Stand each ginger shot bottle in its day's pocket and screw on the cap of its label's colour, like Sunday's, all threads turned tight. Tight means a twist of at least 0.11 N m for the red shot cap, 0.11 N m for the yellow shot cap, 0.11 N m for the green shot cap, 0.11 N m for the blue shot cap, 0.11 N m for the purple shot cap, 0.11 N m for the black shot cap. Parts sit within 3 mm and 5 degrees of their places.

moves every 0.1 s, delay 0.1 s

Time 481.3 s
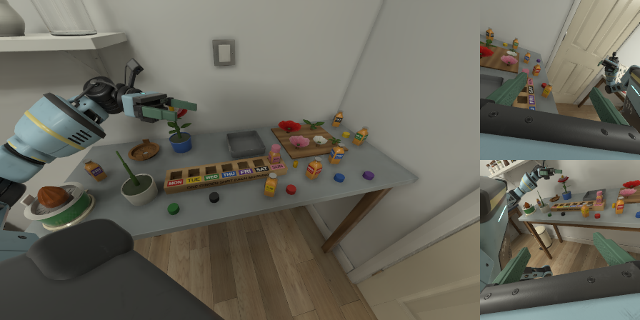C540 R579551233430529565570508571110e604596152 L471540347598512482485478404110e377559297 E528541

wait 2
R500501500 L500501500
Re495499499 Le500497499
Re492497498 L500501500e500495498
Re490496498 Le500494497
Re489496498 Le500494497
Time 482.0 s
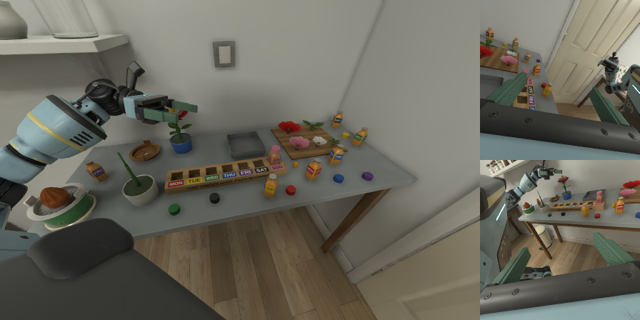C540 R579554234430529565570508571110e602598152 L471543348598512482485478404110e377560296 E528541

R500501500e487495497 L500501500e500492497
Re486493497 Le500491497
R500501500e484492497 L500502500e501490496
Re483491497 Le501489496
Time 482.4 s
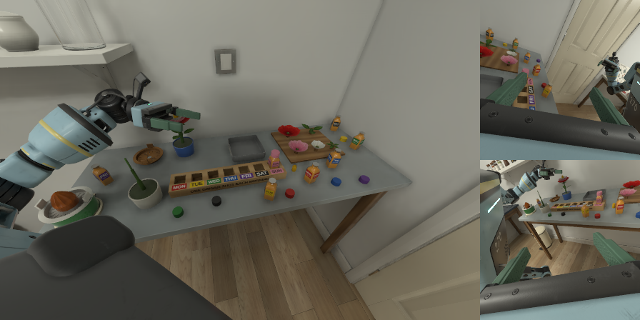C540 R580560235430529565569508572110e598602153 L472548349598512482485478404110e378563297 E528541

Re483490496 Le502489496
R500502500e483489496 Le502489496
Re483488497 Le503490496
Re484487497 Le503489496
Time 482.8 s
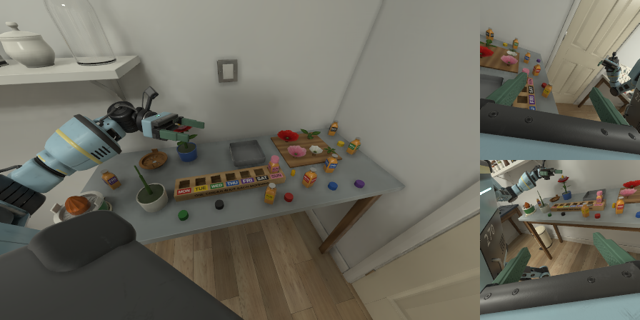C540 R581570238430529565569508572110e592607154 L473558352598512482485478404110e380568298 E528541

Re485486497 L500501500e503489496
Re485486497 Le504489496
Re485485498 Le504489496
Re485485498 Le505489496
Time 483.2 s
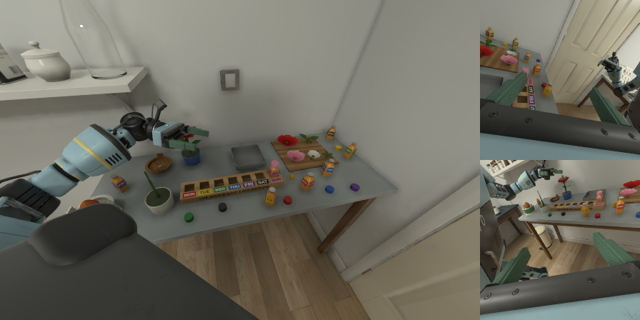C540 R584581242430528565569508572110e586611157 L475569356598512482485478404110e384573300 E528541

R500500501e486484498 Le505488496
Re487483498 L500500499e506488495
Re489485499 Le506489496
R500500499e492489499 Le505492497
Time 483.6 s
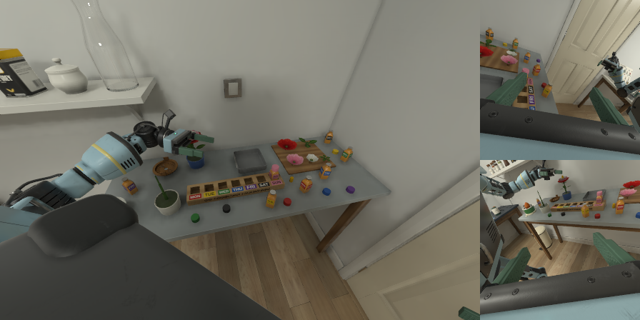C540 R586590247430528565569508572110e584615161 L478578361598512482485478404110e389579303 E528541

Re495493499 L500500500e503495498
Le502496499
hold
hold
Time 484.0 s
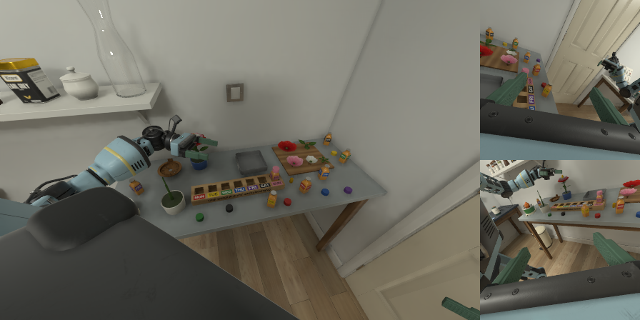C540 R589596251430528565569508572110e583617165 L480584365598512482485478404110e393582306 E528541

hold
R500498500500500499500
hold
L500498500500500500496
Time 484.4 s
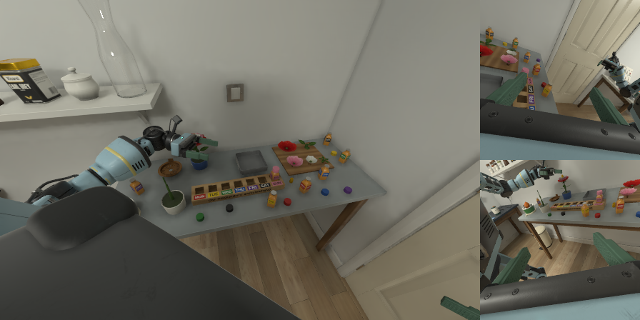C540 R589595251430529565570508571110e583617165 L480584365598512482485477404110e393582306 E528541

L504499496500499503500
L510500489499497508493
L516502481497493514500
L520503476496490519491
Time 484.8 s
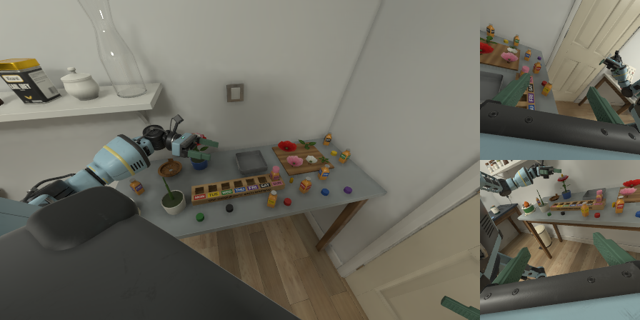C540 R589595251430529565570508571110e583617164 L482584363597517484488476404099e390580305 E528541

L521503474496488522500
L520503476496488522500
L517502478496487521492e495468507
L515502479496487519500e503480510
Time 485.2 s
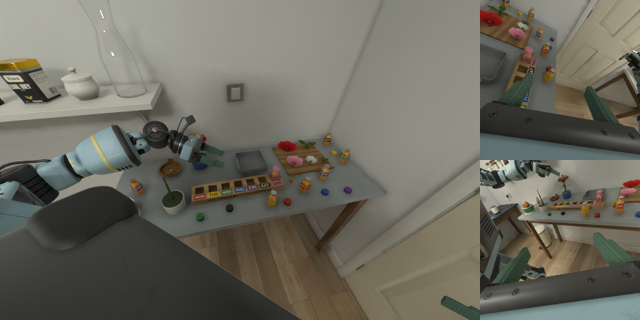C540 R589595251430529565570508572110e583617165 L491586353589546497512471405090e383565305 E528541

L514502480497487519492
L515503480497485520500
L516502479498483520492
L517502478499482520500
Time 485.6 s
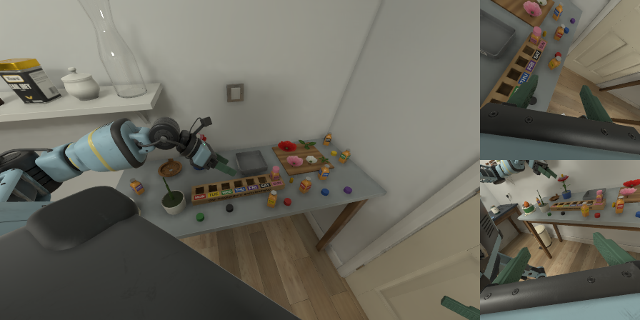C540 R589595251430529565570508571110e583617165 L497587343571569511539474411074e387561311 E528541

L517502477499482521493
L517502476500482519500
L517503477501484517497
L513505481501488513500
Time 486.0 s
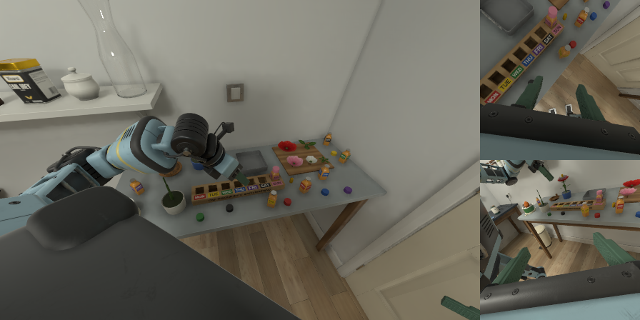C540 R588595251430529565570508571110e583617165 L505588332540587528568491427056e416570327 E528541

L508507486501492509500e534497512
L503505493500495505500e516495507
L500502498e505497502
hold
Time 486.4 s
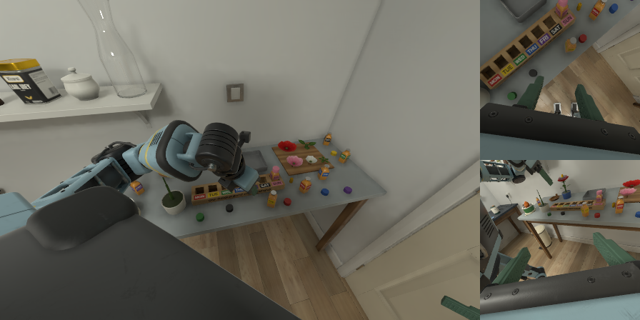C540 R588595251430529565570508571110e583617165 L508590327527591532576500435056e425569330 E528541

hold
hold
B502498505
B507495515
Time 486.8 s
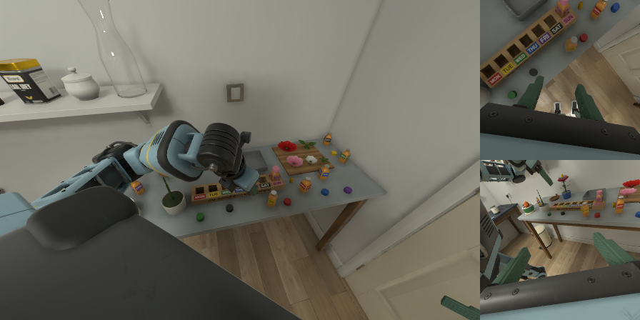C540 R589595251430529565570508571110e584617165 L508591327527591532576500435056e425569330 E528541

R501500501 B512492526
B517488536
B522485545
B526483554
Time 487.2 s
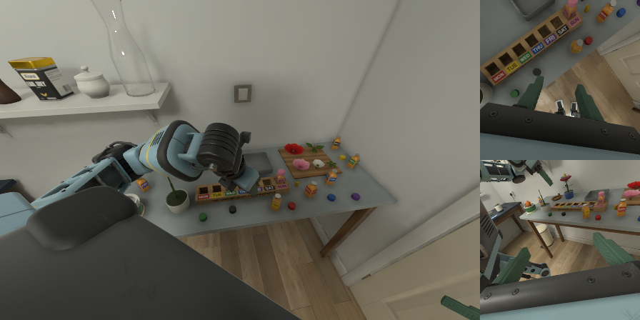C540 R589595251430529565570507571110e584617165 L508591327527591532576500435056e425569330 E528541

B530480562
B533478569
B536477574
B537477577
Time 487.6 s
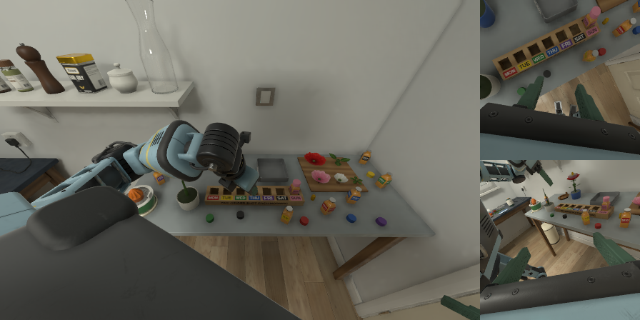C540 R589595251430529565569508572110e587617168 L508591327527591532576500435056e424569329 E528541

B539476580
B539475581
B540475581
B538476578
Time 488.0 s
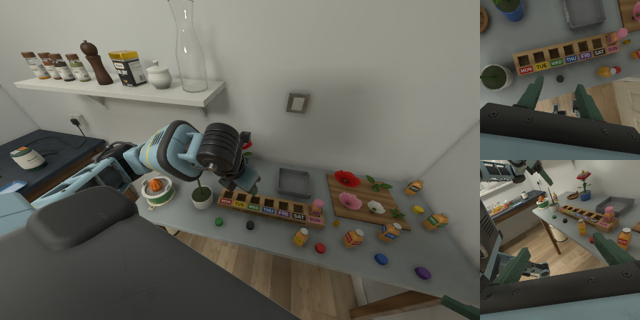C540 R589595251430529565569508572110e584617165 L508591327527591532576500435056e425569330 E528541

B537477576
B534478571
B531480565
B527482558
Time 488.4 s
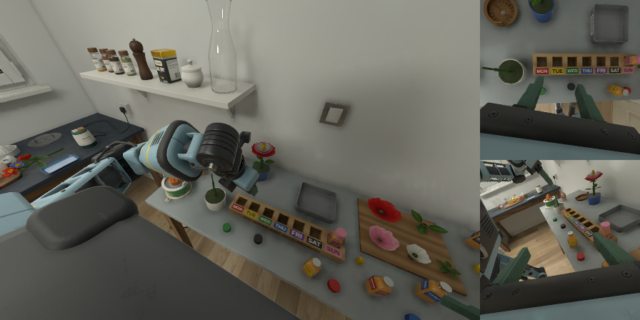C540 R589595251430529565569508572110e583617165 L508591327527591532576500435056e425569330 E528541

B523484549
B519487539
B515490530
B509494520
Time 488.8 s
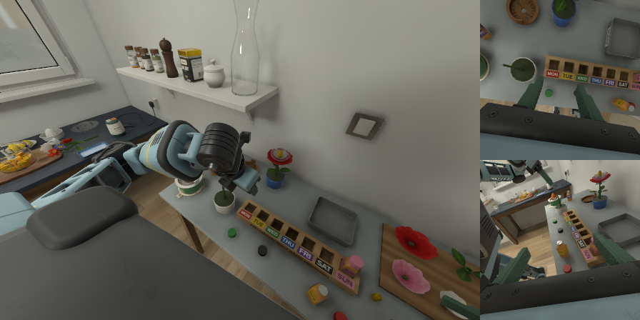C540 R589595251430529565569508572110e585617166 L508591327527591532576500435056e424569330 E528541

B504497509
hold
hold
hold
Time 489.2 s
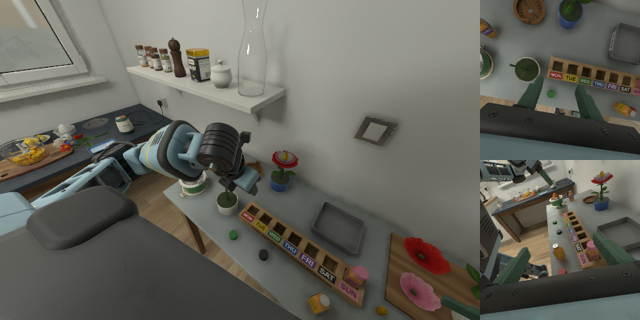C540 R589595251430529565569508572110e584617165 L508591327527591532576500435056e425569330 E528541

hold
E499500
E486500
E459500
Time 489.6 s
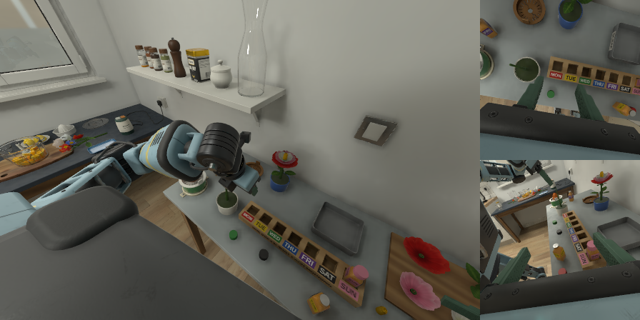C540 R589595251430529565569508572110e583617165 L508591327527591532576500435056e425569330 E528541

E425500
E396500
E382500
E389500
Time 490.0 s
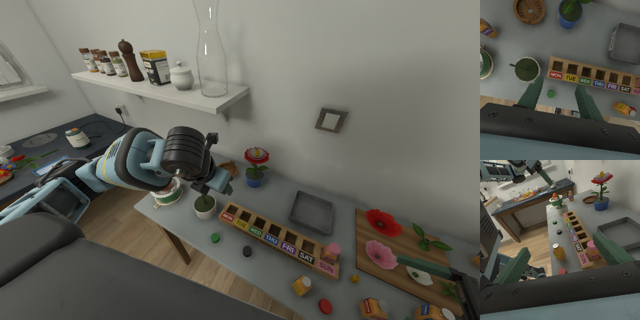C540 R577595277413529540544508590110e599617193 L477591324516591539593500462056e397569300 E510541

E413500
hold
hold
hold
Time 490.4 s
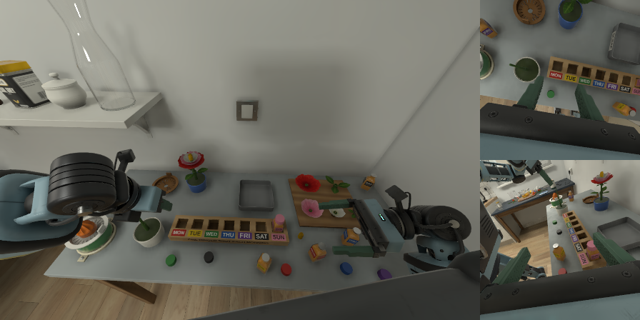C540 R557595299405529508511508599110e605617228 L446591310502591542600500496056e379569261 E490541

hold
hold
hold
hold
L510504497500502500500e503497505
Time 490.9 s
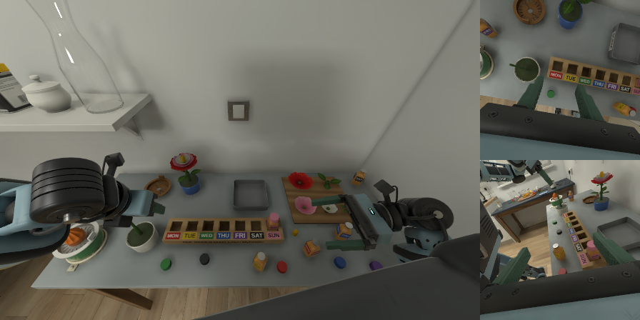C540 R555595300405529506508508599110e605617231 L444591308501591542600500498056e378569257 E489541

L521509493500503500500e507496511
L533514489500506500500e515503517
L542517487499508500503e523512522
L548519485499510500500e530514525
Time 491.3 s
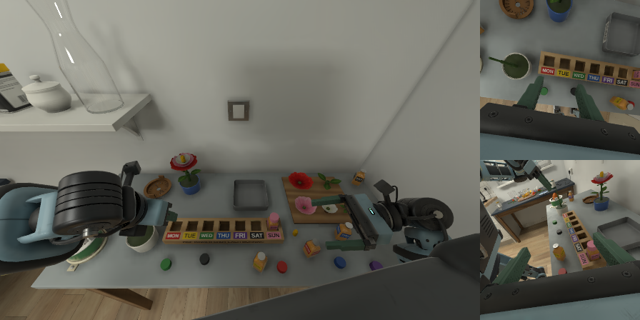C540 R555595300405529506508508599110e606617231 L457596304504591541600500490057e384570264 E489541

L552521483499512500500e531506527
L552522483499513500500e533506525
L553522483500513500500e537512523
L552522483500513499500
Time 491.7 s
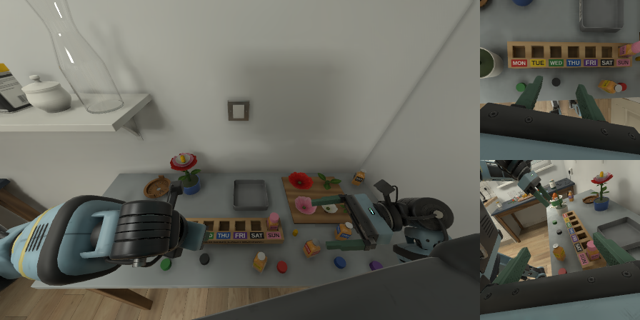C540 R555595300405529506508508599110e606617231 L479606297511592539596501472059e399575275 E489541

L551521484500512499500
L552521484500512499503
L552521483501512500500
L546520486501510500500
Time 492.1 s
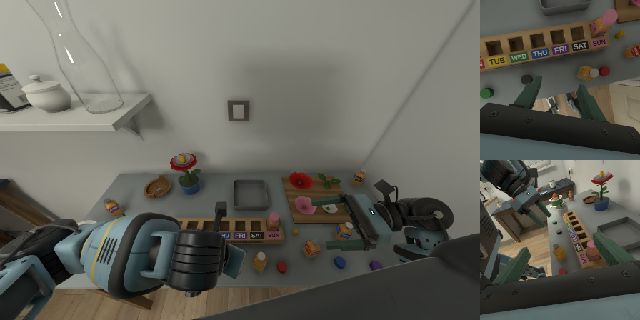C540 R555595300405529506508508599110e606617231 L499614290517591537591500457062e413580279 E489541

L538520489500507499500
L527517494500505499500
L517514498
L508508500
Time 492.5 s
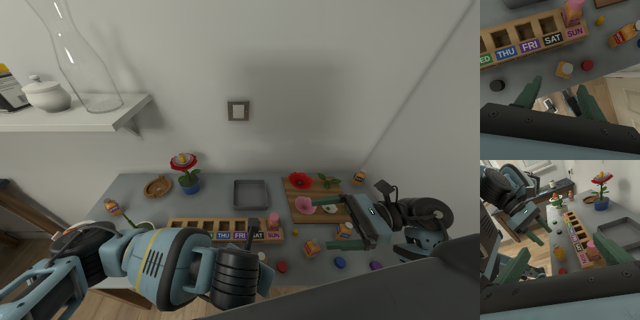C540 R555595300405529506508508599110e606617231 L514622286521591535586500449062e428586281 E489541

hold
hold
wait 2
L504511504500503500495
L508523508500505500492
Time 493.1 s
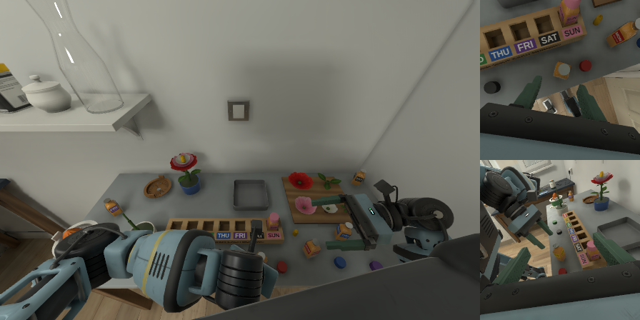C540 R555595300405529506508508599110e606617231 L515623286522591535586500448061e428587280 E489541

L510532512500506500500e501505497
L510535513501505500500e502506497
L508529511
L505520507
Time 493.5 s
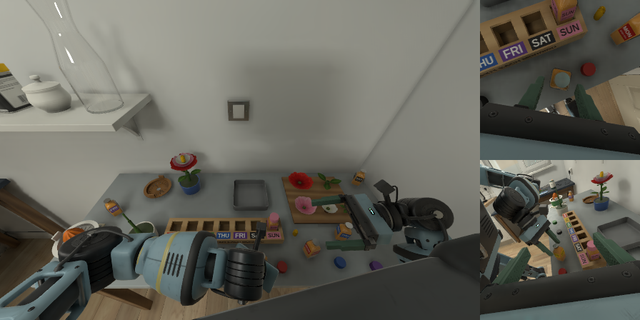C540 R555595300405529506508508599110e606617230 L519637291524591534582500442054e430590279 E489541

L503510504
hold
L500500500
L499500500500500500477
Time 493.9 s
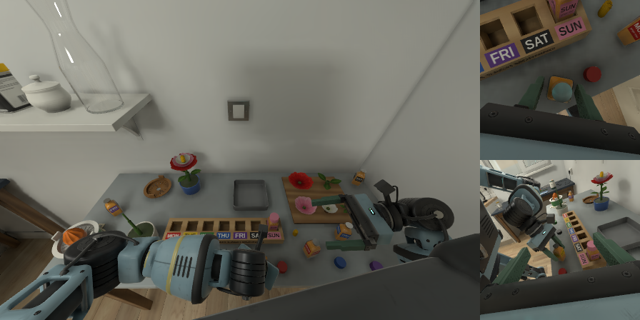C540 R555595300405529506508508599110e606617231 L520641293524591534581500442054e430591278 E489541

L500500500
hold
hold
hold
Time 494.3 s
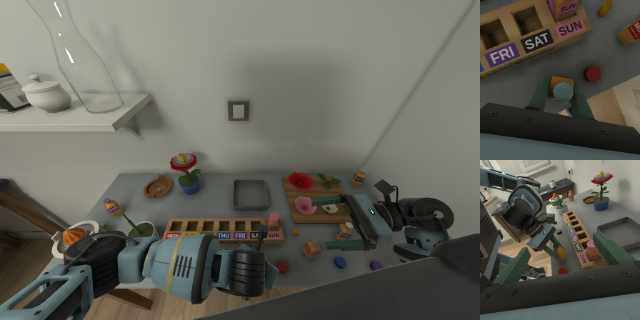C540 R555595300405529506508508599110e606617230 L520640293524591534581500442036e430591278 E489541

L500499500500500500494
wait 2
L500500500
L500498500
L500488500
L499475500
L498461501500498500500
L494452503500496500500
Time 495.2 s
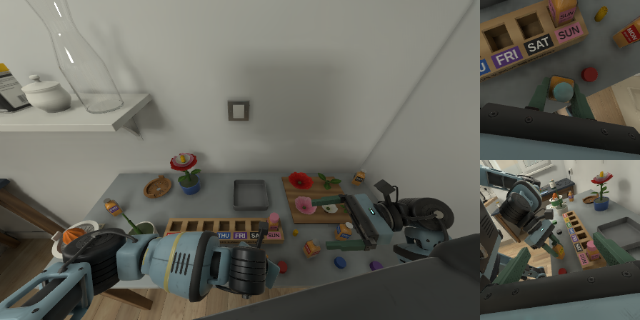C540 R555595300405529506508508599110e606617230 L520633293524591534582500442036e430587281 E489541

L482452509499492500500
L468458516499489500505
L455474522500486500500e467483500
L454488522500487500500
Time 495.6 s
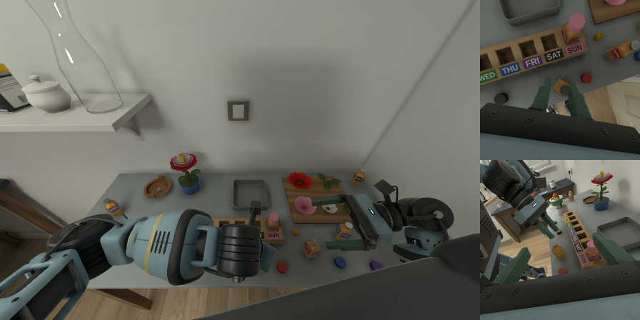C540 R555595300404529506508508599110e605617231 L510614298520591537588500453031e422579283 E489541

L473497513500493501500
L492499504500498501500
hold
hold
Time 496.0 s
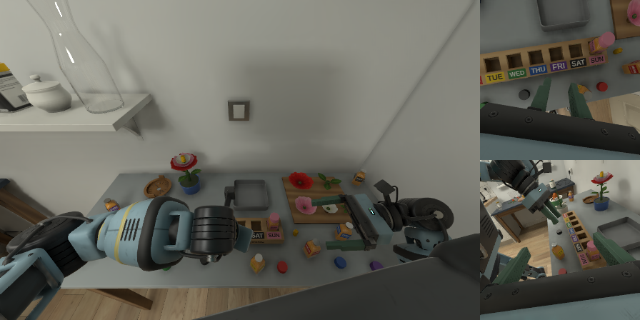C540 R555595300405529506508508599110e606617230 L501613302516591538592500462031e417578282 E489541

hold
L503497490500505500505
L508495479499512500519
L515498468499521500500
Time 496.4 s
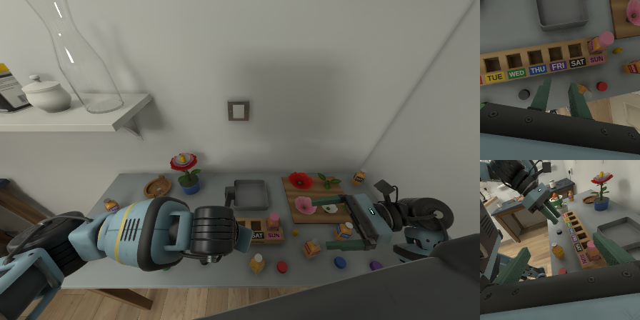C540 R555595300405529506508508599110e606617230 L502612300518591537590500457041e417578282 E489541

L519505462499528500512
L520517470500529500500
L519526483500525499500
L515526495500517499500
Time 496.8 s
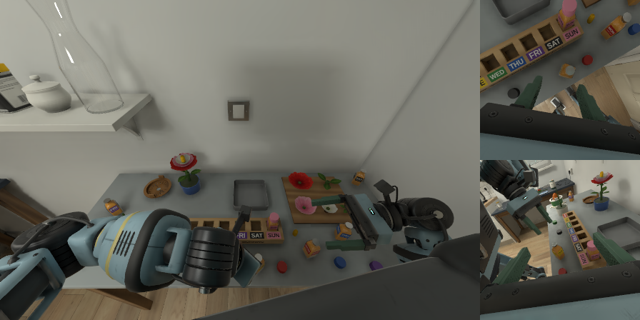C540 R555595300405529506508508599110e606617231 L509616287530591528567500426060e417580281 E489541

L509519501500508499500
L504510502500503500500
hold
hold
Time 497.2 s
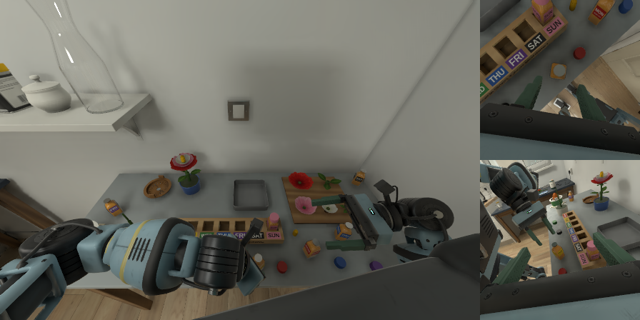C540 R555595300405529506508508599110e606617231 L513623286534591524558500419060e418582280 E489541

L502512503500497500497
L506524507500495500500
L509533509500495499496
L510534511501496499500e509514495
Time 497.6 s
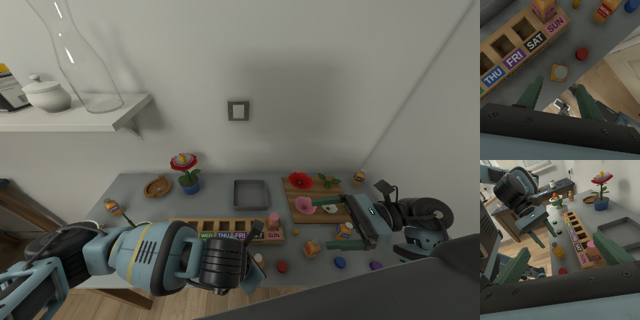C540 R555595300405529506508508599110e606617231 L514628288533591525561500421057e419585279 E489541

L509529508e509510497
L507519506e507507497
L503509503500500500500
L501503501
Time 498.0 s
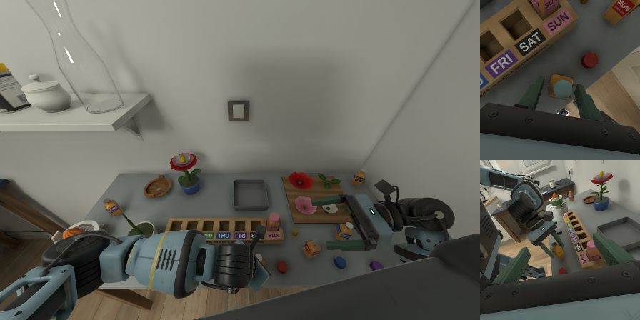C540 R555595300405529506508507599110e606617231 L518640292532591527564500423054e423590277 E489541

hold
L500500500500500500477
hold
hold
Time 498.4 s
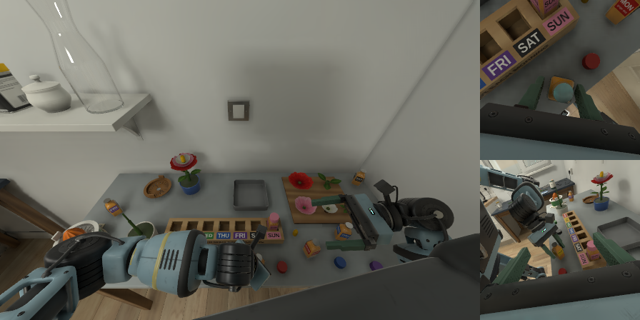C540 R555595300405529506508508599110e605617231 L518641292532591527564500423040e423590277 E489541

hold
hold
L500500500500500500494
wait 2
L500488500
L500475500
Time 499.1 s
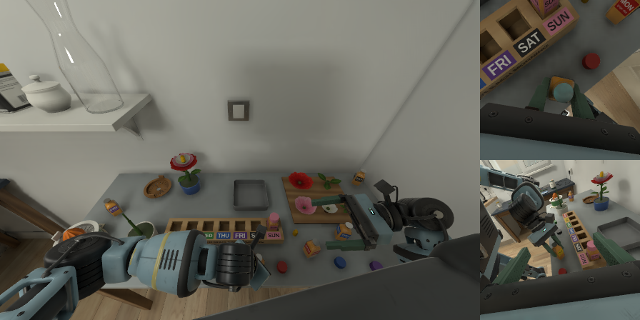C540 R555595300405529506508508599110e606617230 L518639292532591526564500423036e423589278 E489541

L498460501500497500500
L494453503500494500500
L483451510500489500500
L471457517500484500500
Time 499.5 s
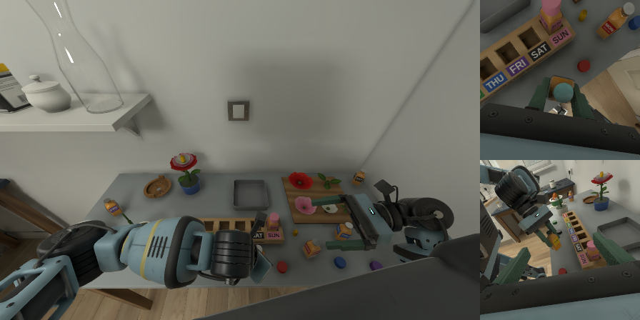C540 R555595300404529506508508599110e605617231 L514620293530591529571500429036e422582282 E489541

L458472523500481500500e472484499
L449485527500479500500e464488492
L446495528500478500500e463493486
L445498529500477500500
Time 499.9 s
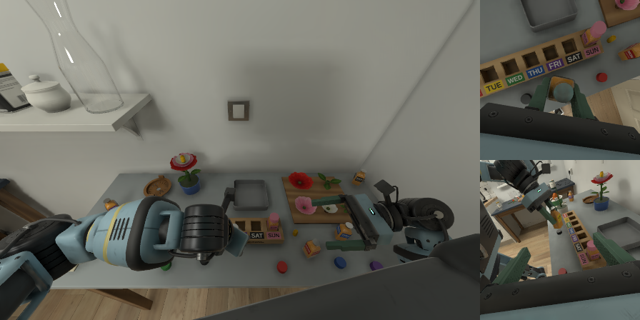C540 R555595300404529506508507599110e606617231 L494612304520591537588499453036e408577279 E489541

L445500528500478500500
L446502528500478501500
L446507528501479501500
L449514525501481500500
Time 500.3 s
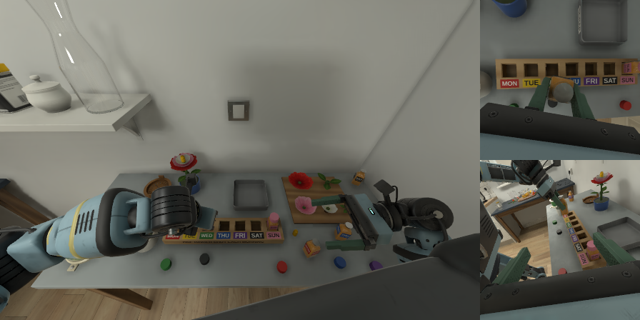C540 R555595300405529506508508599110e606617231 L474613315509591541598499481036e398576273 E489541

L461525519500486500500
L474532513500490500500
L487531506
L495522502501498500500
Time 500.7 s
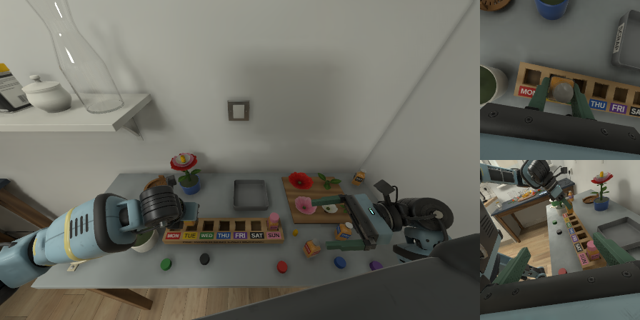C540 R555595300405529506508508599110e606617230 L459626323501591542600499500036e390580265 E489541

L499512500
hold
hold
hold
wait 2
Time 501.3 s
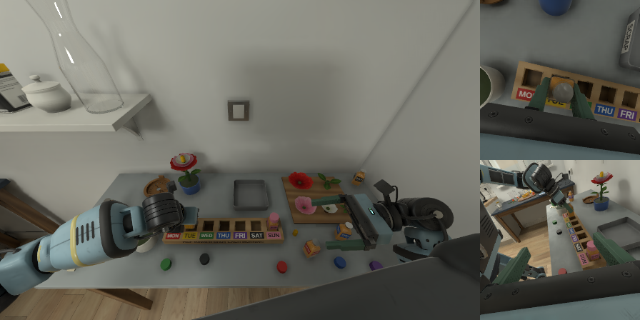C540 R555595300405529506508508599110e605617231 L458629323500591542600499501036e390581264 E489541

L501499500e500496503
hold
hold
hold
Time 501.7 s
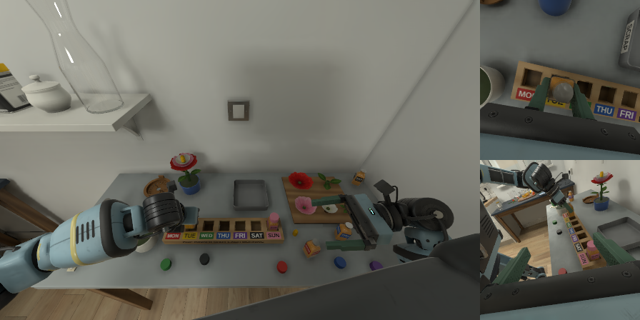C540 R555595300405529506508508599110e605617230 L459629323500591542600499501036e390580264 E489541

L501505501
L502511501499501500500
L502515501
L501515501
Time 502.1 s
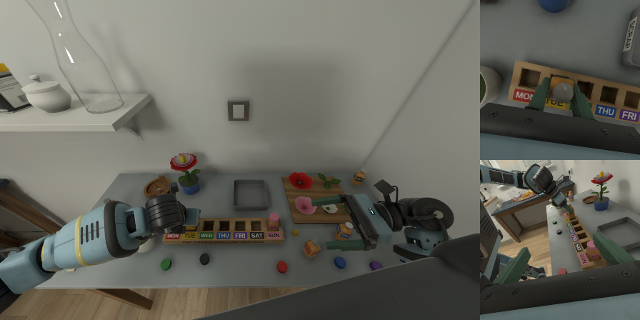C540 R555595300405529506508508599110e606617231 L459632323501591542600499500036e391581264 E489541

L500515500
L500513499
L500509499
L500505500
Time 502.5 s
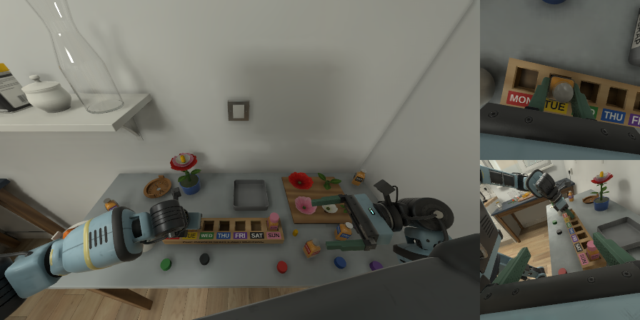C540 R555595300405529506508508599110e606617231 L459638324501591542600499500036e392584263 E489541

L500503500
hold
hold
L500501500500500500510
L500501500500500500509
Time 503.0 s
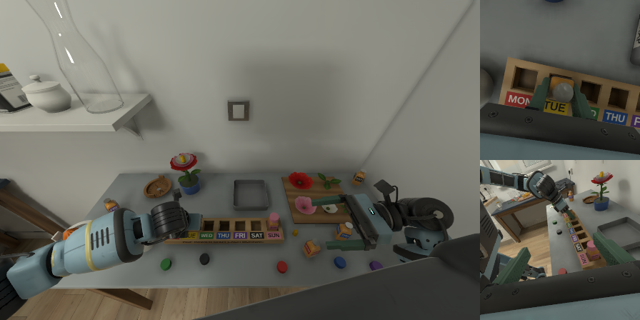C540 R555595300405529506508508599110e605617231 L459639324501591542600499500036e392585263 E489541

hold
hold
L500493500
L500481500
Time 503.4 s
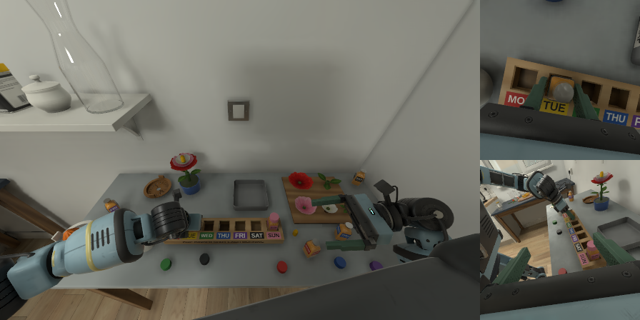C540 R555595300405529506508508599110e606617231 L459639323501591542600499500045e392585263 E489541

L500466500500499499500
L499454500499498499500
L493448502498495499503e494475510
L481448504498491499500
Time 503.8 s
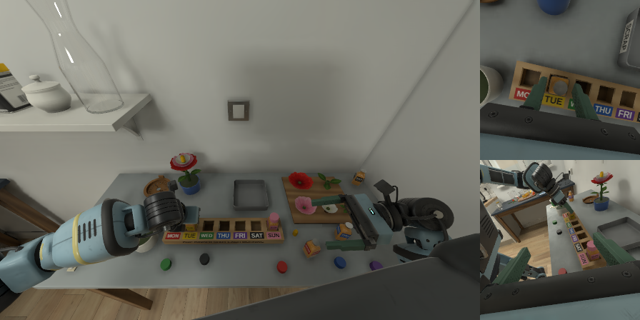C540 R555595300405529506508508599110e606617231 L459623324501591541600498502045e390577266 E489541

L465461506497488499500
L450480508496486499500
L441494510496485499505
L437499510497484499500
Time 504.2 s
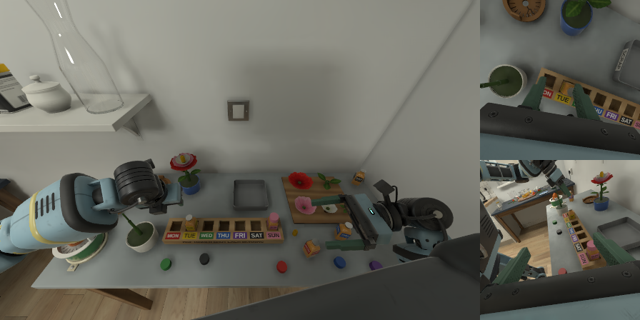C540 R555596300405529506508508599110e605617231 L442609327495593536598497520053e382570262 E489541

L437500510497483499500
L437500510497483499500
L438500510498483500505
L437501510498483500500
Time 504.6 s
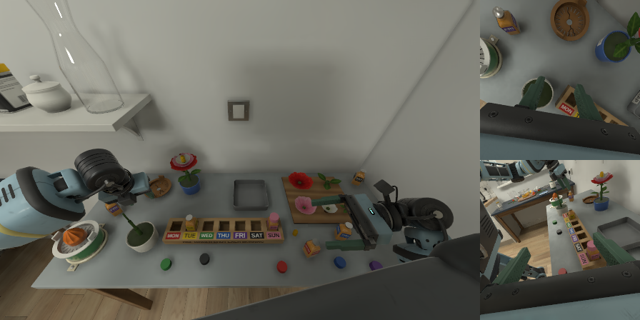C540 R555595300404529506508508599110e605617231 L415609331488595530590497544058e375567254 E489541

L438502511498484500500e492491492
L439503511498485501500
L445511511499487501504
L456523511500489501500
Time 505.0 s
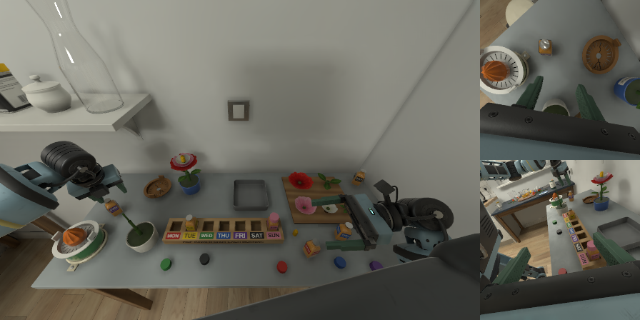C540 R555595300405529506508508599110e606617231 L389610336482596523577499564062e372564251 E489541

L470529509500492501500
L484526507500495501500
L494518504
hold
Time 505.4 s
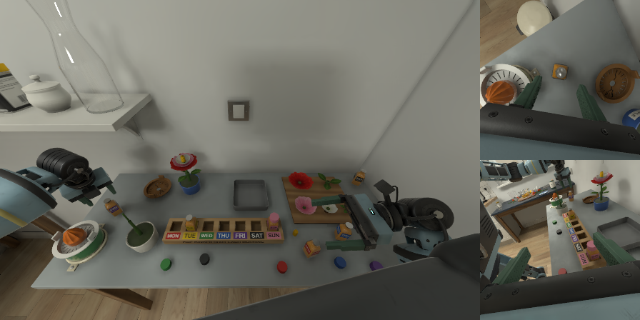C540 R555595300405529506508508599110e606617230 L378621340479596521570500571062e374568253 E489541

hold
hold
hold
L499513502500499500495
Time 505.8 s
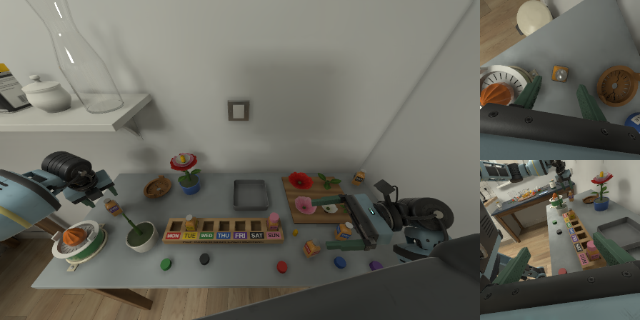C540 R555595300405529506508508599110e606617231 L378622340479595521570500571062e374568253 E489541

L498526503500498500492
L496535504
L494536506
L494531505
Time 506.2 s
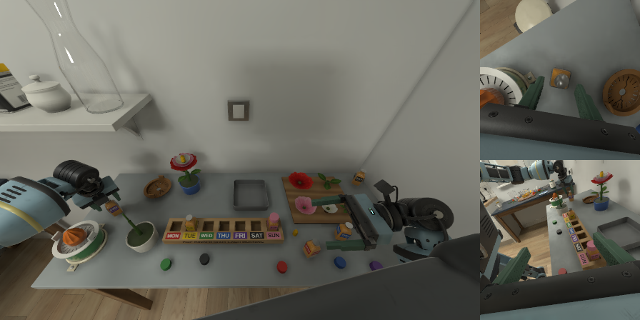C540 R555595300405529506508508599110e606617231 L376633342479595521569500573054e377571254 E489541

L495521504
L498510503
hold
L500500500
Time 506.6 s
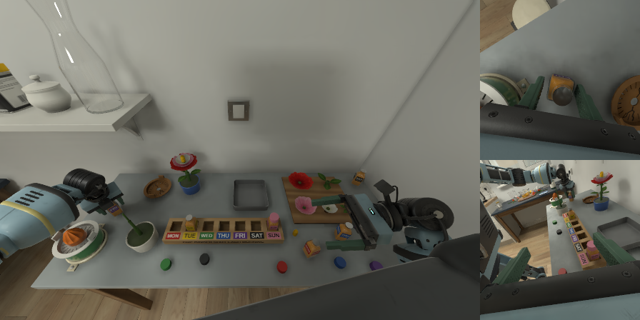C540 R555595300405529506508508599110e606617231 L375641343479595521569500573054e380575256 E489541

L499500499500499500478
hold
L500500500
hold
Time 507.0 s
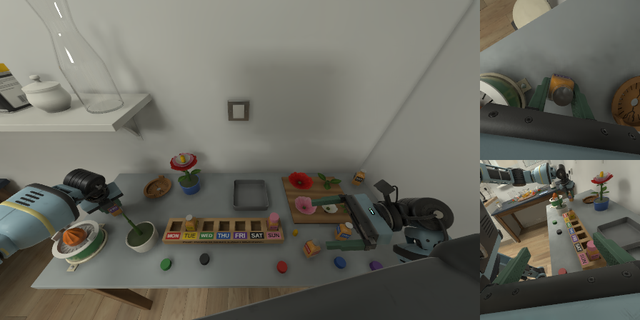C540 R555595300405529506508508599110e606617231 L374641343478595520568500573036e380575256 E489541

hold
L500499500500500500494
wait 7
L502487499
L507475496
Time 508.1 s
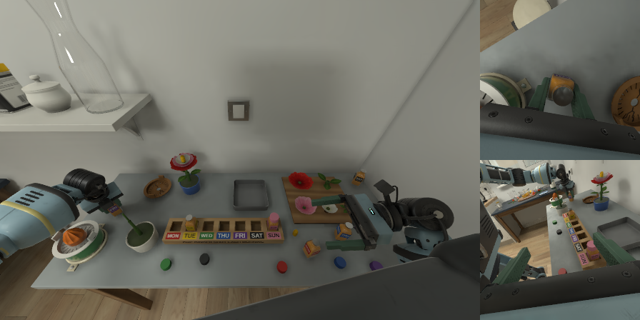C540 R555595300405529506508508599110e606617230 L375639343478595520568500573036e379574256 E489541

L521471487
L536473478500501499500
L543471475500502499500
L544465477499503500500
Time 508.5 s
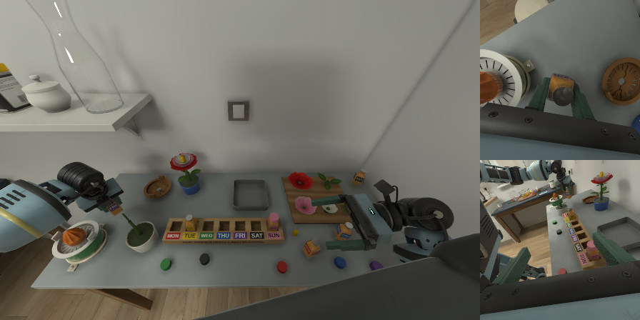C540 R555595300405529506508508599110e606617231 L387627335479595522569499572036e374571250 E489541

L538455485499506500500
L533448493500508500500e498481507
L540456497500509500500e503485514
L552470497499510500500e511493521
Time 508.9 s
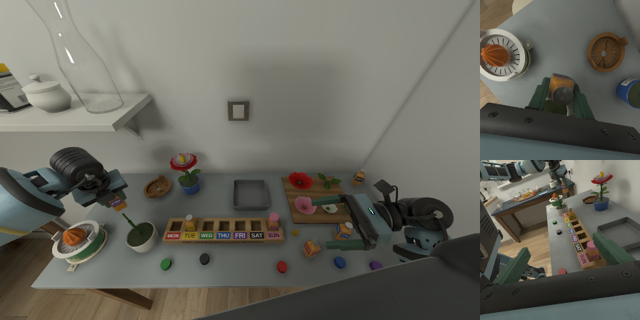C540 R555595300405529506508507599110e606617231 L404607330481595524576499565036e374565253 E489541

L560486497499511500500e517502525
L564493497500512500500e521505526
L565500496500512500500e524507528
L565500496500512500500
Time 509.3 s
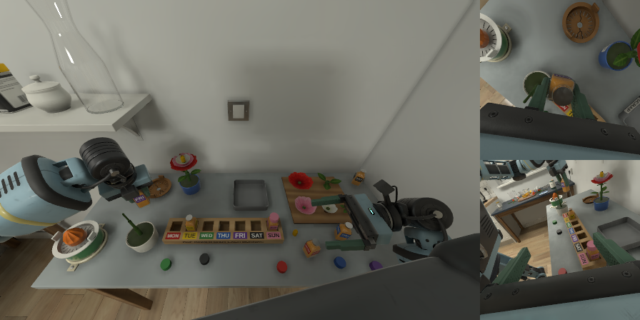C540 R555595300405529506508508599110e606617231 L430604328485595526586500551036e382567264 E489541

L564500496500512500500
L565499496500513500500
L565499496500513499500e534492529
L564500496500512499500e536489528
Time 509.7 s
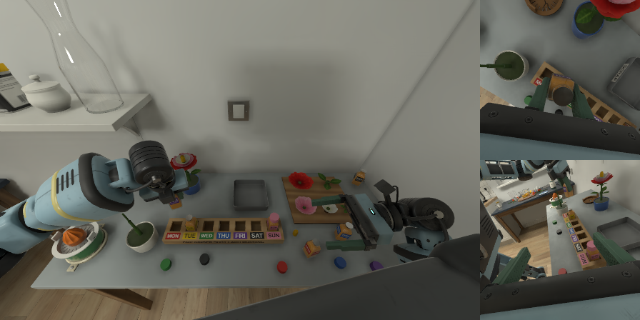C540 R555595300405529506508508599110e606617230 L454604326489595528593500536036e393569273 E489541

L564499496500512500500
L564501496500512500500
L564500496500511500500
L563503496500511500500
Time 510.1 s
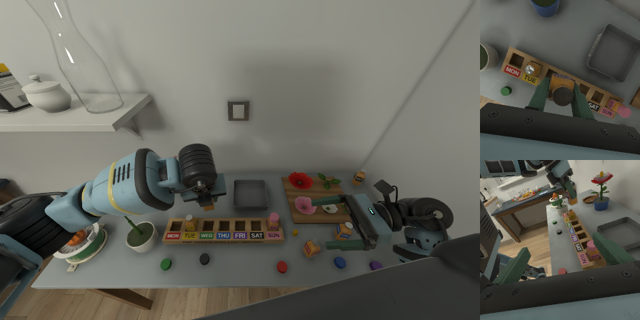C540 R555595300405529506508508599110e606617231 L486604324494595529599501517036e416566286 E489541

L555516496500510500500
L544531496500509499500
L526544498500508499500
L509548500501506500500
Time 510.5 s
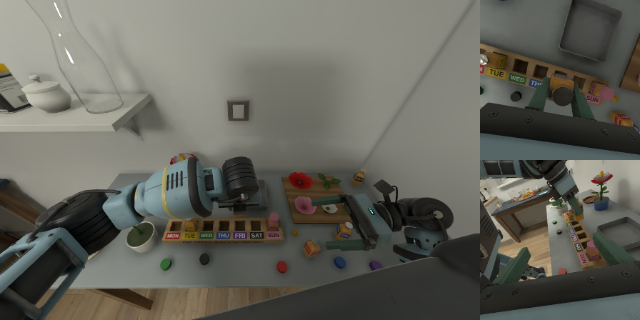C540 R555595300405529506508508599110e605617231 L504616323498596529600501504036e431571288 E489541

L500541500
L498529499500501500500
L499514499
hold
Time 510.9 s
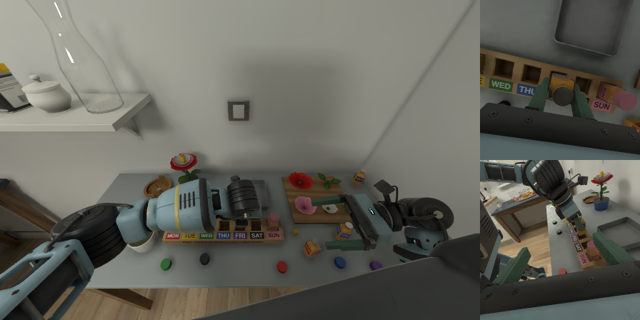C540 R555595300405529506508508599110e606617231 L505629323499595530600501501036e431577286 E489541

hold
hold
L498505500
L497511500500501499500
L498516500
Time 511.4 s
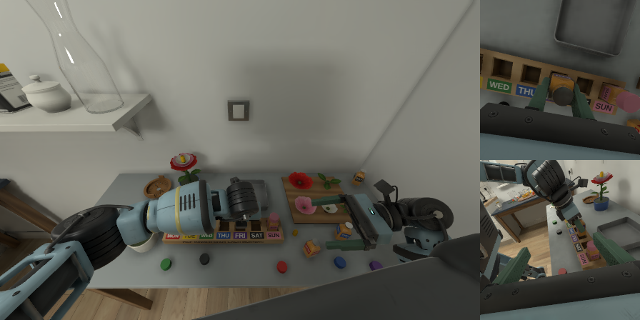C540 R555595300405529506508508599110e605617231 L504631323500595530600500500036e430578285 E489541

L499516500
L500514500
L500513500
L500509500
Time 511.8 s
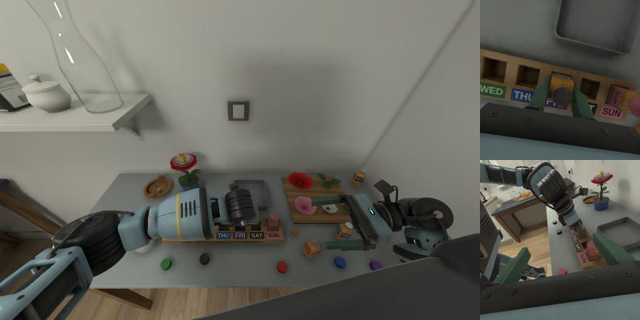C540 R555595300405529506508508599110e605617231 L504638323500595530600500500036e430581284 E489541

L500506500
hold
hold
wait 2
L500501500500500500510
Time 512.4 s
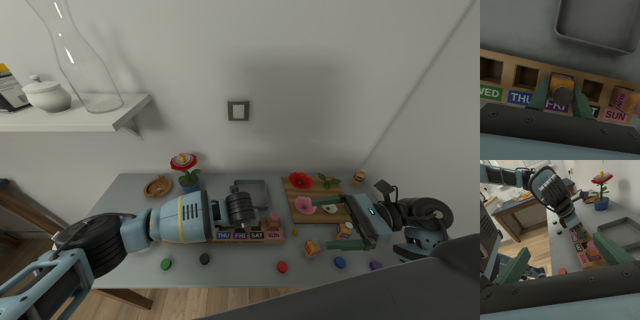C540 R555595300405529506508508599110e605617231 L504639323500595530600500500036e430582284 E489541

L500501500500500500509
hold
hold
R505502503496502498500 L500493500
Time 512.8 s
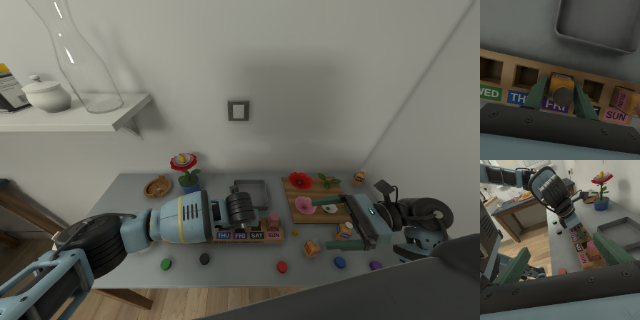C540 R555595300405529506508508599110e605617231 L504639323500595530600500500045e430582284 E489541

R515506508489505494500 L500480500
R526510513481509488493 L500465500
R535513516473513484500 L499452500500499500500
R539515518469519481493 L489448497500498500500
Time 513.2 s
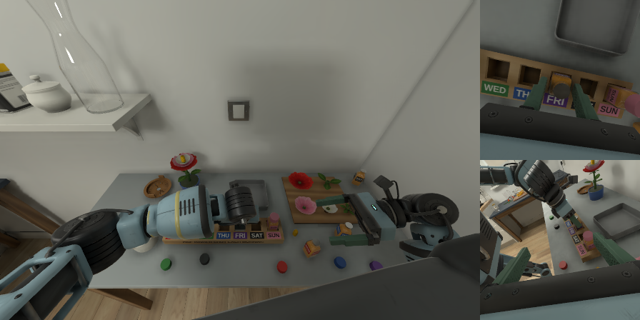C540 R562598304409542507520526595103e616611234 L504629323500595530600500500045e429576286 E489541

R540516519468523480500 L472454492501497501500
R538515518469526479495e530471514 L456464488501496501503
R537513517471529479500e526472514 L446472486501495500500
R537512517474532479495e523472513 L441477484502495500500e447487483
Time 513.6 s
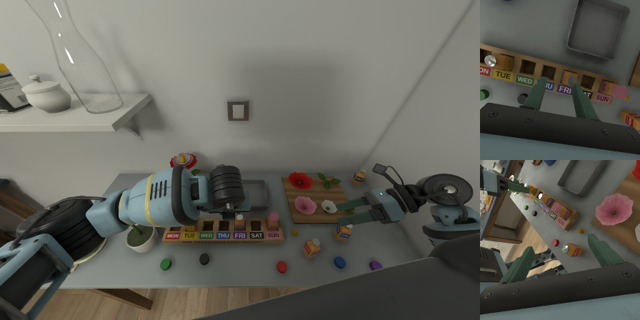C540 R579605312429570509559552561092e629598239 L490610319498595532600500505048e414570285 E489541

R537512516476535479500e520472513 L441478483502495501500
R537512516480537479495 L442478483501495501503
R537512516483538480500 L442479484501494501500
R537511516486539480495e516470513 L441479484502494501500
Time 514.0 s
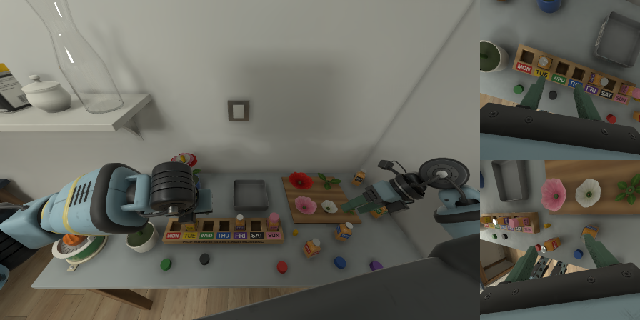C540 R595610318460591511592540503082e637586244 L466601312496594534599500512051e392564274 E489541

R537509516489540480500 L441479484502495501500
R538509516493542480495 L441479483502495500503
R540509516497542480500 L441478484502495500500
R541509516501541480494 L442478484502495501500
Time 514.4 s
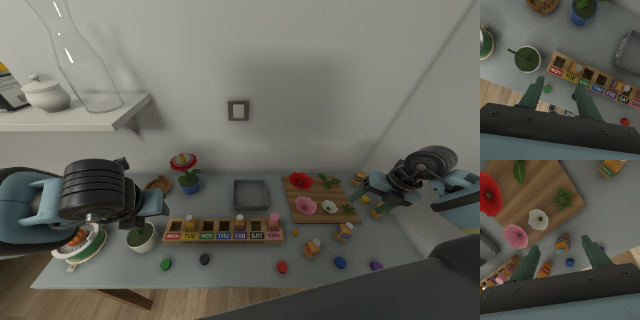C540 R612614325495599510583510445072e641576250 L441591305493592537598500519054e373557255 E489541

R542509518504542479500 L442478484502495501500e467478440
R542510518507539480496e499490517 L445480484502496500500
R541510517509535482500e497497514 L448481485501496500500
R535511514509527486500 L457488488501497500503
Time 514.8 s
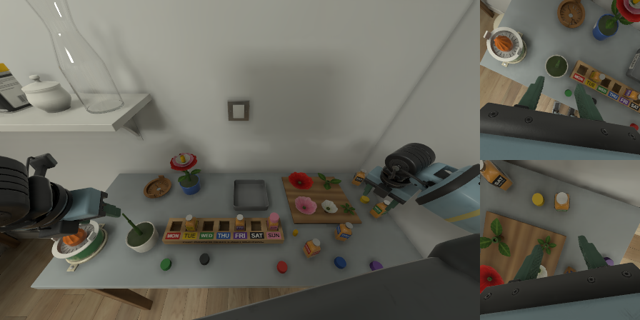C540 R630619333531595508538496408062e641573257 L416582299490591540597500526054e361549229 E489541

R524512510506516491500 L471497492501498500500
R514510506503508495500 L483503496
R506505503
hold
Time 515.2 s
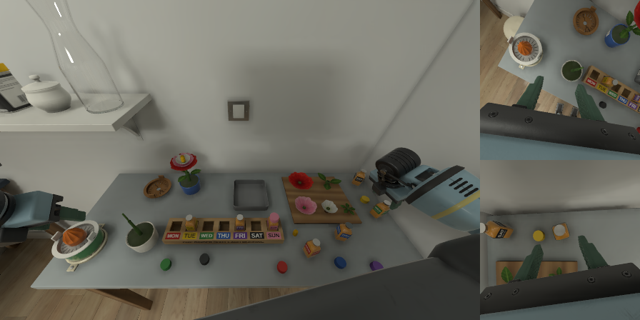C540 R639622336543590507517499401062e639575259 L405581296489591540596499528057e359547219 E489541

hold
L500500499
hold
L500500500
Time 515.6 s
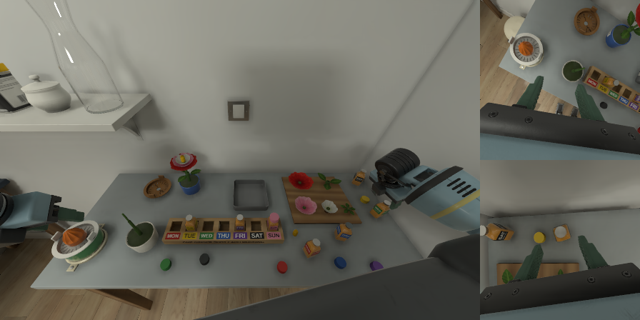C540 R639623336544590507517500401062e639576259 L405581295489591540596500528057e359547219 E489541

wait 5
L500501500
hold
hold
hold
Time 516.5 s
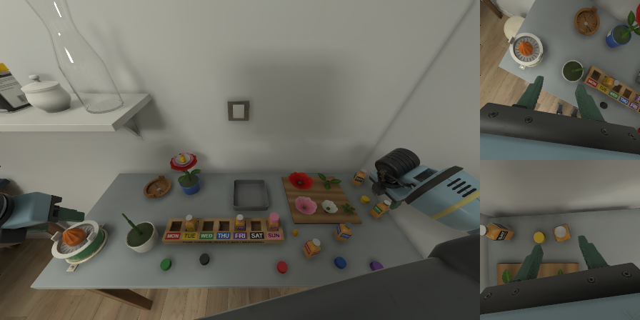C540 R639623336544590507517499401062e639576259 L405581295489591540596500528057e359547219 E489541

R503511498501496500495
R508524497501493500491
R513533499500492500500 L501500500
R515535503500494500500
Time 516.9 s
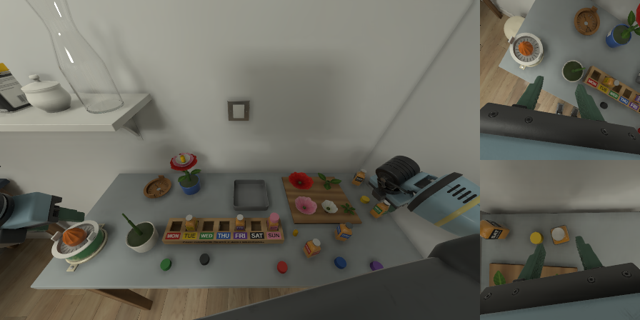C540 R642631336543590511524500403053e640576256 L405581296489591540596500528057e359547219 E489541

R512530503500496500500
R509521502
R505510502
hold
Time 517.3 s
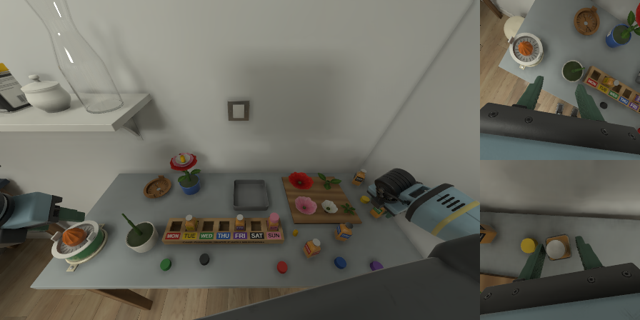C540 R646641336542590512528500404053e639579255 L405581295489591540596500528057e359547219 E489541

hold
R500500499500500500478
hold
hold
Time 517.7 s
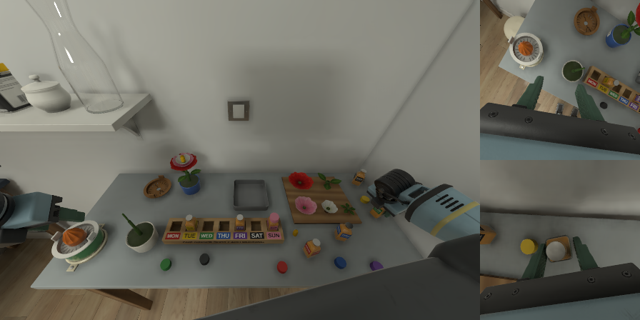C540 R646641336542590512528500404038e638579255 L405581296489591540596500528057e359547219 E489541

hold
hold
R500499501500500500494
hold
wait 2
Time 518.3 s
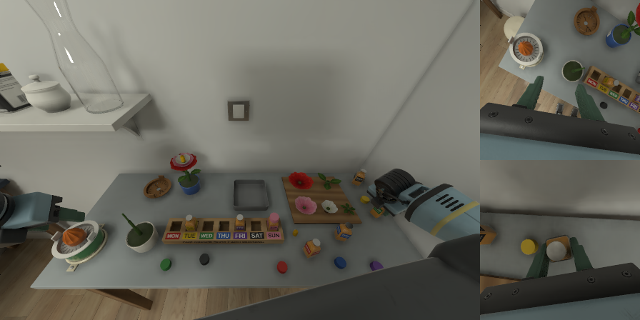C540 R646641337542590512528500404035e638579255 L405581296489591540596500528057e359547219 E489541

R500487499
R500472500
R500456500501498500500
R496447501500496500500
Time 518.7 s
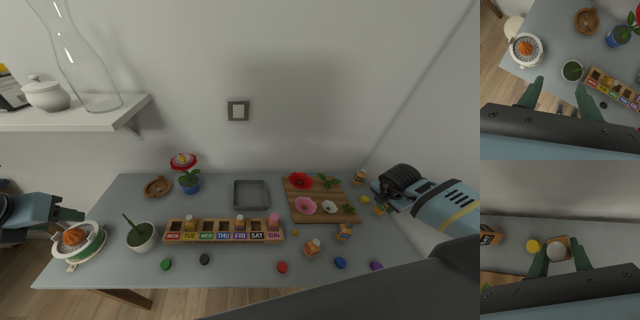C540 R646633337542590513528500404035e640576255 L405581296489591540596500528057e359547219 E489541

R484444503500494500500
R470451507500492500500
R455469510500490500500
R443485513499489500500
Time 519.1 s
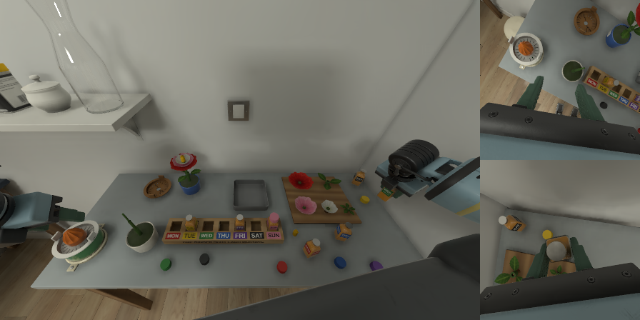C540 R635610339540590518540501408035e642567259 L405581296489591540596500528057e359547219 E489541

R437496514499488500500e480522530
R435499514500488500500e482511530
R435500511501488501500e482505530
R435500510500487501500e481503531
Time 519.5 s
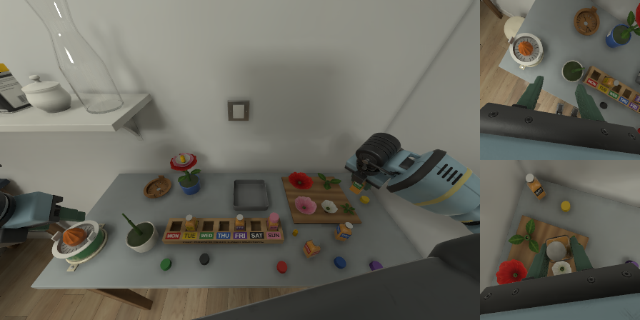C540 R611610345538590524554500416035e636573269 L405581296488591540596500528057e359547219 E489541

R435500508500487501500e478502532
R436500507500487500500e477498533
R434500505500486500500e474496533
R435500503500486500500e472495532
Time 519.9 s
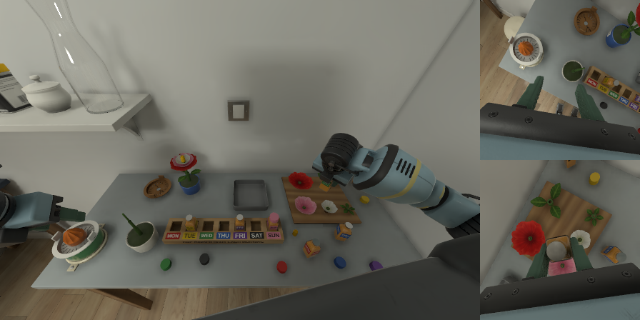C540 R580610349531590531571500429035e624573286 L405581296488591540596500528057e359547219 E489541

R435499501500486501500e470493532
R434501499500485501500e468492531
R434500496500485500500e465493529
R435499494500486500500e462491527
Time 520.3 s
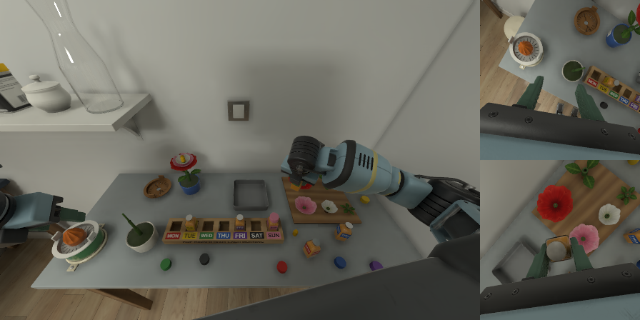C540 R551610349523590538584501446035e610570300 L405581296488591540596500528057e359547219 E489541

R436500490499486500500e460494524
R437499487500486501500e459491523
R437500483500487501500e457494520
R438500479500487500500e455492517
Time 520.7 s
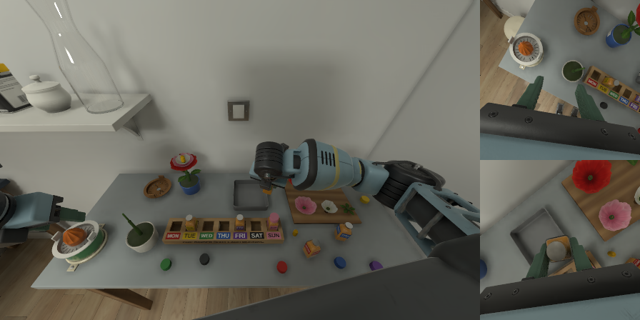C540 R524610343515590541593500464035e592567310 L405581295489591540596500528057e359547219 E489541

R438499476500487500500e453490514
R440499475500488500500e453494510
R440500474500488500500e450501506
R440501474500488501500e449495504
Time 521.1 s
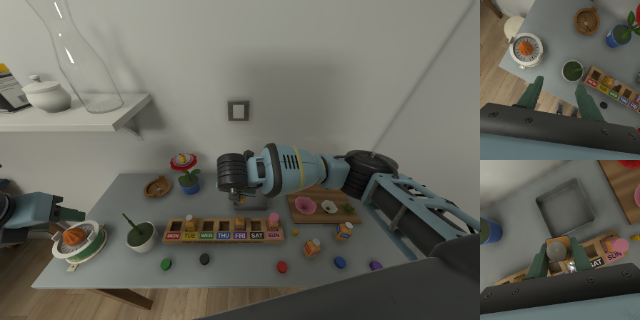C540 R498610333508590544598500482035e571564315 L405581296489591540596500528057e359547219 E489541

R442507475500489501500e450491501
R447515478500490500500e453499496
R461530483500492500500e466512492
R477540490500493500500
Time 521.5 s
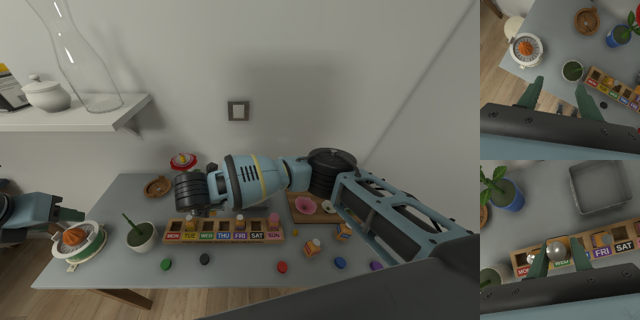C540 R476617324501590544600500497035e552564313 L405581296489591540596500528057e359547219 E489541

R491537496
R498528499
R500514500
hold
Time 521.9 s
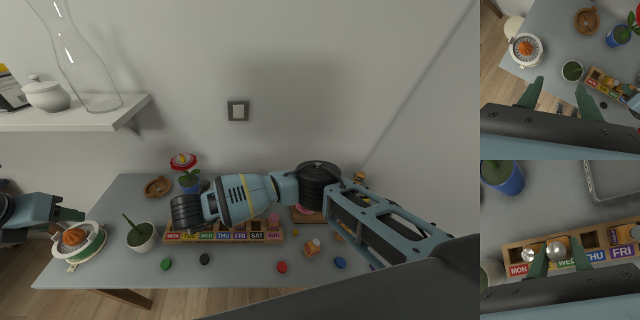C540 R473629323500590544600500500035e549571311 L405581296489591540596500528057e359547219 E489541

hold
R501500500
hold
hold
R501505499
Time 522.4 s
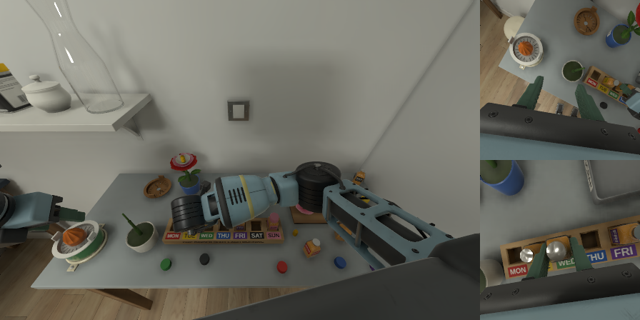C540 R473629323500590544600500500035e550571311 L405581296489591540596500528057e359547219 E489541

R502510499
R502515500
R501515501
R500515500
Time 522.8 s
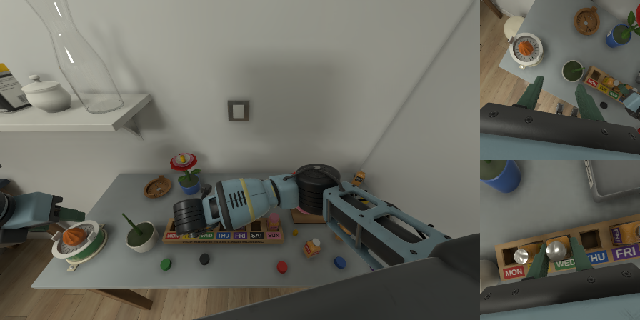C540 R474634323500590544600500500035e550574310 L405581296489591540596500528057e359547219 E489541

R500513500
R500509499
R500505500
R500502500
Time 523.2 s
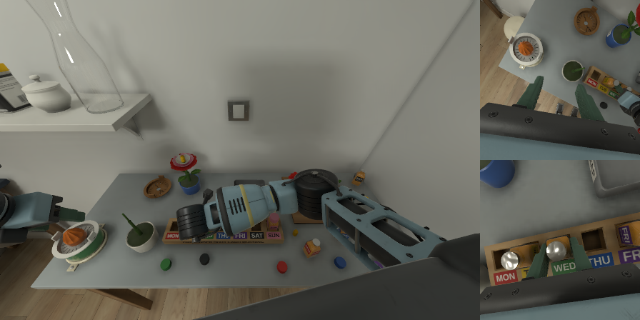C540 R474638322500590544600500500035e550576309 L405581296489591540596500528057e359547219 E489541

R500502500499500500500
hold
hold
R500500500500500500500
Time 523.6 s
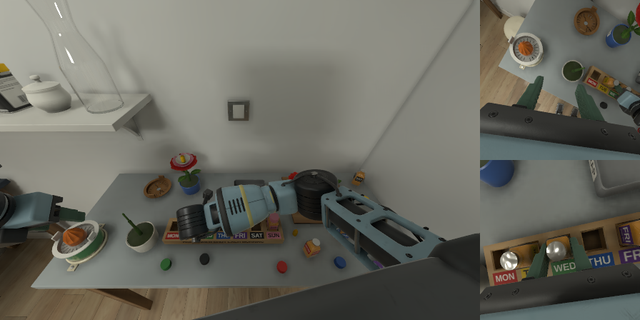C540 R474638322500590544600500500035e550576309 L405581296489591540596500528057e359547219 E489541

hold
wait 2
R500500500500500500510
R500500500500500500509
hold
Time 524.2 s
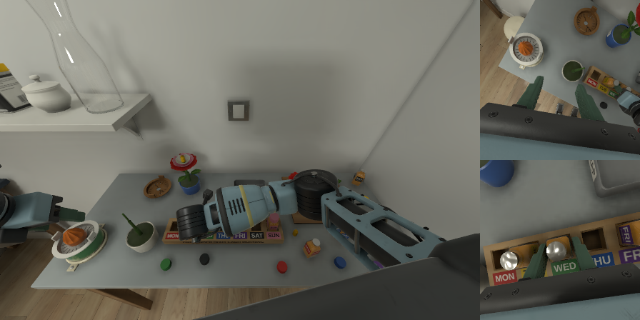C540 R474639322500590544600500500045e550576309 L405581296489591540596500528057e359547219 E489541

hold
R500499500
R500490500
R500478500
R501462501500501500500
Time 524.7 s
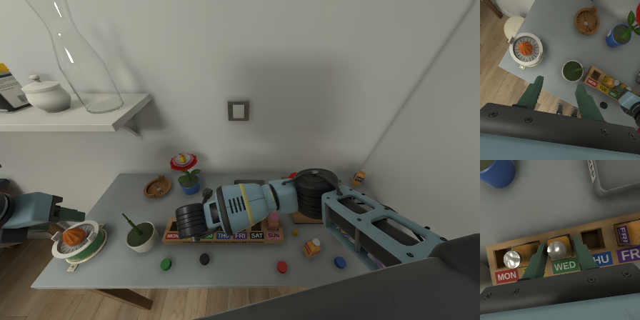C540 R474634323500590544600500500044e550573310 L405581296489591540596500528057e359547219 E489541

R504451501
R517454505499502500500
R535468510499504500503
R551484515499505500500
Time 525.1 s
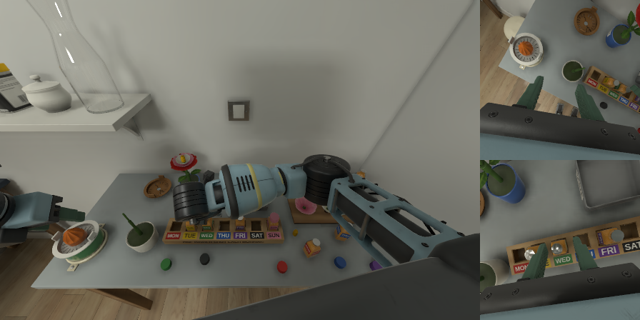C540 R482616325501590543600500497044e557565314 L405581296489591540596499528057e359547219 E489541

R560494518500505500504
R563500519500505500500e560493499
R563501519500506500503
R563500518499506499500
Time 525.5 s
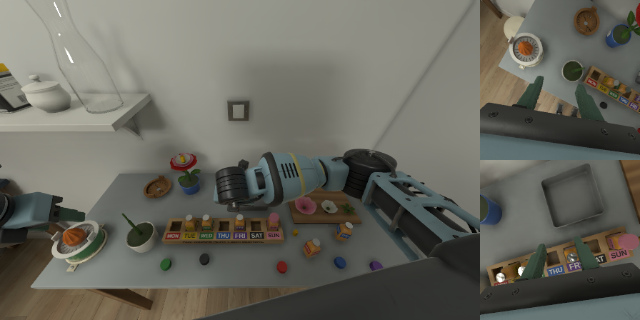C540 R508615332504590543599501489050e583563313 L405581296489591540596500528057e359547219 E489541

R562500518499506499500
R562500519500507500500
R562500518500507500503e552490478
R563500518500507500500e549488475
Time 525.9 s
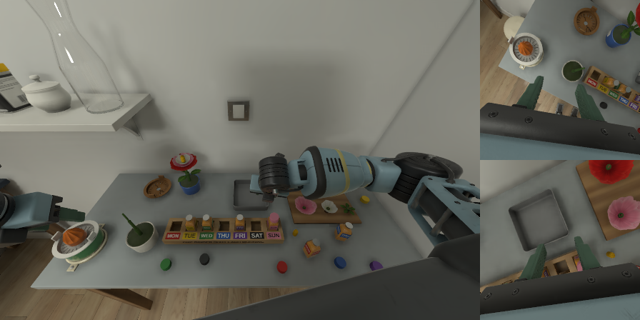C540 R534615340508590542598500479053e606560305 L405581296489591540596500528057e359547219 E489541

R563500519500507500500e545489472
R563500519500506500500e541492470
R564500519500507499503e537491470
R563501518500507499500e532491471
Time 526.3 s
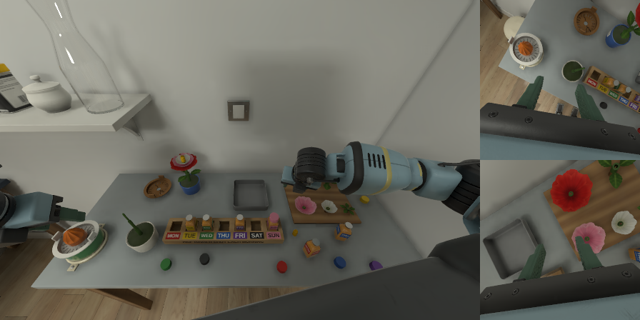C540 R561615348513591541595500470056e624556293 L405582296489591540596500528057e359547219 E489541

R562499518501507500500e527491472
R562499518501506500500e524492473
R563499519501506500503e520493475
R562500518500507500500e515494479
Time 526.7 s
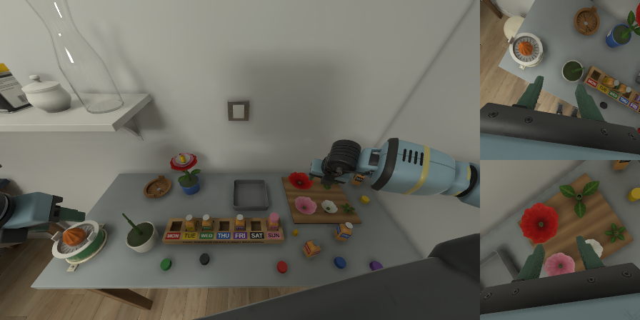C540 R588615355516590540592500461059e635552281 L405581296489591540596500528057e359547219 E489541

R562500518500507499500e513494481
R563500518501506499500e510495485
R564500518501505499500
R563499518501505500500
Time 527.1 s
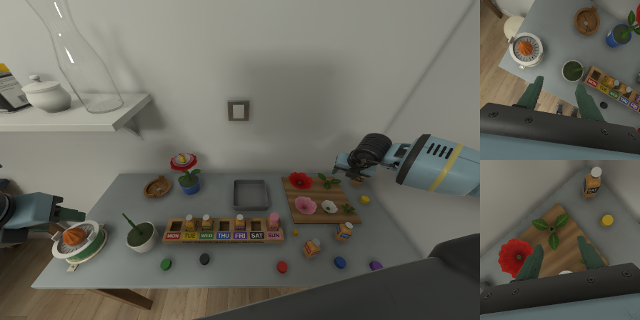C540 R615615363521590539588500453059e639550274 L405581296489591540596500528057e359547219 E489541

R562500519501506500503
R555506519501505499500
R547513519501504499500
R532518516
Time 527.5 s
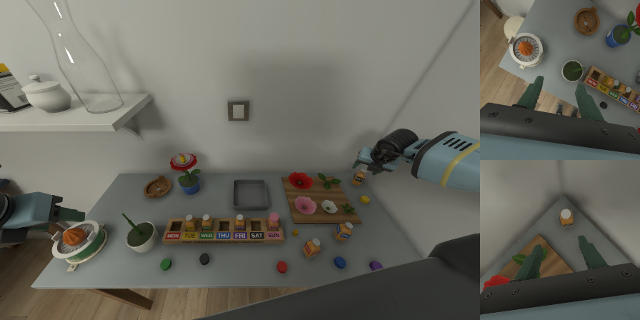C540 R639618371523590538584501446062e638551275 L405581296489591540596500528057e359547219 E489541

R517520512500501499500
R505514507
hold
R499500500
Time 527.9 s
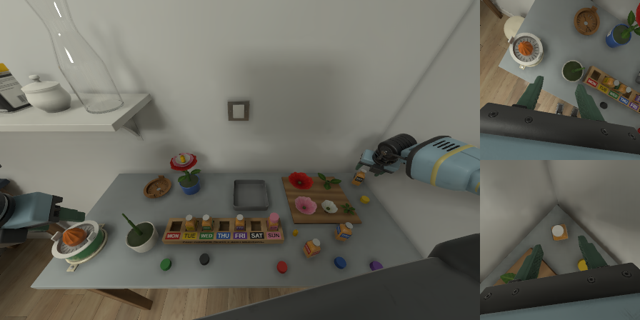C540 R644623374524590537584500446062e636554279 L405581296489591540596500528057e359547219 E489541

hold
R500501500500500500495
R502510504
R504521508500500500497
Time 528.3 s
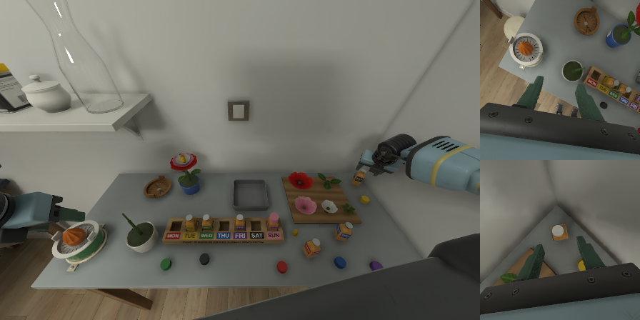C540 R644625375524589538584500446057e635555280 L405581296489591540596500528057e359547219 E489541

R506530511
R508534513
R508529512
R506521509
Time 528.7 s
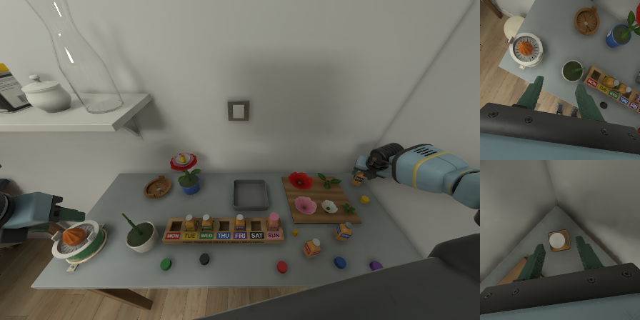C540 R647638380524590537584500446054e628562287 L405581296489591540596500528057e359547219 E489541

R504511505
R501504502500500500500
hold
R500500500500500500477
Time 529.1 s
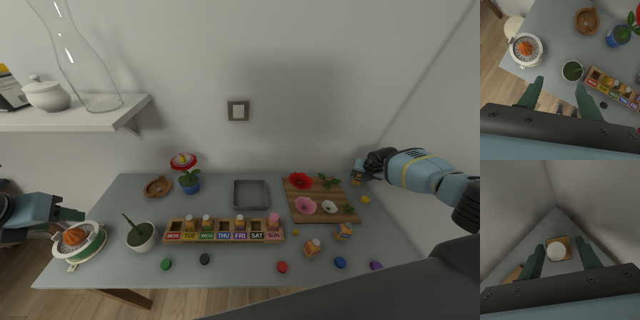C540 R648641381524590537584500446054e625564289 L405581296489591540596500528057e359547219 E489541

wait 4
R500500500500500500494
hold
hold
R500487500e504490499
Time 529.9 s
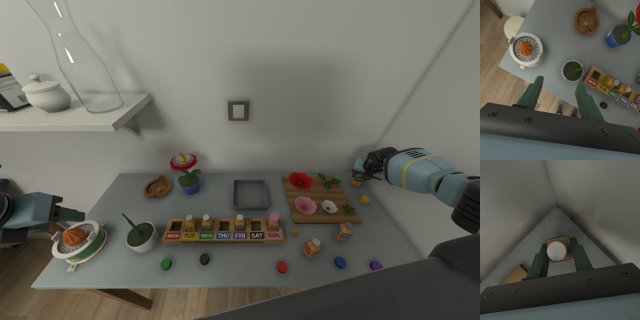C540 R648641381524590537584500446036e625564289 L405581296489591540596500528057e359547219 E489541

R500473500
R500456500500499500500
R498448498499498500500
R491442496500497500500
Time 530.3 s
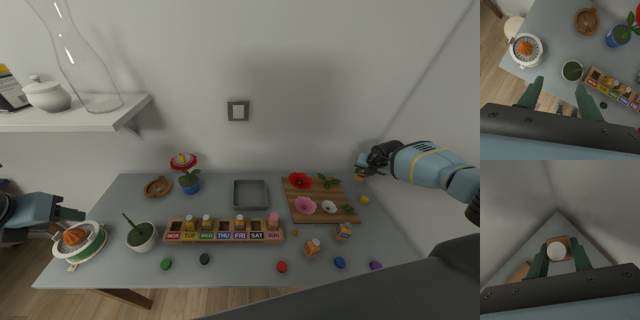C540 R648628381524590537585500447035e630556286 L405582296489591540596500528057e359547219 E489541

R480446491500496501500
R464461484500495501500
R450480478500494500500
R442493475500493500500
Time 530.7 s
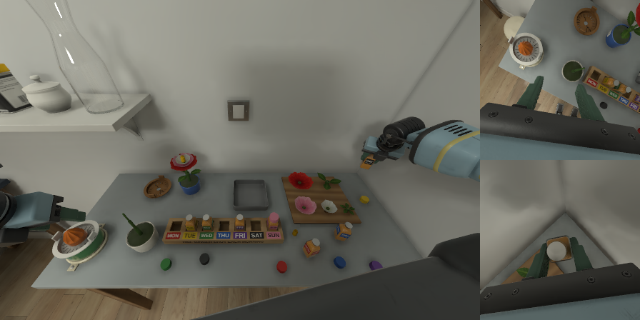C540 R637608376521590539588500452035e637549278 L405582296489591540596500528057e359547219 E489541

R440498474500493501500
R440501473500493501500
R441502473500493501500e501498499
R441502473499493501500
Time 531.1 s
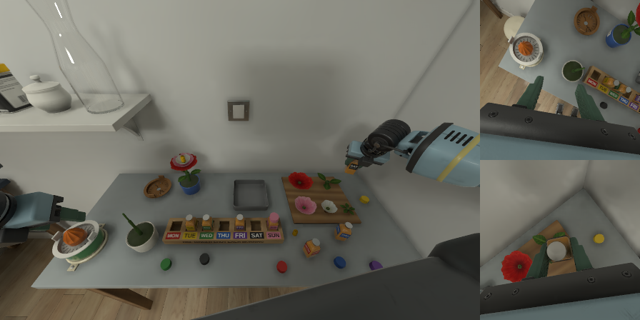C540 R612607365517589542592500461035e639549274 L405582296489591540596500528057e359547219 E489541

R440501473499492500500
R440500474500492500500
R440501474500493501500
R440501473500493501500e487503519
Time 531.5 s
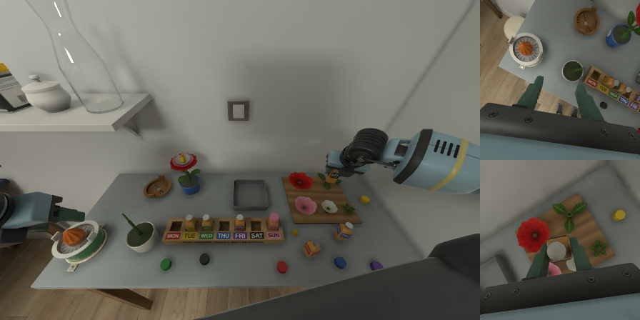C540 R587607354513589543596500472035e636550279 L405581296489591540596500528057e359547219 E489541

R441500473500492501500e482504523
R441500473500492500500e479505526
R441501473499493500500e474507530
R441500473500493500500e469507532
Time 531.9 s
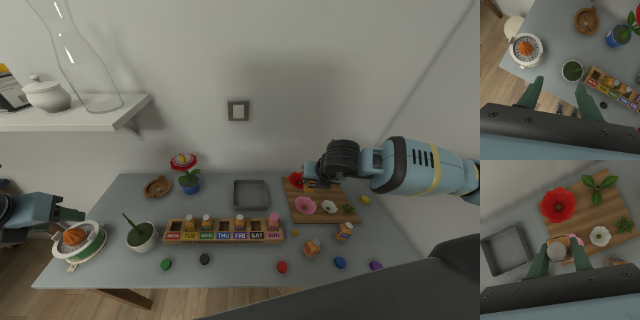C540 R562607342507589545598501482035e627552290 L405581296489591540596500528057e359547219 E489541

R441500473500493500500e464509533
R441500473500494500500e458509533
R442502473499494501500e453510531
R446512475500494501500e453514526
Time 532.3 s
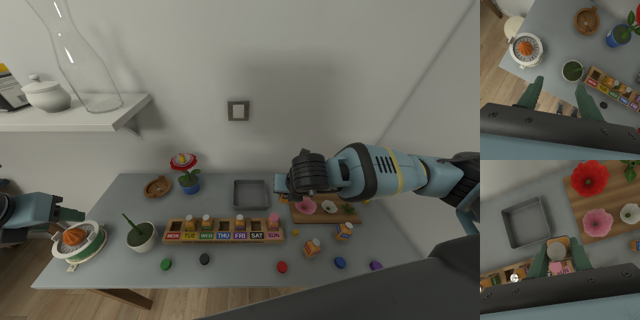C540 R537607331503589545600501492035e610556304 L405581296488591540596500528057e359547219 E489541

R452525477500494500500e454520520
R468536485500495500500e468524509
R484543493500497500500e485524499
R495539497500498501500e495520496
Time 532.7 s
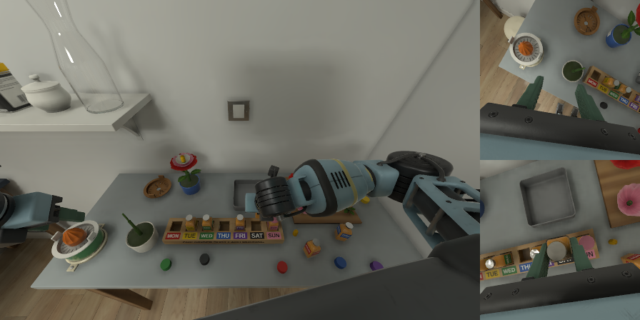C540 R520619323500589545600501499035e596565309 L405581296489591540596500528057e359547219 E489541

R500527499
R501515499
hold
hold
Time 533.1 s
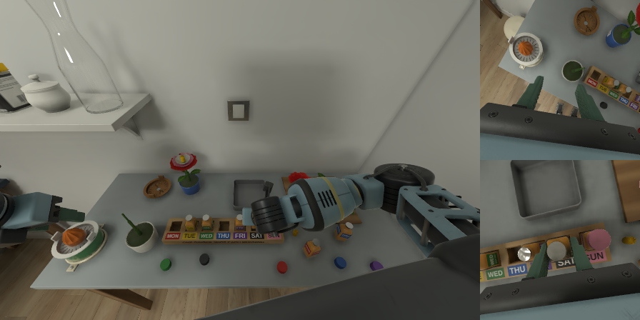C540 R519629322498589545600502500035e596569308 L405581295489591540596500528057e359547219 E489541

hold
R501504501499500499500
R501509501
R500513501
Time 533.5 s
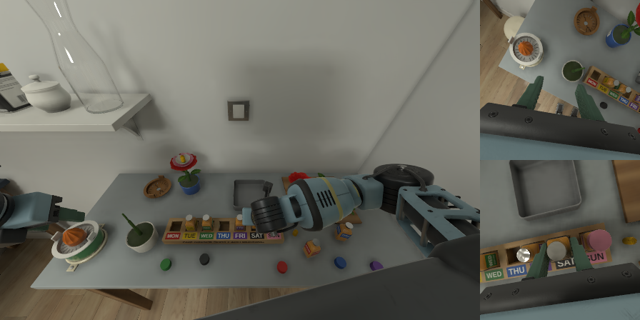C540 R519631323499590544600501500035e595570307 L405581295489591540596500528057e359547219 E489541

R500515500
R500515500
R500513500
R500509499
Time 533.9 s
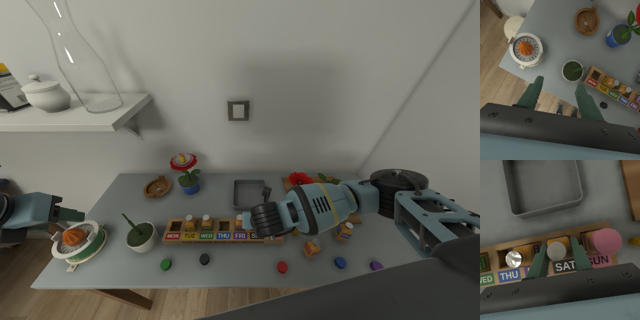C540 R519637323499590544600501500035e595573306 L405581295489591540596500528057e359547219 E489541

R500506500
hold
hold
hold
R500500500500500500500
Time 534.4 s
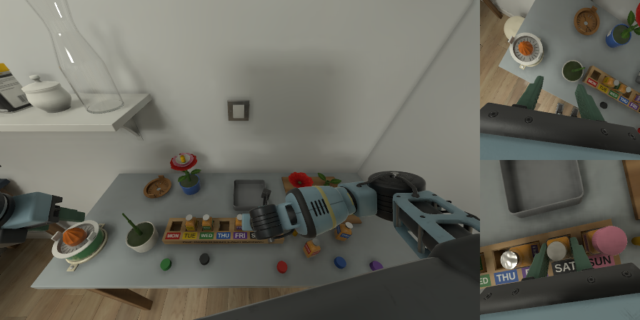C540 R519638323500590545600500500035e595574306 L405581296489591540596500528057e359547219 E489541

hold
hold
hold
R500500501500500500510
R500500501500500500509
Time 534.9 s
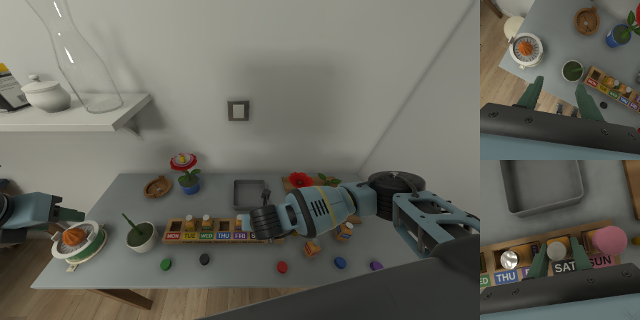C540 R519638323500589545600500500038e595574306 L405581295489591540596500528057e359547219 E489541

hold
R500491500
R500479499
R500463500499499499500
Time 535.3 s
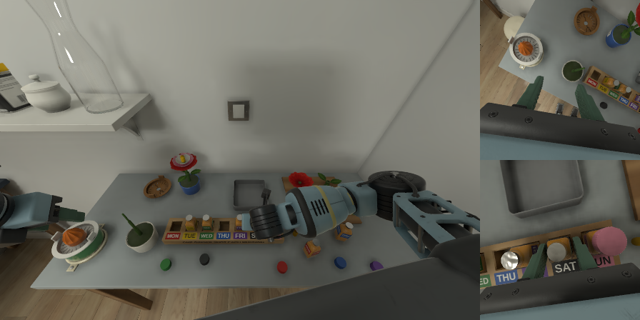C540 R519637323500590545600500500044e595573306 L405581295489591540596500528057e359547219 E489541

R500450500498498498500
R507447506498494497500e509466506
R516451512497491496500
R530466523496489495500
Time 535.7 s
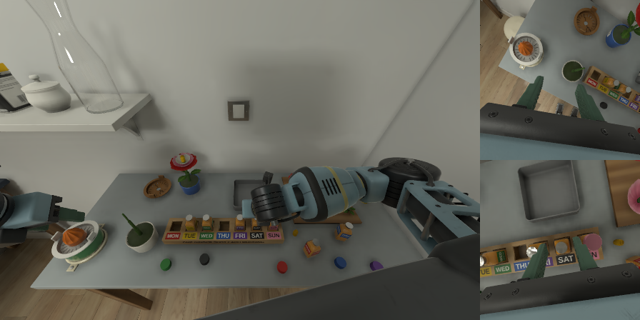C540 R520618324500590543600498505044e597563309 L405581296489591540596500528057e359547219 E489541

R542485532495487494503
R550497537495485494500
R552499537496484494500
R553500535496484493500
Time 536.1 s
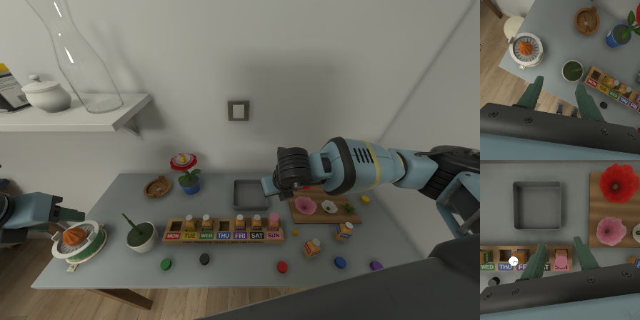C540 R536609336499593536597491524047e613554302 L405581296489591540596500528057e359547219 E489541

R553500532495483493500e527489479
R555500530495482494500e523489480
R556500528495482494500
R558501525495482494500
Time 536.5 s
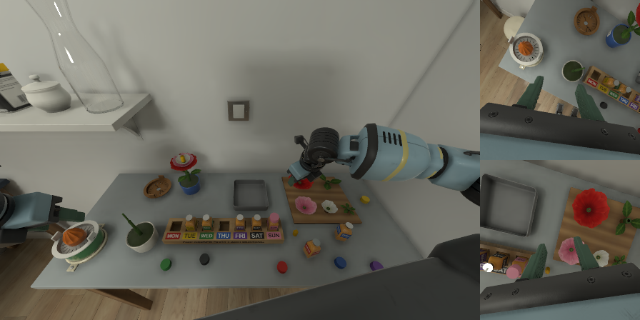C540 R559609350500596529587486548047e625549293 L405581296489591540596500528057e359547219 E489541

R560501521495481494500
R561501516495480495500
R562500512494480495503
R563500506494481496500
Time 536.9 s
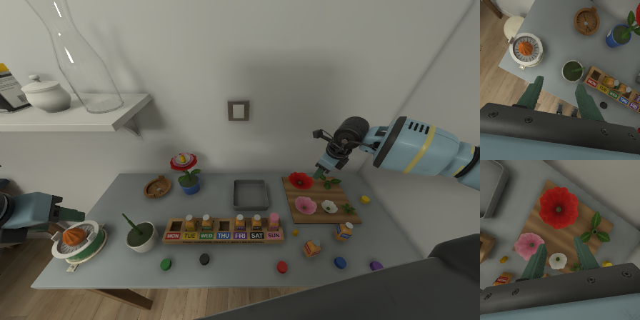C540 R588609359499598520566486574047e633548284 L405581296489591540596500528057e359547219 E489541

R563500501495481496500
R564501496495481496500
R563500492495482497500
R563500491495483497500e508495488
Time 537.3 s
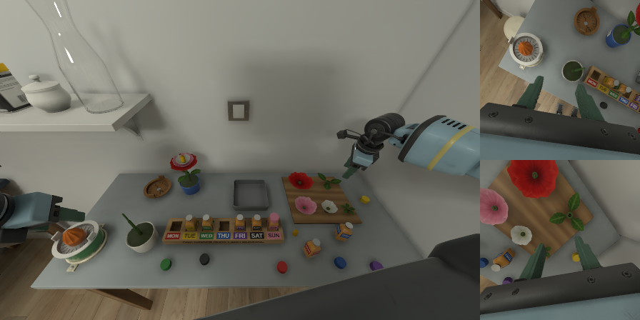C540 R615609359499599511543490590050e637547278 L405581296489591540596500528057e359547219 E489541

R562502491495483497500
R554515492495484498500
R543531493495485499500
R525544496496487499500
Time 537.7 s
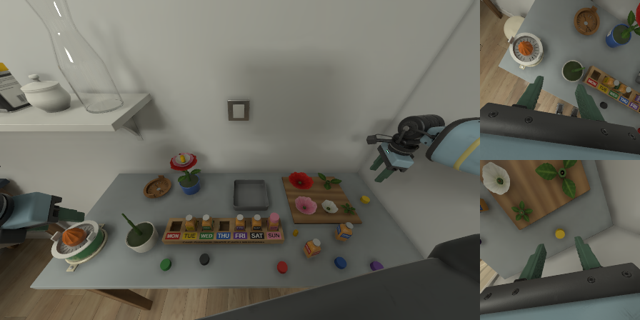C540 R639613355499600504520496598050e638548277 L405581295489591540596500528057e359547219 E489541

R510548498497488499500
R501541500498491499500
R500530500499495499500
R500516500
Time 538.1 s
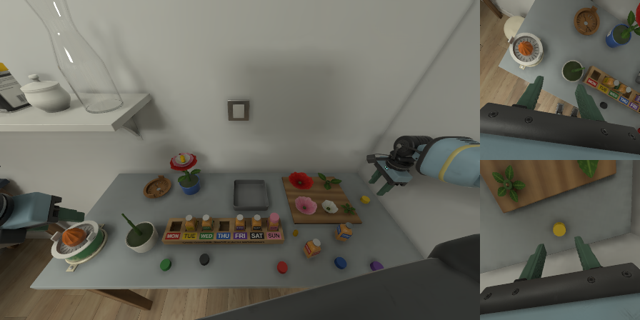C540 R643631354499600500505500600050e634554281 L405581295489591540596500528057e359547219 E489541

hold
hold
hold
hold
R499510500500500500496
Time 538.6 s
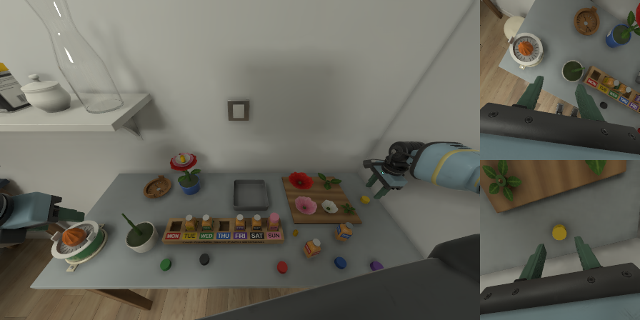C540 R643634354500600500505500600050e634554281 L405581295489591540596500528057e359547219 E489541

R498520500500500500495
R498527500
R500527500
R500523500
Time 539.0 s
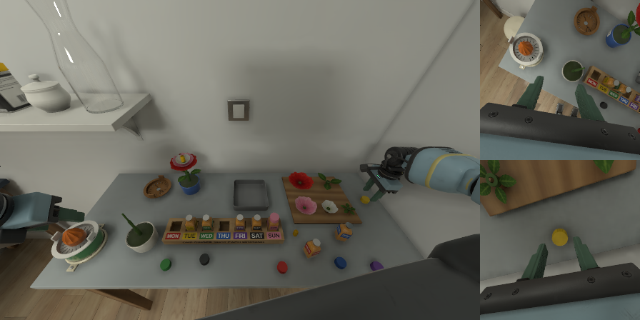C540 R643643354500600500505500600045e631559284 L405581295489591540596500528057e359547219 E489541

R500516500
R500509500
hold
hold
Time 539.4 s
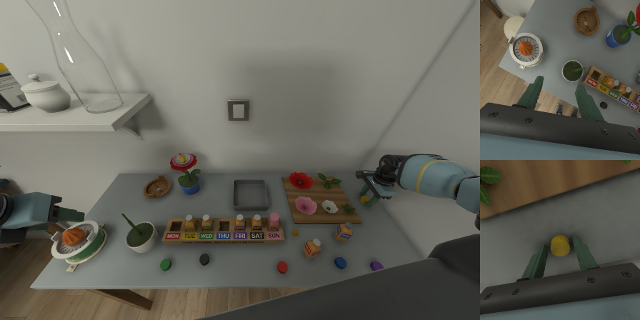C540 R643649354500600500505500600045e630561285 L405581295489591540596500528057e359547219 E489541

R500499500500500500481
hold
hold
hold
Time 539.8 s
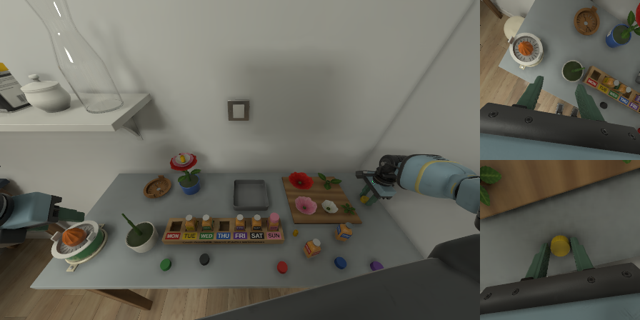C540 R643649354500600500505500600032e630561285 L405581295489591540596500528057e359547219 E489541

hold
R500500500500500500494
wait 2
R500487500
R499472500500498500500
R499456500500493500500
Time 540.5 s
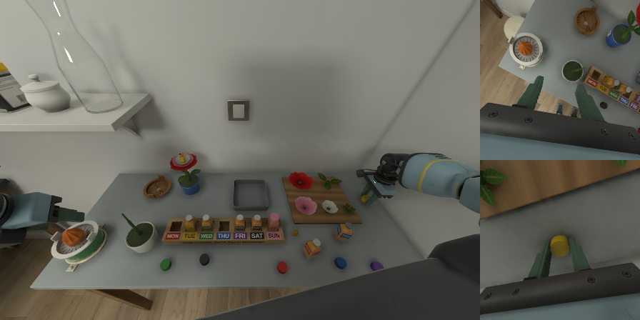C540 R643643354500600500504500600031e632558283 L405581295489591540596500528057e359547219 E489541

R496447500499488500500
R484445501499484500500e509477491
R468452503499481500500e505480495
R452470505500480500500
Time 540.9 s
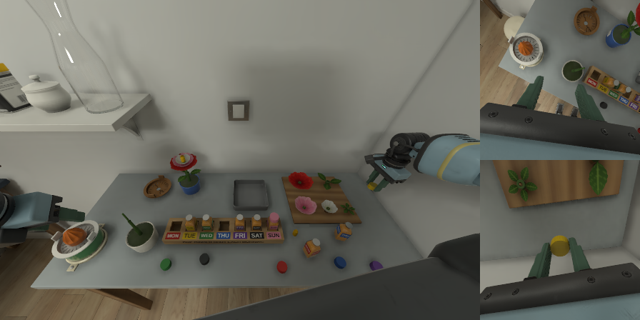C540 R636621355500600500481500598031e636549279 L405581296489591540596500528057e359547219 E489541

R440489506499479500500
R435497507500478500500
R433499506500476501500
R435500504500476501500
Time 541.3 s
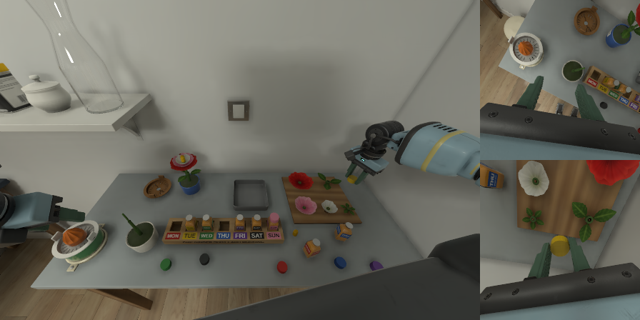C540 R609618357500600500450500587031e632549284 L405581296489591540596500528057e359547219 E489541

R435500503500475500500
R435500502500474500500e478500524
R435500501500474500500e476499525
R435499499500474500500e473500525
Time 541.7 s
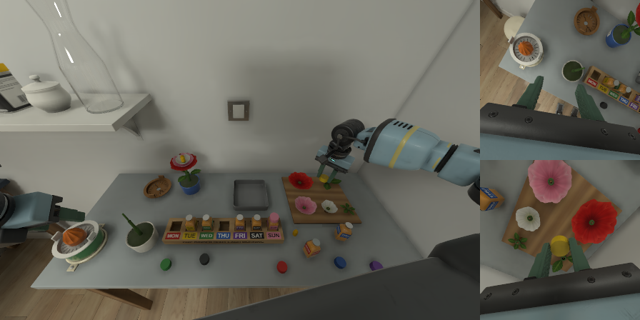C540 R581617358500600500421500562031e623549294 L405581296488591540596500528057e359547219 E489541

R435499498500474500500
R434497497500473501500
R435500494499473500500
R436499492500473500500
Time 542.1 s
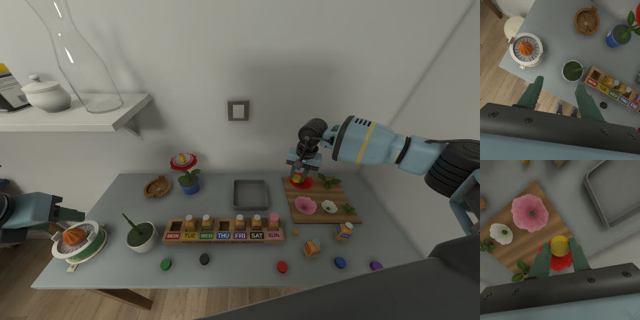C540 R554617357500600499404500526031e610551305 L405581296489591540596500528057e359547219 E489541

R436498490500473500500
R436498488500473500500
R437498486500474500500e457498516
R438498483501474500500e457497514
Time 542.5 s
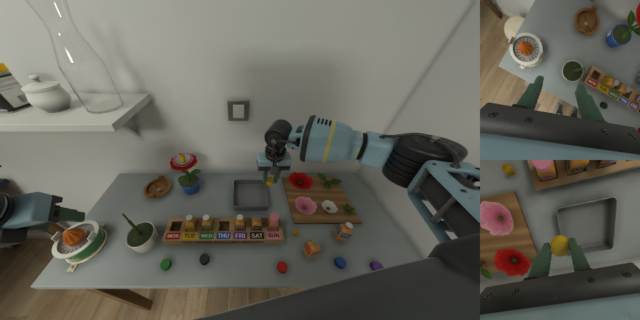C540 R526616352500600499401500486031e592551313 L405581296488591540596500528057e359547219 E489541

R439497480501475500500
R439498475500475500500
R440495474500476500500
R442496472500477500500
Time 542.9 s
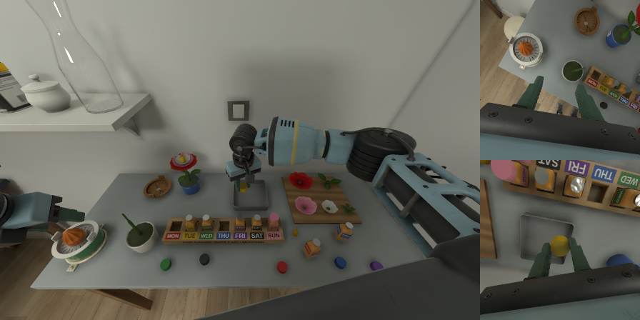C540 R503615343500600500411500455031e578551316 L405581295488591540596500528057e359547219 E489541

R442497471500478500500
R442497471500479500500
R443497471500480500500
R447498473500482500500
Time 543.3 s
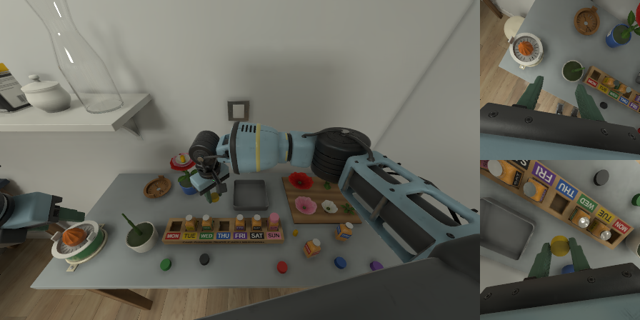C540 R476613330501600500433500426031e551551316 L405581295488591540596500528057e359547219 E489541

R451500475500485501500
R463504482501489501500
R477507489501493500500
R490506495500497500500
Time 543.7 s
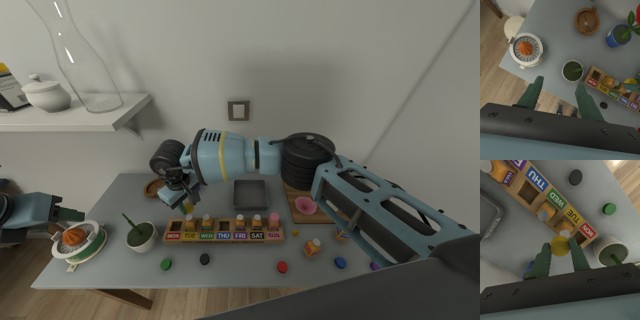C540 R459615322500600500447500415031e536552311 L405581296489591540596500528057e359547219 E489541

hold
hold
hold
R501504500500491500500
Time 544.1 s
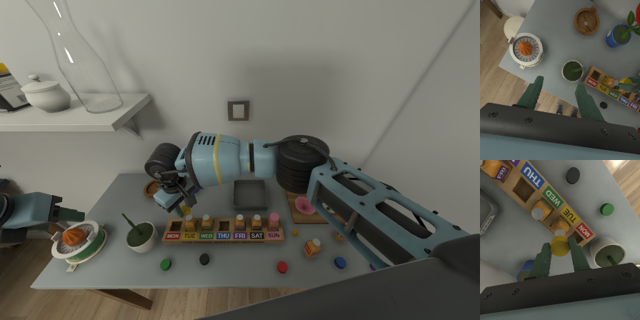C540 R458615321500600500447500415031e535552311 L405581295489591540596500528057e359547219 E489541

R501509500499483500500
R501515500499484499500
R501518499500490499500
R501518499500495500500
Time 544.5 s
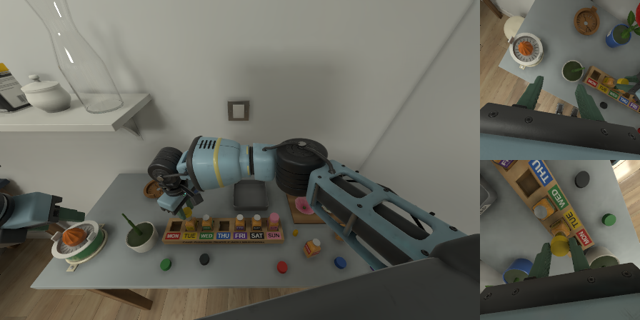C540 R459621321501600499466499406031e534555310 L405581295489591540596500528057e359547219 E489541

R501514500
R500511501
R500508501
R500505500
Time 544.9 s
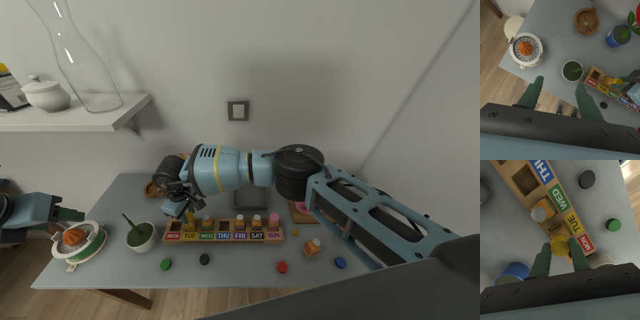C540 R459626321500600499467499406031e534557310 L405581295489591540596500528057e359547219 E489541

R500503500
hold
hold
R500502500500522500500
R500502500500543500500
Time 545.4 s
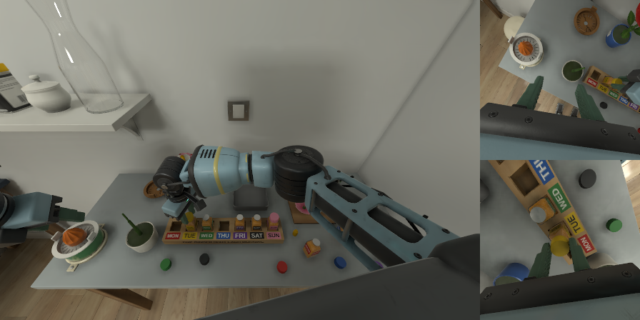C540 R459626321500600499464499407031e534558310 L405581296489591540596500528057e359547219 E489541

R500502500500552500500
R500502500500553500500
R500502500500553500500
R500502499500553500500
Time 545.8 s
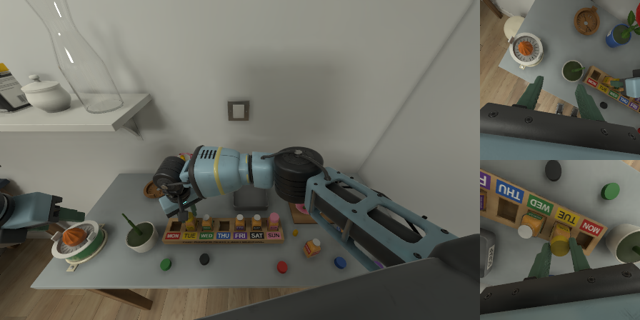C540 R459626321500600499410500457031e534559310 L405581295489591540596500528057e359547219 E489541

R500502499500554500500
R500502499500553500500
R500502500499553500500
R500502500499553501500
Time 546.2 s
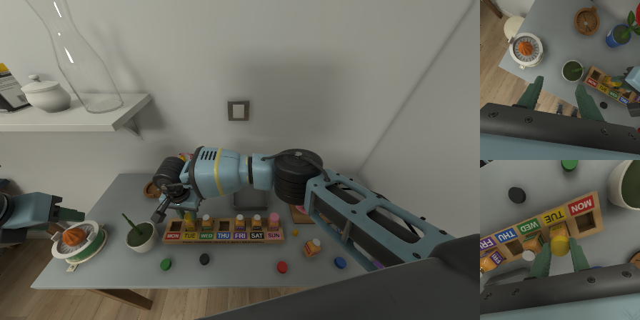C540 R459626321500600499405501532031e534561309 L405581295489591540596500528057e359547219 E489541

R500502499500553501500
R500502499500553500500
R500502500500554500500
R500502500500554500500
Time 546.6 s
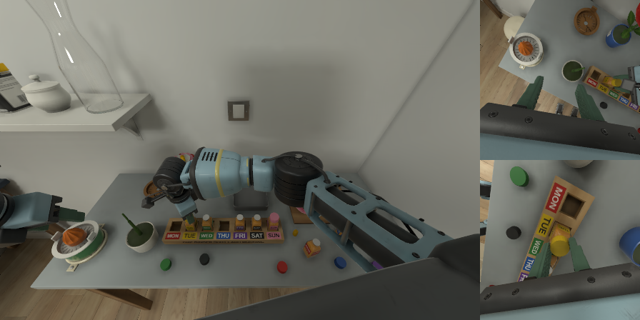C540 R459627321500600499454501589031e535562309 L405581295489591540596500528057e359547219 E489541

R500502500500553501500
R500502500500553501500
R500502500500554500500
R500502500500553500500
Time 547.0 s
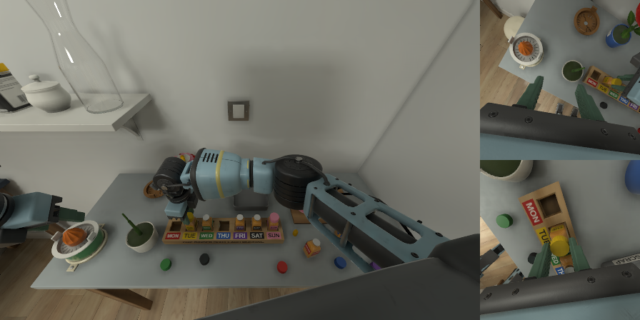C540 R459627321500600499531501595031e535564309 L405581295489591540596500528057e359547219 E489541

R500502500500552500500
R500502500500553501500
R500502500500554501500
R500502500500553500500
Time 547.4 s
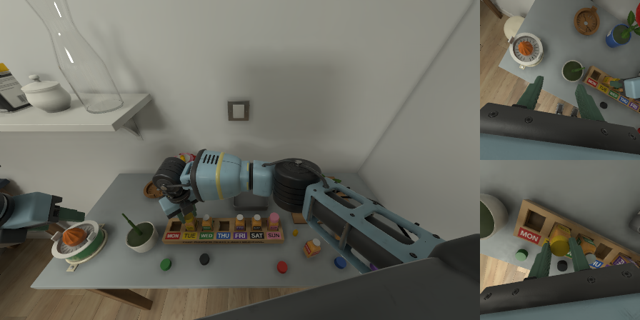C540 R459627321500600499588500547031e535566308 L405581295489591540596500528057e359547219 E489541

R500502499499553500500
R500502499500553501500
R500502499500553501500
R500503500500553501500
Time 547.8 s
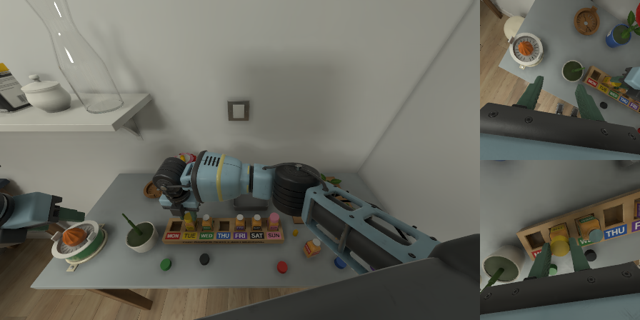C540 R459627321500600499598499481031e535568307 L405581295489591540596500528057e359547219 E489541

R500503500499554500500
R500503500499554500500
R500502499500553500500
R500502499500550500500
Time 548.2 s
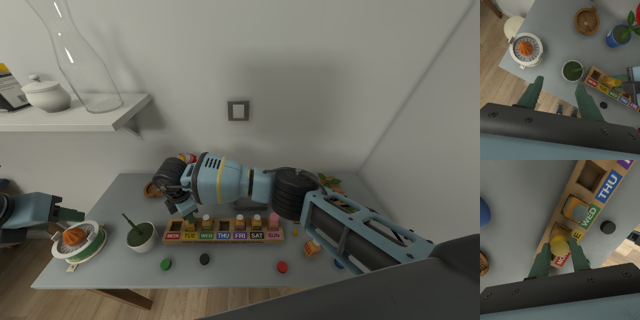C540 R459627321500600499557499418031e534571306 L405581296489591540596500528057e359547219 E489541

R500502499500532500500
hold
hold
hold
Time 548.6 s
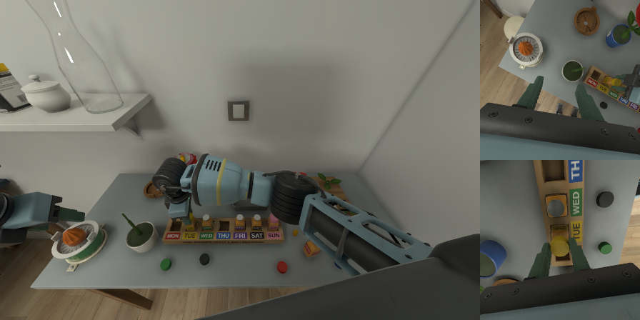C540 R459627321501600499513499401031e534573305 L405581295489591540596500528057e359547219 E489541

R500500500
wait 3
R500500500500500500510
R500500500500500500509
hold
hold
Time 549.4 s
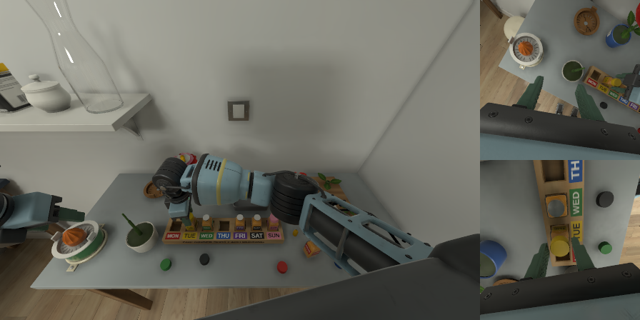C540 R459627321501600499513499401040e534573305 L405581295489591540596500528057e359547219 E489541

R500501500500492500500
R500501499500473500500
R500502500500456500500
R500501500500449500500
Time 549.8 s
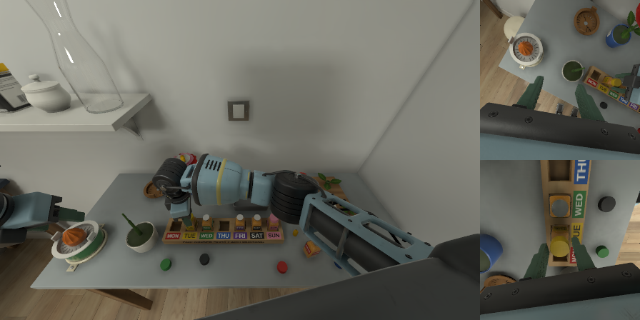C540 R459627321501600499539499408040e534571306 L405581295489591540596500528057e359547219 E489541

R501501500500448500500
R500500500500448500500
R500500500500448500500
R500500500500448500500
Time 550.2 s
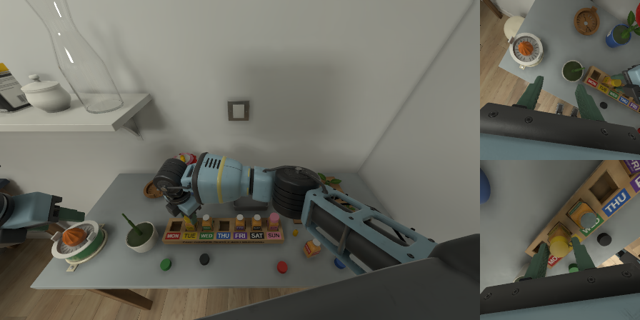C540 R459628321500600499592499460040e535569307 L405581295489591540596500528057e359547219 E489541

R500500500500448500500
R500500500500448500500
R500500500500448500500
R500499501500448500500
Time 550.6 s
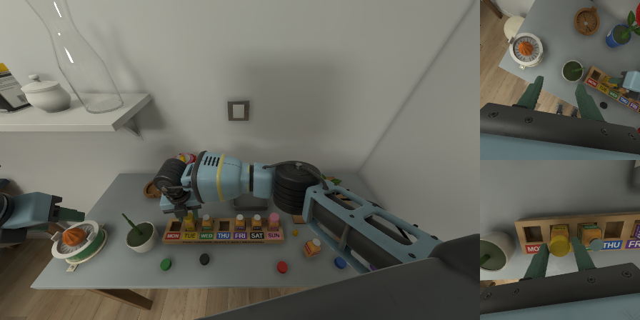C540 R459628321500600499593500536040e535566308 L405581295489591540596500528057e359547219 E489541

R500500500500449500500
R500500500500449500500
R500500500500448500500
R500500501501448500500
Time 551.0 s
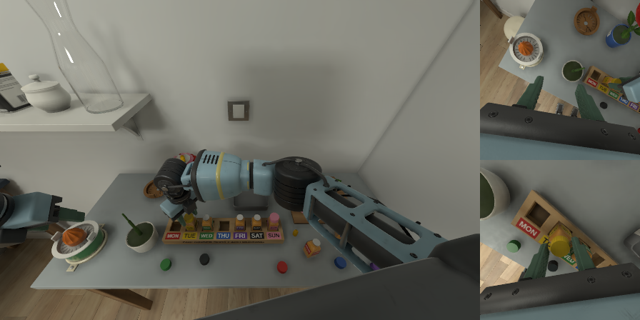C540 R459628321500600498542501591040e535563309 L405581295489591540596500528057e359547219 E489541

R500500500500448500500
R500500500500448499500
R500500500500448500500
R500500500500448500500
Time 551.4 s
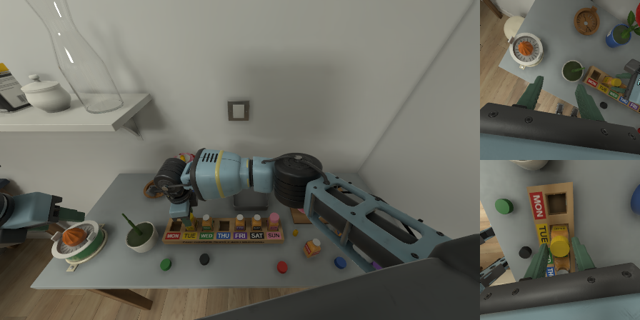C540 R459628321500600499467501594040e535562309 L405581295489591540596500528057e359547219 E489541

R501500500500448500500
R500500500500448500500
R500500500500456500500
R500500500500475500500
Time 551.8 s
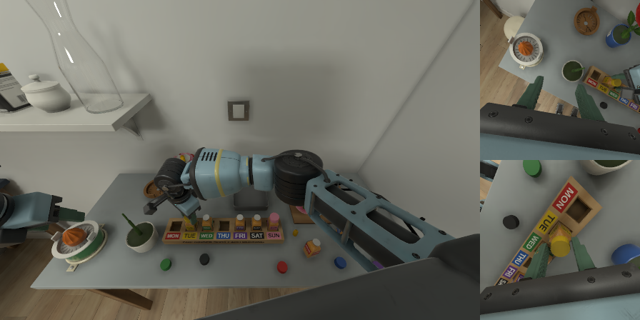C540 R459628321500600498411501546040e535560309 L405581295489591540596500528057e359547219 E489541

R500500500
hold
R500500500500500500486
hold
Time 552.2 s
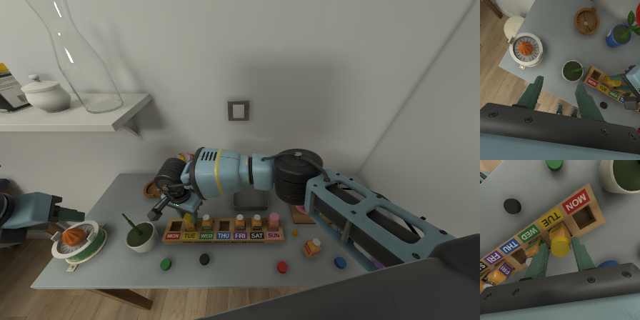C540 R459628321500600498406501534038e535560309 L405581295489591540596500528057e359547219 E489541

hold
hold
R500500500500508500494
R500500500500527500500
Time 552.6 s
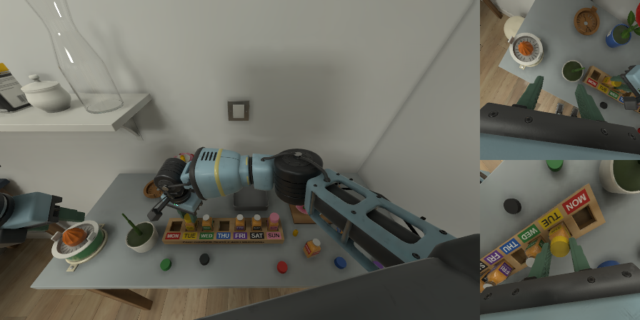C540 R459628321500600498407501538031e535560309 L405581295489591540596500528057e359547219 E489541

R500500500500544500500
R500500500500550500500
R500500500500551500500
R500500500500551500500
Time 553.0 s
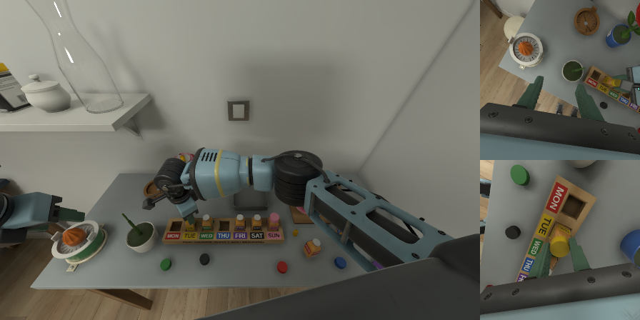C540 R459628321500600498452501588031e535561309 L405581295489591540596500528057e359547219 E489541

R500500500500552500500
R500500500500551500500
R500500500500551500500
R500500500500551500500e501508498
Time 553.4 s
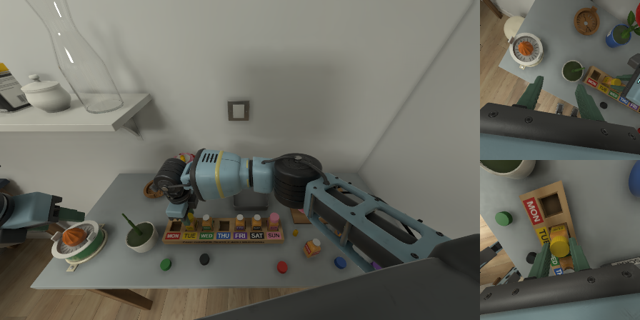C540 R459628321500600498525502597031e535563309 L405581295489591540596500528057e359547219 E489541

R500500500500551500500
R500501500500551500500
R500501500500551500500
R500500500500551500500
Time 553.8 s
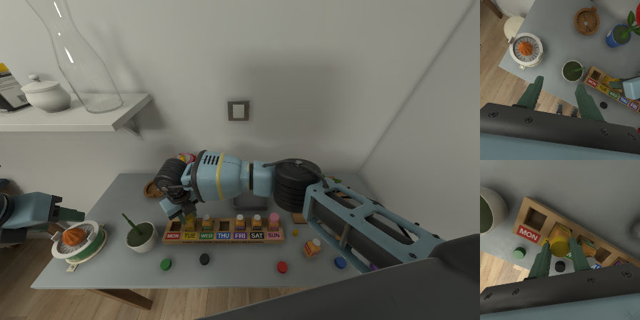C540 R459628321500600498584501554031e535566308 L405581296489591540596500528057e359547219 E489541

R500500500500551500500
R500500500500550500500
R500500500500551500500
R500501500500551500500
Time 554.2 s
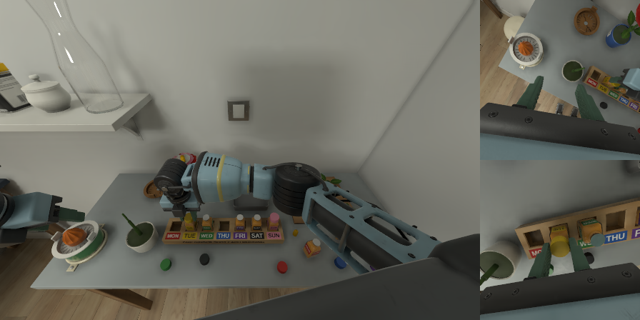C540 R459628321500600499598500482031e535568307 L405581295489591540596500528057e359547219 E489541

R501501500500549500500
R501500500500545500500
R500500500500540499500
R500500500500532499500
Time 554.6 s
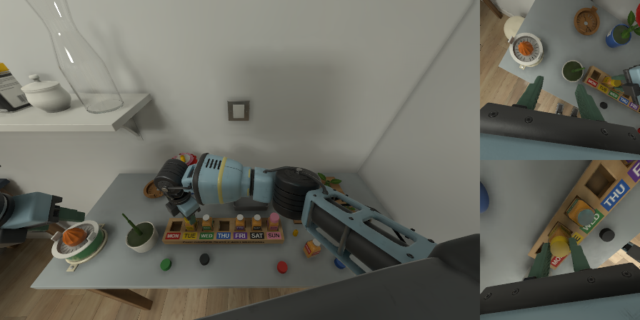C540 R459628321500600499566499425031e535571306 L405581295489591540596500528057e359547219 E489541

R500500500500522500500
R500500500500511500500
hold
hold
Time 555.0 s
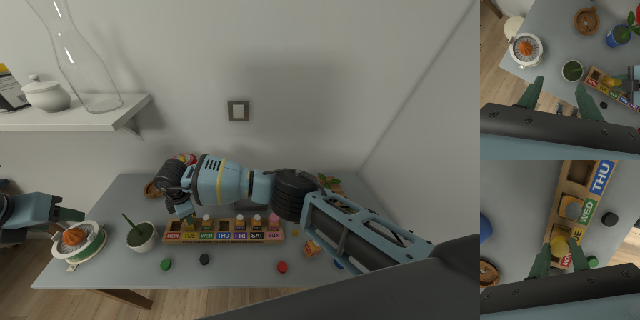C540 R459628321501600499550499413031e534571306 L405581295489591540596500528057e359547219 E489541

R500500499500513500500
R500501499500524501500
R500501500500519501500
R501501500500508500500
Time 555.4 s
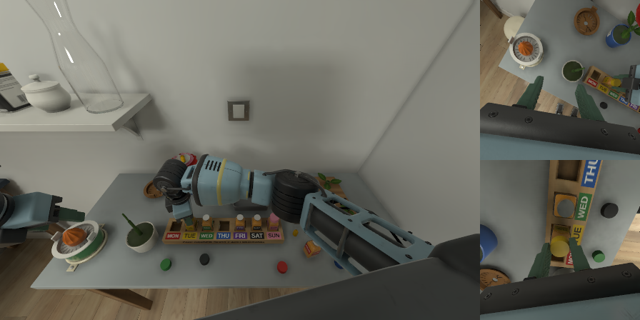C540 R459628321500600499530499405032e535572306 L405581296489591540596500528057e359547219 E489541

hold
hold
R501500500500501500512
hold
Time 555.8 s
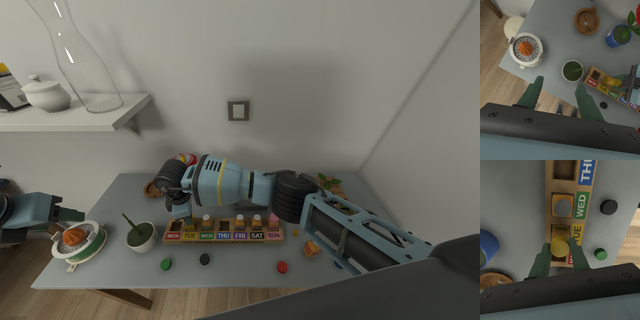C540 R459628321500600499529499404039e535572306 L405581295489591540596500528057e359547219 E489541

R500500500
hold
R501494500500499500500
R504484500501496500500
R514474501503490500500
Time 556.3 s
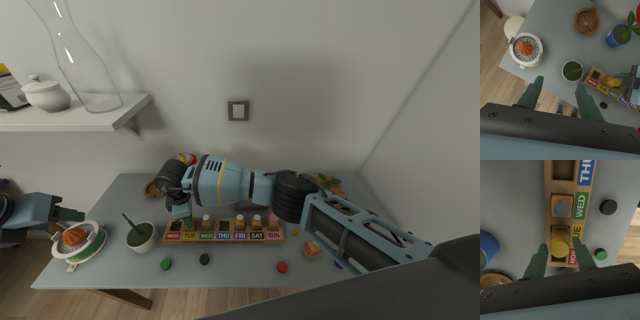C540 R459626321500600499530499404043e536571307 L405581295489591540596500528057e359547219 E489541

R527470501504481501500
R540470502506473501504
R548473502508467501500
R552474502510463500504
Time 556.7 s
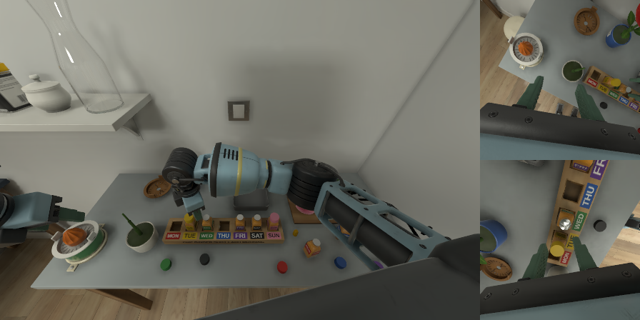C540 R472614322497600507557508419047e554566313 L405581296489591540596500528057e359547219 E489541

R553475502512460498500
R553475502513459496500
R552475502513459495500
R553474503513460493504
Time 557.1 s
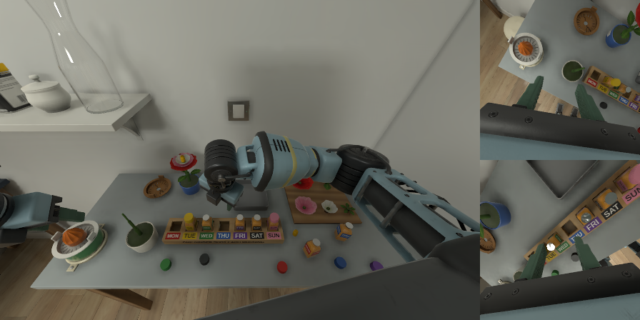C540 R495603323491597522593516466050e580558315 L405581295489591540596499528057e359547219 E489541

R553474502514462492500
R551476502513466492500
R546479502511472493500
R538486501508480494500
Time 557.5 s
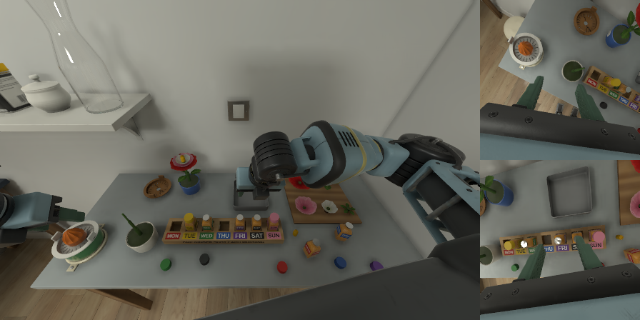C540 R517593324486593535598507521054e604550308 L405581296489591540596500528057e359547219 E489541

R526496501505487496500
R514501501503493497503
R505502501
hold
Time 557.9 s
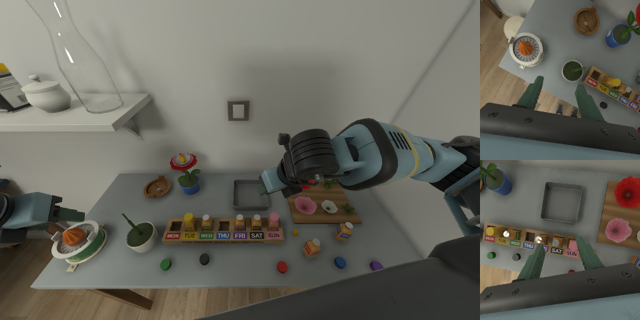C540 R527591324484591539593500538057e612549303 L405581295489591540596500528057e359547219 E489541

R500500500500500500500
hold
hold
hold
B500501500
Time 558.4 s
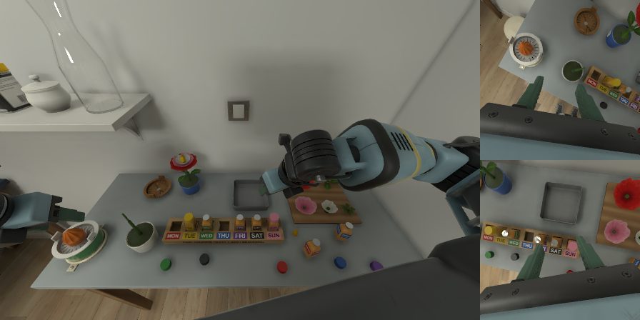C540 R527591324484591539593500538057e612549303 L405581295489591540596500528057e359547219 E489541

B498504498
B496509496
R499500499 B493514494
B491519492
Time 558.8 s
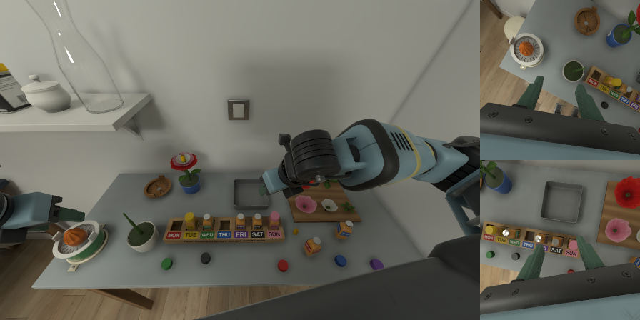C540 R527591324484591539593500538057e612549303 L405581295488591540596500528057e359547219 E489541

B490523490
B488527489
B487530488
B485533487
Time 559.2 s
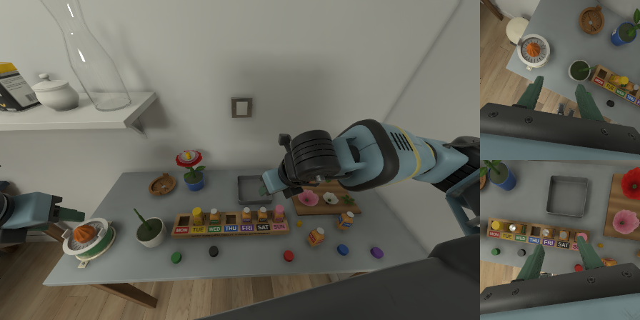C540 R527591324484591539593500538057e612549303 L405581295488591540596500528057e359547219 E489541

B484535485
B483537484
B484537484
B483538484
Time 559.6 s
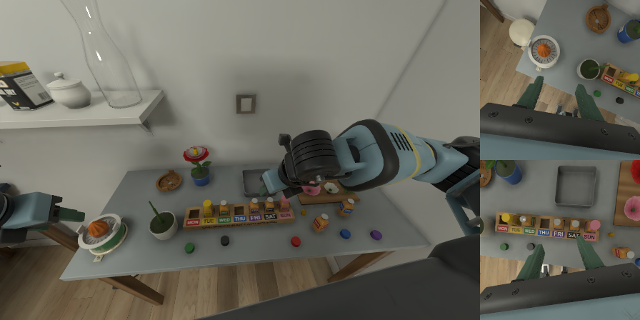C540 R527591324484591539593500538057e612549303 L405581296489591540596500528057e359547219 E489541

B483538484
B483538485
B485535486
B485533486
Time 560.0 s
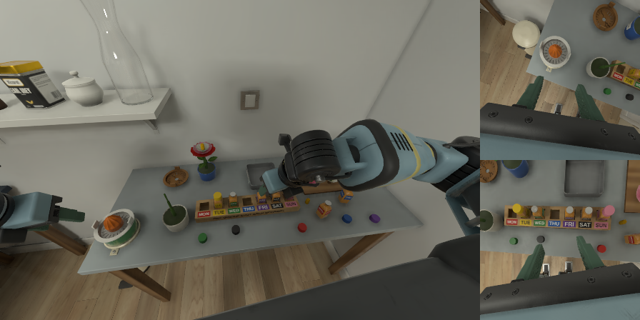C540 R527591324484591539593500538057e614549305 L405581296489591540596500528057e361547220 E489541

B486530487
B488527488
B490524490
B491520492
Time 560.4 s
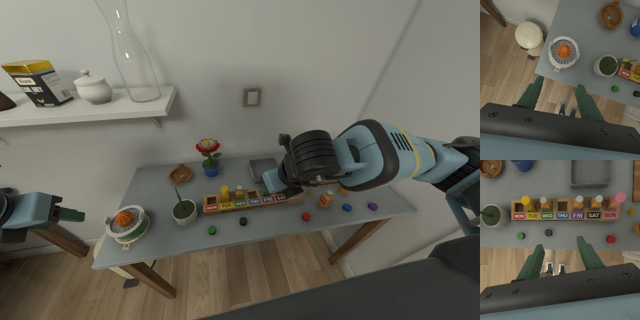C540 R527591324484591539593500538057e613549303 L405581296489591540596500528057e359547220 E489541

B493515494
B495511495
B497506497
hold
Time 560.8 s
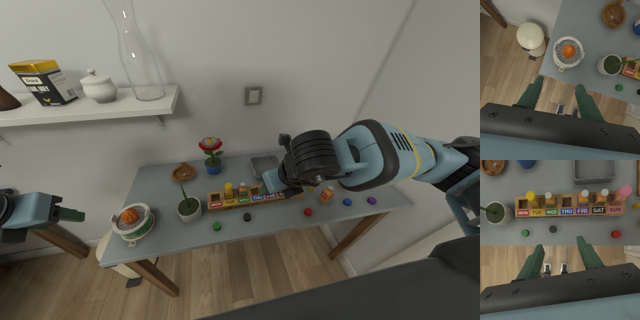C540 R527591324484591539593500538057e613549303 L405581296489591540596499528057e359547219 E489541

hold
hold
hold
hold
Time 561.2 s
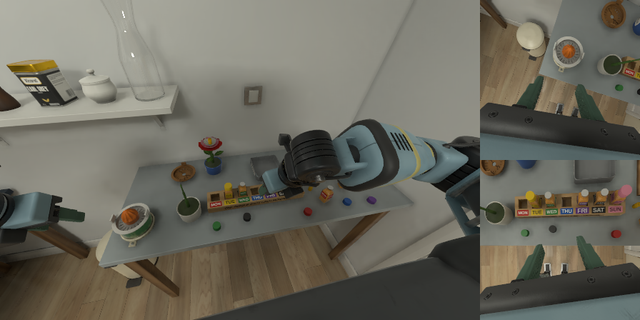C540 R527591324484591539593500538057e612549303 L405581295489591540596500528057e359547219 E489541

R511505505499506500500
R524511511497512500500
R537518517495521500500
R546522521494530500503
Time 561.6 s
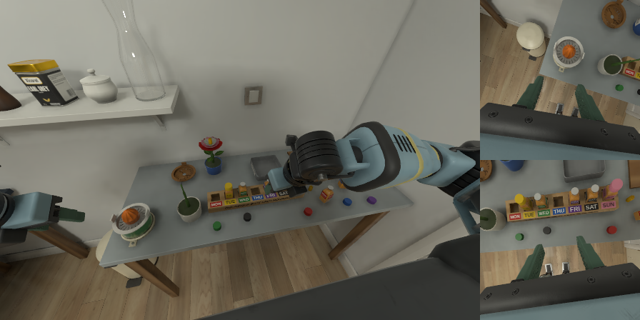C540 R536595328491592537598501521057e617551299 L405581295489591540596500528057e359547219 E489541

R553525524494537499500
R556525525496542498500e514504487
R556525524498544497500e510504490
R556525524501544497500e506506493
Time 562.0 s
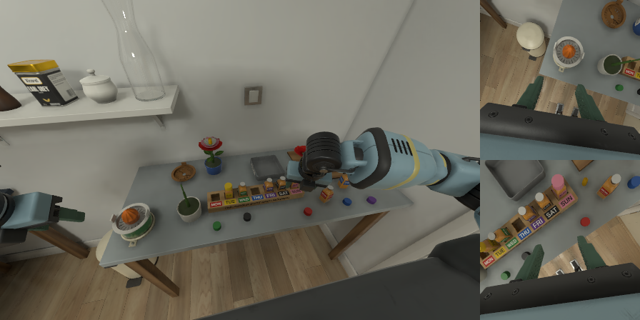C540 R559606338514594530593499462060e624553293 L405581296489591540596500528057e359547219 E489541

R556525524503543496500e504508495
R556525523505541495503e502508496
R551523522506535495500e501507497
R544523519506528495500
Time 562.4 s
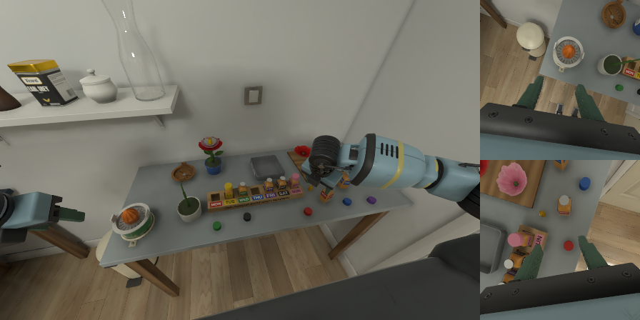C540 R582617348535591520555498416063e625557291 L405581296489591540596500528057e359547219 E489541

R531520514504517496500
R519515509503508498500
R509508504502503499500
hold
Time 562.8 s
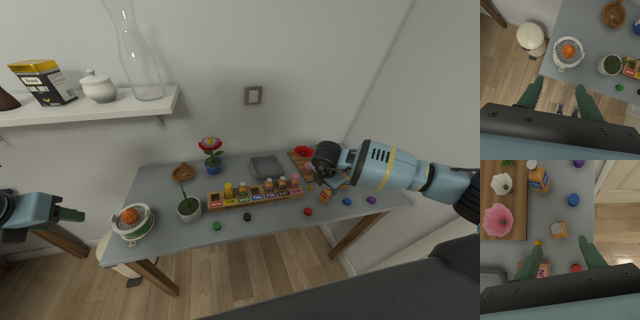C540 R592623352542589518539500408063e625559291 L405581296489591540596500528057e359547219 E489541

R499500501500500500500
hold
hold
R504510503500498500494
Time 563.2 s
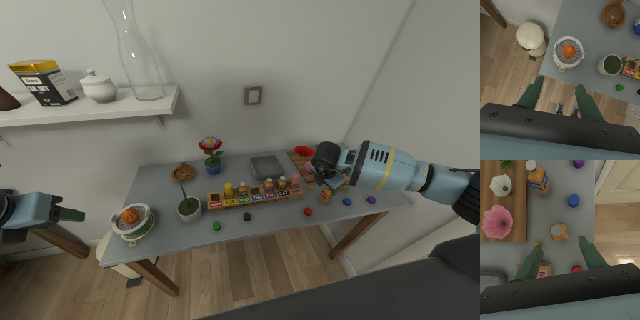C540 R592623352542589518539500408063e625559291 L405581296489591540596500528057e359547219 E489541

R509523506499497500491
R513532507
R515533508500498500500
R512528507
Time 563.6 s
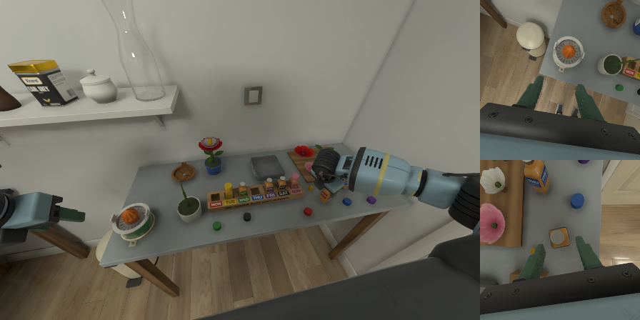C540 R597635355541589518542499409054e624563290 L405581296489591540596500528057e359547219 E489541

R509520505
R504510502
hold
hold
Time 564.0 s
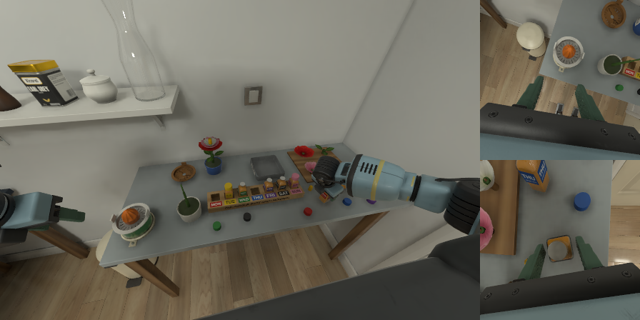C540 R599641356541589518542499409054e623565290 L405581296489591540596500528057e359547219 E489541

R500500500500500500478
hold
hold
hold
hold
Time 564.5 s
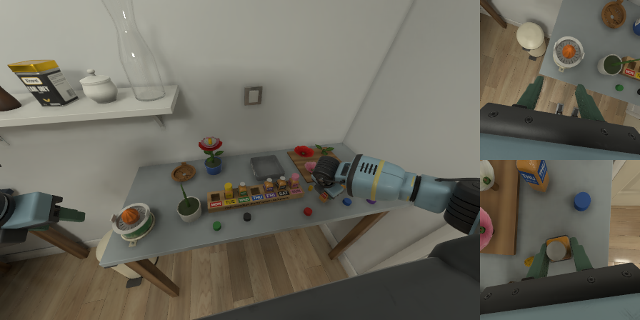C540 R599641356541589518542499409036e623565290 L405581296489591540596500528057e359547219 E489541

R500500499500500500494
hold
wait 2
R500488500
R500474500
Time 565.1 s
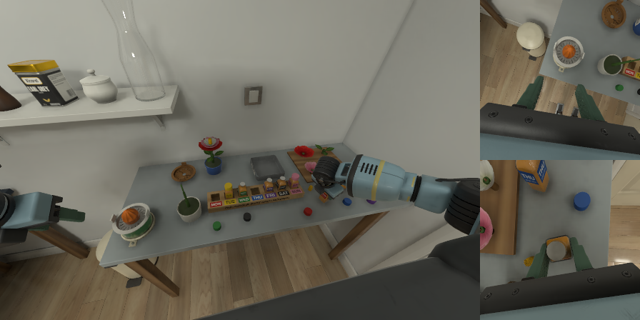C540 R599640356541589518543499409035e624564290 L405581296489591540596500528057e359547219 E489541

R500458501500498500500e509481497
R498449501500495500500e510478496
R492444501500492500500e509479496
R483447500500489500500e504481500
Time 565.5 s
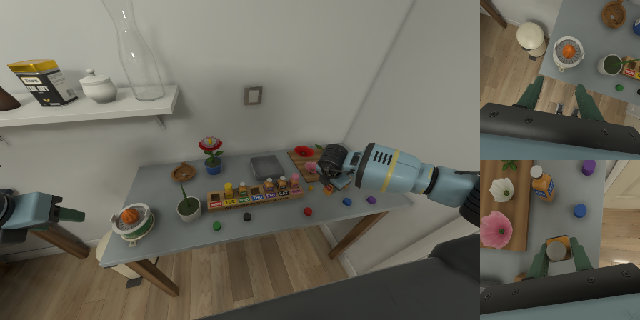C540 R599622356540589521547499412035e628556288 L405581296489591540596500528057e359547219 E489541

R466461500499486500500
R450475500500485500500
R440489500500484500500
R438496500500484500500
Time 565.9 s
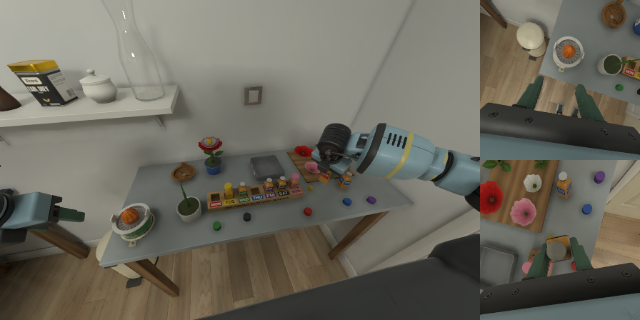C540 R582607356535589528564499423035e623554294 L405581295489591540596500528057e359547219 E489541

R437500500500483500500
R437501499500482500500e468503523
R436500499500481500500e466501522
R437499499501481500500e465502520
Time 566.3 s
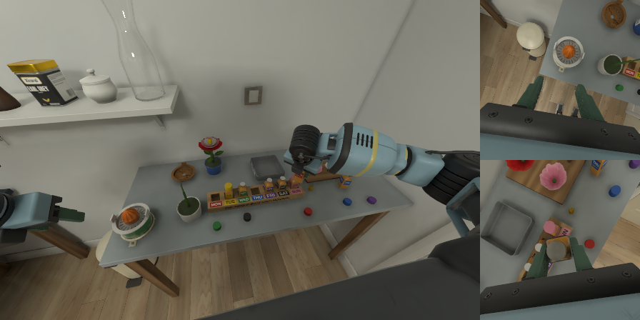C540 R559607356528589535580499440035e613555302 L405581295488591540596500528057e359547219 E489541

R438500499501482500500e464503518
R437500499500482501500e461502517
R437499499500482501500e460501515
R437499499500482500500e459501513
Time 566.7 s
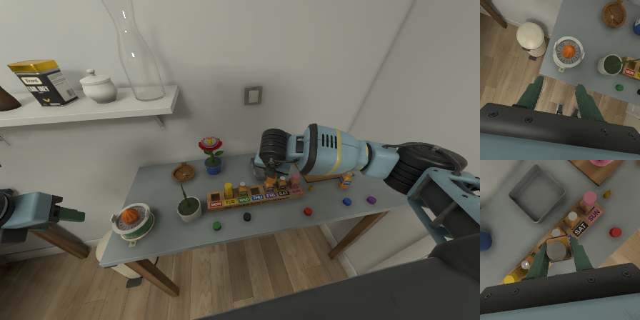C540 R529607356515589542594500467035e592556312 L405581296488591540596500528057e359547219 E489541

R438500498500482500500e457501511
R437500498501483500500e456500509
R438500498501484500500e456500506
R439501498500484500500e455501503
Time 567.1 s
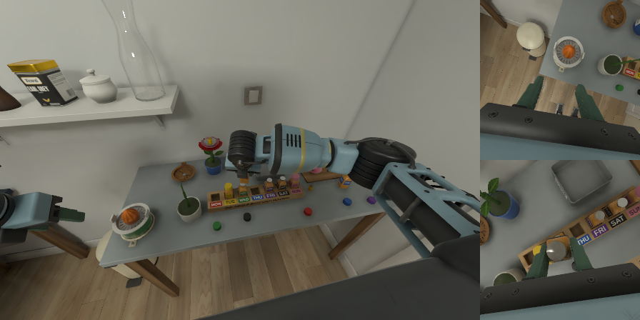C540 R502607355504589545600499492035e573556316 L405581295488591540596500528057e359547219 E489541

R443511498500485501500e458505499
R450525498500486501500
R468537499501489500500
R484543500501492500500
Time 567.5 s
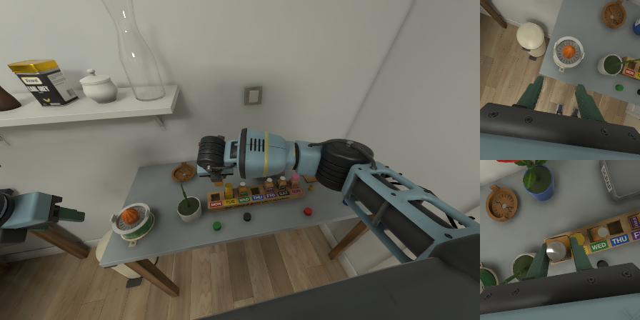C540 R479614355494589544599500513035e557561315 L405581296489591540596500528057e359547219 E489541

R496537500500496501500
R500526500500498501500
R501512500
hold
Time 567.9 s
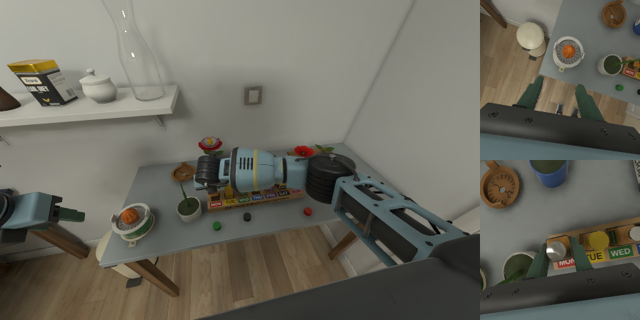C540 R476628355491589544598500519035e556567313 L405581295489591540596500528057e359547219 E489541

R501500500
hold
hold
hold
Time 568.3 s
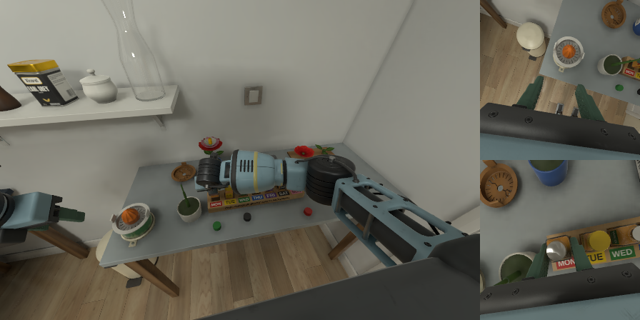C540 R476628355491589544598500519035e556567313 L405581296489591540596500528057e359547219 E489541

R501505500
R501511499499501499500
R501516499
R500516500
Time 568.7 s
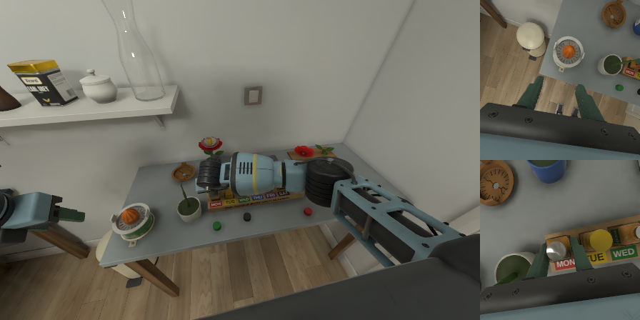C540 R477632355492590544598500518035e555569313 L405581295489591540596500528057e359547219 E489541

R501515500
R500512500
R500509500
R500506500
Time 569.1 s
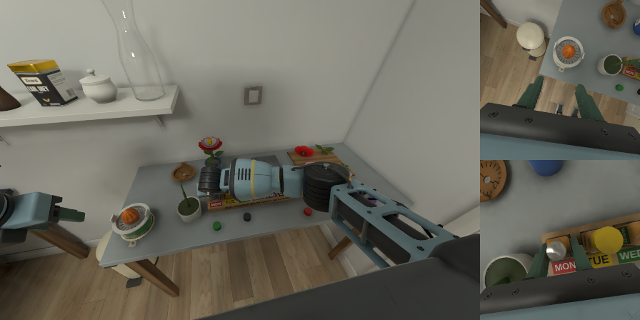C540 R477638355492590544598500518035e554572312 L405581295489591540596500528057e359547219 E489541

R500503500
hold
hold
R500500500500500500510
R500500500500500500509
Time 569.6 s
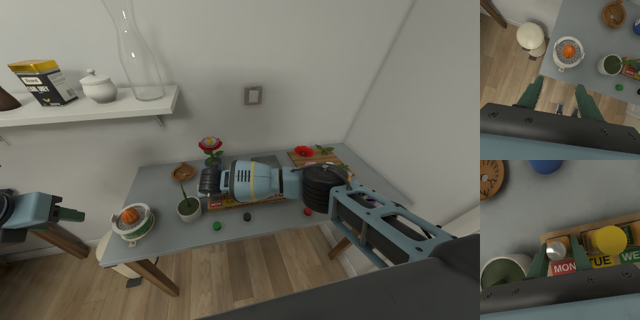C540 R477639355492590544598500518035e554572311 L405581296489591540596500528057e359547219 E489541

hold
hold
R500493500
R500482500
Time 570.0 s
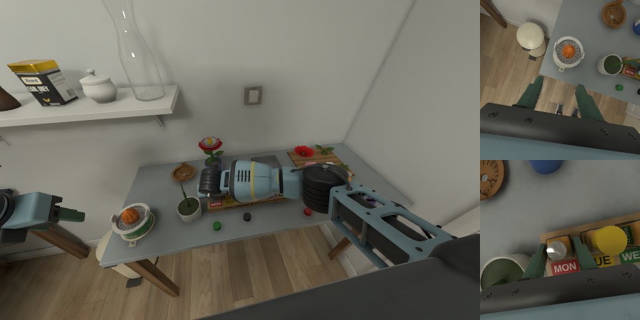C540 R477639355492590544598500518044e555572312 L405581295489591540596500528057e359547219 E489541

R500467500
R501454499
R510452501500501500500e515473509
R526463501500502500500
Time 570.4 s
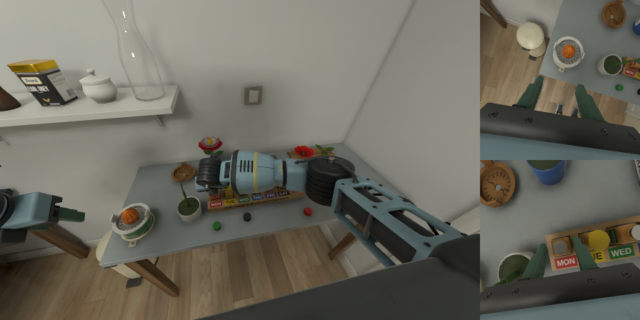C540 R477625355492589544598500518044e556566314 L405581295489591540596500528057e359547219 E489541

R544477503499502500503
R555490503499502500500
R562498504500503500503
R562501503500503500500
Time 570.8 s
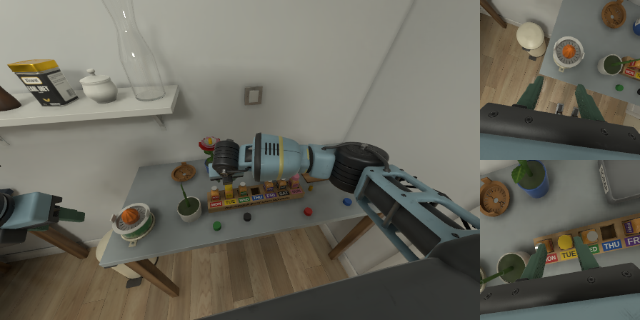C540 R494614355493590544599500516047e573560315 L405581295489591540596500528057e359547219 E489541

R562501503
R562501503500502500500e553494484
R562500504500503500503e551492481
R562500504500504500500e549493477
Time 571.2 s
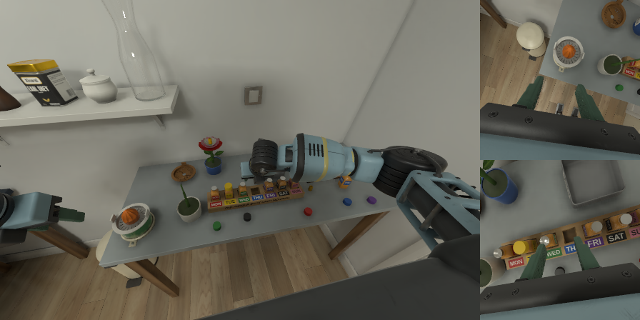C540 R523614357494589545599500512051e602558308 L405581295489591540596500528057e359547219 E489541

R563500504500504499500e546494474
R563500503500503499500e544493471
R562500503500503500504e541493469
R561500504500503500500e537493468
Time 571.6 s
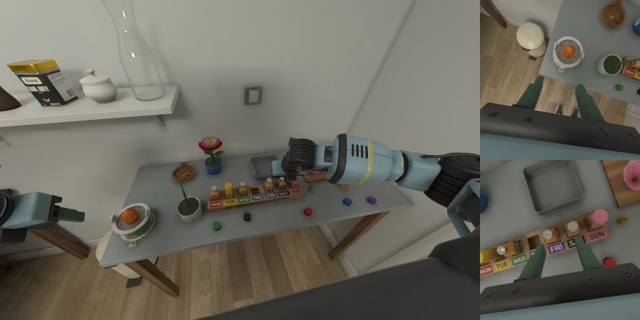C540 R550615358497589545600500507055e622555295 L405581295489591540596500528057e359547219 E489541

R562500504500503500500e533492468
R562500504500503500500e530492467
R563500503500503500503e527492467
R561499504501503500500
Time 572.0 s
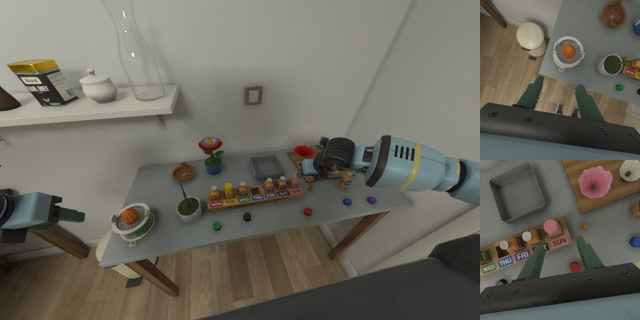C540 R577614360499589545600500503058e634551281 L405581295489591540596500528057e359547219 E489541

R563501503501503499500
R562499504501503500500
R562500504500503500500
R562500504500503500500
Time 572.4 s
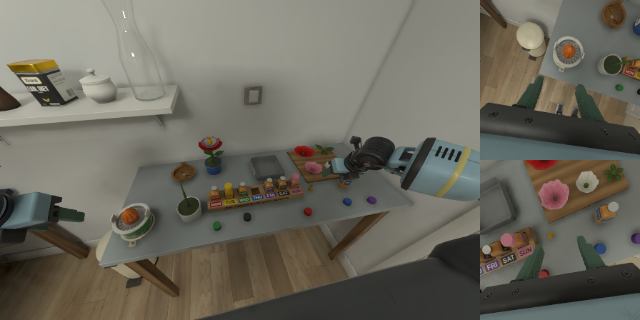C540 R600614361500589546600500499058e640549271 L405581295489591540596500528057e359547219 E489541

R557505506500502499503
R547514510500502499500
R532520512
R515521512
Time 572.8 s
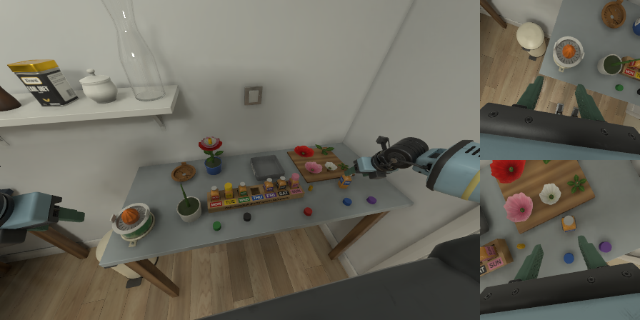C540 R625618364502589546600500495061e642549267 L405581295489591540596500528057e359547219 E489541

R504515508
R500507504
R500501501501501500500
hold
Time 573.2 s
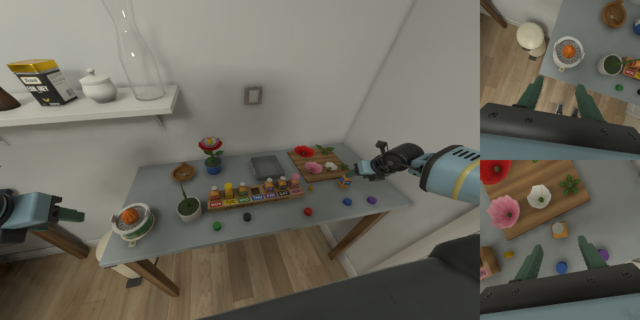C540 R628623367502589546600500495061e641551269 L405581295489591540596500528057e359547219 E489541

hold
hold
R501511506500500500496
R501522512499500500492e491506515
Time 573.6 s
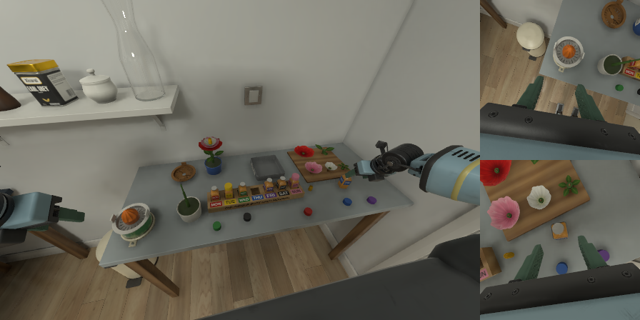C540 R628624367503588547600500494061e641552270 L405581295489591540596500528057e359547219 E489541

R500532517499499500500e486511523
R501533519e484514524
R501529514
R501519510
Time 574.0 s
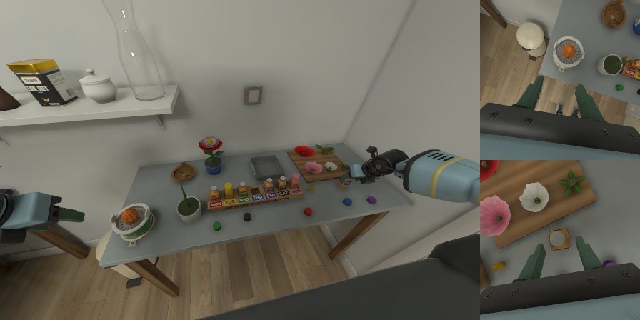C540 R628635373502589545600500495053e636555278 L405581295489591540596500528057e359547219 E489541

R500510505
hold
hold
R500500500500500499478
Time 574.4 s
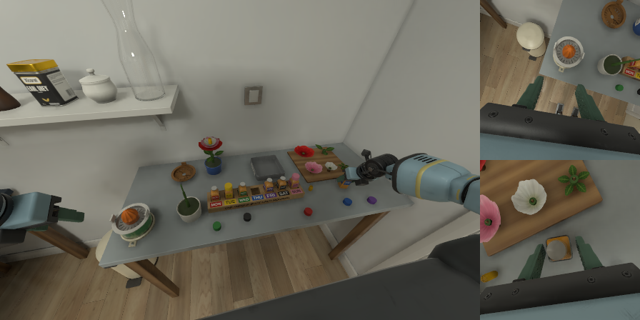C540 R628641376502589546600500495053e633558281 L405581295489591540596500528057e359547219 E489541

hold
R500500500500500500500
hold
hold
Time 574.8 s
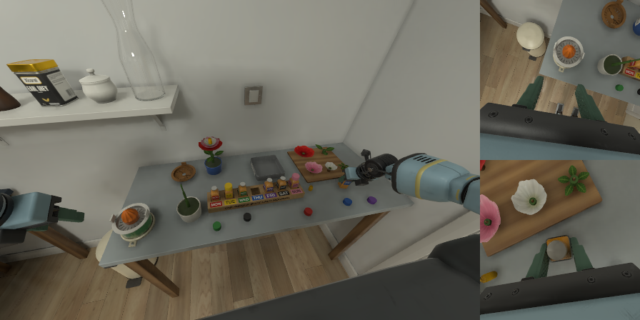C540 R628641376503589546600500495036e633558281 L405581295489591540596500528057e359547219 E489541

R500500500500500500494
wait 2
R500488500
R500474500
R500458500
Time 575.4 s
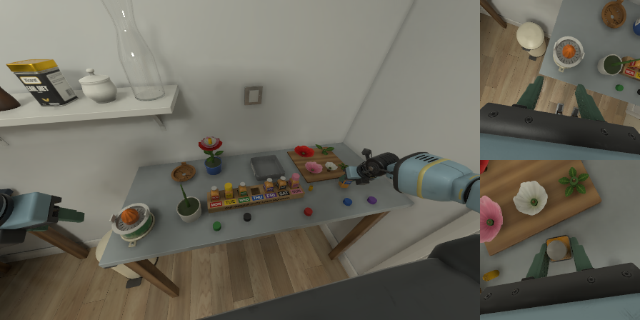C540 R628635376503589546600500495036e634556280 L405581295489591540596500528057e359547219 E489541

R498449499500499500500
R492444499500498500500
R483446498500498500500
R466459496500497501500
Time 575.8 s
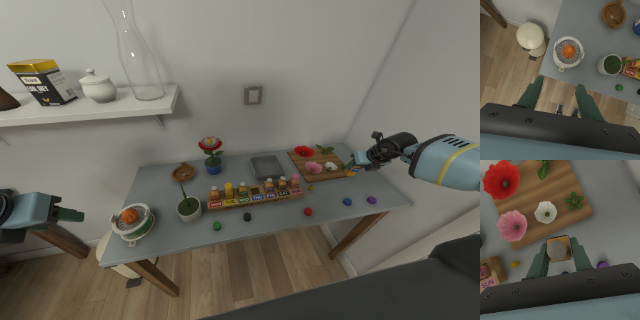C540 R625613375502589546600499497036e638550275 L405581295489591540596500528057e359547219 E489541

R450475494500497501500
R441490493500497500500e494496510
R438497493500496500500
R438500493500496500500
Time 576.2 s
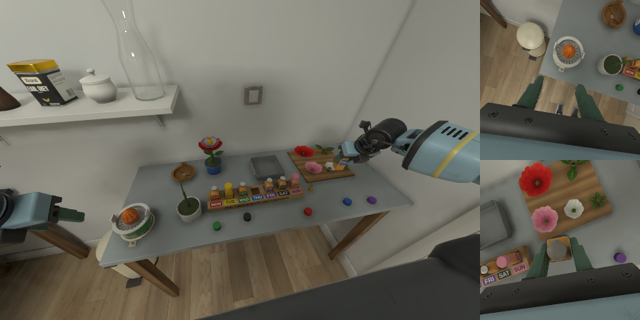C540 R601606373499589546600500502036e636548279 L405581296489591540596500528057e359547219 E489541

R439502492499496500500
R438500492500496501500
R438499492500496501500e481502523
R438499492500496501500e477501526
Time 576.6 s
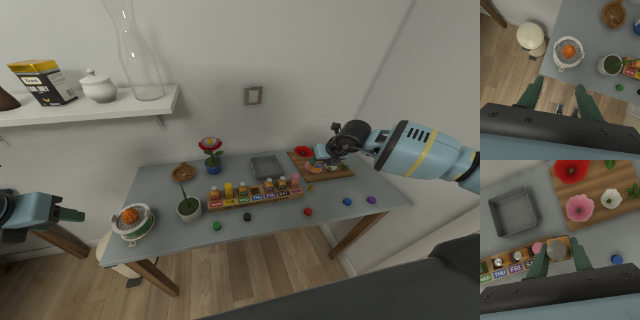C540 R575607370497589546600500508036e629550288 L405581296489591540596500528057e359547219 E489541

R438499492500496500500e473502527
R438501492500496500500e470504528
R439499493500497500500e467503527
R439501492500497500500e463505527
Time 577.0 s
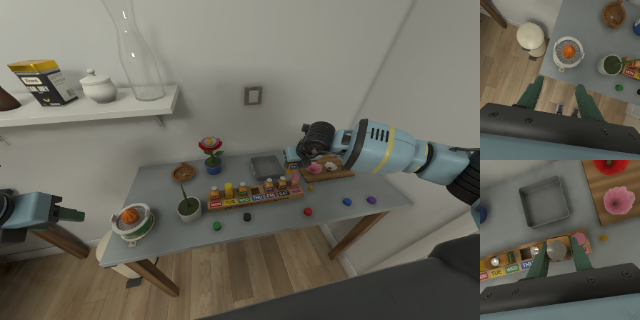C540 R549607366494589545599500513036e617551300 L405581295489591540596500528057e359547219 E489541

R439501492501497501500e461504524
R445515492500497500500
R452525494500497500500
R468539496500497500500
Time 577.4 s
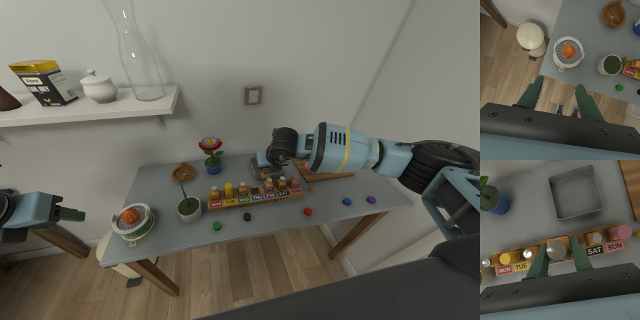C540 R525613364493589545599500517036e600556309 L405581296489591540596500528057e359547219 E489541

R485542498
R497537499
R500525500500499500500
R501512500
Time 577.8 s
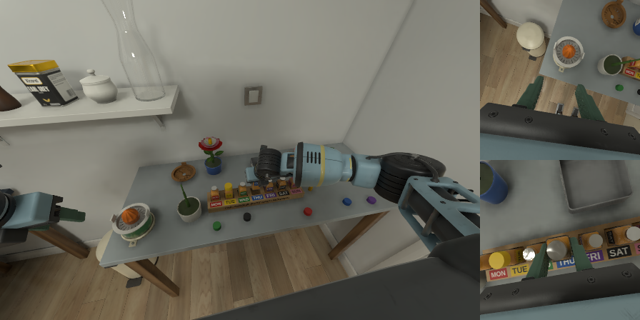C540 R521628363491589545598500519036e596564309 L405581296489591540596500528057e359547219 E489541

Re500499501
hold
R500499500
R500500500
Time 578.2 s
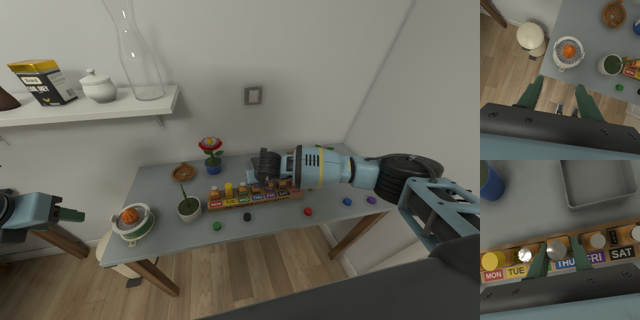C540 R521629363491589545598500519036e596563309 L405581295489591540596500528057e359547219 E489541

R500505500
R500510500499501500500
R500514499
R499515500500500500500
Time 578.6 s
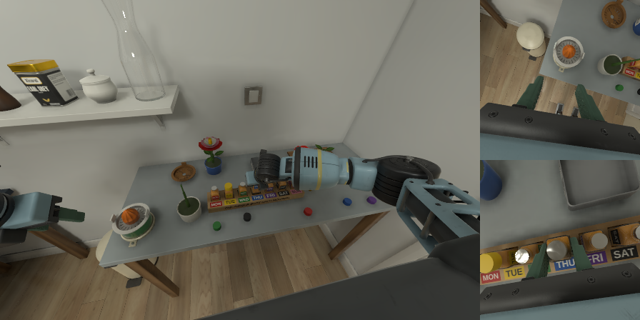C540 R521632363492589545598500518036e595565309 L405581295489591540596500528057e359547219 E489541

R500515500
R500513500
R500509500
R500506500
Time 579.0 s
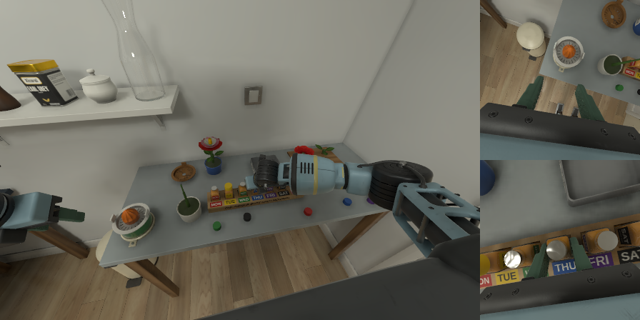C540 R521638363492589545598500518036e594568309 L405581295489591540596500528057e359547219 E489541

hold
hold
R500502500
R500503500500500500510
R500504500500500500509
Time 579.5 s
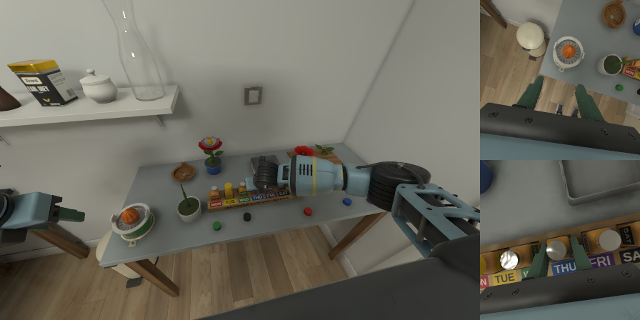C540 R521639363492589545598500518040e594569309 L405581296489591540596500528057e359547219 E489541

R500503500
hold
R500497500
R500486500
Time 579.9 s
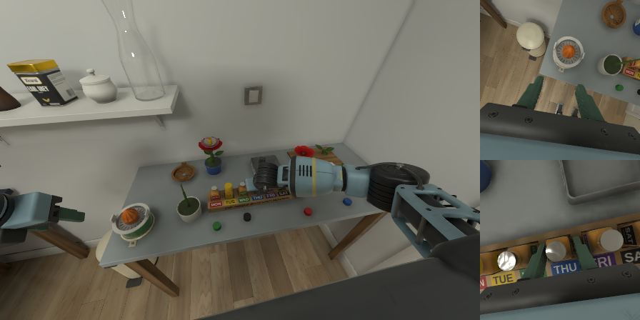C540 R521639363492589545598500518045e594569309 L405581295489591540596500528057e359547219 E489541

R501472500e505484503
R505457500499499499500e510475503
R512450499498498498500e516472501
R529456498497496497500e528474493
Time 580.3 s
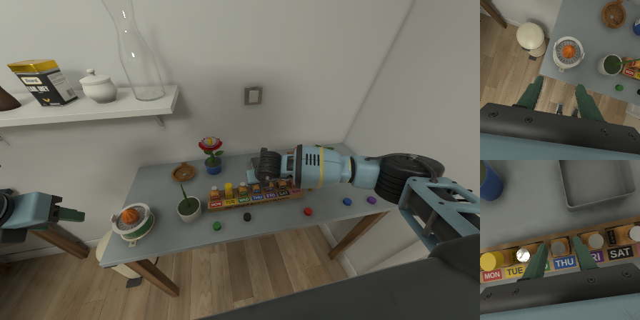C540 R523623363492589544598499520045e598560309 L405581295489591540596500528057e359547219 E489541

R547469496496494496500e539478485
R560484496496492496500e545484477
R564497496495491496503e543490474
R565500496494491495500
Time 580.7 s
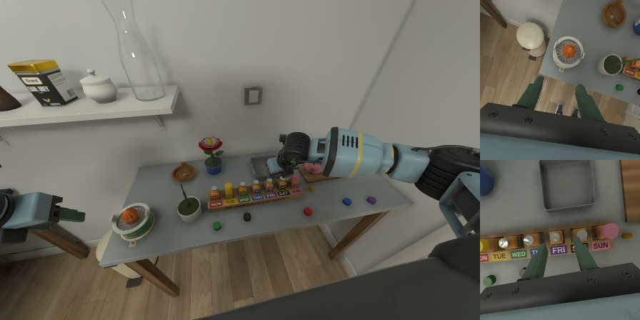C540 R546615361493592538595495531048e615553300 L405581296489591540596500528057e359547219 E489541

R565501496494491495500
R565501496494490495500
R567501495494490495500
R567501495494489495500
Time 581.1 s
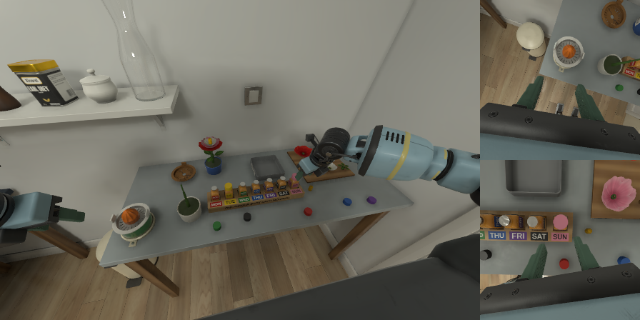C540 R575615359494596528589492545048e630550287 L405581296489591540596500528057e359547219 E489541

R565501496494489495500
R565501496493489495500
R566500495493489495503
R566500495494489496500e510494485
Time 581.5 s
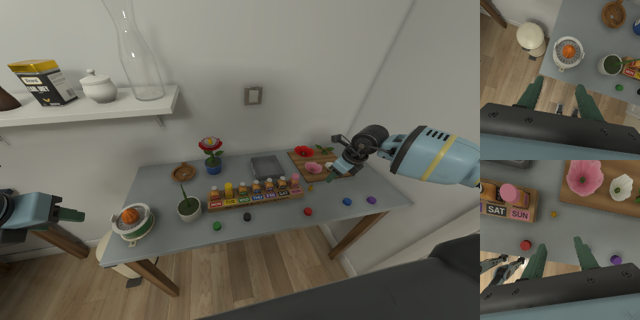C540 R602615357497598518580492560051e637549278 L405581295489591540596500528057e359547219 E489541

R566501495494489496500
R565500496494489497500
R565502495493489497500
R564507496494490497500
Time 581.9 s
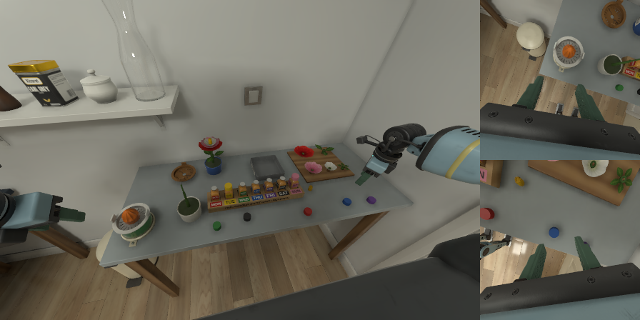C540 R630616355498600508569495572051e639548274 L405581296489591540596500528057e359547219 E489541

R559516496495491497500
R543530497496492498500
R526540498496493498500
R512538499497495498500
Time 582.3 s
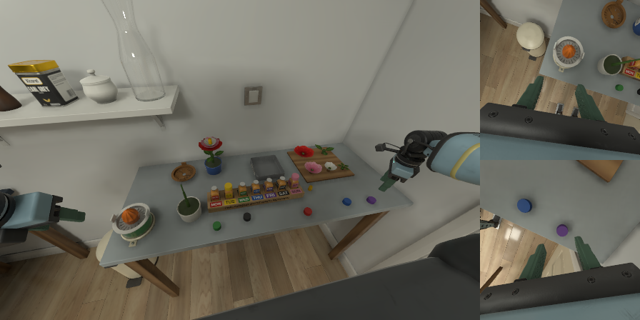C540 R649627353499600501560500580051e635552279 L405581296489591540596500528057e359547219 E489541

R503527500499497499500
R500514500
hold
hold
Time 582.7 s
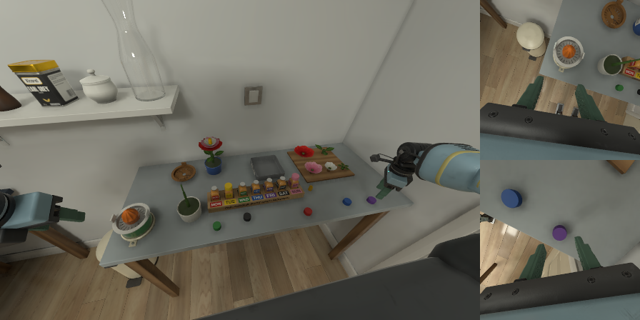C540 R650635353500600500557500582051e634555282 L405581296489591540596500528057e359547219 E489541

hold
R499510501499500500496
R499520501499500500495
R499527500
R500526500
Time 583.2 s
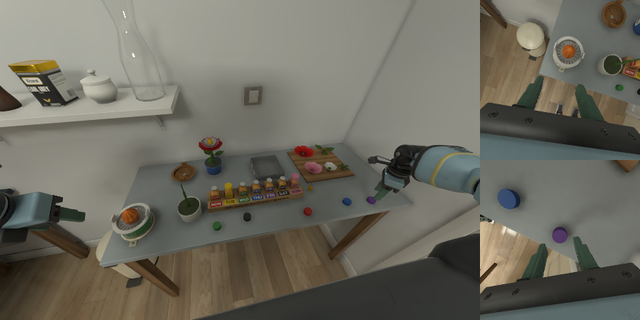C540 R650640353500600499558501582046e631559284 L405581296489591540596500528057e359547219 E489541

R500523500
R500516500
R500509500
hold
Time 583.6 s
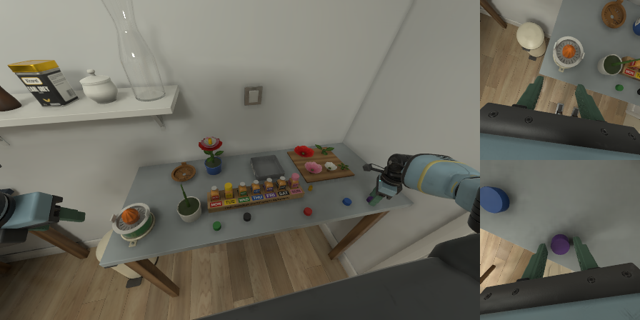C540 R650649353500600499558501582046e628563286 L405581296489591540596500528057e359547219 E489541

hold
R499500500500500500481
hold
hold
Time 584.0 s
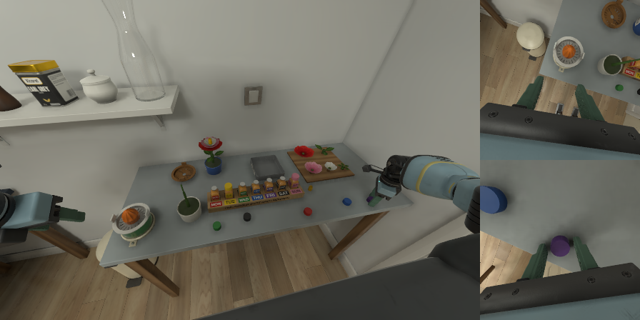C540 R650650353500600499558501582037e628563286 L405581296489591540596500528057e359547219 E489541

hold
hold
R500499500500500500494
hold
hold
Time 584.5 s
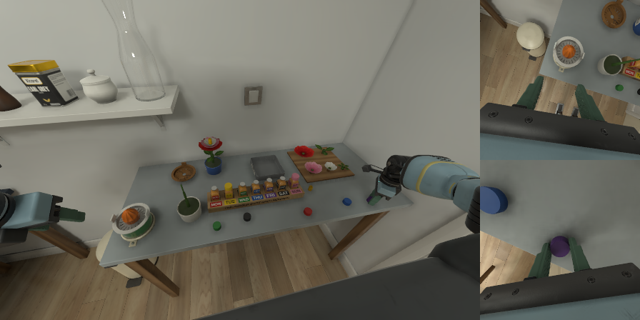C540 R650649353500600499558501582031e628563286 L405581296489591540596500528057e359547219 E489541

hold
R500489500e505490499
R500475500500498500500
R498459500500491500500
R494451500500482500500
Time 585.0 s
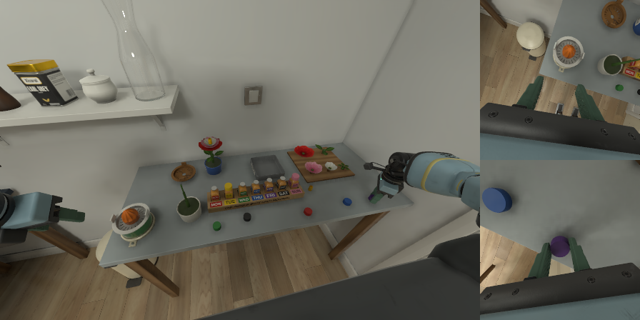C540 R650642353500600500555500583031e632556283 L405581295489591540596500528057e359547219 E489541

R482450501499474500500
R467455503499469500500
R453469505499467500500
R445483505499465500500
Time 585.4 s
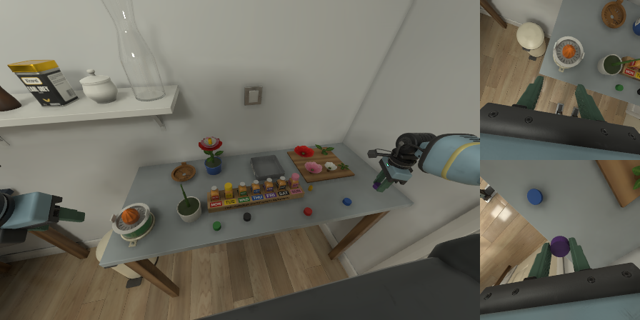C540 R640622354500600500518500598031e636549279 L405581296489591540596500528057e359547219 E489541

R440492506500463501500
R439494507500461501500
R438496506500460500500e488498517
R438497506500459500500e485497520
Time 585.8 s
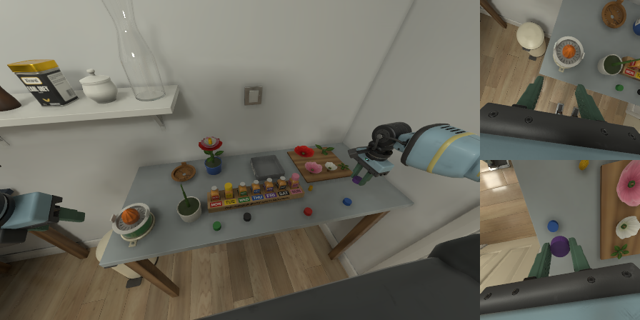C540 R618618356500600500470500595031e634549282 L405581295489591540596500528057e359547219 E489541

R440497506500460500500
R439496506500459500500
R439495506500460500500
R438496506500460500500
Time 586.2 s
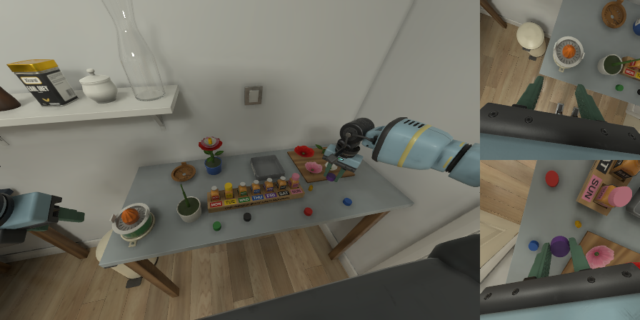C540 R588616359500600500416500555031e624548293 L405581295488591540596500528057e359547219 E489541

R439496506500461500500
R440496506500463500500
R440496506500465500500
R441497506500467499500e460497523
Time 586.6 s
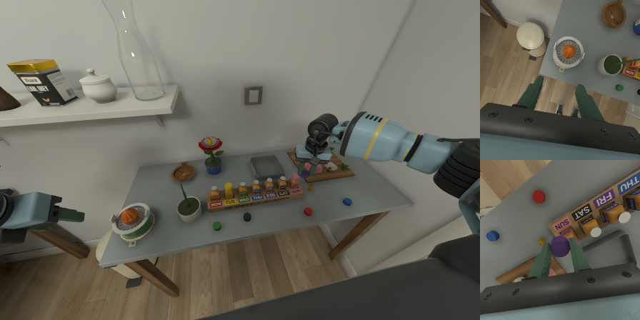C540 R562614362500600500400500501031e610549304 L405581295488591540596500528057e359547219 E489541

R444498505501471499500
R451500505501477500500
R464505503500484500500
R477506502500489500500
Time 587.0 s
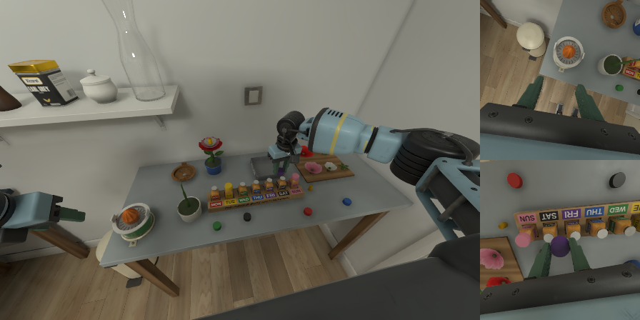C540 R540614364500600500408500462031e595550312 L405581296489591540596500528057e359547219 E489541

R490505501
hold
hold
hold
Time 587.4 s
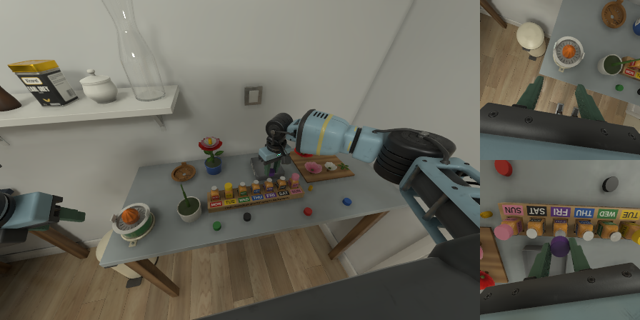C540 R536616365500600500410500456031e592550313 L405581296489591540596500528057e359547219 E489541

R500505500499493500500
R500510500499486500500
R500516500499487500500
R500518500500492500500
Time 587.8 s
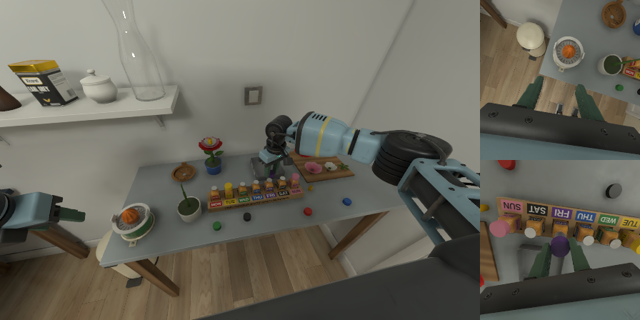C540 R535619365500600499417499445031e592551313 L405581296489591540596500528057e359547219 E489541

R500518499
R500514500
R500510500
R500508500
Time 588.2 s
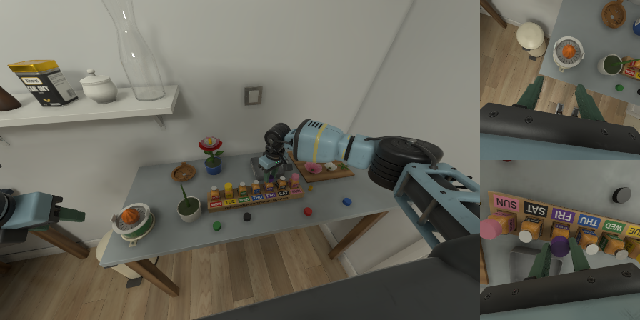C540 R535626364500600499419499441031e591555313 L405581296489591540596500528057e359547219 E489541

R500505500
R500503501
hold
R500502500
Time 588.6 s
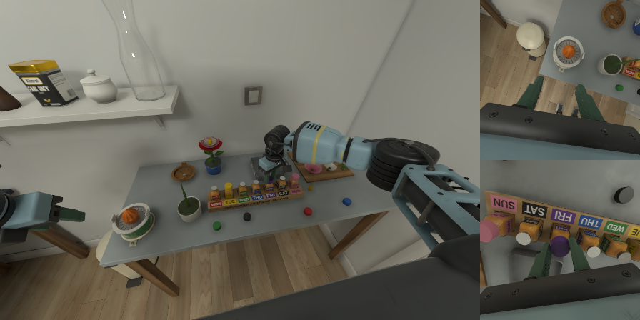C540 R535627365499600499419499441031e590556313 L405581296489591540596500528057e359547219 E489541

hold
hold
R500502500500523500500
R500502500500546500500
R500502500500555500500
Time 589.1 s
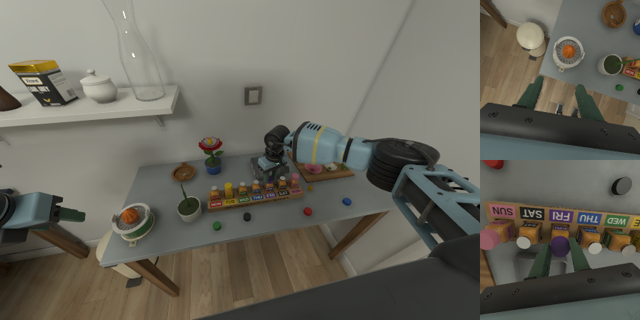C540 R535627365500600499405499470031e590556313 L405581296489591540596500528057e359547219 E489541

R500502500500556500500
R500502500500557500500e500499501
R500502500500556500500
R500502500500556500500
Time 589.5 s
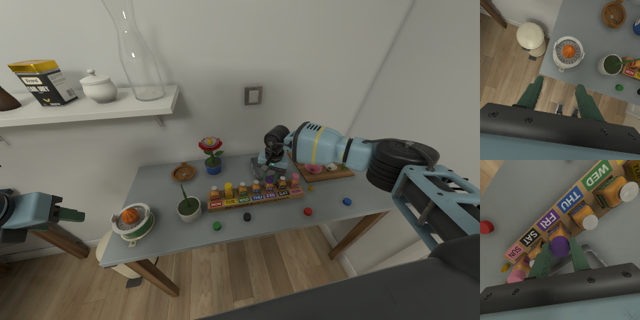C540 R535627364500600499413501549031e590556313 L405581295489591540596500528057e359547219 E489541

R500502500500557501500
R500502500500556501500
R500502500500557500500
R500502500500556500500
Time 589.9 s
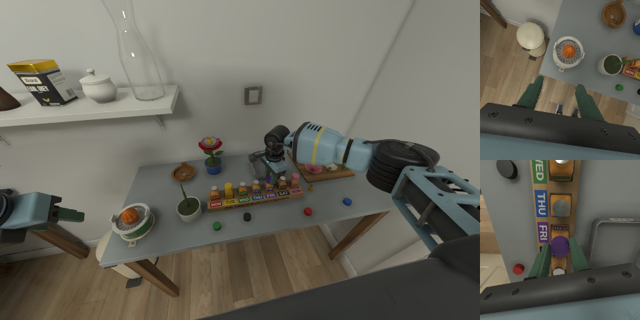C540 R535627364500600499466501594031e591557313 L405581295489591540596500528057e359547219 E489541

R500502500500556501500
R500502500500557501500
R500502500500557501500e500500500
R500502500500557500500
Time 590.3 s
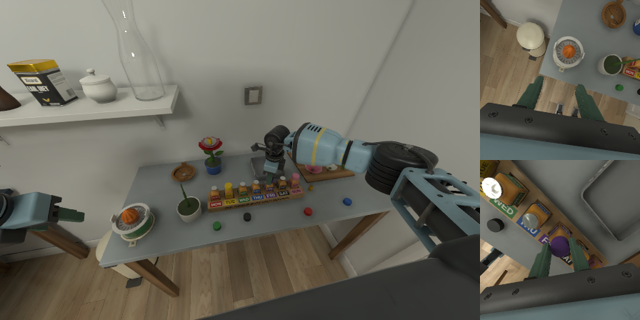C540 R535627364500600499555501583031e591558312 L405581295489591540596500528057e359547219 E489541

R500502500500556500500
R500502500500557500500
R500502500500556501500
R500502500500556501500
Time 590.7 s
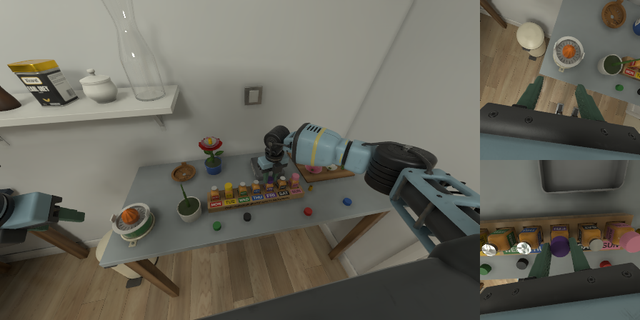C540 R536627364500600499599500517031e590559312 L405581295489591540596500528057e359547219 E489541

R500502500500557500500
R500502500500556500500
R500502500500556500500
R500502500500556501500e500500500
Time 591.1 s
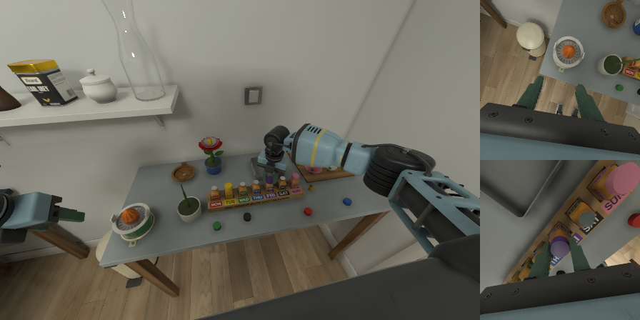C540 R536628364500600499579499439031e590560312 L405581295489591540596500528057e359547219 E489541

R499502500500556501500
R499502500500556500500
R499502500500556500500
R500502500501556501500
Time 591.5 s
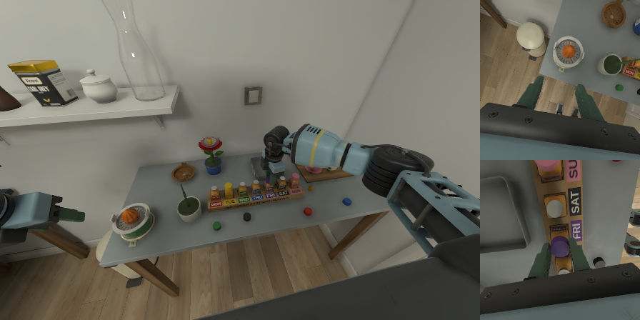C540 R535628365500600498509498400031e590561312 L405581296489591540596500528057e359547219 E489541

R500502500501553501500
R500502500500533500500
hold
R499502500500502500500
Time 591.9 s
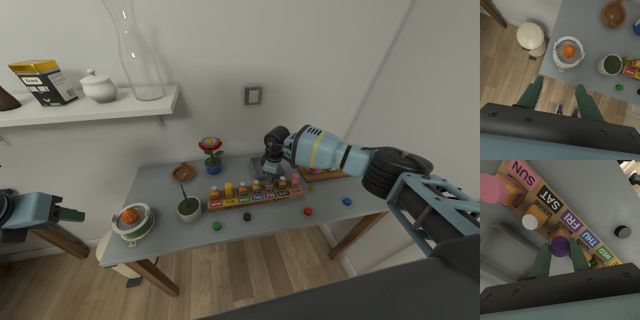C540 R536628365500600499460499408031e590562312 L405581296489591540596500528057e359547219 E489541

hold
hold
R500500500
hold
hold
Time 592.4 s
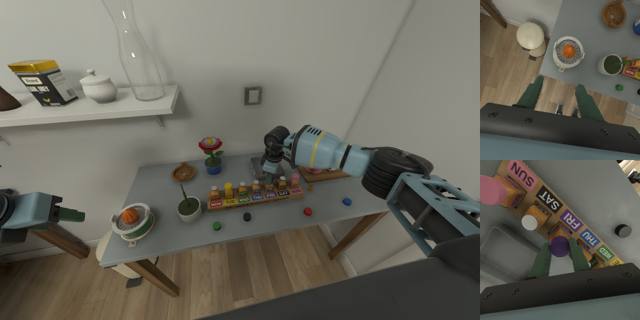C540 R536628364500600499459499409031e591562312 L405581296489591540596500528057e359547219 E489541

hold
R500500500500500500510
R500500500500500500509
hold
hold
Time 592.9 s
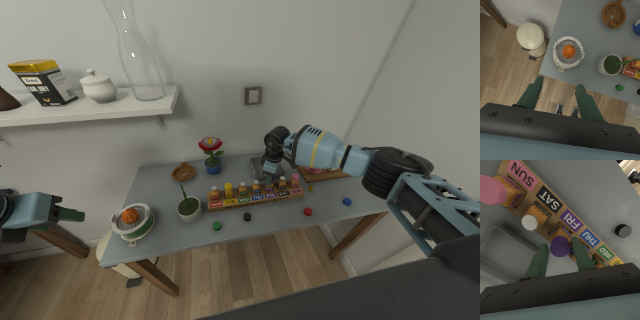C540 R536628364500600499459499409040e590562312 L405581296489591540596500528057e359547219 E489541

R500500500500499500500
R500501500500483500500
R500502500500462500500
R500501500500450500500
R500500500500448500500
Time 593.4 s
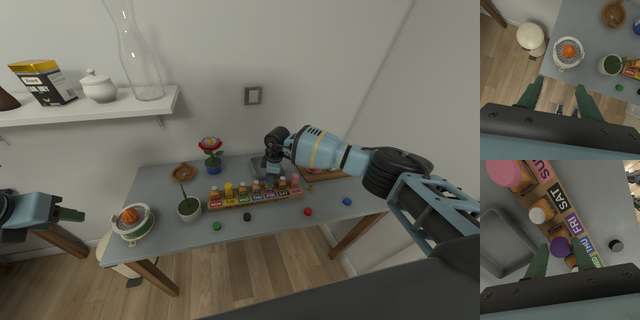C540 R536628364500600499504499400040e590562312 L405581296489591540596500528057e359547219 E489541

R500500500500447500500
R500500500500447499500
R500500500501448499500
R500500500500447500500
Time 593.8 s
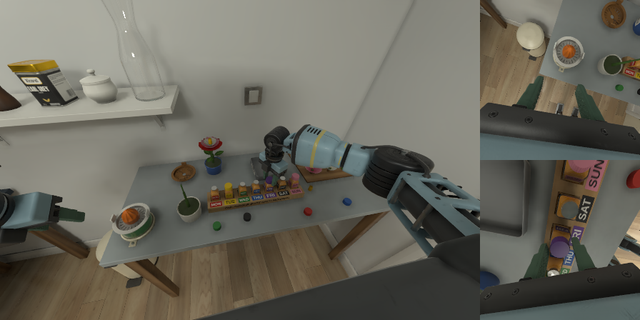C540 R535628364500600499573499432040e590561312 L405581296489591540596500528057e359547219 E489541

R500501500500447500500
R500500500500448500500
R500500500500447500500
R500500500500447500500
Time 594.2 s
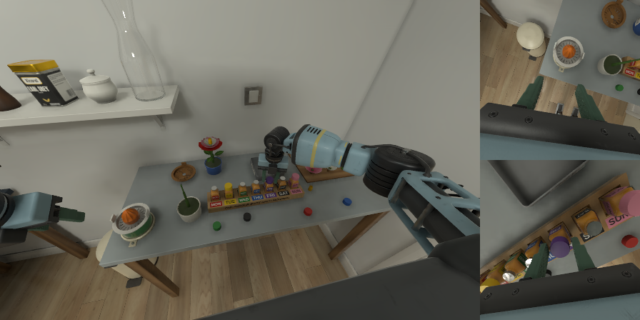C540 R536628364500600499600500503040e590560312 L405581296489591540596500528057e359547219 E489541

R500500500500447500500
R500500500500447500500
R500500500500447499500e499494501
R500500500500447499500
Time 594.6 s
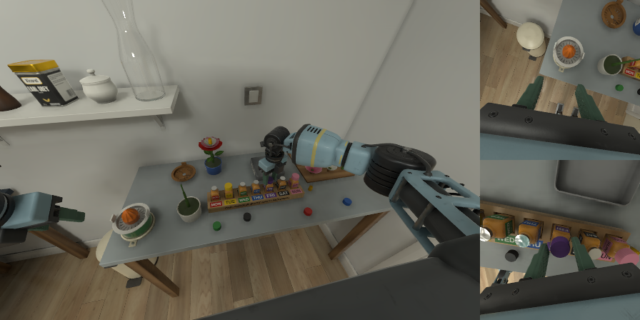C540 R536628364500600499569501573040e590559312 L405581296489591540596500528057e359547219 E489541

R500500500500447500500
R500501500500448500500
R500500500500448500500
R500499500500448500500
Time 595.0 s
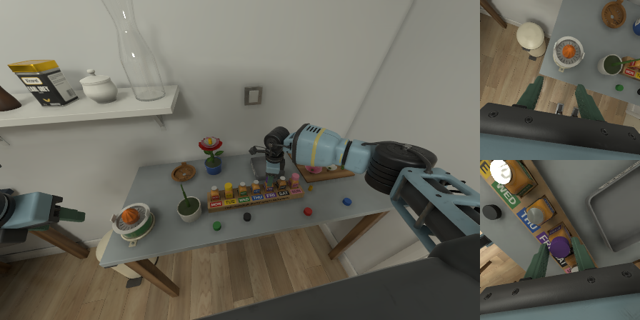C540 R535628364500600499498501600040e590558312 L405581296489591540596500528057e359547219 E489541

R500500500500448500500
R500500500500448499500
R500500500500464499500
R500500500500485500500
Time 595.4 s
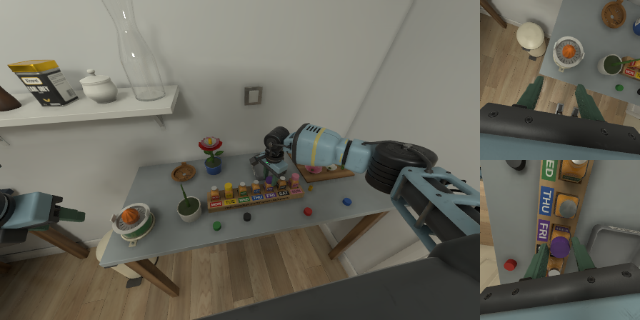C540 R535628364500600499438501578040e590558313 L405581296489591540596500528057e359547219 E489541

hold
R500500500500500500486
hold
hold
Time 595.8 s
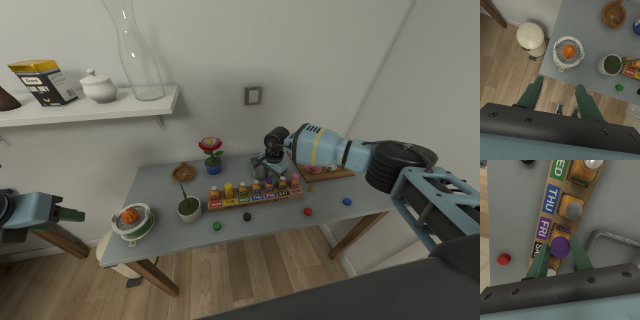C540 R535628364500600499433501574031e590557313 L405581296489591540596500528057e359547219 E489541

hold
R500500500500502500500
R500500500500517500494
R500500500500537500500
R500500500500549501500
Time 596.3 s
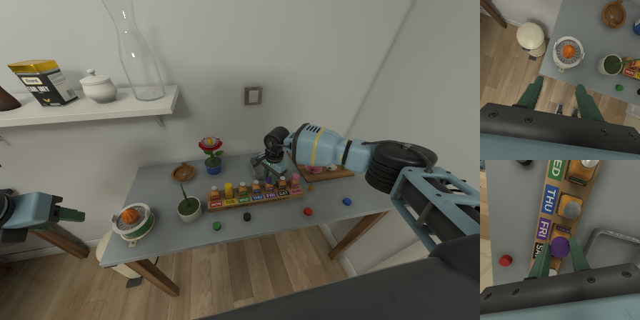C540 R535628364500600499447501585031e590558313 L405581296489591540596500528057e359547219 E489541

R500500500500552501500
R500501500500552500500e500499500
R500501500500552500500
R500501500500552500500
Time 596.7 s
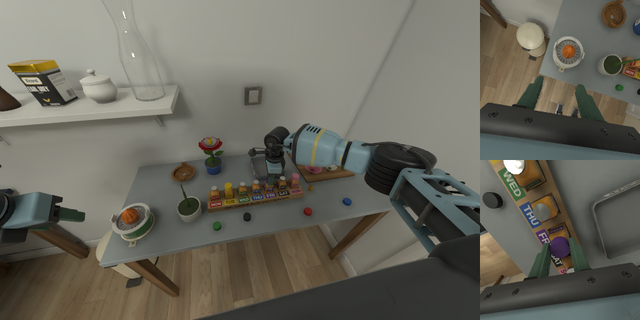C540 R536628364500600499519501598031e590558313 L405581296489591540596500528057e359547219 E489541

R500501500500552501500
R500501500500552501500
R500501500500552500500
R500501500500551500500
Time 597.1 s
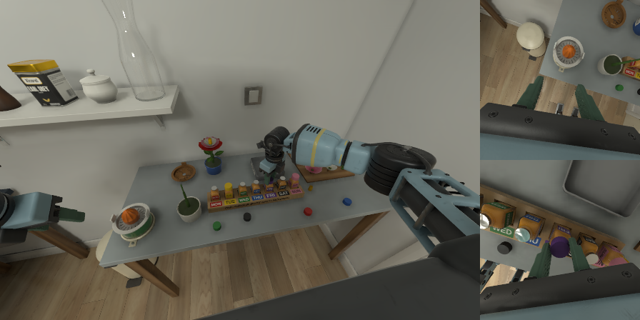C540 R536628364500600498582501557031e590559312 L405581296489591540596500528057e359547219 E489541

R500501500501551500500
R500501500501552500500
R500501500500552501500e500500500
R500501500500552501500
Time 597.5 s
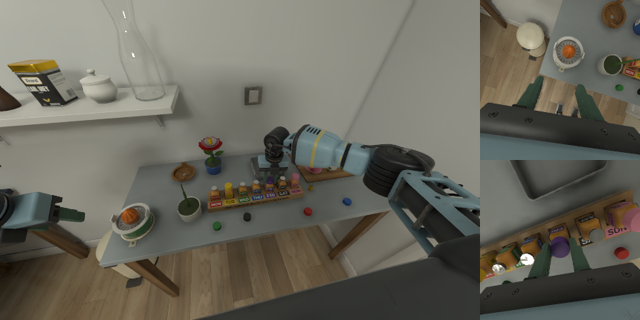C540 R536629364500600499599500485031e590560312 L405581296489591540596500528057e359547219 E489541

R499501500500551500500
R499501500500551500500
R499501500500552501500
R500501500501548501500
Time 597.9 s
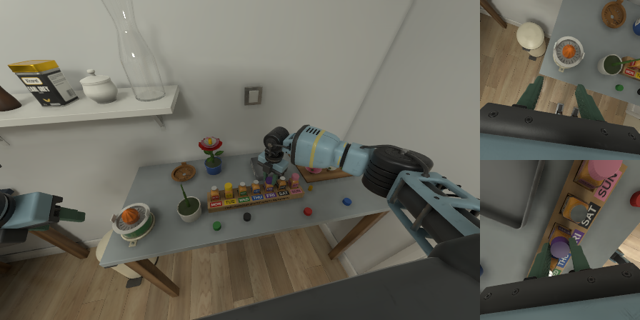C540 R536629365500600498568499427031e590561312 L405581296489591540596500528057e359547219 E489541

R499501500501543500500
R499501500500536500500
R499501500500527501500
R499500500500516501500
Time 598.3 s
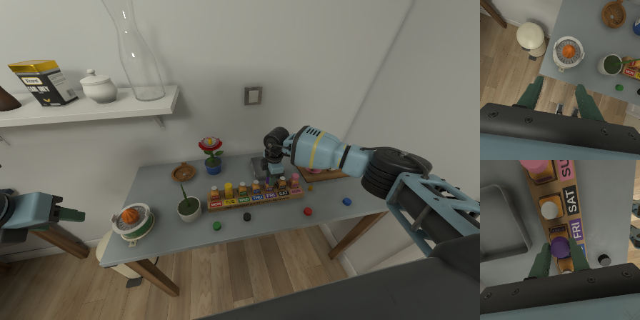C540 R535629364500600499508499400032e590562312 L405581296489591540596500528057e359547219 E489541

R500500500500507500500
R501500500
hold
R501500500500500500512
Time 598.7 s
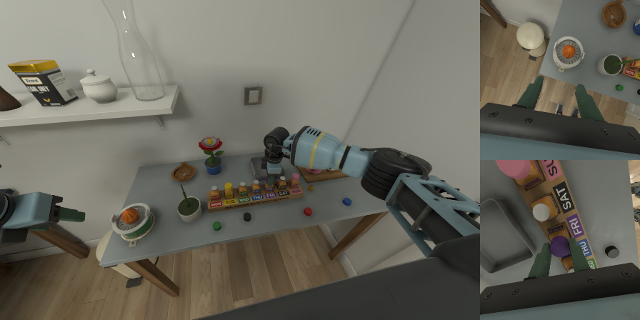C540 R535629364500600499498499400031e590562312 L405581296489591540596500528057e359547219 E489541

hold
hold
hold
hold
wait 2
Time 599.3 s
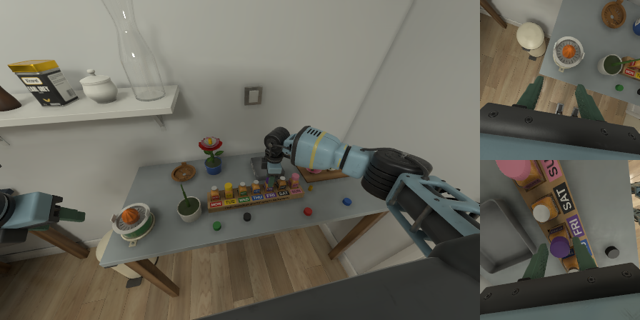C540 R536629364500600499498499400043e590562311 L405581296489591540596500528057e359547219 E489541

R499490500500497500500
R500478499500493500500
R510469494501483500500
R523469486500472500503
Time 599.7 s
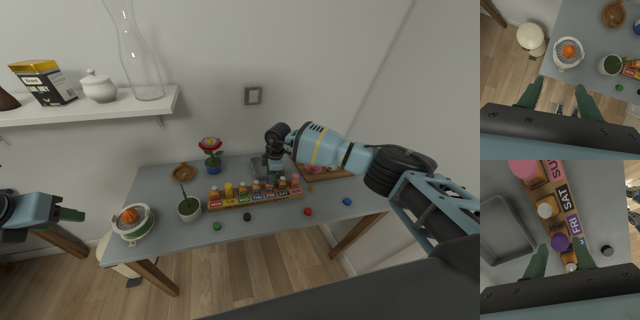C540 R536623364500600499506499400043e591560312 L405581296489591540596500528057e359547219 E489541

R537478477500460500500e543484485
R547491470500452500503
R553500466500447499500
R552502466500446499500
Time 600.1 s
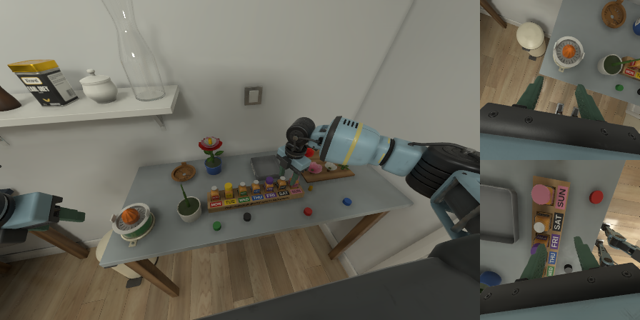C540 R556615352500600500570500429048e614554301 L405581296489591540596500528057e359547219 E489541

R549507468500448500500
R545514471499450500503
R531528480499456499500
R514540492500464499500
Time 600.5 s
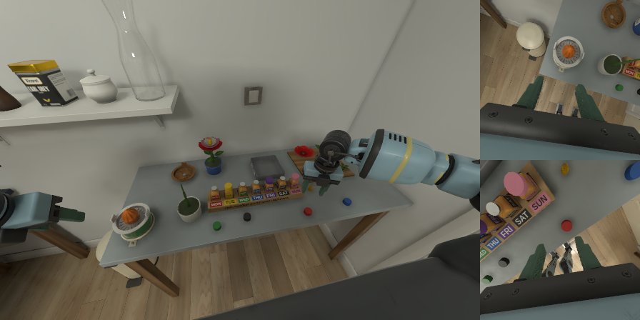C540 R574622340500600500600500492051e629554288 L405581296489591540596500528057e359547219 E489541

R503540498500475499500
R500529500500486500500e496506503
R500516500500494500500
R501505500501498500500
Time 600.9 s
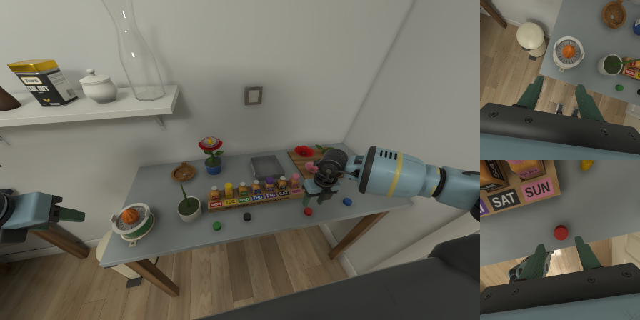C540 R574634339500600500598500518051e628557288 L405581296489591540596500528057e359547219 E489541

hold
hold
R500509500499500500495
R501519500
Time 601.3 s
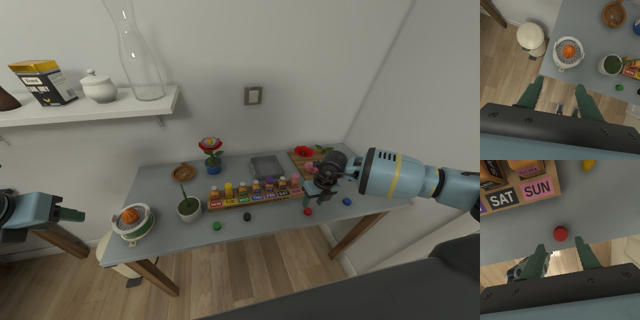C540 R575636339500600500598500518047e628558288 L405581296489591540596500528057e359547219 E489541

R501527500
R501527500
R501523500
R500516500
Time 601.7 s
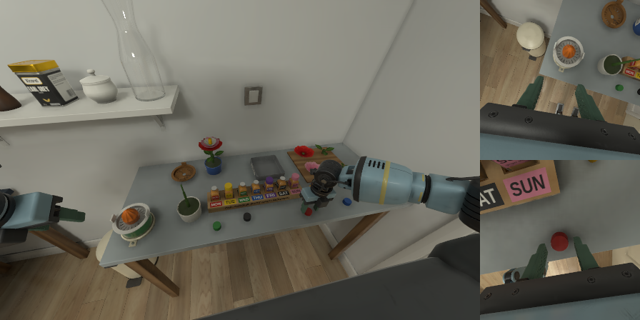C540 R575647339500600499598500518046e626562289 L405581296489591540596500528057e359547219 E489541

R500509500
R500503500500500499500
hold
R500499500500500500480
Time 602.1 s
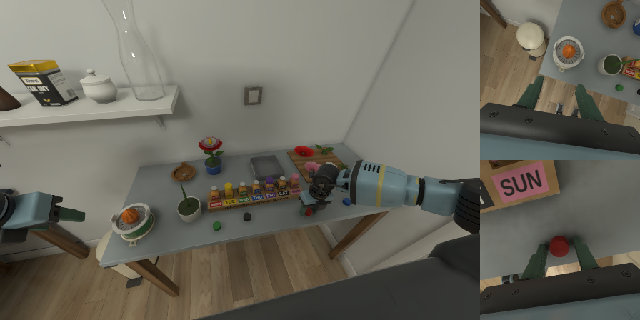C540 R575649339501600499598500518046e625563290 L405581296489591540596500528057e359547219 E489541

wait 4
R500500500500500500494
hold
hold
R500487500
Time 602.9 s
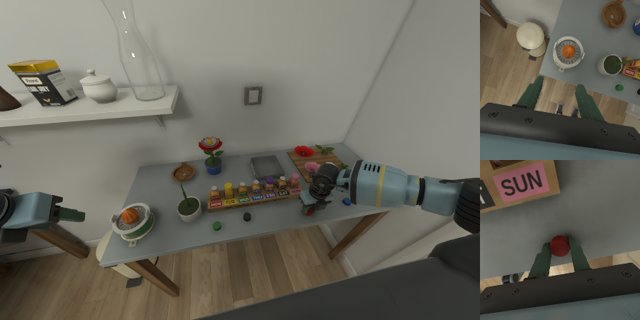C540 R575649339500600499598500518031e625563289 L405581296489591540596500528057e359547219 E489541

R499473500500497500500
R497457501500483500500
R492449501499467500500
R478448503499456500500e495481510
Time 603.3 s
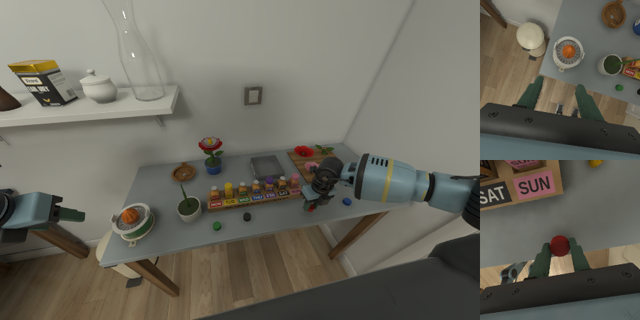C540 R574636339500600500594500535031e628557288 L405581296489591540596500528057e359547219 E489541

R463456505500450500500e484485520
R451470507500445499500e473492527
R445484507500444499500e465497530
R444492508500444500500e461499530
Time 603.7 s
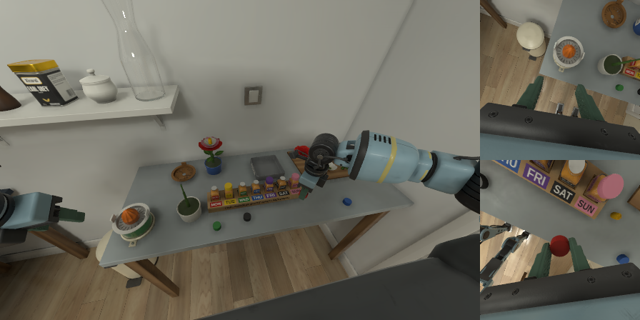C540 R558619342501600499544500590031e617553299 L405581296488591540596500528057e359547219 E489541

R446496508500444500500e459500527
R446496508500443500500e458500525
R446495507501443500500e456499522
R446498507501444500500e454499519
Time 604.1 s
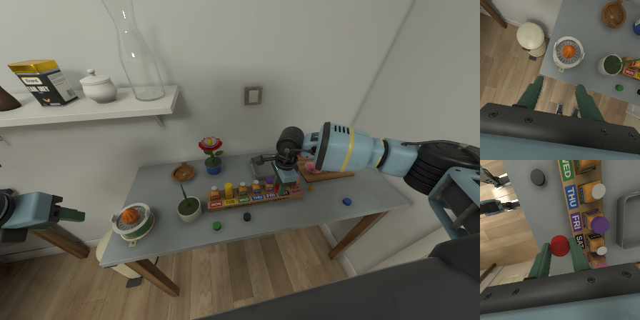C540 R534617345500600499463501593031e599553310 L405581295488591540596500528057e359547219 E489541

R446495508501444500500
R445496508500443500500
R444496508500444500500
R442495508501444500500
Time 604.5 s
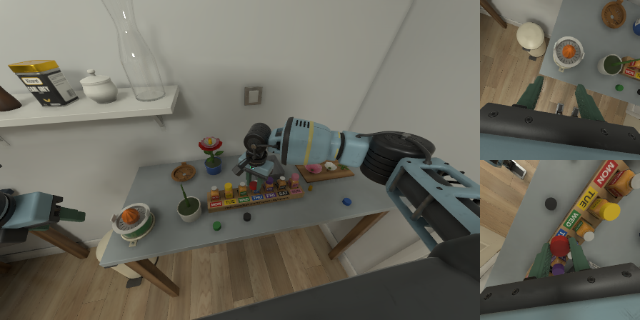C540 R511616349500600499406500535031e577552316 L405581296488591540596500528057e359547219 E489541

R440495508501445499500
R443496509501452499500
R448499508501459500500
R461503506501470500500
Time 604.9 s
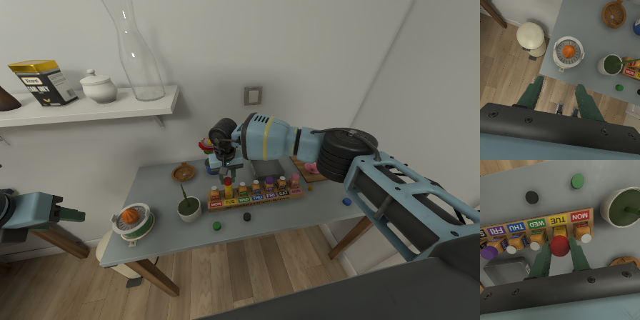C540 R486614352500600499408500461031e551551316 L405581296488591540596500528057e359547219 E489541

R476506504501481500500
R489505502501491500500
hold
hold
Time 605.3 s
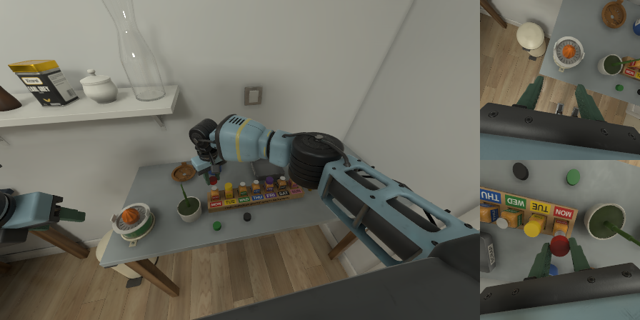C540 R477616353500600500420500440031e543552314 L405581296489591540596500528057e359547219 E489541

hold
R500505501499492500500
R500511501499485500500
R500517501499487500500
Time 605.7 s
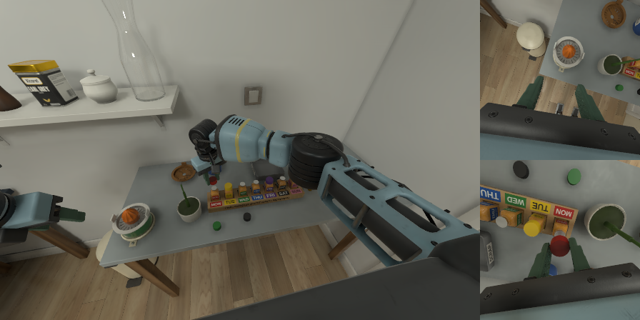C540 R477617354500600499425500434031e542553313 L405581296489591540596500528057e359547219 E489541

R500519501500492500500
R500517501500496500500
R500515500
R500511500
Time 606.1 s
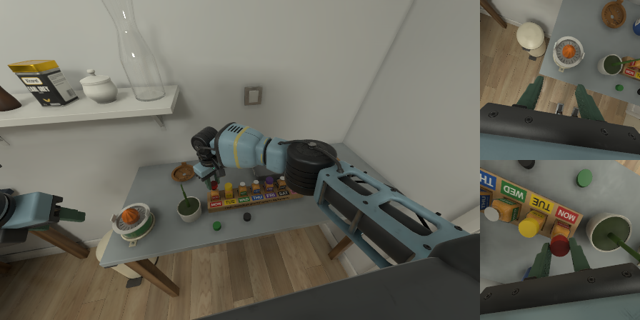C540 R477625354500600499432499426031e540557312 L405581296489591540596500528057e359547219 E489541

R500508500
R500505500
hold
hold
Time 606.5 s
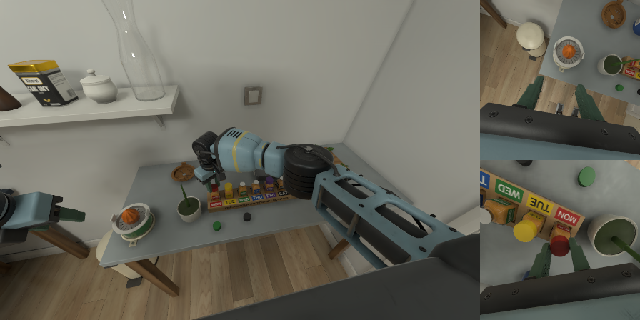C540 R477627354500600499432499426031e540559312 L405581296489591540596500528057e359547219 E489541

R501502500500523500500
R501502500500546500500
R500502500500555500500
R500502500500556500500
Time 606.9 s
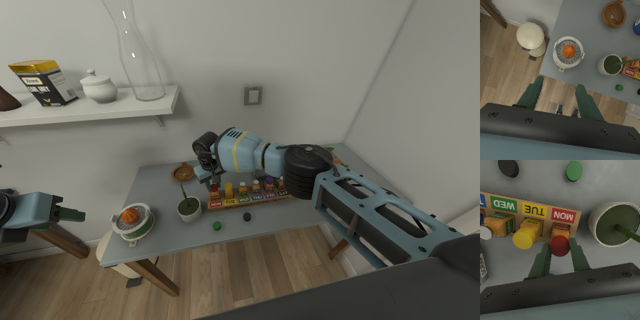C540 R477627354500600499408499461031e540559312 L405581296489591540596500528057e359547219 E489541

R500502500500556500500
R500503500500557501500
R500503500500557501500
R500503500500557501500
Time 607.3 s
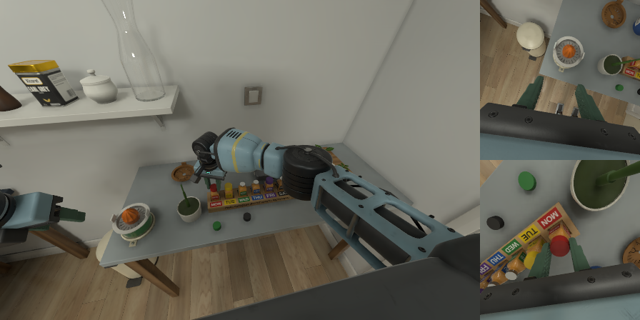C540 R477628354500600499409501541031e540559312 L405581296489591540596500528057e359547219 E489541

R499503500500556500500
R499503500500557500500
R499503500501557501500
R499503501501557501500
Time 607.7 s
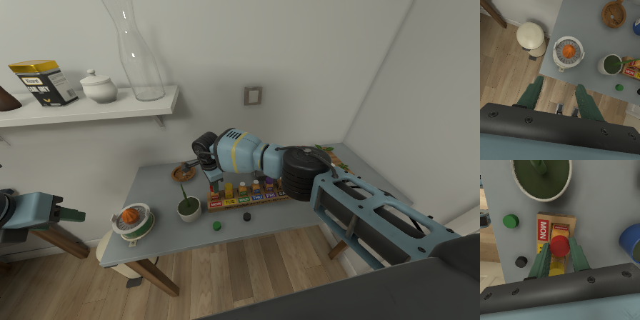C540 R477628354501600498468502595031e539560312 L405581296489591540596500528057e359547220 E489541

R499503501500558501500
R499503501500557501500
R499503501501557501500
R500503501501557500500
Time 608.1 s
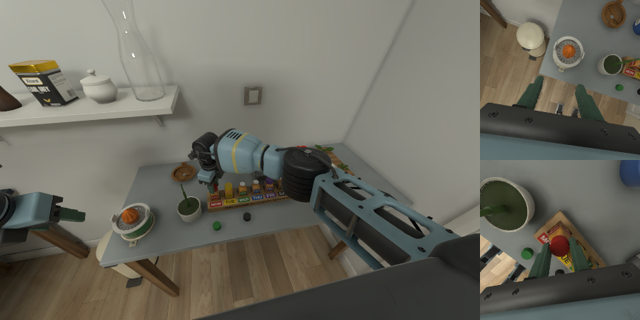C540 R477628354500600498539502592031e539560312 L405581296489591540596500528057e359547220 E489541

R500503502500557500500
R500503502500557501500
R500503501501557501500
R500503501501557500500
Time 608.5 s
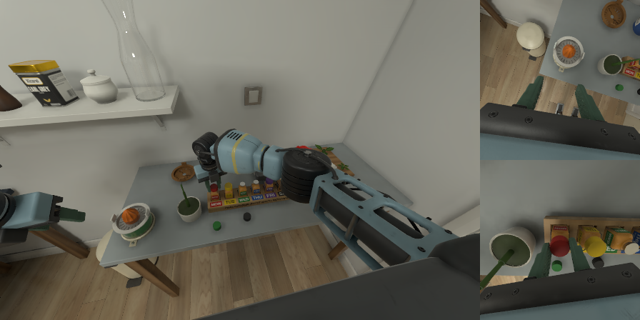C540 R477628354500600498594501534031e539561311 L405581296489591540596500528057e359547220 E489541

R500503501500557500500
R500503501500558501500
R500503501500557501500
R500503501500557501500
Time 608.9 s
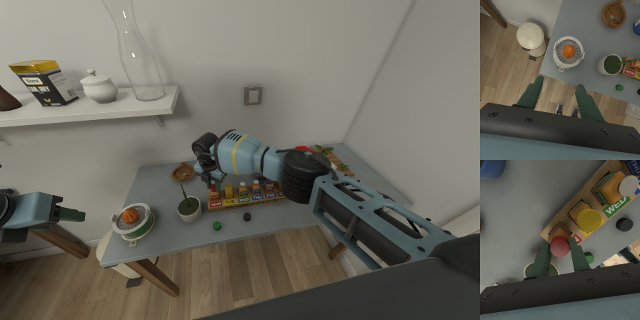C540 R477628354500600499583499444031e539562311 L405581296489591540596500528057e359547219 E489541

R501503501500556501500
R501503501500557500500
R501503501500557500500
R501503501500553500500
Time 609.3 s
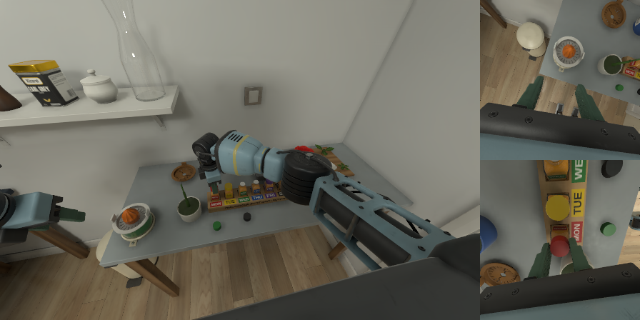C540 R477628354500600498516498401031e539563311 L405581296489591540596500528057e359547219 E489541

R501502501500535500500
hold
hold
hold
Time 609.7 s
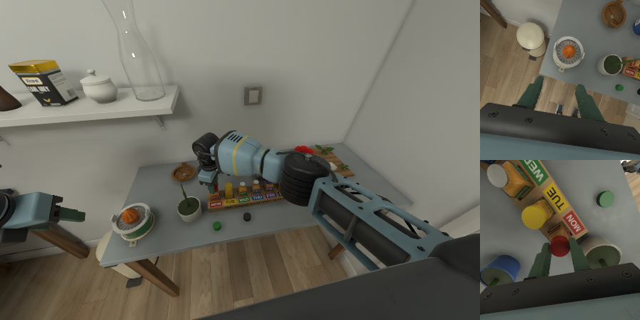C540 R477628354500600498476498403031e539563311 L405581296489591540596500528057e359547219 E489541

R500500500
hold
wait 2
R500500500500500500510
R500500500500500500509
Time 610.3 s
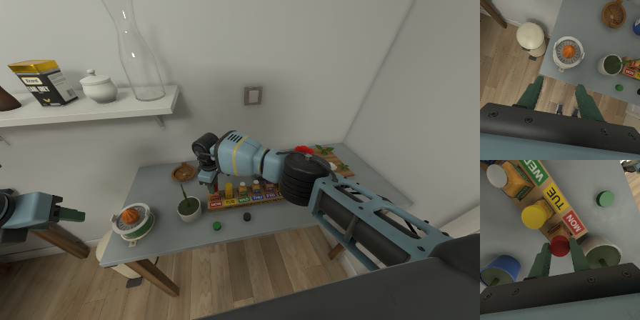C540 R477628354500600498476498403031e539563311 L405581296489591540596500528057e359547219 E489541

hold
hold
R500501501500492500500
R501502501500473500500
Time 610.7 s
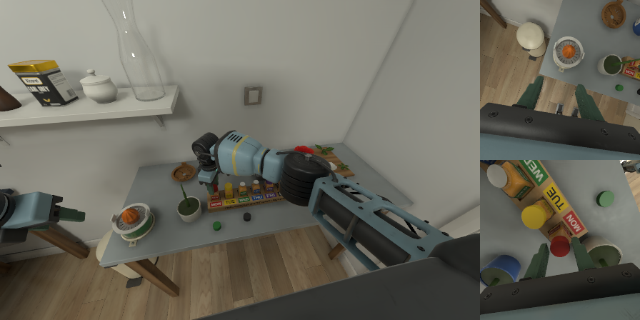C540 R477628354500600498477498403040e539563311 L405581296489591540596500528057e359547219 E489541

R501502500500456500500
R500501500500448500500
R500500500500447500500
R500500500500448500500
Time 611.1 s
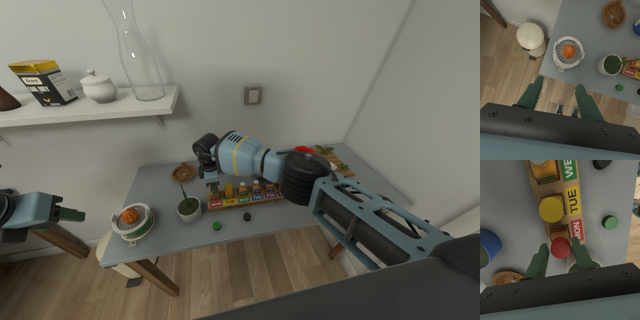C540 R477629354500600498539498408040e539562311 L405581296489591540596500528057e359547219 E489541

R500500500500448500500
R500500500500448500500
R500500500500448500500
R500501500500448499500
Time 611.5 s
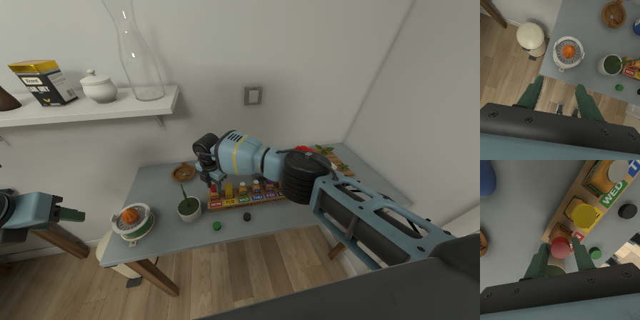C540 R477629354500600498592499461040e540562311 L405581296489591540596500528057e359547219 E489541

R500500501500448499500
R500500500500447500500
R500500500500448500500
R500500500500448500500
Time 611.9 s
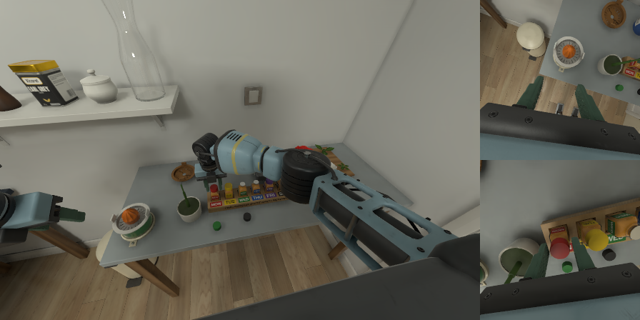C540 R477629354500600498593500537040e539561311 L405581296489591540596500528057e359547219 E489541

R500500500500448500500
R500500500500447500500
R500500500500448500500
R500500500500448500500
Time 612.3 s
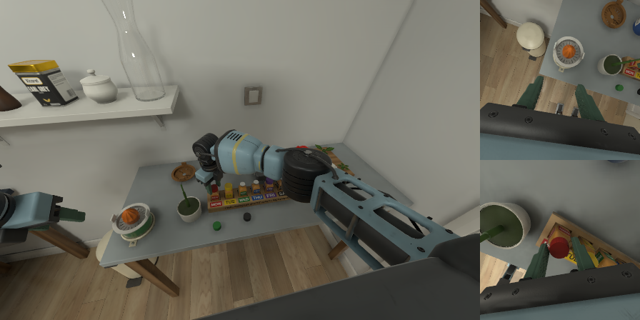C540 R477629354500600499541501591040e540560311 L405581296489591540596500528057e359547219 E489541

R500501500500448499500
R500500500500447499500
R500500500500448500500
R500500500500447500500
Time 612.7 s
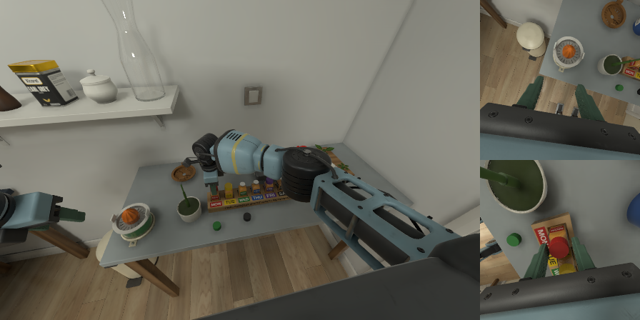C540 R477629354500600499475501597040e539560311 L405581296489591540596500528057e359547219 E489541

R500500500500456500500
R500500500500476500500
hold
hold
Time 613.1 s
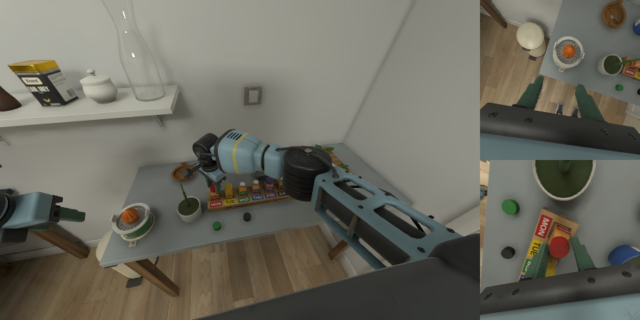C540 R477629354500600499425501566040e540560312 L405581296489591540596500528057e359547219 E489541

R500500500500500500486
hold
hold
hold
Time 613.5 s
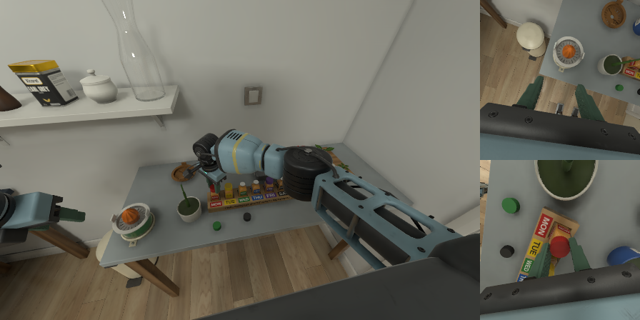C540 R477629354500600499424501565031e540560312 L405581296489591540596500528057e359547219 E489541

R500500500500508500500
R500500500500527500494
R500500500500544500500
R500500501500550500500
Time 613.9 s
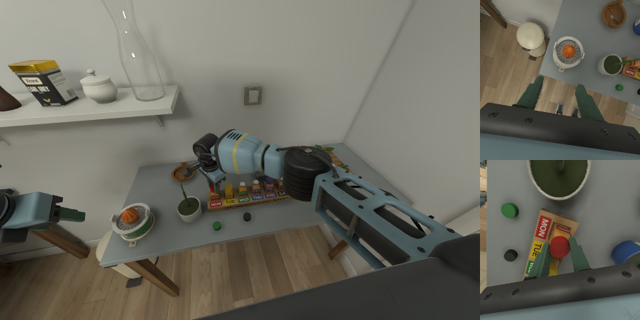C540 R477629354500600499444501583031e540560311 L405581296489591540596500528057e359547219 E489541

R500500501500551500500
R499500501500551501500
R499500500501551501500
R500500500501551500500
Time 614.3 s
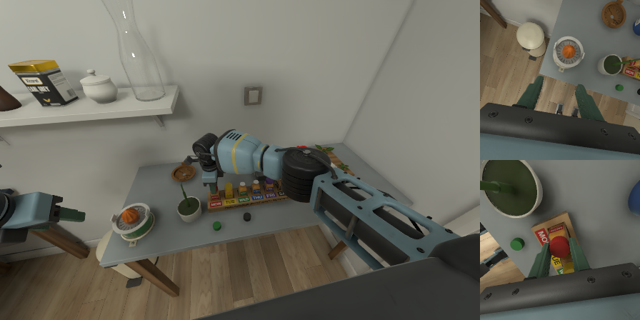C540 R477629354500600498507502600031e539560311 L405581296489591540596500528057e359547219 E489541

R500500501501551500500
R500500501501552501500
R499500501501552501500
R500500501500551500500
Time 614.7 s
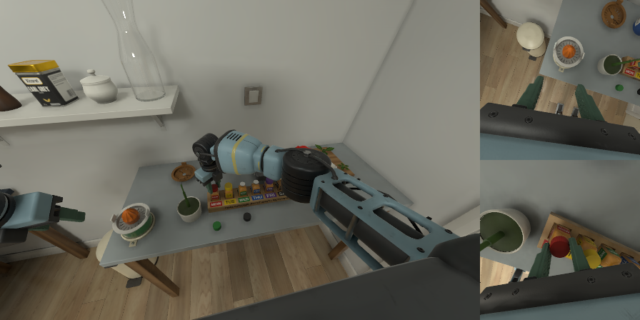C540 R477629354500600499579501561031e540561311 L405581296489591540596500528057e359547219 E489541

R500501500500551500500
R500501500501551500500
R500501500500551501500
R500501500500551501500
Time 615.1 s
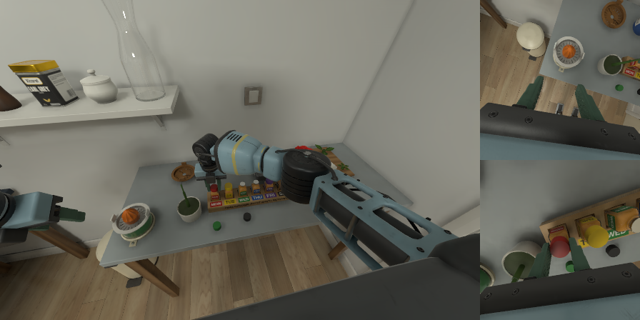C540 R477629354501600499600499490031e539562311 L405581296489591540596500528057e359547219 E489541

R500501501500552500500
R499501501500551500500
R500501501501549501500
R500501501501546501500
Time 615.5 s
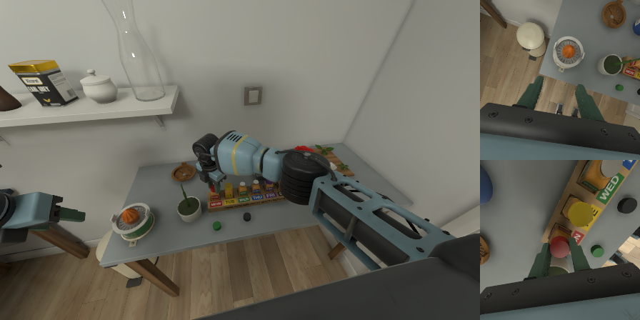C540 R477629354501600498566498425031e539562311 L405581296489591540596500528057e359547219 E489541

R500501501500540501500
R500501501500531500500
R500501500501522500500
R500500500501511500500
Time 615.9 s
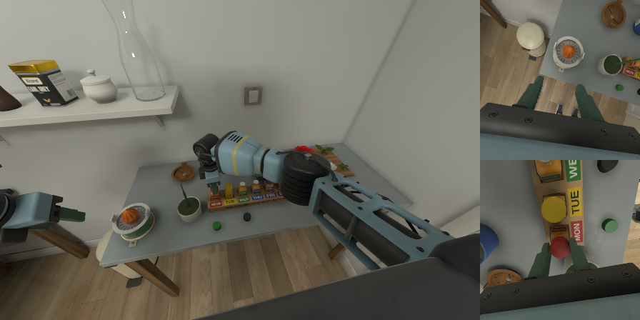C540 R477629354500600498523498403032e539563311 L405581296489591540596500528057e359547219 E489541

hold
hold
R500500501500501500512
hold
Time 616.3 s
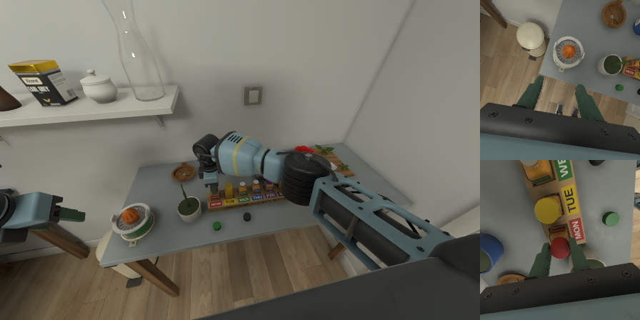C540 R477629354500600499513499401037e540563311 L405581296489591540596500528057e359547219 E489541

R500500500500500500500
hold
R500496500500499500500
R502484500500498500500
R510473499500494500500
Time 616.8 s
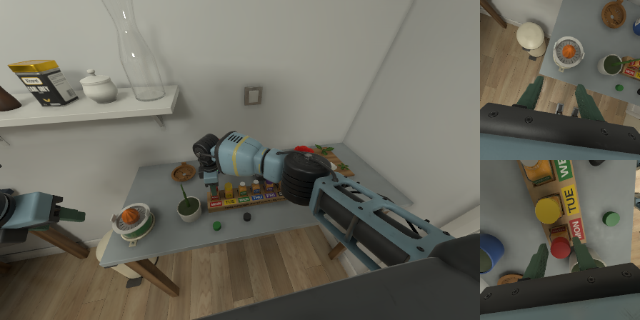C540 R477628354500600499514499401043e541561311 L405581296489591540596500528057e359547219 E489541

R525469499500489500500
R541473499499484500500
R554484499499480500500
R560495499499477500500
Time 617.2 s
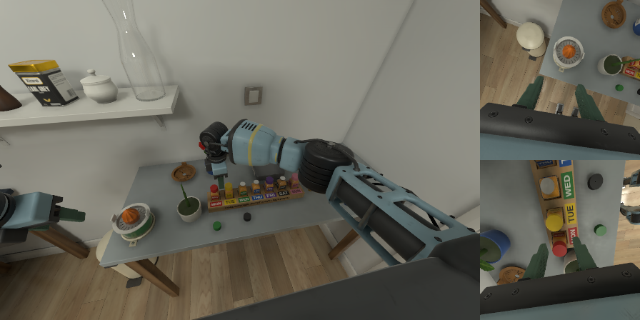C540 R487617354500600499529499404043e554557315 L405581296489591540596500528057e359547219 E489541

R562500499500476500500
R562500499500474500503
R563501498499473499500
R563501498499473499500
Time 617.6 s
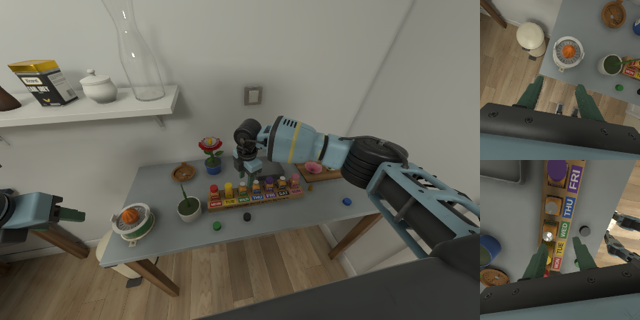C540 R516616353500600499564500423046e586556314 L405581296489591540596500528057e359547219 E489541

R563500499500472500500
R562500499500471500500
R561500499500471499500
R562500499500470499503
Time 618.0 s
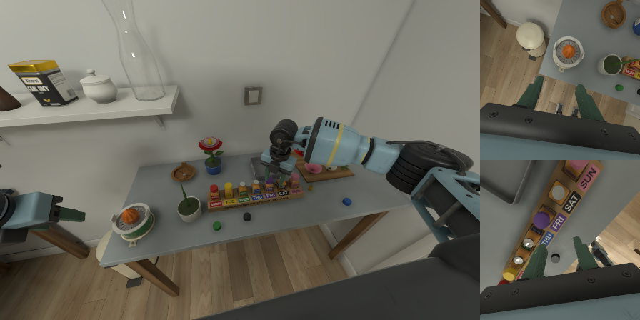C540 R540616352500600499587500451046e603555308 L405581296489591540596500528057e359547219 E489541

R562500499500470500500
R562500500500470500500
R562500499500471499500
R562500499500471499500
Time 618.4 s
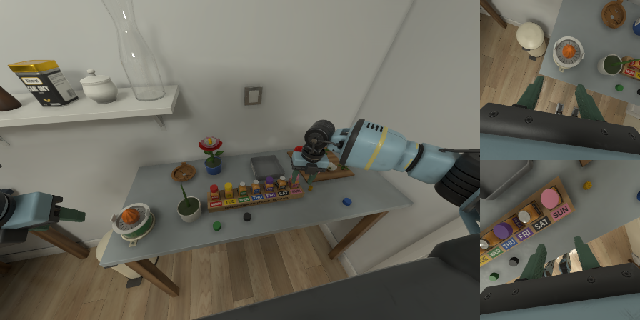C540 R569616352500600500600500499049e623553294 L405581296489591540596500528057e359547219 E489541

R563500499500471499500
R563500499500472499500
R562500499500474499500
R561503500500475500503
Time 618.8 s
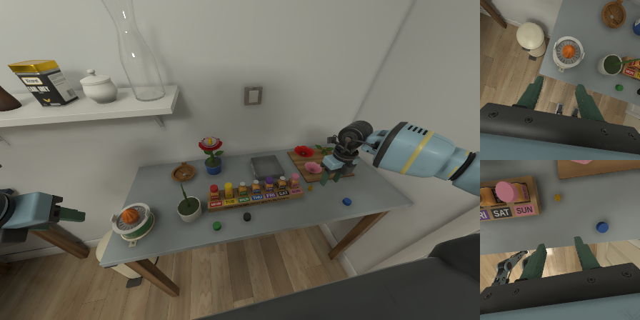C540 R597616351500600500592500539049e634551282 L405581296489591540596500528057e359547219 E489541

R559511500500476500500
R551523499500478499500
R533535499500481499500e501504498
R517540500500485499500
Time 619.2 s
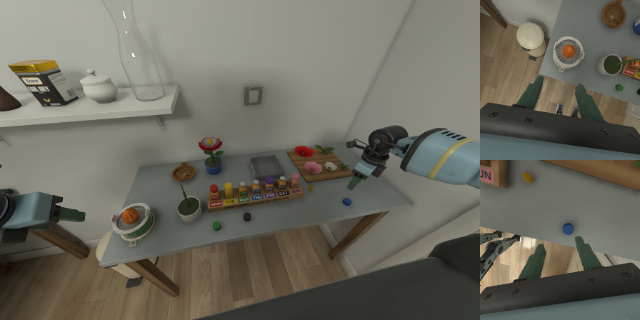C540 R620623351500600500574500567052e637552278 L405581296489591540596500528057e359547219 E489541

R506533501501490499500
R502523500
R500510500500498500500
hold
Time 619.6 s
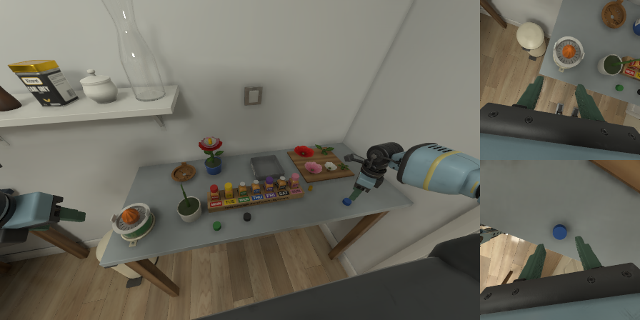C540 R622635351500600500566500576052e636554279 L405582296489591540596500528057e359547219 E489541

hold
hold
hold
R499509501500501500494
R499518502
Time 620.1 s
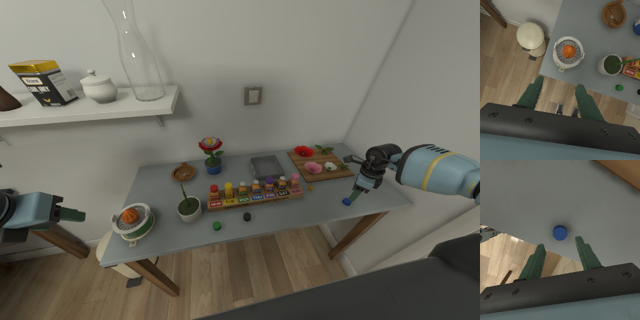C540 R622635351500600500565500576052e635555280 L405581296489591540596500528057e359547219 E489541

R499526501
R500527501
R500523500
R500516500
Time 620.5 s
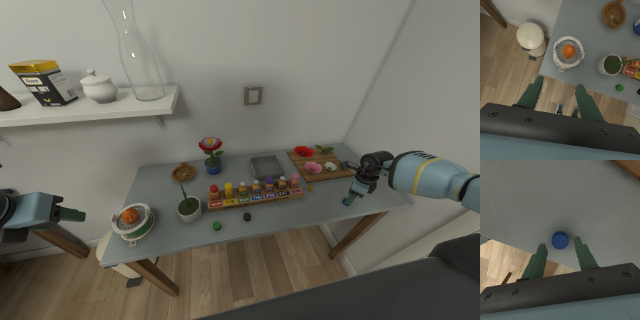C540 R622646351500600499566501575046e632560282 L405581296489591540596500528057e359547219 E489541

R500508500
R500503500
hold
R500500500500499500480
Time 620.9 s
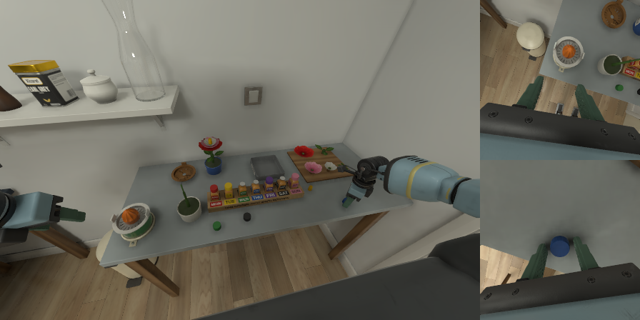C540 R622649352500600499566500576046e632561283 L405581296489591540596500528057e359547219 E489541

hold
R500500500500500500500
hold
hold
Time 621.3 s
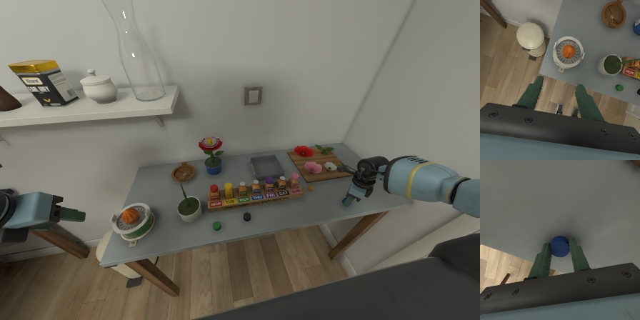C540 R622649352500600499565500576031e632561283 L405581296489591540596500528057e359547219 E489541

R500500500500500500494
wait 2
R500488500
R500474500500498500500
R498459500500489500500
R493452500499478500500
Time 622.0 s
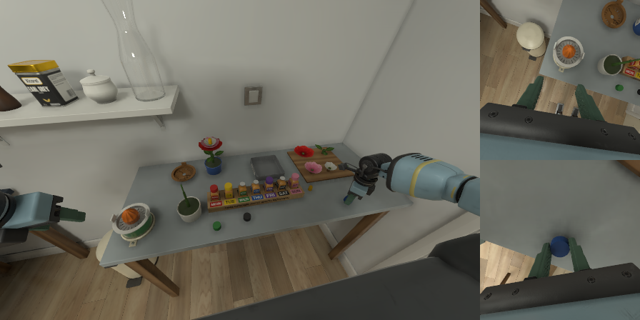C540 R622642351500600500563500578031e634557280 L405581296489591540596500528057e359547219 E489541

R481449502499468500500
R467454503499463500500
R454468505500459500500
R445482506500457500500e487496519
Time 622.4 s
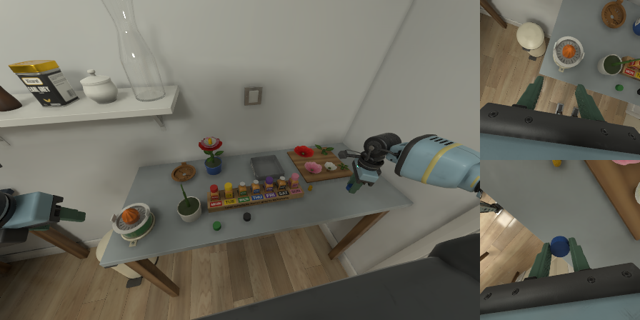C540 R612622353500600500519500598031e634552281 L405581296489591540596500528057e359547219 E489541

R440492506500455500500e482498524
R438494507500453500500
R439496507500452500500
R439496507500451500500
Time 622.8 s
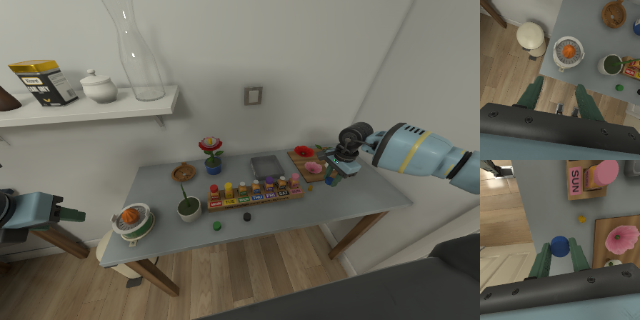C540 R586618355500600500453500588031e626552292 L405581296489591540596500528057e359547219 E489541

R439496506500452500500
R439495506500452500500
R440495507500453500500
R440496507501455499500e460497525
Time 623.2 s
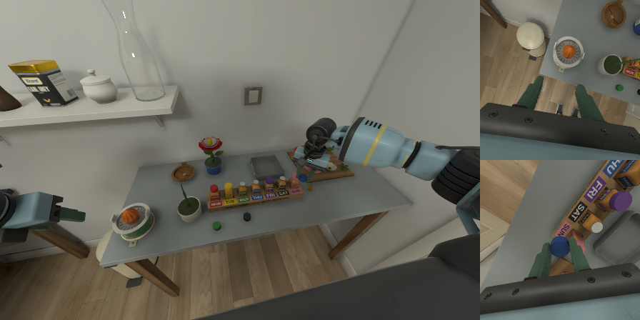C540 R560616358499600499406500535031e611553304 L405581296488591540596500528057e359547219 E489541

R439496506501457499500
R440496506501460500500
R444498506500465500500
R451500506500471500500
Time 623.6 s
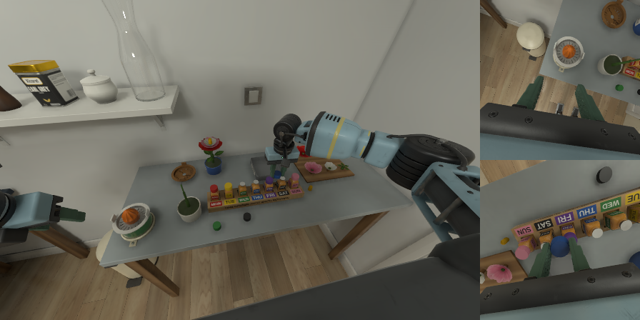C540 R535615361500600500403500475031e592553313 L405581296488591540596500528057e359547219 E489541

R464503504500479500500
R478506502501487500500
R489505501501494500500
hold
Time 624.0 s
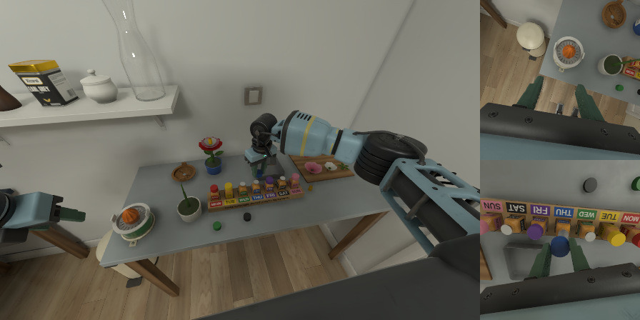C540 R521616362500600500414500449031e582553315 L405581296489591540596500528057e359547219 E489541

hold
hold
R501505499499493500500
R501510498499486500500
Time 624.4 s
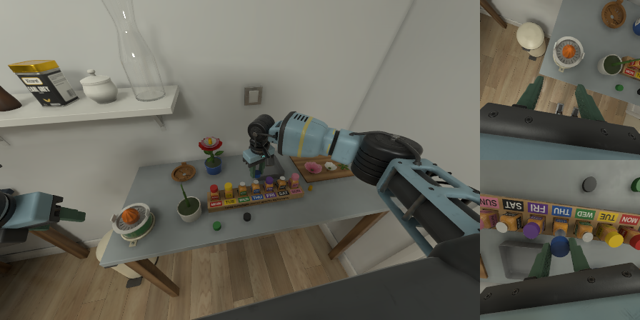C540 R521617362500600500416500446031e582554315 L405581296489591540596500528057e359547219 E489541

R500516498499488500500
R500519499499492500500
R500518500
R500514501
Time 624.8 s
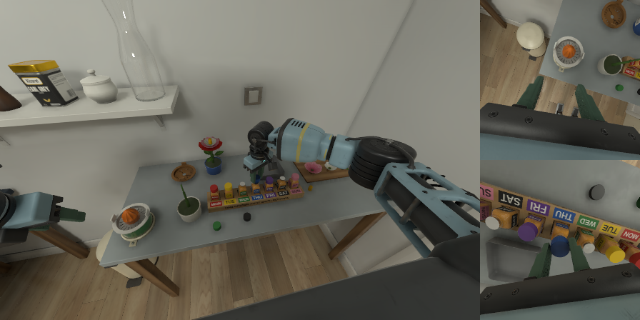C540 R521624362500600498424498435031e581557315 L405581296489591540596500528057e359547219 E489541

R500510500
R500508500
R500505500
R500503500
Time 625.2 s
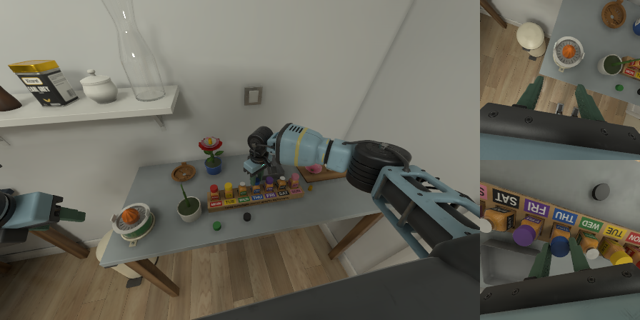C540 R521627362499600498424498435031e580559315 L405581296489591540596500528057e359547219 E489541

hold
hold
R500503500500523499500
R500503500500546500500
R500503500500556500500
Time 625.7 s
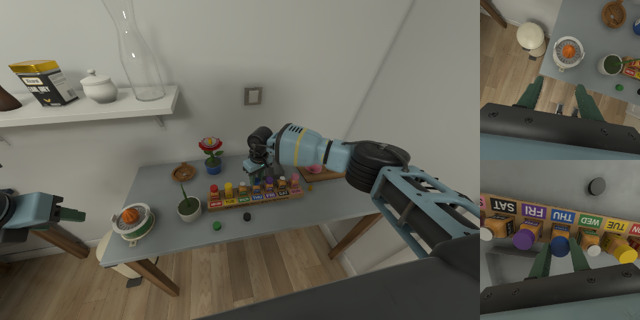C540 R521627362500600498407499462031e580559315 L405582296489591540596500528057e359547219 E489541

R500503500500556500500
R500503500500556500500
R500503500500557500500
R500503500500558500500
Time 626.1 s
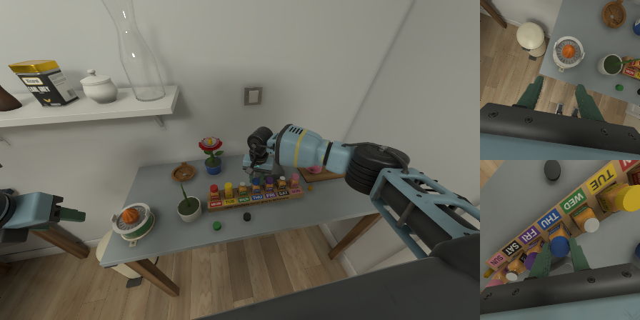C540 R521627362500600499409500542031e580561315 L405581296489591540596500528057e359547219 E489541

R500503500500557500500
R500503500500556500500
R500503500500556500500
R500503500500557500500e500501500
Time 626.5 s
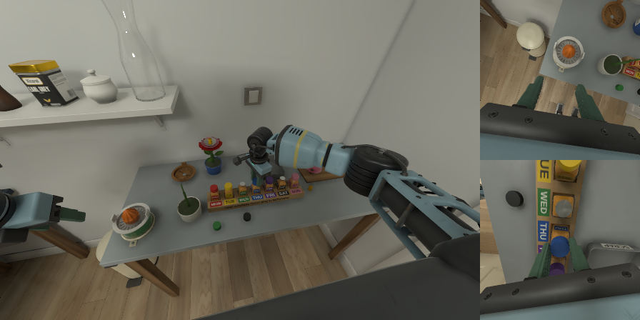C540 R521628362500600499469501595031e580562314 L405581296489591540596500528057e359547219 E489541

R500503500500557500500
R500503500500556501500
R500503500500557501500
R500503500500557500500
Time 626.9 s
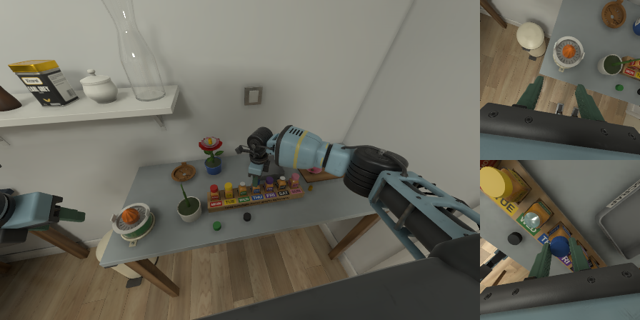C540 R521628362500600499549501587031e580563314 L405581296489591540596500528057e359547219 E489541

R500503500500557500500
R500503500500557501500
R500503500500557501500
R500503499500557500500
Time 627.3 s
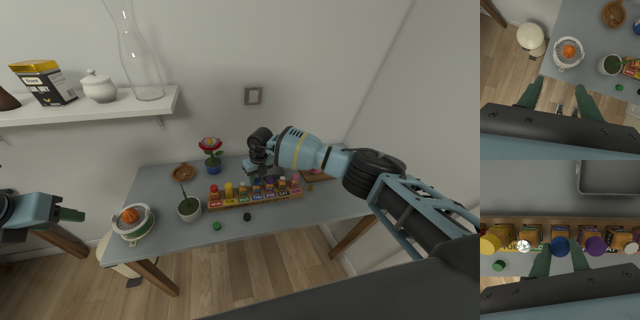C540 R521628362500600499597500523031e580565314 L405581296489591540596500528057e359547219 E489541

R500503499500557500500
R500503500500557501500
R500503500500557501500
R500503500500557501500
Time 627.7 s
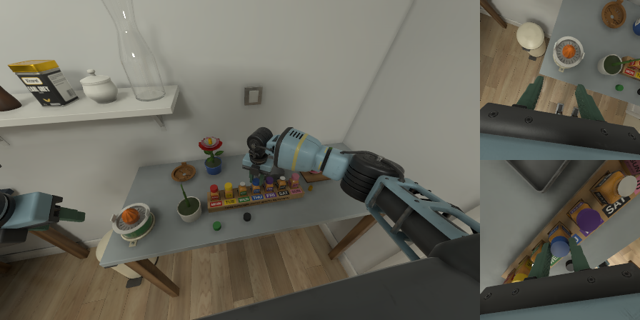C540 R521628362500600499582499443031e580567313 L405581296489591540596500528057e359547219 E489541

R500503500500557500500
R500503500500557500500
R500503500500556501500
R500503500500557501500e501504498
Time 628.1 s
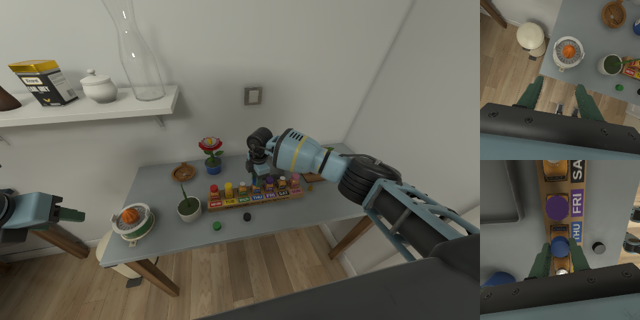C540 R521628362500600498525498403031e579568313 L405581296489591540596500528057e359547219 E489541

R500503500500553500500
R500503500500535500500
hold
hold
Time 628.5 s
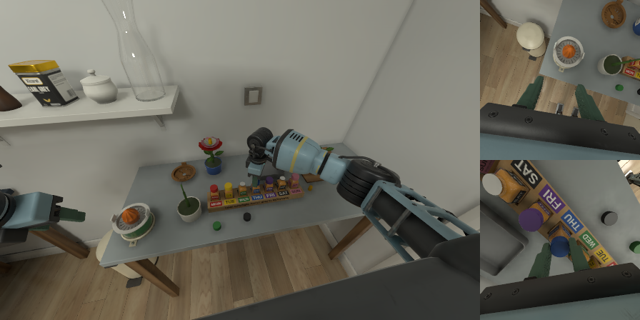C540 R521628362500600498465498406031e579570312 L405581296489591540596500528057e359547219 E489541

hold
R500500500
hold
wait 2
R500500500500500500510
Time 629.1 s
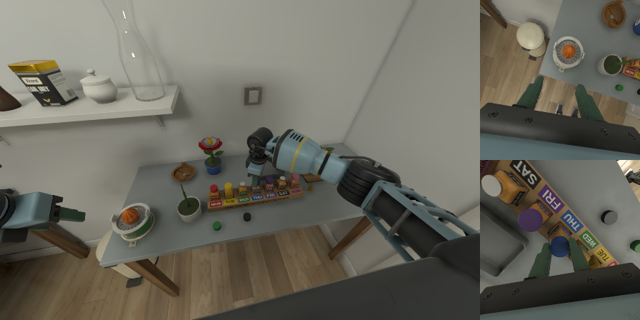C540 R521628362500600498465498406031e579570312 L405581296489591540596500528057e359547219 E489541

R500500500500500500509
hold
hold
R500501500500492500500
R500502500500473500500
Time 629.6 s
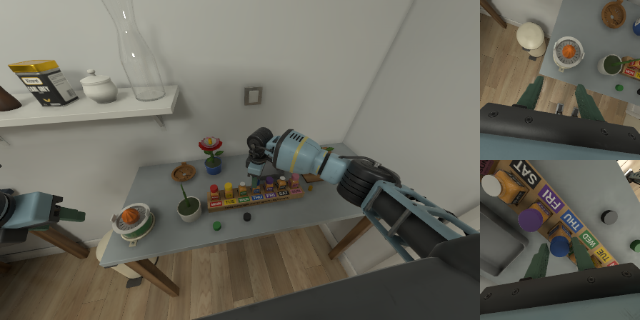C540 R521628362500600498466498406040e579570312 L405581296489591540596500528057e359547219 E489541

R500502500500456500500
R500501500500449500500
R500500500500447500500
R500500500500447500500
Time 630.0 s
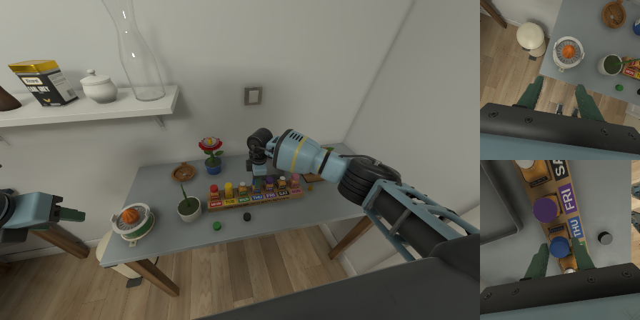C540 R521629362500600498528498404040e579568313 L405581296489591540596500528057e359547219 E489541

R500500500500448500500
R500501500500448500500
R500500500500448500500
R500500500500448500500
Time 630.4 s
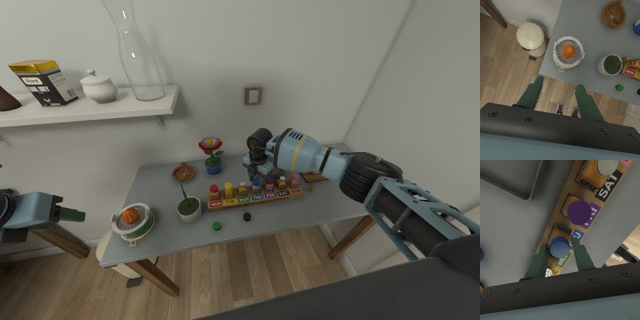C540 R521629362500600498587499451040e579566313 L405581296489591540596500528057e359547219 E489541

R500500500500448500500
R500500500500448500500
R500500500500447500500
R500500500500448500500
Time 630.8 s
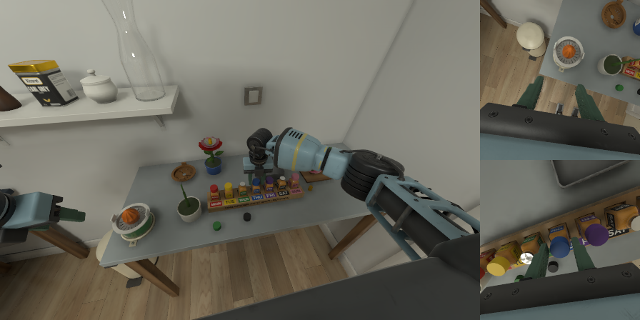C540 R521629362500600498599500516040e580565313 L405581296489591540596500528057e359547219 E489541

R500500500500448500500
R500500500500447500500
R500500500500447500500
R500501500500448500500
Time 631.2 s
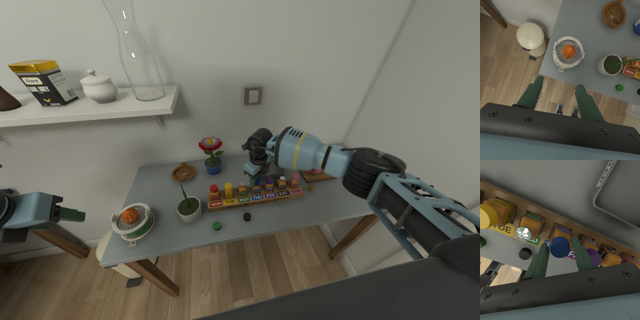C540 R521629362500600499559501581040e580563314 L405581296489591540596500528057e359547219 E489541

R500500500500448500500
R500500500500448500500
R500500500500448500500
R500500500500447500500
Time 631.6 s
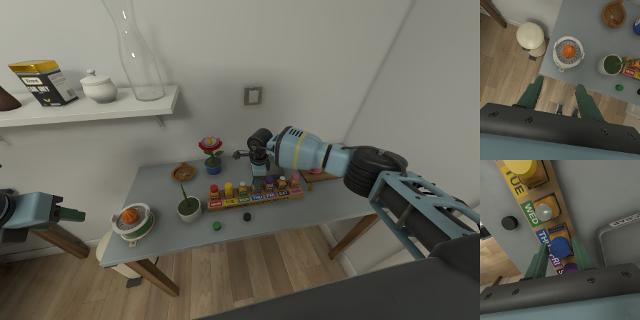C540 R521629362500600499476501597040e580562314 L405581296489591540596500528057e359547219 E489541

R500500500500456500500
R500500500500476500500
hold
hold
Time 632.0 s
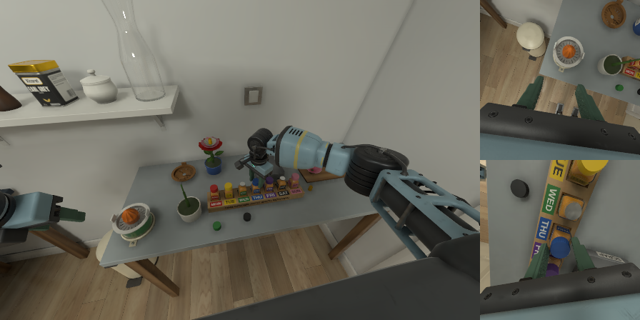C540 R521629362499600499433501574040e580561314 L405581296489591540596500528057e359547219 E489541

R500500500500500500487
hold
hold
hold
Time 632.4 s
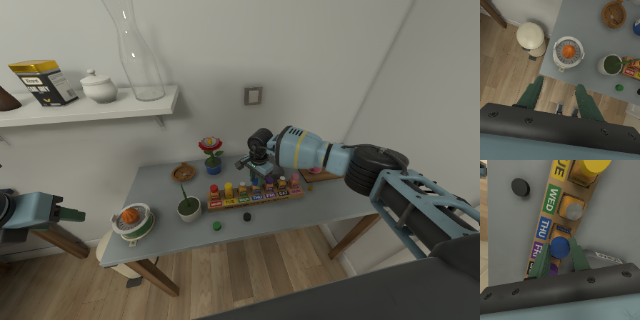C540 R521629362499600499432500573031e580561314 L405581296489591540596500528057e359547219 E489541

R500500500500508500500
R500500500500528500494
R500500500500544500500
R500500500500550500500
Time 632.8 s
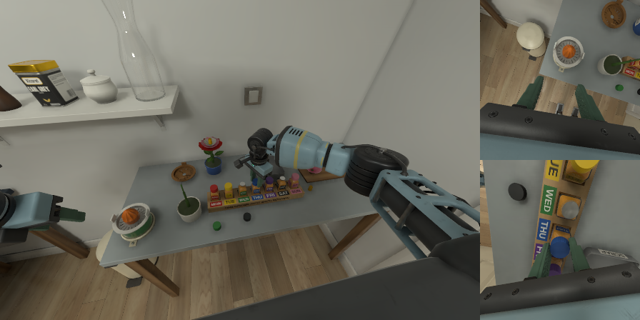C540 R521629362500600499446501584031e580562314 L405581296489591540596500528057e359547219 E489541

R500500500500551500500
R500500500500551500500
R500500500500551500500
R500500500500551500500
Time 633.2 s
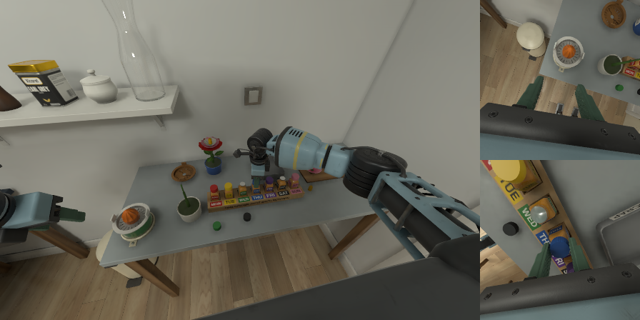C540 R521629362500600499527501596031e580563314 L405581296489591540596500528057e359547219 E489541

R500501500500552500500
R500501500500552500500
R500500500500551500500
R500500500500551500500e501500500
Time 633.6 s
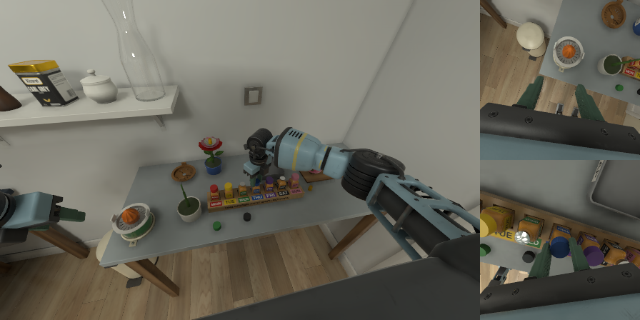C540 R521629362500600498586501551031e580565313 L405581296489591540596500528057e359547219 E489541

R500500500500551500500
R500500500500551500500
R500501500501551500500
R500501500501551500500
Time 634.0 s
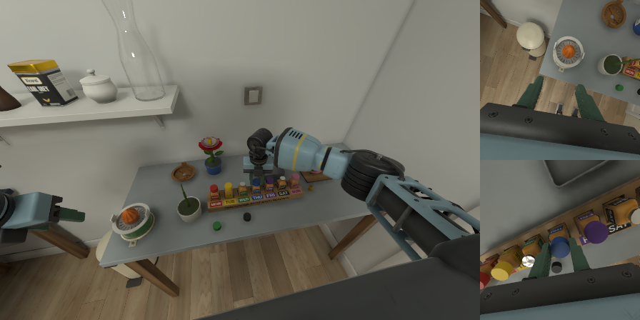C540 R521629362500600498598499479031e580566313 L405581296489591540596500528057e359547219 E489541

R500501500500551500500
R500501500500551501500
R500501500500550501500
R500501500500546500500
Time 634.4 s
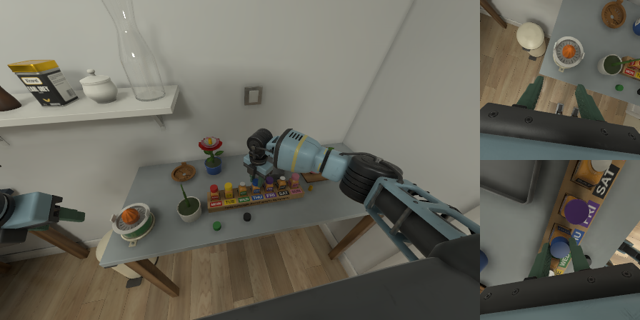C540 R521629362500600499564499423031e580567313 L405581296489591540596500528057e359547219 E489541

R499501500500540500500
R500500500500531500500
R500500500500521500500
R500500500500511500500
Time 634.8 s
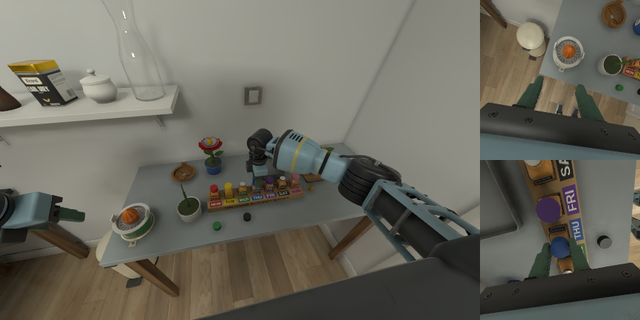C540 R521629362500600498509498400031e579569312 L405581296489591540596500528057e359547219 E489541

hold
R501500500500502500500
hold
R501500500500501500512
hold
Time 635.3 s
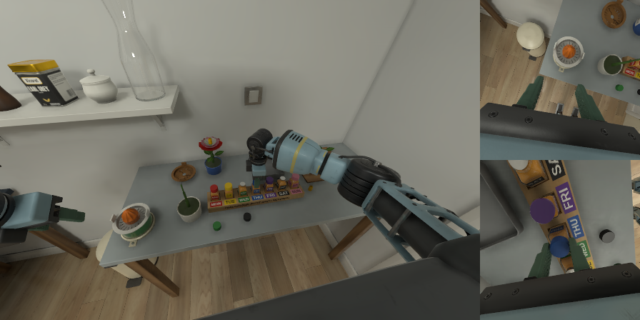C540 R521629362500600498503498400031e579569312 L405581296489591540596500528057e359547219 E489541

hold
hold
R499496500500499500500
R499484500500493500500
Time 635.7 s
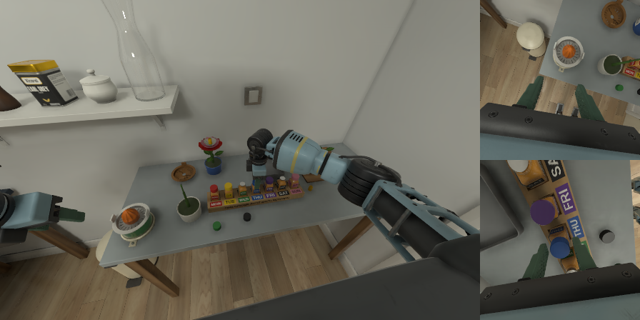C540 R521629362500600498503498400043e579569312 L405581296489591540596500528057e359547219 E489541

R496473497500482500500
R489468490500467500500
R480473482500455500503
R473485476500448500500
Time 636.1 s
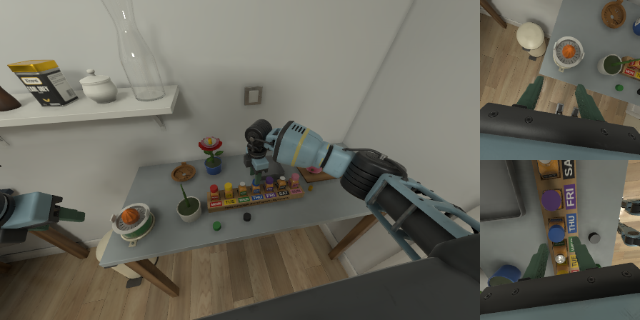C540 R516617358500600499546499411044e579564314 L405581296489591540596500528057e359547219 E489541

R470496472500445500500
R471500473500445500500
R472500474500445500500
R472500475500445500500
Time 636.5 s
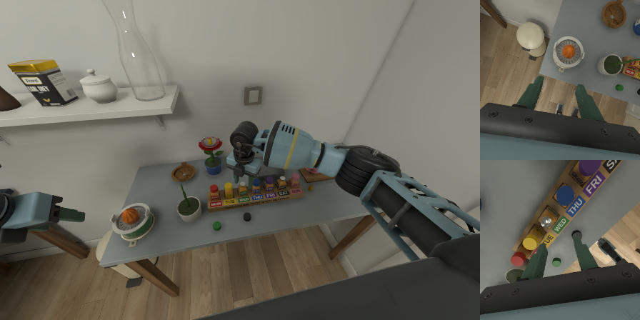C540 R504616346500600499596500473046e574562315 L405581296489591540596500528057e359547219 E489541

R472500475500446500503
R472500475500445500500
R473500474501445500500
R472500474501445500500
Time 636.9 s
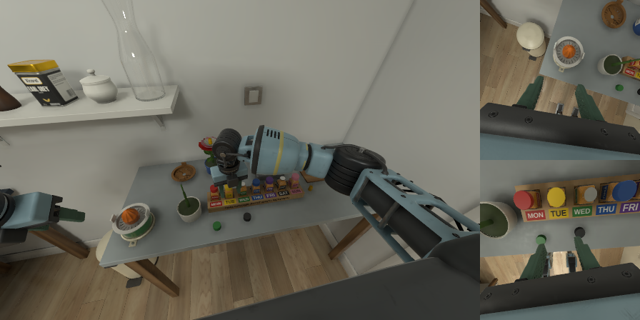C540 R492615336500600500586500552049e567561315 L405581296489591540596500528057e359547219 E489541

R473504475500445499500
R474514477500445499500
R479525482500446500503
R489535490500450500500
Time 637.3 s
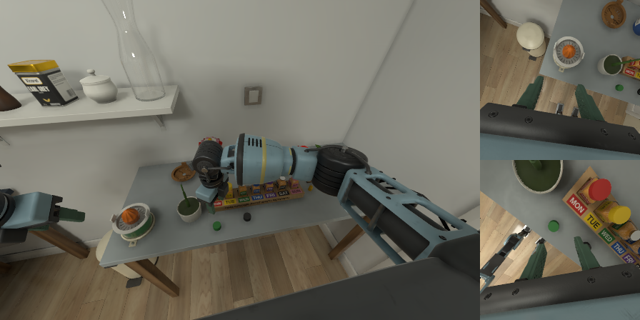C540 R482621326500600500522500597050e558562315 L405581296489591540596500528057e359547219 E489541

R497537497500458500500
R500532499500472500500
R500521500501485500500
R500510500
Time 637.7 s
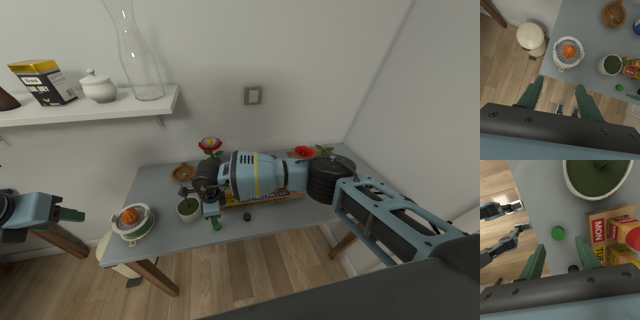C540 R480634325500600500478500598052e556567313 L405581296489591540596500528057e359547219 E489541

R500503500500499500500
hold
hold
R501509499499500500495
R502518497499500500494
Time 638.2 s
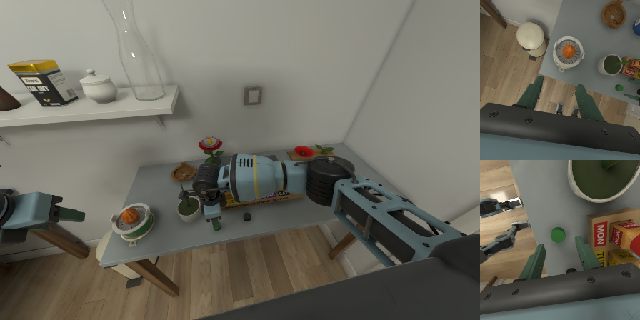C540 R480635325500600500477500597052e556568313 L405581296489591540596500528057e359547219 E489541

R502526497
R502527499
R501523500
R501517500
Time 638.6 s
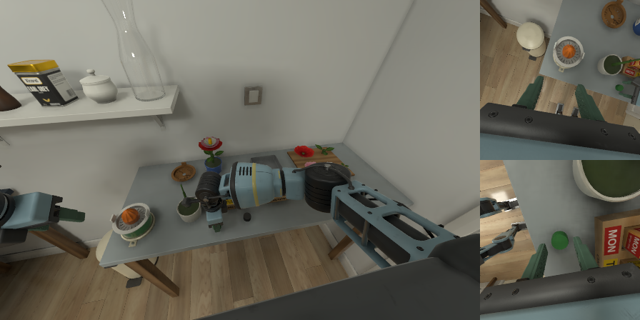C540 R481645324500600499477501597046e556573311 L405581296489591540596500528057e359547219 E489541

R500509500
hold
hold
R500499500500500500481
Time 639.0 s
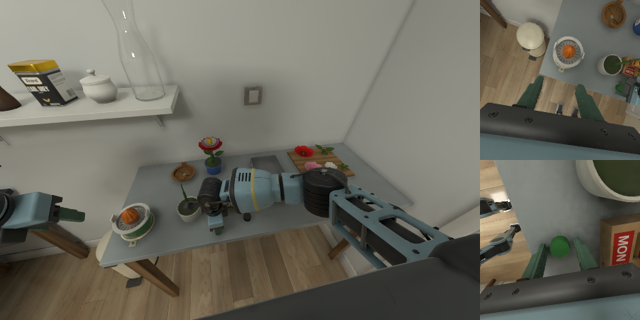C540 R481649324500600499477501597046e555575311 L405581296489591540596500528057e359547219 E489541

hold
R500500500
hold
hold
R500500500500500500494
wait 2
R500488500
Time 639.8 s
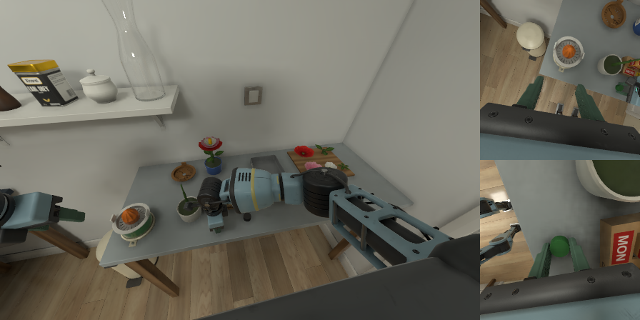C540 R481649324500600499477501597031e555575311 L405581296489591540596500528057e359547219 E489541

R500474500500497500500
R501459502500482500500
R503451504500466500500
R508450512500455500500
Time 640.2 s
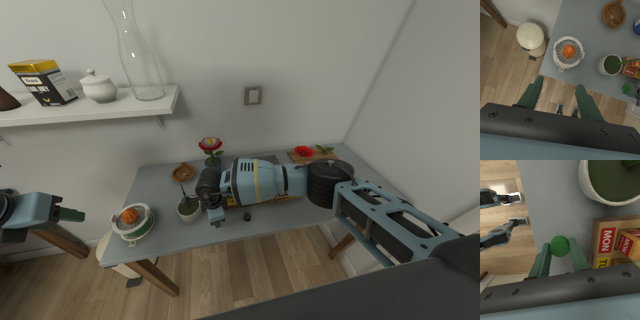C540 R482633325500600500453500588031e558566314 L405581296489591540596500528057e359547219 E489541

R514456520500450499500
R519467526500450499500
R522477531500451499500
R524485533500453499500
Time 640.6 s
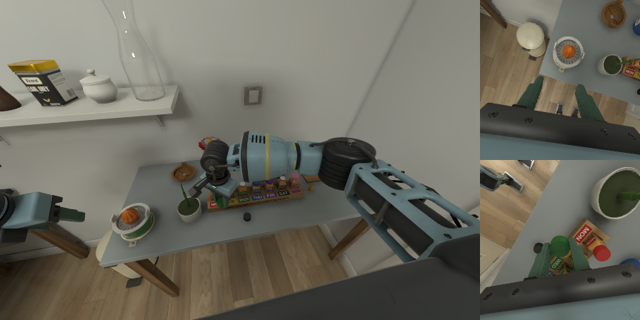C540 R489619335500600499406500535031e564555316 L405581296489591540596500528057e359547219 E489541

R525489535501454499500
R525492535501455499500
R526494537501456499500
R526497536500461499500
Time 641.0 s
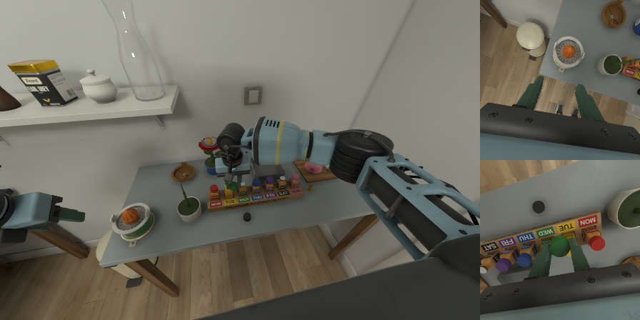C540 R500615350500600500405500469031e570552317 L405581296489591540596500528057e359547219 E489541

R520501528500471499500
R513504518501482500500
R506503508501491500500
hold
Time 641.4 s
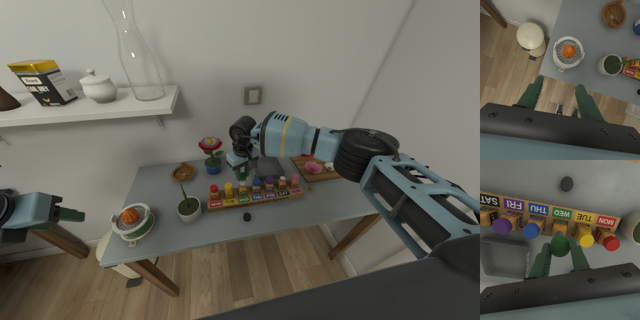C540 R507616359500600500418500443031e571552317 L405581296489591540596500528057e359547219 E489541

hold
hold
R499505500499493500500
R499510501499487500500
R499517501499488500500
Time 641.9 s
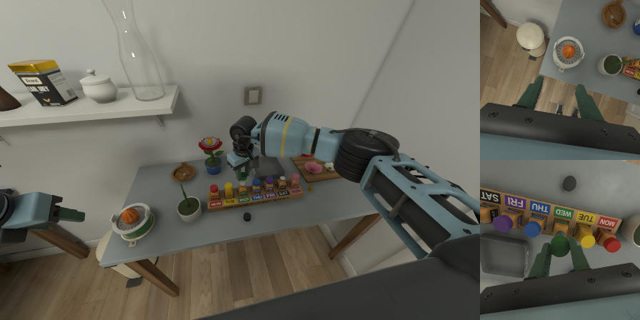C540 R506616359500600500421500439031e571552317 L405581296489591540596500528057e359547219 E489541

R499520500499492500500
R500518500
R500514500
R500511500
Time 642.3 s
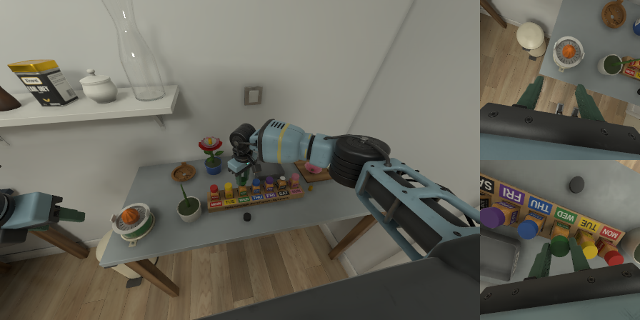C540 R506624359500600498429499429031e569557316 L405581296489591540596500528057e359547219 E489541

R500508500
R500505500
hold
hold
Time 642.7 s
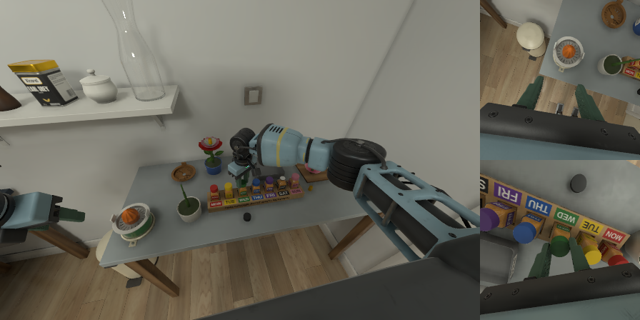C540 R506627359500600498429499430031e568558316 L405581296489591540596500528057e359547219 E489541

R500502500500523500500
R500502500500546500500
R500502500500555500500
R500502500500556500500
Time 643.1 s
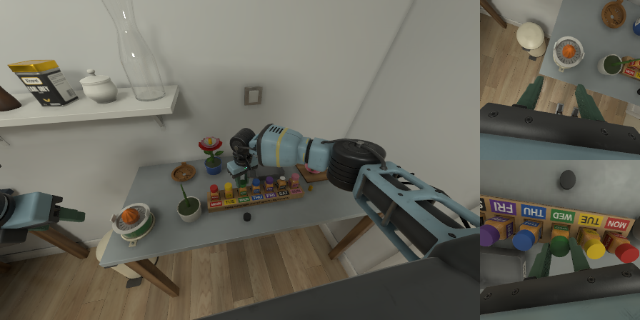C540 R506627359500600498406499465031e568558316 L405581296489591540596500528057e359547219 E489541

R500503500500557500500
R500503499500554500500
R499503499500541500500
R499503499500527501500
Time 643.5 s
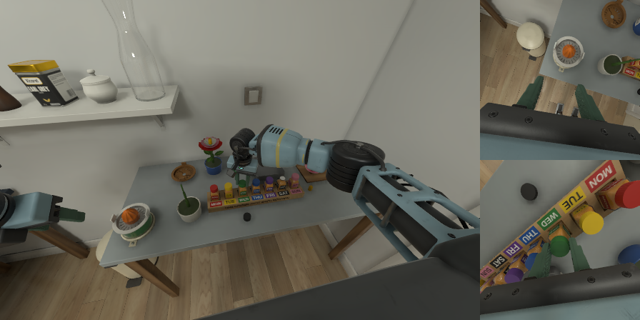C540 R506628359500600499409501541031e568559316 L405581296489591540596500528057e359547219 E489541

R499502499500521501500
R500502500500519500500
R500502500500519500500
R499502500500521500500
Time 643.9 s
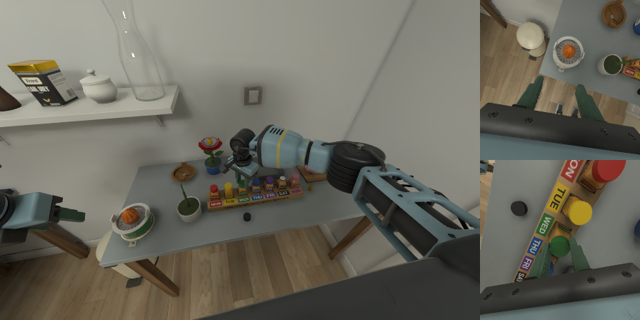C540 R506628359500600499426501567031e568560316 L405581296489591540596500528057e359547219 E489541

R500503500500534501500
R500503500500548501500
R499503500500555501500e499500499
R499503500500557500500
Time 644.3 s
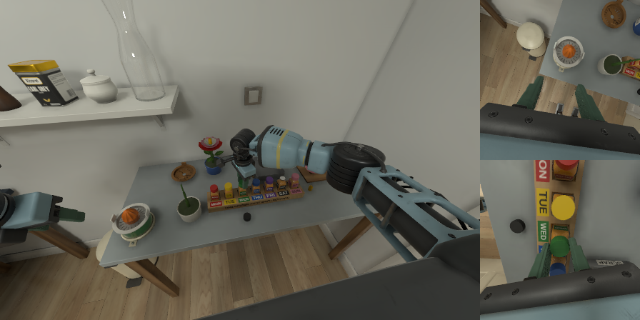C540 R506628359500600499462501593031e569560316 L405581296489591540596500528057e359547219 E489541

R499503500500557500500
R499503500500557501500
R499503501500556501500
R499503501500556501500
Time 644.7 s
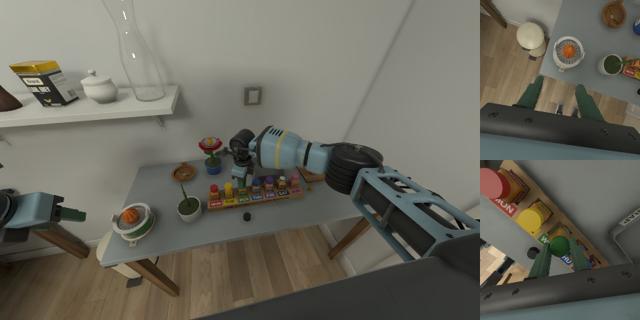C540 R506628360500600499552501586031e568561316 L405582296489591540596500528057e359547220 E489541

R499503501500557500500
R499503501500556500500
R500503500501556500500
R500503500501557501500
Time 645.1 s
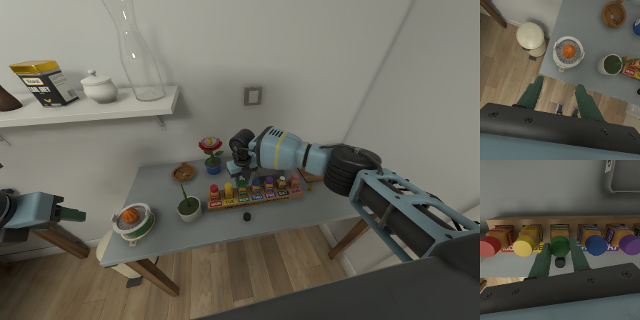C540 R506628360501600498598500520031e568563315 L405582296489591540596500528057e359547220 E489541

R500503501500557501500
R500503501500556500500
R500503501500556500500
R500503501500554501500
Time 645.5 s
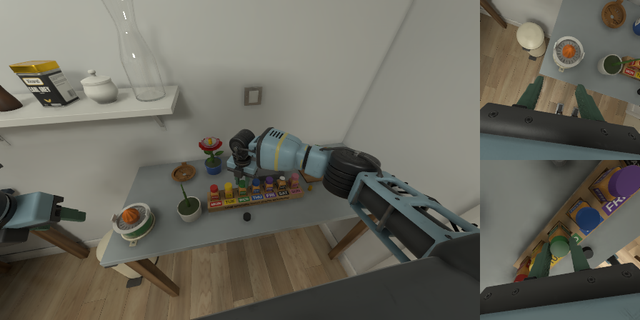C540 R506628359501600498581499442031e568565315 L405582296489591540596500528057e359547220 E489541

R500503501500542501500
R500503501500528500500
R500502501501520500500
R501502500501519500500
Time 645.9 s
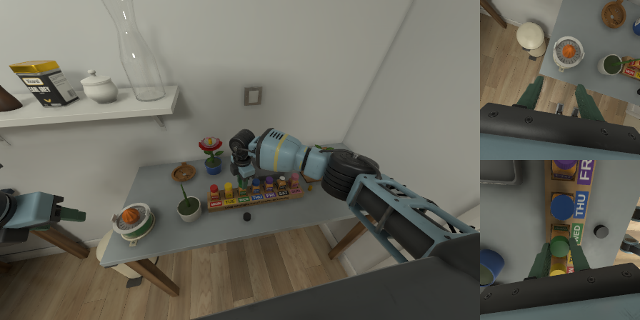C540 R506629360500600498542498409031e567566315 L405582296489591540596500528057e359547220 E489541

R501502501500519500500
R501503501500521500500
R501503500500534500500
R501503500501544500500
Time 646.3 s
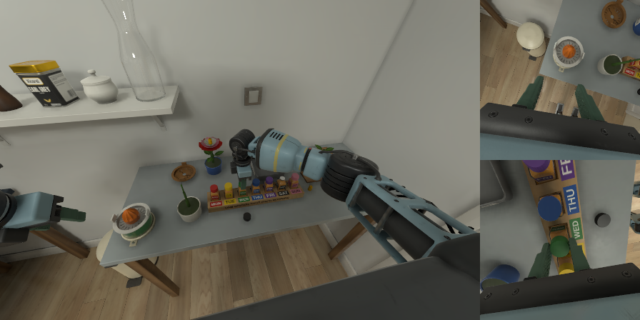C540 R506629360500600498509498400031e567567314 L405582296489591540596500528057e359547220 E489541

R501503500500532500500
R501503500500512500500
hold
hold
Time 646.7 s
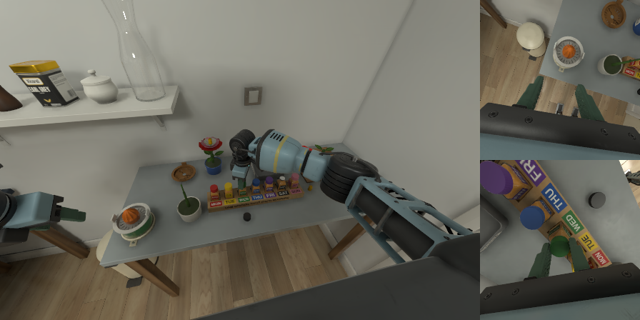C540 R506629360500600499472499404031e568567314 L405582296489591540596500528057e359547220 E489541

R500500500
hold
hold
hold
R500500500500500500510
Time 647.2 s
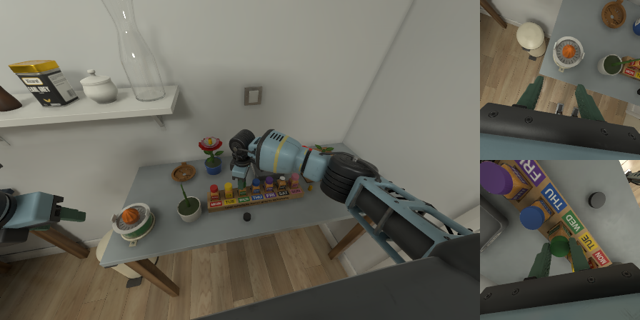C540 R506629359500600498472499404031e568567314 L405582296489591540596500528057e359547219 E489541

R500500500500500500509
R500500500500499500500
R500501500500483500500
R501502500500462500500
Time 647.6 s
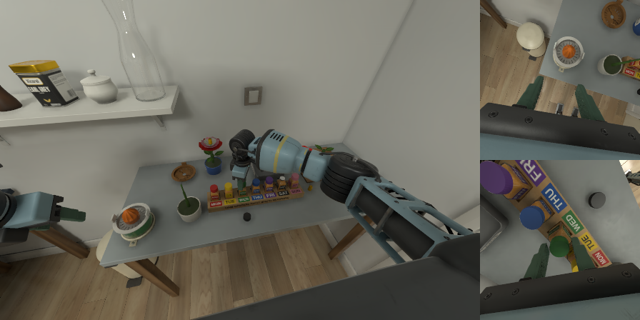C540 R506629359500600498475499403040e568567314 L405582296489591540596500528057e359547219 E489541

R501502501500451500500
R500501501500448500500
R500501500500447500500
R500500499500447500500
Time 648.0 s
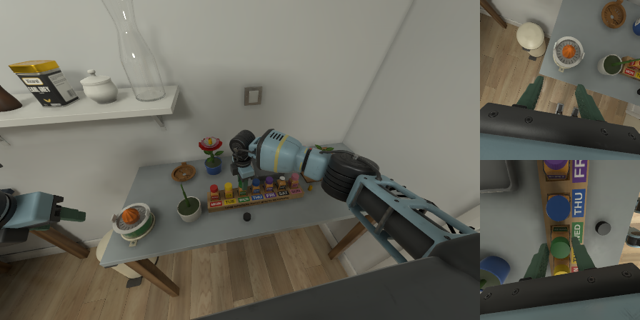C540 R506629360500600499545499411040e568566314 L405582296489591540596500528057e359547219 E489541

R500500500500448500500
R500500500500448500500
R500500500500448500500
R500500500500447499500
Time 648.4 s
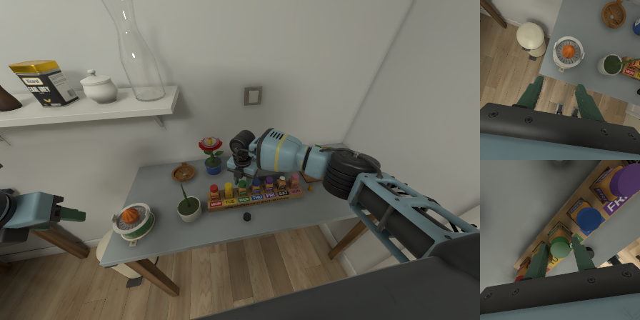C540 R506629359500600498595500468040e568565315 L405582296489591540596500528057e359547219 E489541

R500500500500448499500
R500500500500447500500
R500500500500448500500
R500500500500448500500
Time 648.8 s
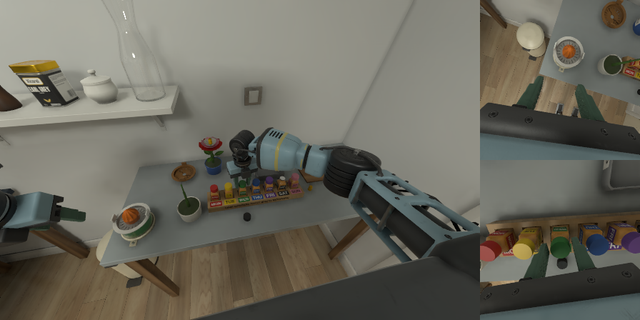C540 R506629359500600499586500552040e568563315 L405582296489591540596500528057e359547219 E489541

R500500500500448500500
R501501500500447500500
R500501500500448500500
R500500500500448500500
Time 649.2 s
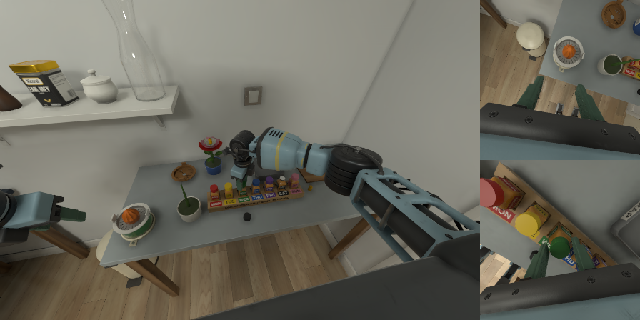C540 R506629359500600499525501597040e568562315 L405582296489591540596500528057e359547219 E489541

R500499500500448500500
R500500500500448500500
R500500500500447500500
R500500500500449499500
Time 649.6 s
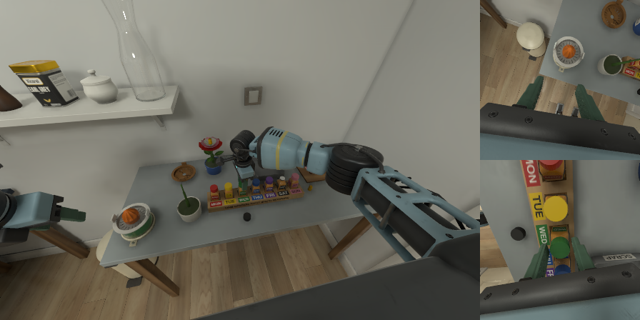C540 R506629359500600499450501587040e568561316 L405582296489591540596500528057e359547219 E489541

R500500500500465500500
R500500500499485500500
hold
R499500500500500500487
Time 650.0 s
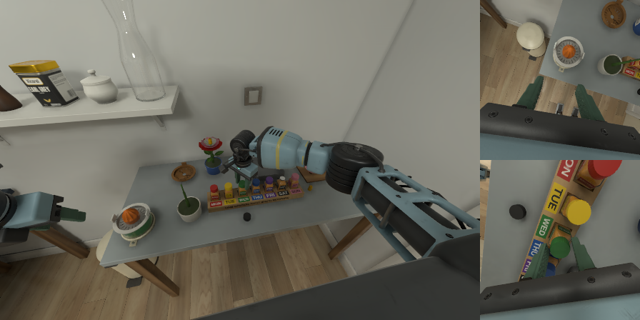C540 R506629359500600498425501567040e568560316 L405582296489591540596500528057e359547219 E489541

hold
hold
hold
R501500500500502500500
R501501500500518500494
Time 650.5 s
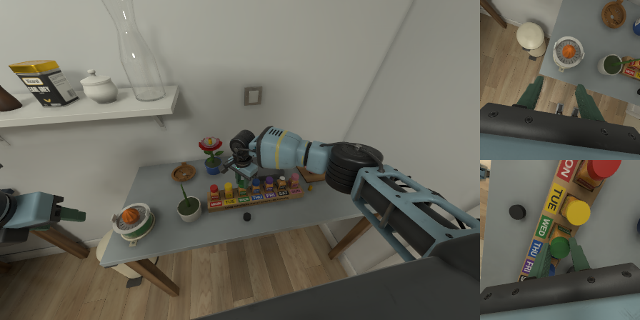C540 R506629359500600498426501567031e568560316 L405582296489591540596500528057e359547219 E489541

R500501500500537500500
R500501500500548500500
R500501500500551500500
R500501500500551500500
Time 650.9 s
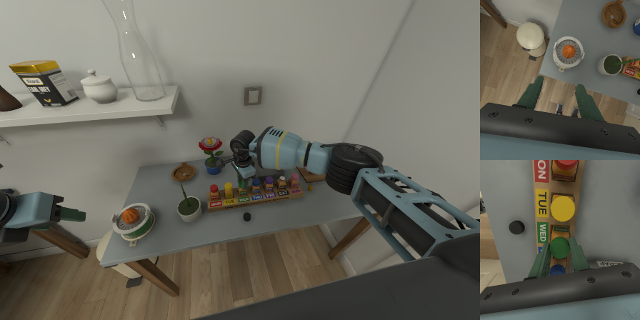C540 R506629360500600499471501596031e568561316 L405582296489591540596500528057e359547219 E489541

R500501500500551500500
R500501500500552500500
R500501500500552500500
R500501500500552501500
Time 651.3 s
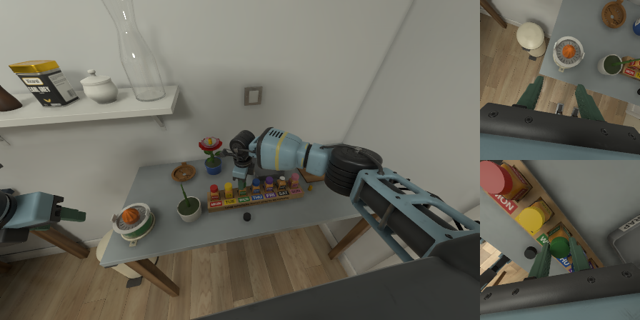C540 R506629360500600499536501593031e568562315 L405582296489591540596500528057e359547219 E489541

R500501500500551501500
R500501500500551501500
R499501500500552500500
R499501500500551500500
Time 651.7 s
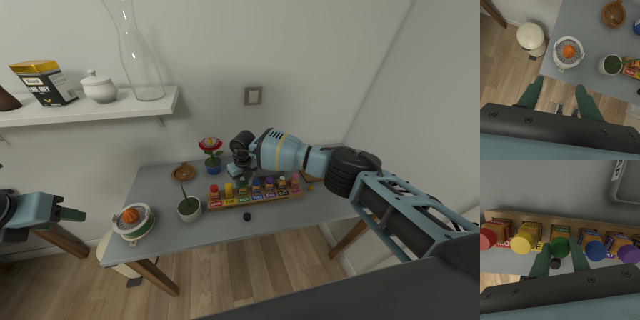C540 R506629360500600499590500543031e568564315 L405582296489591540596500528057e359547219 E489541

R500501500500551501500
R500501500500551501500
R500501500500551501500e500501500
R499501500500552501500
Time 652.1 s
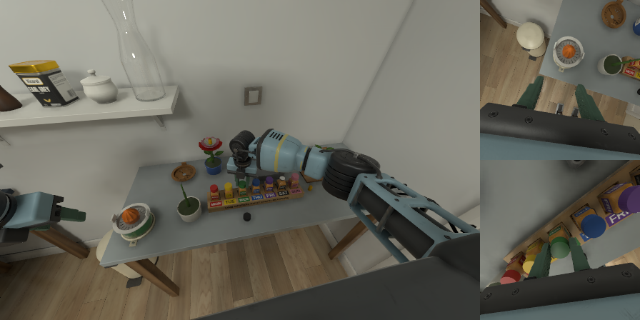C540 R506630359501600499592499460031e568565315 L405582296489591540596500528057e359547219 E489541

R499501500500552501500
R499501500500548500500
R499501500500542500500
R500501500500535500500
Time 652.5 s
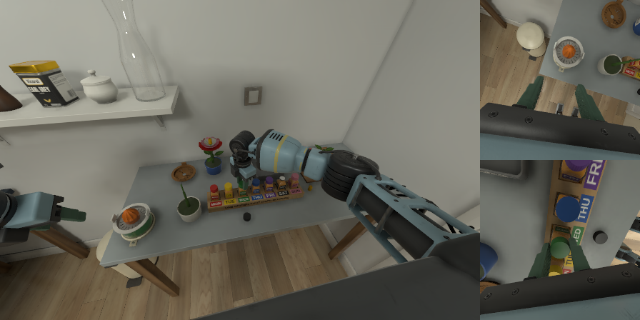C540 R506630359501600498542498409031e567566314 L405582296489591540596500528057e359547219 E489541

R500501500501527501500
R500501500500516500500
R500500500500506500500
R500500500
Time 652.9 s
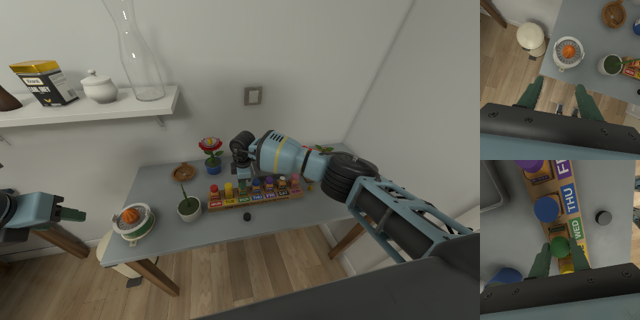C540 R506630360500600498511498401031e567567314 L405582296489591540596500528057e359547219 E489541

hold
R500500500500501500500
R500500500500511500500
R500500500500523500500
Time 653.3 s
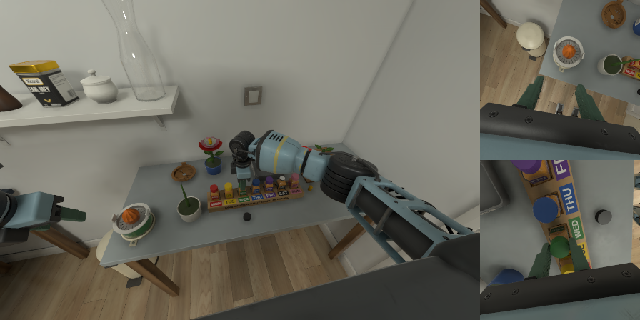C540 R506630359500600498505498400031e567567314 L405582296489591540596500528057e359547219 E489541

R500500500500521500500
hold
hold
R500500500500501500512
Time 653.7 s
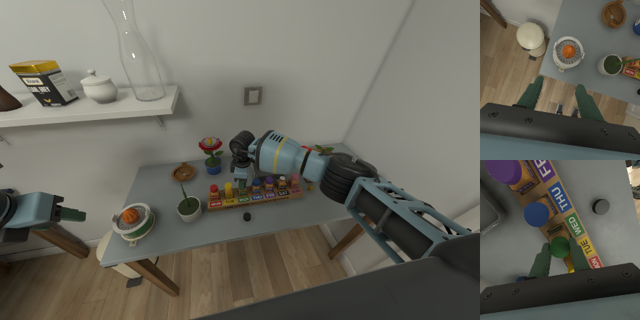C540 R506630360500600498487498401031e567568314 L405582296489591540596500528057e359547219 E489541

hold
hold
hold
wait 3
R500491500500495500500
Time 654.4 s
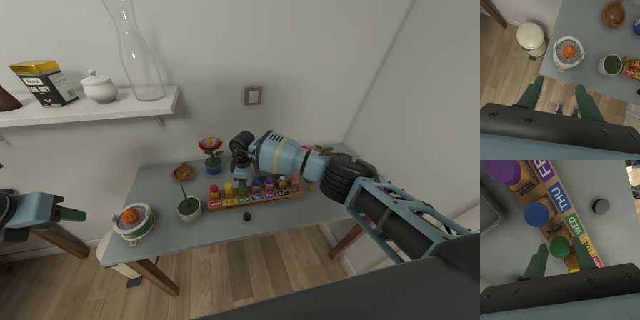C540 R506630360500600498487498401043e567568314 L405582296489591540596500528057e359547219 E489541

R500478499500488500500
R501469493500473500500
R503469484500458500503
R505479474500449500500
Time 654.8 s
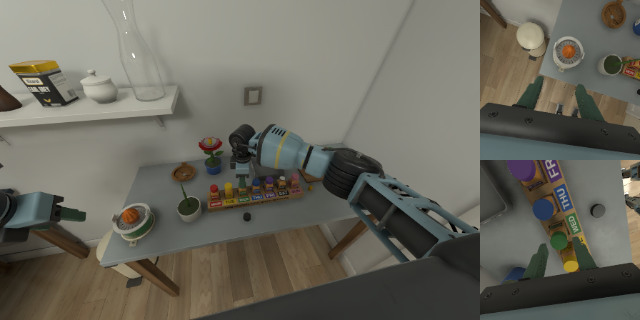C540 R506620358500600499515499401044e571563315 L405582296489591540596500528057e359547219 E489541

R507490467500444500500
R507498464500443500500
R506501465500443500504
R506511468500443499500
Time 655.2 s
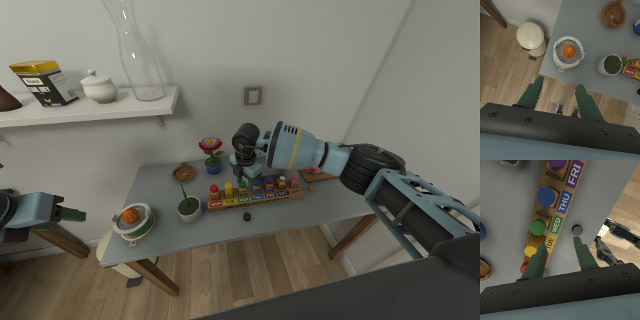C540 R509616344500600500583500444050e581561314 L405582296489591540596500528057e359547219 E489541

R505522474500443499500
R503531484500446499500
R501535494500451500500e501508498
R500532499500464500500
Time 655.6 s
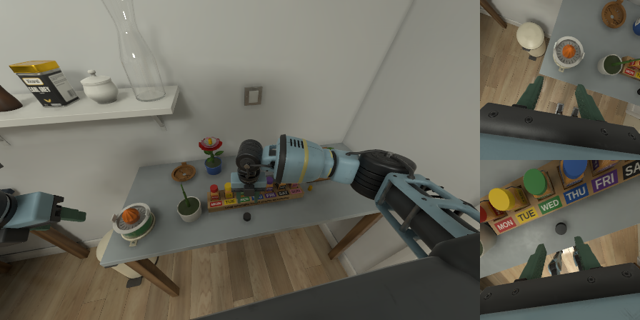C540 R511624335500600500599500513050e584564313 L405582296489591540596500528057e359547220 E489541

R500526500500478500500
R500515500500490500500
R501506500
hold
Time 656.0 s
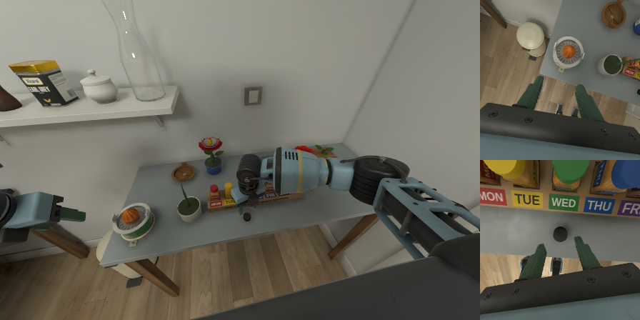C540 R511635334500600500587500549050e584567312 L405582296489591540596500528057e359547219 E489541

R500500500
R500501500500500500496
R500507500
R501517499
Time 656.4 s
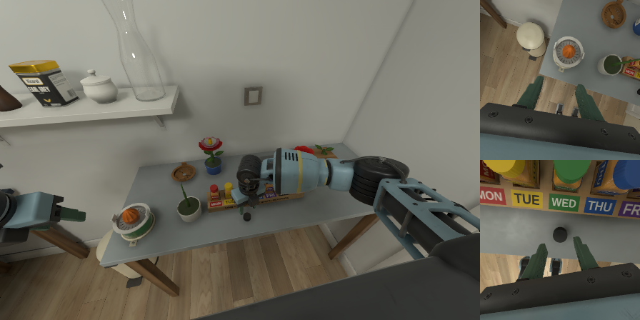C540 R511636334500600500587500549046e584568312 L405582296489591540596500528057e359547219 E489541

R501524498
R501528499
R500524500
R500519499
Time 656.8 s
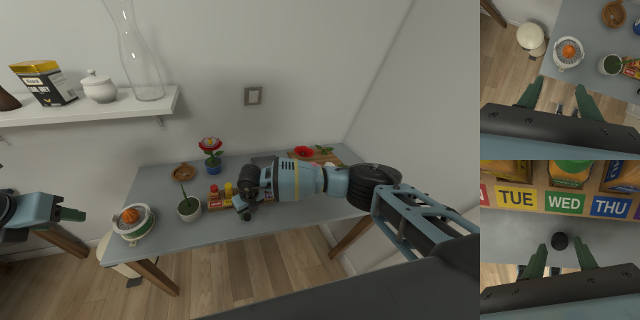C540 R511647334500600500588500548046e582573310 L405582296489591540596500528057e359547219 E489541

R500509500500500500500
hold
R500500500
R500500500500500500480
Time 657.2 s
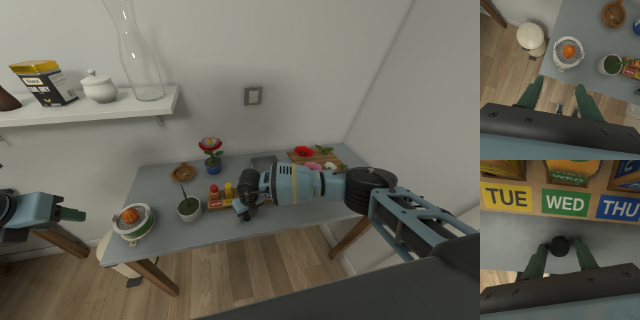C540 R511649334500600500588500548046e582574310 L405582296489591540596500528057e359547219 E489541

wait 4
R500500500500500500494
hold
hold
R500487500
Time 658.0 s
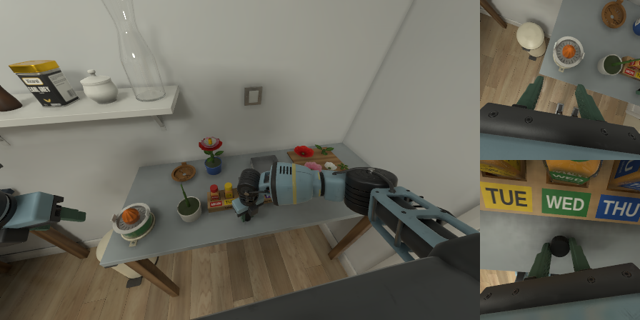C540 R511650334500600499588500548031e582574310 L405582296489591540596500528057e359547219 E489541

R500473500500495500500
R501459502500478500500
R503454502499459499500
R508455507500449499500
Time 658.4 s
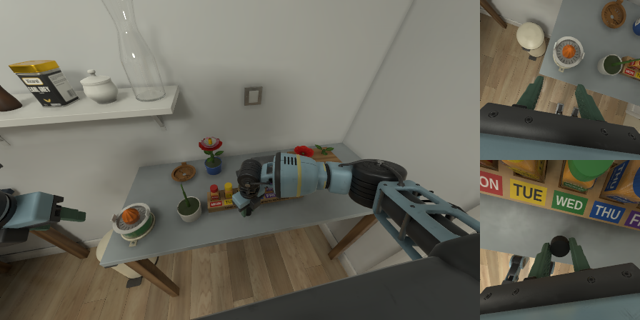C540 R512634335500600500568500573031e585566312 L405582296489591540596500528057e359547219 E489541

R513462511500447500500
R518471516499449500500
R521477519500449499500
R523485520500450499500
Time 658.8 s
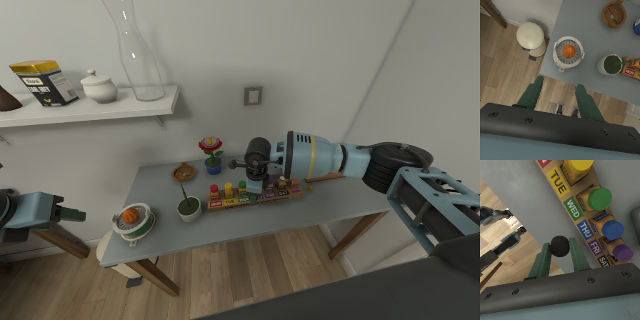C540 R519621341500600500498500600031e590556313 L405582296489591540596500528057e359547219 E489541

R524490521500451500500
R525493522500452500500
R525494522501452499500e511490497
R525495521501453499500
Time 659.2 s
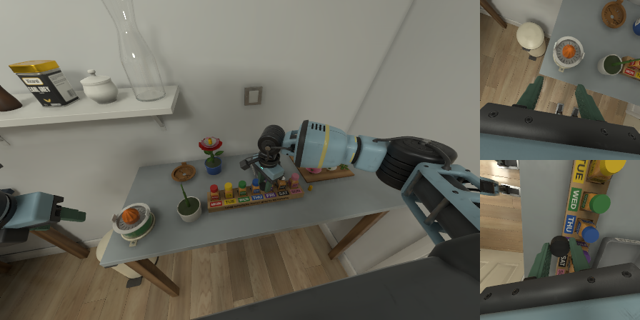C540 R529617350500600500433500575031e596553311 L405582296489591540596500528057e359547219 E489541

R526495523500453499500
R526496523500453499500
R528496524500453499500
R530497525500454499500
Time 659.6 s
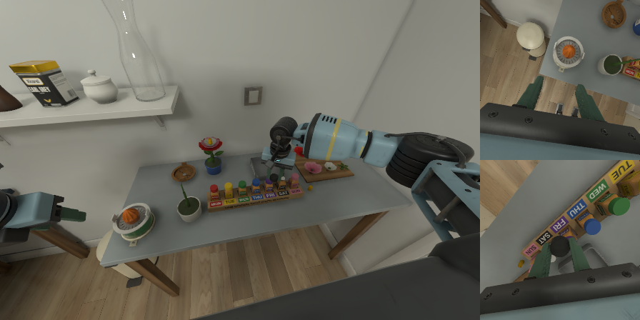C540 R541615360500600499401500515031e599551310 L405582296489591540596500528057e359547219 E489541

R528499524500459499500
R521503519501469499500
R514505512501480500500
R506503505500491500500
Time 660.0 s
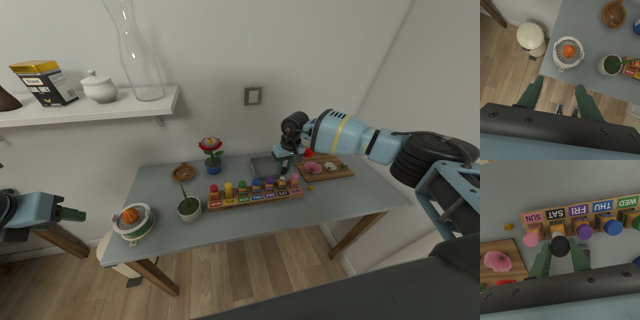C540 R550616368500600500405500469031e600551310 L405582296489591540596500528057e359547219 E489541

hold
R500500500
hold
R500503500500496500500
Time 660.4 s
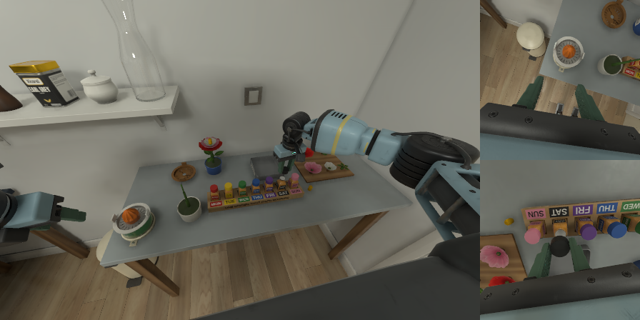C540 R550616368500600500406500467031e600551310 L405582296489591540596500528057e359547220 E489541

R499507500499490500500
R499512500499488500500
R499518500499490500500
R499520500500494500500
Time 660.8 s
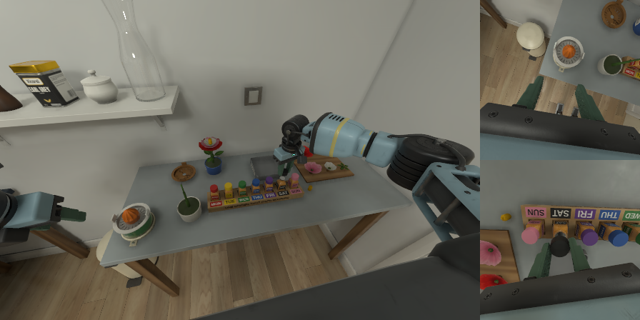C540 R550620368500600499411499455031e600552310 L405582296489591540596500528057e359547219 E489541

R499517500
R500512500
R500509500
R500507500
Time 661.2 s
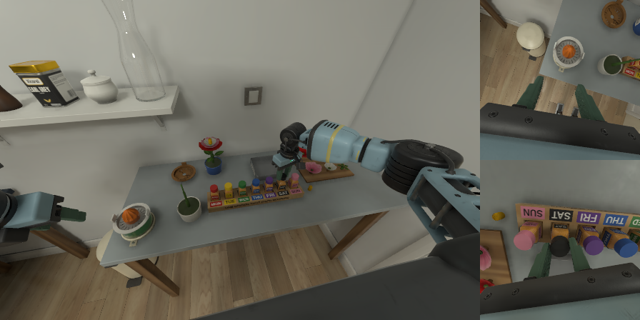C540 R550627368500600499412499452031e598556310 L405582296489591540596500528057e359547219 E489541

R500504500
hold
hold
R500502500500522500500
R500502500500545500500
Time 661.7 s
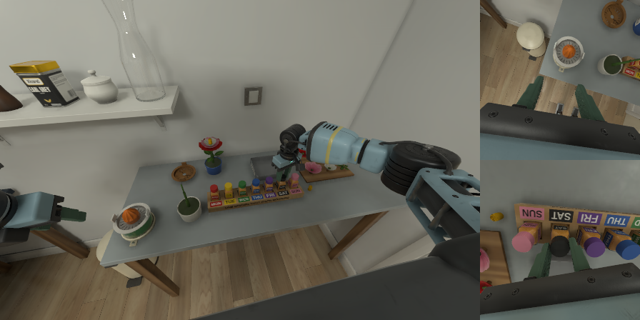C540 R550628368500600499411499455031e598557310 L405582296489591540596500528057e359547220 E489541

R500503500500555500500e500499501
R500503500500556500500
R500503500500556500500
R500503500500557500500
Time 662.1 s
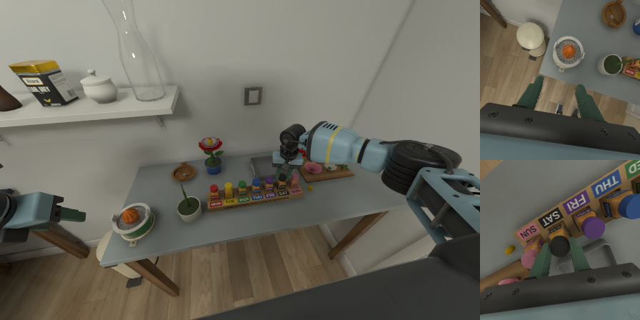C540 R550628368500600499405500531031e598556310 L405582296489591540596500528057e359547220 E489541

R500503500500557500500
R500503500500556500500
R499503500500556501500
R499503500500556501500
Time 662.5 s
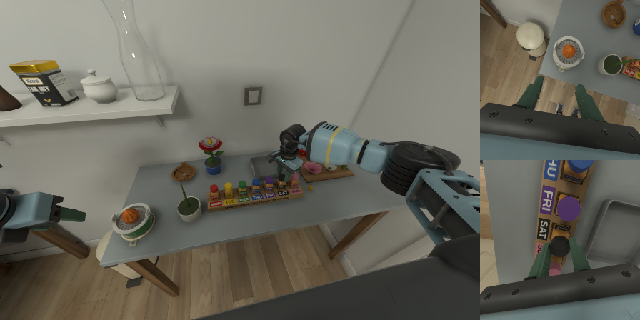C540 R550628368500600498450502586031e598557310 L405581296489591540596500528057e359547220 E489541

R499503500500557500500
R499503500500556500500
R499503500501557500500e500499500
R499503500501556500500
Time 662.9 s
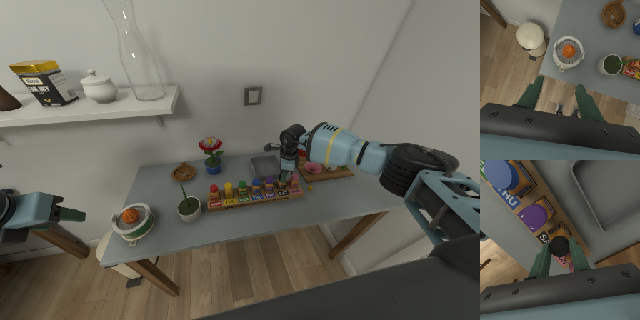C540 R550628368500600498529502596031e598558310 L405581296489591540596500528057e359547220 E489541

R499503501501556501500
R500503501500557501500
R500503501500556500500
R500503500500557500500
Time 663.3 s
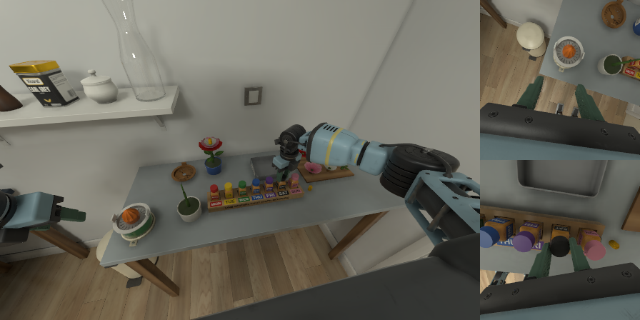C540 R550628368500600499594501534031e598559310 L405582296489591540596500528057e359547220 E489541

R500503500500556500500
R500503500500556500500
R500503500500556500500
R500503500500557500500
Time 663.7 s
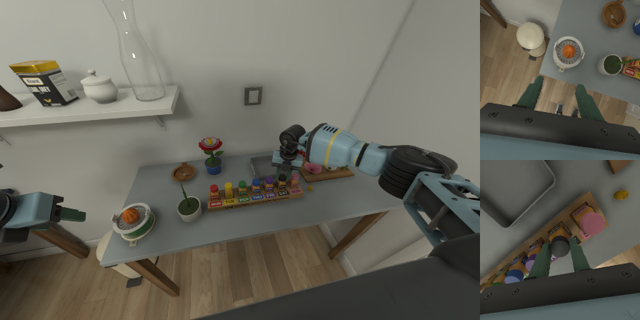C540 R550628368500600499589499455031e598560310 L405582296489591540596500528057e359547220 E489541

R500503500500557501500e500500500
R500503501500557501500
R500503501500557500500
R500503500500557500500
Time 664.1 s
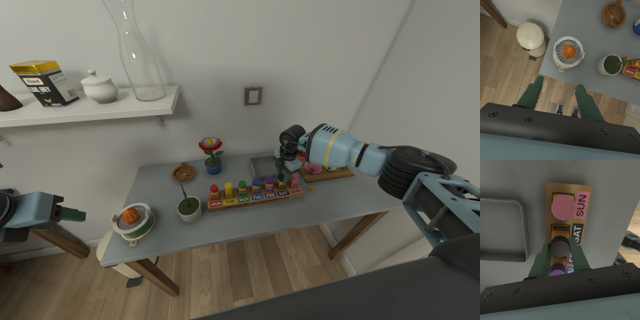C540 R550629368500600498527498404031e598560310 L405582296489591540596500528057e359547220 E489541

R500503500500556500500
R500503500500552500500
R500502500500534500500
hold
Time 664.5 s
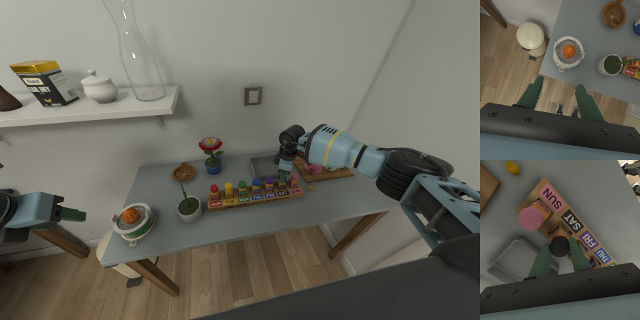C540 R550629368500600498453498412031e597561309 L405582296489591540596500528057e359547220 E489541

hold
hold
R501502500500501500510
R501502500500501500509
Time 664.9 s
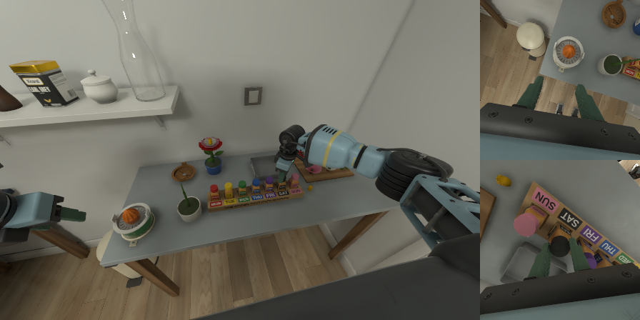C540 R550629368500600498449498414032e597562309 L405582296489591540596500528057e359547220 E489541

R500501500
hold
R499500500500488500500
R500500500500467500500
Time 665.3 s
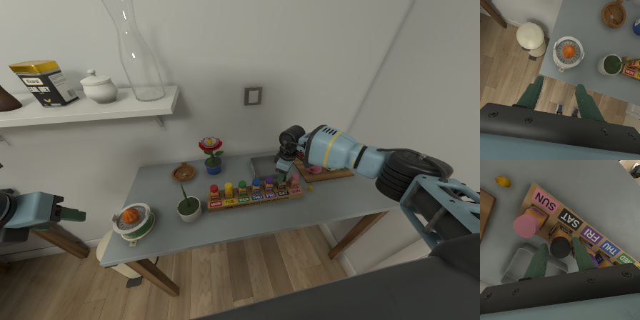C540 R550629368500600498450498414041e597562309 L405582296489591540596500528057e359547219 E489541

R500500500500453500500
R500500500500448500500
R500501500500447500500
R500500500500447500500
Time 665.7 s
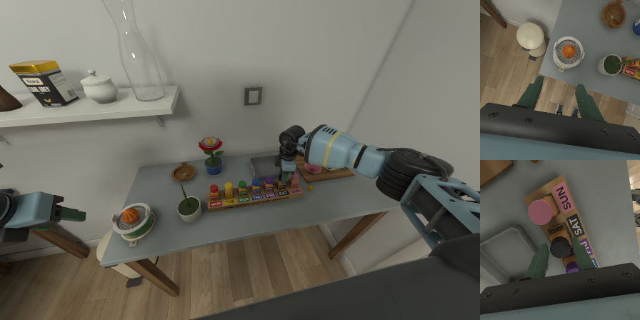C540 R550629368500600498516498401040e598561309 L405582296489591540596500528057e359547219 E489541

R500500500500448500500
R500500500500448500500e501495501
R500500500500447500500
R500500500500447500500
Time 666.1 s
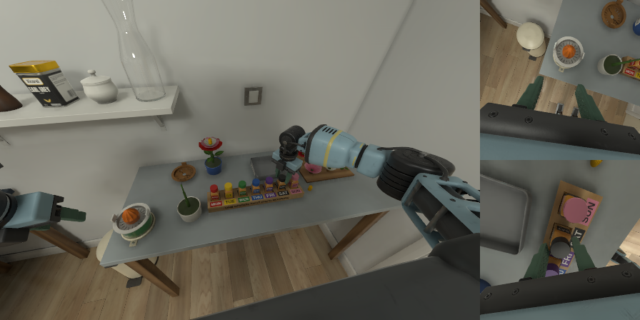C540 R550629368500600499580499441040e598559310 L405582296489591540596500528057e359547219 E489541

R500500500500448500500
R500500500500448500500
R500500500500447500500
R500501500500448500500
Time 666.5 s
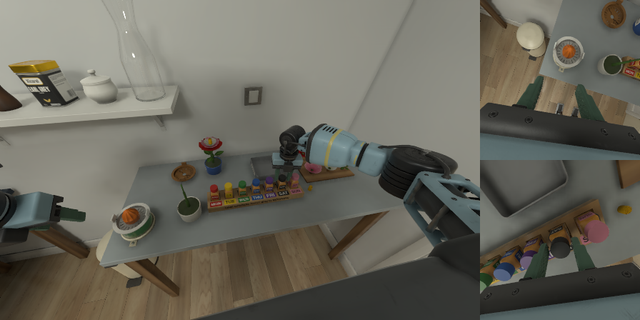C540 R550629368500600499600500505040e598559310 L405582296489591540596500528057e359547219 E489541

R500500500500448500500
R501500500500447500500
R500500500500447500500
R500500500500448500500
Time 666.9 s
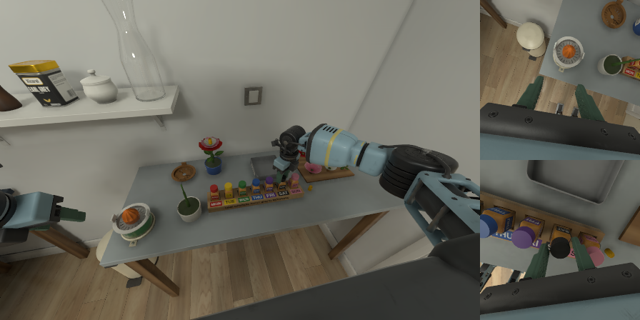C540 R550629368500600499560501580040e598559310 L405582296489591540596500528057e359547219 E489541

R500500500500447499500
R501500500500447499500
R500500500500447500500
R500500500500448500500e499495501
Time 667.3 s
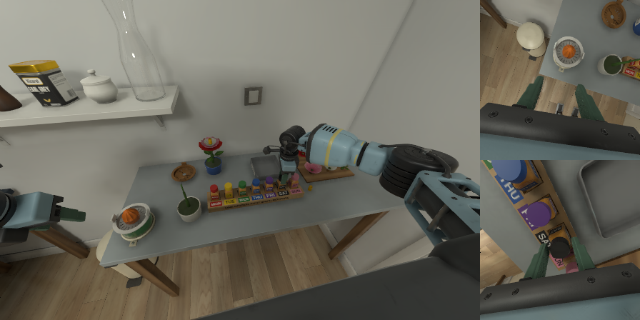C540 R550629368500600499487501599040e598558310 L405582296489591540596500528057e359547219 E489541

R500500500500459500500
R500500500500479500500
hold
hold
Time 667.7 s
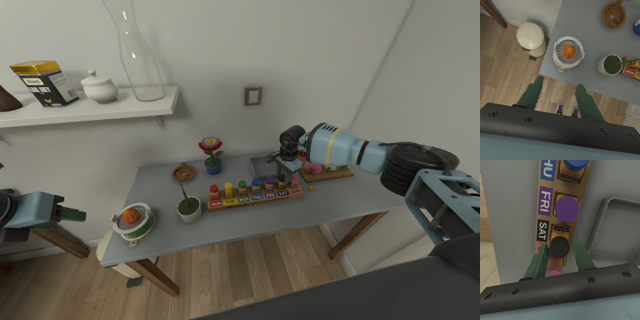C540 R550630368500600499443501582040e598557310 L405582296489591540596500528057e359547220 E489541

R500499500500500500486
hold
hold
hold
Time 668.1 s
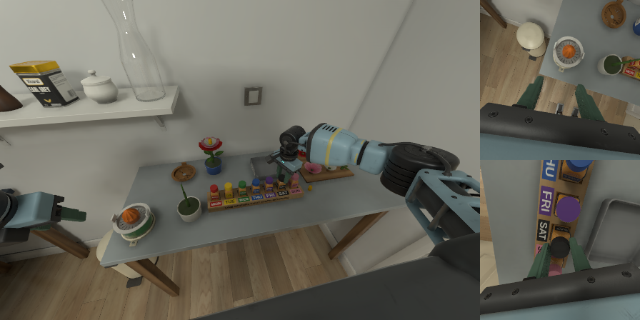C540 R550629368500600499443501582031e598557310 L405582296489591540596500528057e359547220 E489541

R500500500500512500500
R500501500500532500494
R499501500500546500500
R499501501500551500500
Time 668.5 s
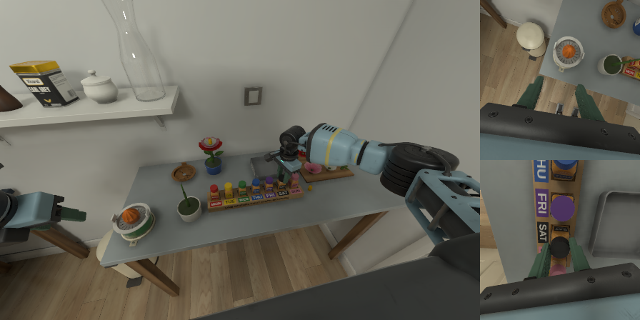C540 R550629368500600499470501596031e598558310 L405582296489591540596500528057e359547220 E489541

R499501501500552501500
R499501500501552501500
R499501500501551500500
R499501501500551500500
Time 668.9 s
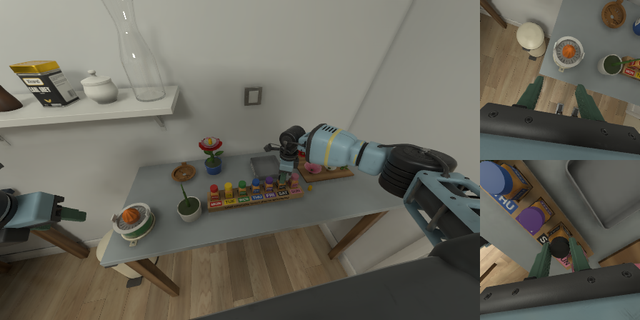C540 R550630368500600499545501589031e598559310 L405582296489591540596500528057e359547220 E489541

R500501501500552501500
R500501500501553501500e502499500
R500501500501552500500
R499501501500551500500
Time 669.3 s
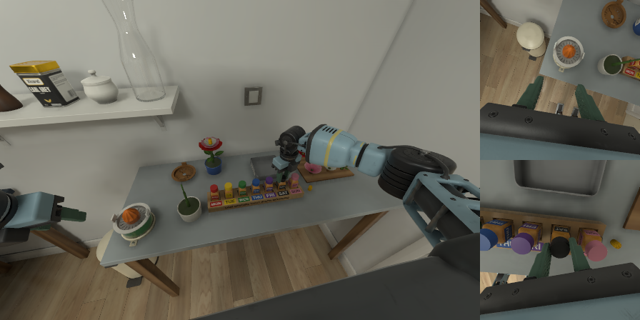C540 R550630368500600499594501533031e598559310 L405582296489591540596500528057e359547220 E489541

R499501501500551500500
R500501501500552500500
R500501500501552500500
R500501500501552500500
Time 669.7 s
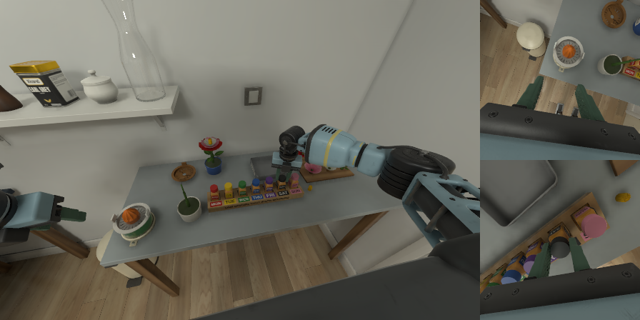C540 R550630368500600498591499460031e598560310 L405582296489591540596500528057e359547220 E489541

R500501501500552500500
R500501501500551501500
R499501500501549500500e501499500
R499501500501545500500
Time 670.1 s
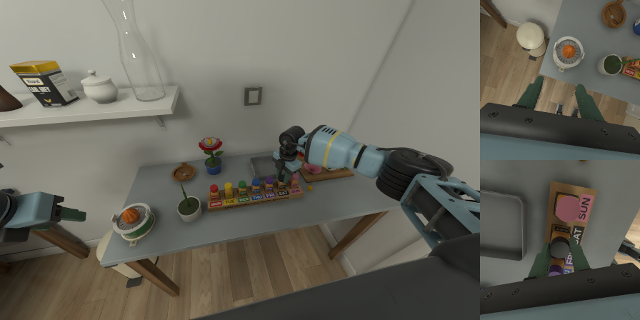C540 R550630368500600498539498408031e598561309 L405582296489591540596500528057e359547220 E489541

R500501501500538500500
R500501501500529501500
R499501501500520501500
R500500501500510500500
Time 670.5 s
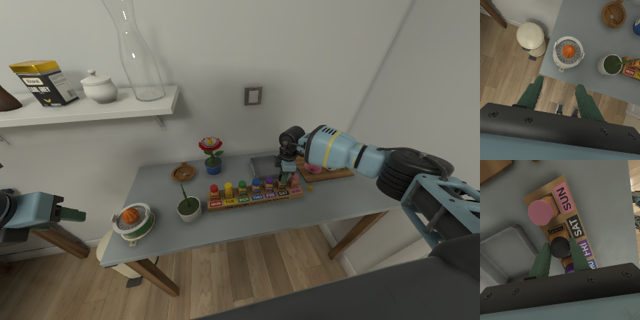C540 R550630368500600498490498401032e598561309 L405582296489591540596500528057e359547220 E489541

hold
hold
hold
R500500500500500500512
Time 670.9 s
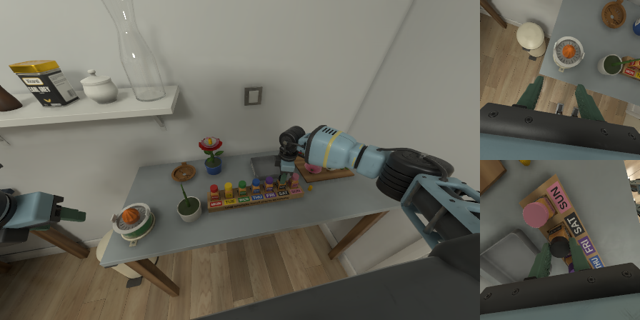C540 R550630368500600498485498401031e598561309 L405582296489591540596500528057e359547219 E489541

hold
hold
hold
R500494500
R500484500
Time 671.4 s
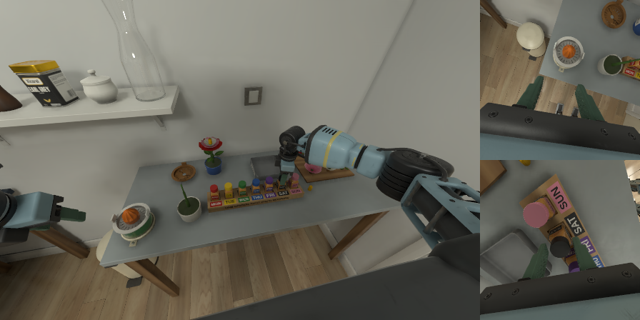C540 R550630368500600498485498401043e598561309 L405582296489591540596500528057e359547219 E489541

R500470500
R500457500
R500452500
R500453500
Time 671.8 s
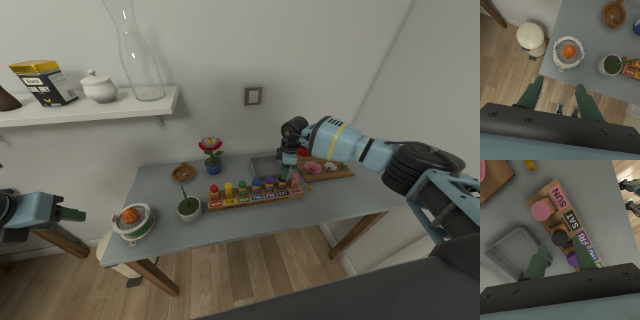C540 R550618368500600498485498401043e599556309 L405582296489591540596500528057e359547219 E489541

R499461500500500500500
R500472500
R500484499
hold
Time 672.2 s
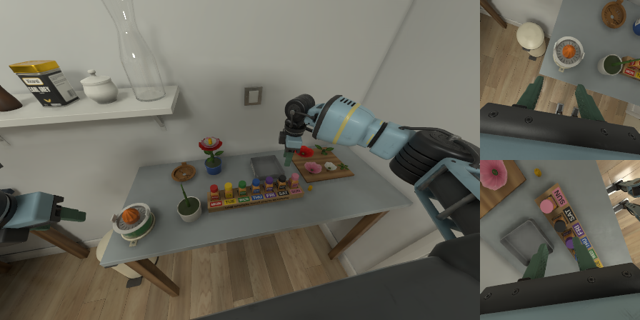C540 R550600368500600499485499401043e600548310 L405582296489591540596500528057e359547219 E489541

hold
hold
hold
hold
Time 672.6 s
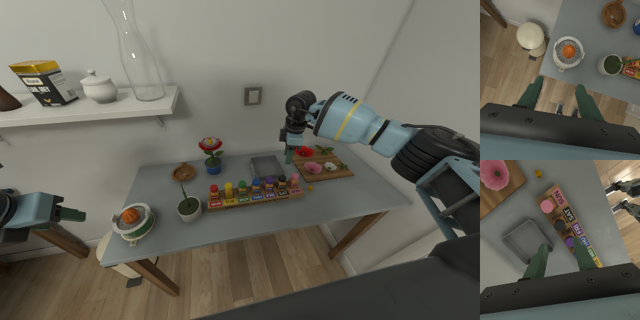C540 R550599368500600499485499401043e600548310 L405582296489591540596500528057e359547219 E489541

hold
hold
hold
hold
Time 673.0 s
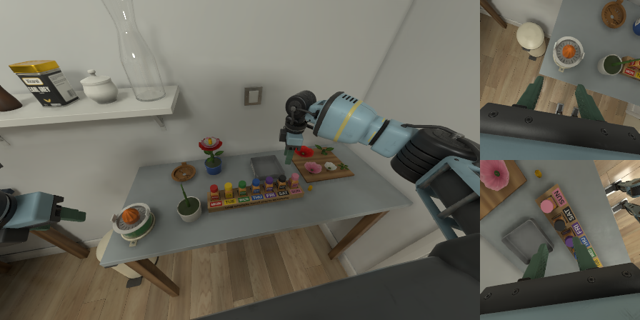C540 R550599368500600498485499401043e600548310 L405582296489591540596500528057e359547219 E489541

hold
hold
hold
hold
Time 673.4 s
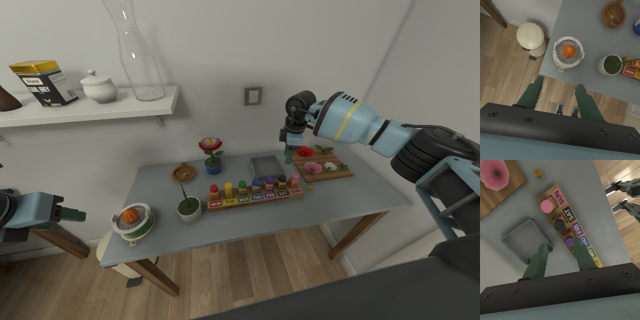C540 R550599368500600498485499401043e600548310 L405582296489591540596500528057e359547219 E489541

done
